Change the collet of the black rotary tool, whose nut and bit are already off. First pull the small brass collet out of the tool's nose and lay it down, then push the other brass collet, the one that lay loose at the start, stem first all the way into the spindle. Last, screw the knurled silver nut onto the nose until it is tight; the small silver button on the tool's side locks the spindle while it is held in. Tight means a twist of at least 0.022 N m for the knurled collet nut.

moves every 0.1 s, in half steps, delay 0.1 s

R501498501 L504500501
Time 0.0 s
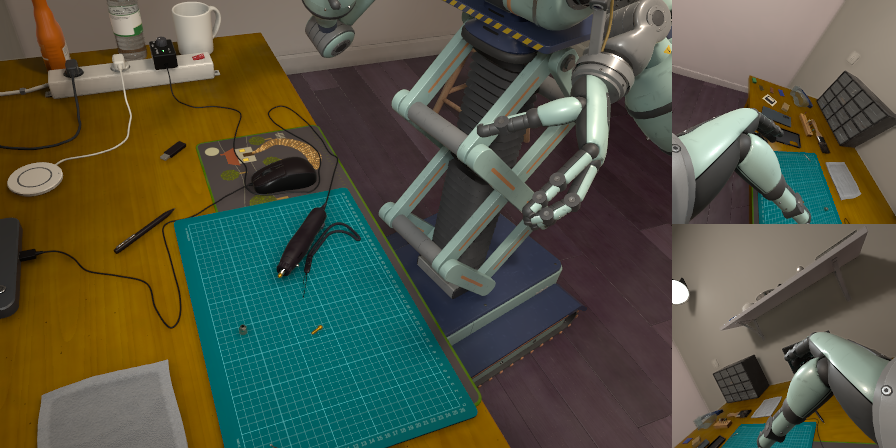C543 R491582468513535407410464474096t515488623i521606624m504606625r487607622e506641569 L552592373414550485470476592096t515512623i521394624m504394625r487393622e652611396

L504498501m500502500
Li498500500m500519499r500511501
Li496500500m500544485r500542494
R504498501 Li495500500m502555462r502564467
Lm502542456r503552448
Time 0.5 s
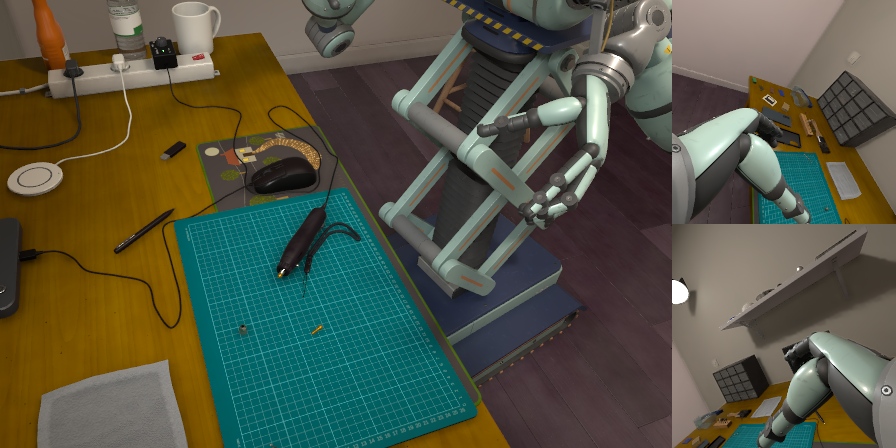C543 R490582468513535407410464474096t515488623i521606624m504606625r487607622e506641569 L552592373414550485470476592092t515512623i519394624m504416623r487409622e652611396

Li498500500m502518468r502524455
Lr501503476
Lm500501494r500500492
Li499500500m500500496r500499496
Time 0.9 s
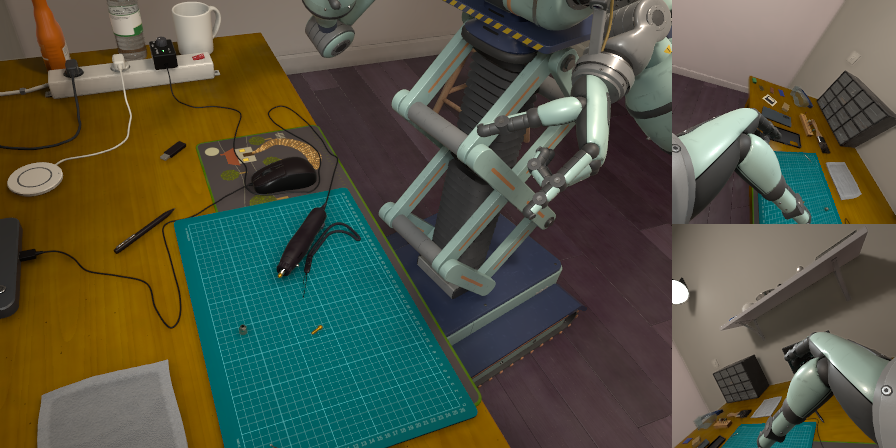C543 R491582468513535407410464474096t515488623i521606624m504606625r487607622e506641569 L552592373414550485470476592072t515512623i516395624m506456579r490460570e652611396

R504504496501502499500t500503501i500497501m500496500r500496500 L501502499499502501500t500497501i500504501
R505514483503506497500t500507501i500493501m500493500r500493500 L496508496499506501500t500493501i500507501
R509528464508514494500t500510501i500490501m500490500r500490500 L487516490497514503500t500490501i500510501
R513544446512522490500t500511500i500490500m500489500r500490500 L477524484497522503500t500489500i500510500
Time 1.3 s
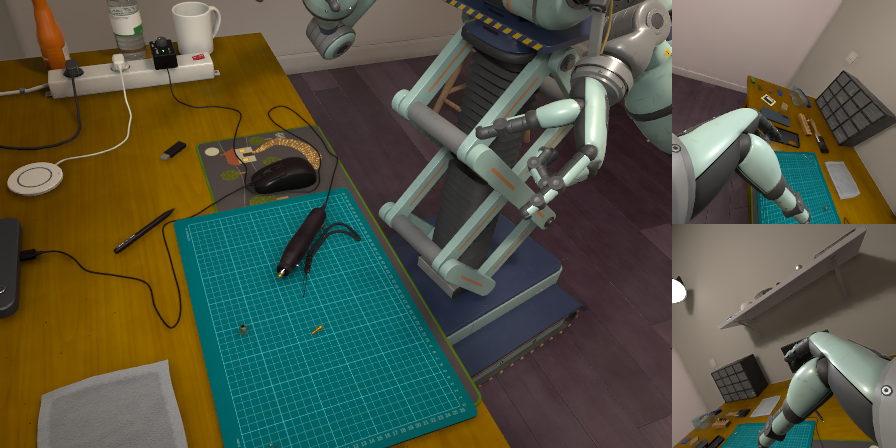C543 R491584467512536407410466475096t515491624i521602625m504603625r488603622e507642566 L551592373414549486471476593067t515509624i515399625m506456575r490459566e653612397

R515554432517528485500t500510500i500490500m500489500r500489500e530516410 L471530478496526504500t500491499i500510496
R516562425518530484500t500510500i500490500m500489500r500489500e509496421 L467534477494528506500t500491495i500510491
R515562423519530485500t500511500i500489500m500489500r500489500e481476433 L464534477493528504500t500489488i500510487
R515562423518530487500t500512500i500489500m500489500r500489500e467464436 L464534477493530504500t501488484i501509486
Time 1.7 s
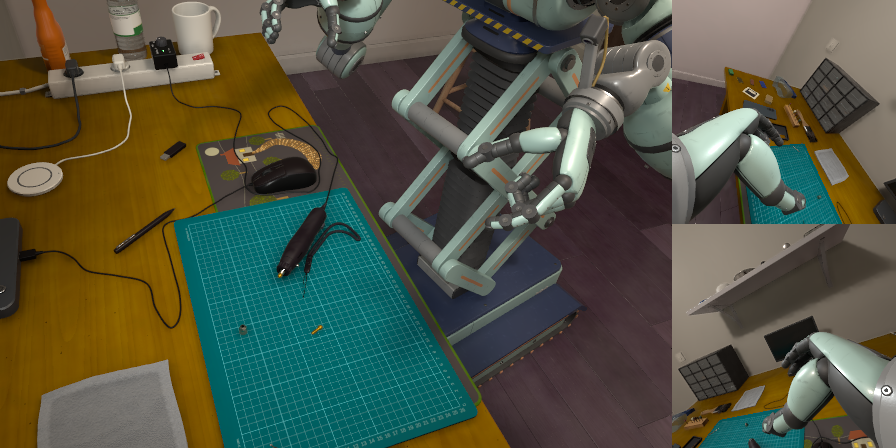C543 R493595454499545411403477489070t515504624i521589626m504589625r488589622e512645550 L544598369412547500489479597046t515496623i515414621m506456575r490459566e654617400

R515560423518530487500t500506500i500498500m500499500r500495500e473460427 L464532477494530506500t501491487i501509491
R515562423519530485500t501521497i500490499m500495499r500496500e502470416 L465534475494528506500t500492493i501509496
R515562420518532484500t500499500i500498500m500498500e530482407 L465534475494528506500t500491497i501510499
R516562422518530484500t500499500i500499500m500499500r500498500e539482410 L465534475494530506500t501489499i501511500
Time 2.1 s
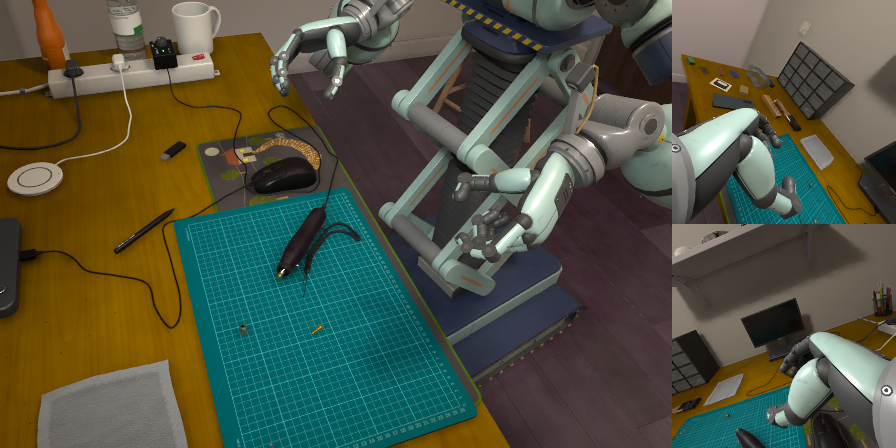C543 R495609438486557419401487508048t515517624i521580625m504582625r488580622e509638535 L536606364412545517510483598027t516483607i516426608m506456575r490459566e655617401

R515564423519530485500i500502500m500498500e519462413 L464534477494530506500t501490500i500505500
R512562426519528485500e499442419 L464532477493528504500i501505500
R505562433522522485500m500498500e490434427 L463532476493528504500t500496500i500504500
R499558443528516485500e491434434 L463534476493530504500t500499500i500501500
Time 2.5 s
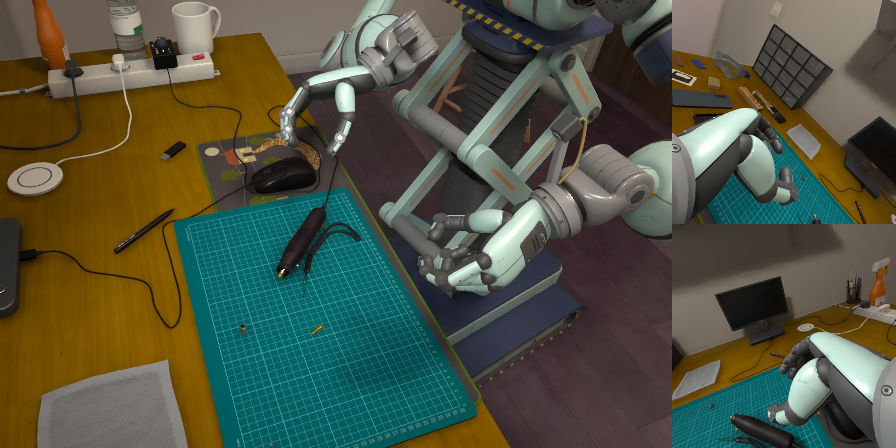C543 R497622422476569431404495528046t515516624i521578625m504578625r488578622e514631517 L528613360416543534531487594011t517471607i517435608m506456574r490459566e652614398

R495554456529510486500e491436445 L464534477493528504500t500498498i501508497m500500498r500500499
R492550465529504486500e492438454 L464532480494528506500t500502500i500501500m501500500r500501500
R491540475527500489500e493446463 L466532484494526506500t500499500i500501500m500500501
R493528485520498491500e499462472 L467534491493524504500t501496499i501503499m500500501
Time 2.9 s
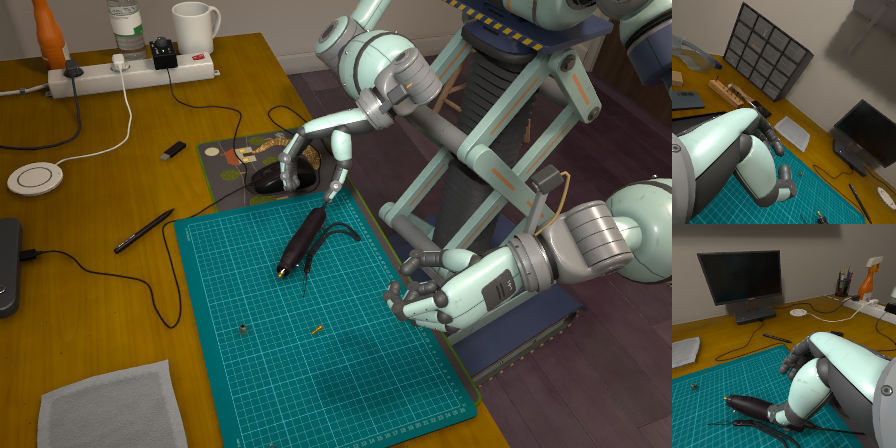C543 R497635412478583449406497535046t515516624i521578625m504577625r488578622e512619505 L520621355423542549550492586006t517469606i518440607m506456573r490460565e641616395

R497514492511498494500e502476483 L470536497493522504500t501488495i502510495m500500497r500500497
R500504500 L473536499494520503500t501500500i500499500m499500500r500499500
R503500503 L475536501494518503500t500503502i499495502m500500501
L476532499496516502500r500500502
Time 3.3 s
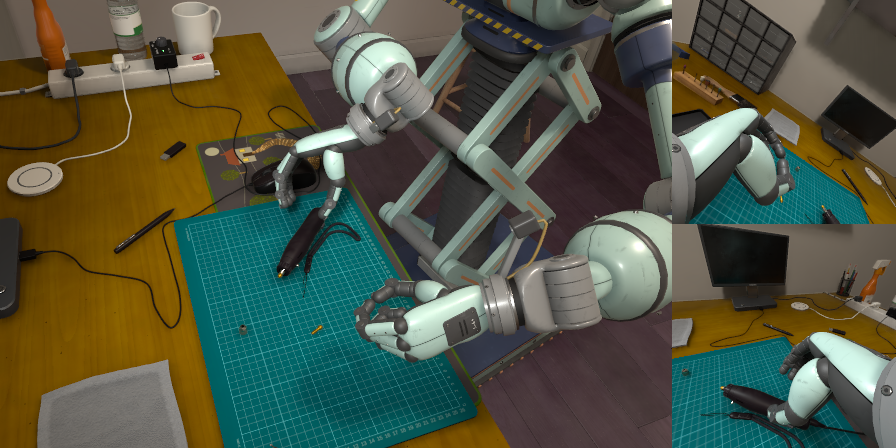C543 R495639410482589457406498534046t515516624i521578625m504577625r488578622e512613502 L513628354431542560565497576000t518462603i519445605m506457572r490460564e628621396

L480526501497514503500
L487518502497510503500
L496510502497506500500
L501502501
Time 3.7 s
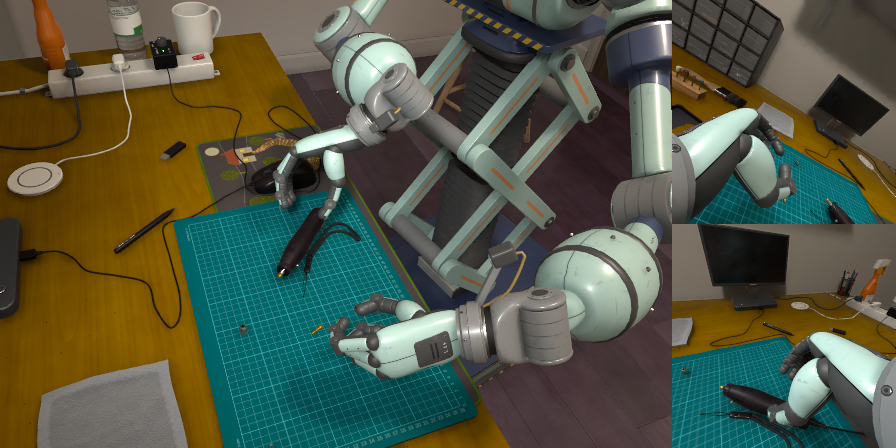C543 R495640410483589457406498534046t515516624i521578625m504577625r488578622e512614502 L508634354437542566572500569006t518468606i518438607m506457574r490460566e617622396

hold
hold
R501498501
hold
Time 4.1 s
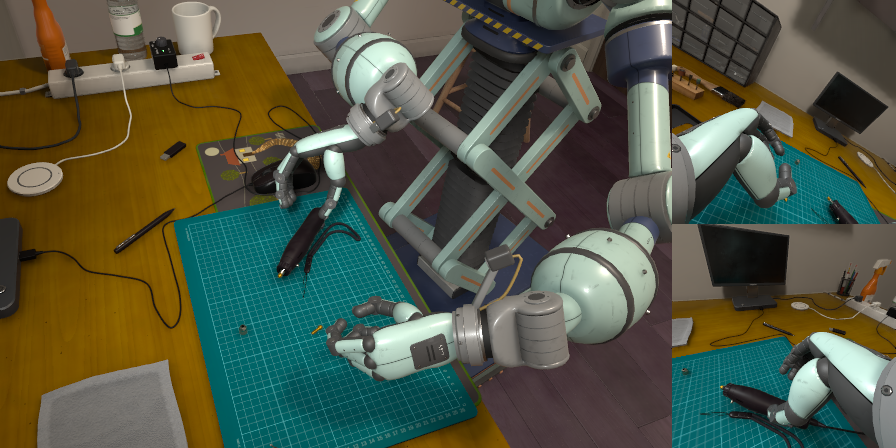C543 R495640410483589457406498534046t515516624i521578625m504577625r488578622e512614502 L508635354438542566573500568006t518468607i518438607m506457575r490460566e617622396

hold
R504496504 L506496506
hold
hold
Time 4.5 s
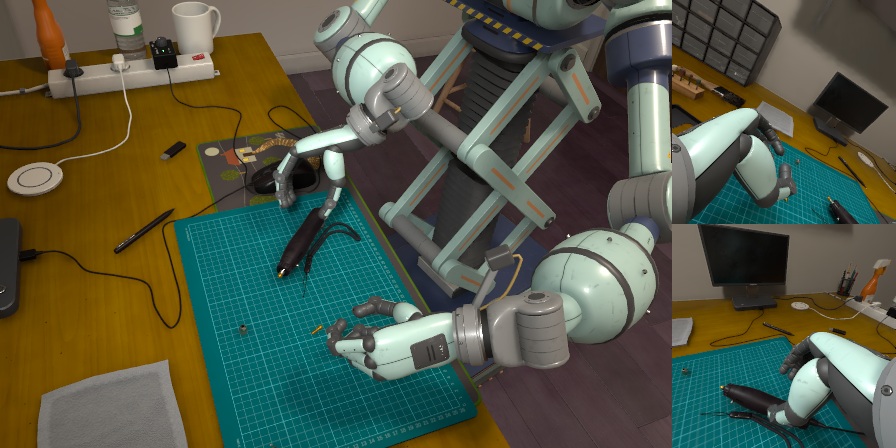C543 R495640410483589457406498534046t515516624i521578625m504577625r488578622e512614502 L508635354438542566573500568006t518468607i518438607m506457575r490460566e617622396

hold
R503502497504500498500
R503508494508500497500e504478482
R505516489514498494500e505466474
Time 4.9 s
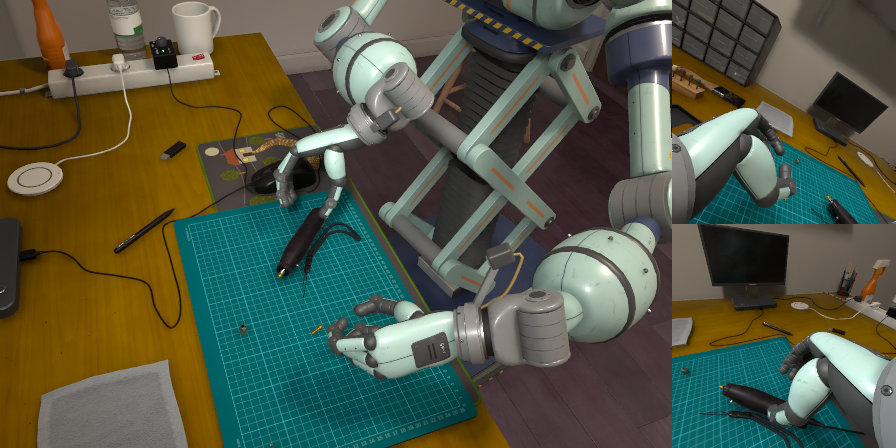C543 R496640410483589458406498534046t515516624i521578625m504577625r488578622e512613501 L508635354438543566573500568006t518468607i518438607m506457575r490460566e617622396

R502524486517498494500e509460470
R502528486515498495500e515460467
R501528487513500495500e519466471
R500524492e518476478
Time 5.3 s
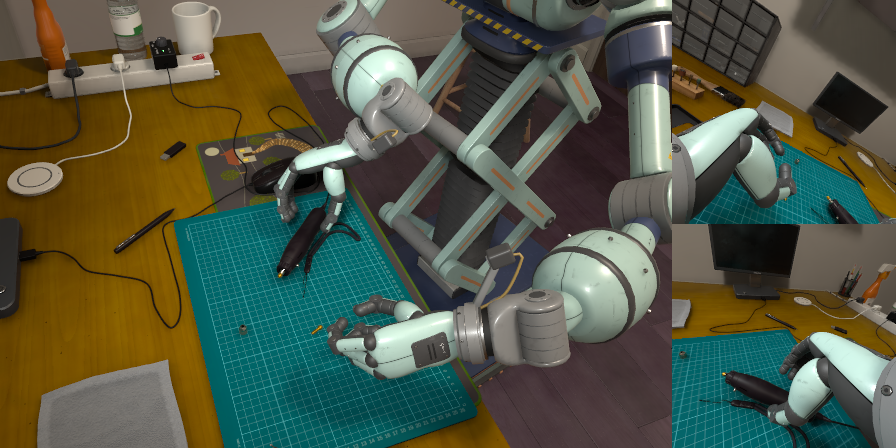C543 R496645407487594468405498533046t515516624i521578625m504577625r488578622e513607496 L508635354438543566573500568006t518468607i518438607m506457575r490460566e617622396

R500522494e515486484
R500516497e511490488
R501510499e510492490 L503498503
R501502501e508492491
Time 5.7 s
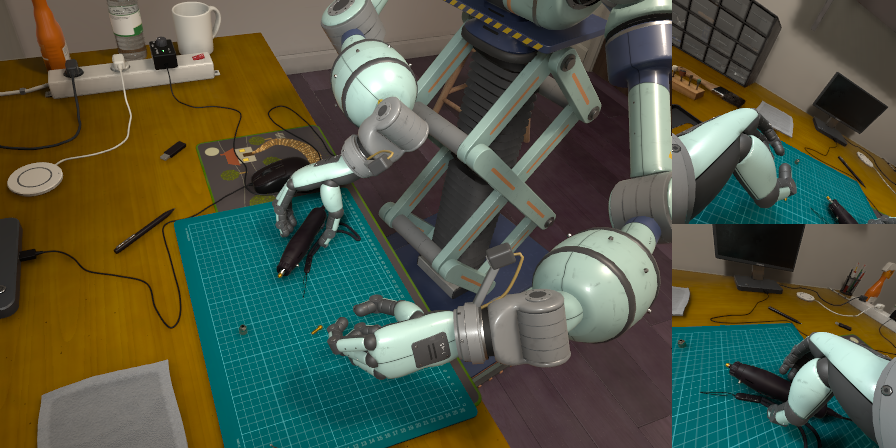C543 R496650405488595471406498533046t515516624i521578625m504577625r488578622e515604494 L508635354438543566573500568006t518468607i518438607m506457575r490460566e617622396

hold
hold
hold
Rt500501500i500499500m500499500r500498500
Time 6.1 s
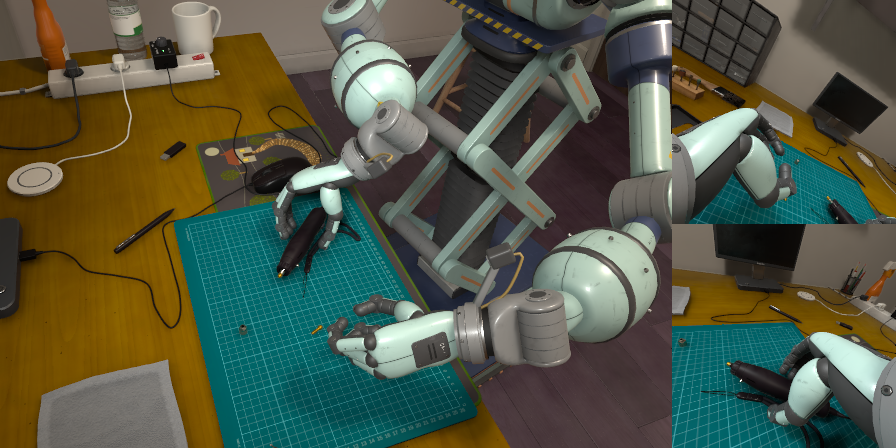C543 R496651405488595470406498533046t515516624i521578625m504577625r488578622e515603494 L508635354438543566573500568006t518468607i518438607m506457575r490460566e617622396

Rt500505500i500496500m500495500r500495500
Rr500495500
Rt500504500i500496500m500495500r500495500
Rt500503500i500496500m500495500r500495500
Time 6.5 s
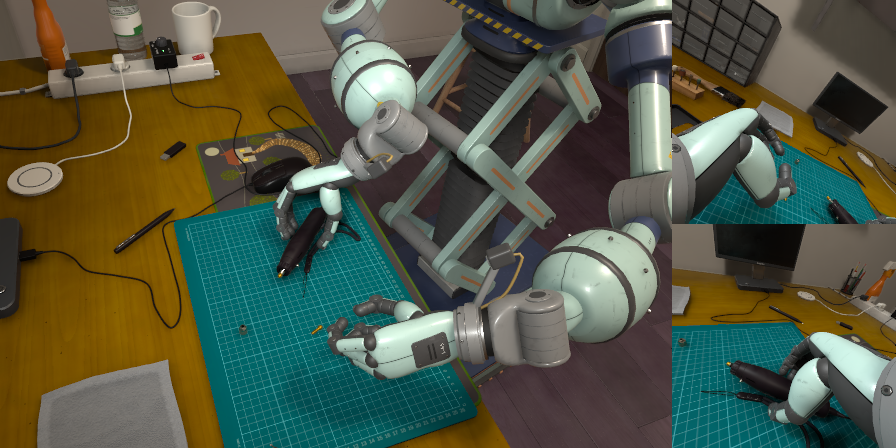C543 R496651405488595471406498533039t515520624i521574625m504574625r488574622e515603494 L508635354438542566573500568006t518468607i518438607m506457575r490460566e617622396

Rt500503500i500496500m500495500r500495500
Rt500503500i500496500m500495500r500495500
Rt500504500i500496500m500495500r500495500
Rt500504500i500496500m500495500r500495500
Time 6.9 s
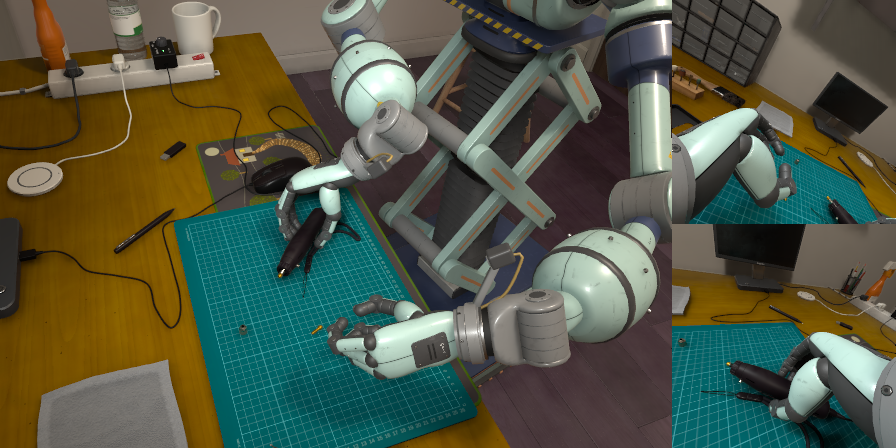C543 R496651405488595471406498533031t515523624i521570625m504568625r488568622e515603494 L508635354438542566573500568006t518468607i518438607m506457575r490460566e617622396

Rt500499500i500496500m499500500r500495500
Rt500502500i500499500m500499500
Rt500508498i500497499m500498499
Rt501515497i500495499m501496499r500498499
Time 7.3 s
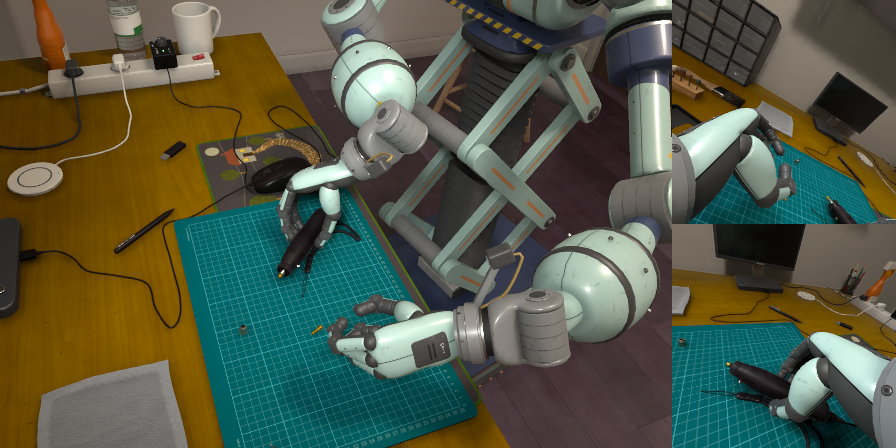C543 R496651405488595471406498533029t515523625i521567625m504566625r488563622e515603494 L508635354438542566573500568006t518468607i518438607m506457575r490460566e617622396

Rt501516496i500494498m500496498
Ri500493498m500495498r500497499
Ri500492498r500498499
Rt500514497
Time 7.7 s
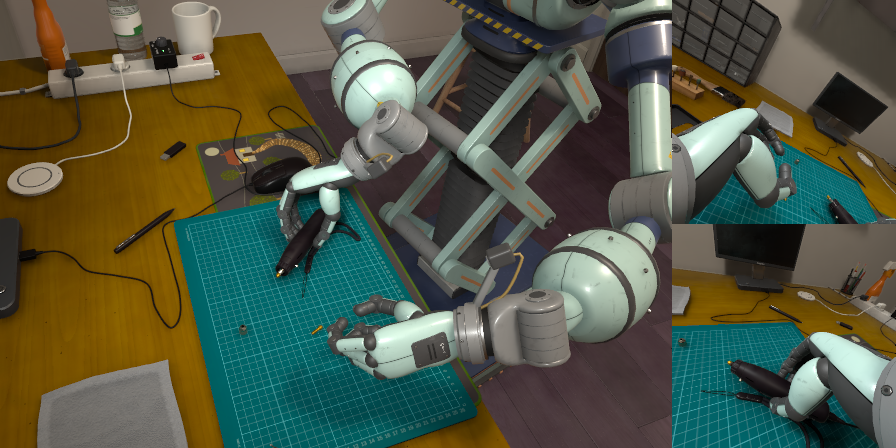C543 R496651405488595471406498533026t516526624i521567625m504565625r487563622e515603494 L508635354438542566573500568006t518468607i518438607m506457575r490460566e617622396

hold
hold
R502496507
R503494511e494492500
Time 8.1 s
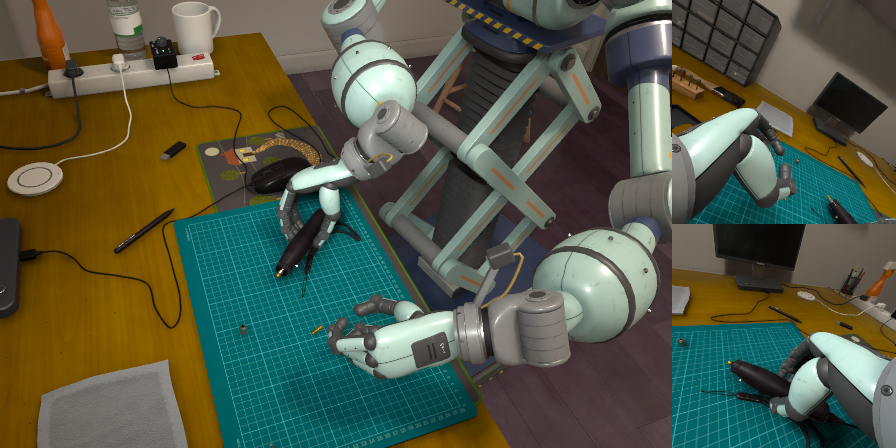C543 R496651405488595470406498533026t516525624i521567625m504565625r487563621e515603494 L508635354438542566573500568006t518468607i518438607m506457575r490460566e617622396

R501494520500496500500e480494509
R499492527500494500500e469494518
R500494535500488500500e457494528
R501496540500486500500e453490532
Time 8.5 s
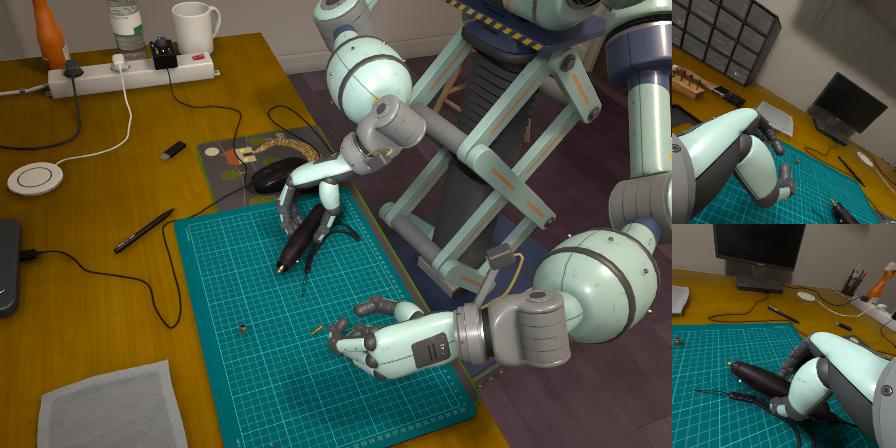C543 R495650408489595470405498530026t516525624i521567625m504565625r487562621e510603497 L508635354438542566573500568006t518468607i518438607m506457575r490460566e617622396

R501498537500486500500
R502500530501490499500
R502500521
R502500513
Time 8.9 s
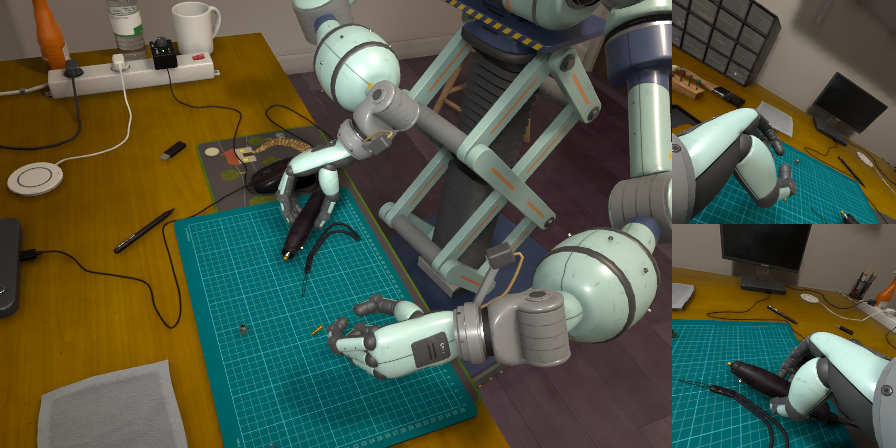C543 R495651415491595469402498522026t516525624i521567625m504565625r487562621e501602504 L508635354438543566573500568006t518468607i518438607m506457575r490460566e617622396

R502500507
hold
Rt499515496
hold
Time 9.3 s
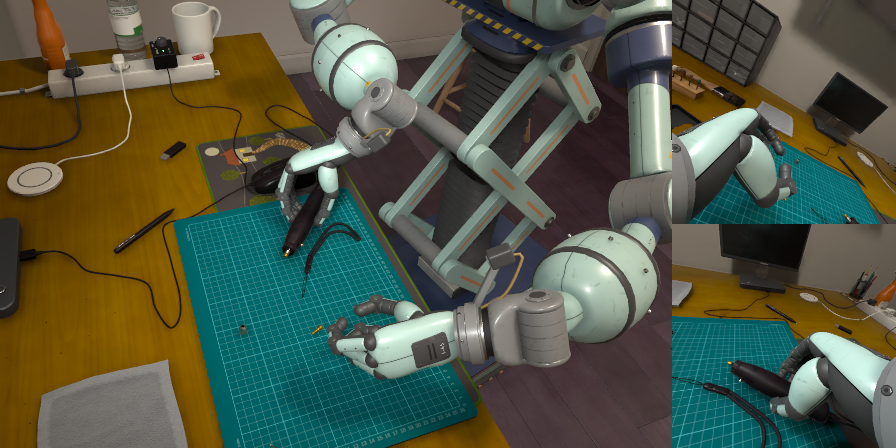C543 R495651416492595470402499521026t516525624i521567625m504565625r487562621e500603505 L508635354438542566573500568006t518468607i518438607m506457575r490460566e617622396

Rt499511497i499494498m500497499r500499500
Rt500504500i500498500m500499500
Rt501500500i500501500m500501500r500500499
Rt501499500r500501500
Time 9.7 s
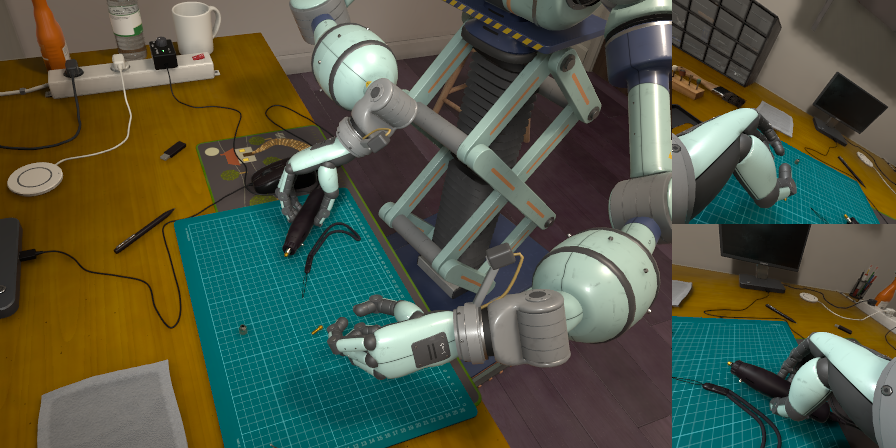C543 R495651416492595470402499521026t515525624i521567625m504565625r487563622e500603505 L508635354438542566573500568006t518468607i518438607m506457575r490460566e617622396

Ri500501500m500501500
Rt500499500i500501500m500501500r500502500
Rt500497500i500503500m500503500r500503500
Rt499494500i500507500m500508500r500509500
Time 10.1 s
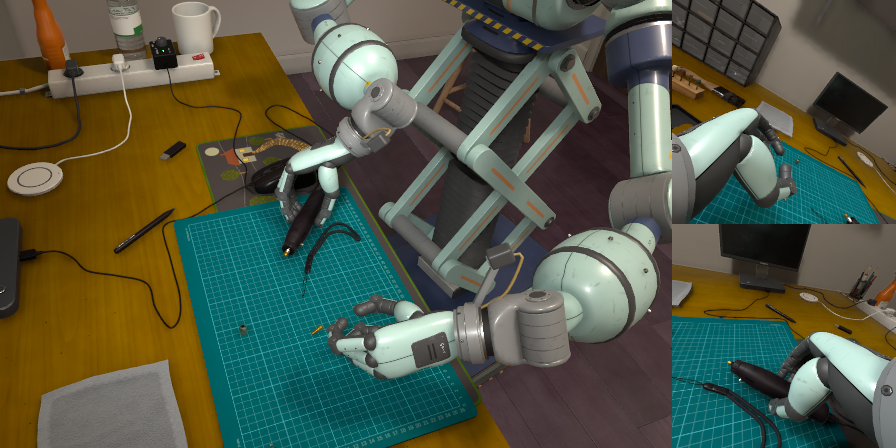C543 R495651416492595470402499521030t516523625i521569625m504567625r487564621e500603505 L508635354438542566573500568006t518468607i518438607m506457575r490460566e617622396

Rm500508500r500511500
hold
hold
hold
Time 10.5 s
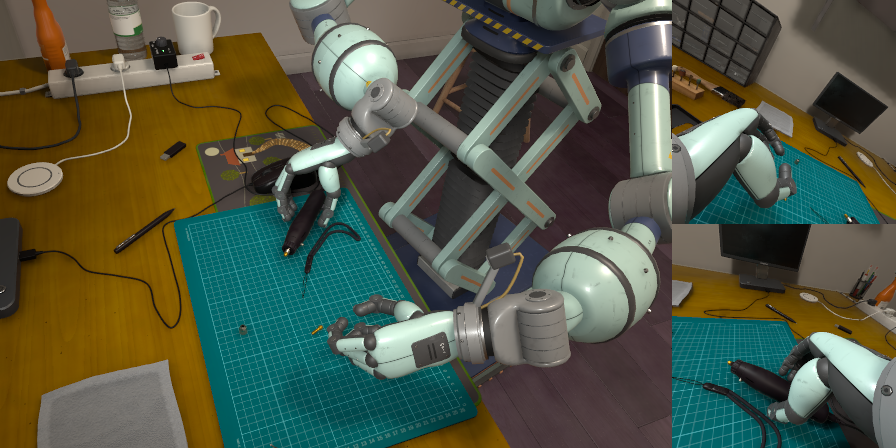C543 R495651416492595470402499521042t515518625i521575625m504575625r487575621e500603505 L508635354438542566573500568006t518468607i518438607m506457575r490460566e617622396

hold
hold
hold
R501498496503498503500t500501500
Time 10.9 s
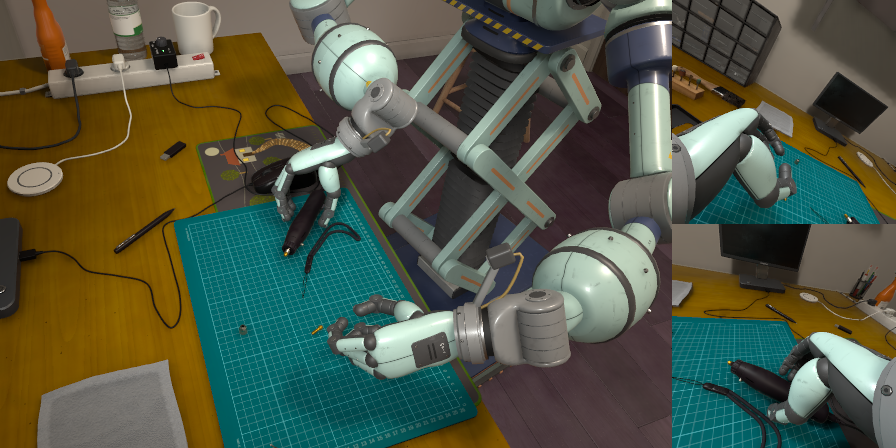C543 R495651416492595470402499521043t515517625i521576625m504575625r487576621e500603505 L508635354438542566573500568006t518468607i518438607m506457575r490460566e617622396

R500496492504494507500
R498494482507492510500
R497494475510490512500t500502500i500498500m500499500r500499500
R496494469512490511500t500504500r500498500
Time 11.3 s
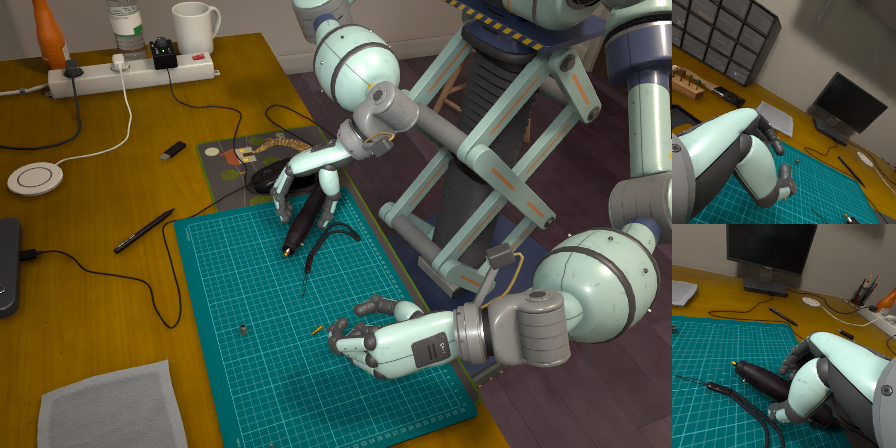C543 R495651414489595472402494518042t515518625i521576625m504575625r487576621e502601503 L508635354438543566573500568006t518468607i518438607m506457575r490460566e617622396

R495496468510492510500t500509498i500496499m501497499
R495498470507494507500t499500500i500499500m500499500
R495498473t500498500
R495498479
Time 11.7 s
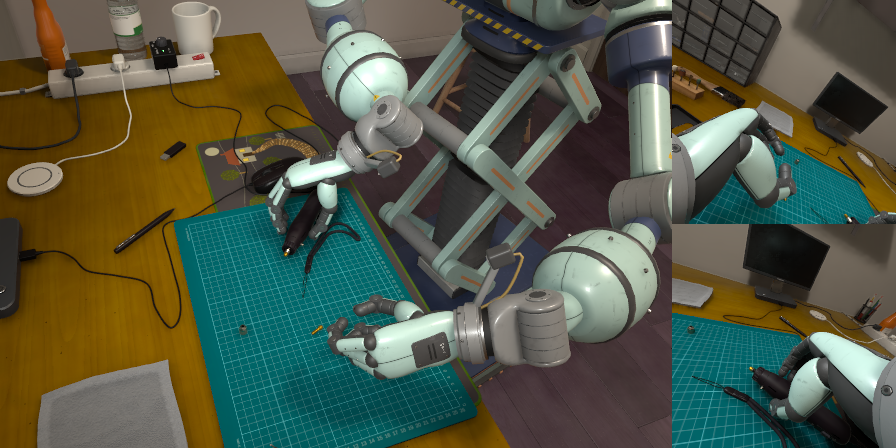C543 R493650407484596479402486511034t515524624i521572625m504573625r487574621e508598496 L508635354438543566573500568006t518468607i518438607m506457575r490460566e617622396

R498498482t500498500i500501500
R498500487
R500500492
hold
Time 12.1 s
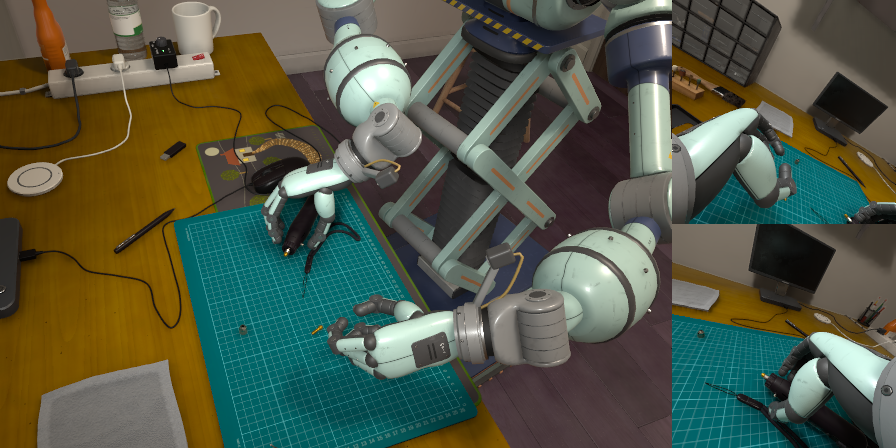C543 R492651403484596479402486511039t515520624i521574625m504574625r487574621e512597493 L508635354438543566573500568006t518468607i518438607m506457575r490460566e617622396

hold
hold
hold
R501498501
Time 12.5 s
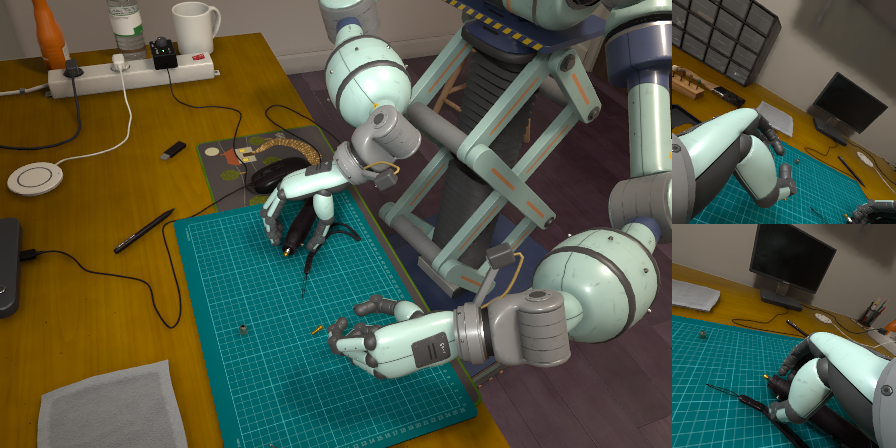C543 R492651402484596479402486511039t515520624i521574625m504574625r487574621e513597492 L508635354438543566573500568006t518468607i518438607m506457575r490460566e617622396

hold
R500496503
hold
hold
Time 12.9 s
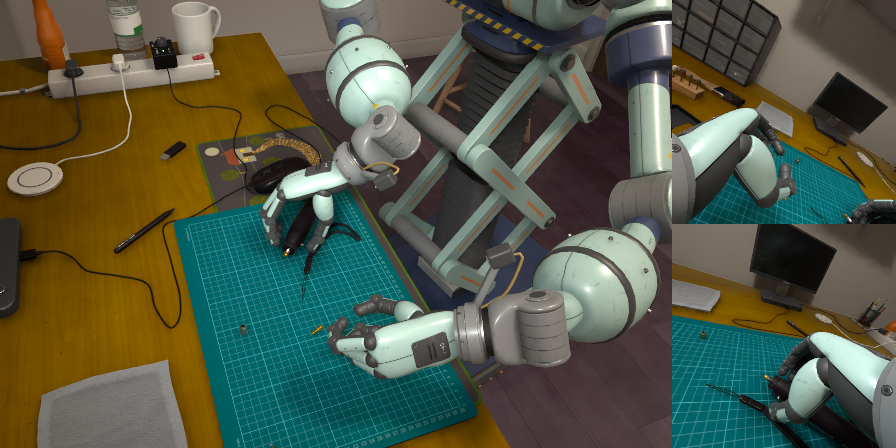C543 R492651402484596479402486511039t515520624i521574625m504574625r487574621e513597492 L508635354438542566573500568006t518468607i518438607m506457575r490460566e617622396

R503498503
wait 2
Rt500502500i500499500m500498500r500499500
Rt500505500i500496500m500495500r500495500
hold
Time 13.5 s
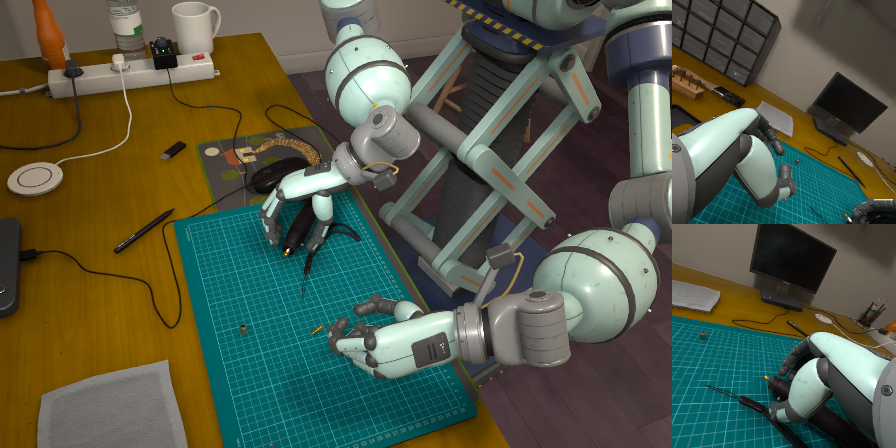C543 R491651402484596479402486511039t515520624i521574625m504573625r487574621e513597492 L508635354438542566573500568006t518468607i518438607m506457575r490460566e617622396

Rt500504500i500496500m500495500r500495500
Rt500504500i500496500m500495500r500495500
Ri500496500m500495500
Rt500499500i500496500m500495500r500495500
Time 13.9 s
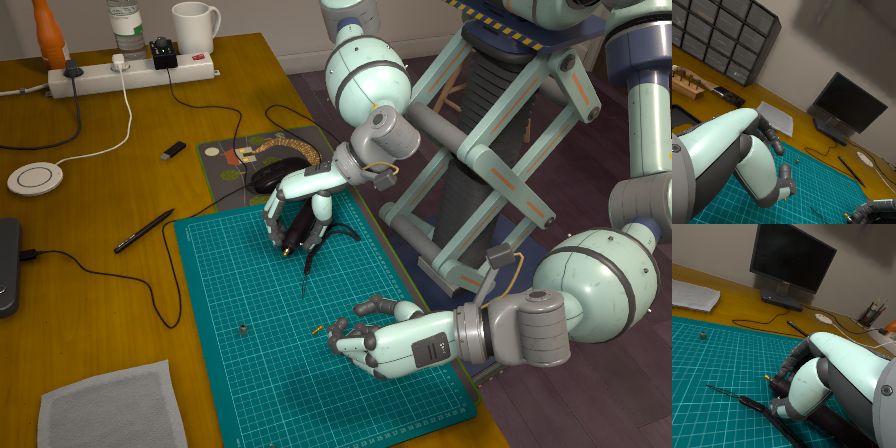C543 R491651402484596479402486511028t515525624i521569625m504567625r487568621e513597492 L508635354438542566573500568006t518468607i518438607m506457575r490460566e617622396

Ri500495500m501500500r500495500
Rt500502500i499500500m500499500r500495500
Rt501515497i500496499m500497499
Rt502525493i500491497m500493497
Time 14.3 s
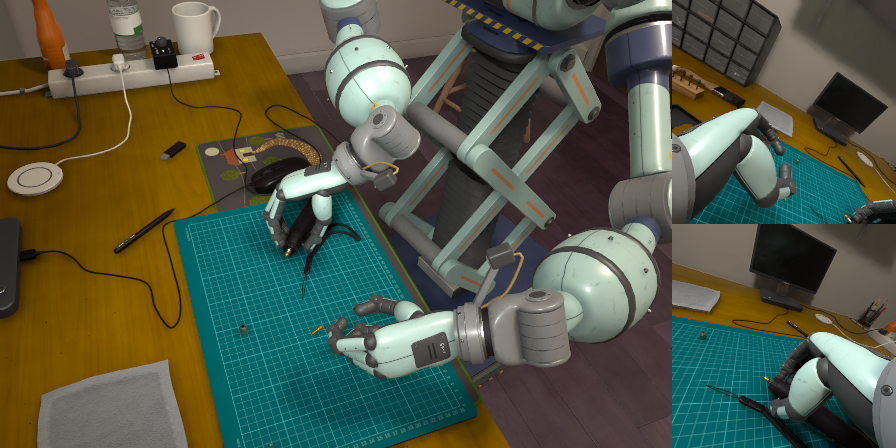C543 R491651402484596479402486511027t515523625i521565625m504565626r487562622e513597492 L508635354438542566573500568006t518468607i518438607m506457575r490460566e617622396

Rt503529489i500486495m501492496r501496499
Rt502526490i499485495m501492496r501495498
Rt501526491i499484495m500490497
Rt500525491
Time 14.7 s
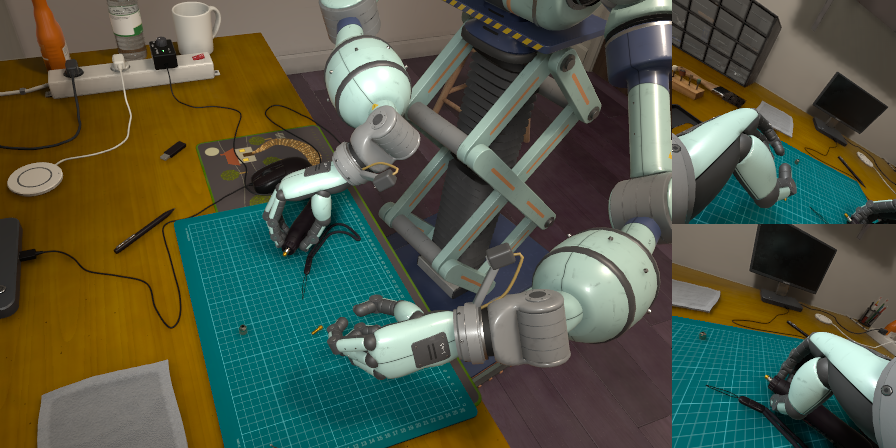C543 R491651402484596479402486511020t517529624i521565625m504564625r487562622e513597492 L508635354438542566573500568006t518468607i518438607m506457575r490460566e617622396

hold
Rt500527490i500485495
Rt499520493i500489496m501494497r500497499
Rt500507498i500496499m500498499r500499500
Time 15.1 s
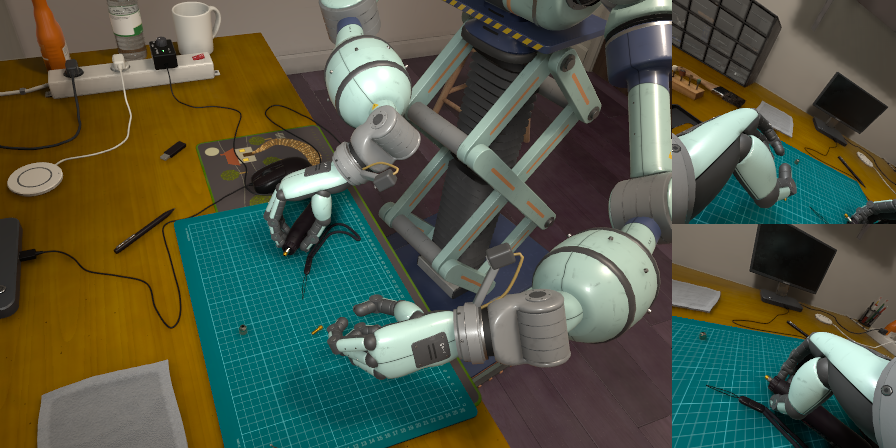C543 R491651402484596479402486511020t517528624i521565625m503563625r487561621e513597492 L508635354438542566573500568006t518468607i518438607m506457575r490460566e617622396

Rt500499500i500501500m500501500r500501500
hold
Ri500501500m500501500r500501500
Rt500501500i500501500m500501500r500502500
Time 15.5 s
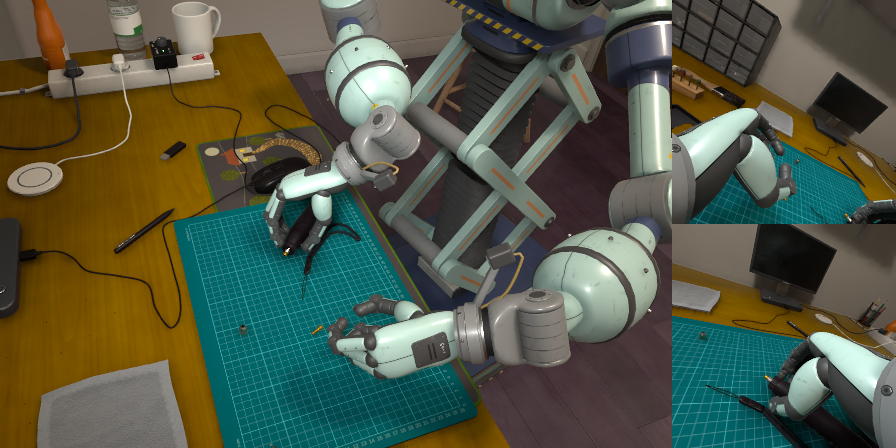C543 R491651402484596479402486511025t517525624i521566625m503564626r487562621e513597492 L508635354438542566573500568006t518468607i518438607m506457575r490460566e617622396

Rt500499500i500503500m500503500r500503500
Rt499496500i500506500m500508500r500508500
Ri500506500r500508500
Rt498497500i500503500m501504500
Rt499500500i500499500m501500500
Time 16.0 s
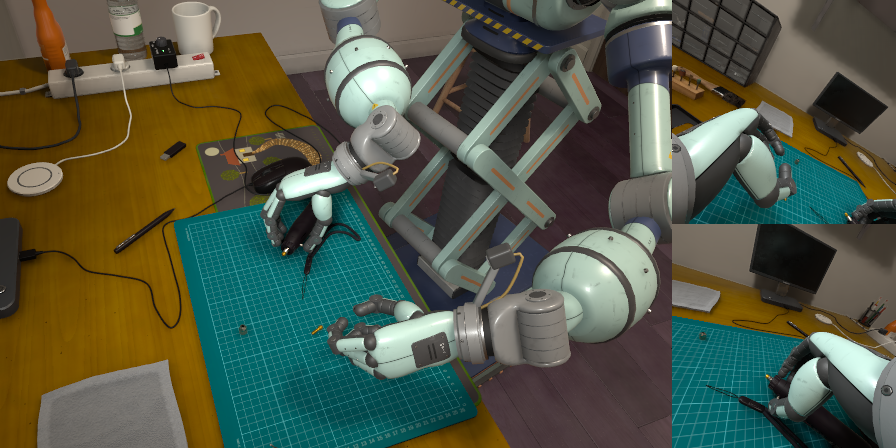C543 R491651402484596479402486511034t516522624i521572625m503571626r487569622e513597492 L508635354438542566573500568006t518468607i518438607m506457575r490460566e617622396

hold
hold
R503500506
R503500508
hold
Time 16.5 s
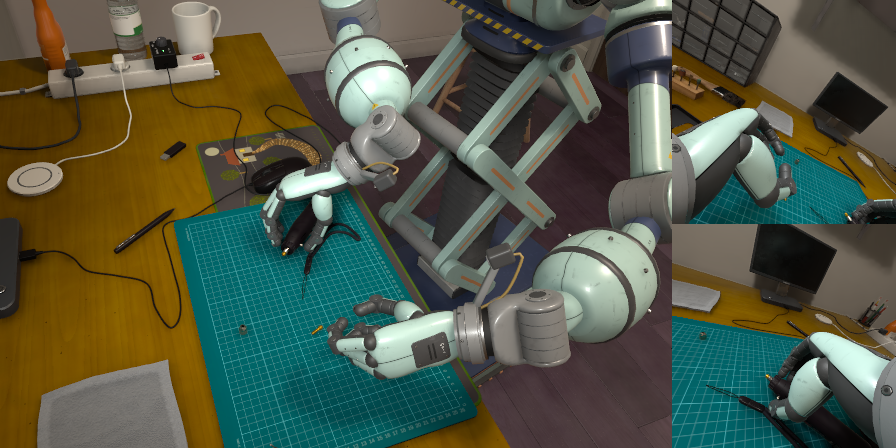C543 R491651402484596479402486511034t516522624i521571625m504572626r487572622e513597492 L508635354438542566573500568006t518468607i518438607m506457575r490460566e617622396

R502498504
hold
hold
Rt499502500i500499500m500498500r500498500
Rt499505500i500495500m500495500r500495500
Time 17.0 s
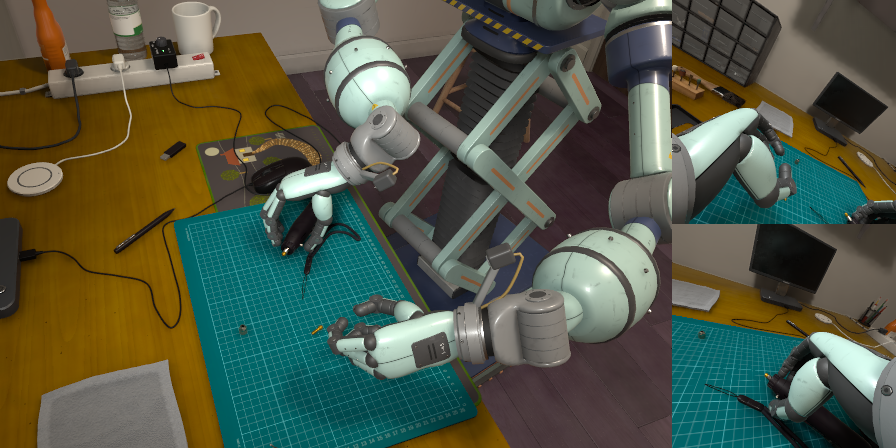C543 R491651402484596479402486511034t516522624i521571625m504571626r487572622e513597493 L508635354438542566573500568006t518468607i518438607m506457575r490460566e617622396

Rm500494500
Rt500505500i500495500m500494500r500495500
Rt501500500i500501500m500494500r500495500
Rt500499500m500494500r500495500
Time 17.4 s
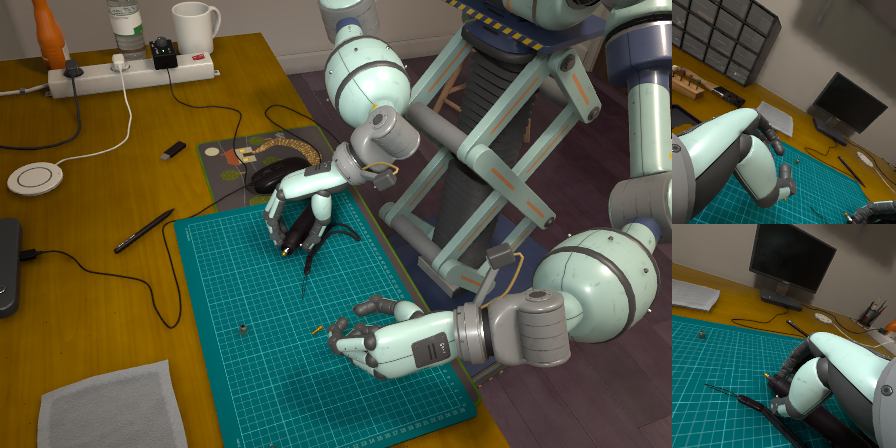C543 R491651402484596479402486511026t515526625i521567626m504565626r487566622e513597493 L508635354438542566573500568006t518468607i518438607m506457575r490460566e617622396

Rt501511497i500494498m500498498r500495500
Rt502524493i500487497m500496497
Rt503532489i500483495m500494496
Rt502527490m500492497
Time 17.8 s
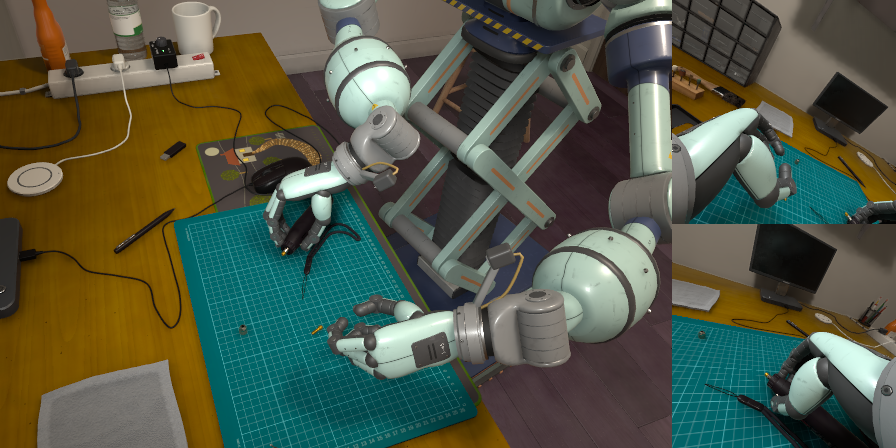C543 R491651402484596479402486511021t515529624i521567625m504564625r487561622e513597493 L508635354438542566573500568006t518468607i518438607m506457575r490460566e617622396

Rt502525491i499483495m500491497r501495498
Rr501494498
hold
Rr500496499
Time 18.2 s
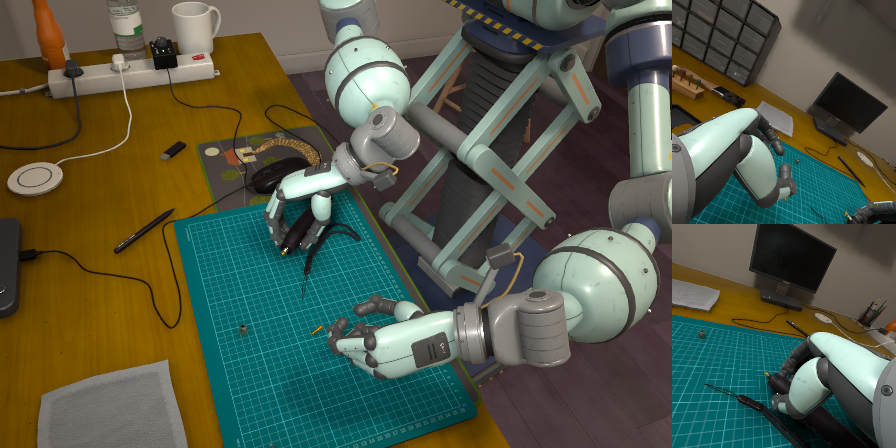C543 R491651402484596479402486511020t515530624i520566625m504563625r488560621e513597493 L508635354438542566573500568006t518468607i518438607m506457575r490460566e617622396

hold
Rt501518494i500488497m501495498r500497499
Rt500505498i500496499m500498499r500499500
Rt500499500i500501500m500501500r501500500
Rr500501500
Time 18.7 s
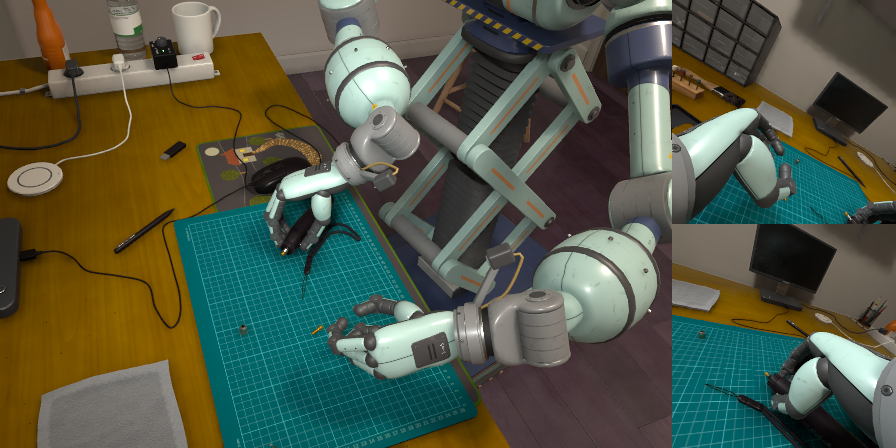C543 R491651402484596479402486511021t516529624i520566625m504563625r487560622e513597493 L508635354438542566573500568006t518468607i518438607m506457575r490460566e617622396

Ri500501500m500501500r500502500
Rt500501500i500501500m500501500
Rt500498500i500503500m500503500r500504500
Rt500496500i500505500m500507500r500507500
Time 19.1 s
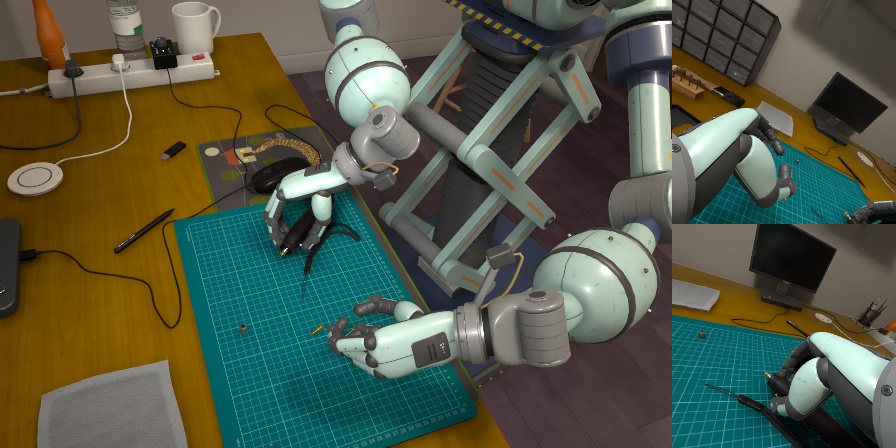C543 R491651402484596479402486511026t516526624i520569626m504565626r487562622e513597493 L508635354438542566573500568006t518468607i518438607m506457575r490460566e617622396

Rt500496500m500505500r500509500
Rt500498500i500501500
Ri501498500
hold
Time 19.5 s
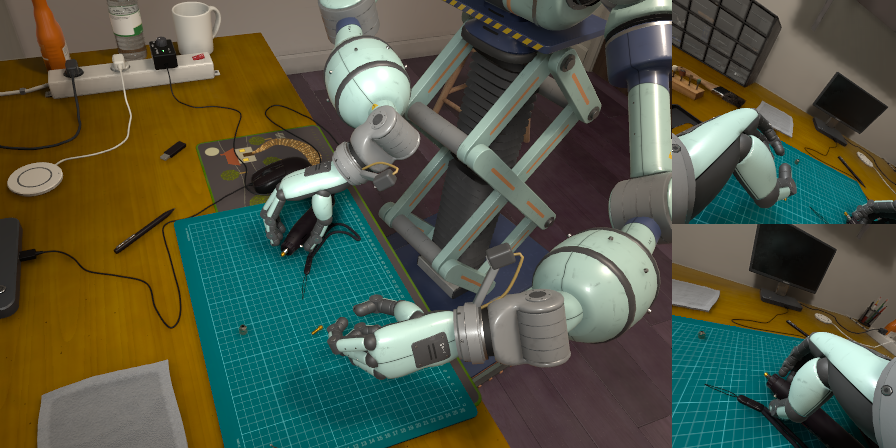C543 R491651402484596479402486511035t515522624i520573626m504571626r487570622e513597493 L508635354438542566573500568006t518468607i518438607m506457575r490460566e617622396

hold
R501498501
R501496501
R501496501
hold
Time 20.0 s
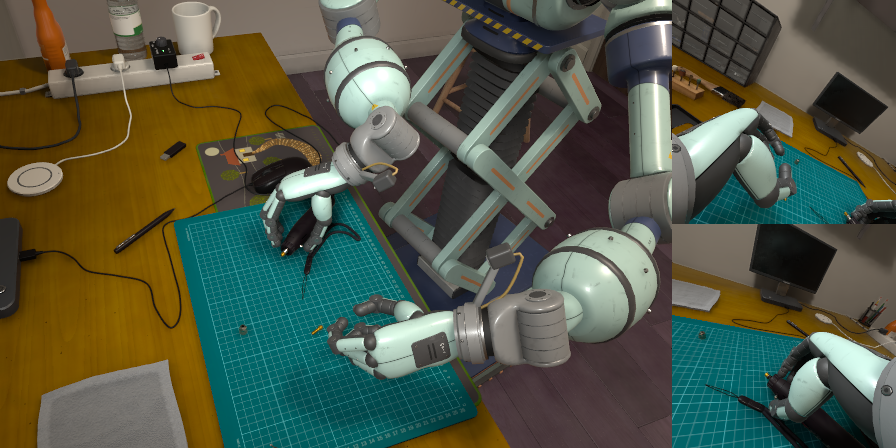C543 R491651402484596479402486511034t515522624i521571626m504571626r487571622e513597492 L508635354438542566573500568006t518468607i518438607m506457575r490460566e617622396

hold
hold
R501498501
R500498500t500502500i500498500m500497500r500497500
R500496500t500505500i500494500m500494500r500494500
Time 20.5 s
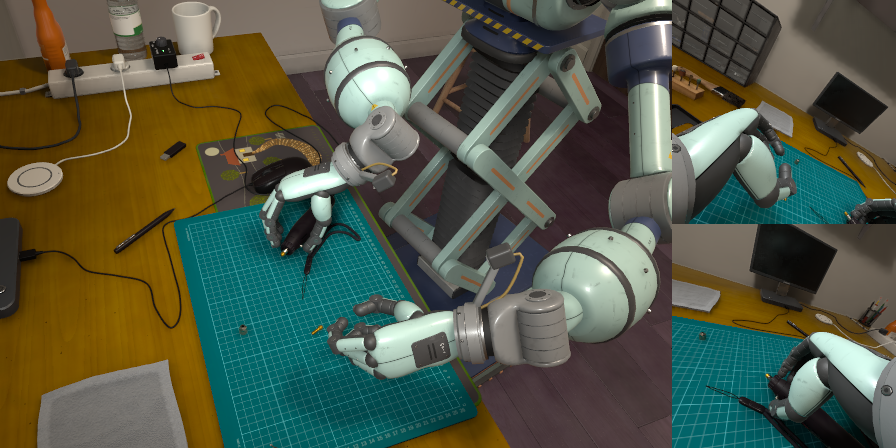C543 R491651401484596479402486511034t515522624i521571626m504571626r487571622e514597492 L508635354438543566573500568006t518468607i518438607m506457575r490460566e617622396

hold
Rt499500500i500499500m500494500r500494500
Rt500499500m500494500r500494500
Rm500494500r500494500
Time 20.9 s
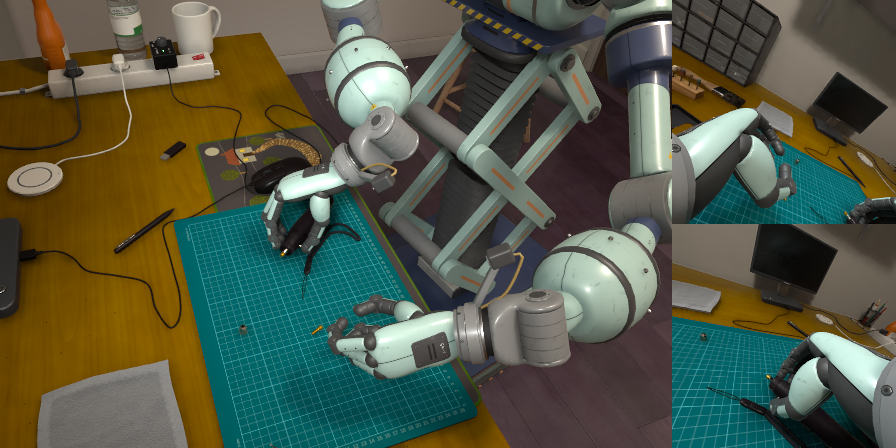C543 R491651401484596479402486511028t515523625i521568626m504564626r487564622e514597492 L508635354438542566573500568006t518468607i518438607m506457575r490460566e617622396

Rt500505499i500496499m500499499
Rt500511498i499494499m501499499
Rt501516496i499492498m501498498
Rm500497498
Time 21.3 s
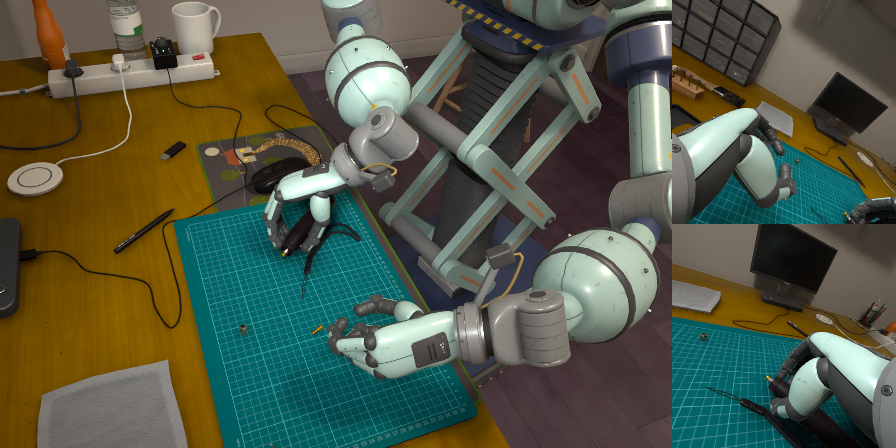C543 R491651401484596479402486511024t515525624i521566625m504563626r487559622e514597492 L508635354438542566573500568006t518468607i518438607m506457575r490460566e617622396

Rt501513497i500492498m500495498r501497499
hold
Rt500512497
Rr500497499
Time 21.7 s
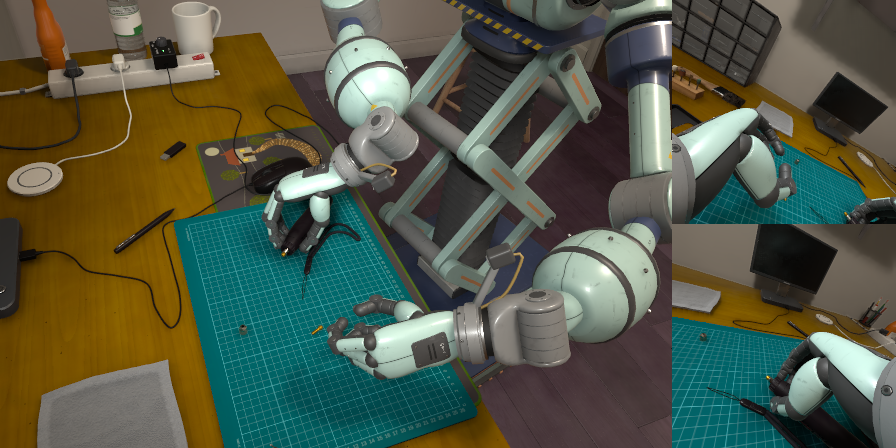C543 R491651401484596479402486511022t516526624i521565625m504562625r488559622e514597492 L508635354438542566573500568006t518468607i518438607m506457575r490460566e617622396

R503498506500498500500
R505498510500494500500
R507498515500488500500
R509498520500486500500e474502519
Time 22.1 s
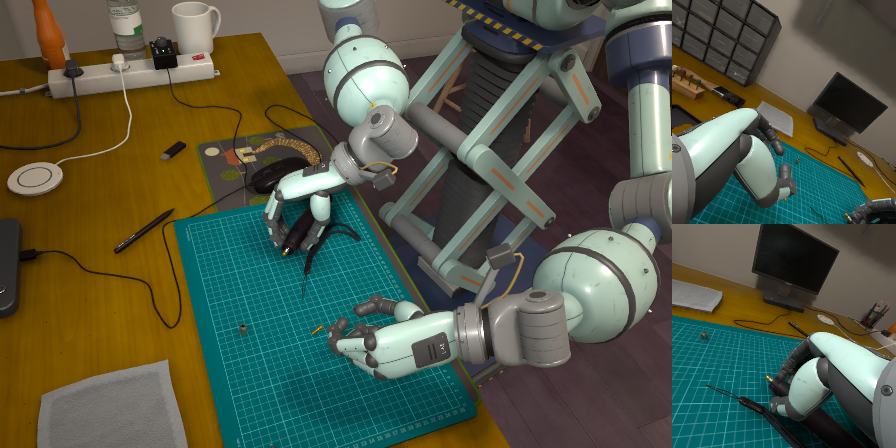C543 R491651402485596478401486508022t516526624i521565625m504562625r487559622e513597493 L508635354438542566573500568006t518468607i518438607m506457575r490460566e617622396

R508498521500486500500
R509498520500486500500
R509498520500486500500
hold
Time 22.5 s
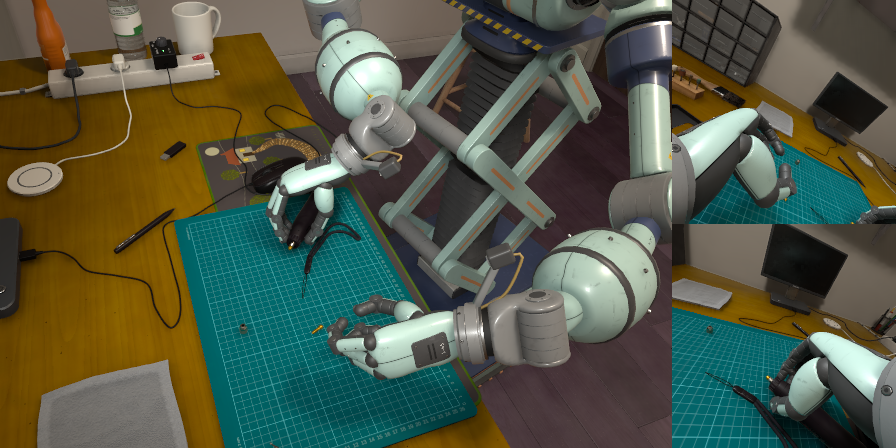C543 R493651405487596476401486498022t516526624i521565625m504562625r487559622e506597498 L508635354438542566573500568006t518468607i518438607m506457575r490460566e617622396

R504498507500496500500
R503498503
hold
Rt499510498i500495499m500497499r500498499
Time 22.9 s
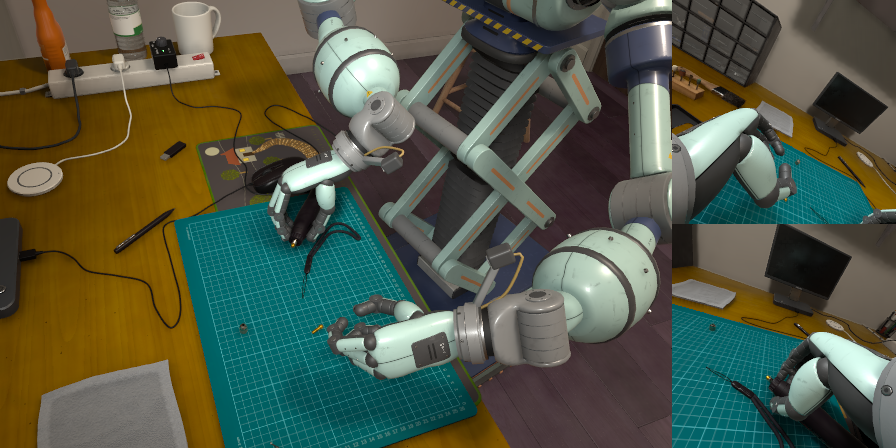C543 R493651406487596476401486495022t516526624i521565625m504562625r487559622e503598500 L508635354438542566573500568006t518468607i518438607m506457575r490460566e617622396

Rt500503500i500498500m500499500r500499500
Rt500499500i500501500m500501500r500501500
hold
Ri500501500m500501500r500502500
Rt500500499i500501500m500501500
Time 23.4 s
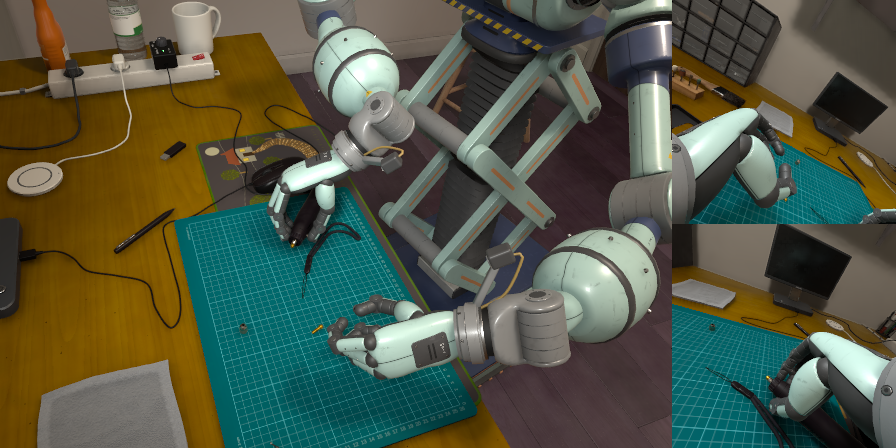C543 R493651406487596476401486495026t516523625i521567625m504563626r487560622e503598500 L508635354438542566573500568006t518468607i518438607m506457575r490460566e617622396

Rt500498500i500503500m500503500r500503500
Rt500494500i500507500m500509500r500508500
Rt499493500i500508500m500510500r500511500
Rt499496500i500505500r500511500
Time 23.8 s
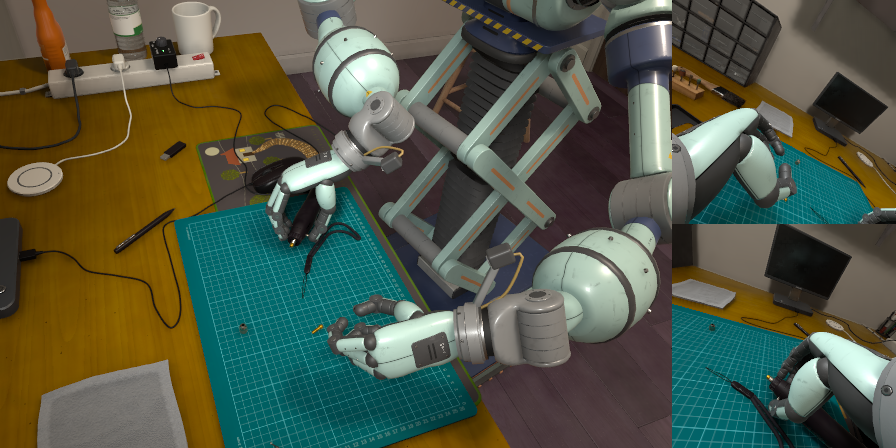C543 R493651406487596476401486495032t516521624i521570625m504567626r487563622e503598500 L508635354438543566573500568006t518468607i518438607m506457575r490460566e617622396

Rt499500500i500501500
Rt500502500r500504500
hold
hold
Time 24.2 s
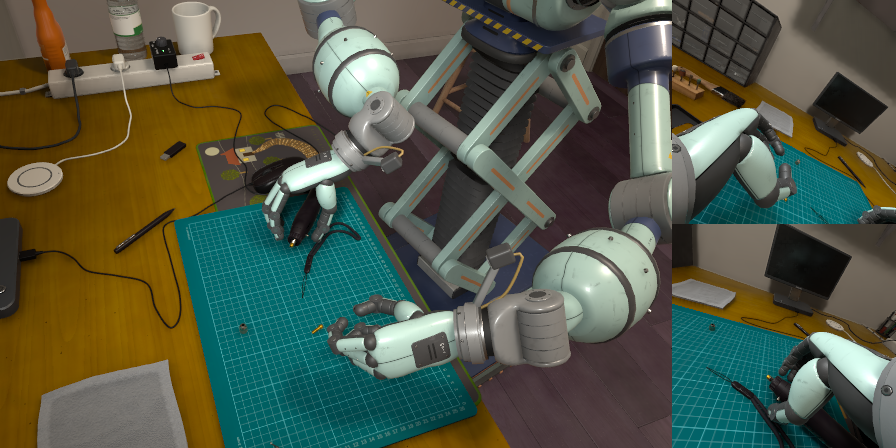C543 R493651406487596476401486495041t515519624i521574626m504575626r487575622e503598500 L508635354438542566573500568006t518468607i518438607m506457575r490460566e617622396

R503498503500504500500
R503498503500508500500
R504498504499514499500
R503498506497518500500
R506498506497522500500
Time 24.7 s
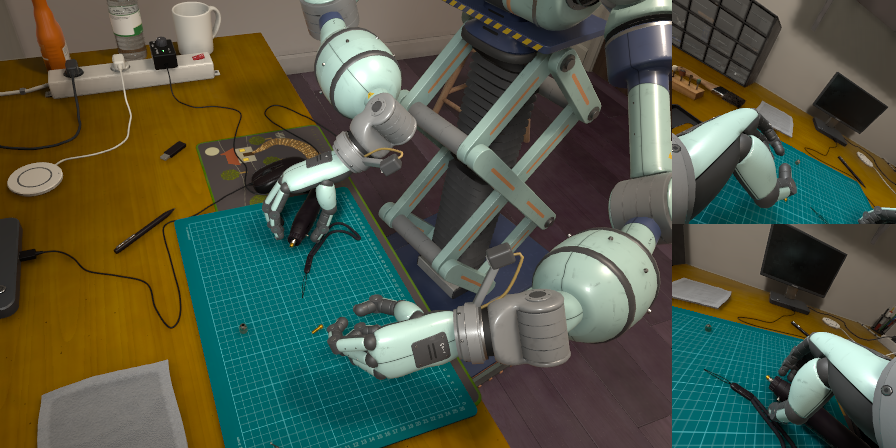C543 R493651407486596476401486501040t515519624i521574626m504575626r487575622e505598499 L508635354438542566573500568006t518468607i518438607m506457575r490460566e617622396

R504498507499526499500
R504498504499524499500
R504498504499520499500
R504498504499516501500
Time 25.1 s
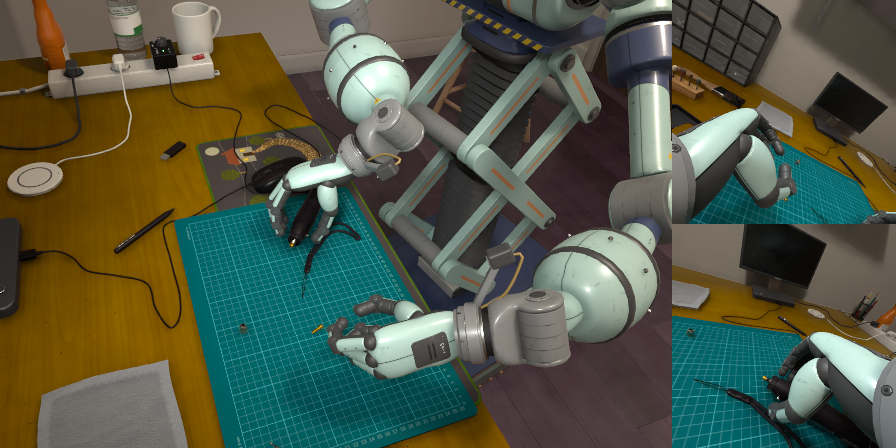C543 R493651407483596478402487517040t515519624i521574626m504575626r487575622e510599495 L508635354438542566573500568006t518468607i518438607m506457575r490460566e617622396

R503498506499512501500
hold
hold
hold
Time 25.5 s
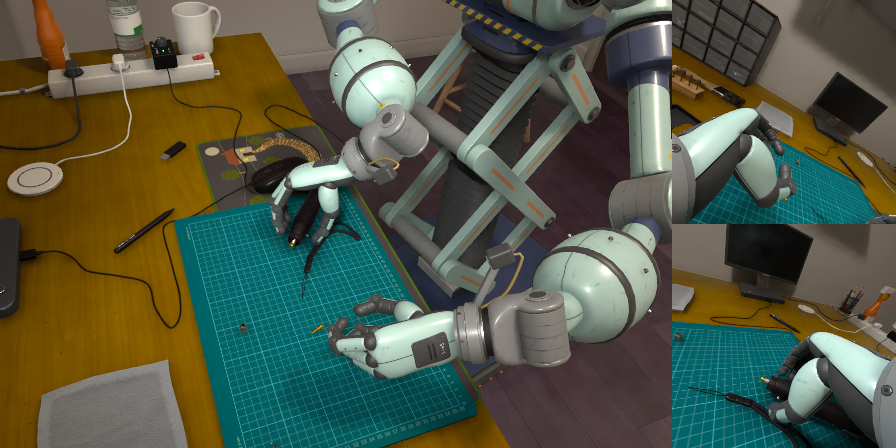C543 R493651407481596478404487526040t515519624i521574626m504575626r487575622e513599493 L508635354438542566573500568006t518468607i518438607m506457575r490460566e617622396

Rt500504500i500496500m500496500r500496500
Rt500505500i500494500m500494500r500494500
Rt500505500
Rt500504500i500494500m500494500r500494500
Rt500504500i500494500m500494500r500494500
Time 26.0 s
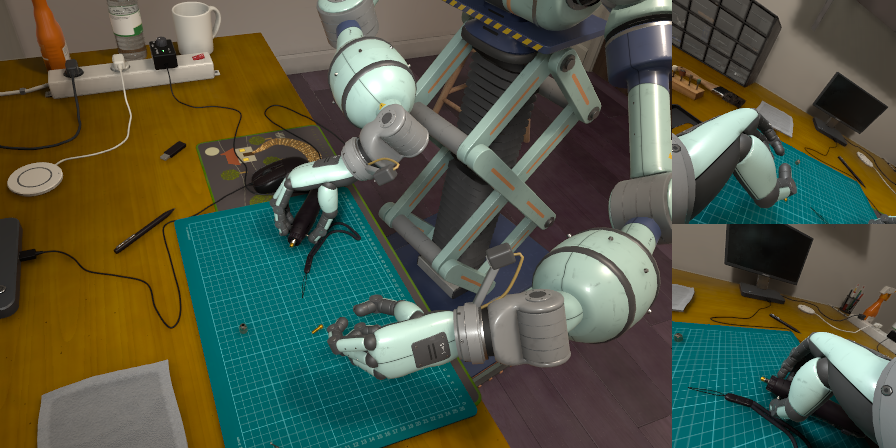C543 R493651407481596478404487525030t515524624i521569626m504569626r487569622e513599493 L508635354438542566573500568006t518468607i518438607m506457575r490460566e617622396

Rt500501500i500494500m500494500r500499500
Rt500499500i500494500m500500499
Rt500505499i500497499m500498499r500498499
Rt501518496i500493497m500495498
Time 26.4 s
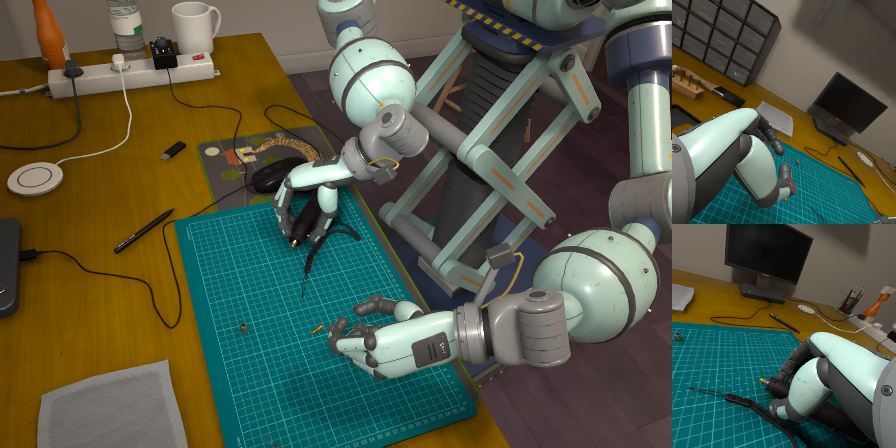C543 R493651407481596478404487525026t515523625i521563626m504565626r487567622e513599493 L508635354438542566573500568006t518468607i518438607m506457575r490460566e617622396

Rt502528491i499488495m500491497r501496499
Rt503529490i499485495m501491497r501496499
Rm501490497
Rt502526491i499484495
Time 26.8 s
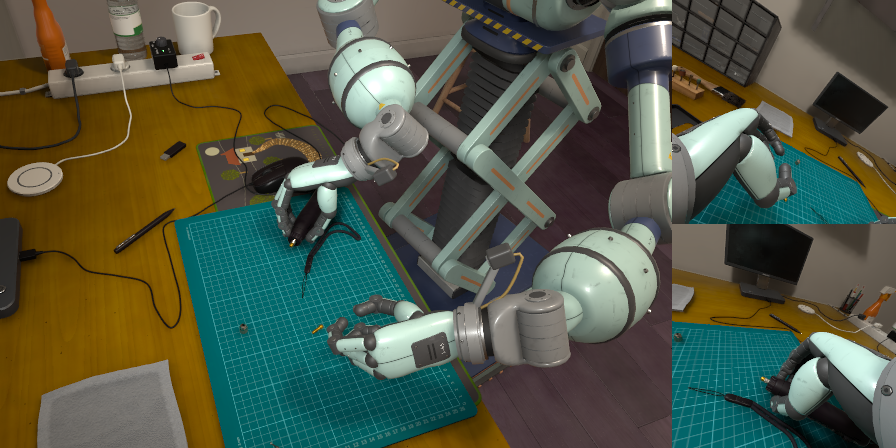C543 R493651407481596478404487525021t516528624i521563625m504564625r488565621e513599493 L508635354438542566573500568006t518468607i518438607m506457575r490460566e617622396

Rt501526491i499483494
Rm500491496r500497499
hold
R503494503497500500500
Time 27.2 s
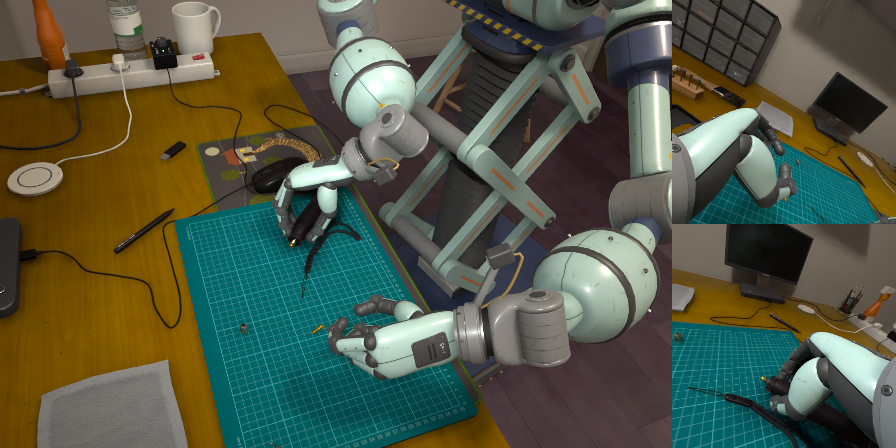C543 R493651407481596478404487525021t517527624i520563625m504563625r488564621e513599493 L508635354438542566573500568006t518468607i518438607m506457575r490460566e617622396

R503486503493498499500
R506472503486496500500e481494512
R507460501477492503500t500527490i500484494e468492519
R510450501472492504500
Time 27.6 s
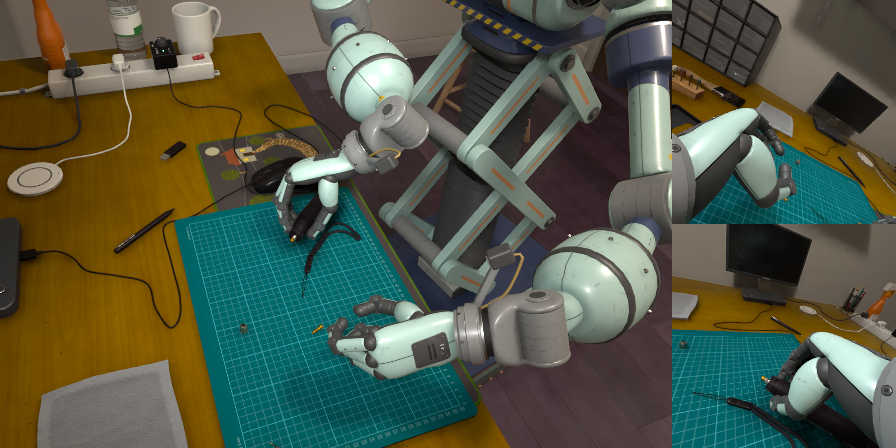C543 R494647407482594471404489524021t517527624i520563625m504563625r488564621e510599495 L508635354438542566573500568006t518468607i518438607m506457575r490460566e617622396

R510448504469492504500
R510448504469490504500
R507450504469490504500
R507452504468490502500
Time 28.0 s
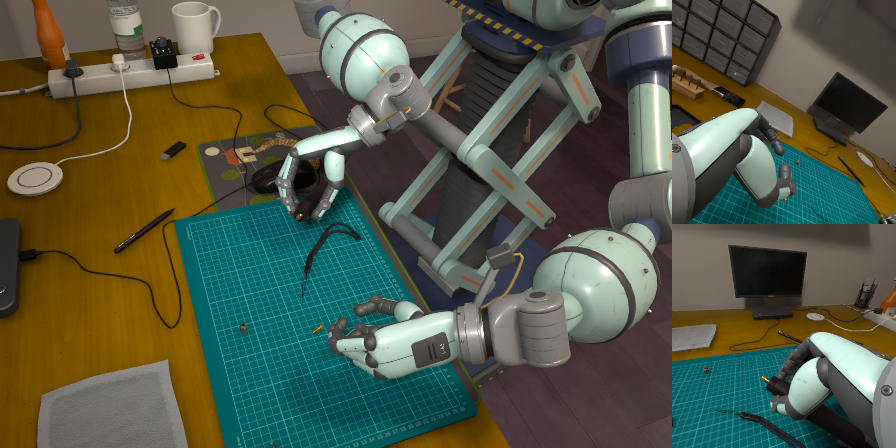C543 R495637406482585450402491520021t516527624i521562625m504563625r488564621e501598502 L508635354438542566573500568006t518468607i518438607m506457575r490460566e617622396

R509454505468490502500e471502530
R509454505469492504500e474500530 L503492508
R506454506470492502500 L502482518501498501500
R506458508470490502500 L502468532
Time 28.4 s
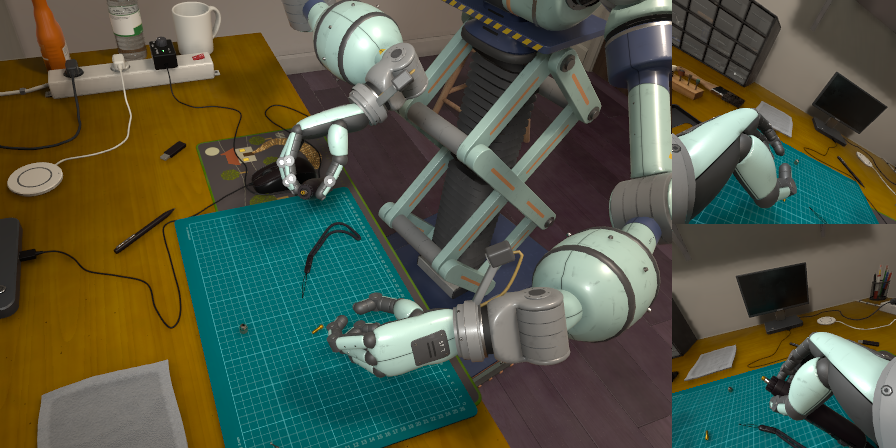C543 R496627406484570431402493516021t516527624i521562625m504563625r488564621e495598509 L508634355438542566573500568006t518468607i518438607m506457575r490460566e618622396

R505462510469490504500t499527490i500485495 L501454548501498501500
R505462510466490504500 L500442561502498504500
R505464510468490502500e482512533 L500438566
R503466511469492504500e485520536 L499438568503498503500
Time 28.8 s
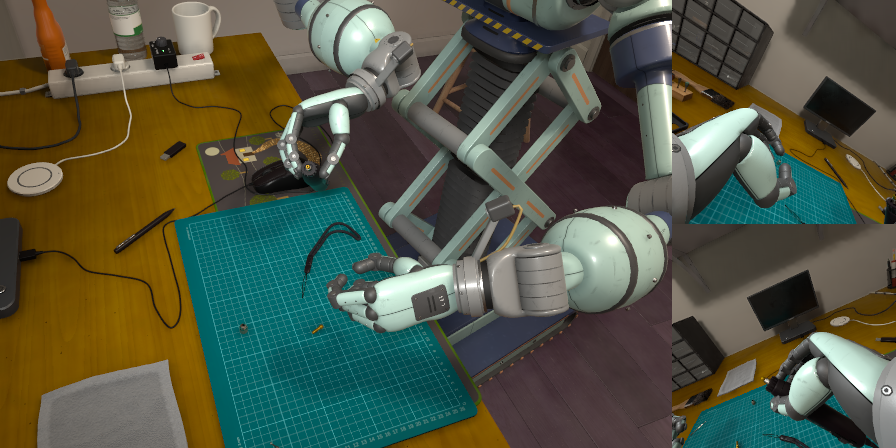C543 R497619407488552416401495510021t515527624i522562625m504563625r488564621e490601516 L507624365436540566572500570006t518468607i518438607m506457575r490460566e624623396

R500468511469492504500e494536536 L499436568503498503500
R500472511468490502500e502552538 L499436568503498503500
R500474511468490502500e507556539 L499434568503498503500
R499476513469492504500e511556538 L500436566504496504500
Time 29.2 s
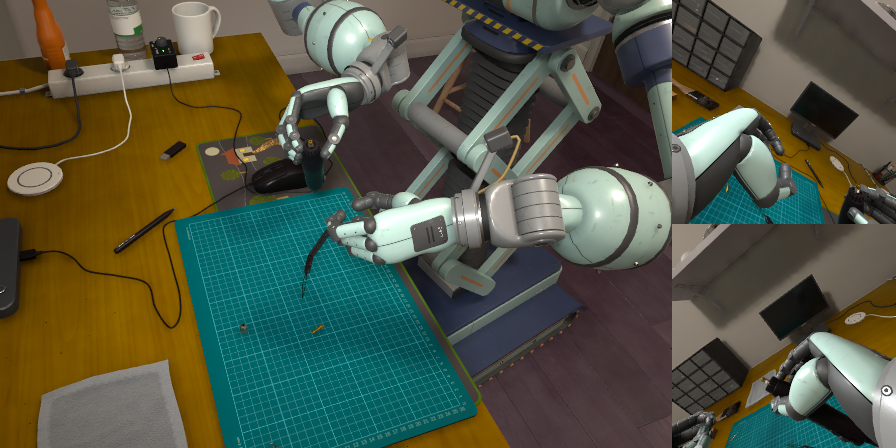C543 R497612408494532405400495505021t515527624i522562625m504563625r488565621e489607523 L506611379435539565571500571006t518468607i518438607m506457575r490460566e630620395

R499478513468492505500e515556536 L500436569
R496480513466490504500e519556535 L500436569503498503500
R496482513466490504500t502528490i498486495m501491496e524556533 L499436568503498503500
R495484514468492502500e529556530 L496444565503498503500
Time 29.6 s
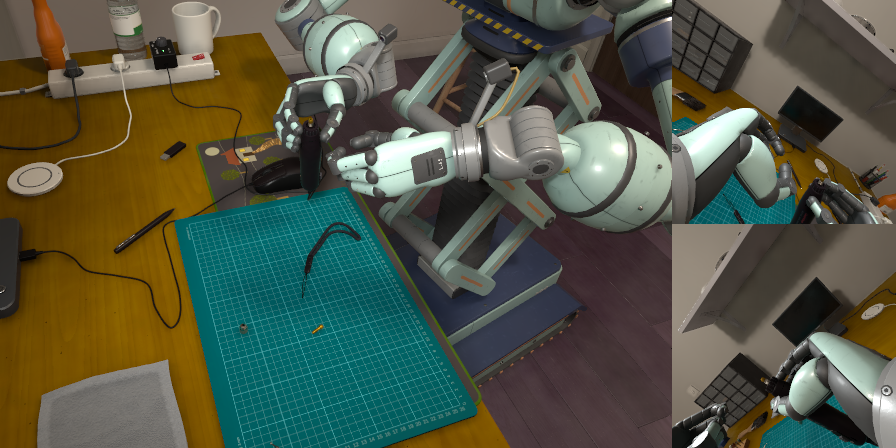C543 R496607410499509400400493500021t515527624i522562625m504563625r488565621e492619531 L506598392432536564569500572006t518468607i518438607m506457575r490460566e632617393

R496488513468492502500e535554525 L495454561503498503500
R495490511469490504500e539552520 L490472554
R496492510470490505500e546552516 L483490547
R497492509476492502500e552552506 L478504540
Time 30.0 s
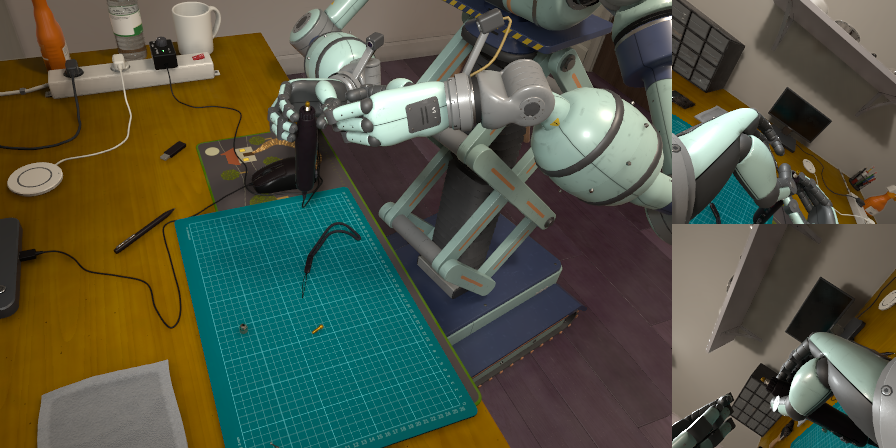C543 R495604413506486401401490496021t515527624i520562625m504563625r488564621e498630537 L503591404431534564568500573006t518468607i518438607m506457575r490460566e627617393

R499494507483496500500e557546499 L480512536
R499498504489498500500e542532493 L484512529
L488506522
L495504514
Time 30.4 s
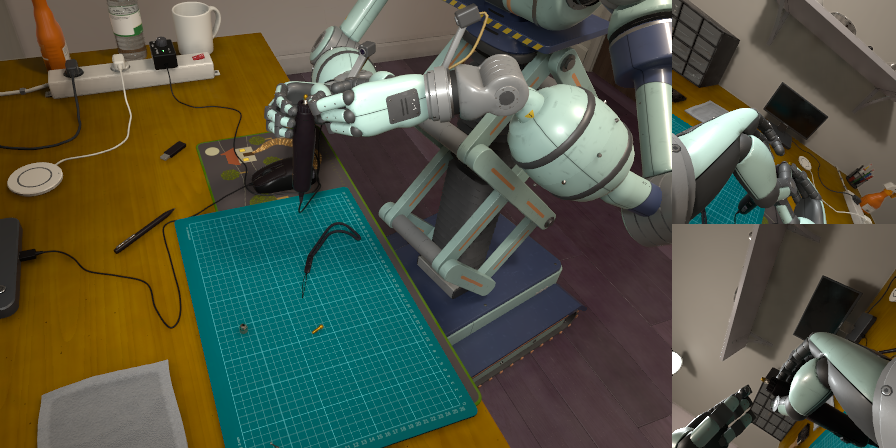C543 R494603414509476403401489494021t515527624i520562625m504563625r488564621e509640539 L499593411431534564568500573006t518468607i518438607m506457575r490460566e621621395

hold
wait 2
R503496503
L501498501
hold
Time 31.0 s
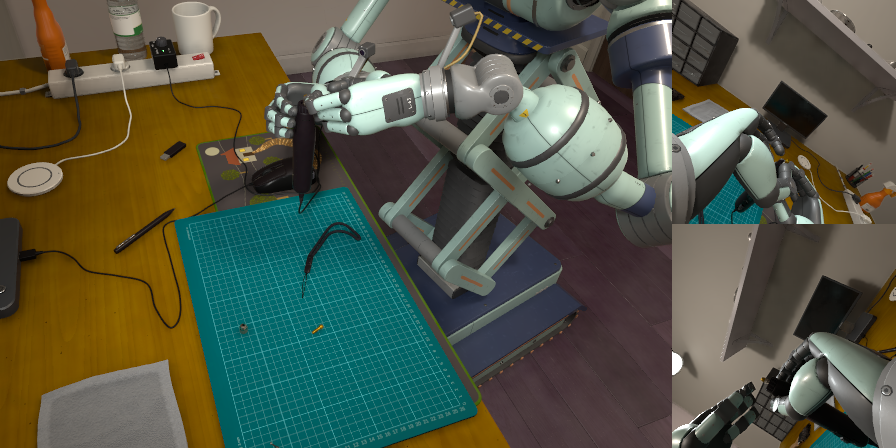C543 R494603414509475404401489494021t515527624i520562625m504563625r488564621e509640539 L498593412431534564568500573006t518468607i518438607m506457575r490460566e620622395

L499500501
L493504502
L489508503
L487508505
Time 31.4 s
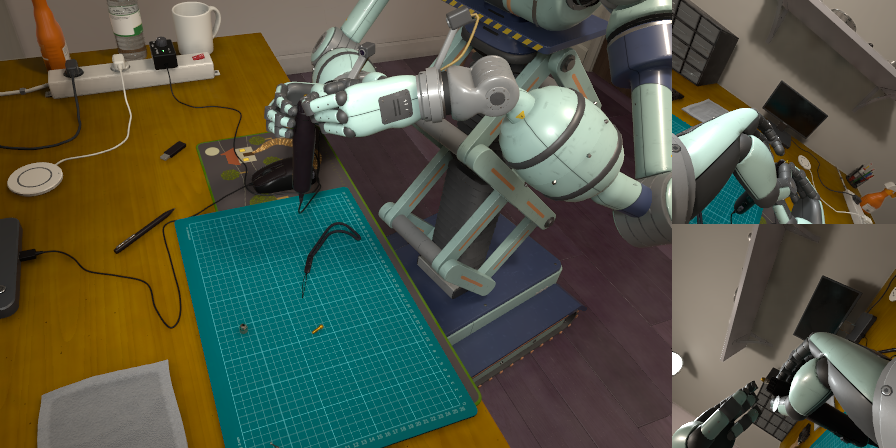C543 R494603414509475404401489494021t515527624i520562625m504563625r488564621e509640539 L497594412431534564568500573006t518468607i518438607m506457575r490460566e619622396

L485510505
L483510506
L487508507
L492504509
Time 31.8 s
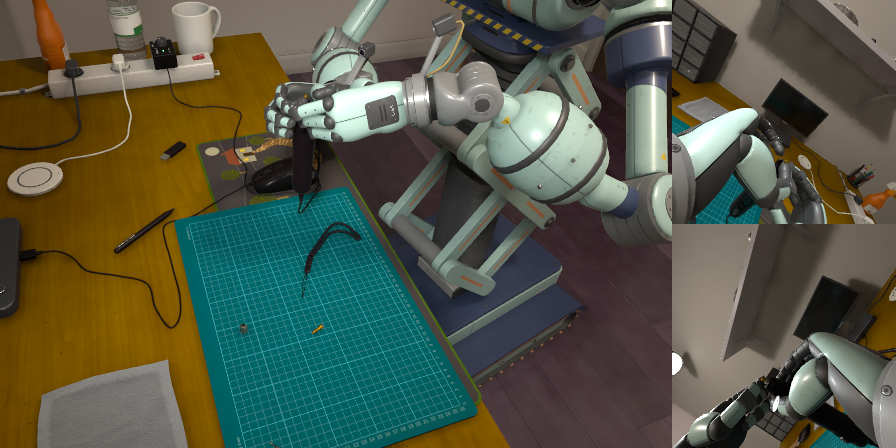C543 R494603414509475403401489494021t515527624i520562625m504563625r488564621e509640539 L493597412431534564568500573006t518468607i518438607m506457575r490460566e616624397

Rt503528490i500486495r500498500 L495502509
L497500506
hold
hold
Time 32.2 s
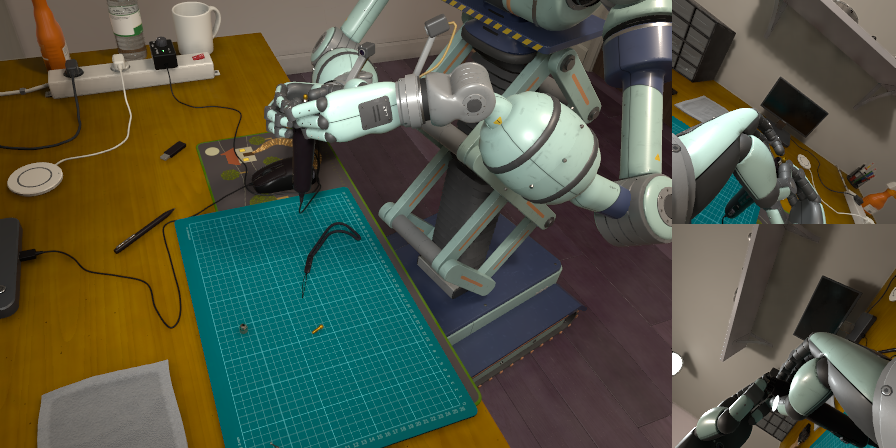C543 R494603414509475404401489494021t516527624i521562625m504563625r487564621e509640539 L492597414431534564568500573006t518468607i518438607m506457575r490460566e614625398

hold
Lt500496500i500503500
Lt500495500i500505501
hold
Lt500499500i501505500
Lt500503500i501506500
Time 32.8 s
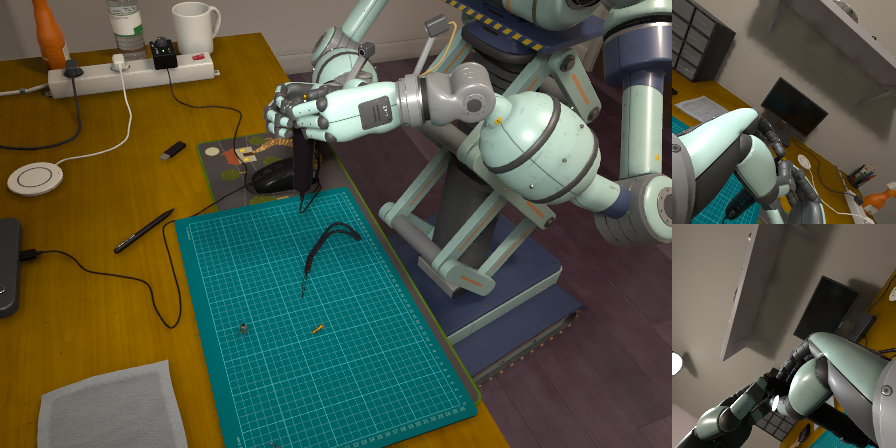C543 R494603414509475403401489494021t516527624i521562625m504563625r487564621e509640539 L492597414431534564568500573000t518464607i518442609m506457574r490460566e614624398

Li501506499
Lt500500499i500501499m500500499
Rr500497499 Lt500496498i500502497m500500497r500500497
hold
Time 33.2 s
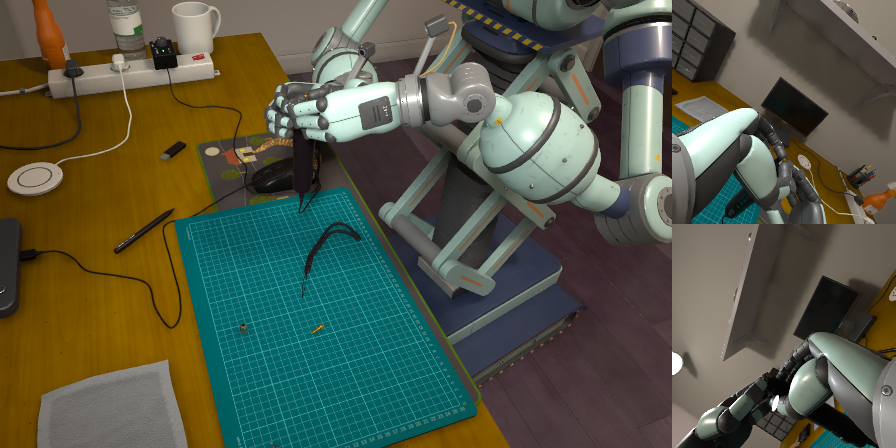C543 R494603414509475404401489494021t516527624i521562625m504563625r487564622e509640539 L492597413431534564568500573000t518467607i519447608m506457574r490460566e614624398

Lt500495498i501504498m500500497r500500497
Lm500500497r500500497
Lm500500497
Lm500500497r500500497
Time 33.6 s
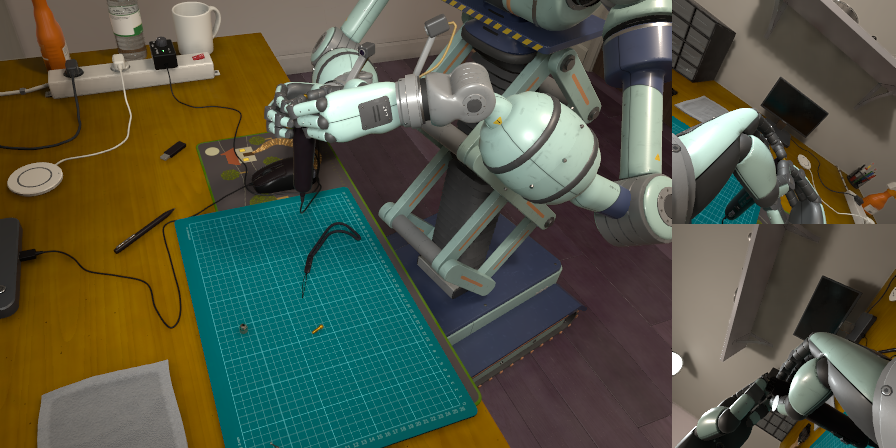C543 R494603414509475404401489494021t516527624i521562625m504563625r487564621e509640539 L492597413431534564568500573000t518464605i519447607m507456571r490460563e614624398

Li500505498m500500497r500499497
Lt500496499m500500497
Li501505497m500500497r500499497
L503496503i501505497m500500497
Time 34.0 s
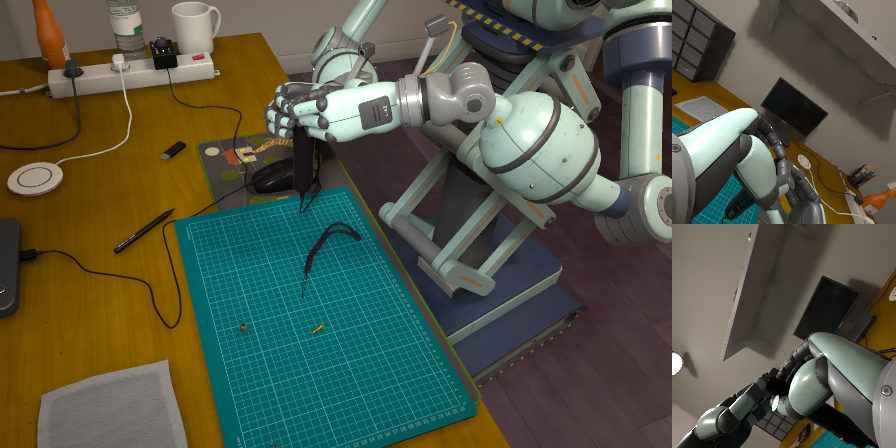C543 R494603414509475404401489494021t516527624i521562625m504563625r487564621e509640539 L492597413431534564568500573000t518464606i519447608m507456567r490459559e614624398

L503494503t501495498r500499498
L503490503m500499498
L503488503i501506496r500499499
L503486503r500499499
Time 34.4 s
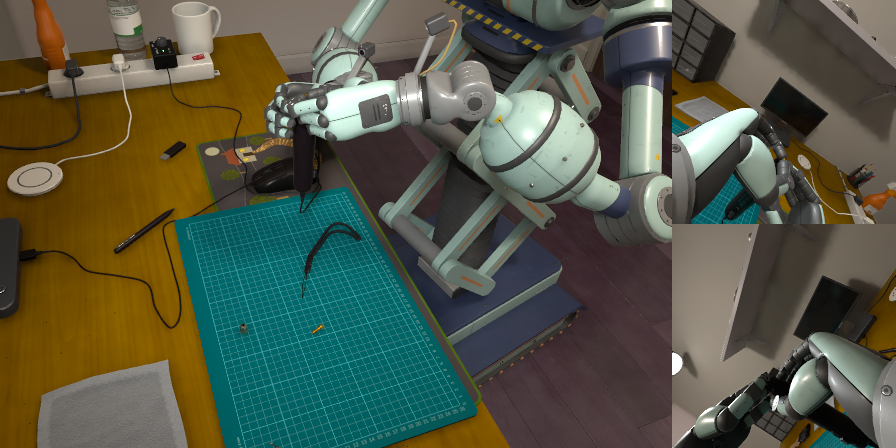C543 R494603414509475404401489494021t516527624i521562625m504563625r487564621e509640539 L492597414431535564568500573000t518463606i519447608m507456564r490458556e614624398

Rt500528490m500491496 L504484501t501498499i501504497
L504486501i501504498
L503486503r500500501
L503488503t500497499
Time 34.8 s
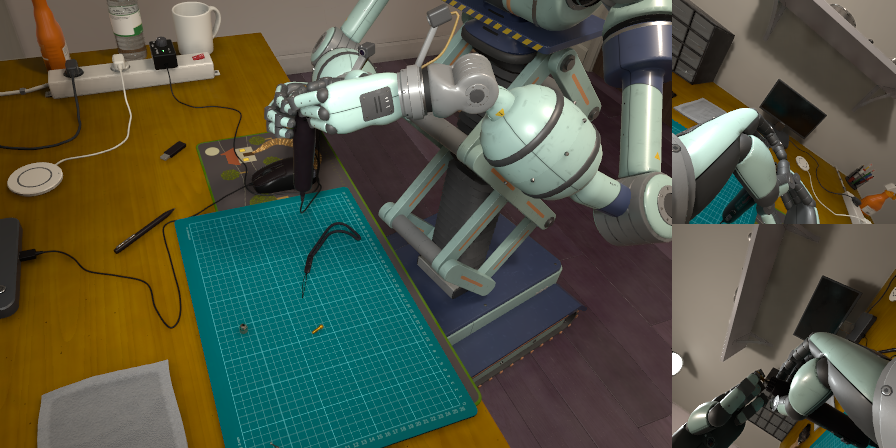C543 R494603414509475404401489494021t516527624i521562625m504563625r487564621e509640539 L492594413431534564568500573000t518463606i519448607m507455563r490457556e613623397

L503488503
L501490501
hold
hold
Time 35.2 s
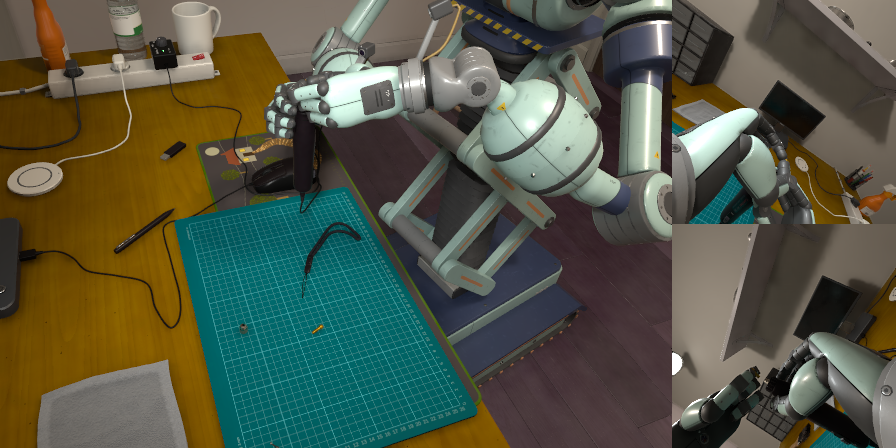C543 R494603414509475404401489494021t516527624i521562625m504563625r487564621e509640539 L492592414431534564568500573000t518464606i519448608m507455563r490457557e612622396

hold
L506494494497502500500
L507492484491504497500
L509488470484508496500
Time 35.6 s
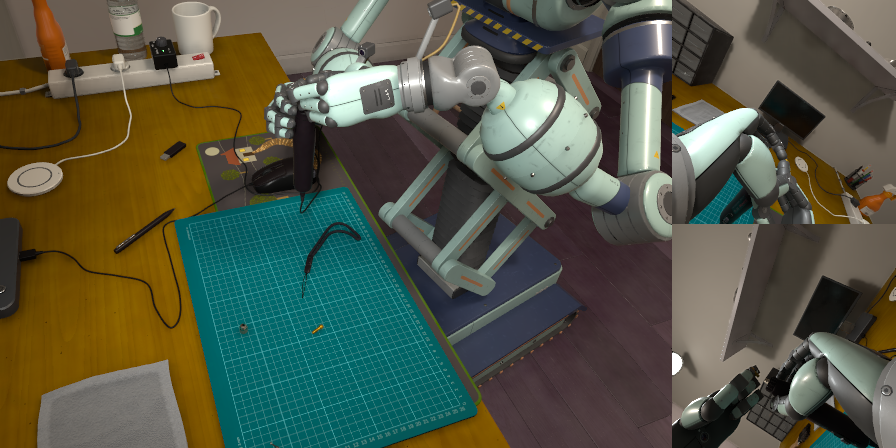C543 R494603414509475404401489494021t516527624i521562625m504563625r487564621e509640539 L492592413432535564568500573000t518464606i519448608m507455563r490457557e612622396

L510488463479512493500
L514498459474516492500
L517512461470518491500
L519528466469518490500
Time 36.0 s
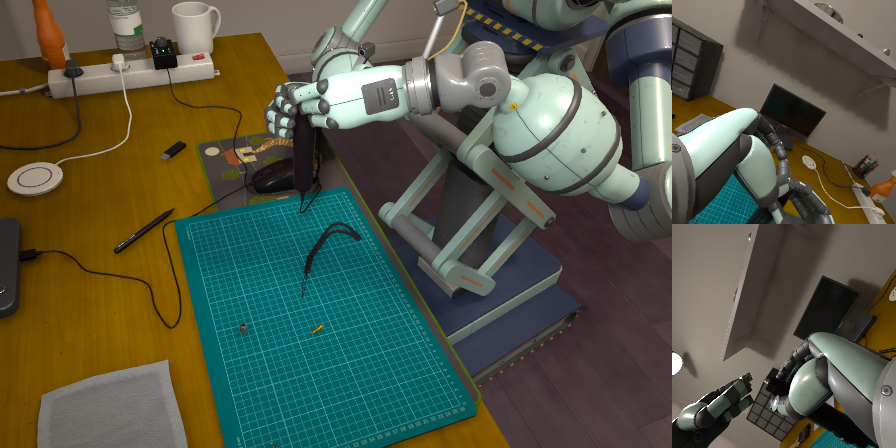C543 R494603414509475404401489494021t516527624i521562625m504563625r487564621e509640539 L494591406438547564574507567000t518464606i519448608m507455563r490457557e614614391

L519536468469518490500
L519544468467520491500
L519546468467520491500
L519544471467518491500
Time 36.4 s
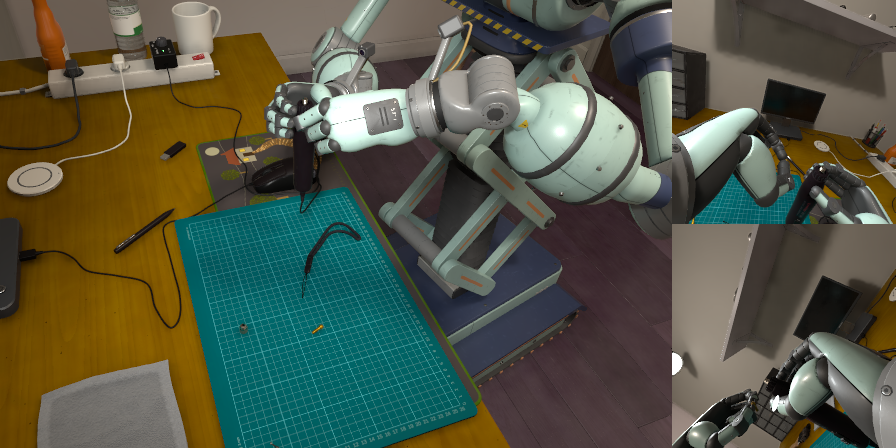C543 R494603414509475404401489494021t516527624i521562625m504563625r487564621e509640539 L498599398451565559583515553000t518464606i519448608m507455563r490457557e617610389

L519544471466518490500
L520544473467518488500
L519544471469520490500
L519544471469520490500m500500501
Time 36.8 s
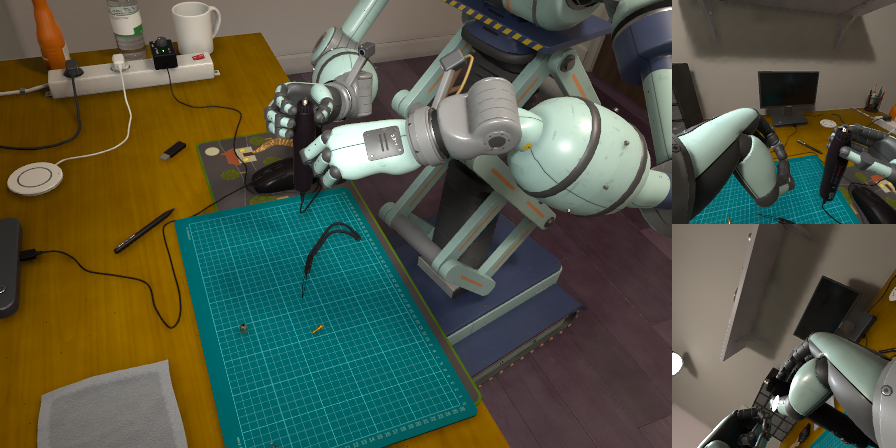C543 R494603414509475404401489494021t516527624i521562625m504563625r487564621e509640539 L502609391464580547591519537000t518464606i519448608m507455563r490457557e619608388

L519544471467518491500
L520544473466518490500
L520546473466518490500
L518544473467518491500
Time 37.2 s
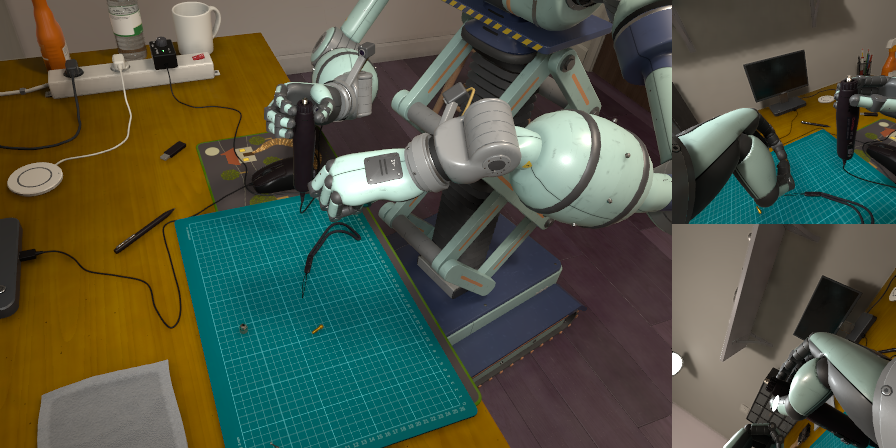C543 R494603414509475404401489494021t516527624i521562625m504563625r487564621e509640539 L506619385476592532596519520000t518464606i519448608m507455564r490457557e619606387

L519548474469520490500
L518552478469520490500
L515556484467518491500
L510564493467518491500
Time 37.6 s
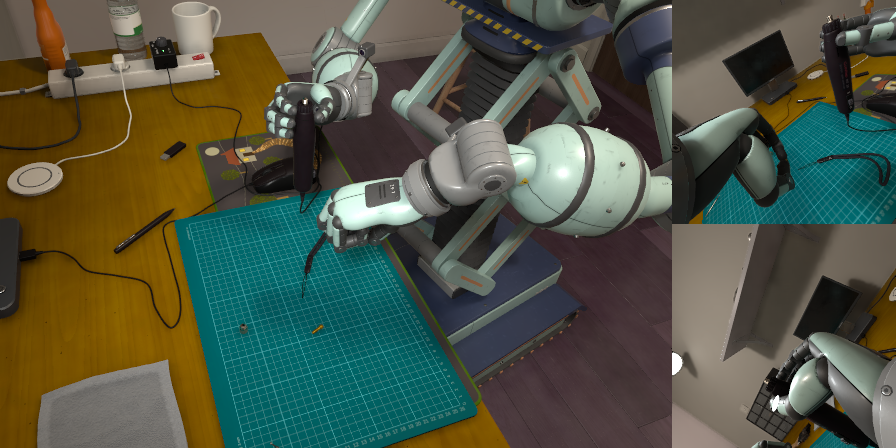C543 R494603414509475404401489494021t516527624i521562625m504563625r487564621e509640539 L509630378486598512599514502000t518464606i519448608m507455564r490457557e620606387

L504570498467518491500
L502574504469518490500e473516508
L502572507470516491500
L503558506479512493500
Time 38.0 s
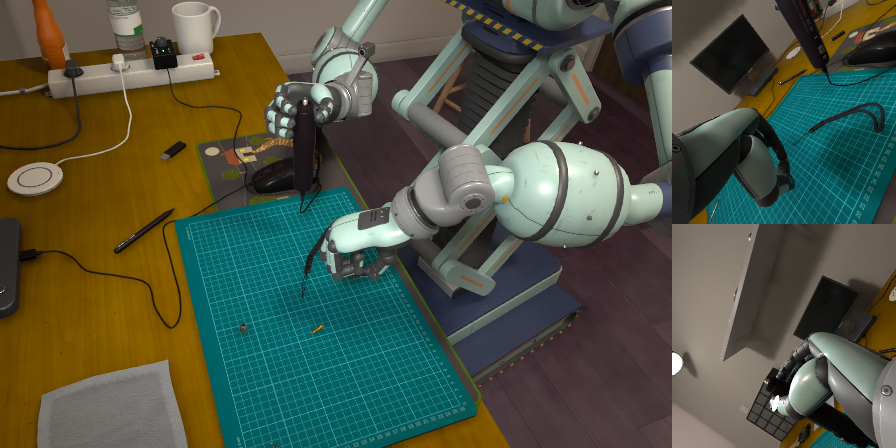C543 R494603414509475403401489494021t516527624i521562625m504563625r487564621e509640539 L511645376493599491599505486000t518464606i519448608m507455564r490457557e619608388

L503546506487508496500
L501530501493504499500
L501520501
L501512501
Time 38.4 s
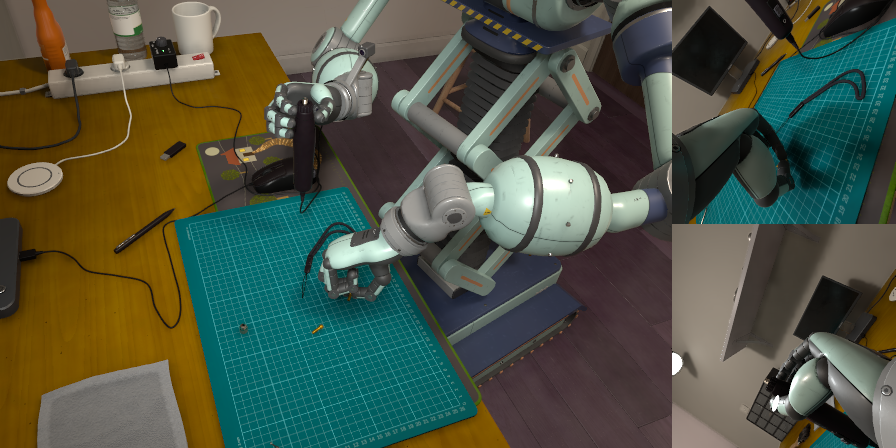C543 R494603414509475404401489494021t516527624i521562625m504563625r487564621e509640539 L511655376496598480598500479000t518464606i519448608m507455564r490457557e619611389

L503508503
hold
Lt501496498i501504497
Lt501495498i501505497m500500499
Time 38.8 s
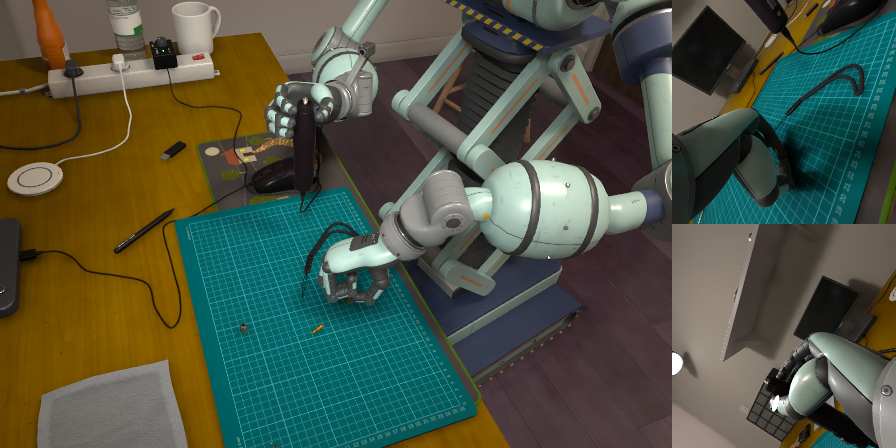C543 R494603414509475404401489494021t516527624i521562625m504563625r487564621e509640539 L510656376495598479598500479000t518464606i519448607m507455564r490457557e619612389

Rt499527490i500487495r500497499 Lt501494497i501506496r500500499
hold
Lt500497499i500502499
Lt500501500i500499500m500500501r500500501
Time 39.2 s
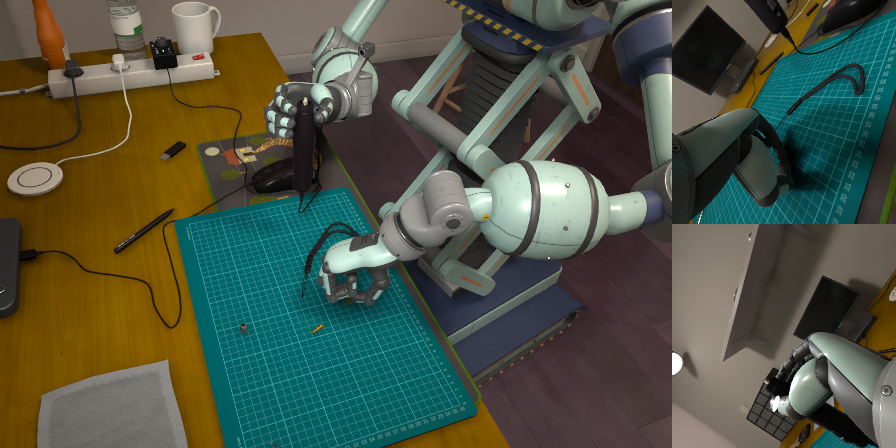C543 R494603414509475404401489494021t515527624i522562625m504563625r487564621e509640539 L510656376495598480598500479000t518464606i520448607m507455563r490457556e619612389

Lr500500501
Lt500501500i500499500
Lt500502500i500498500
Lt500503501i500497501
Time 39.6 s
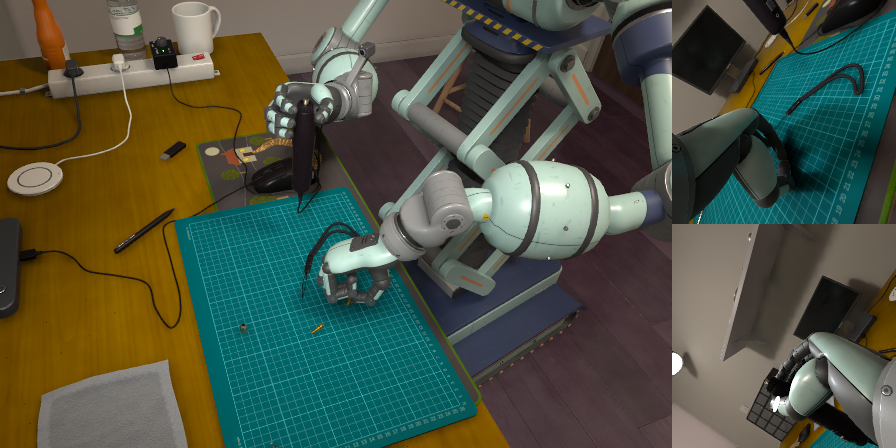C543 R494603414509475404401489494021t514527624i522562625m504563625r487564621e509640539 L510657376495598480598500479000t518465606i520448606m507455564r490457557e619612389

Rt501528490i499488496 Lt500507501i499492501m500501502r500501502
Lt500507502i498489502m500501505r500501505
Lt500506501i498489502m500501507r500501505
Lt500504501i498491502m500500506r500501505
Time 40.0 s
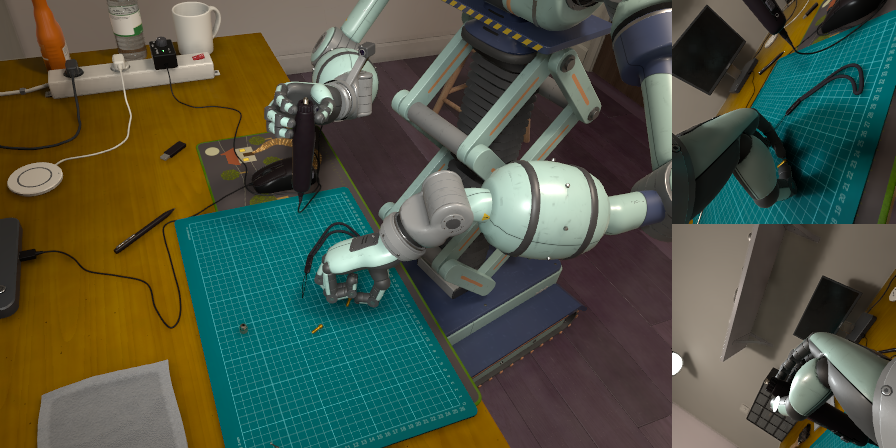C543 R494603414509475404401489494021t515527624i522562625m504563625r487564621e509640539 L510657376495598480598500479006t518470606i519442606m507456566r490458559e619612389

L504498501t500499500i499498501m500500506r500502505
L504494501i500502500
L501484501t500494498i501506498m500500499r500501500
L500474500500500500500t501492496i502509496m500500497r500500497
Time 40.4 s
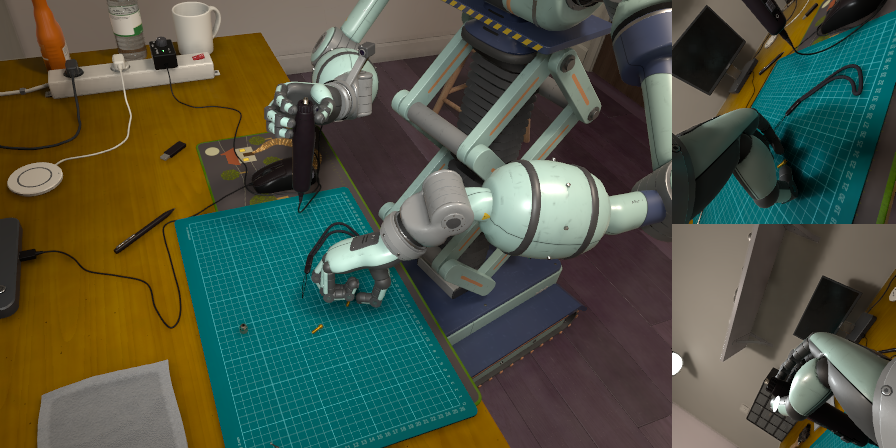C543 R494603414509475404401489494021t515527624i522562625m504563625r487564621e509640539 L511656376496598480598500479009t518471606i518436608m507457574r490460565e619611389

L500470497500506500500t501491496i502508496
Rt502528490m501490496 L497474492500512500500t500502502i499497503m500500503r500500502
L494480483501520499500t499504503i498494504
L488486478501528499500
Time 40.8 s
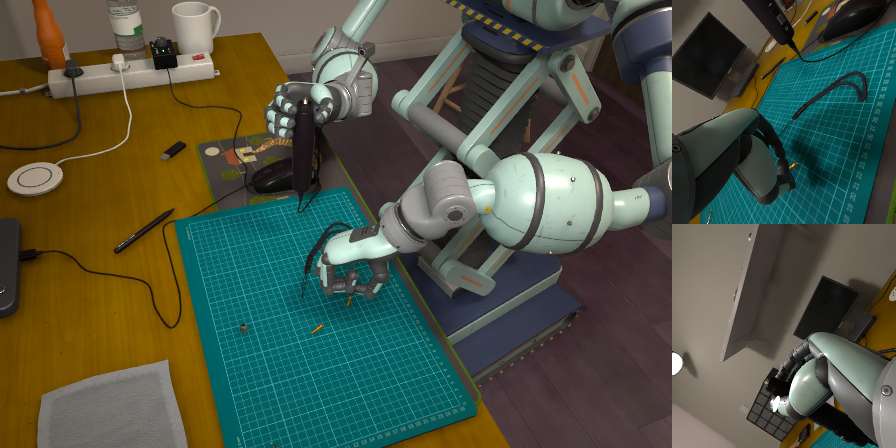C543 R494603414509475404401489494021t515527624i522562625m504563625r487564621e509640539 L510652375495598480597500476000t518463603i520444605m507457572r490460563e618610388

L487488473501534499500
L485490472501536499500
L486490471501536501500
L486490471501536501500
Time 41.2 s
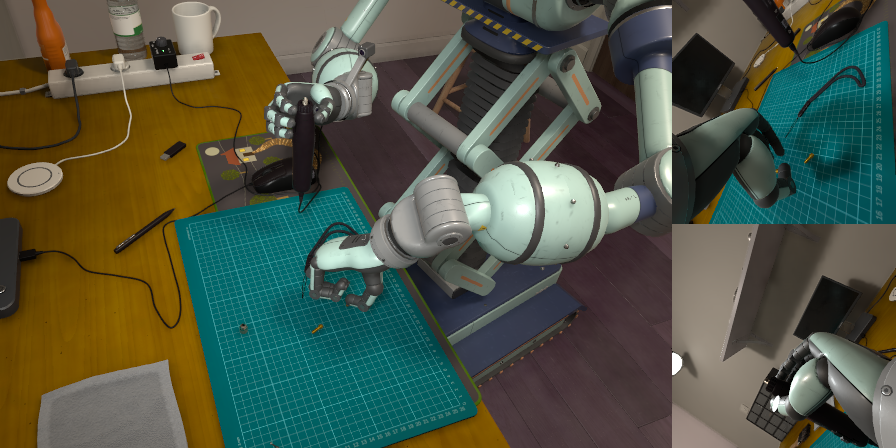C543 R494603414509475403401489494021t515527624i522562625m504563625r487564621e509640539 L507649370492598483589499454005t517467606i518438608m507457575r490460566e610607388

L487492473500534500500
L485494475501534499500
L491500480500528500500
L495504487500520500500
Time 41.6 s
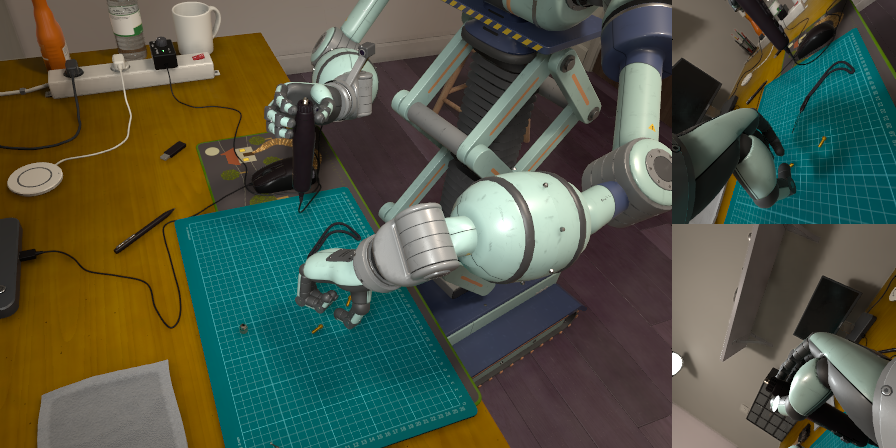C543 R494603414509475403401489494021t515527624i522562625m504563625r487564621e509640539 L503648364489598487575500434005t517467606i518438608m507457575r490460566e598605389

L501508496500510500500
L501508501
L503504503
hold
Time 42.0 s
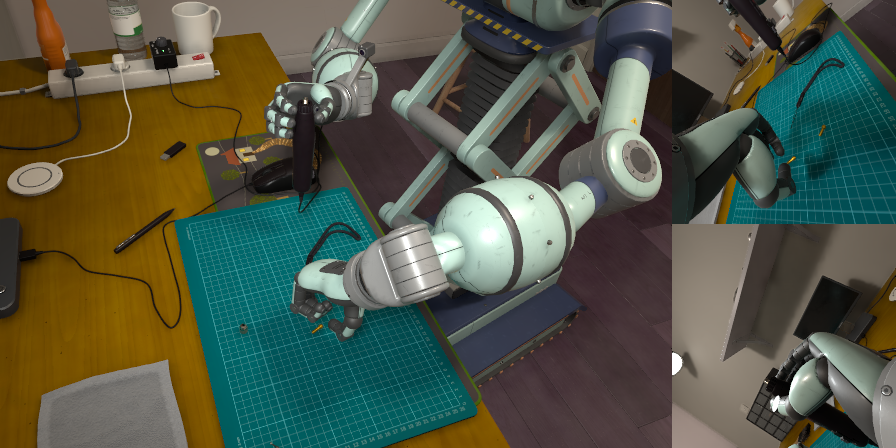C543 R494603414509475403401489494021t515527624i522562625m504563625r487564621e509640539 L502650362487599489568500426005t517467606i518438608m507457575r490460566e592603391

hold
hold
L503500506
L502504510
L499510513500502500500
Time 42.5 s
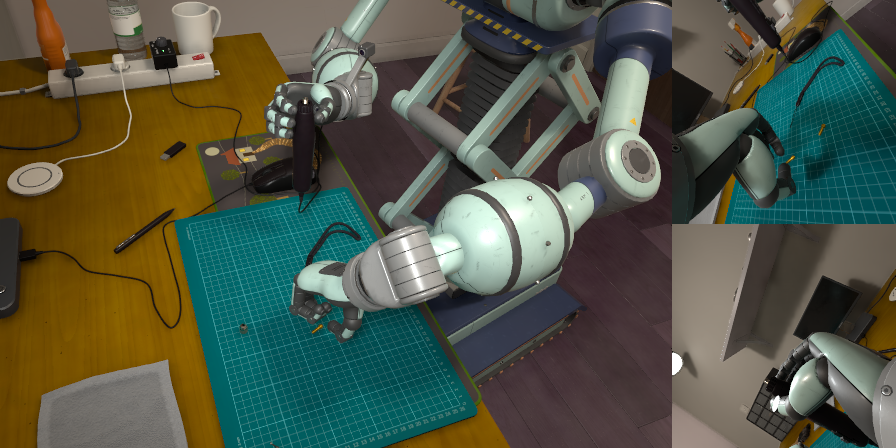C543 R494603414509475404401489494021t515527624i522562625m504563625r487564621e509640539 L502651362488599489568500427005t517467606i518438608m507457575r490460566e592603391

L498514514500504500500
Rt503528490 L499516516
L500516514
L502514510
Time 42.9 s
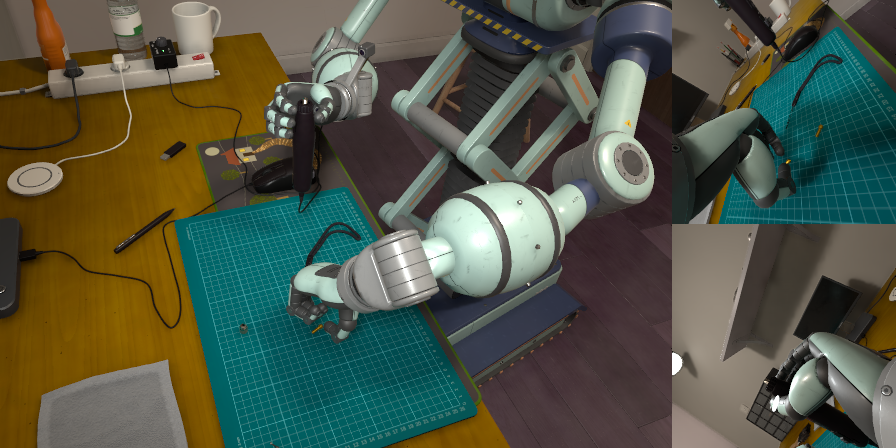C543 R494603414509475404401489494021t516527624i522562625m504563625r487564621e509640539 L501654364488599489567500426005t517467606i518438608m507457575r490460566e591605392

L503510506
L503506506
L504502504
hold
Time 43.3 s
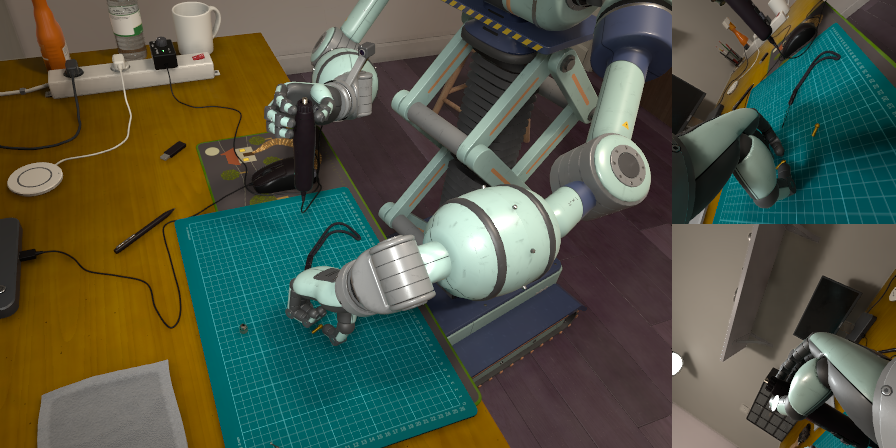C543 R494603414509475404401489494021t517527624i522562625m504563625r487564621e509640539 L500656365487599489567500425005t517467606i518439607m507457575r490460566e591606392

hold
Lt500497500i500503500
Lt500495500i500504500
Li500504500
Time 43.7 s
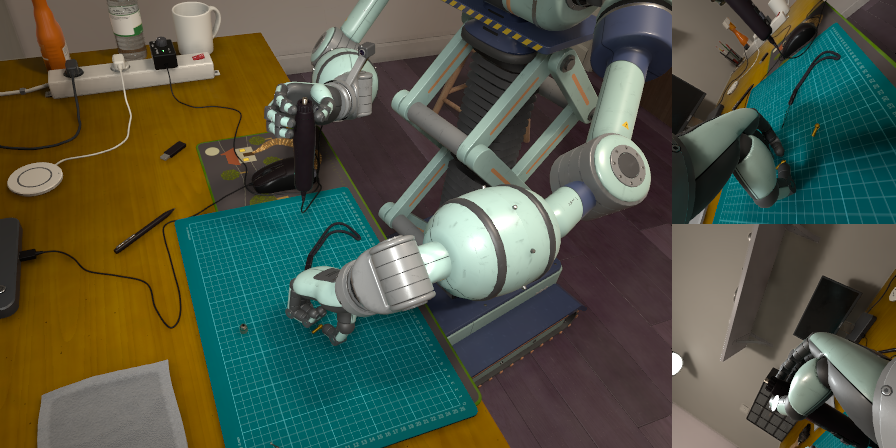C543 R494603414509475404401489494021t517527624i522562625m504563625r487564621e509640539 L500656365487599489567500425003t517466606i518440607m507457575r490460566e591606392

Li500504500
Li500504500
Rt500528490r501497499 L504500501t500499500i500504501
Lt500498500i500504500
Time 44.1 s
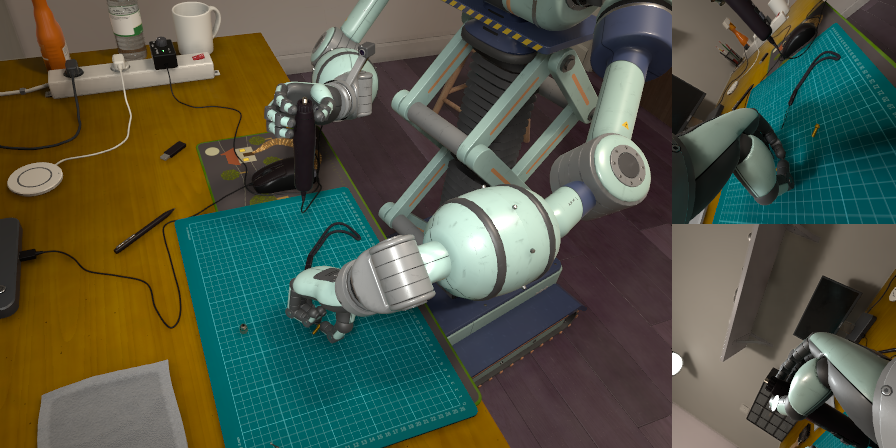C543 R494603414509475404401489494021t517527624i522562625m504563625r487564621e509640539 L500656365487599489567500425000t517462606i519444607m507457575r490460566e591606392

Lt500497500i500504500
Lt500500499i500501499m499500499
Lt501497497i501503498m500500497r500499498
Lr500500497
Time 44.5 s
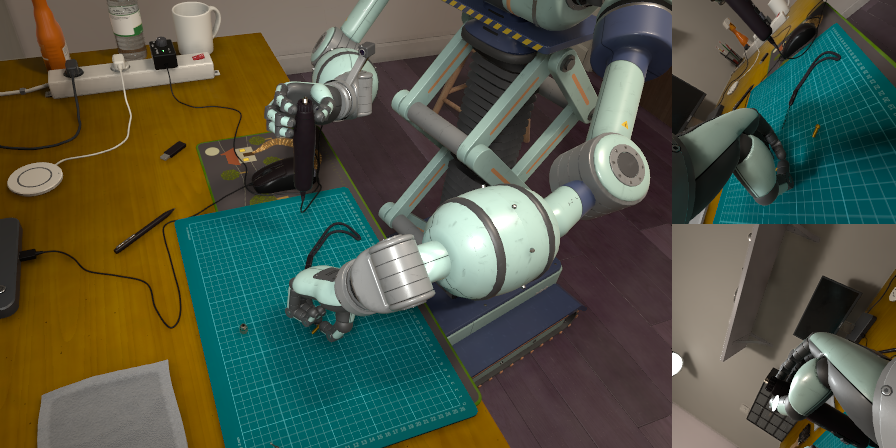C543 R494603414509475404401489494021t516527624i522562625m504563625r488564621e509640539 L500656365487599489567500425000t517462607i519446608m506457574r490460566e591606393

Lm500500497
Lm500500497r500500497
Lm500500497r500500497
Lm500500497
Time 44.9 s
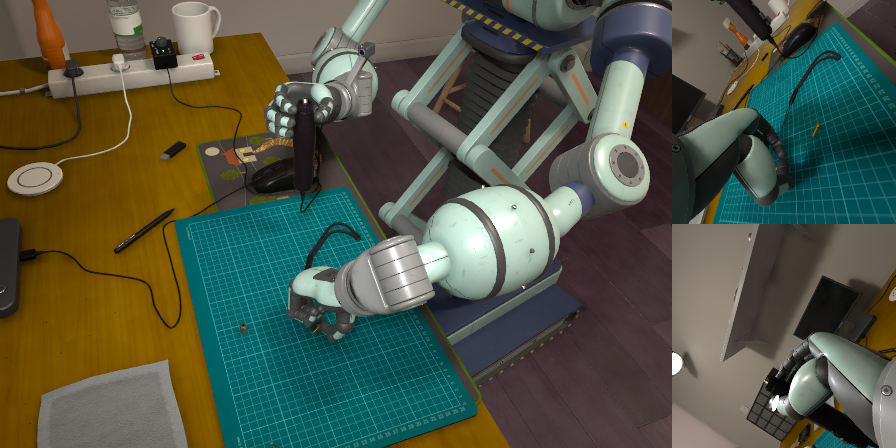C543 R494603414509475404401489494021t516527624i522562625m504563625r488564621e509640539 L500656365487599489567500425000t518462606i519446607m506456570r490460562e591606393

L506498503m500500497r500499497
L506492503
L506488503m500500497r500499498
L503482503
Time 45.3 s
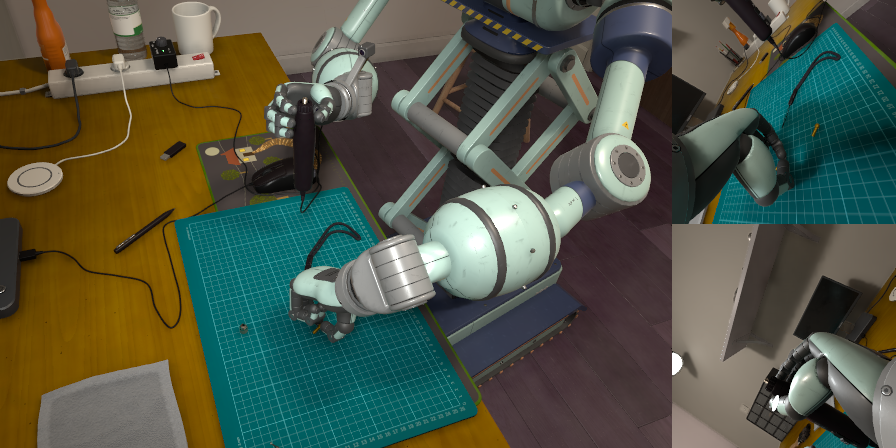C543 R494603414509475404401489494021t516527624i522562625m504563625r488564621e509640539 L501656365488599489567500425000t518462606i519446607m507456567r490459559e591606392

L503480503499502501500m500499498r500499499
L504480504
L504484504
hold
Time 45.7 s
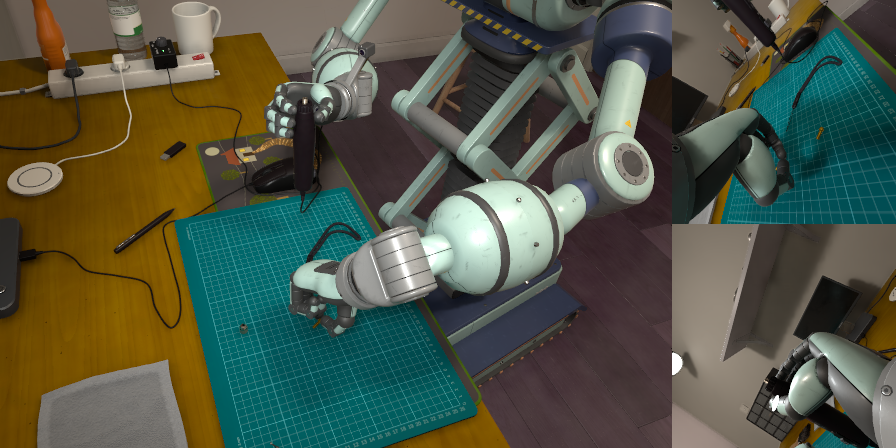C543 R494603414509475404401489494021t516527624i522562625m504563625r488564621e509640539 L501653365487599489566500425000t518462606i519446607m507455564r490458558e591605392

hold
hold
L506488503504496501500
L508476500510492501500
L510460495518488501500
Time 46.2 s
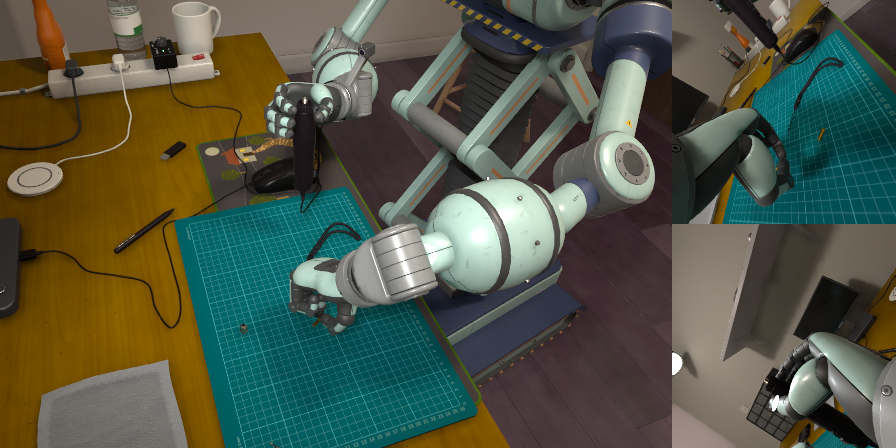C543 R494603414509475404401489494021t516527624i522562625m504563625r488564621e509640539 L501652365487599490567501425000t518462606i519446607m507455564r490458558e592604392

L513446493524484501500
L514436491528480502500
L517432491528478502500
L517432491530476503500e484472496
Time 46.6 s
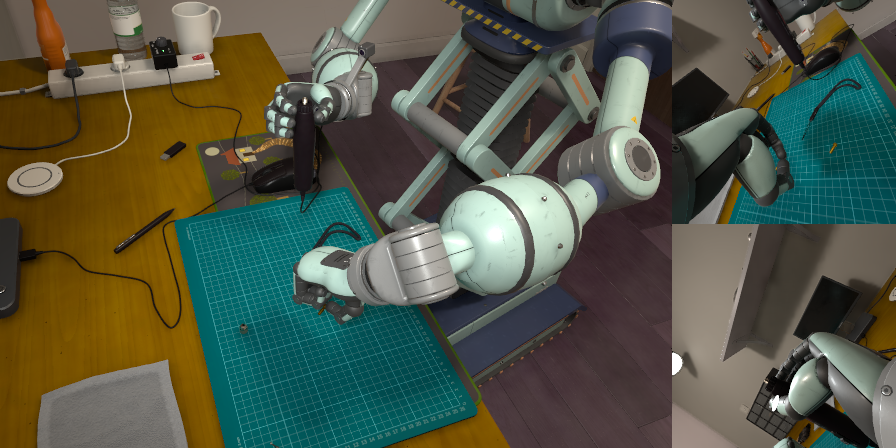C543 R494603414509475404401489494021t516527624i522562625m504563625r488564621e509640539 L502642363487599504574512434000t518462606i519446607m507455564r490458558e592601390

L517432491531478502500e483466498
L517430491531478502500
L515432493531478502500
L515436495530478503500
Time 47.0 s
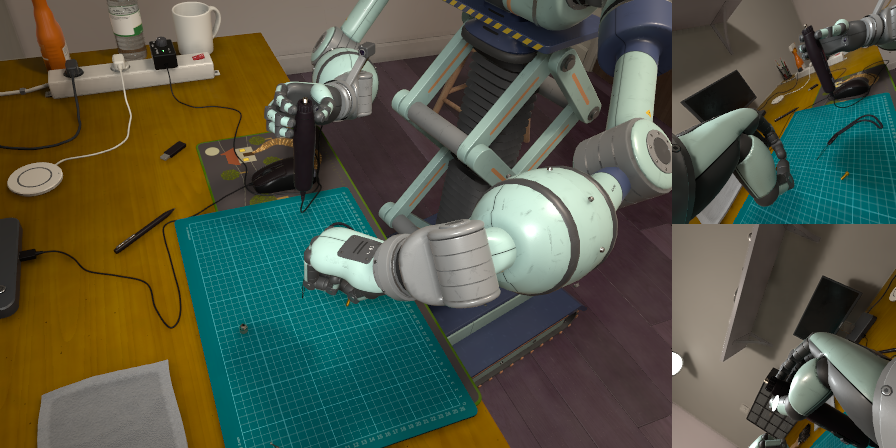C543 R494603414509475404401489494021t516527624i522562625m504563625r488564621e509640539 L505628361483596523583526451000t518462606i519446607m507455564r490458558e595597388

L514438500530476503500
L510446512531476502500
L505454524531478502500
L500464535531478502500
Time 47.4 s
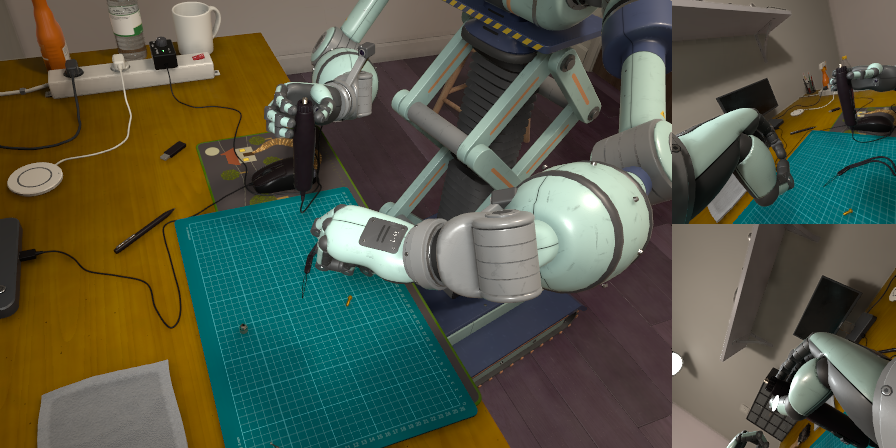C543 R494603414509475404401489494021t516527624i522562625m504563625r488564621e509640539 L506615361476589540589536473000t518462606i519446607m507455564r490458558e599597386

L495468543530478503500
R503496503501500501500e505500491 L496472548531478505500
Re511504491 L497470550533478503500
L496470548531478502500
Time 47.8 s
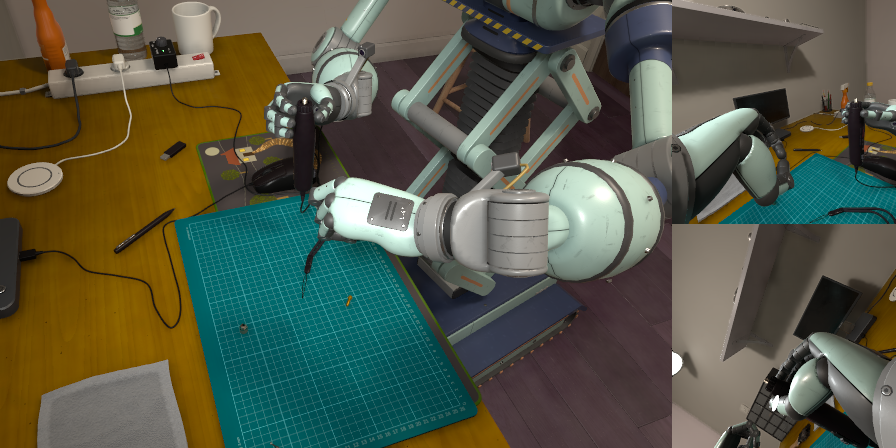C543 R494603414509476403401489494021t516527624i522562625m504563625r488564621e510641539 L504608370468578554591541495000t518462606i519446607m507455564r490458558e607603387

R503498503501500499500e511504491 L496470548531478502500
L494472550533478503500
L497472550531478505500e521514504
R501496501501500501500 L497472550530478503500e520510502
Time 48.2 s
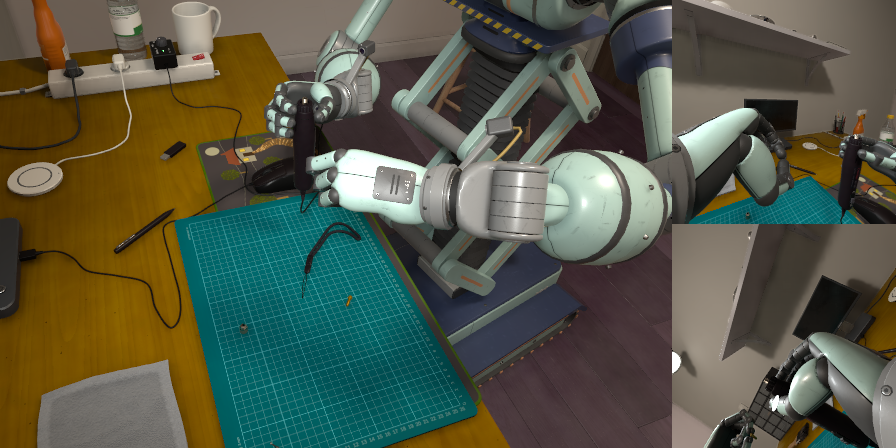C543 R494603414509477403401489493021t516527624i522562625m504563625r488564621e512642539 L502602380457564564589541519000t518462606i519446607m507455564r490458558e616608388

L497472550531478502500
R503496503 L494470550531478502500
R503498503501500499500 L494472550531476502500
L497472550531476502500
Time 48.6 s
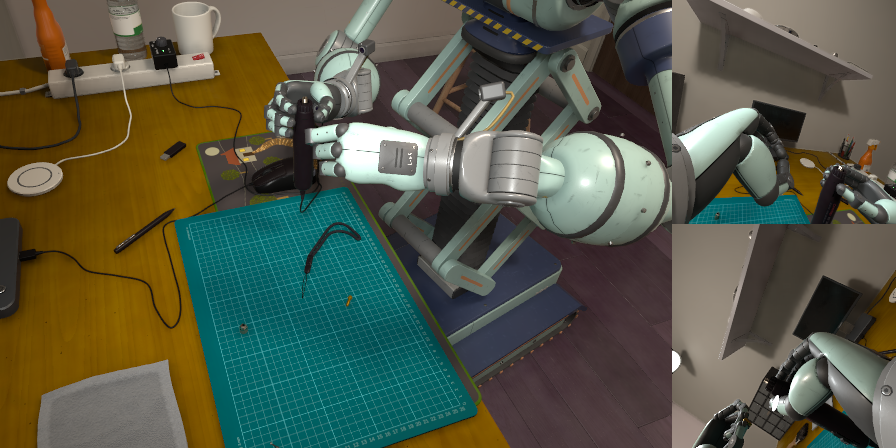C543 R494603414509477403401489493021t516527624i522562625m504563625r488564621e512642539 L500596390446549568584535541000t518462606i519446607m507455564r490458558e624608388

L499472551533478503500
R503496503501500501500 L497470550531480505500e496498499
L496472551530480503500e482520508
L494474550528480502500e467544518
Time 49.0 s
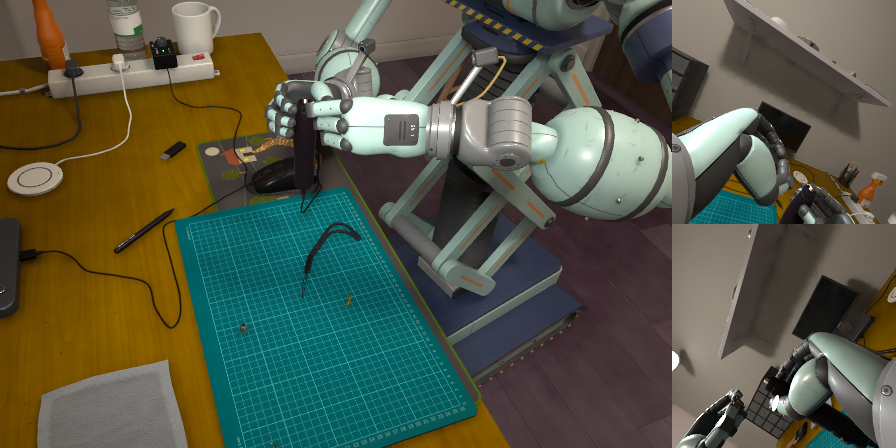C543 R494603414509478403401490493021t516527624i522562625m504563625r488564621e511642539 L499590400434533567575526561000t518462606i519446607m507455564r490458558e629605387

L493478548528482502500e455562527
L491490541523484502500e453564530
R503498500 L490502534516488501500
L488514524508494500500
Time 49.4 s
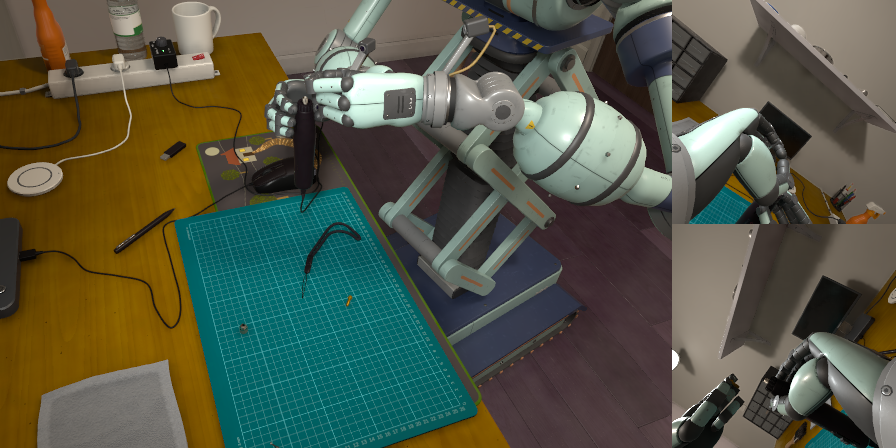C543 R494603414509479403401489493021t516527624i522562625m504563625r488564621e511642539 L496586409425520563566514574000t518462606i519446607m507455564r490458558e625615391

L486522517
L490524513
L495516509
L499508507
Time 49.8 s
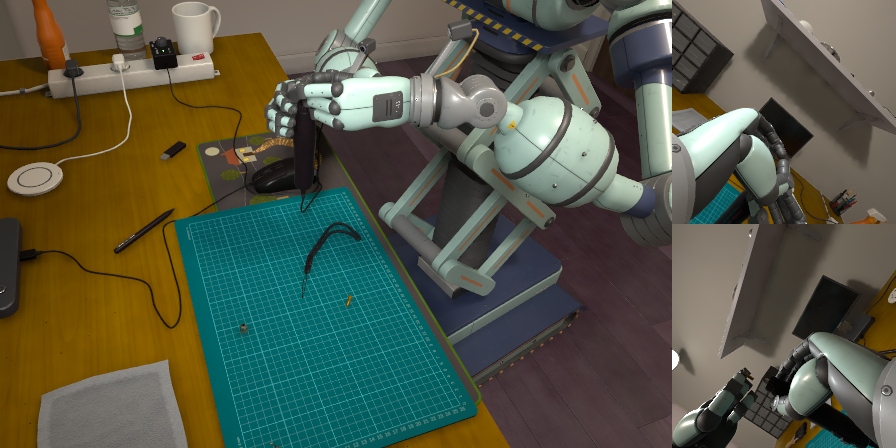C543 R494603414509478403401489493021t516527624i522562625m504563625r488564621e511642539 L493590412423517562564511576000t518462606i519446607m507455564r490458558e621622395

hold
hold
hold
L501500501497498500500
L499502501493498502500
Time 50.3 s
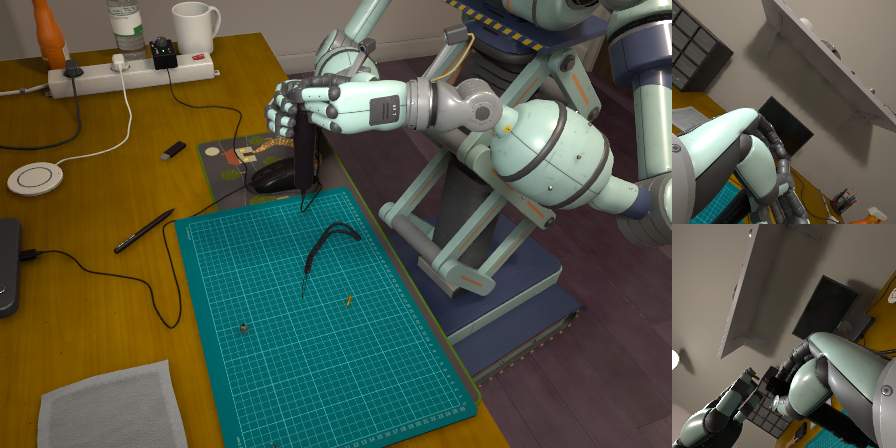C543 R494603414509478403401489493021t516527624i522562625m504563625r488564621e511642539 L493591413423517562564511576000t518462606i519446607m507455564r490458558e621623396

L499504504492500500500
L499504504492500500500
L500500503494500500500
hold
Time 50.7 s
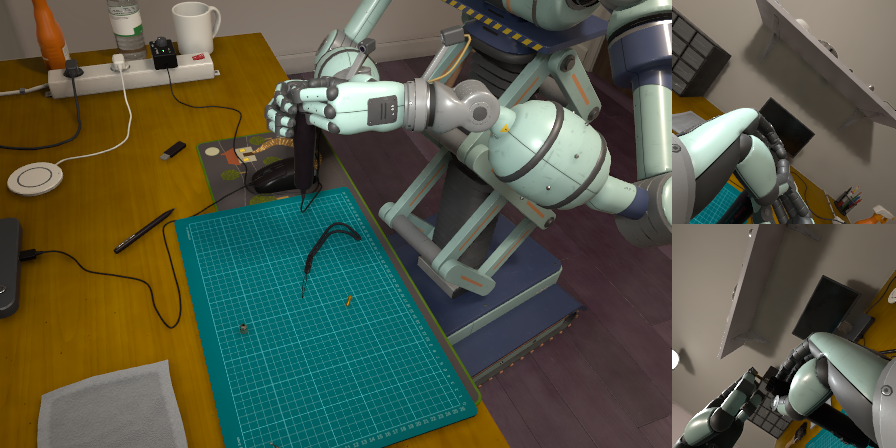C543 R494603414509478403401489493021t516527624i522562625m504563625r488564621e511642539 L492592413423521560563516576000t518462606i519446607m507455564r490458558e620623396

L503498503
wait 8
L503500503
L503502503
L503504503
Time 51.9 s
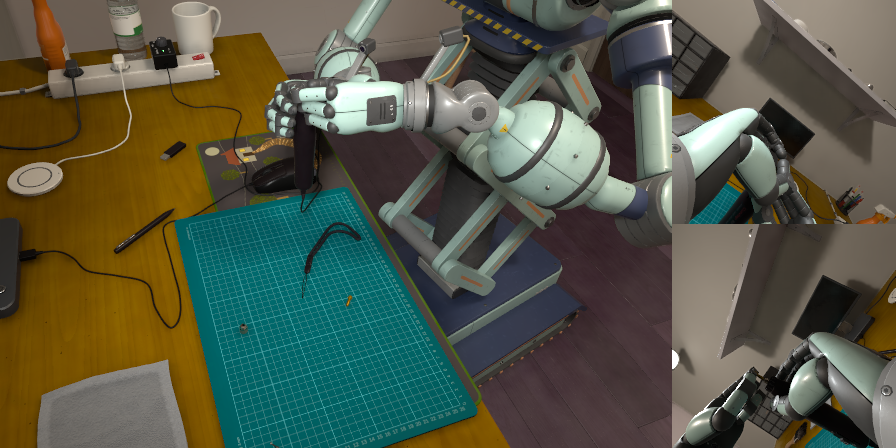C543 R494603414509478403401489493021t516527624i522562625m504563625r488564621e511642539 L492592413423521560564516576000t518462606i519446607m507455564r490458558e620623396

L503504503
L503504503
L503504503
L503506503
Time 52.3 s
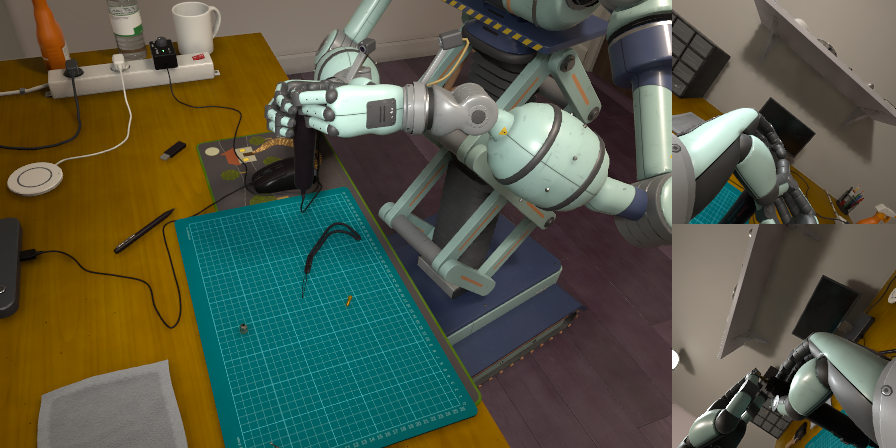C543 R494603414509478403401489493021t516527624i522562625m504563625r488564621e511642539 L492593413423521560563516576000t518462606i519446607m507455564r490458558e620623396

L503506503
L503504503
L503502503
Lt500498500
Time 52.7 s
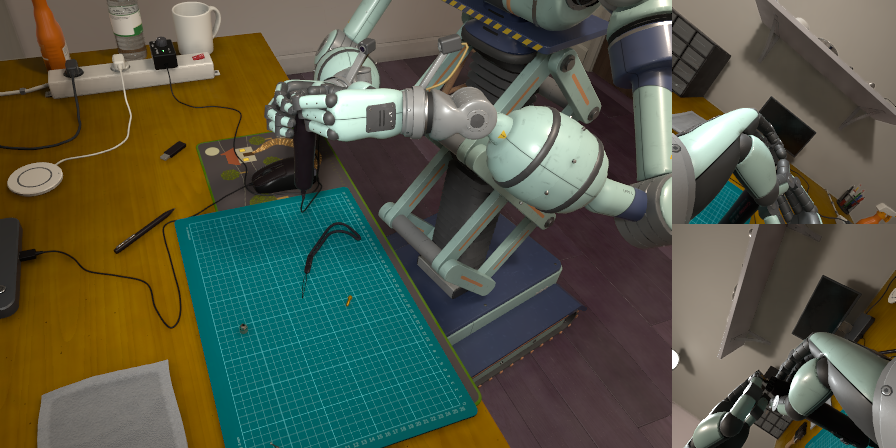C543 R494603414509478403401489493021t516527624i522562625m504563625r488564621e511642539 L492595413423521560563516576000t518462606i519446607m507455564r490458558e621624397

Lt500499500i500501500
Lt500501500i500499500
Rt499528490i498487496m501490495
Lt500501500i500498500
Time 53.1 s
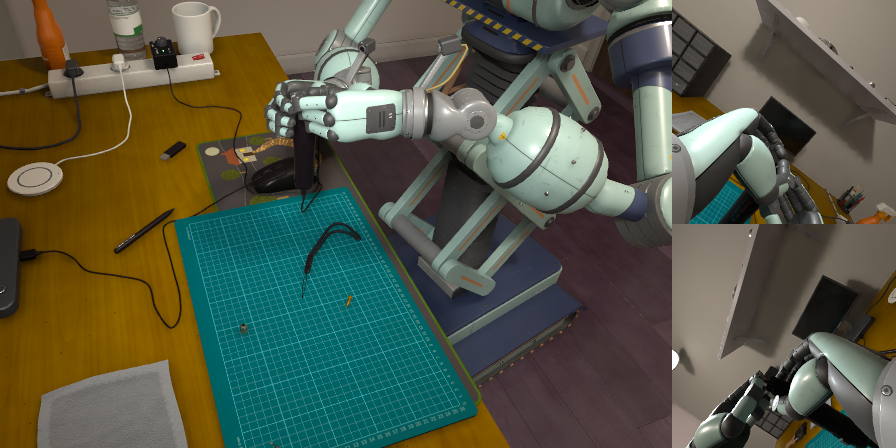C543 R494603414509478403401489493021t516527624i522562625m504563625r488564621e511642539 L492595413423521560564516576000t518463606i519446607m507455564r490458558e621624397

Lt500502500i500498500
Lt500504500i499495500m500501504r500501504
Lt500503500m500501507r500501505
Lm500501507r500502506
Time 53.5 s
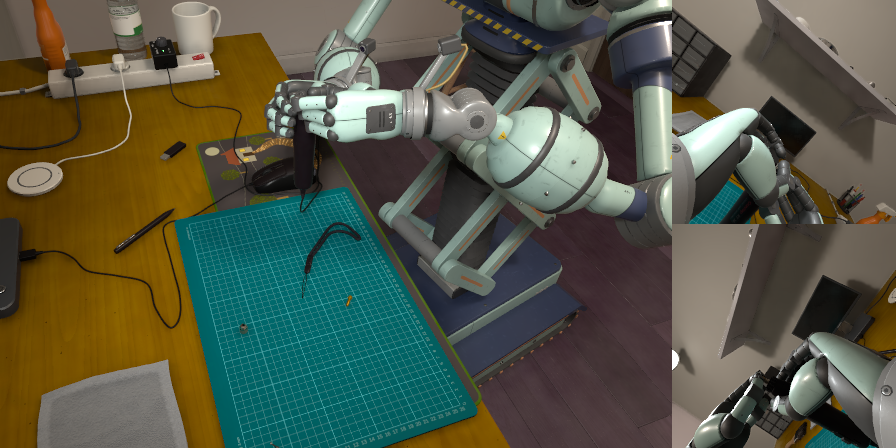C543 R494603414509478403401489493021t515527624i520562625m505563625r488564621e511642539 L492595413423521560564516575001t518465606i519443607m507456565r490458558e621624397

Lm500500505r500501505
hold
L503496503m500500502
L503494503
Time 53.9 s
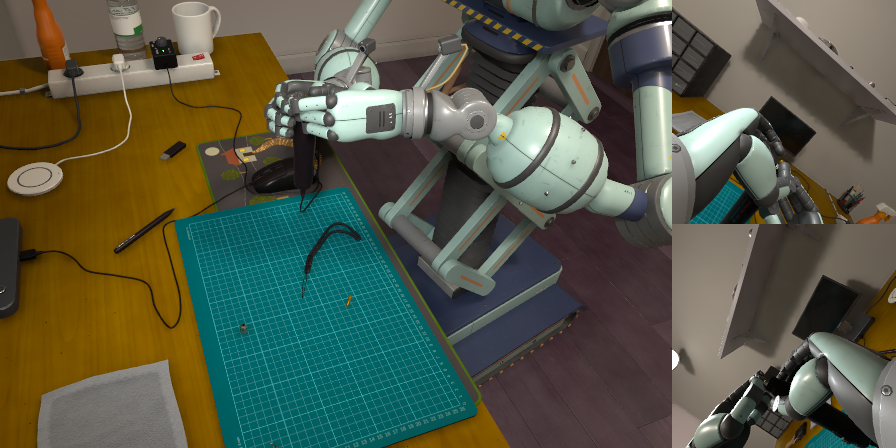C543 R494603414509478403401489493021t515527624i520562625m505563625r488564621e511642539 L492595413423521560564516575004t518466606i518440607m507457572r490460565e621624397

L503490503
L503486503
L501484501
L500486500m500500501
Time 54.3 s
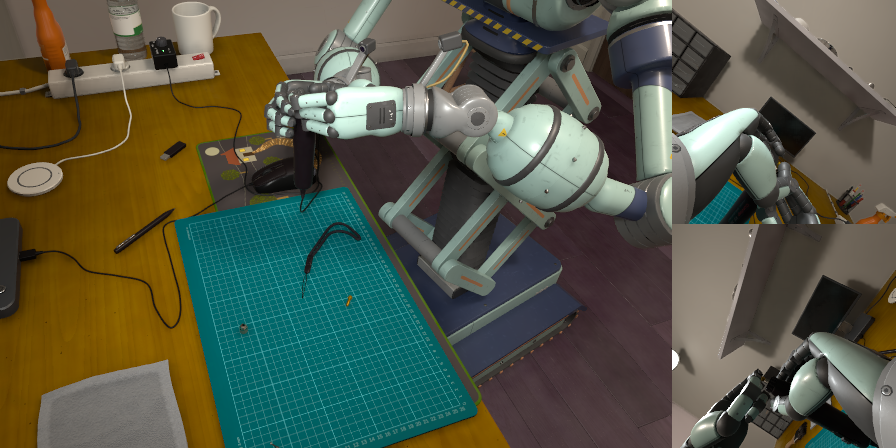C543 R494603414509478403401489493021t515527624i520562625m505563625r488564621e511642539 L492594413423521560564516575004t518466606i518440607m507457574r490460566e620623397

L497490497
L494492497
L493496496
L493500496
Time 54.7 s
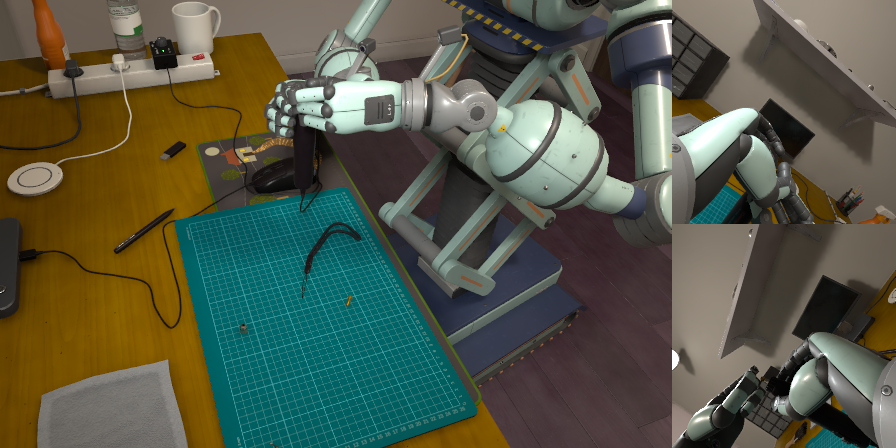C543 R494603414509478403401489493021t515527624i520562625m505563625r488564621e511642539 L491591412423521560563516576004t518467606i518440607m507457574r490460566e619622396

L494502497
L497502500
L501504501
Rt501528490i500487496m500490496 L503504503
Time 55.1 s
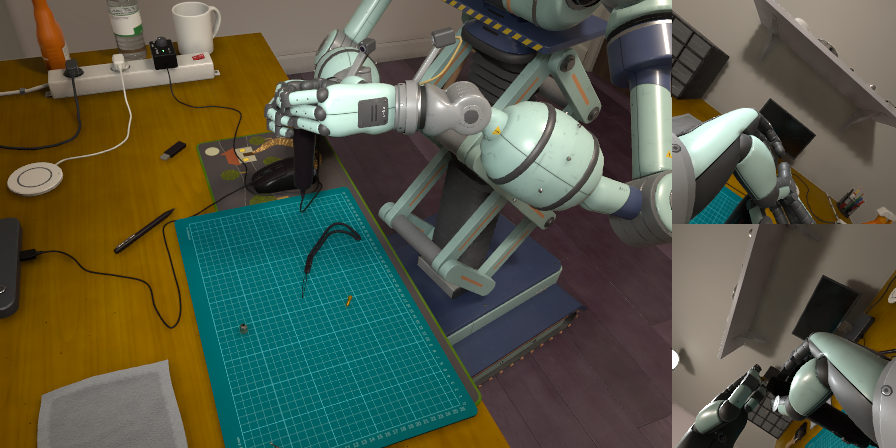C543 R494603414509478403401489493021t515527624i520562625m505563625r488564621e511642539 L489592411423521560564516575004t518467606i518440607m507457574r490460566e618622396

hold
L503500503
hold
hold
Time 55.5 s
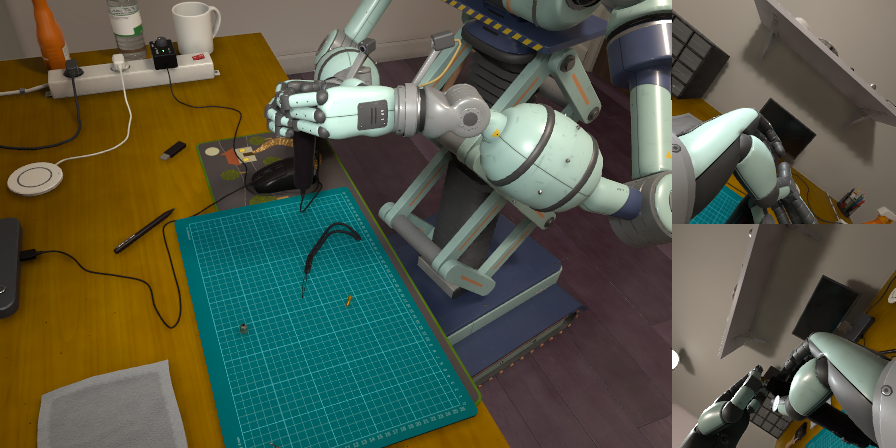C543 R494603414509478403401489493021t515527624i521562625m505563625r488564621e511642539 L489593411423521560564516575004t518467606i518440607m507457574r490460566e618622396

hold
L503500503
L503502503
hold
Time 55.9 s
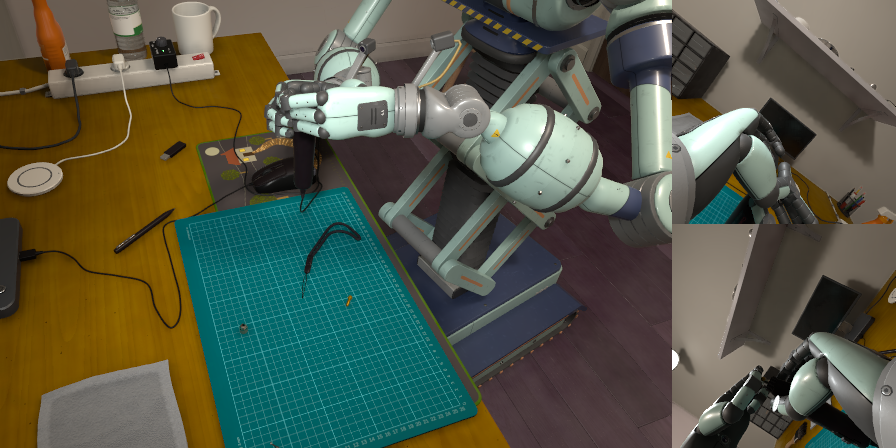C543 R494603414509478403401489493021t515527624i521562625m505563625r488564621e511642539 L489593411423521560564516575004t518467606i518440607m507457574r490460566e618623396

hold
Lt499501501
hold
Lt499503501i499498501
L501494499499500499500t499504501i499497501
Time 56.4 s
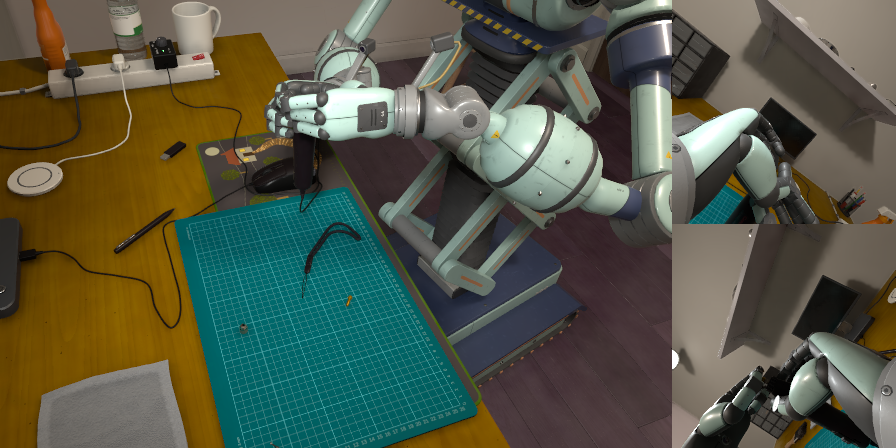C543 R494603414509479403401489493021t515527624i521562625m505563625r488564621e511642539 L489593411423521560564516575004t518467606i518440607m507457574r490460566e618623396

L501488493496502499500t499504500i499497500
L500478483494502497500
L497474475491504495500t500500499
L495484465486506489500
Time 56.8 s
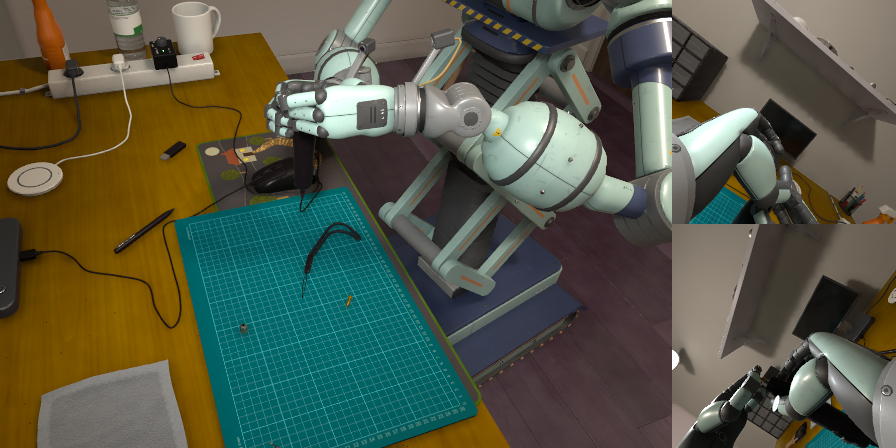C543 R494603414509478403401489493021t515527624i521562625m505563625r488564621e511642539 L489592409424524560564517575010t517471607i518436608m507457574r490460566e618619394

L492496451480508486500
L490516438474510484500
L487528430471512481500
Rt502528490r500497499 L487536427470512480500
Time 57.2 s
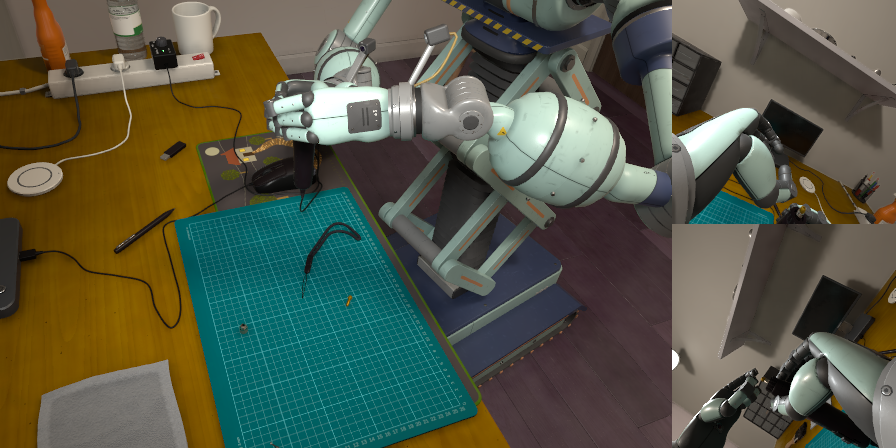C543 R494603414509478403401489493021t515527624i521562625m505563625r488564621e511642539 L487592399430538561570520568009t517470606i518436608m507457574r490460566e617606387

L487536427470514480500
L487538430470514480500
L487538430470514480500
L487540430468512478500
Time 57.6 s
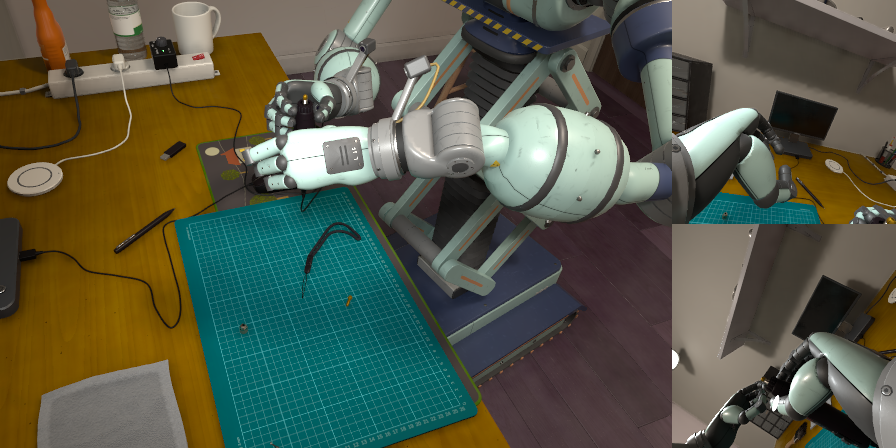C543 R494603414509478403401489493021t516527624i521562625m505563625r487564621e511642539 L484601383443560556580522556009t517470606i518436608m507457574r490460566e611600385

L485540428468512478500
L486542434467512480500
L487544444467514480500
L492550462468514478500
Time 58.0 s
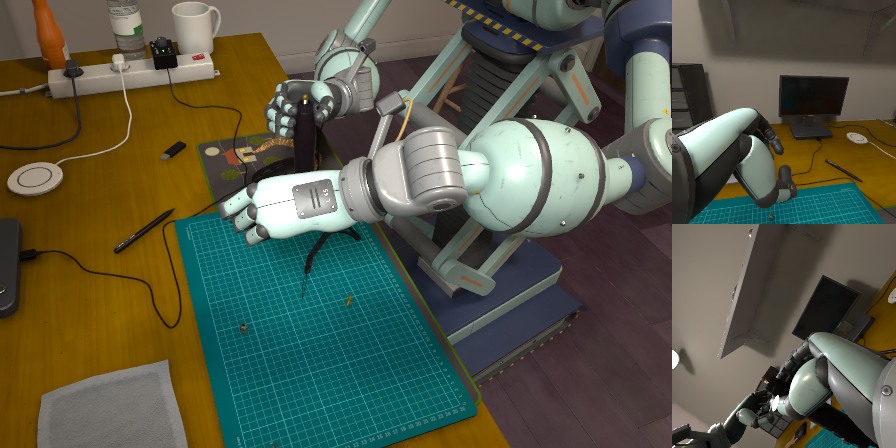C543 R494603414509479403401489493021t516527624i521562625m505563625r487564621e511642539 L481610368459579546588520543009t517470606i518436608m507457574r490460566e599596386

L497554480470512480500
L498560496468512481500
L500562503467512480500
L500564508468512478500
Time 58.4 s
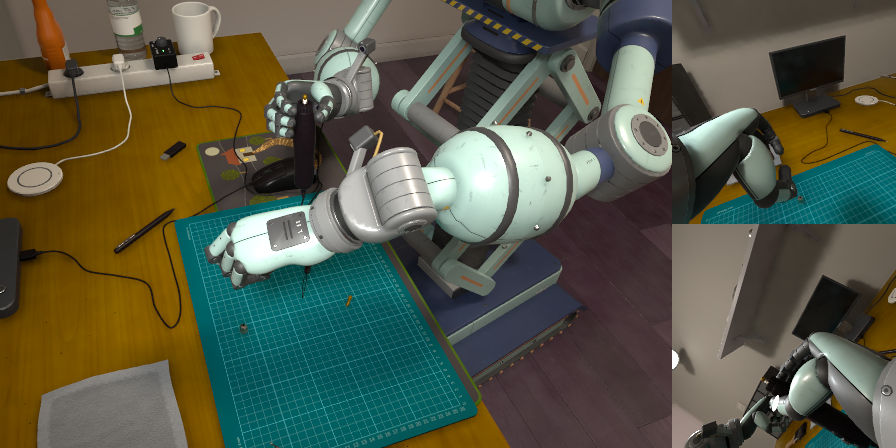C543 R494603414509478403401489493021t516527624i521562625m505563625r487564621e511642539 L480622361476592531594515530009t517470606i518436608m507457574r490460566e590593388

L500564508470512480500
L500564508471512481500e450500524
L500564508473512482500e451500525
L503554506480508486500
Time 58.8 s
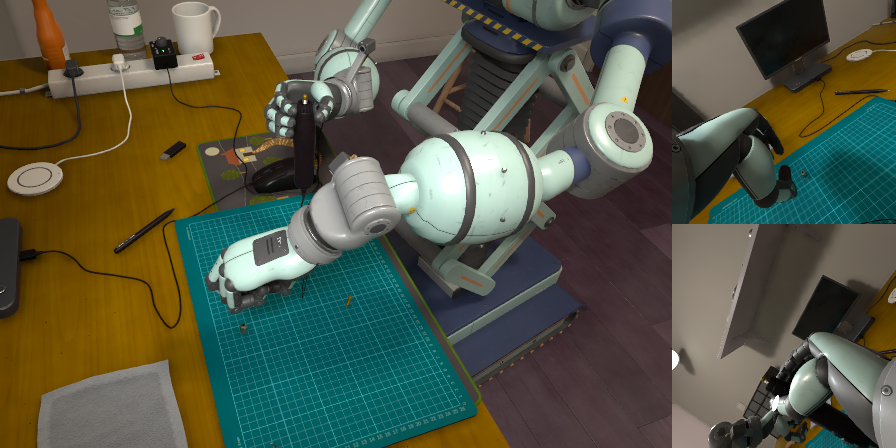C543 R494603414509478403401489493021t516527624i521562625m505563625r487564621e511642539 L480637361492599511598505519009t517470606i518436608m507457574r490460566e585594391

L504548507487506490500
L504534507493502496500
L504520504
L504508504
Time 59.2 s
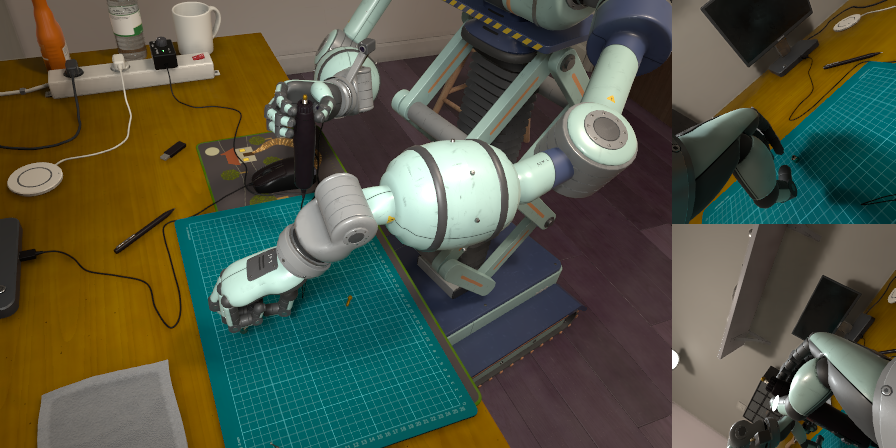C543 R494603414509478403401489493021t516527624i521562625m505563625r487564621e511642539 L480647361500600501599500514009t517470606i518436608m507457574r490460566e583596393

L504500504
hold
hold
L502498504
L500502506
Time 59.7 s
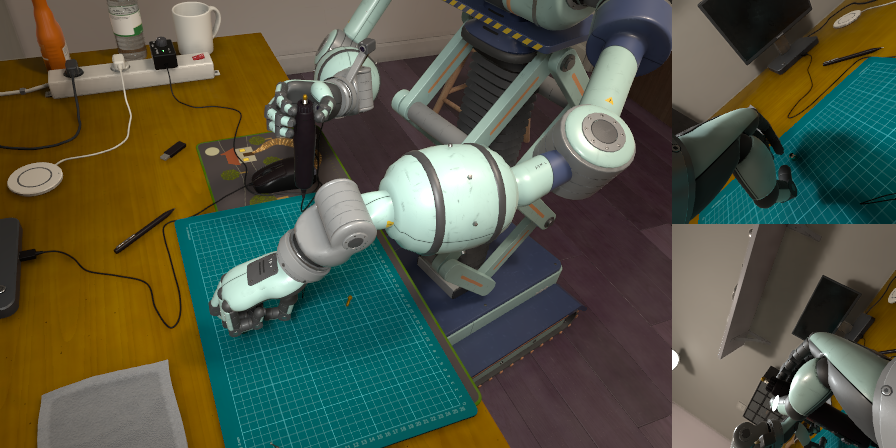C543 R494603414509478403401489493021t516527624i521562625m505563625r487564621e511642539 L480649361500600500599500514009t517470606i518436608m507457574r490460566e583597393

L496508507
L492512509
L490516507
L490516507
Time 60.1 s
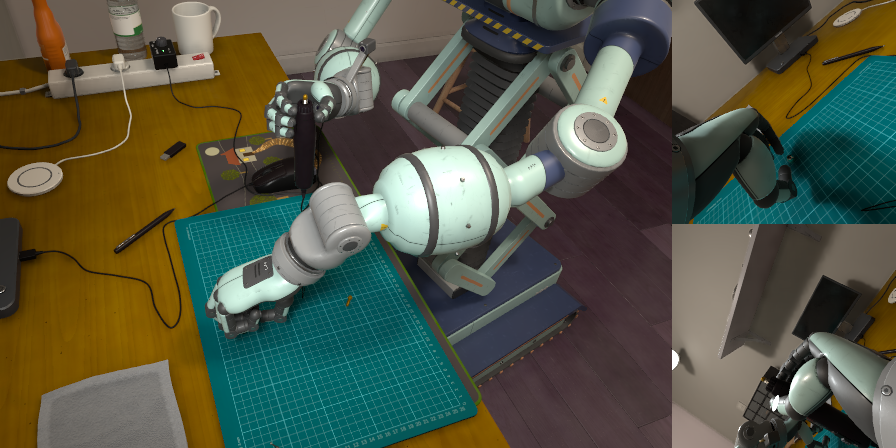C543 R494603414509478403401489493021t516527624i521562625m505563625r487564621e511642539 L478651362500600501599500515009t517470606i518436608m507457574r490460566e580597394

L495514509
L497512509
L503510506
L504506504
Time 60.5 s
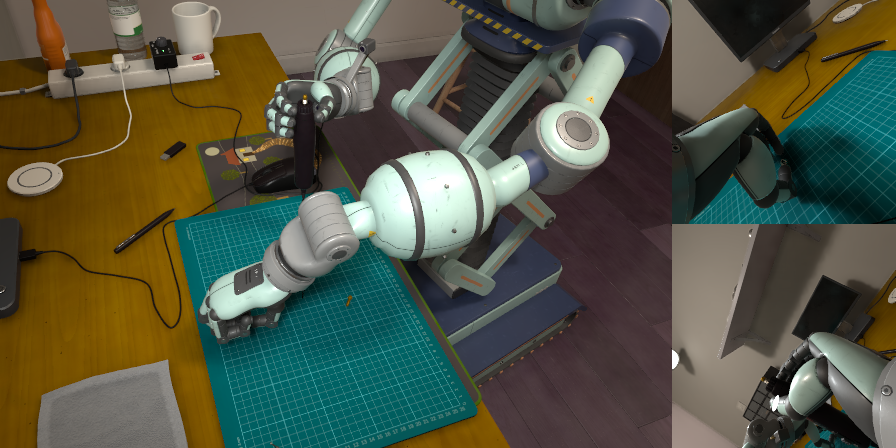C543 R494603414509478403401489493021t516527624i521562625m505563625r487564621e511642539 L475655362500600501599500514009t517470606i518436608m507457574r490460566e576598397

L506502506
hold
hold
L507496504
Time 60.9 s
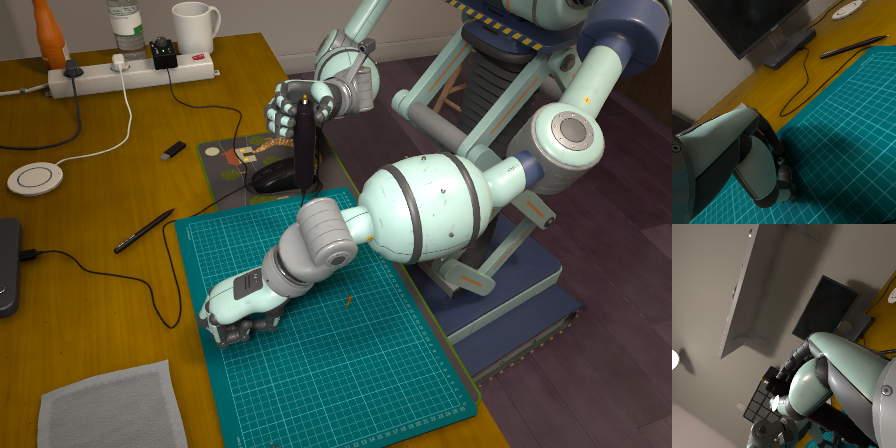C543 R494603414509478403401489493021t516527624i521562625m505563625r487564621e511642539 L475657362500600501599500514009t517470606i518436608m507457574r490460566e576599398

hold
hold
Lt500499500i500501500
Lt500495500i500505500
hold
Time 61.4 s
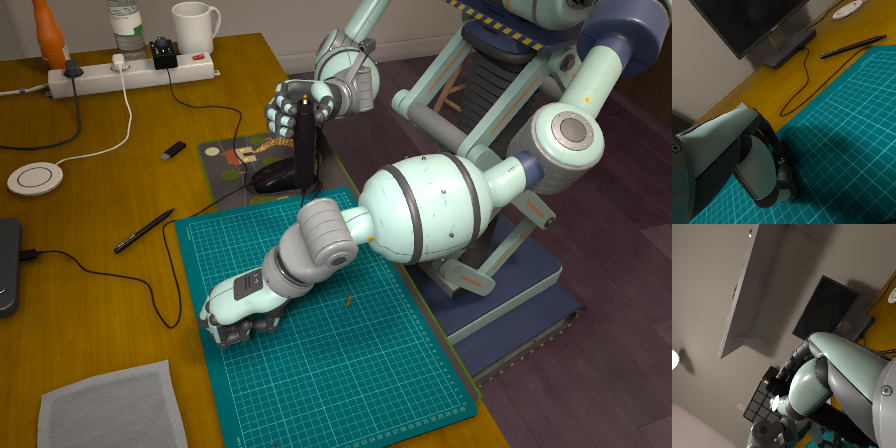C543 R494603414509478403401489493021t516527624i521562625m505563625r487564621e511642539 L475657362500600501599500514008t517470606i518437607m507457574r490460566e576599398

Li500505500
Li500505500
Lt500499500
Lt500502500i500501500
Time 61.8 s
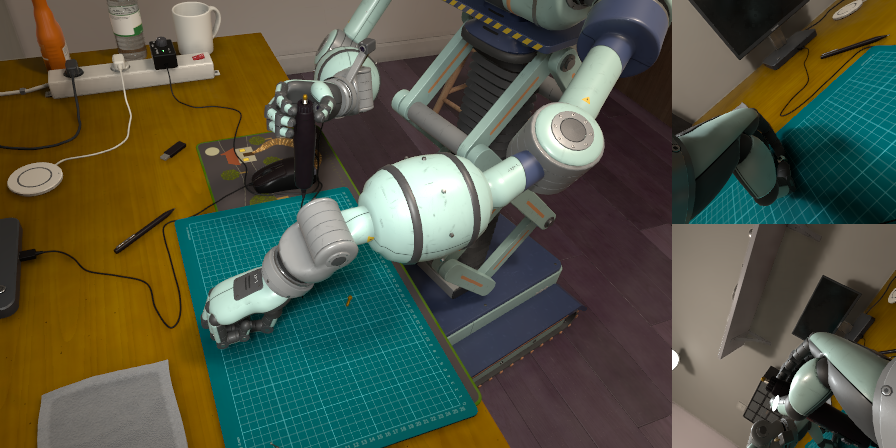C543 R494603414509478403401489493021t516527624i521562625m505563625r487564621e511642539 L475657362500600501599500514001t517466606i518442608m507457574r490460566e576599398

Lt501499499i501501499m500500498r500500499
Lt501498498i501502498m500500497r500500497
Lt501496498i501504498m500500497
Lm500500497r500500497
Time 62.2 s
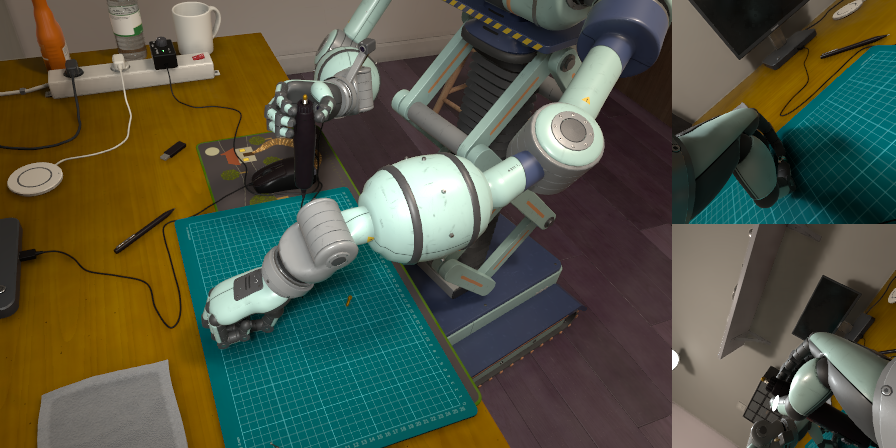C543 R494603414509478403401489493021t516527624i521562625m505563625r487564621e511642539 L475657362500600501599500514001t518466605i519443607m507457572r490460564e576599398

Li500503499m500500497r500500497
Lm500500497
Lt500497499i500503499m500500497r500499497
L506490506m500500497
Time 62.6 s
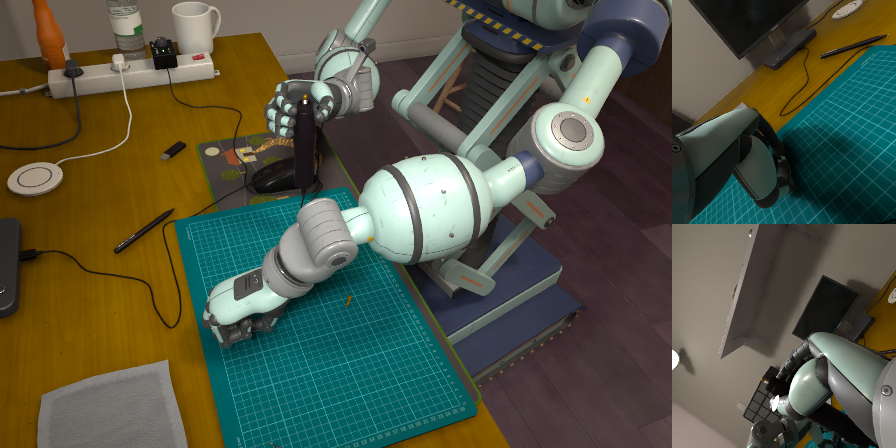C543 R494603414509478403401489493021t516527624i521562625m505563625r487564621e511642539 L475657362500600501599500514000t518465605i519444607m507457569r490460560e576599398

L506484506
L506480506m500499498r500499498
L506480506
L507480507
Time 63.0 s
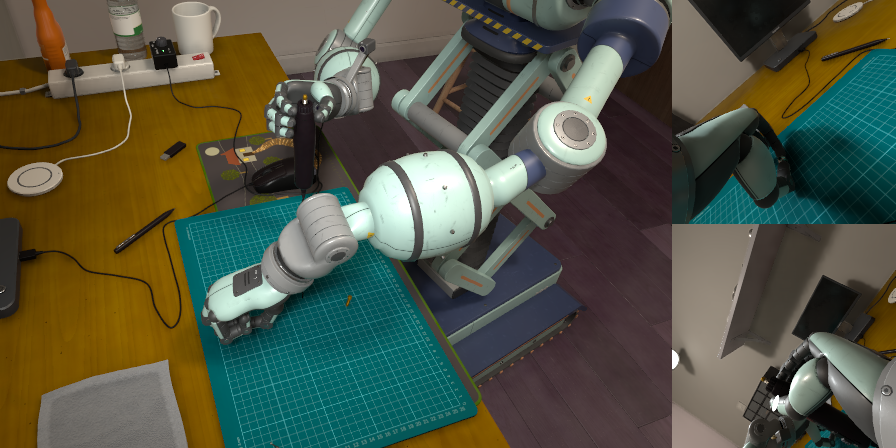C543 R494603414509478403401489493021t516527624i521562625m505563625r487564621e511642539 L475655362500600500599500514000t518465605i519444607m507456566r490458558e576598397

L507482507
L507488504
hold
hold
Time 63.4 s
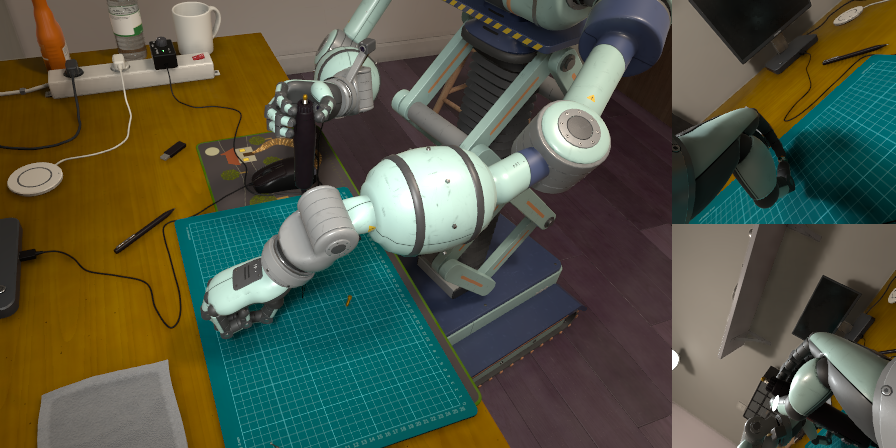C543 R494603414509478403401489493021t516527624i521562625m505563625r487564621e511642539 L475652362500600501599500514001t518465605i519444607m507456565r490458557e577597396

hold
L507482507
L509464511
L510438518
L512420522
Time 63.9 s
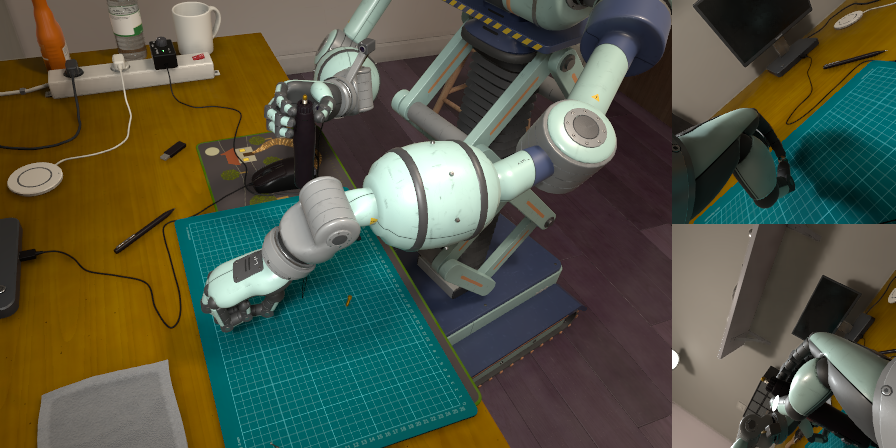C543 R494603414509478403401489493021t516527624i521562625m505563625r487564621e511642539 L476648363500600500599500514001t518465605i519444607m507456565r490458557e578597395

L511404524
Rt500528490i500487495m500491496r500498500 L512398525e487456493
L512394525e487454496
L513394527500502500500e484456499
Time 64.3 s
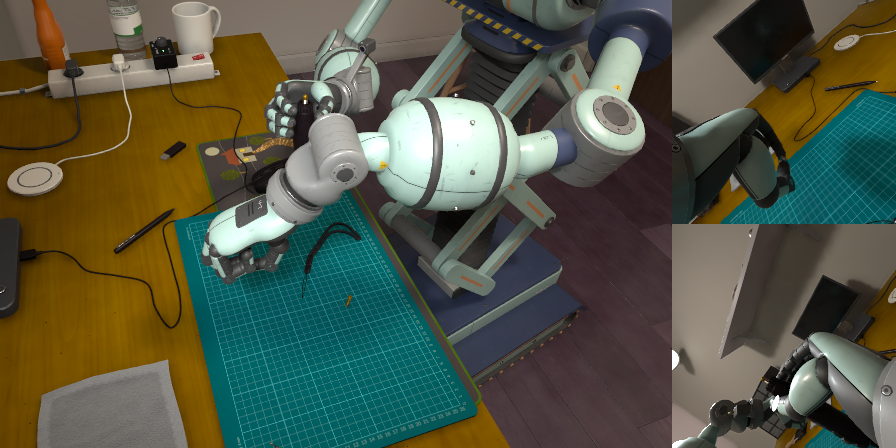C543 R494603414509478403401489493021t515527624i521562625m504563625r487564621e511642539 L477629368500600500599500515000t518465605i519444607m507456565r490458557e582590391

L515400534500504500500e483458500
L517404541500506500500
L521410550501510499500
L524416559501514499500
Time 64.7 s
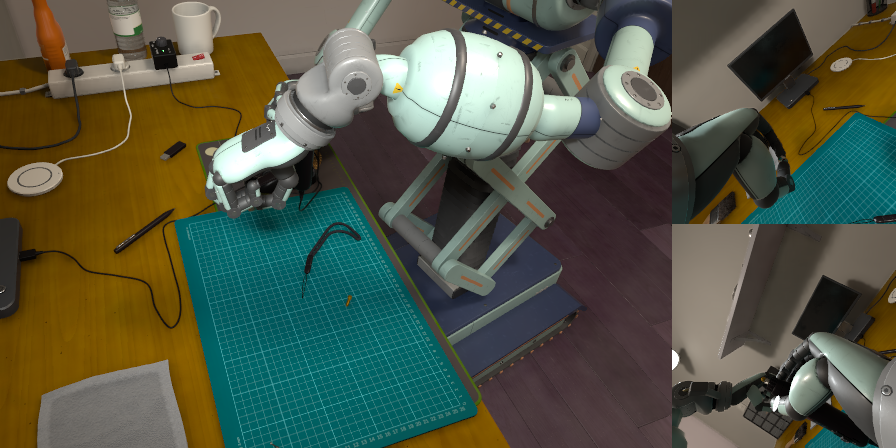C543 R494603414509478403401489493021t515527624i521562625m504564625r487564622e511642539 L480609374500600500599500512000t518465605i519444607m507456565r490458557e585581389

L527422567500516500500
L529424569500518500500
L530430573500518500500
L530436576500516500500
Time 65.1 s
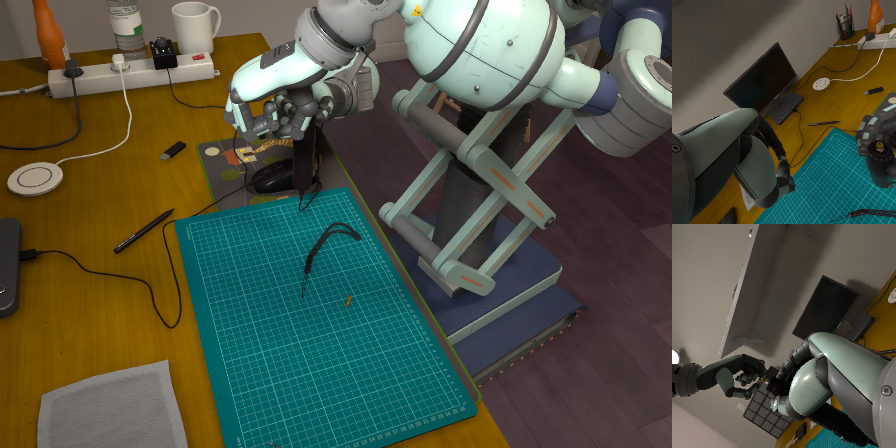C543 R494603414509478403401489493021t515527624i521562625m504564625r487564622e511642539 L485593388500600500600500500000t518465605i519444607m507456565r490458557e587576387

L532454580501512499500
L533474584501508499500e496492502
L532498577
L526514563500502500500i501504498m500500499
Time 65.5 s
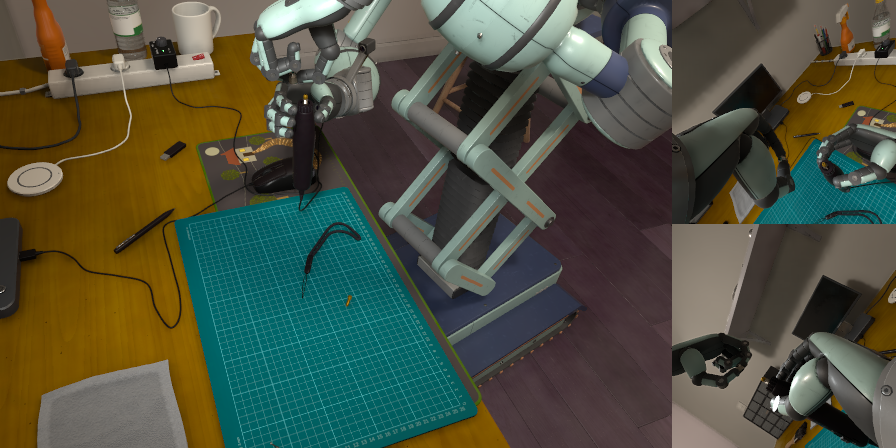C543 R494603414509478403401489493021t515527624i521562625m504564625r487564622e511642539 L491585404500600500600500492000t518465605i519444607m507456565r490458557e588572386

Rt502528490i500488496r500496499 L517526541
L509530522
L506524508
L504516504
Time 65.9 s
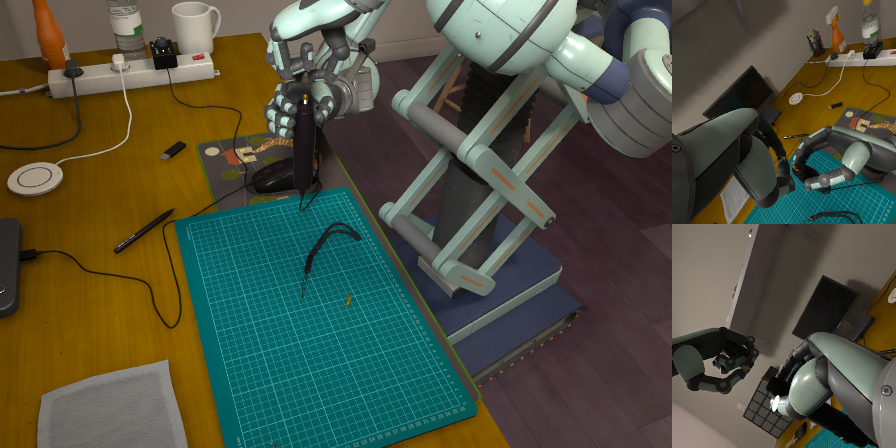C543 R494603414509478403401489493021t515527624i522562625m504563625r487564621e511642539 L493591411500600500600500492000t518465606i519444607m507456564r490458557e590575386

L504506501
hold
hold
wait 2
L502502504
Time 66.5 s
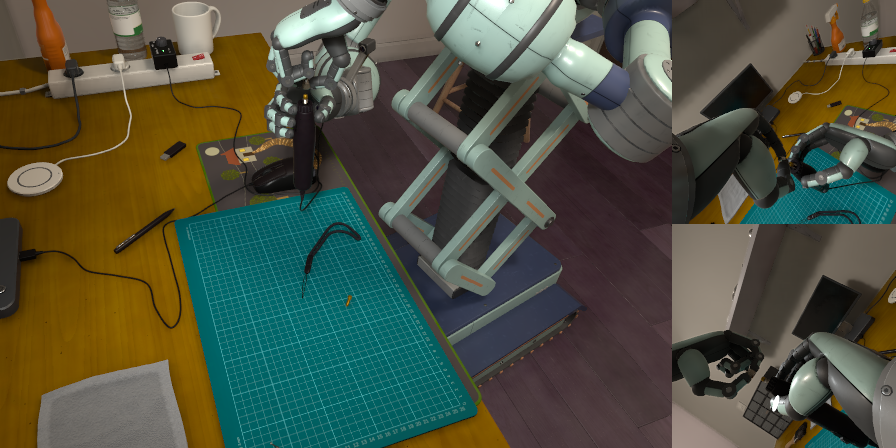C543 R494603414509478403401489493021t516527624i522562625m504563625r487564621e511642539 L494592411500600500600500492000t518465606i519444607m507456564r490458557e591576385

L500504506
L500508506
L500508503
L500508503
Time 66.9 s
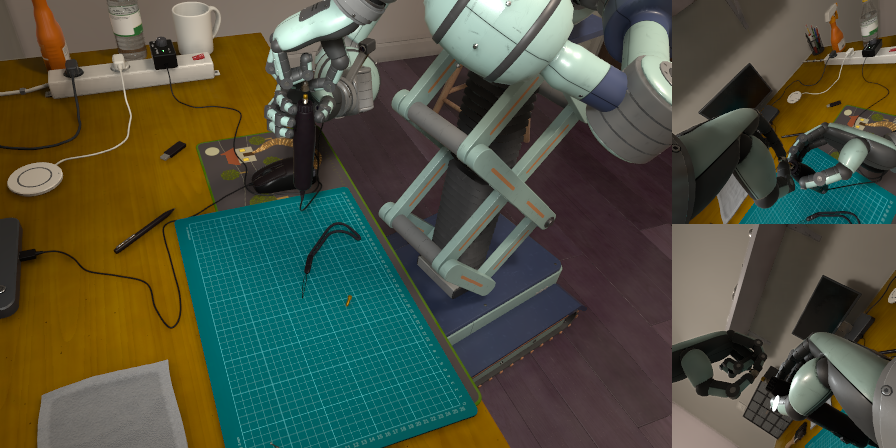C543 R494603414509478403401489493021t516527624i522562625m504563625r487564621e511642539 L493594412500600500600500492000t518465606i519444607m507456564r490458557e591577386

L503506503
L503506503
L503506503
L503506503
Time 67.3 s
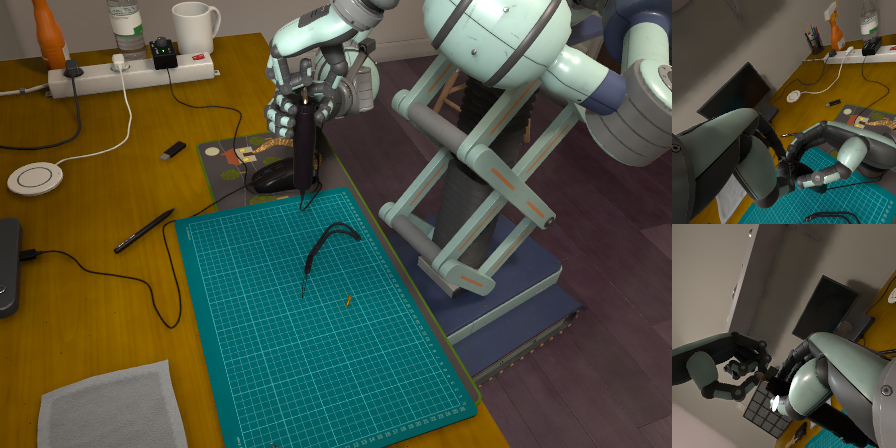C543 R494603414509478403401489493021t516527624i522562625m504563625r487564621e511642539 L493595412500600500600500492000t518465606i519444607m507456564r490458557e591578386

hold
L503500500500496500500
L504500501500472500500
L504500501500448500500
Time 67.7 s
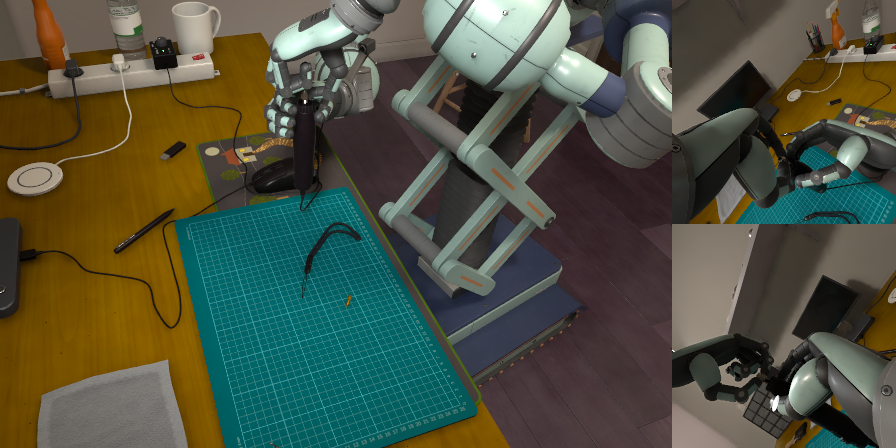C543 R494603414509478403401489493021t516527624i522562625m504563625r487564621e511642539 L493596411500600500600500495000t518465606i519444607m507456564r490458557e591578386

L504498504500434500500
L504498504500430500500
L506500503500430500500
L504500501500430500500e452490521
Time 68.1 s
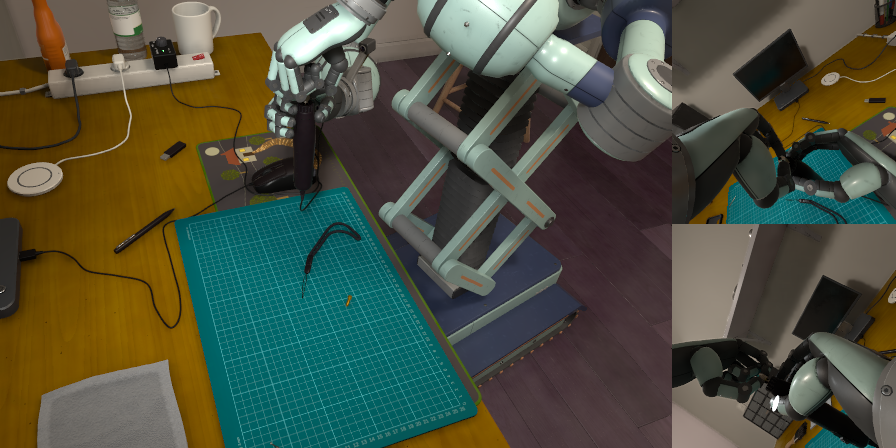C543 R494603414509478403401489493021t516527624i522562625m504563625r487564621e511642539 L494597412500600500591500541000t518465606i519444607m507456564r490458557e588577387

L504500501500430500500
L504498504500430500500e444484527
L506500506500430500500e448470528
L504500504500430500500e454450528
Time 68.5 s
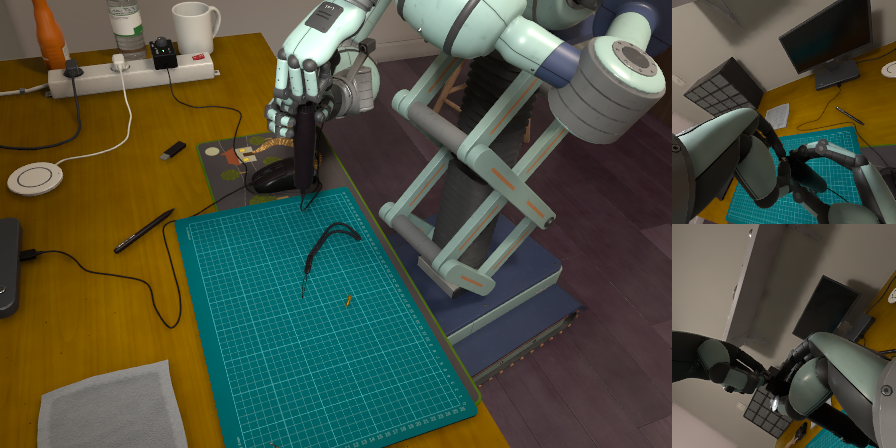C543 R494603414509478403401489493021t516527624i522562625m504563625r487564621e511642539 L494597412500600500561500579001t518465606i519444608m507456564r490458557e580574390

Rm500491497r501496498 L504498504500432500500e451440534
L504502504501436499500e456444535
L504500504501458499500
L503498503500482500500
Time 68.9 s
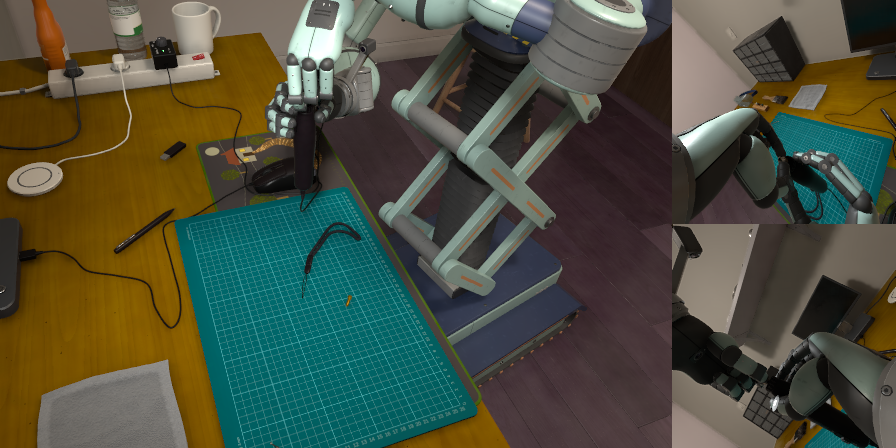C543 R494603414509478403401489493021t516527624i522562625m504563625r488564621e511642539 L494597412500600500518500598000t517465606i519444607m507456564r490458557e573562396

hold
L504498501
L503498503500508500500t502497500e499498501
L501498501500544500500e528480485
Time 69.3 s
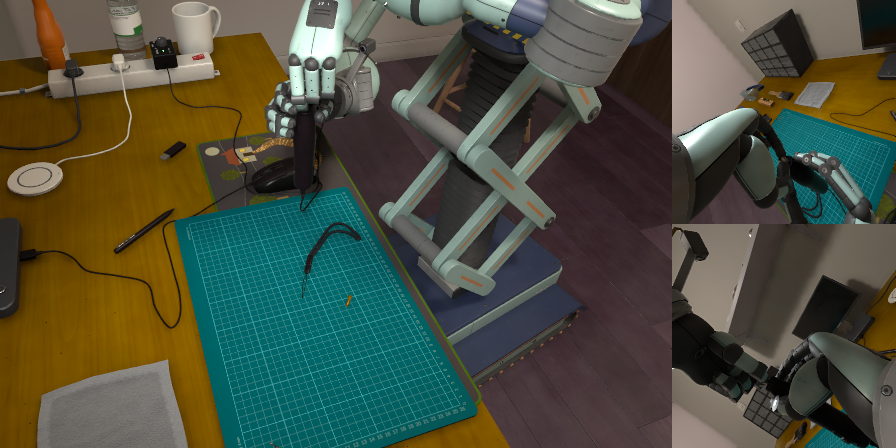C543 R494603414509478403401489493021t516527624i522562625m504563625r488564621e511642539 L495597412500600500516500599000t517465606i519444607m507456564r490458557e571560397

L501498501500582500500
R504496501500500500500 L503498500501604501500
Rr500497499 L501498501501610501500
R503496500 L499498501500606503500
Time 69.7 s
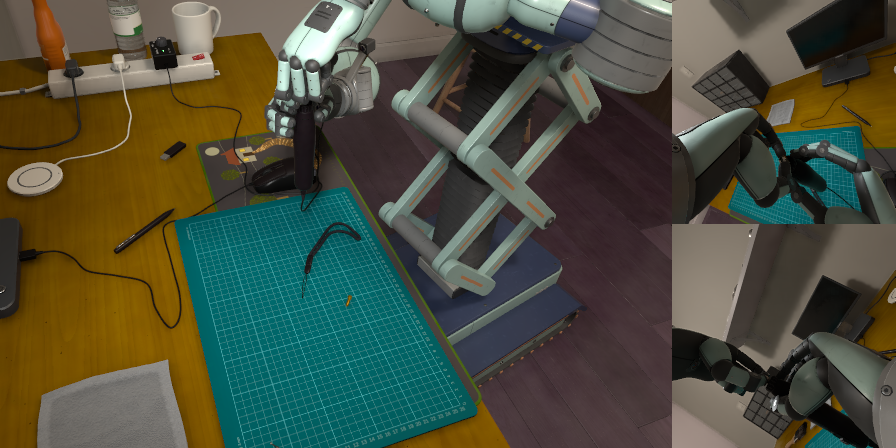C543 R494603414509478403401490493021t516527624i522562625m504563625r488564621e511642539 L494597412500600500567499574001t518465607i519444607m507456564r490458557e582558391

L497498503499602501500
L499498501499596501500
L500498503501590501500
L500498503501588501500
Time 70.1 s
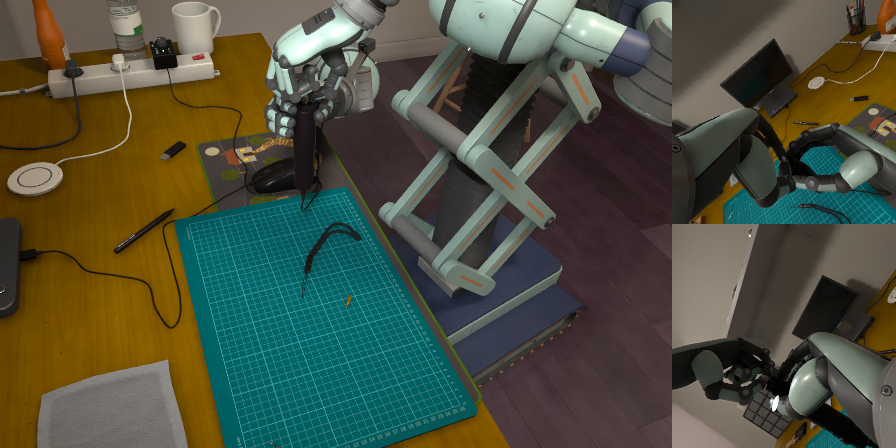C543 R494603414509478403401490493021t516527624i522562625m504563625r487564621e511642539 L493597411500600500599500513001t518465607i519444607m507456564r490458557e594564385

L499498504500588500500
R501498501e498496493 L499498504499588501500e461520512
L500498506500588503500e450512518
L500498506500590503500
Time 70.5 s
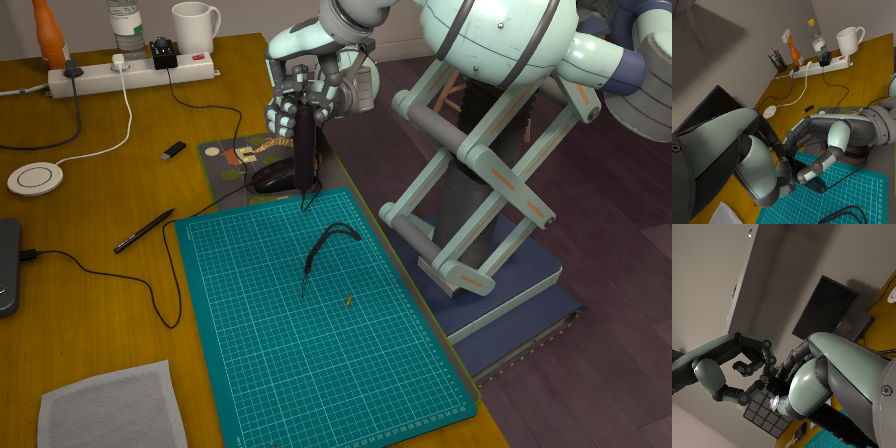C543 R494603414509478403401490493021t516527624i522562625m504563625r487564621e511642539 L493597412500600500588500453001t518466607i519444607m507456564r490458557e593569385

L502498507500594500500
L502500507500602500500
L503500508499588501500t500498499i500502499e407494552
L504498507499550501500t500499500i500501500
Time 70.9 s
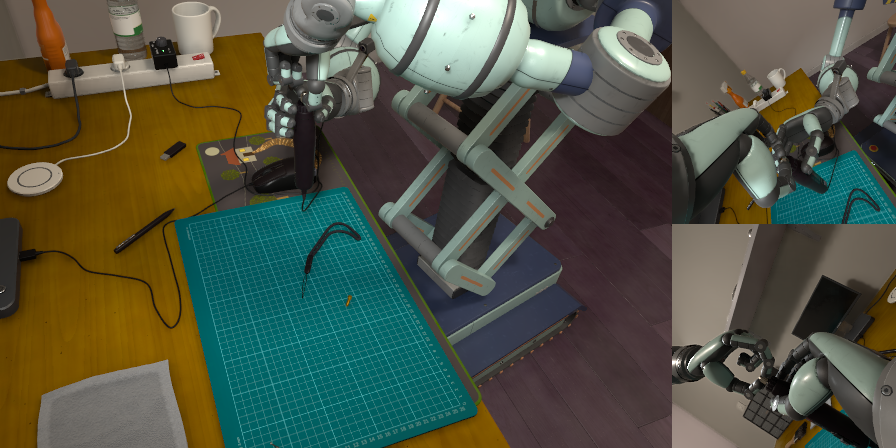C543 R494603414509478403401490493021t516527624i522563625m504563625r487564621e511642539 L492597413500600501539501408001t518466607i519444607m507456564r490458557e580571390

L506496503497516500500t500501500i500499500
hold
Lt500501500i500498500
L503500503t500501500i500498500
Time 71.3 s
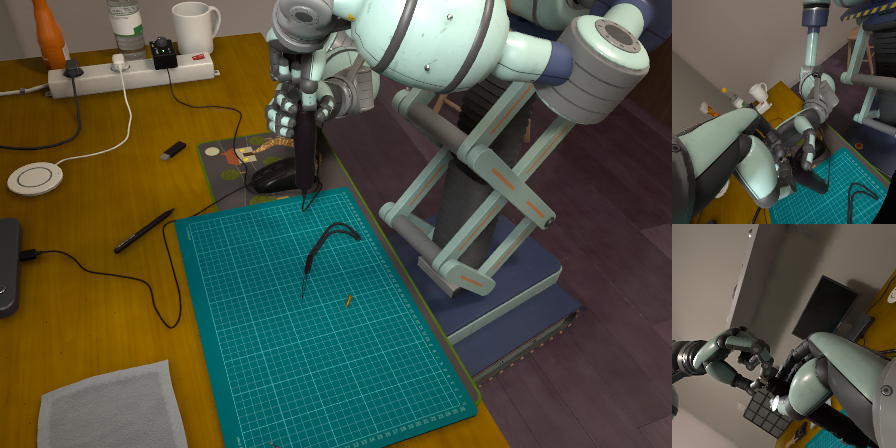C543 R494603414509478403401490493021t516527624i522562625m504563625r487564621e511642539 L493597413500600500526500403003t518467607i519443608m507456564r490458557e575569393

Lt500504500i500496500
Lt500505500
hold
Lt499500500i499498500m500501504r500501504
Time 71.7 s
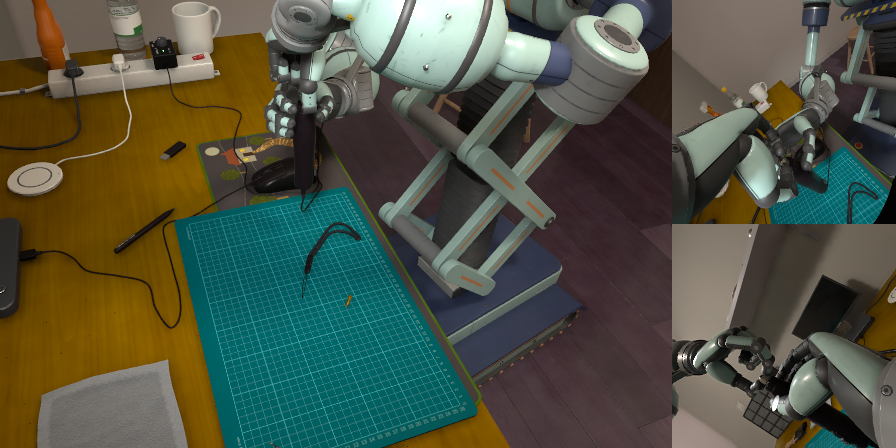C543 R494603414509478403401490493021t516527624i522562625m504563625r487564621e511642539 L493597413500600500526500404009t519471607i519439608m507456564r490458557e575569393

Lt499497499i499498500m500500506r500501505
Lm500501507r500501506
Lm499500506r500501505
hold
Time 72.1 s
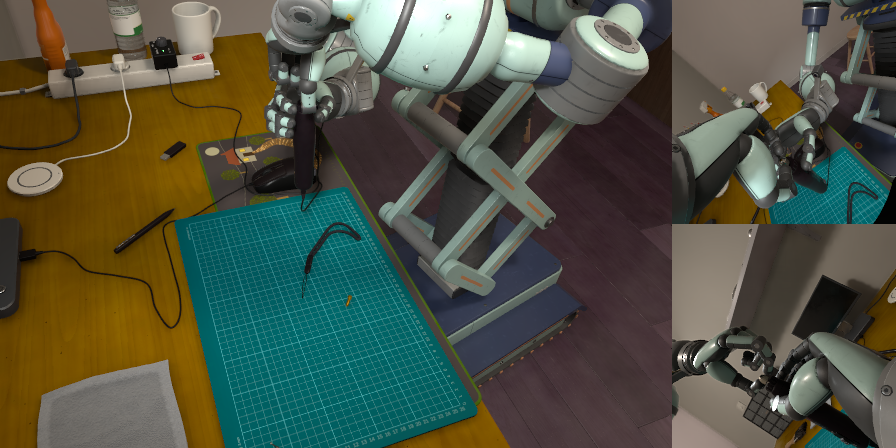C543 R494603414509478403401490493021t516527624i522562625m504563625r487564621e511642539 L493597413500600500526500404008t518470606i518437608m507457571r490459563e575569393

hold
L504498501500484500500r500500501
L504498501500466500500m500500501
L506498500500438500500
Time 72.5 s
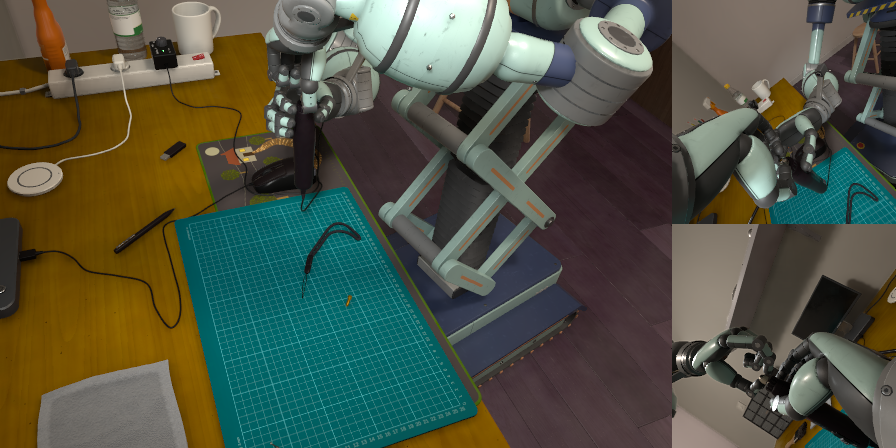C543 R494603414509478403401490493021t516527624i522562625m504563625r487564621e511642539 L493597413500600500533500406008t518469606i518437608m506457573r490460565e576569393

L506498500500416500500
L506498500500408500500
Ri498487496m501490496 L504496501500408500500e541484483
L504496501501410501500
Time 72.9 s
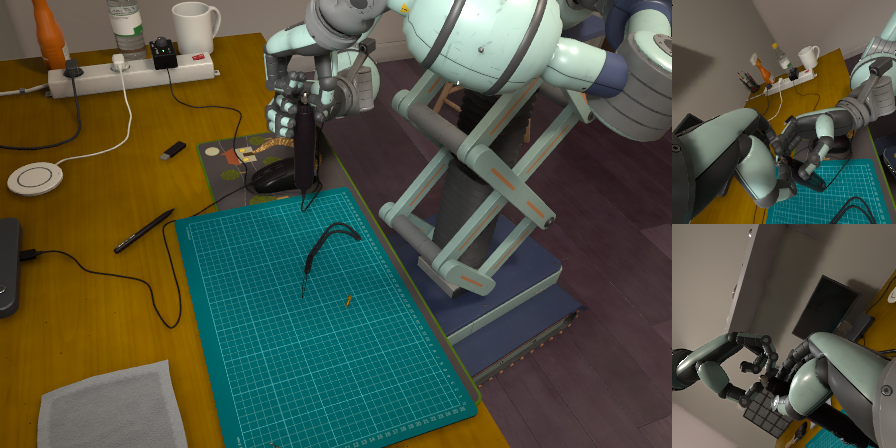C543 R494603414509478403401490493021t516527624i522562625m504563625r487564621e511642539 L493598412501600499580499440007t518469606i518437608m506457574r490460566e588570386

L504496501501414501500
L504500501503414500500
L504498501501414499500
L504498501500412500500
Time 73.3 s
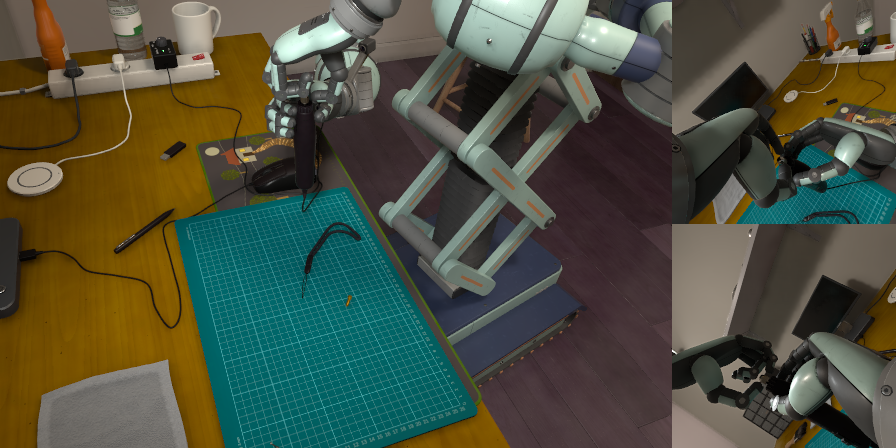C543 R494603414509478403401490493021t516527624i521563625m504563625r487564621e512641539 L493597412500600500600500497007t518469606i518437608m506457574r490460566e596565384

L504498504500406500500
L506498503500402500500
L504498504500402500500
L504500504500412500500
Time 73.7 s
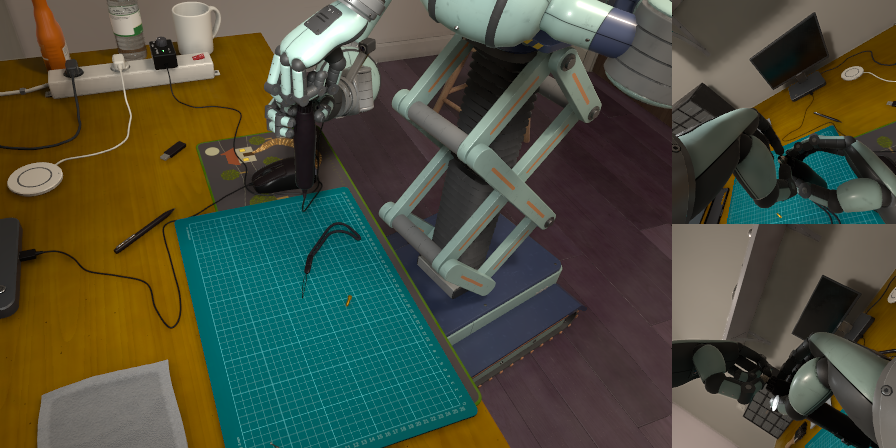C543 R494603414509478403401490493021t516527624i521563625m504563625r487564621e512641539 L494597412500600500580500560007t518469606i518437608m506457574r490460566e590560387

L503500503500446500500
hold
hold
hold
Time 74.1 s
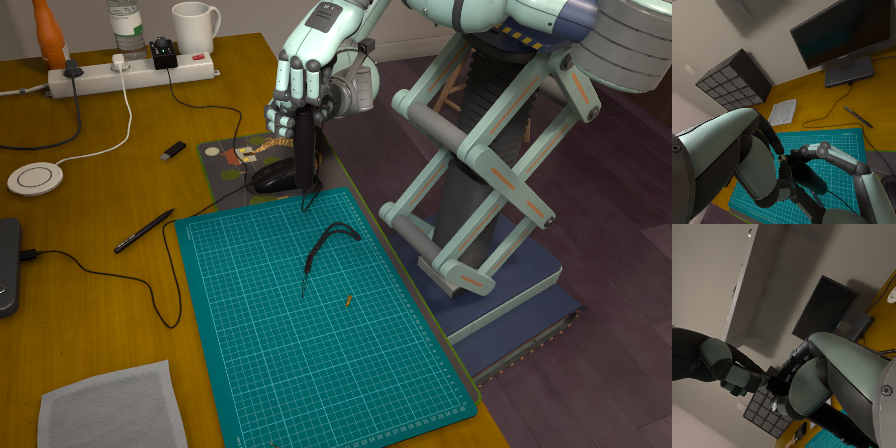C543 R494603414509478403401490493021t516527624i521563625m504563625r487564621e512641539 L494597412499600500557500582007t518469606i518437608m506457574r490460566e582558391

L500498503500488497500t500498500i500502500
L499498501501472499500i500502499e464498521
L500500503501440499500t500499500i500501500e446480537
L503500503500418500500t500497500i501504500e436464550
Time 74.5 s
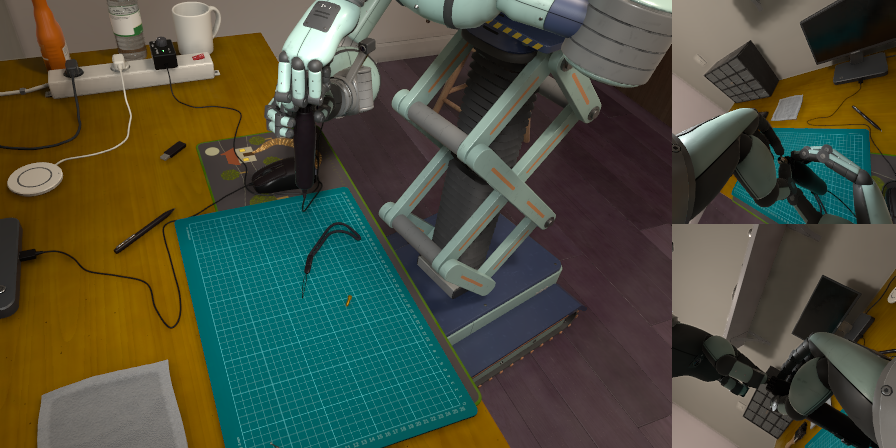C543 R494603414509478403401490493021t516527624i521563625m504563625r487564621e511642539 L494597411500600501545499589005t518468606i518438607m506457574r490460566e579558392

L504496504497438500500t500497500
L503496503499482499500t500497500i501505500
L503500500500540500500t500497500i500505500
L501500499501586501500t500502500i500505500e556510462
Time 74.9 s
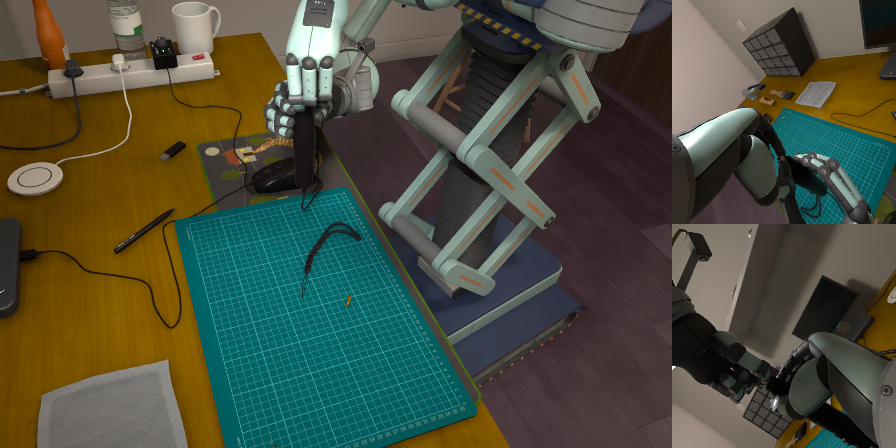C543 R494603414509478403401490493021t516527624i521563625m504563625r487564621e511642539 L494597412500600500516500599001t518465607i519442608m506457574r490460566e572552398

L503498500501608501500t500501499i500501499
L501496501499612501500t500497498i500503498m500500498r500500499
L500496503500608503500t501493496i501504496m500500497r500500497
L501498501501602501500i501505497m500500497e546534475
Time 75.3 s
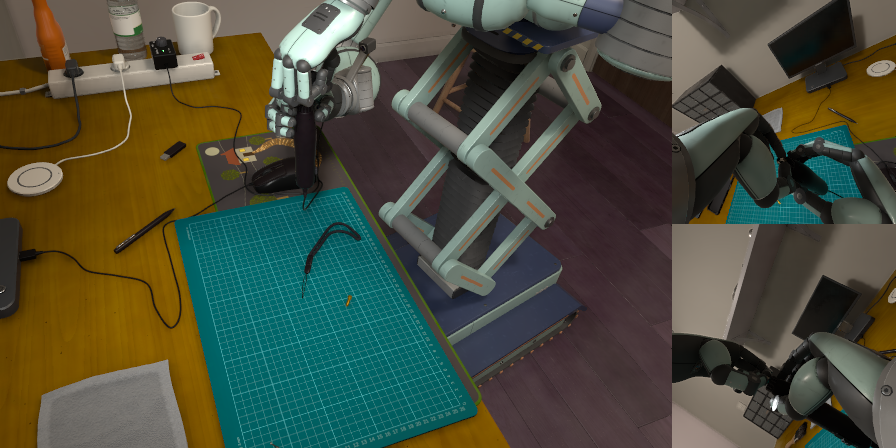C543 R494603414509478403401490493021t516527624i521563625m504563625r487564621e511642539 L493597412501600500579500561000t518466606i519444608m506457573r490460565e586554389

L501496501501596501500t500493497i501506497m500500497r500500497
Rt500527490r500498500 L500496503500590503500i501507497m500500497r500500497
L500496503500584503500m500500497
L500496503501582501500m500500497r500500497
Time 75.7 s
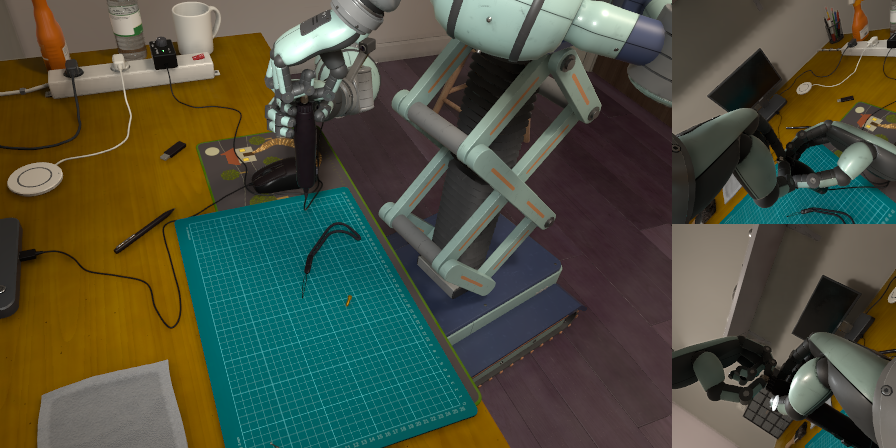C543 R494603414509478403401490493021t516527624i521563625m504563625r487564621e511642539 L493597412501600500600499500000t518465606i519444608m506457569r490460561e596560385

L500496503501584501500m500500497r500499497
L502498504500586503500
L502498504499588501500m500500497r500499498
L502498504499594501500
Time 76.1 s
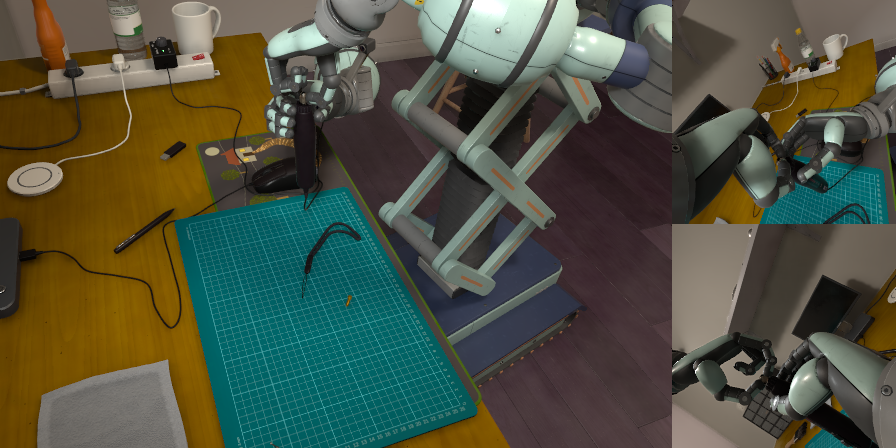C543 R494603414509479403401490493021t516527624i521563626m504563625r487564621e511642539 L493597412500600500582500443000t518465606i519444608m506457566r490459558e593566385

L503498506500600500500
L504498507500604500500t500495498i501506497m500499499r500499499
L504498507500578500500t500498499i500502499
L504498507500542500500t500501500i500499500m500500501r500500501
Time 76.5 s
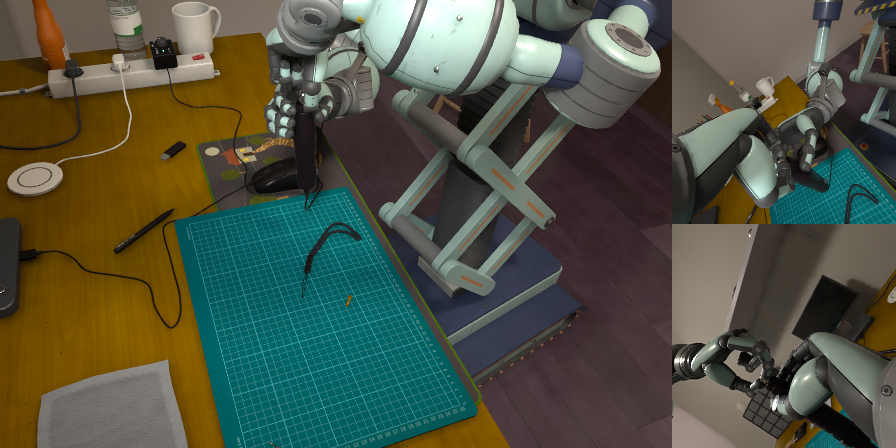C543 R494603414509478403401490493021t516528624i521563626m504563625r487564621e511642539 L493597413500600501527501404000t518465606i519444608m506456564r490458557e578569392

Rt499526490i500485495m500489495r501497499 L506496503497510500500r500501501
L506496503497496500500t500501500i500499500e483490512
L504498501497482500500i500499500e494496503
L501498501499468499500t500503501i500497500
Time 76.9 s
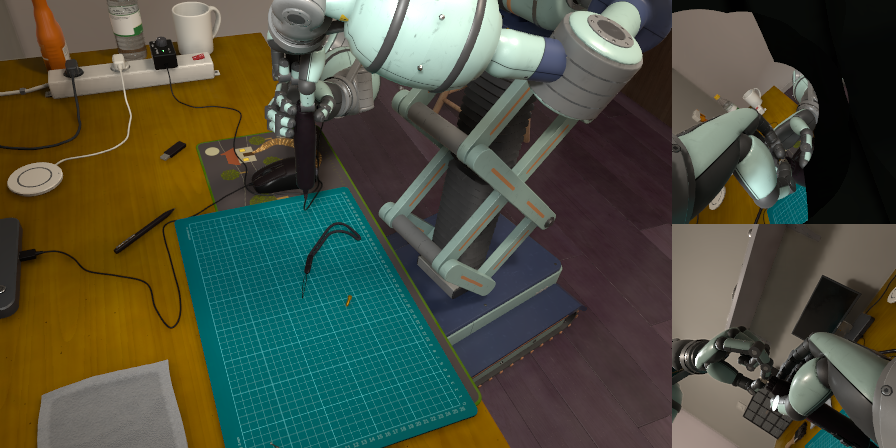C543 R494603414509478403401490493021t516527624i521563626m503563625r488564621e511642539 L493597413500600500519500402002t518467607i518443608m506456565r490459557e573568394

L503500500499440499500t500504501i500496500
L503498497500414500500t500504500e553504470
L506498497500404500500t500501499m500500501r500500501e564490470
Ri499487496m501490496 L506496500501408501500t499499499i499498500m500500505r500501504
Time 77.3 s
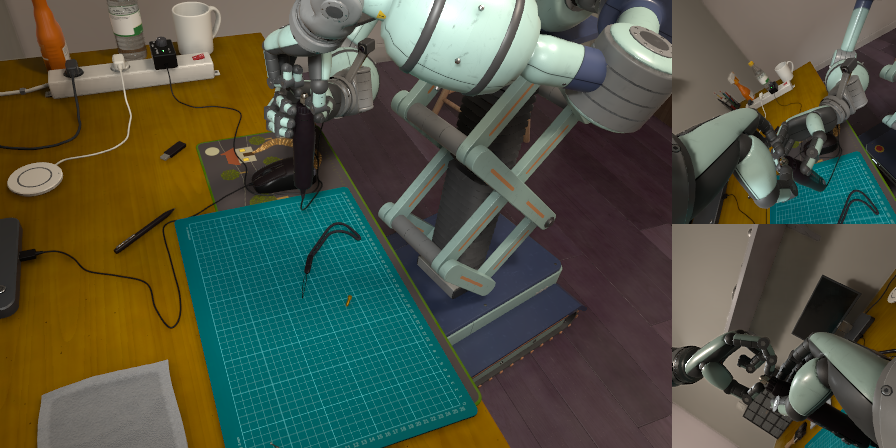C543 R494603414509479403401490493021t515527624i521562625m503563625r488564621e511642539 L493598412501600500562499422009t518471607i518439608m506456565r490459557e583569389

L503498503501410501500t499498499m500500506r500501506e541474486
L501500501500414500500t500498500m500500506r500501506
L503496500500418500500m500500505r500500504
L506498503500418500500i500501499m500500502r500500503
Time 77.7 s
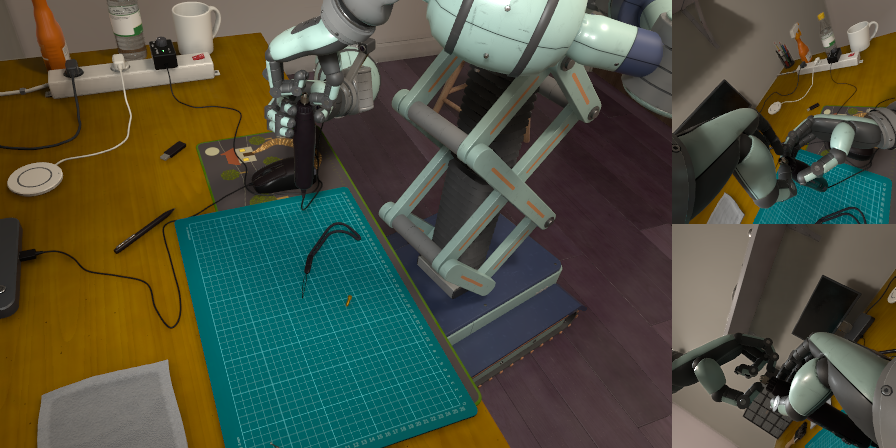C543 R494603414509478403401490493021t515527624i521563626m503563625r488564621e512641539 L493597412500600499596499473007t517469606i518437608m506457571r490460564e595563385

L506498503501418501500m500500502e481468512
L503500503501414499500
L504498501501410499500
L503498503500404500500e436474530
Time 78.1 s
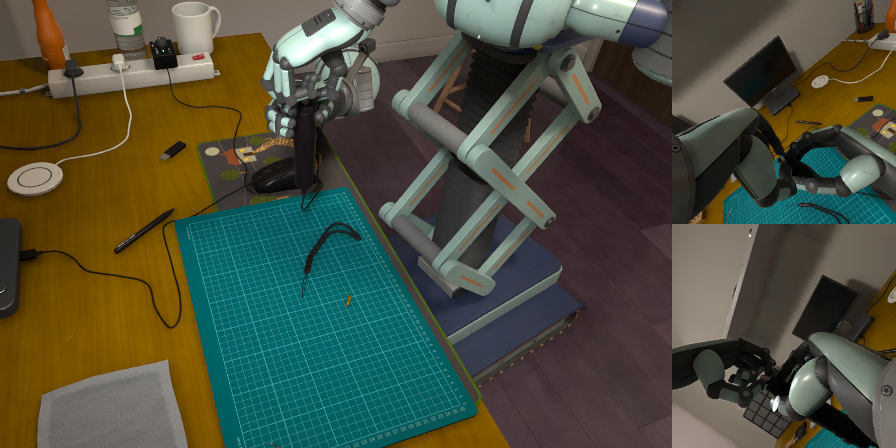C543 R494603414509478403401490493021t515527624i521563626m503563625r488564621e511642539 L493597411501600500595499532007t518468607i518437608m506457574r490460566e595556386

L503498503500398500500
L504500504500396500500t500498500i500502500
L504500504501392499500t500496500i501505500e407486555
L504500504500402497500t500496500
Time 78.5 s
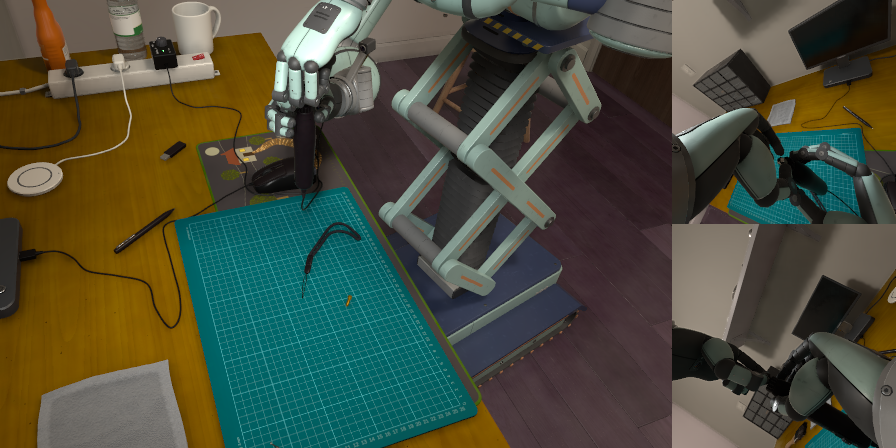C543 R494603414509478403401490493021t515527624i521563626m503563625r488564621e511642539 L494597411499600500550500587005t518468607i518438608m506457574r490460566e583550392

L504498504499440499500t500499500i501505500
L504500504499476499500t500502499i500505500
Lt500502499i499500500
Lt500498498i500501498m500500499r500500499
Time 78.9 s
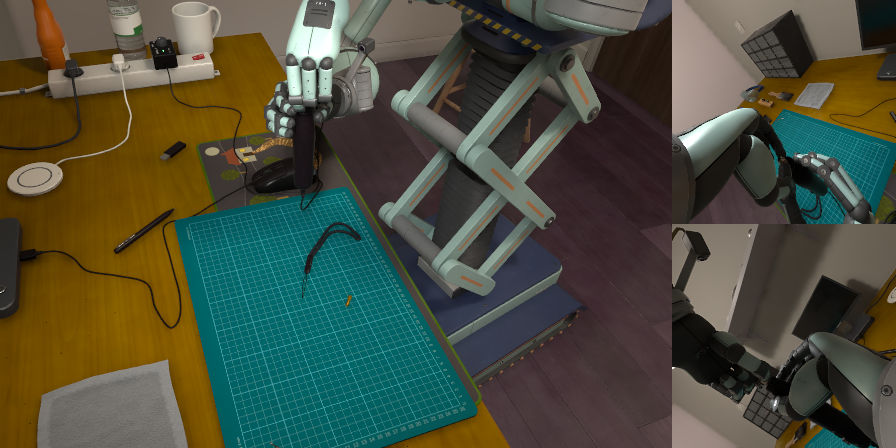C543 R494603414509478403401490493021t515527624i521563626m503563625r488564621e511642539 L494597412500600500515500599002t518467607i519444608m506457574r490460566e573548399

Lt500496498i500502498m500500497r500500497
Lt500497499i500502499
Li500503500m500500497r500500497
L503500503m500500497r500500497
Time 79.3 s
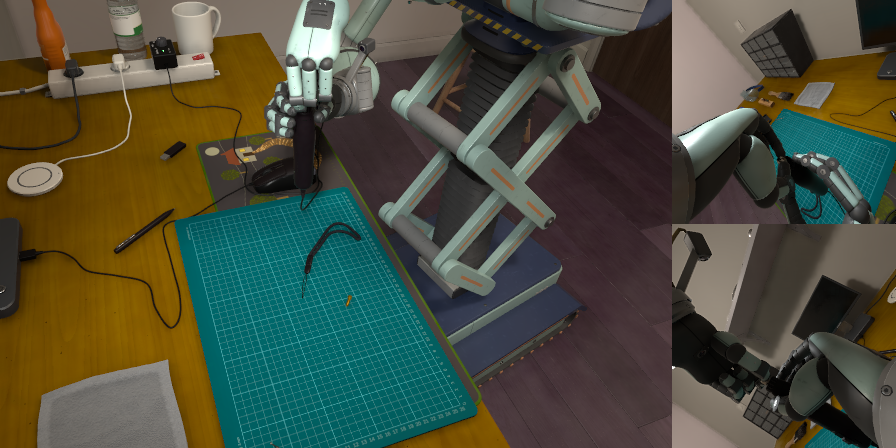C543 R494603414509478403401490493021t515527624i521563626m503563625r488564621e511642539 L494597412500600500515500599000t518466606i519443607m506457571r490460563e573548399

Lt500497500m500500497
Li501504498m500500497r500499497
Lm500500497
Lt501497498m500499498r500499498
L503498503501528501500
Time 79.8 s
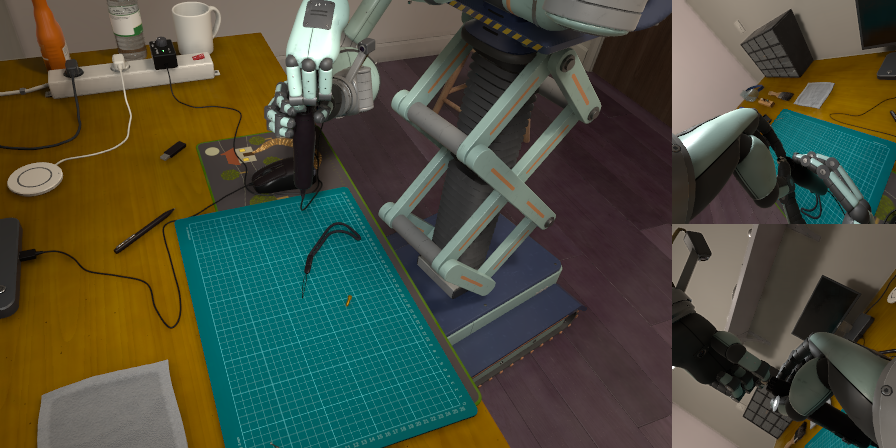C543 R494603414509479403401490493021t515527624i521563626m503563625r488564621e511642539 L494597412500600500515500599000t517465606i519444608m506457567r490459559e573548399

L501498501501570501500
L503498500501600501500e564518456
L503498500500610500500
Rt501526491i500486495r500497499 L501498501499606501500t500497499
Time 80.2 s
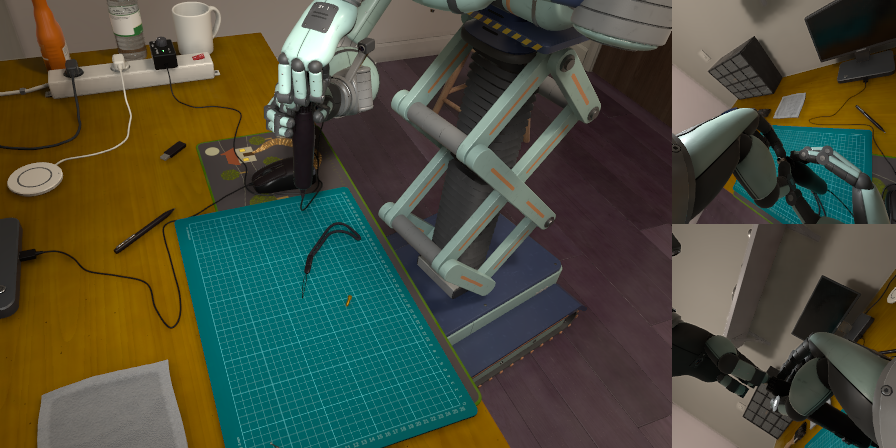C543 R494603414509479403401490493021t515527624i521563626m503563625r488564621e511642539 L493598412500600501554499584001t518465606i519444608m506456566r490458558e582549393

L499498504500600503500t500496499i501505498m500500499r500499499e547528473
L500498503501592501500t500495498i501505497m500499498r500499498
L500496503501584501500t500494497i501506497
L500498503501582501500t501493497i501507496m500500498
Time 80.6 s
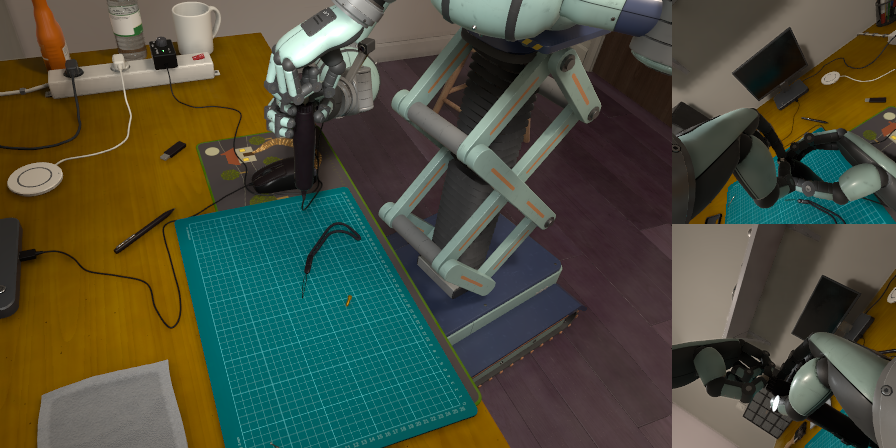C543 R494603414509478403401490493021t515527624i521562626m504563625r487564621e511642539 L493598412501600500596499528001t518466606i519444608m506456565r490458558e595553386

L500498503500580503500r500499499
L500498503499578501500m500500499
L502498504499580501500t500493497e454560508
L502498504499582501500
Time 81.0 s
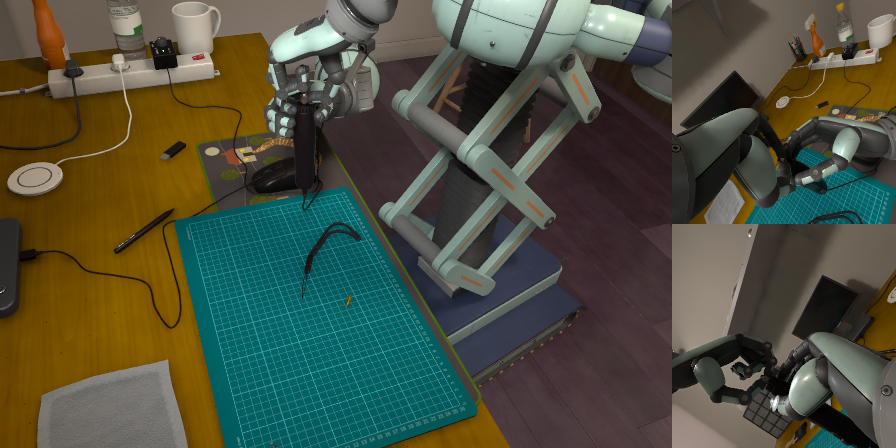C543 R494603414509478403401490493021t516527624i521563626m504563625r487564621e511642539 L493598412500600500596500471001t518466606i519444608m506455563r490457556e596560385

L502500504500588500500
L502498504499594499500
L503498506499602499500
L504498507499598501500t500495498i501504498
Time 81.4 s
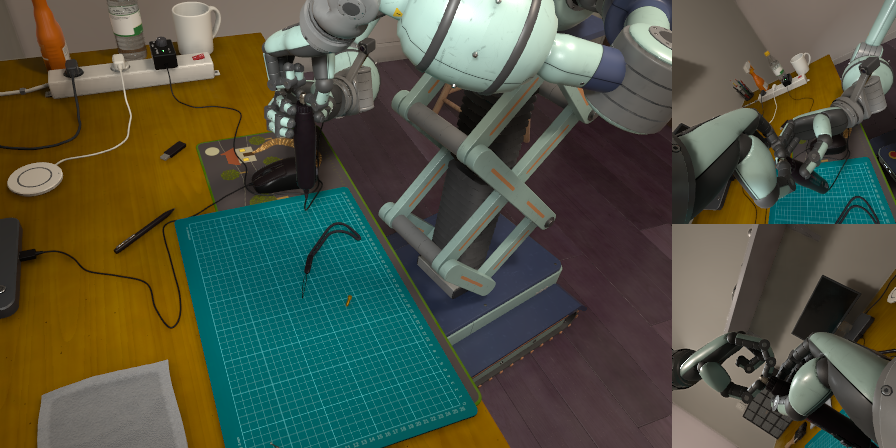C543 R494603414509479403401490493021t516527624i521563626m504563625r487563621e511642539 L493598412500600500562500421001t518466606i519444608m506455563r490457556e585568388

L504498507499568501500t500499500i500501500
L506498506499530499500t500501500i500499500
L507498504497506497500
L506498503499492499500t500501500i500499500
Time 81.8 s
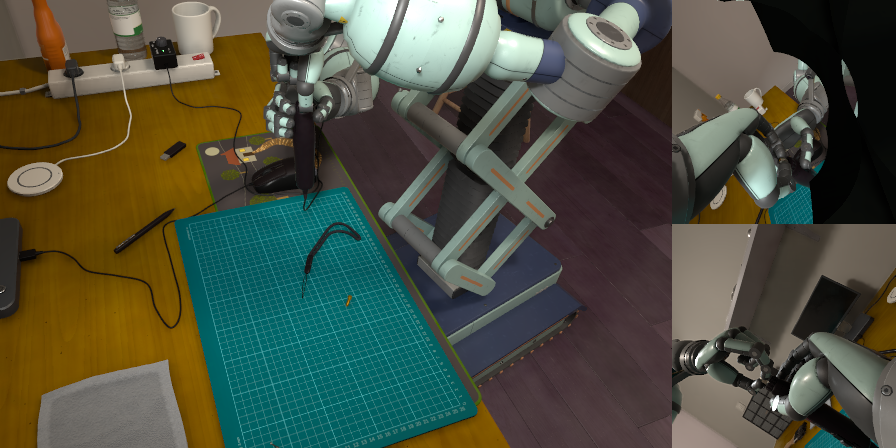C543 R494603414509478403401490493021t516527624i521563626m504563625r487563621e511642539 L493598413500600501518501402002t518466607i519444608m506455563r490457556e573569394

L503500503499480499500t500501500i500499500
L501500501499462499500t500504500i500496500
L503500500499432499500e542502476
L504498498500408500500t499504500
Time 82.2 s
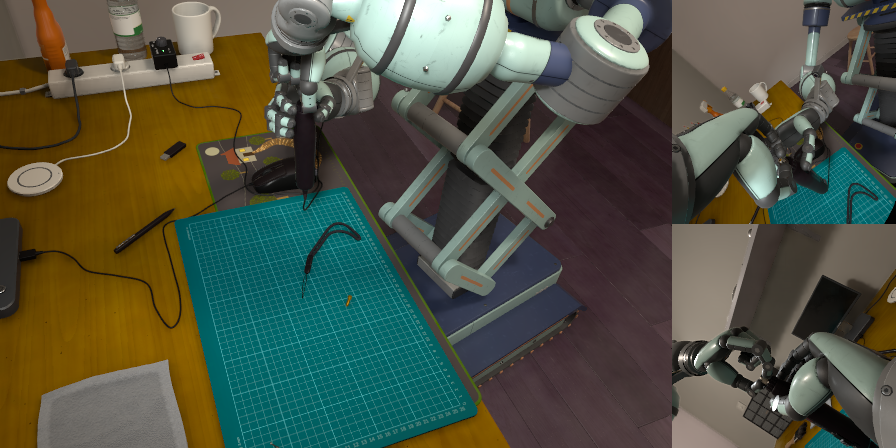C543 R494603414509478403401490493021t516527624i522563625m504563625r487563621e511642539 L492598413501600500531500405005t519468607i519442608m506455563r490457556e576569392

L504496498499404501500t499501500i499498500m500501502r500501502e559484473
L504496498500408500500t499498500i499498500m500501506r500502506
L503496500501414501500t500497500r500503507
L504498501501416501500m500500506r500502506
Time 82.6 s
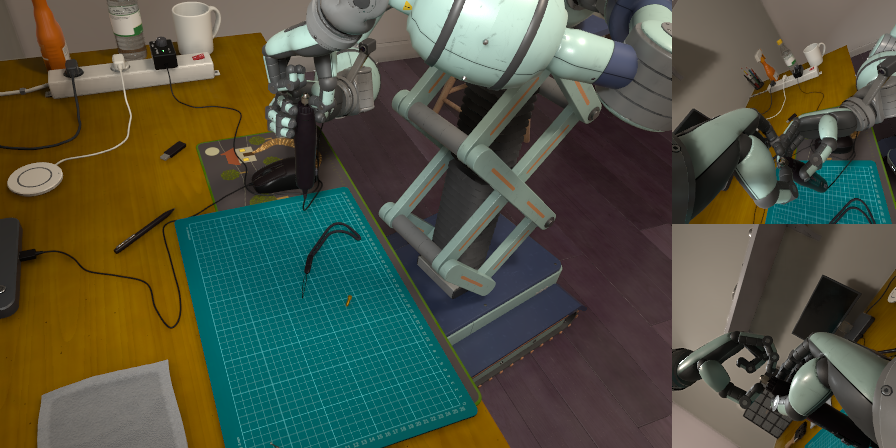C543 R494603414509479403401490493021t516527624i522563625m504563625r487564621e511642539 L493598412501600499582499443009t518471607i518438608m506456565r490458558e591566386

L504498501500418500500m500500506r500501504e504474501
L506498503501418499500r500500503
L503498503500418500500e481464512
L503500503500414500500
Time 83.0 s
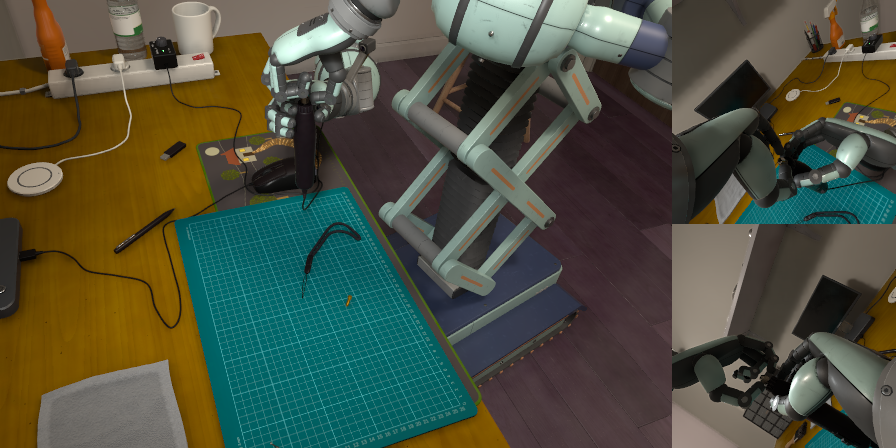C543 R494602414509478403401490493021t516527624i522563625m504563625r487564621e511642539 L493597412500600500600500499007t518469607i518438608m506456573r490460565e596560385

L504498501500408500500m500500501
L504500504501402499500e432476532
L504500504501398499500
L504498504500394500500t500497500i500503500
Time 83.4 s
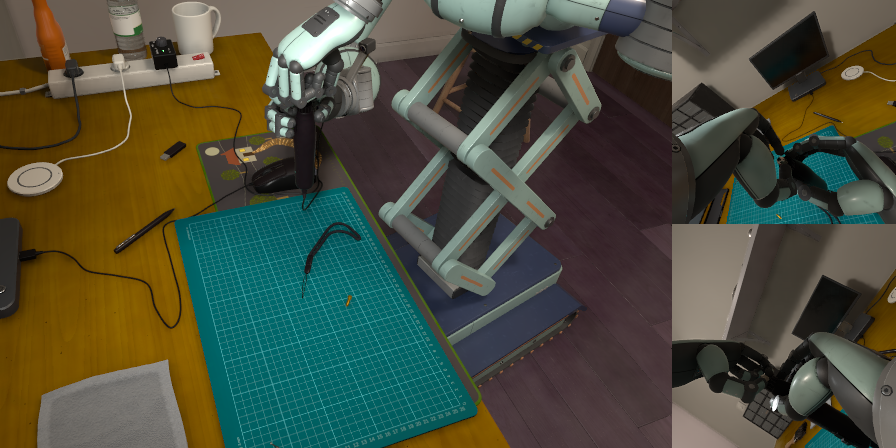C543 R494603414509479403401490493021t516527624i522563625m504563625r487564621e511642539 L493598411500600500580500560007t518469607i518438608m506456574r490460566e589553388

Rt499526491m501489495 L504500504499392499500t500495500i501505500e408488556
L504500504499412499500e424482554
L504498504499452499500t500501500i501505500
Lt500503500i500505500
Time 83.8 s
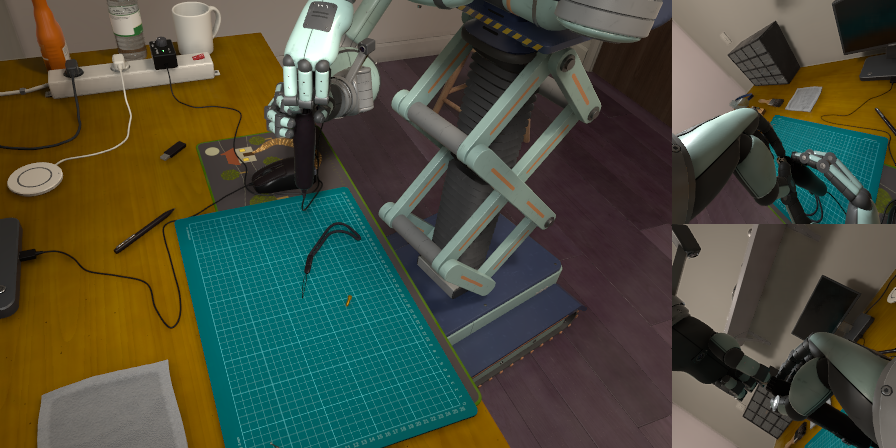C543 R494603414509479403401490493021t515527624i522563625m504563625r487564621e511642539 L494598412500600500522500598002t518465607i519442608m506456574r490460566e575548398

Lt500501499i499501499
Lt500497498i500501498m500500498r500500499
Li500501498m500500497r500500497
Li500503499m500500497
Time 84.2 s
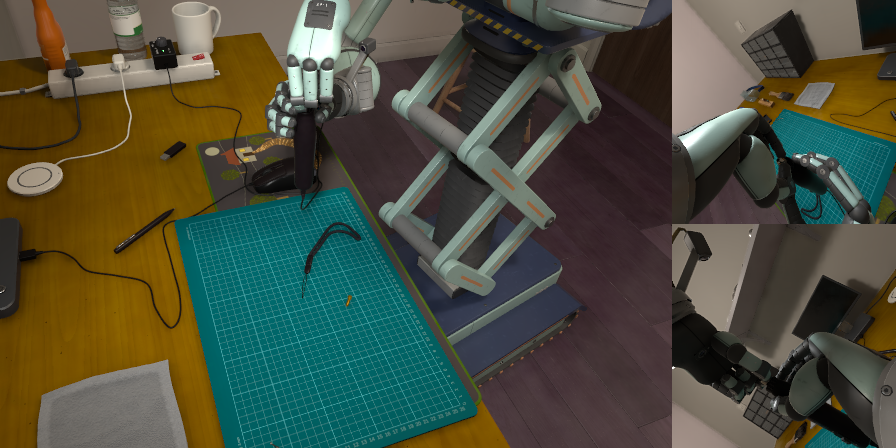C543 R494603414509478403401490493021t515527624i522562625m504563625r487564621e511642539 L494598412500600499515501599002t517467606i519444608m506456574r490460566e573547399

Lm500500497r500500497
L503498503501502501500m500500497r500500497
L501498501501536501500t500498499m500500497
L500498500500578500500m500500497r500499498
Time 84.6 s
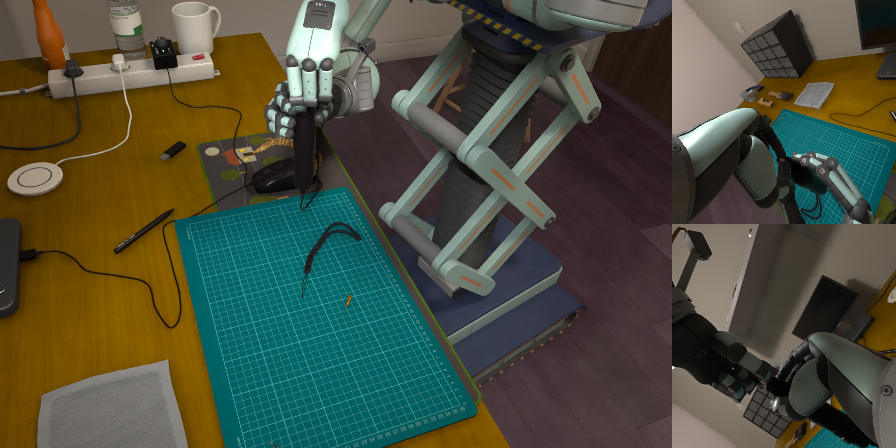C543 R494603414509479403401490493021t515527624i522562625m504563625r487564621e511642539 L494598412500600500516500599001t517466606i519444608m507456570r490460562e573547399

L503498500500604500500e565522454
L503496500501610501500i501504498m500500498r500499498
L501496501501606501500t500497499r500499498
L500498503501598501500t500496498i501505497m500499498r500499498e546528475
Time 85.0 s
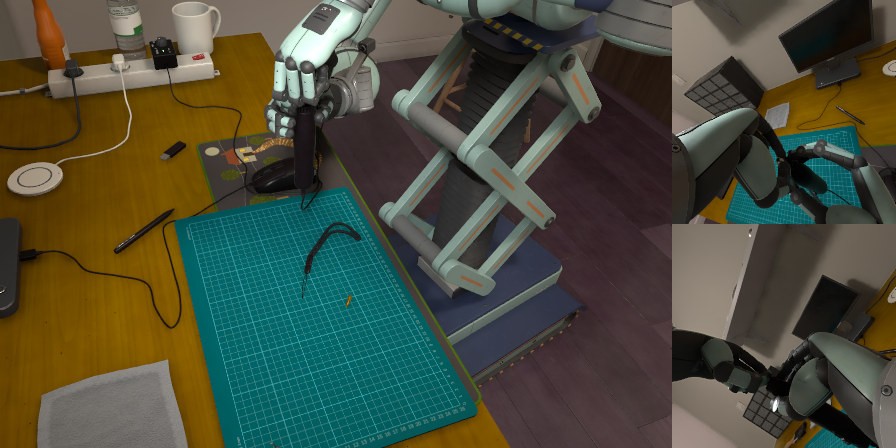C543 R494602414509479403401490493021t515527624i522562625m504563625r487564621e511642539 L493598412500600500572500569001t518466606i519444608m507456567r490459560e587550390

L500498503501590501500t500495498m500499498r500499498
L500496503500586503500i501506496m500499497r500499498
Rt501527491r500498500 L500496503500580503500t500494497i501507496
L500496503500580500500
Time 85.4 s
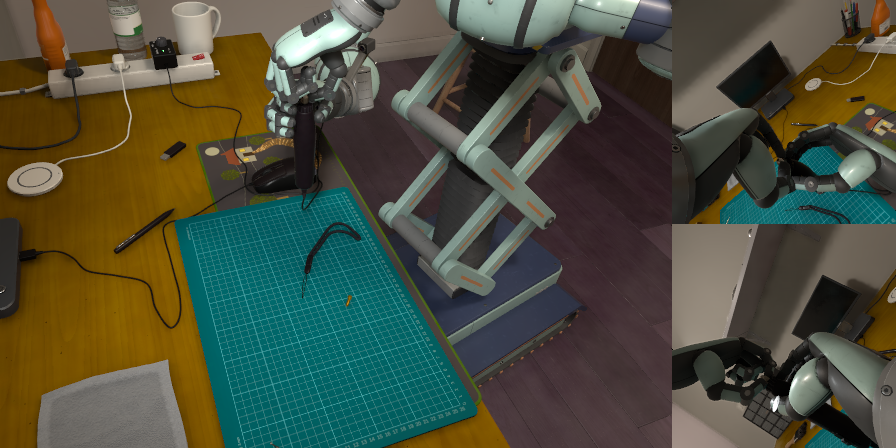C543 R494603414509478403401490493021t515527624i522562625m504563625r487564621e511642539 L493598412500600500599500510001t518466606i519444608m507455564r490457557e596555385

L500496503500580500500t501493497
L500496503500580500500e447562510
L502498504500584500500
L503500506500588500500
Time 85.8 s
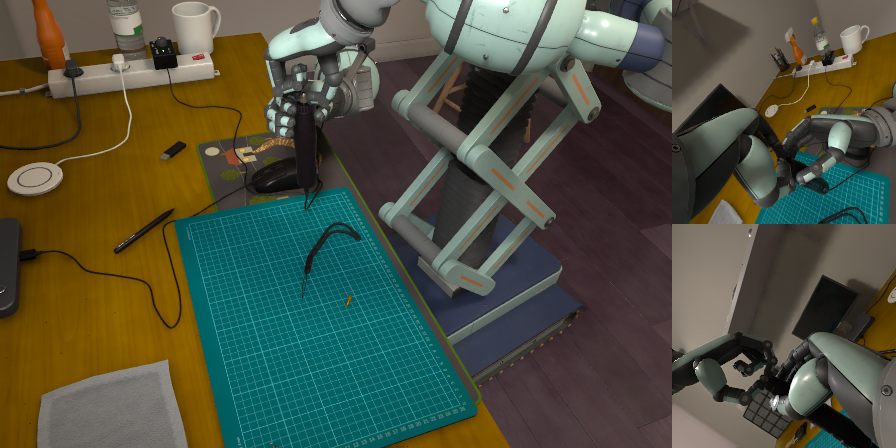C543 R494602414509478403401490493021t516527624i522563626m504563625r487563621e511642539 L492597412500600500590500456001t518466606i519445608m507455563r490457556e594563385

Ri499485495r500497499 L503498506500596500500
L504498507500604500500
L504498507500592500500t500496498i501504498
L504498507499558499500t500499500i500501500
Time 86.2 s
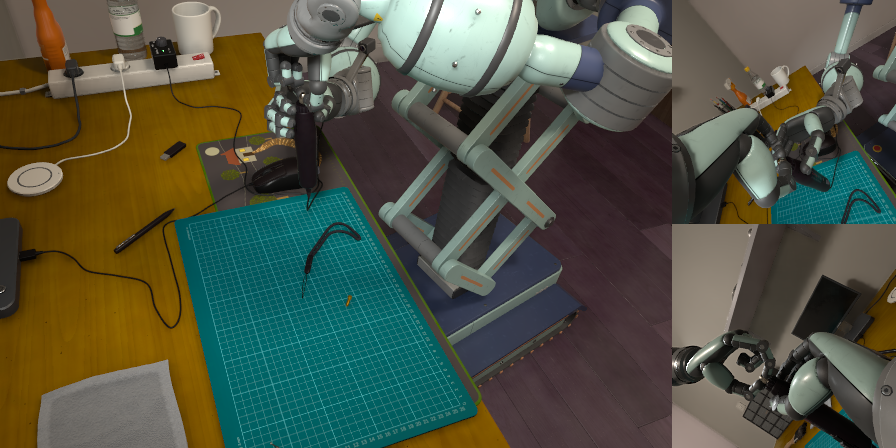C543 R494603414509479403401490493021t516527624i522563626m504563625r487563621e511642539 L493598412500600500542501409001t519466606i519445608m507455563r490457556e580569390

L506498506499524499500t500501500i500499500
L507496504499504499500
L506498503499490499500t500501499i500499499
L503498503499478499500t500501500i500499500
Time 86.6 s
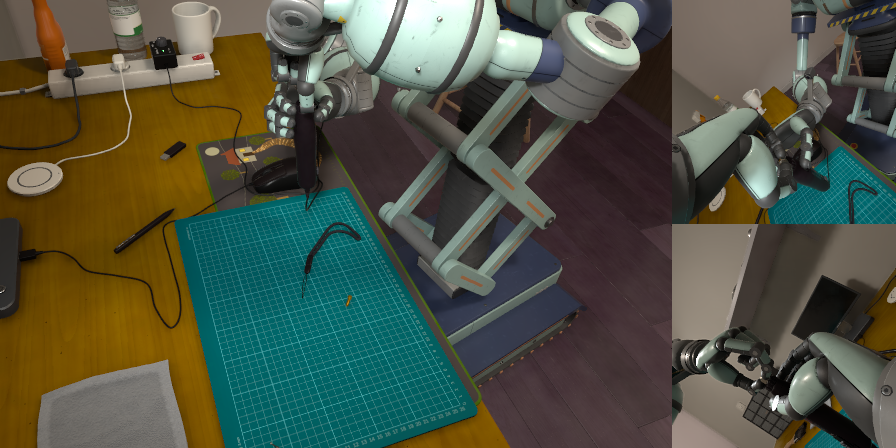C543 R494603414509478403401490493021t516527624i522563626m504563625r487563621e511642539 L493597413500600501518501402003t519467607i519444608m507455563r490457556e573569394

L501500501499456499500t499504501i499496500e522500488
L503500500499426499500t499505501
L504498498500406500500t499504499
L506498500500406500500t500500499i500497500m500501504r500501503e556486476
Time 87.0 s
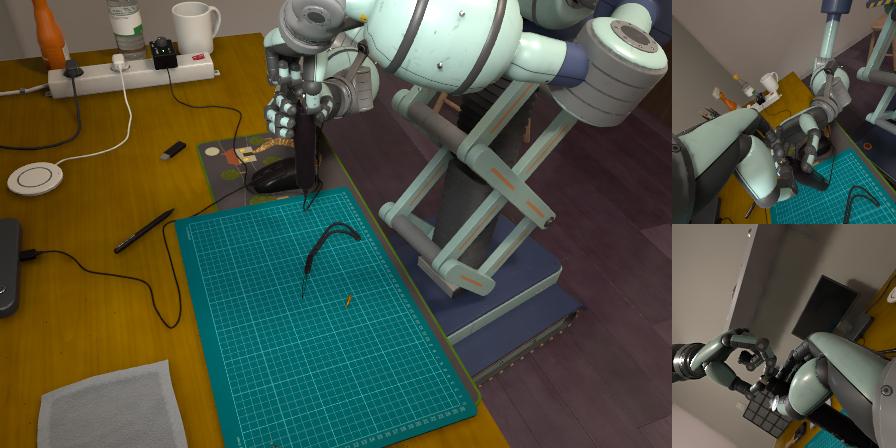C543 R494603414509478403401490493021t516527624i522562626m504563625r487563621e512641539 L492598412501600500548499412008t519471607i518440608m507455563r490457556e581568390

L504496501500408500500t500497499m500502507r500502506
Rt498527491m501490496 L504496501500412500500t499496500m500502508r500503507
L503496503501416501500m500500506r500502506
L504498501501418501500m500499504e500474503
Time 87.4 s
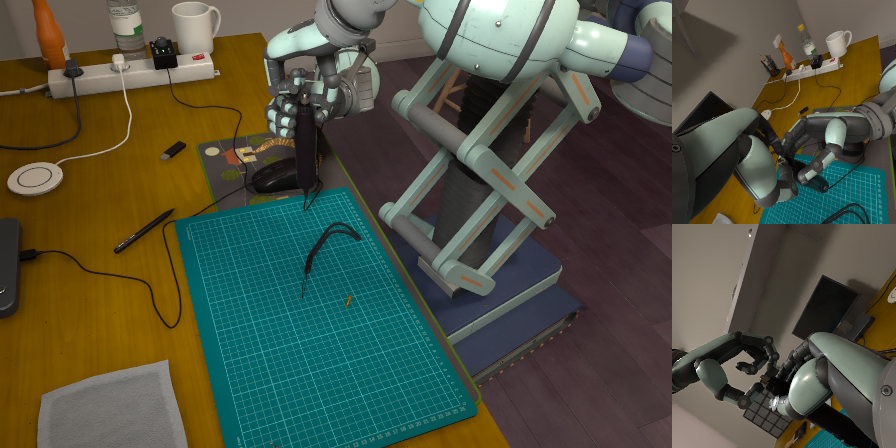C543 R494603414509478403401490493021t516527624i522562625m504563625r487563621e511642539 L493598412501600499591499459008t518470606i518437608m507457569r490459562e594564385

L504498501501418501500r500500502
L503498503501418499500e476464513
L504500504501412499500
Rt501528490i499487495 L504498501500408500500
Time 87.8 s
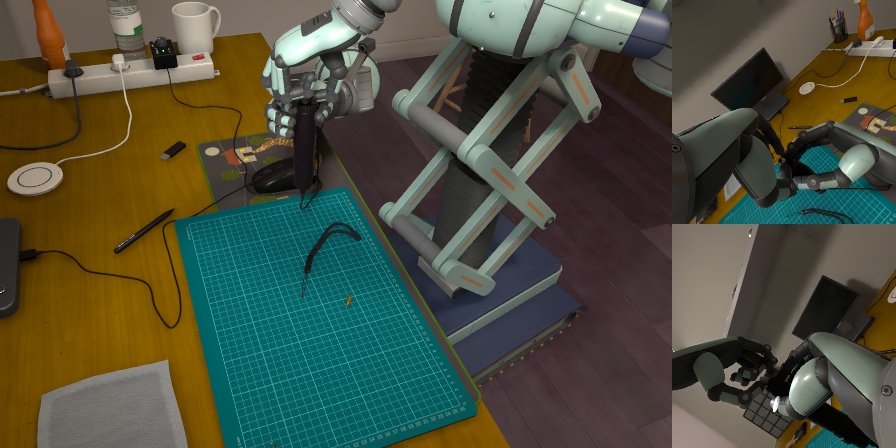C543 R494603414509478403401490493021t514526624i522562625m505563625r487563621e511642539 L493598412500600500599500517007t517469607i518437608m507456573r490460565e596557385

L503500503500402500500e429476534
L503500503500396497500i500501500m499500501r500500501
L504500504500394497500i500504500
L504498504499394499500i500505500e408490556
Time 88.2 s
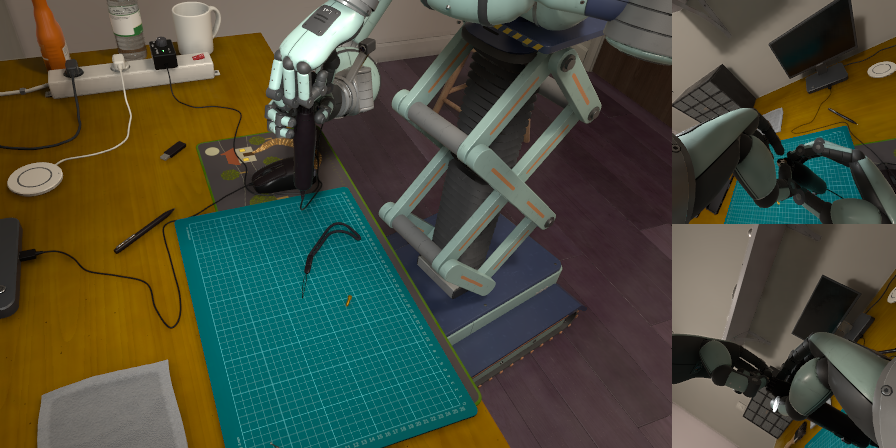C543 R494603414509479403401490493021t514526624i521562625m505563625r487563621e511642539 L493598411500600500565500576007t517469607i518437608m507456573r490460565e585550391

L506500506500420500500i500505500
L504498504500458500500i500506500
Lt500501500i501506500
Lt500501500i501506499
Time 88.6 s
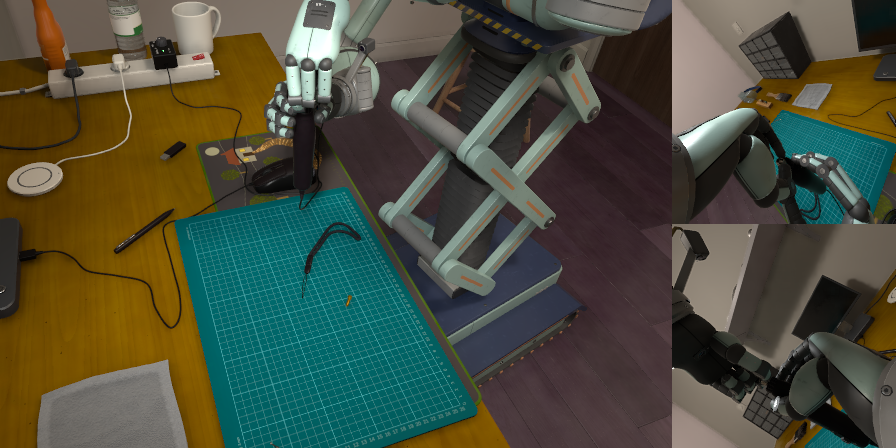C543 R494603414509478403401490493021t514526624i521562625m505563625r487563621e511642539 L493597412499600500516500599004t517468607i518443608m506456574r490460566e573548399

Rt502528490m500491496 Lt500498499i500502498
Lt501495498i501503497m500500498r500500498
L502500504500510500500t501492497i501505496m500500497r500500497
L503498503500544500500t501491496i502509494
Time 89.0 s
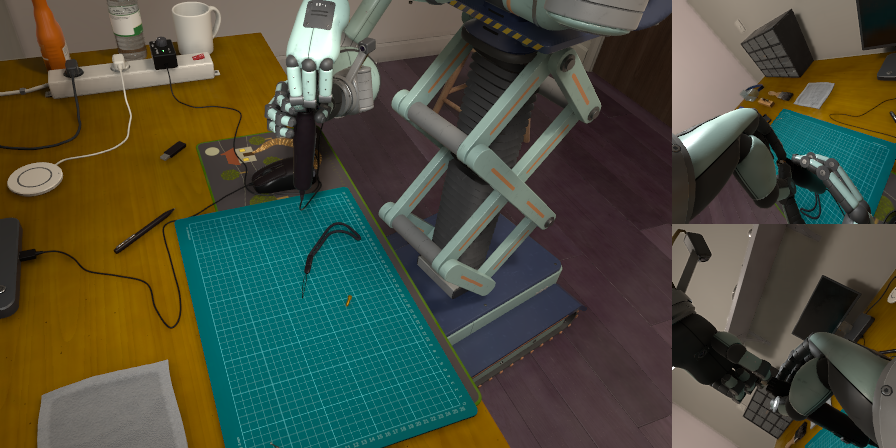C543 R494603414509478403401490493021t515526624i521561625m504563625r487564621e511642539 L494597412500600500515500599002t518467606i519445608m506456574r490460566e573548399

L503498500500576500500t500490495i502512493m500500497r500500497
L503498500500594500500t500489494i502513492m500500497r500500497e557520460
L501498501501596501500t500487493i502515491m500500497
L500498503501598501500t501485492i502516489m500500497r500500497
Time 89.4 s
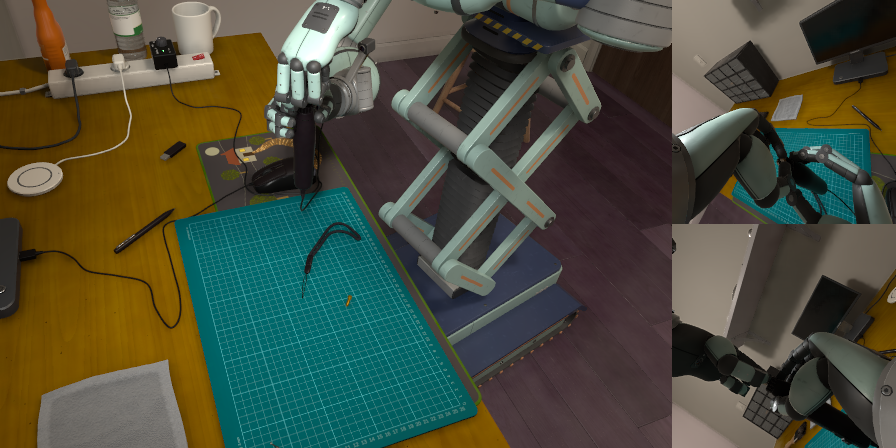C543 R494603414509479403401490493021t515526624i521562625m504563625r487563621e511642539 L493598412500600500557500582000t518466606i520445608m506456570r490460562e582549393

L500498503501596501500m500500497e546538472
L501498501499592501500m501500497r500499497
L501498501500586503500m501500497
L501498501501584501500
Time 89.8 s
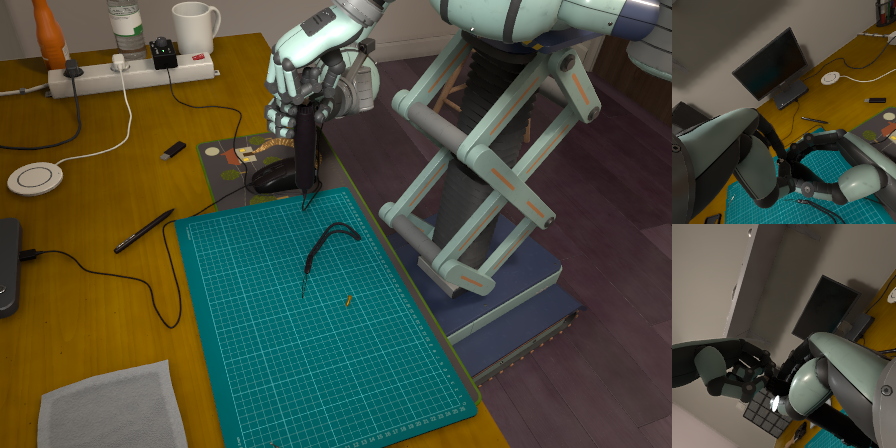C543 R494603414509479403401490493021t515527624i521562625m504563624r487563621e511642539 L493598412500600500596500528000t518466606i519445609m506456566r490460559e595555386

L501498501500582500500m500499498r500499498
L500498503500582500500
L500498503500586500500e448560511
L502498504500586500500r500499499
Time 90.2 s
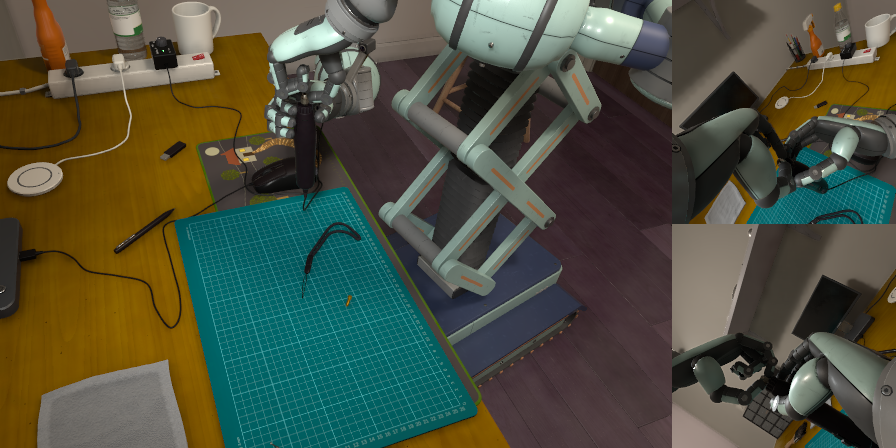C543 R494603414509479403401490493021t516527624i521562625m504563624r487563621e511642539 L493598412500600500595500470001t519466607i519445609m507455563r490458556e596561385

L502500504500576500500
L502498504500564500500
L503498506500560500500
L504498504500552500500
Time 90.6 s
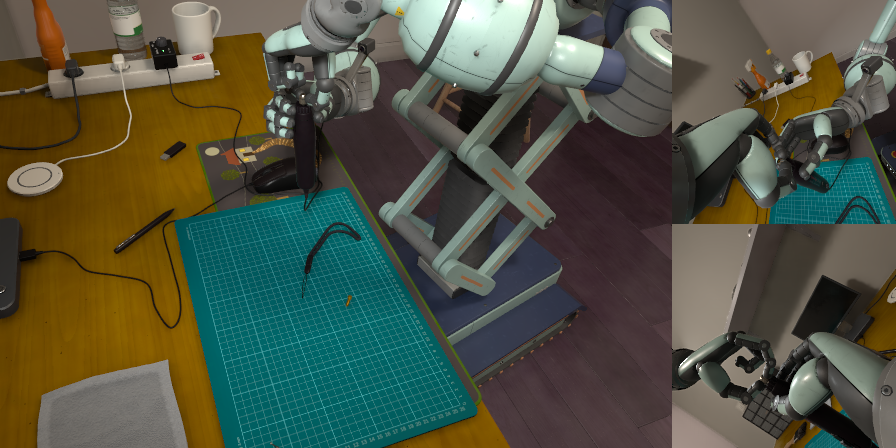C543 R494603414509479403401490493021t516527624i521563625m504563625r487563621e512641539 L492598412499600500566500425001t519466607i519445609m507455563r490457555e587569387

L504498504500532497500
L503498503500512497500
L504498504
hold
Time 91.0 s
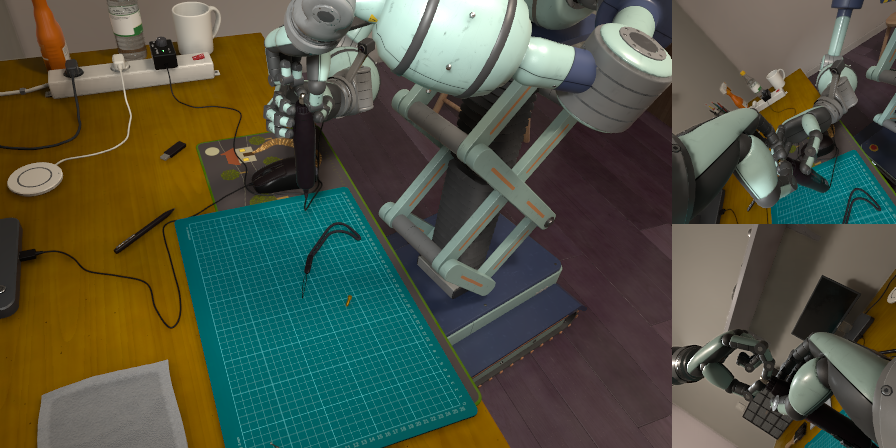C543 R494603414509479403401490493021t516527624i521563625m504563625r487563621e512641539 L492598412500600500546501411001t520466607i519445609m507455563r490457555e581570390

L503498503499502499500
L503498503499514499500
L503498503500524500500
L504498504500526500500
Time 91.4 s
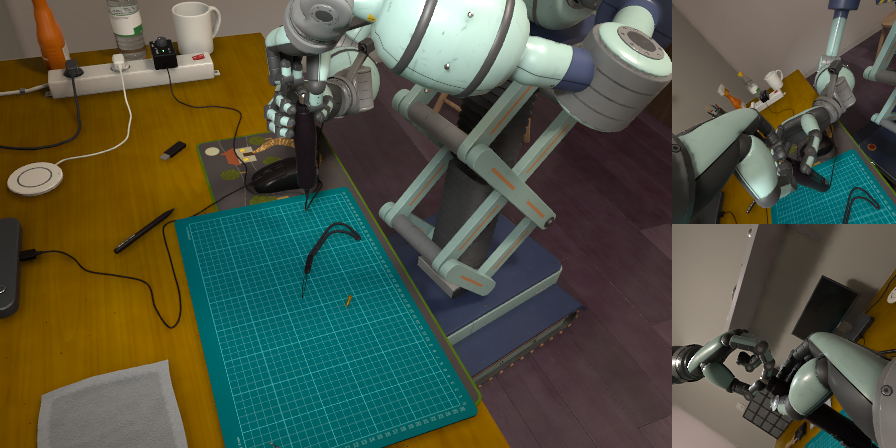C543 R494603414509479403401490493021t516527624i521563625m504563625r487563621e512641539 L493598413500600500542500409001t520466607i519445609m507455563r490457555e580570390

L504498504499522499500
L504498504499514499500
Lt498485491
hold
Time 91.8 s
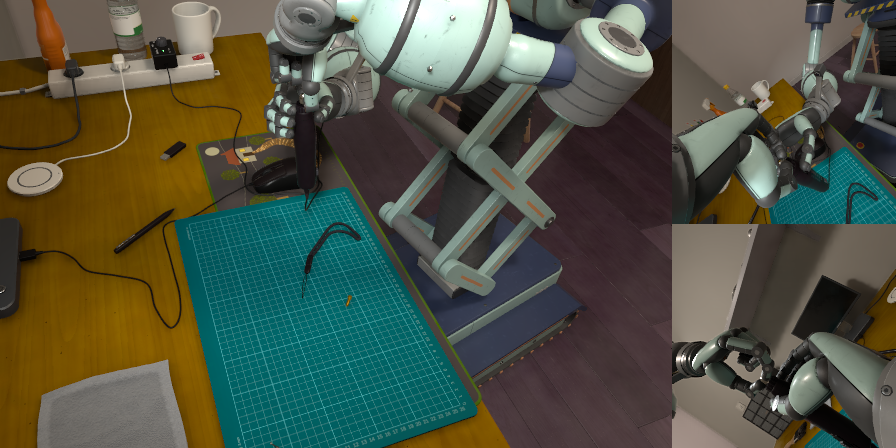C543 R494603414509479403401490493021t516527624i521563625m504563625r487563621e512641539 L493598413500600500528500404001t520466607i519445609m507455563r490457555e576570393

hold
Lt498490495i502511493
Lt499498499i500503499
Lt500501500i501500500
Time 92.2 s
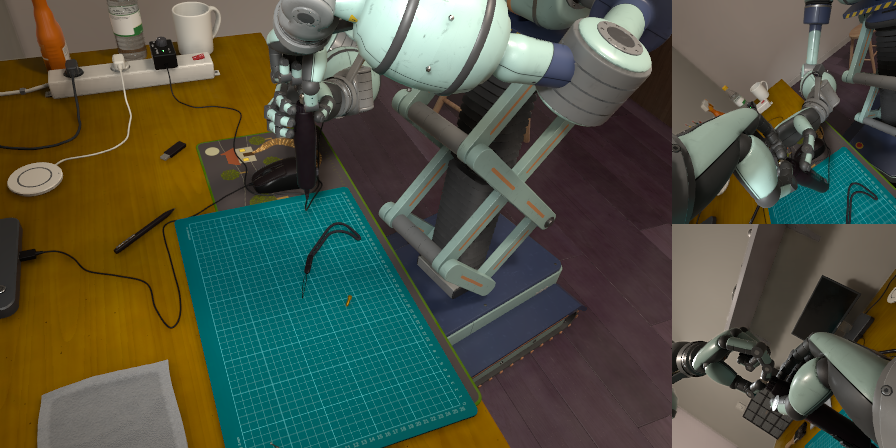C543 R494603414509479403401490493021t516527624i521563625m504563625r487563621e512642539 L493598413500600500528500404001t520466607i519445609m507455563r490457555e576570393

Li500499500
Lt500501500i500498500
Lt500501500
Lt500504500i500496500
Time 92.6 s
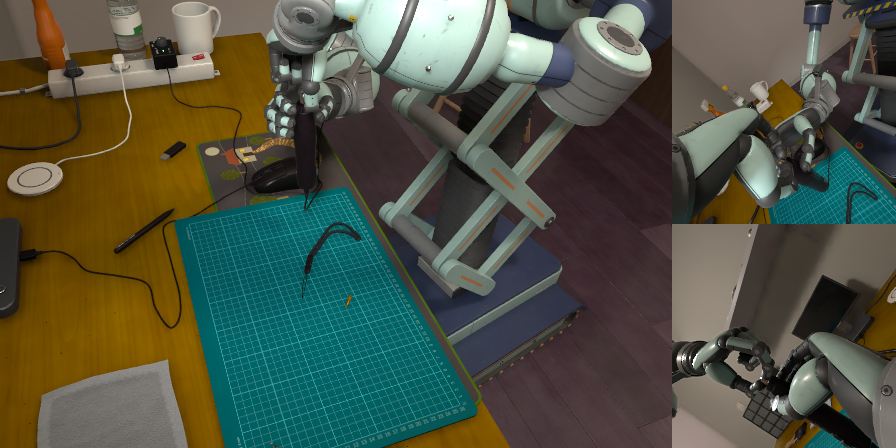C543 R494603414509478403401490493021t516527624i521563625m504563625r487563621e512642539 L493598413500600500528500404003t520467607i519444609m507455563r490457555e576569393

Lt499506501i499492499m500501504r500501504
Lt498504500i499494499m500502507r500501505
Lt498500499m500502508r500500506
Lt499497499m500500506r500501506
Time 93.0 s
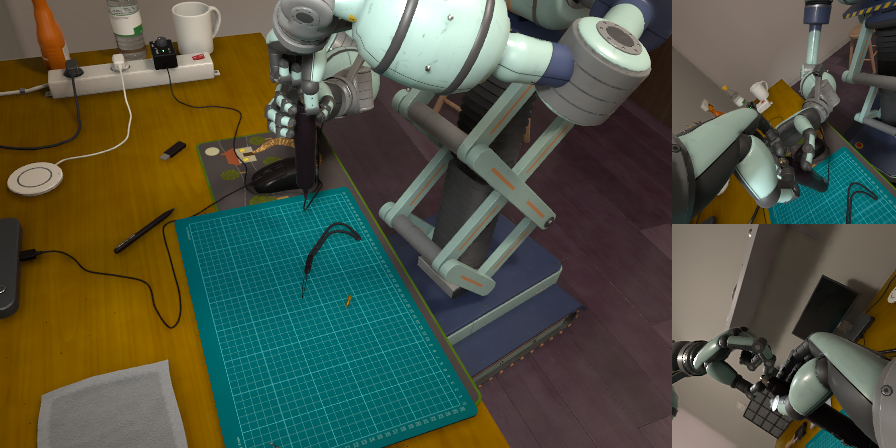C543 R494603414509478403401490493021t516527624i521563625m504563625r487563621e512642539 L493598413500600500528500404011t519473607i518437608m507456567r490458558e576569393

L503498503500498500500t499496500i500501500m499499504r500501505
L503498503500494500500t499497500r500502504
L504498501500492500500m500500502r500501502
L504498501500488500500
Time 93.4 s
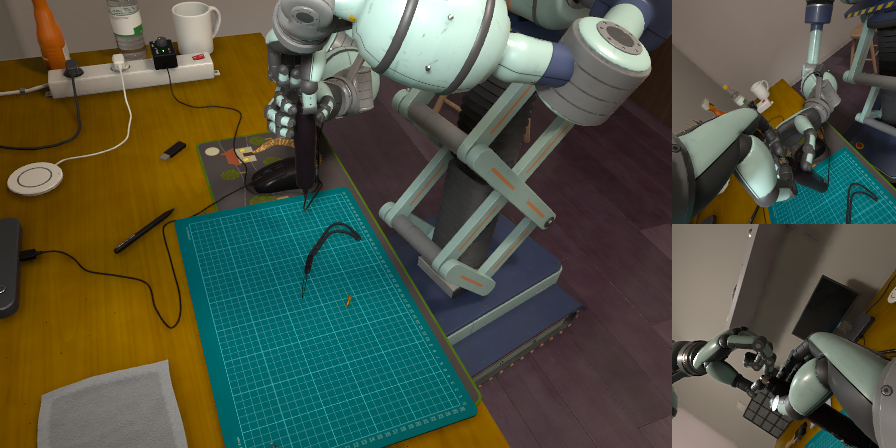C543 R494603414509478403401490493021t516527624i521563625m504563625r487563621e512642539 L493598413500600500529500404007t518469607i518437608m506456573r490459565e576569393

L503498503500480500500m500500501
L501498501500462500500
Rt500527491i499485495m500491497r501496499 L503498500500434500500
L504498498500414500500e550498476
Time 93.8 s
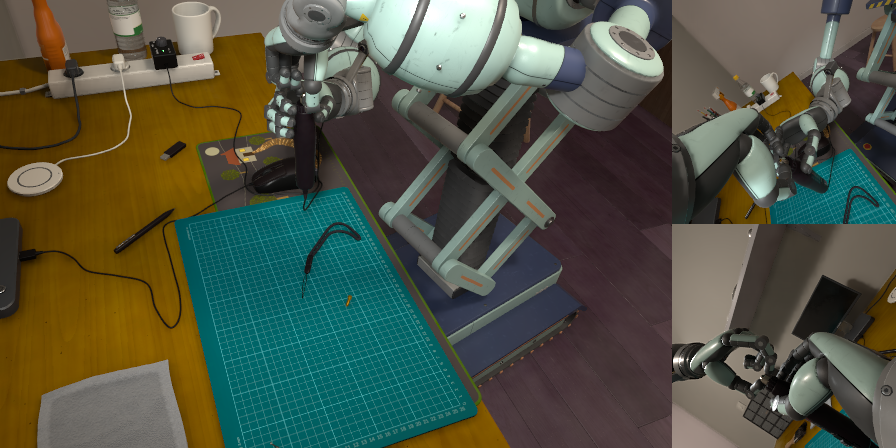C543 R494603414509478403401490493021t516527624i521563625m504563625r487563621e512642539 L492598413501600500544500410007t517468607i518438608m506457574r490460566e580570390

L506498500500410500500
L504498501500410500500
L503496503501414501500
L504498501501416501500e514476497
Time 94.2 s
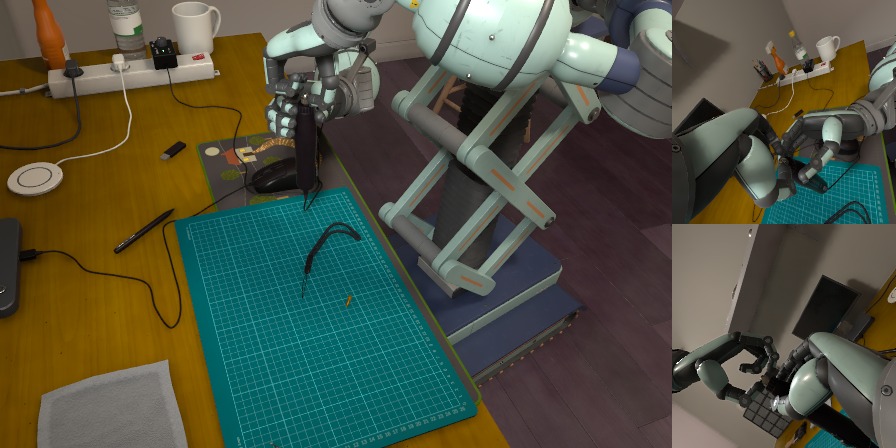C543 R494603414509478403401490493021t516527624i521562625m504563625r488563621e511642539 L493598412501600500588499453007t517468607i518438608m506457574r490460566e592568385

L504498501500416500500t500497500i500504500
L504498501500414500500t500495500i500505500e473510508
L503500503500424500500i500505500e459532511
L501500501501454501500t501502500i501505500
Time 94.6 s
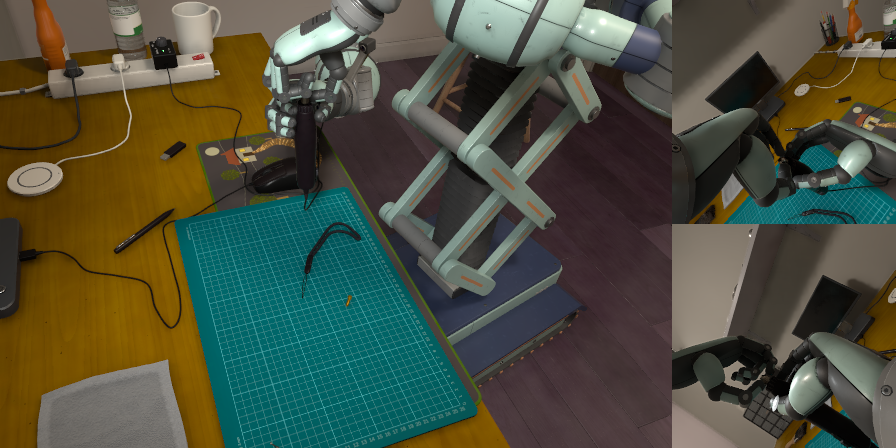C543 R494603414509478403401490493021t516527624i521562625m504563625r488563621e511642539 L493597412500600500599500511003t517467607i518440608m506457574r490460566e595564385

L501496501500482500500i501505500
Lt501501499i501501499
L503498503500510500500t501493496i501506496m500500498r500500499
L502500504500544500500t501488494i502509493m500500497r500500497
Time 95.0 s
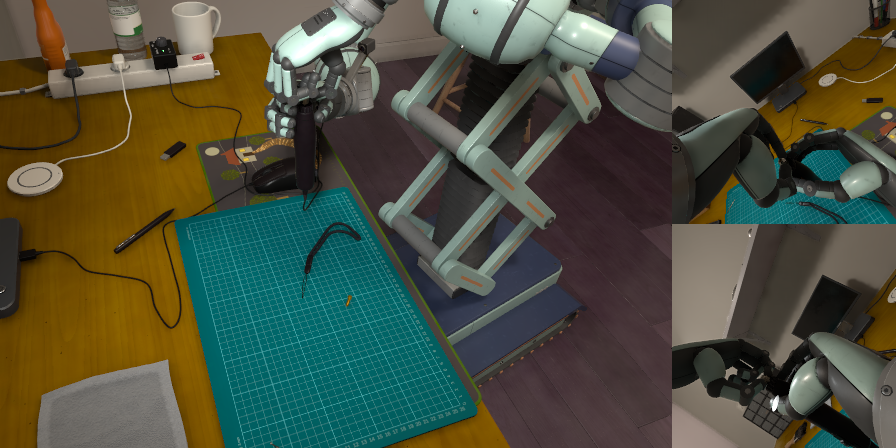C543 R494603414509478403401490493021t516527624i521562625m504563625r488563621e511642539 L493597411500600500595500532003t518468607i519445609m506457574r490460566e592566385

L500500503500574500500t501492496i501506496m500500497
L501498501500586500500t500493498m500500497r500500497
L502496504501586501500i499506497m500500497r500500497
L502496504501578501500t499492497i501508496m500500497
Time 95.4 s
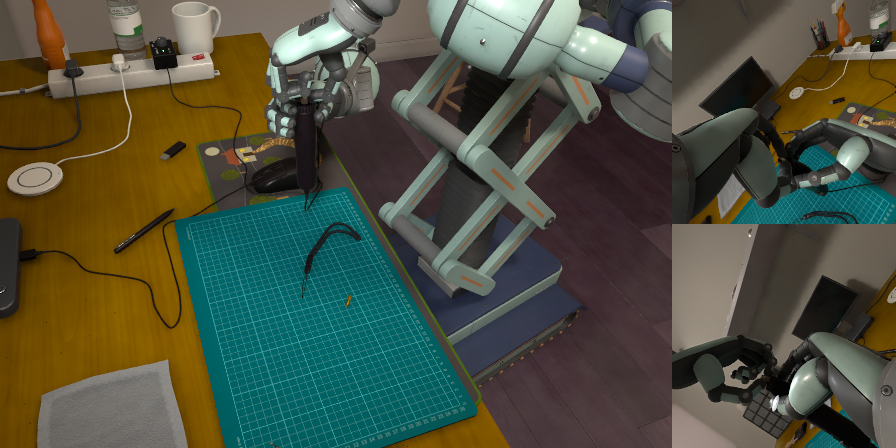C543 R494603414509479403401490493021t516527624i521562625m504563625r488563621e511642539 L493598412500600500599500489000t519466606i520445607m506456571r490460563e594569384

L502498504500564500500t499490495i502510495m500500497r500500497
L502498504499538501500t499491495i502509495m500500497r500499497
L503498503499516501500t499492495i500508495m500500497
Lt499491495m500500497r500499498
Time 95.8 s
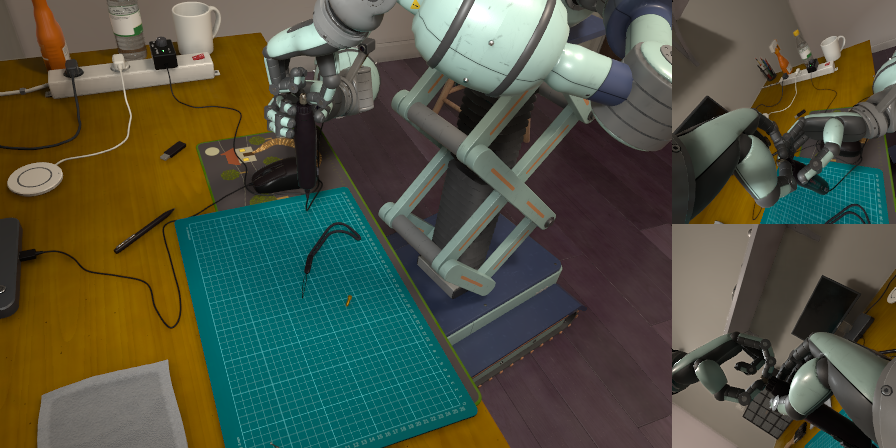C543 R494603414509479403401490493021t516527624i521562625m504563625r488562621e511642539 L493598412500600500585500447000t519466607i522446608m506456567r490460559e590572386

Lt500489494i500509494r500499498
Lt500487493i501511493m500499498
L500498500500506500500t501486492i502512492r500499499
L501498501500516500500t501485491i501513491r500499499
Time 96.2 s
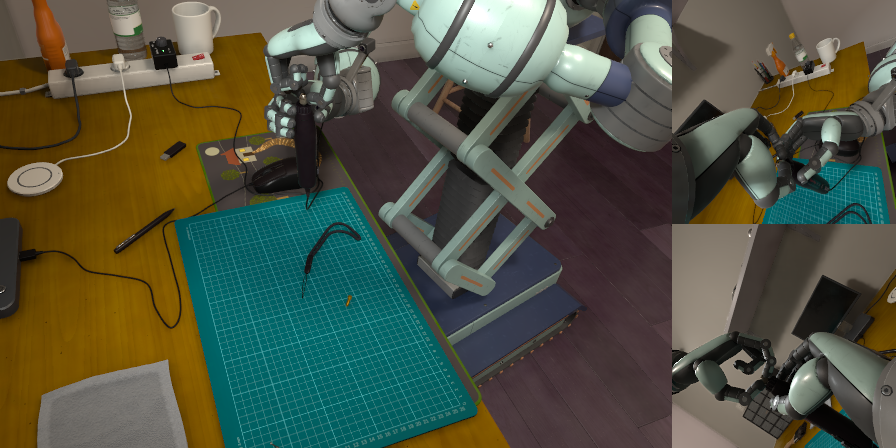C543 R494603414509479403401490493021t516527624i521563625m504563625r488562621e511642539 L493598412500600500584500446000t518466607i520445608m506456564r490458556e590573386

L501498501500524500500
L501498501500526500500
L501498501500520500500
hold
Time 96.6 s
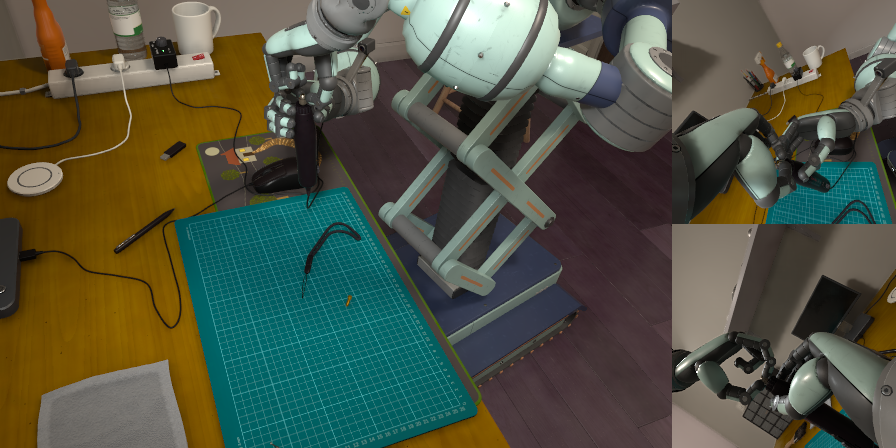C543 R494603414509479403401490493021t516527624i521563626m504563625r488562621e511642539 L493597412500600501575500434001t519466607i519445608m506455563r490457556e588573387

hold
hold
L501498501497512500500t500483489i503515489
L501500501497524500500t500482489i503516489e462498517
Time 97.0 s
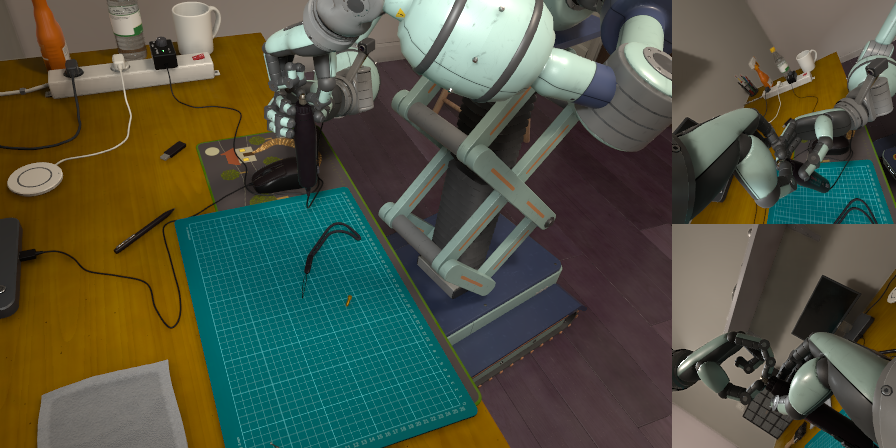C543 R494603414509479403401490493021t516527624i521563626m504563625r488562621e511642539 L493597412500600501572500431001t519466607i519445608m506455563r490457556e587574387

L503500503500528500500t500480488i504518488
Rt499527490 L503498503500528500500
L503498503500530500500
L503498503500528500500
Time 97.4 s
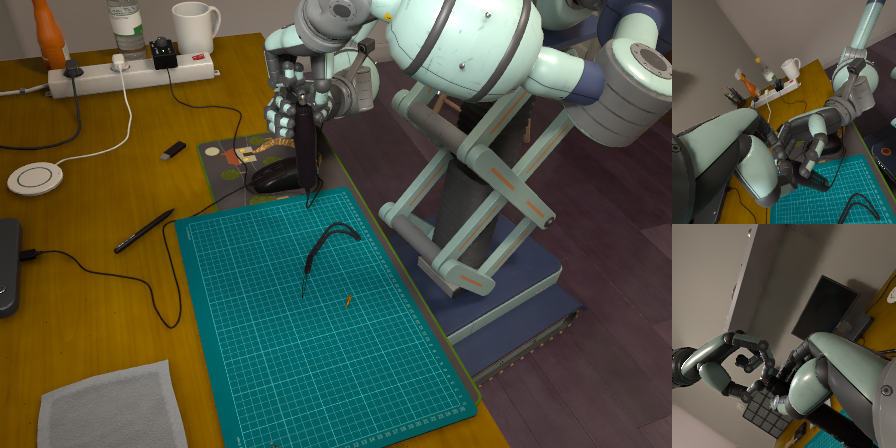C543 R494603414509479403401490493021t516527624i521563626m504563625r488562621e511642539 L493598413500600500559500419000t520465607i519445609m506455563r490457556e583573389

L502500504500518500500
hold
hold
hold
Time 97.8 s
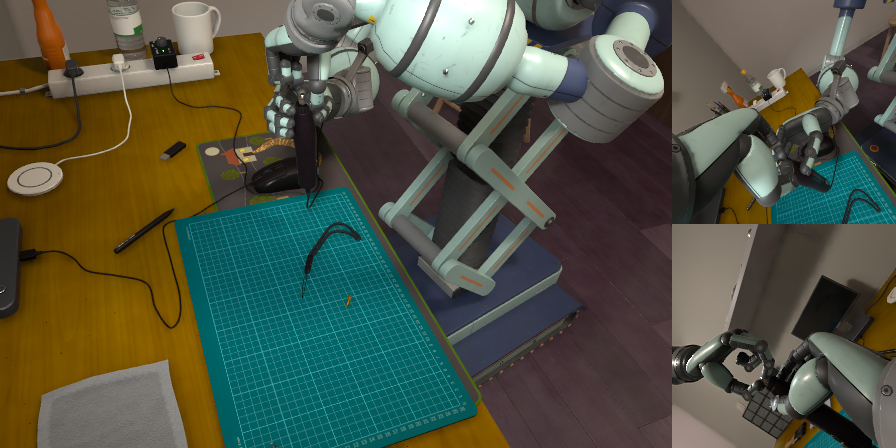C543 R494603414509479403401490493021t516527624i521563626m504563625r488562621e511642539 L493597413500600500547500412000t522465607i519445609m506455563r490457556e580573390

Lt498490495i502510494
Lt500501500i500501500
Li500499500
Lt500501500
Lt500501500i500498500
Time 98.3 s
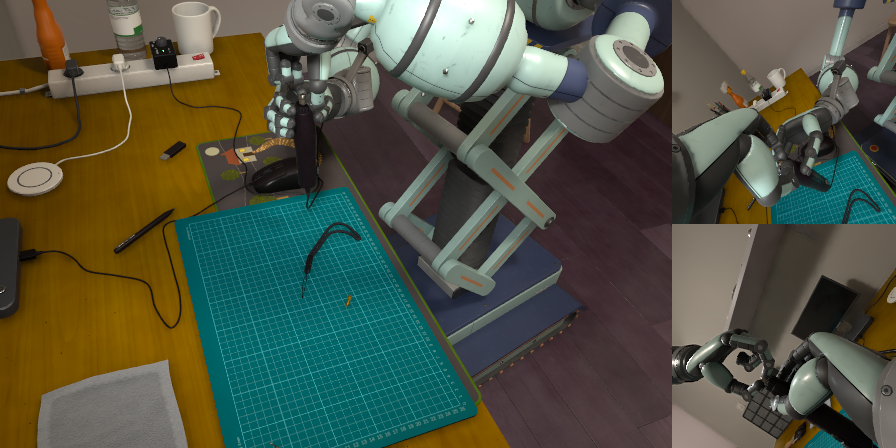C543 R494603414509479403401490493021t516527624i521563626m504563625r488562621e511642539 L493597413500600500547500412000t522466607i519445609m506455563r490457556e580573390

Rt498526490 Lt500502500i500498500
Lt499506501i499495500m500500501r500500501
Lt497507499i499493499m500501505r500502505
Lt495506499m500502507r500501505
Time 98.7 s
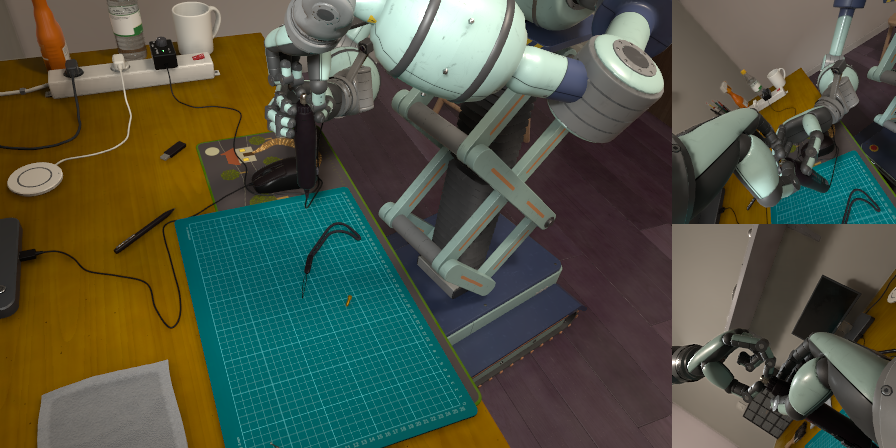C543 R494603414509478403401490493021t515527624i521562625m504563625r488563621e511642539 L493598413500600500547500412005t522468607i518442609m506455563r490457556e580573390

L504498501t497500499m500501507r500501505
Lt498497500m500500506r500501506
Lt499496500m500500502
Lm500500502
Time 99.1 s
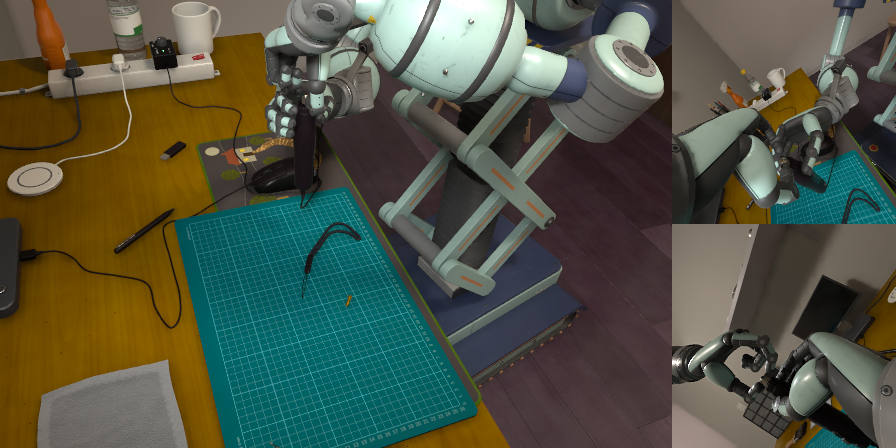C543 R494603414509478403401490493021t514526624i521562625m504563625r487563622e511642539 L493598413500600500547500412010t518472607i518437608m506457571r490459562e580573390

Lm500499502
Rt501528491i500487495m501492497 L503494503r500500501
L503488503
L503480500
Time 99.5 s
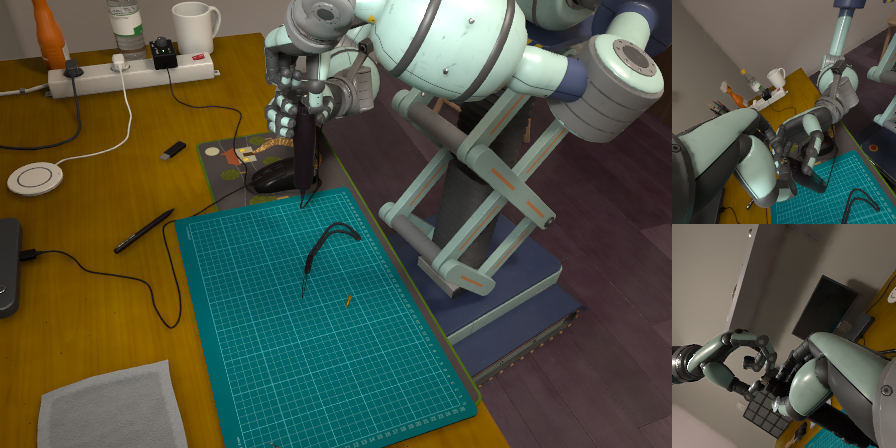C543 R494603414509479403401490493021t514526624i522562625m504563625r488563622e511642539 L493597413500600500547500412008t517469606i518436608m506456574r490460566e580573390

L506470497500498500500
L508464483500494500500
L516466460500488500500
R503498500503500500500 L524474437501480501500e514484494
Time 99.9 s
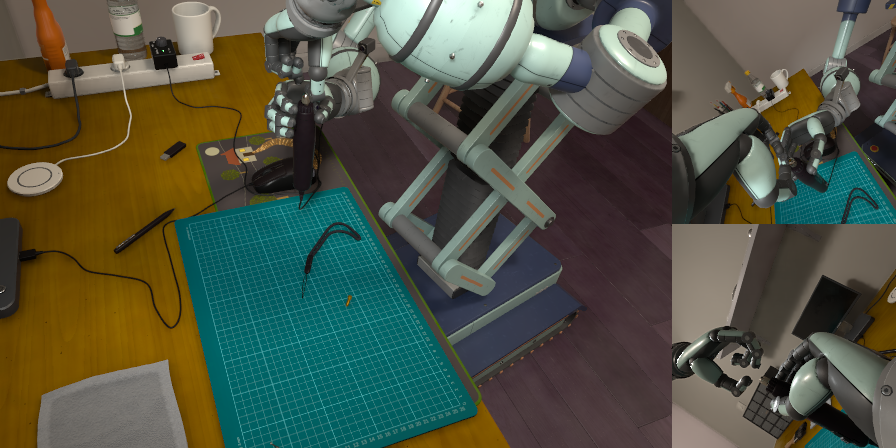C543 R494603414509478403401490493021t514526624i522561625m504563625r488563622e511642539 L493591410500600500550500413008t517469606i518436608m506456574r490460566e580571391

R504498498506502500500t502528490r500495498 L532480420503474503500
R506498494513504501500 L537486414507472507500
R507500490520504499500 L537494417512472511500
R507502487527506501500 L536502427516472515500
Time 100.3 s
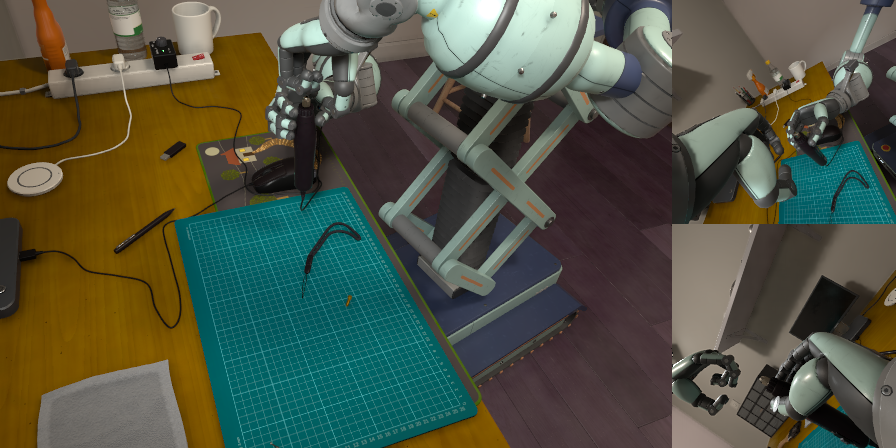C543 R494603413507485401401490494021t515526624i522561625m504563625r487563621e510641539 L499588393497600504564505424008t517469606i518436608m506456574r490460566e588569386

R505504486531506499500 L536504430520472516500
R505506486531506499500e469462468 L538506431522472518500
R507508484531506499500e474462467 L536504433522472518500
R505512483533508501500 L536504435520474519500
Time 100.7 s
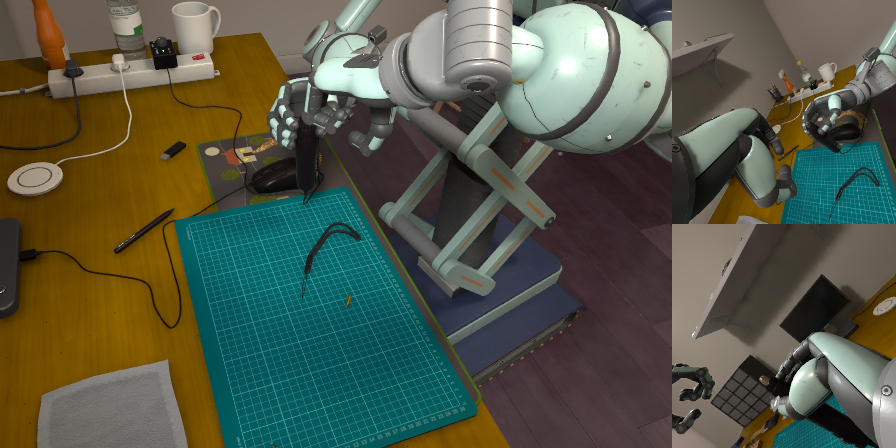C543 R495606410503506400400492496021t515526624i522561625m504563625r487563621e505635534 L506589379483597516576523440008t517469606i518436608m506456574r490460566e601575382

R505514483533506501500t503528490 L535504440519474518500e530520495
R504518484533506501500 L530506448516478515500e521516498
R502520486533506501500 L523504464512484511500
R502520486533508501500 L514500480507490507500
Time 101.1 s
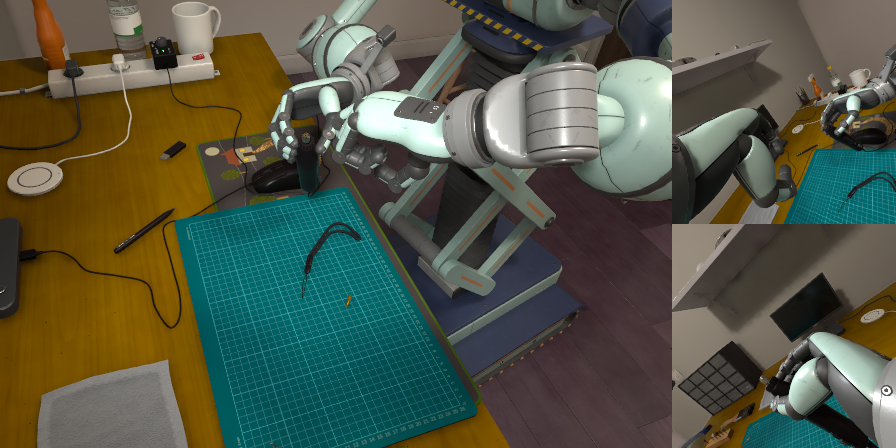C543 R495611406498529404400492499021t516526624i522562625m504563625r487563621e502629528 L511590367469592524582539457008t517469606i518436608m506456574r490460566e613579381

R501522484534508499500
R502526486532506498500
R501528487531506499500e502468463
R500530489533506501500e498462462
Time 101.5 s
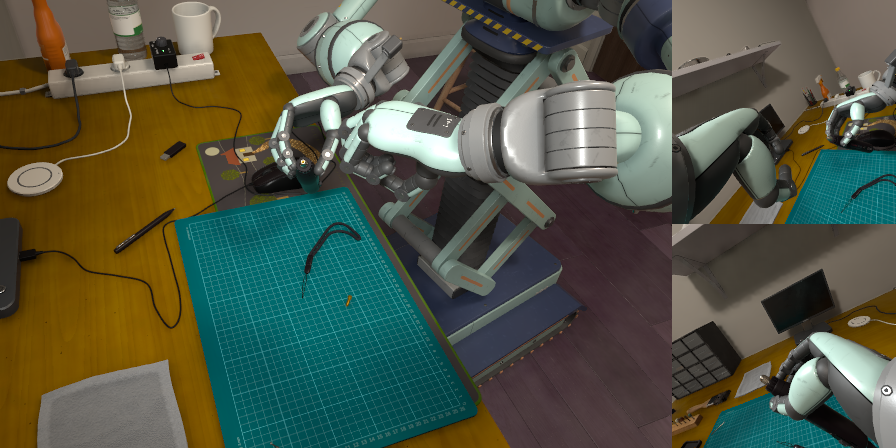C543 R495617403495550414400493502021t516527624i522562625m504563625r487563621e503624520 L512590365466591525582541461008t517469606i518436608m506456574r490460566e616580381

R498530487533508501500e495454459
R500536489531508499500e493452461
R498534490531508499500e496448460
R497536492534506499500e500448459
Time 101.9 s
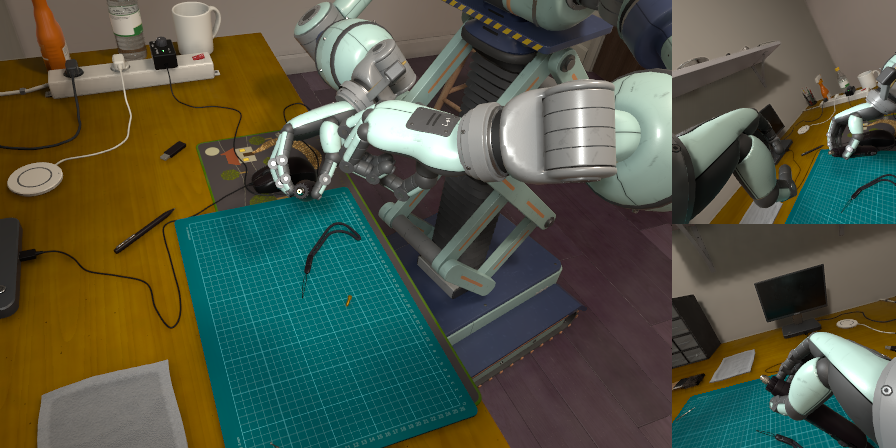C543 R494625401490568427401492506021t516527624i522562625m504563625r487563621e502616512 L512590365466591525582541461008t517469606i518436608m506456574r490460566e616580381

R497538492534506499500e507450457
R497540494531506499500e512454459
R497538494530506501500e517458461
R497538497530506501500e523460458
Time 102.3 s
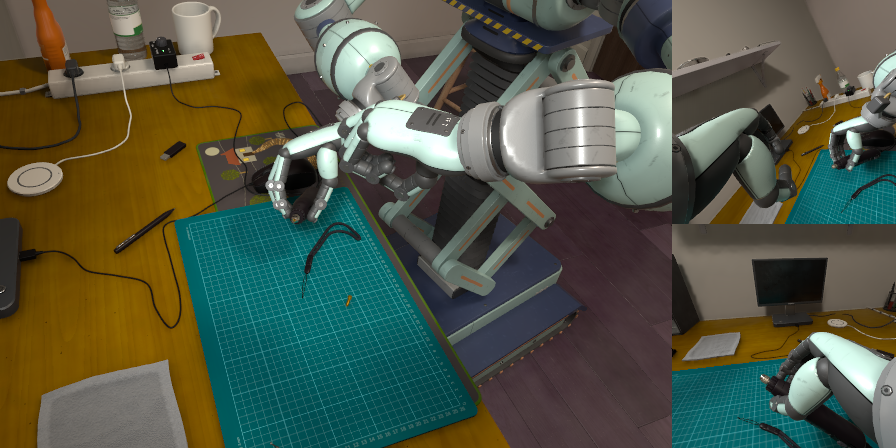C543 R493635400488583445401490508021t516527624i522562625m504563625r487563621e503607505 L512590365466591525582541461008t517469606i518436608m506456574r490460566e616580381

R497538497528506499500e529464458
R496536499525506499500e533472462
R496534502524506498500e539478462
R499530501523504499500e542482465
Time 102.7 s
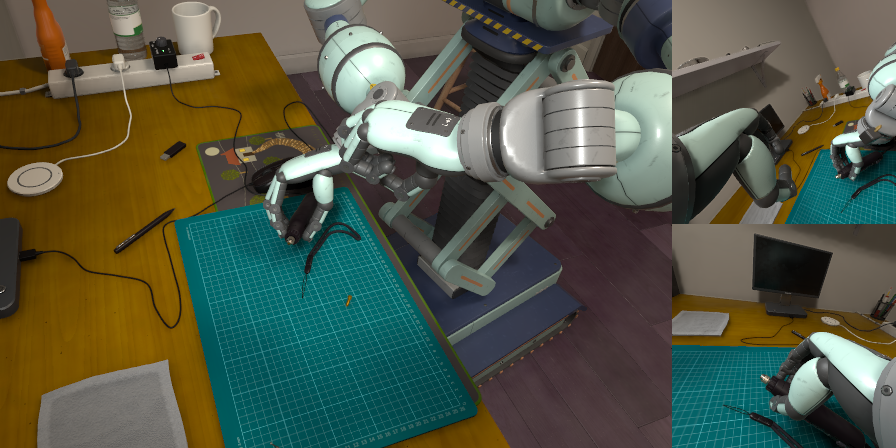C543 R492644399486592463401489510021t516527624i522562625m504563625r487563621e507600498 L512590365466591525582541461008t517469606i518436608m506456574r490460566e616580381

R499524501518502501500e540484466
R500518503513502501500e535490472
R502510504508502500500
R502506504506502500500
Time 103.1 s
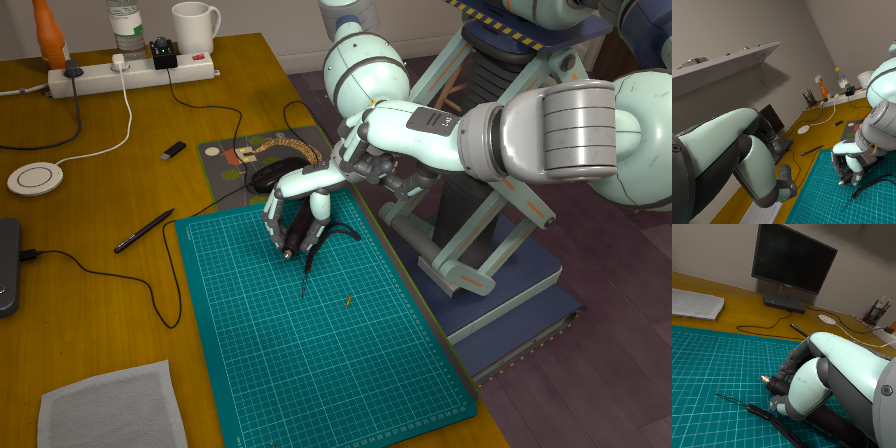C543 R491649399485595474401487511021t517527624i522562625m504563625r487563621e513596492 L512590365466591525582541461008t517469606i518436608m506456574r490460566e616580381

R503504503504502498500
R504502504503500500500
hold
Rt500527490
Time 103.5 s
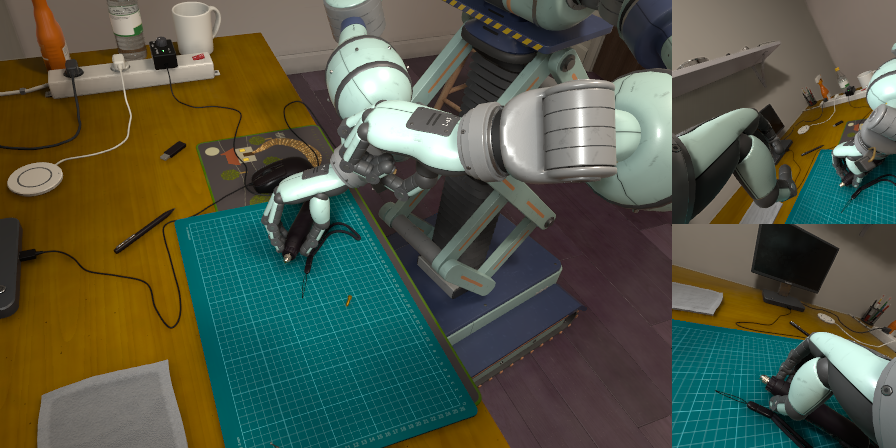C543 R491650399485596477401487511021t517527624i522562625m504563625r487563621e515596491 L512590365466591525582541461008t517469606i518436608m506456574r490460566e616580381

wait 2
R502498504
R502500504t499521494i499490497m500494498r501497499
Rt500507498i499496499m500498499r500499500
Rt500499500i500501500m500501500r500501500
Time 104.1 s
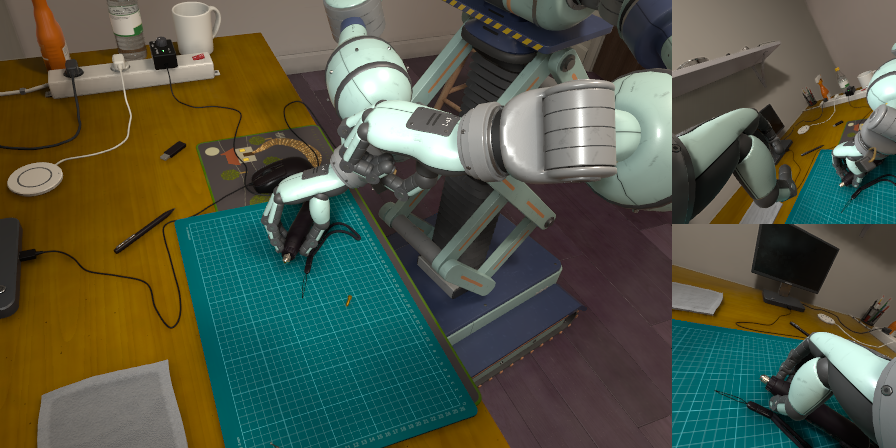C543 R491651399485596477401487511021t517527624i522563625m504563625r487563621e515596491 L512590365466591525582541461008t517469606i518436608m506456574r490460566e616580381

hold
Rm500501500r500501500
Rt500500499i500501500m500501500r500501500
Rt500498500i500503500m500503500r500503500
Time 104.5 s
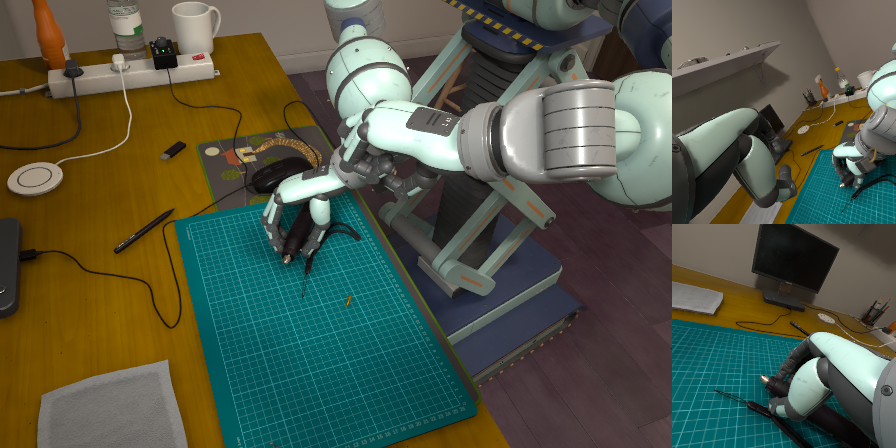C543 R491651399485596477401487511026t517524625i522564625m504565625r487564621e515596491 L512590365466591525582541461008t517469606i518436608m506456574r490460566e616580381

Rt499495500i500507500m500508500r500507500
Rt498494500i499509500r500508500
Rt498496500i499506500
Rt499499500r500504500
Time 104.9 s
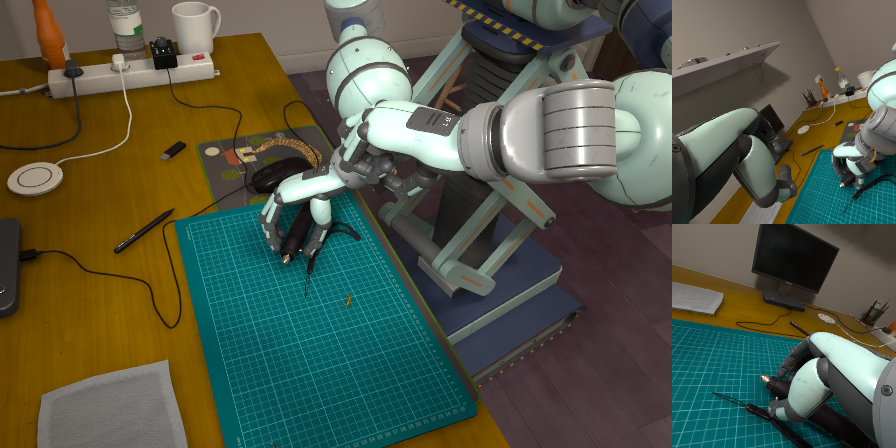C543 R491651399485596477401487511036t516520624i522571626m504571625r487570621e515596491 L512590365466591525582541461008t517469606i518436608m506456574r490460566e616580381

Rt500501500
hold
Rt500502500
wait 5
R503492506
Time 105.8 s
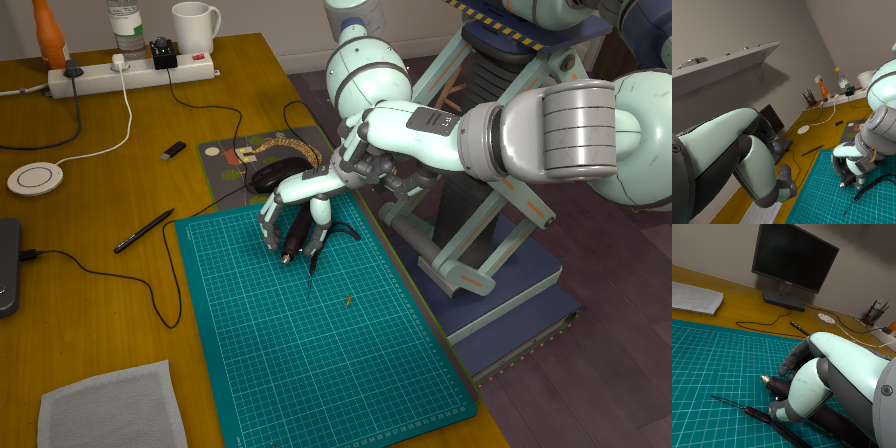C543 R491651399485596477401487511038t515520624i521574626m504573625r487574621e515596491 L512590365466591525582541461008t517469606i518436608m506456574r490460566e616580381

R503488506497500500500
R504480507493500502500
R503472508490500502500
R500464514487500502500
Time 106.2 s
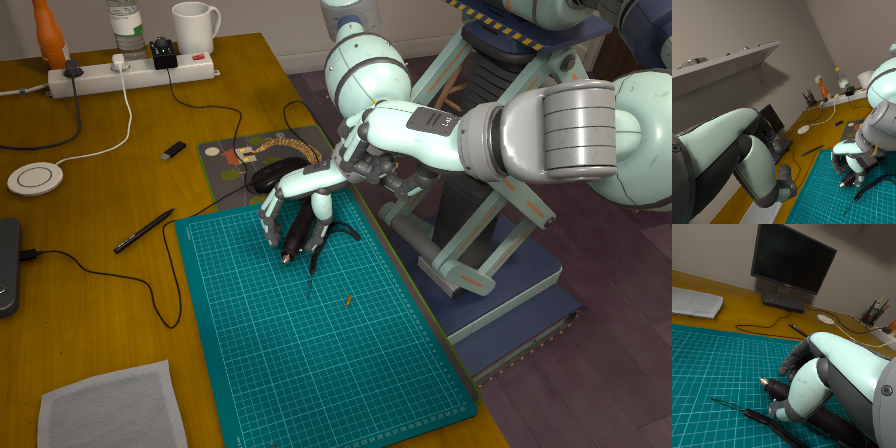C543 R491648400484595474402487511038t515520624i521574626m504573625r487574621e514596492 L512590365466591525582541461008t517469606i518436608m506456574r490460566e616580381

R499460521483500503500
R495454537478500506500
R493448548472500506500e434494556
R490444557468500508500e430490566
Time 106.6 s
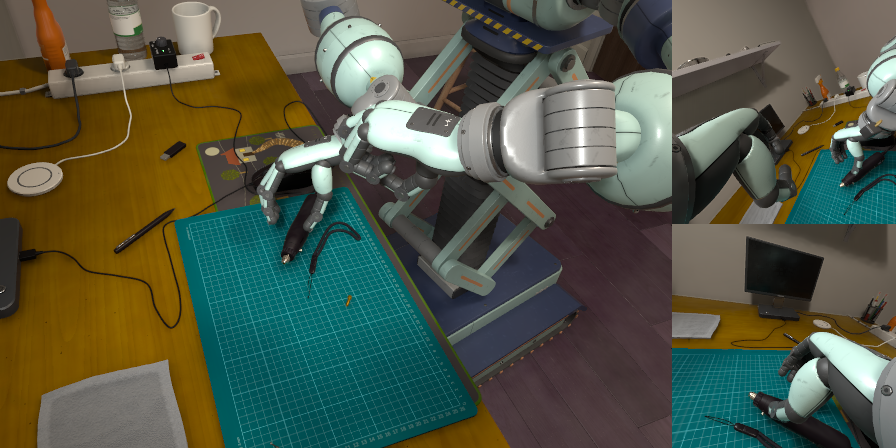C543 R490639404482590461402486513038t515520624i521574626m504573625r487574621e504596499 L512590365466591525582541461008t517469606i518436608m506456574r490460566e616580381

R490444563465500508500e437496567
R490446563466500507500
R492452555469500506500
R494464541476500505500
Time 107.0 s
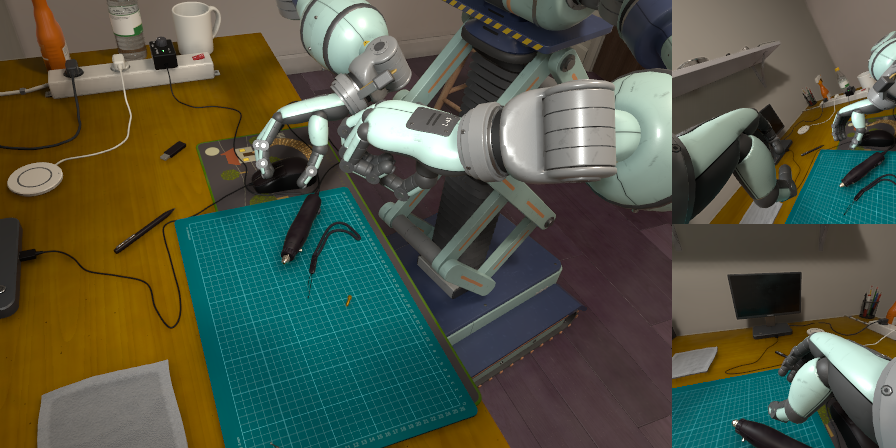C543 R487628416477577441403485517038t515520624i521574626m504573625r487574621e490595513 L512590365466591525582541461008t517469606i518436608m506456574r490460566e616580381

R498476528485500505500
R500486514493500502500
hold
R501498501
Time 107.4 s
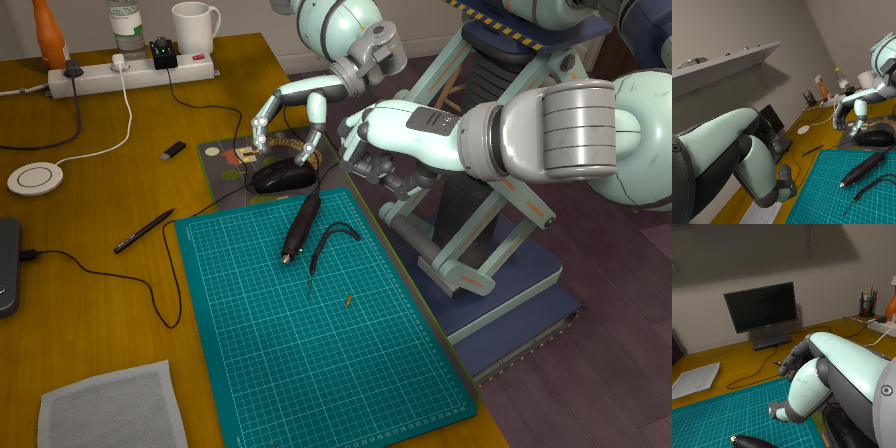C543 R487623420476570433403484518038t515520624i521574626m504573625r487574621e486596521 L512590365466591525582541461008t517469606i518436608m506456574r490460566e616580381

hold
hold
hold
hold
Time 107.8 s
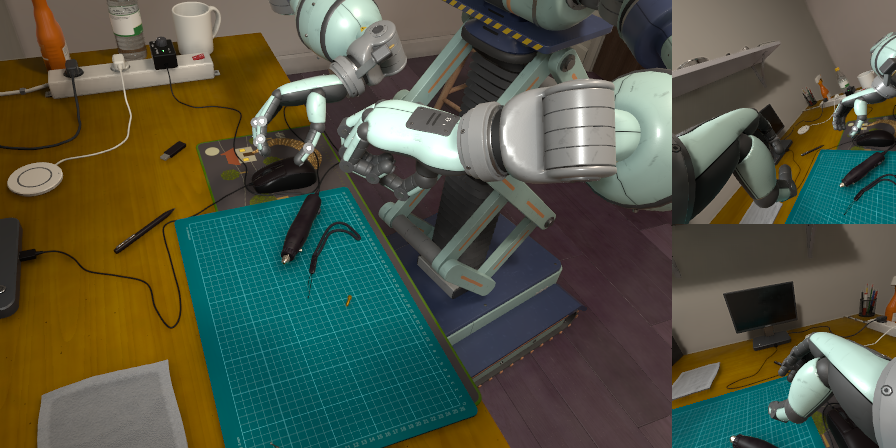C543 R486623420476571433403484518038t515520624i521574626m504573625r487574621e486596521 L512590365466591525582541461008t517469606i518436608m506456574r490460566e616580381

hold
hold
hold
hold
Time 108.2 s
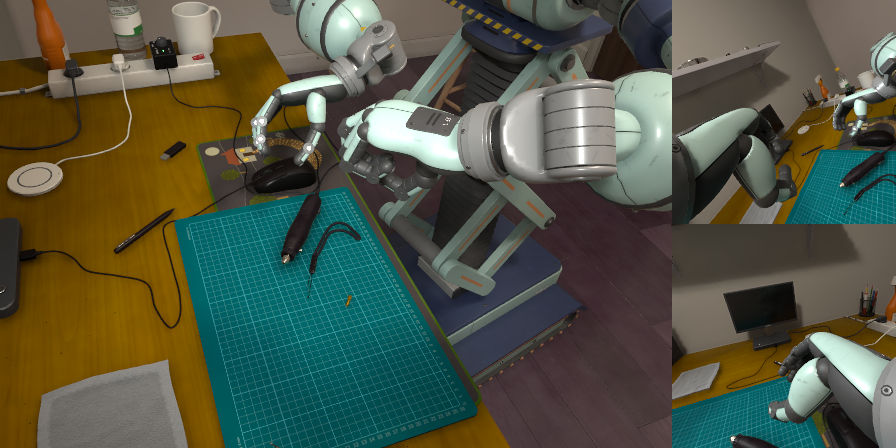C543 R486623420476571433403484518038t515520624i521574626m504573625r487574621e486596521 L512590365466591525582541461008t517469606i518436608m506456574r490460566e616580381

done
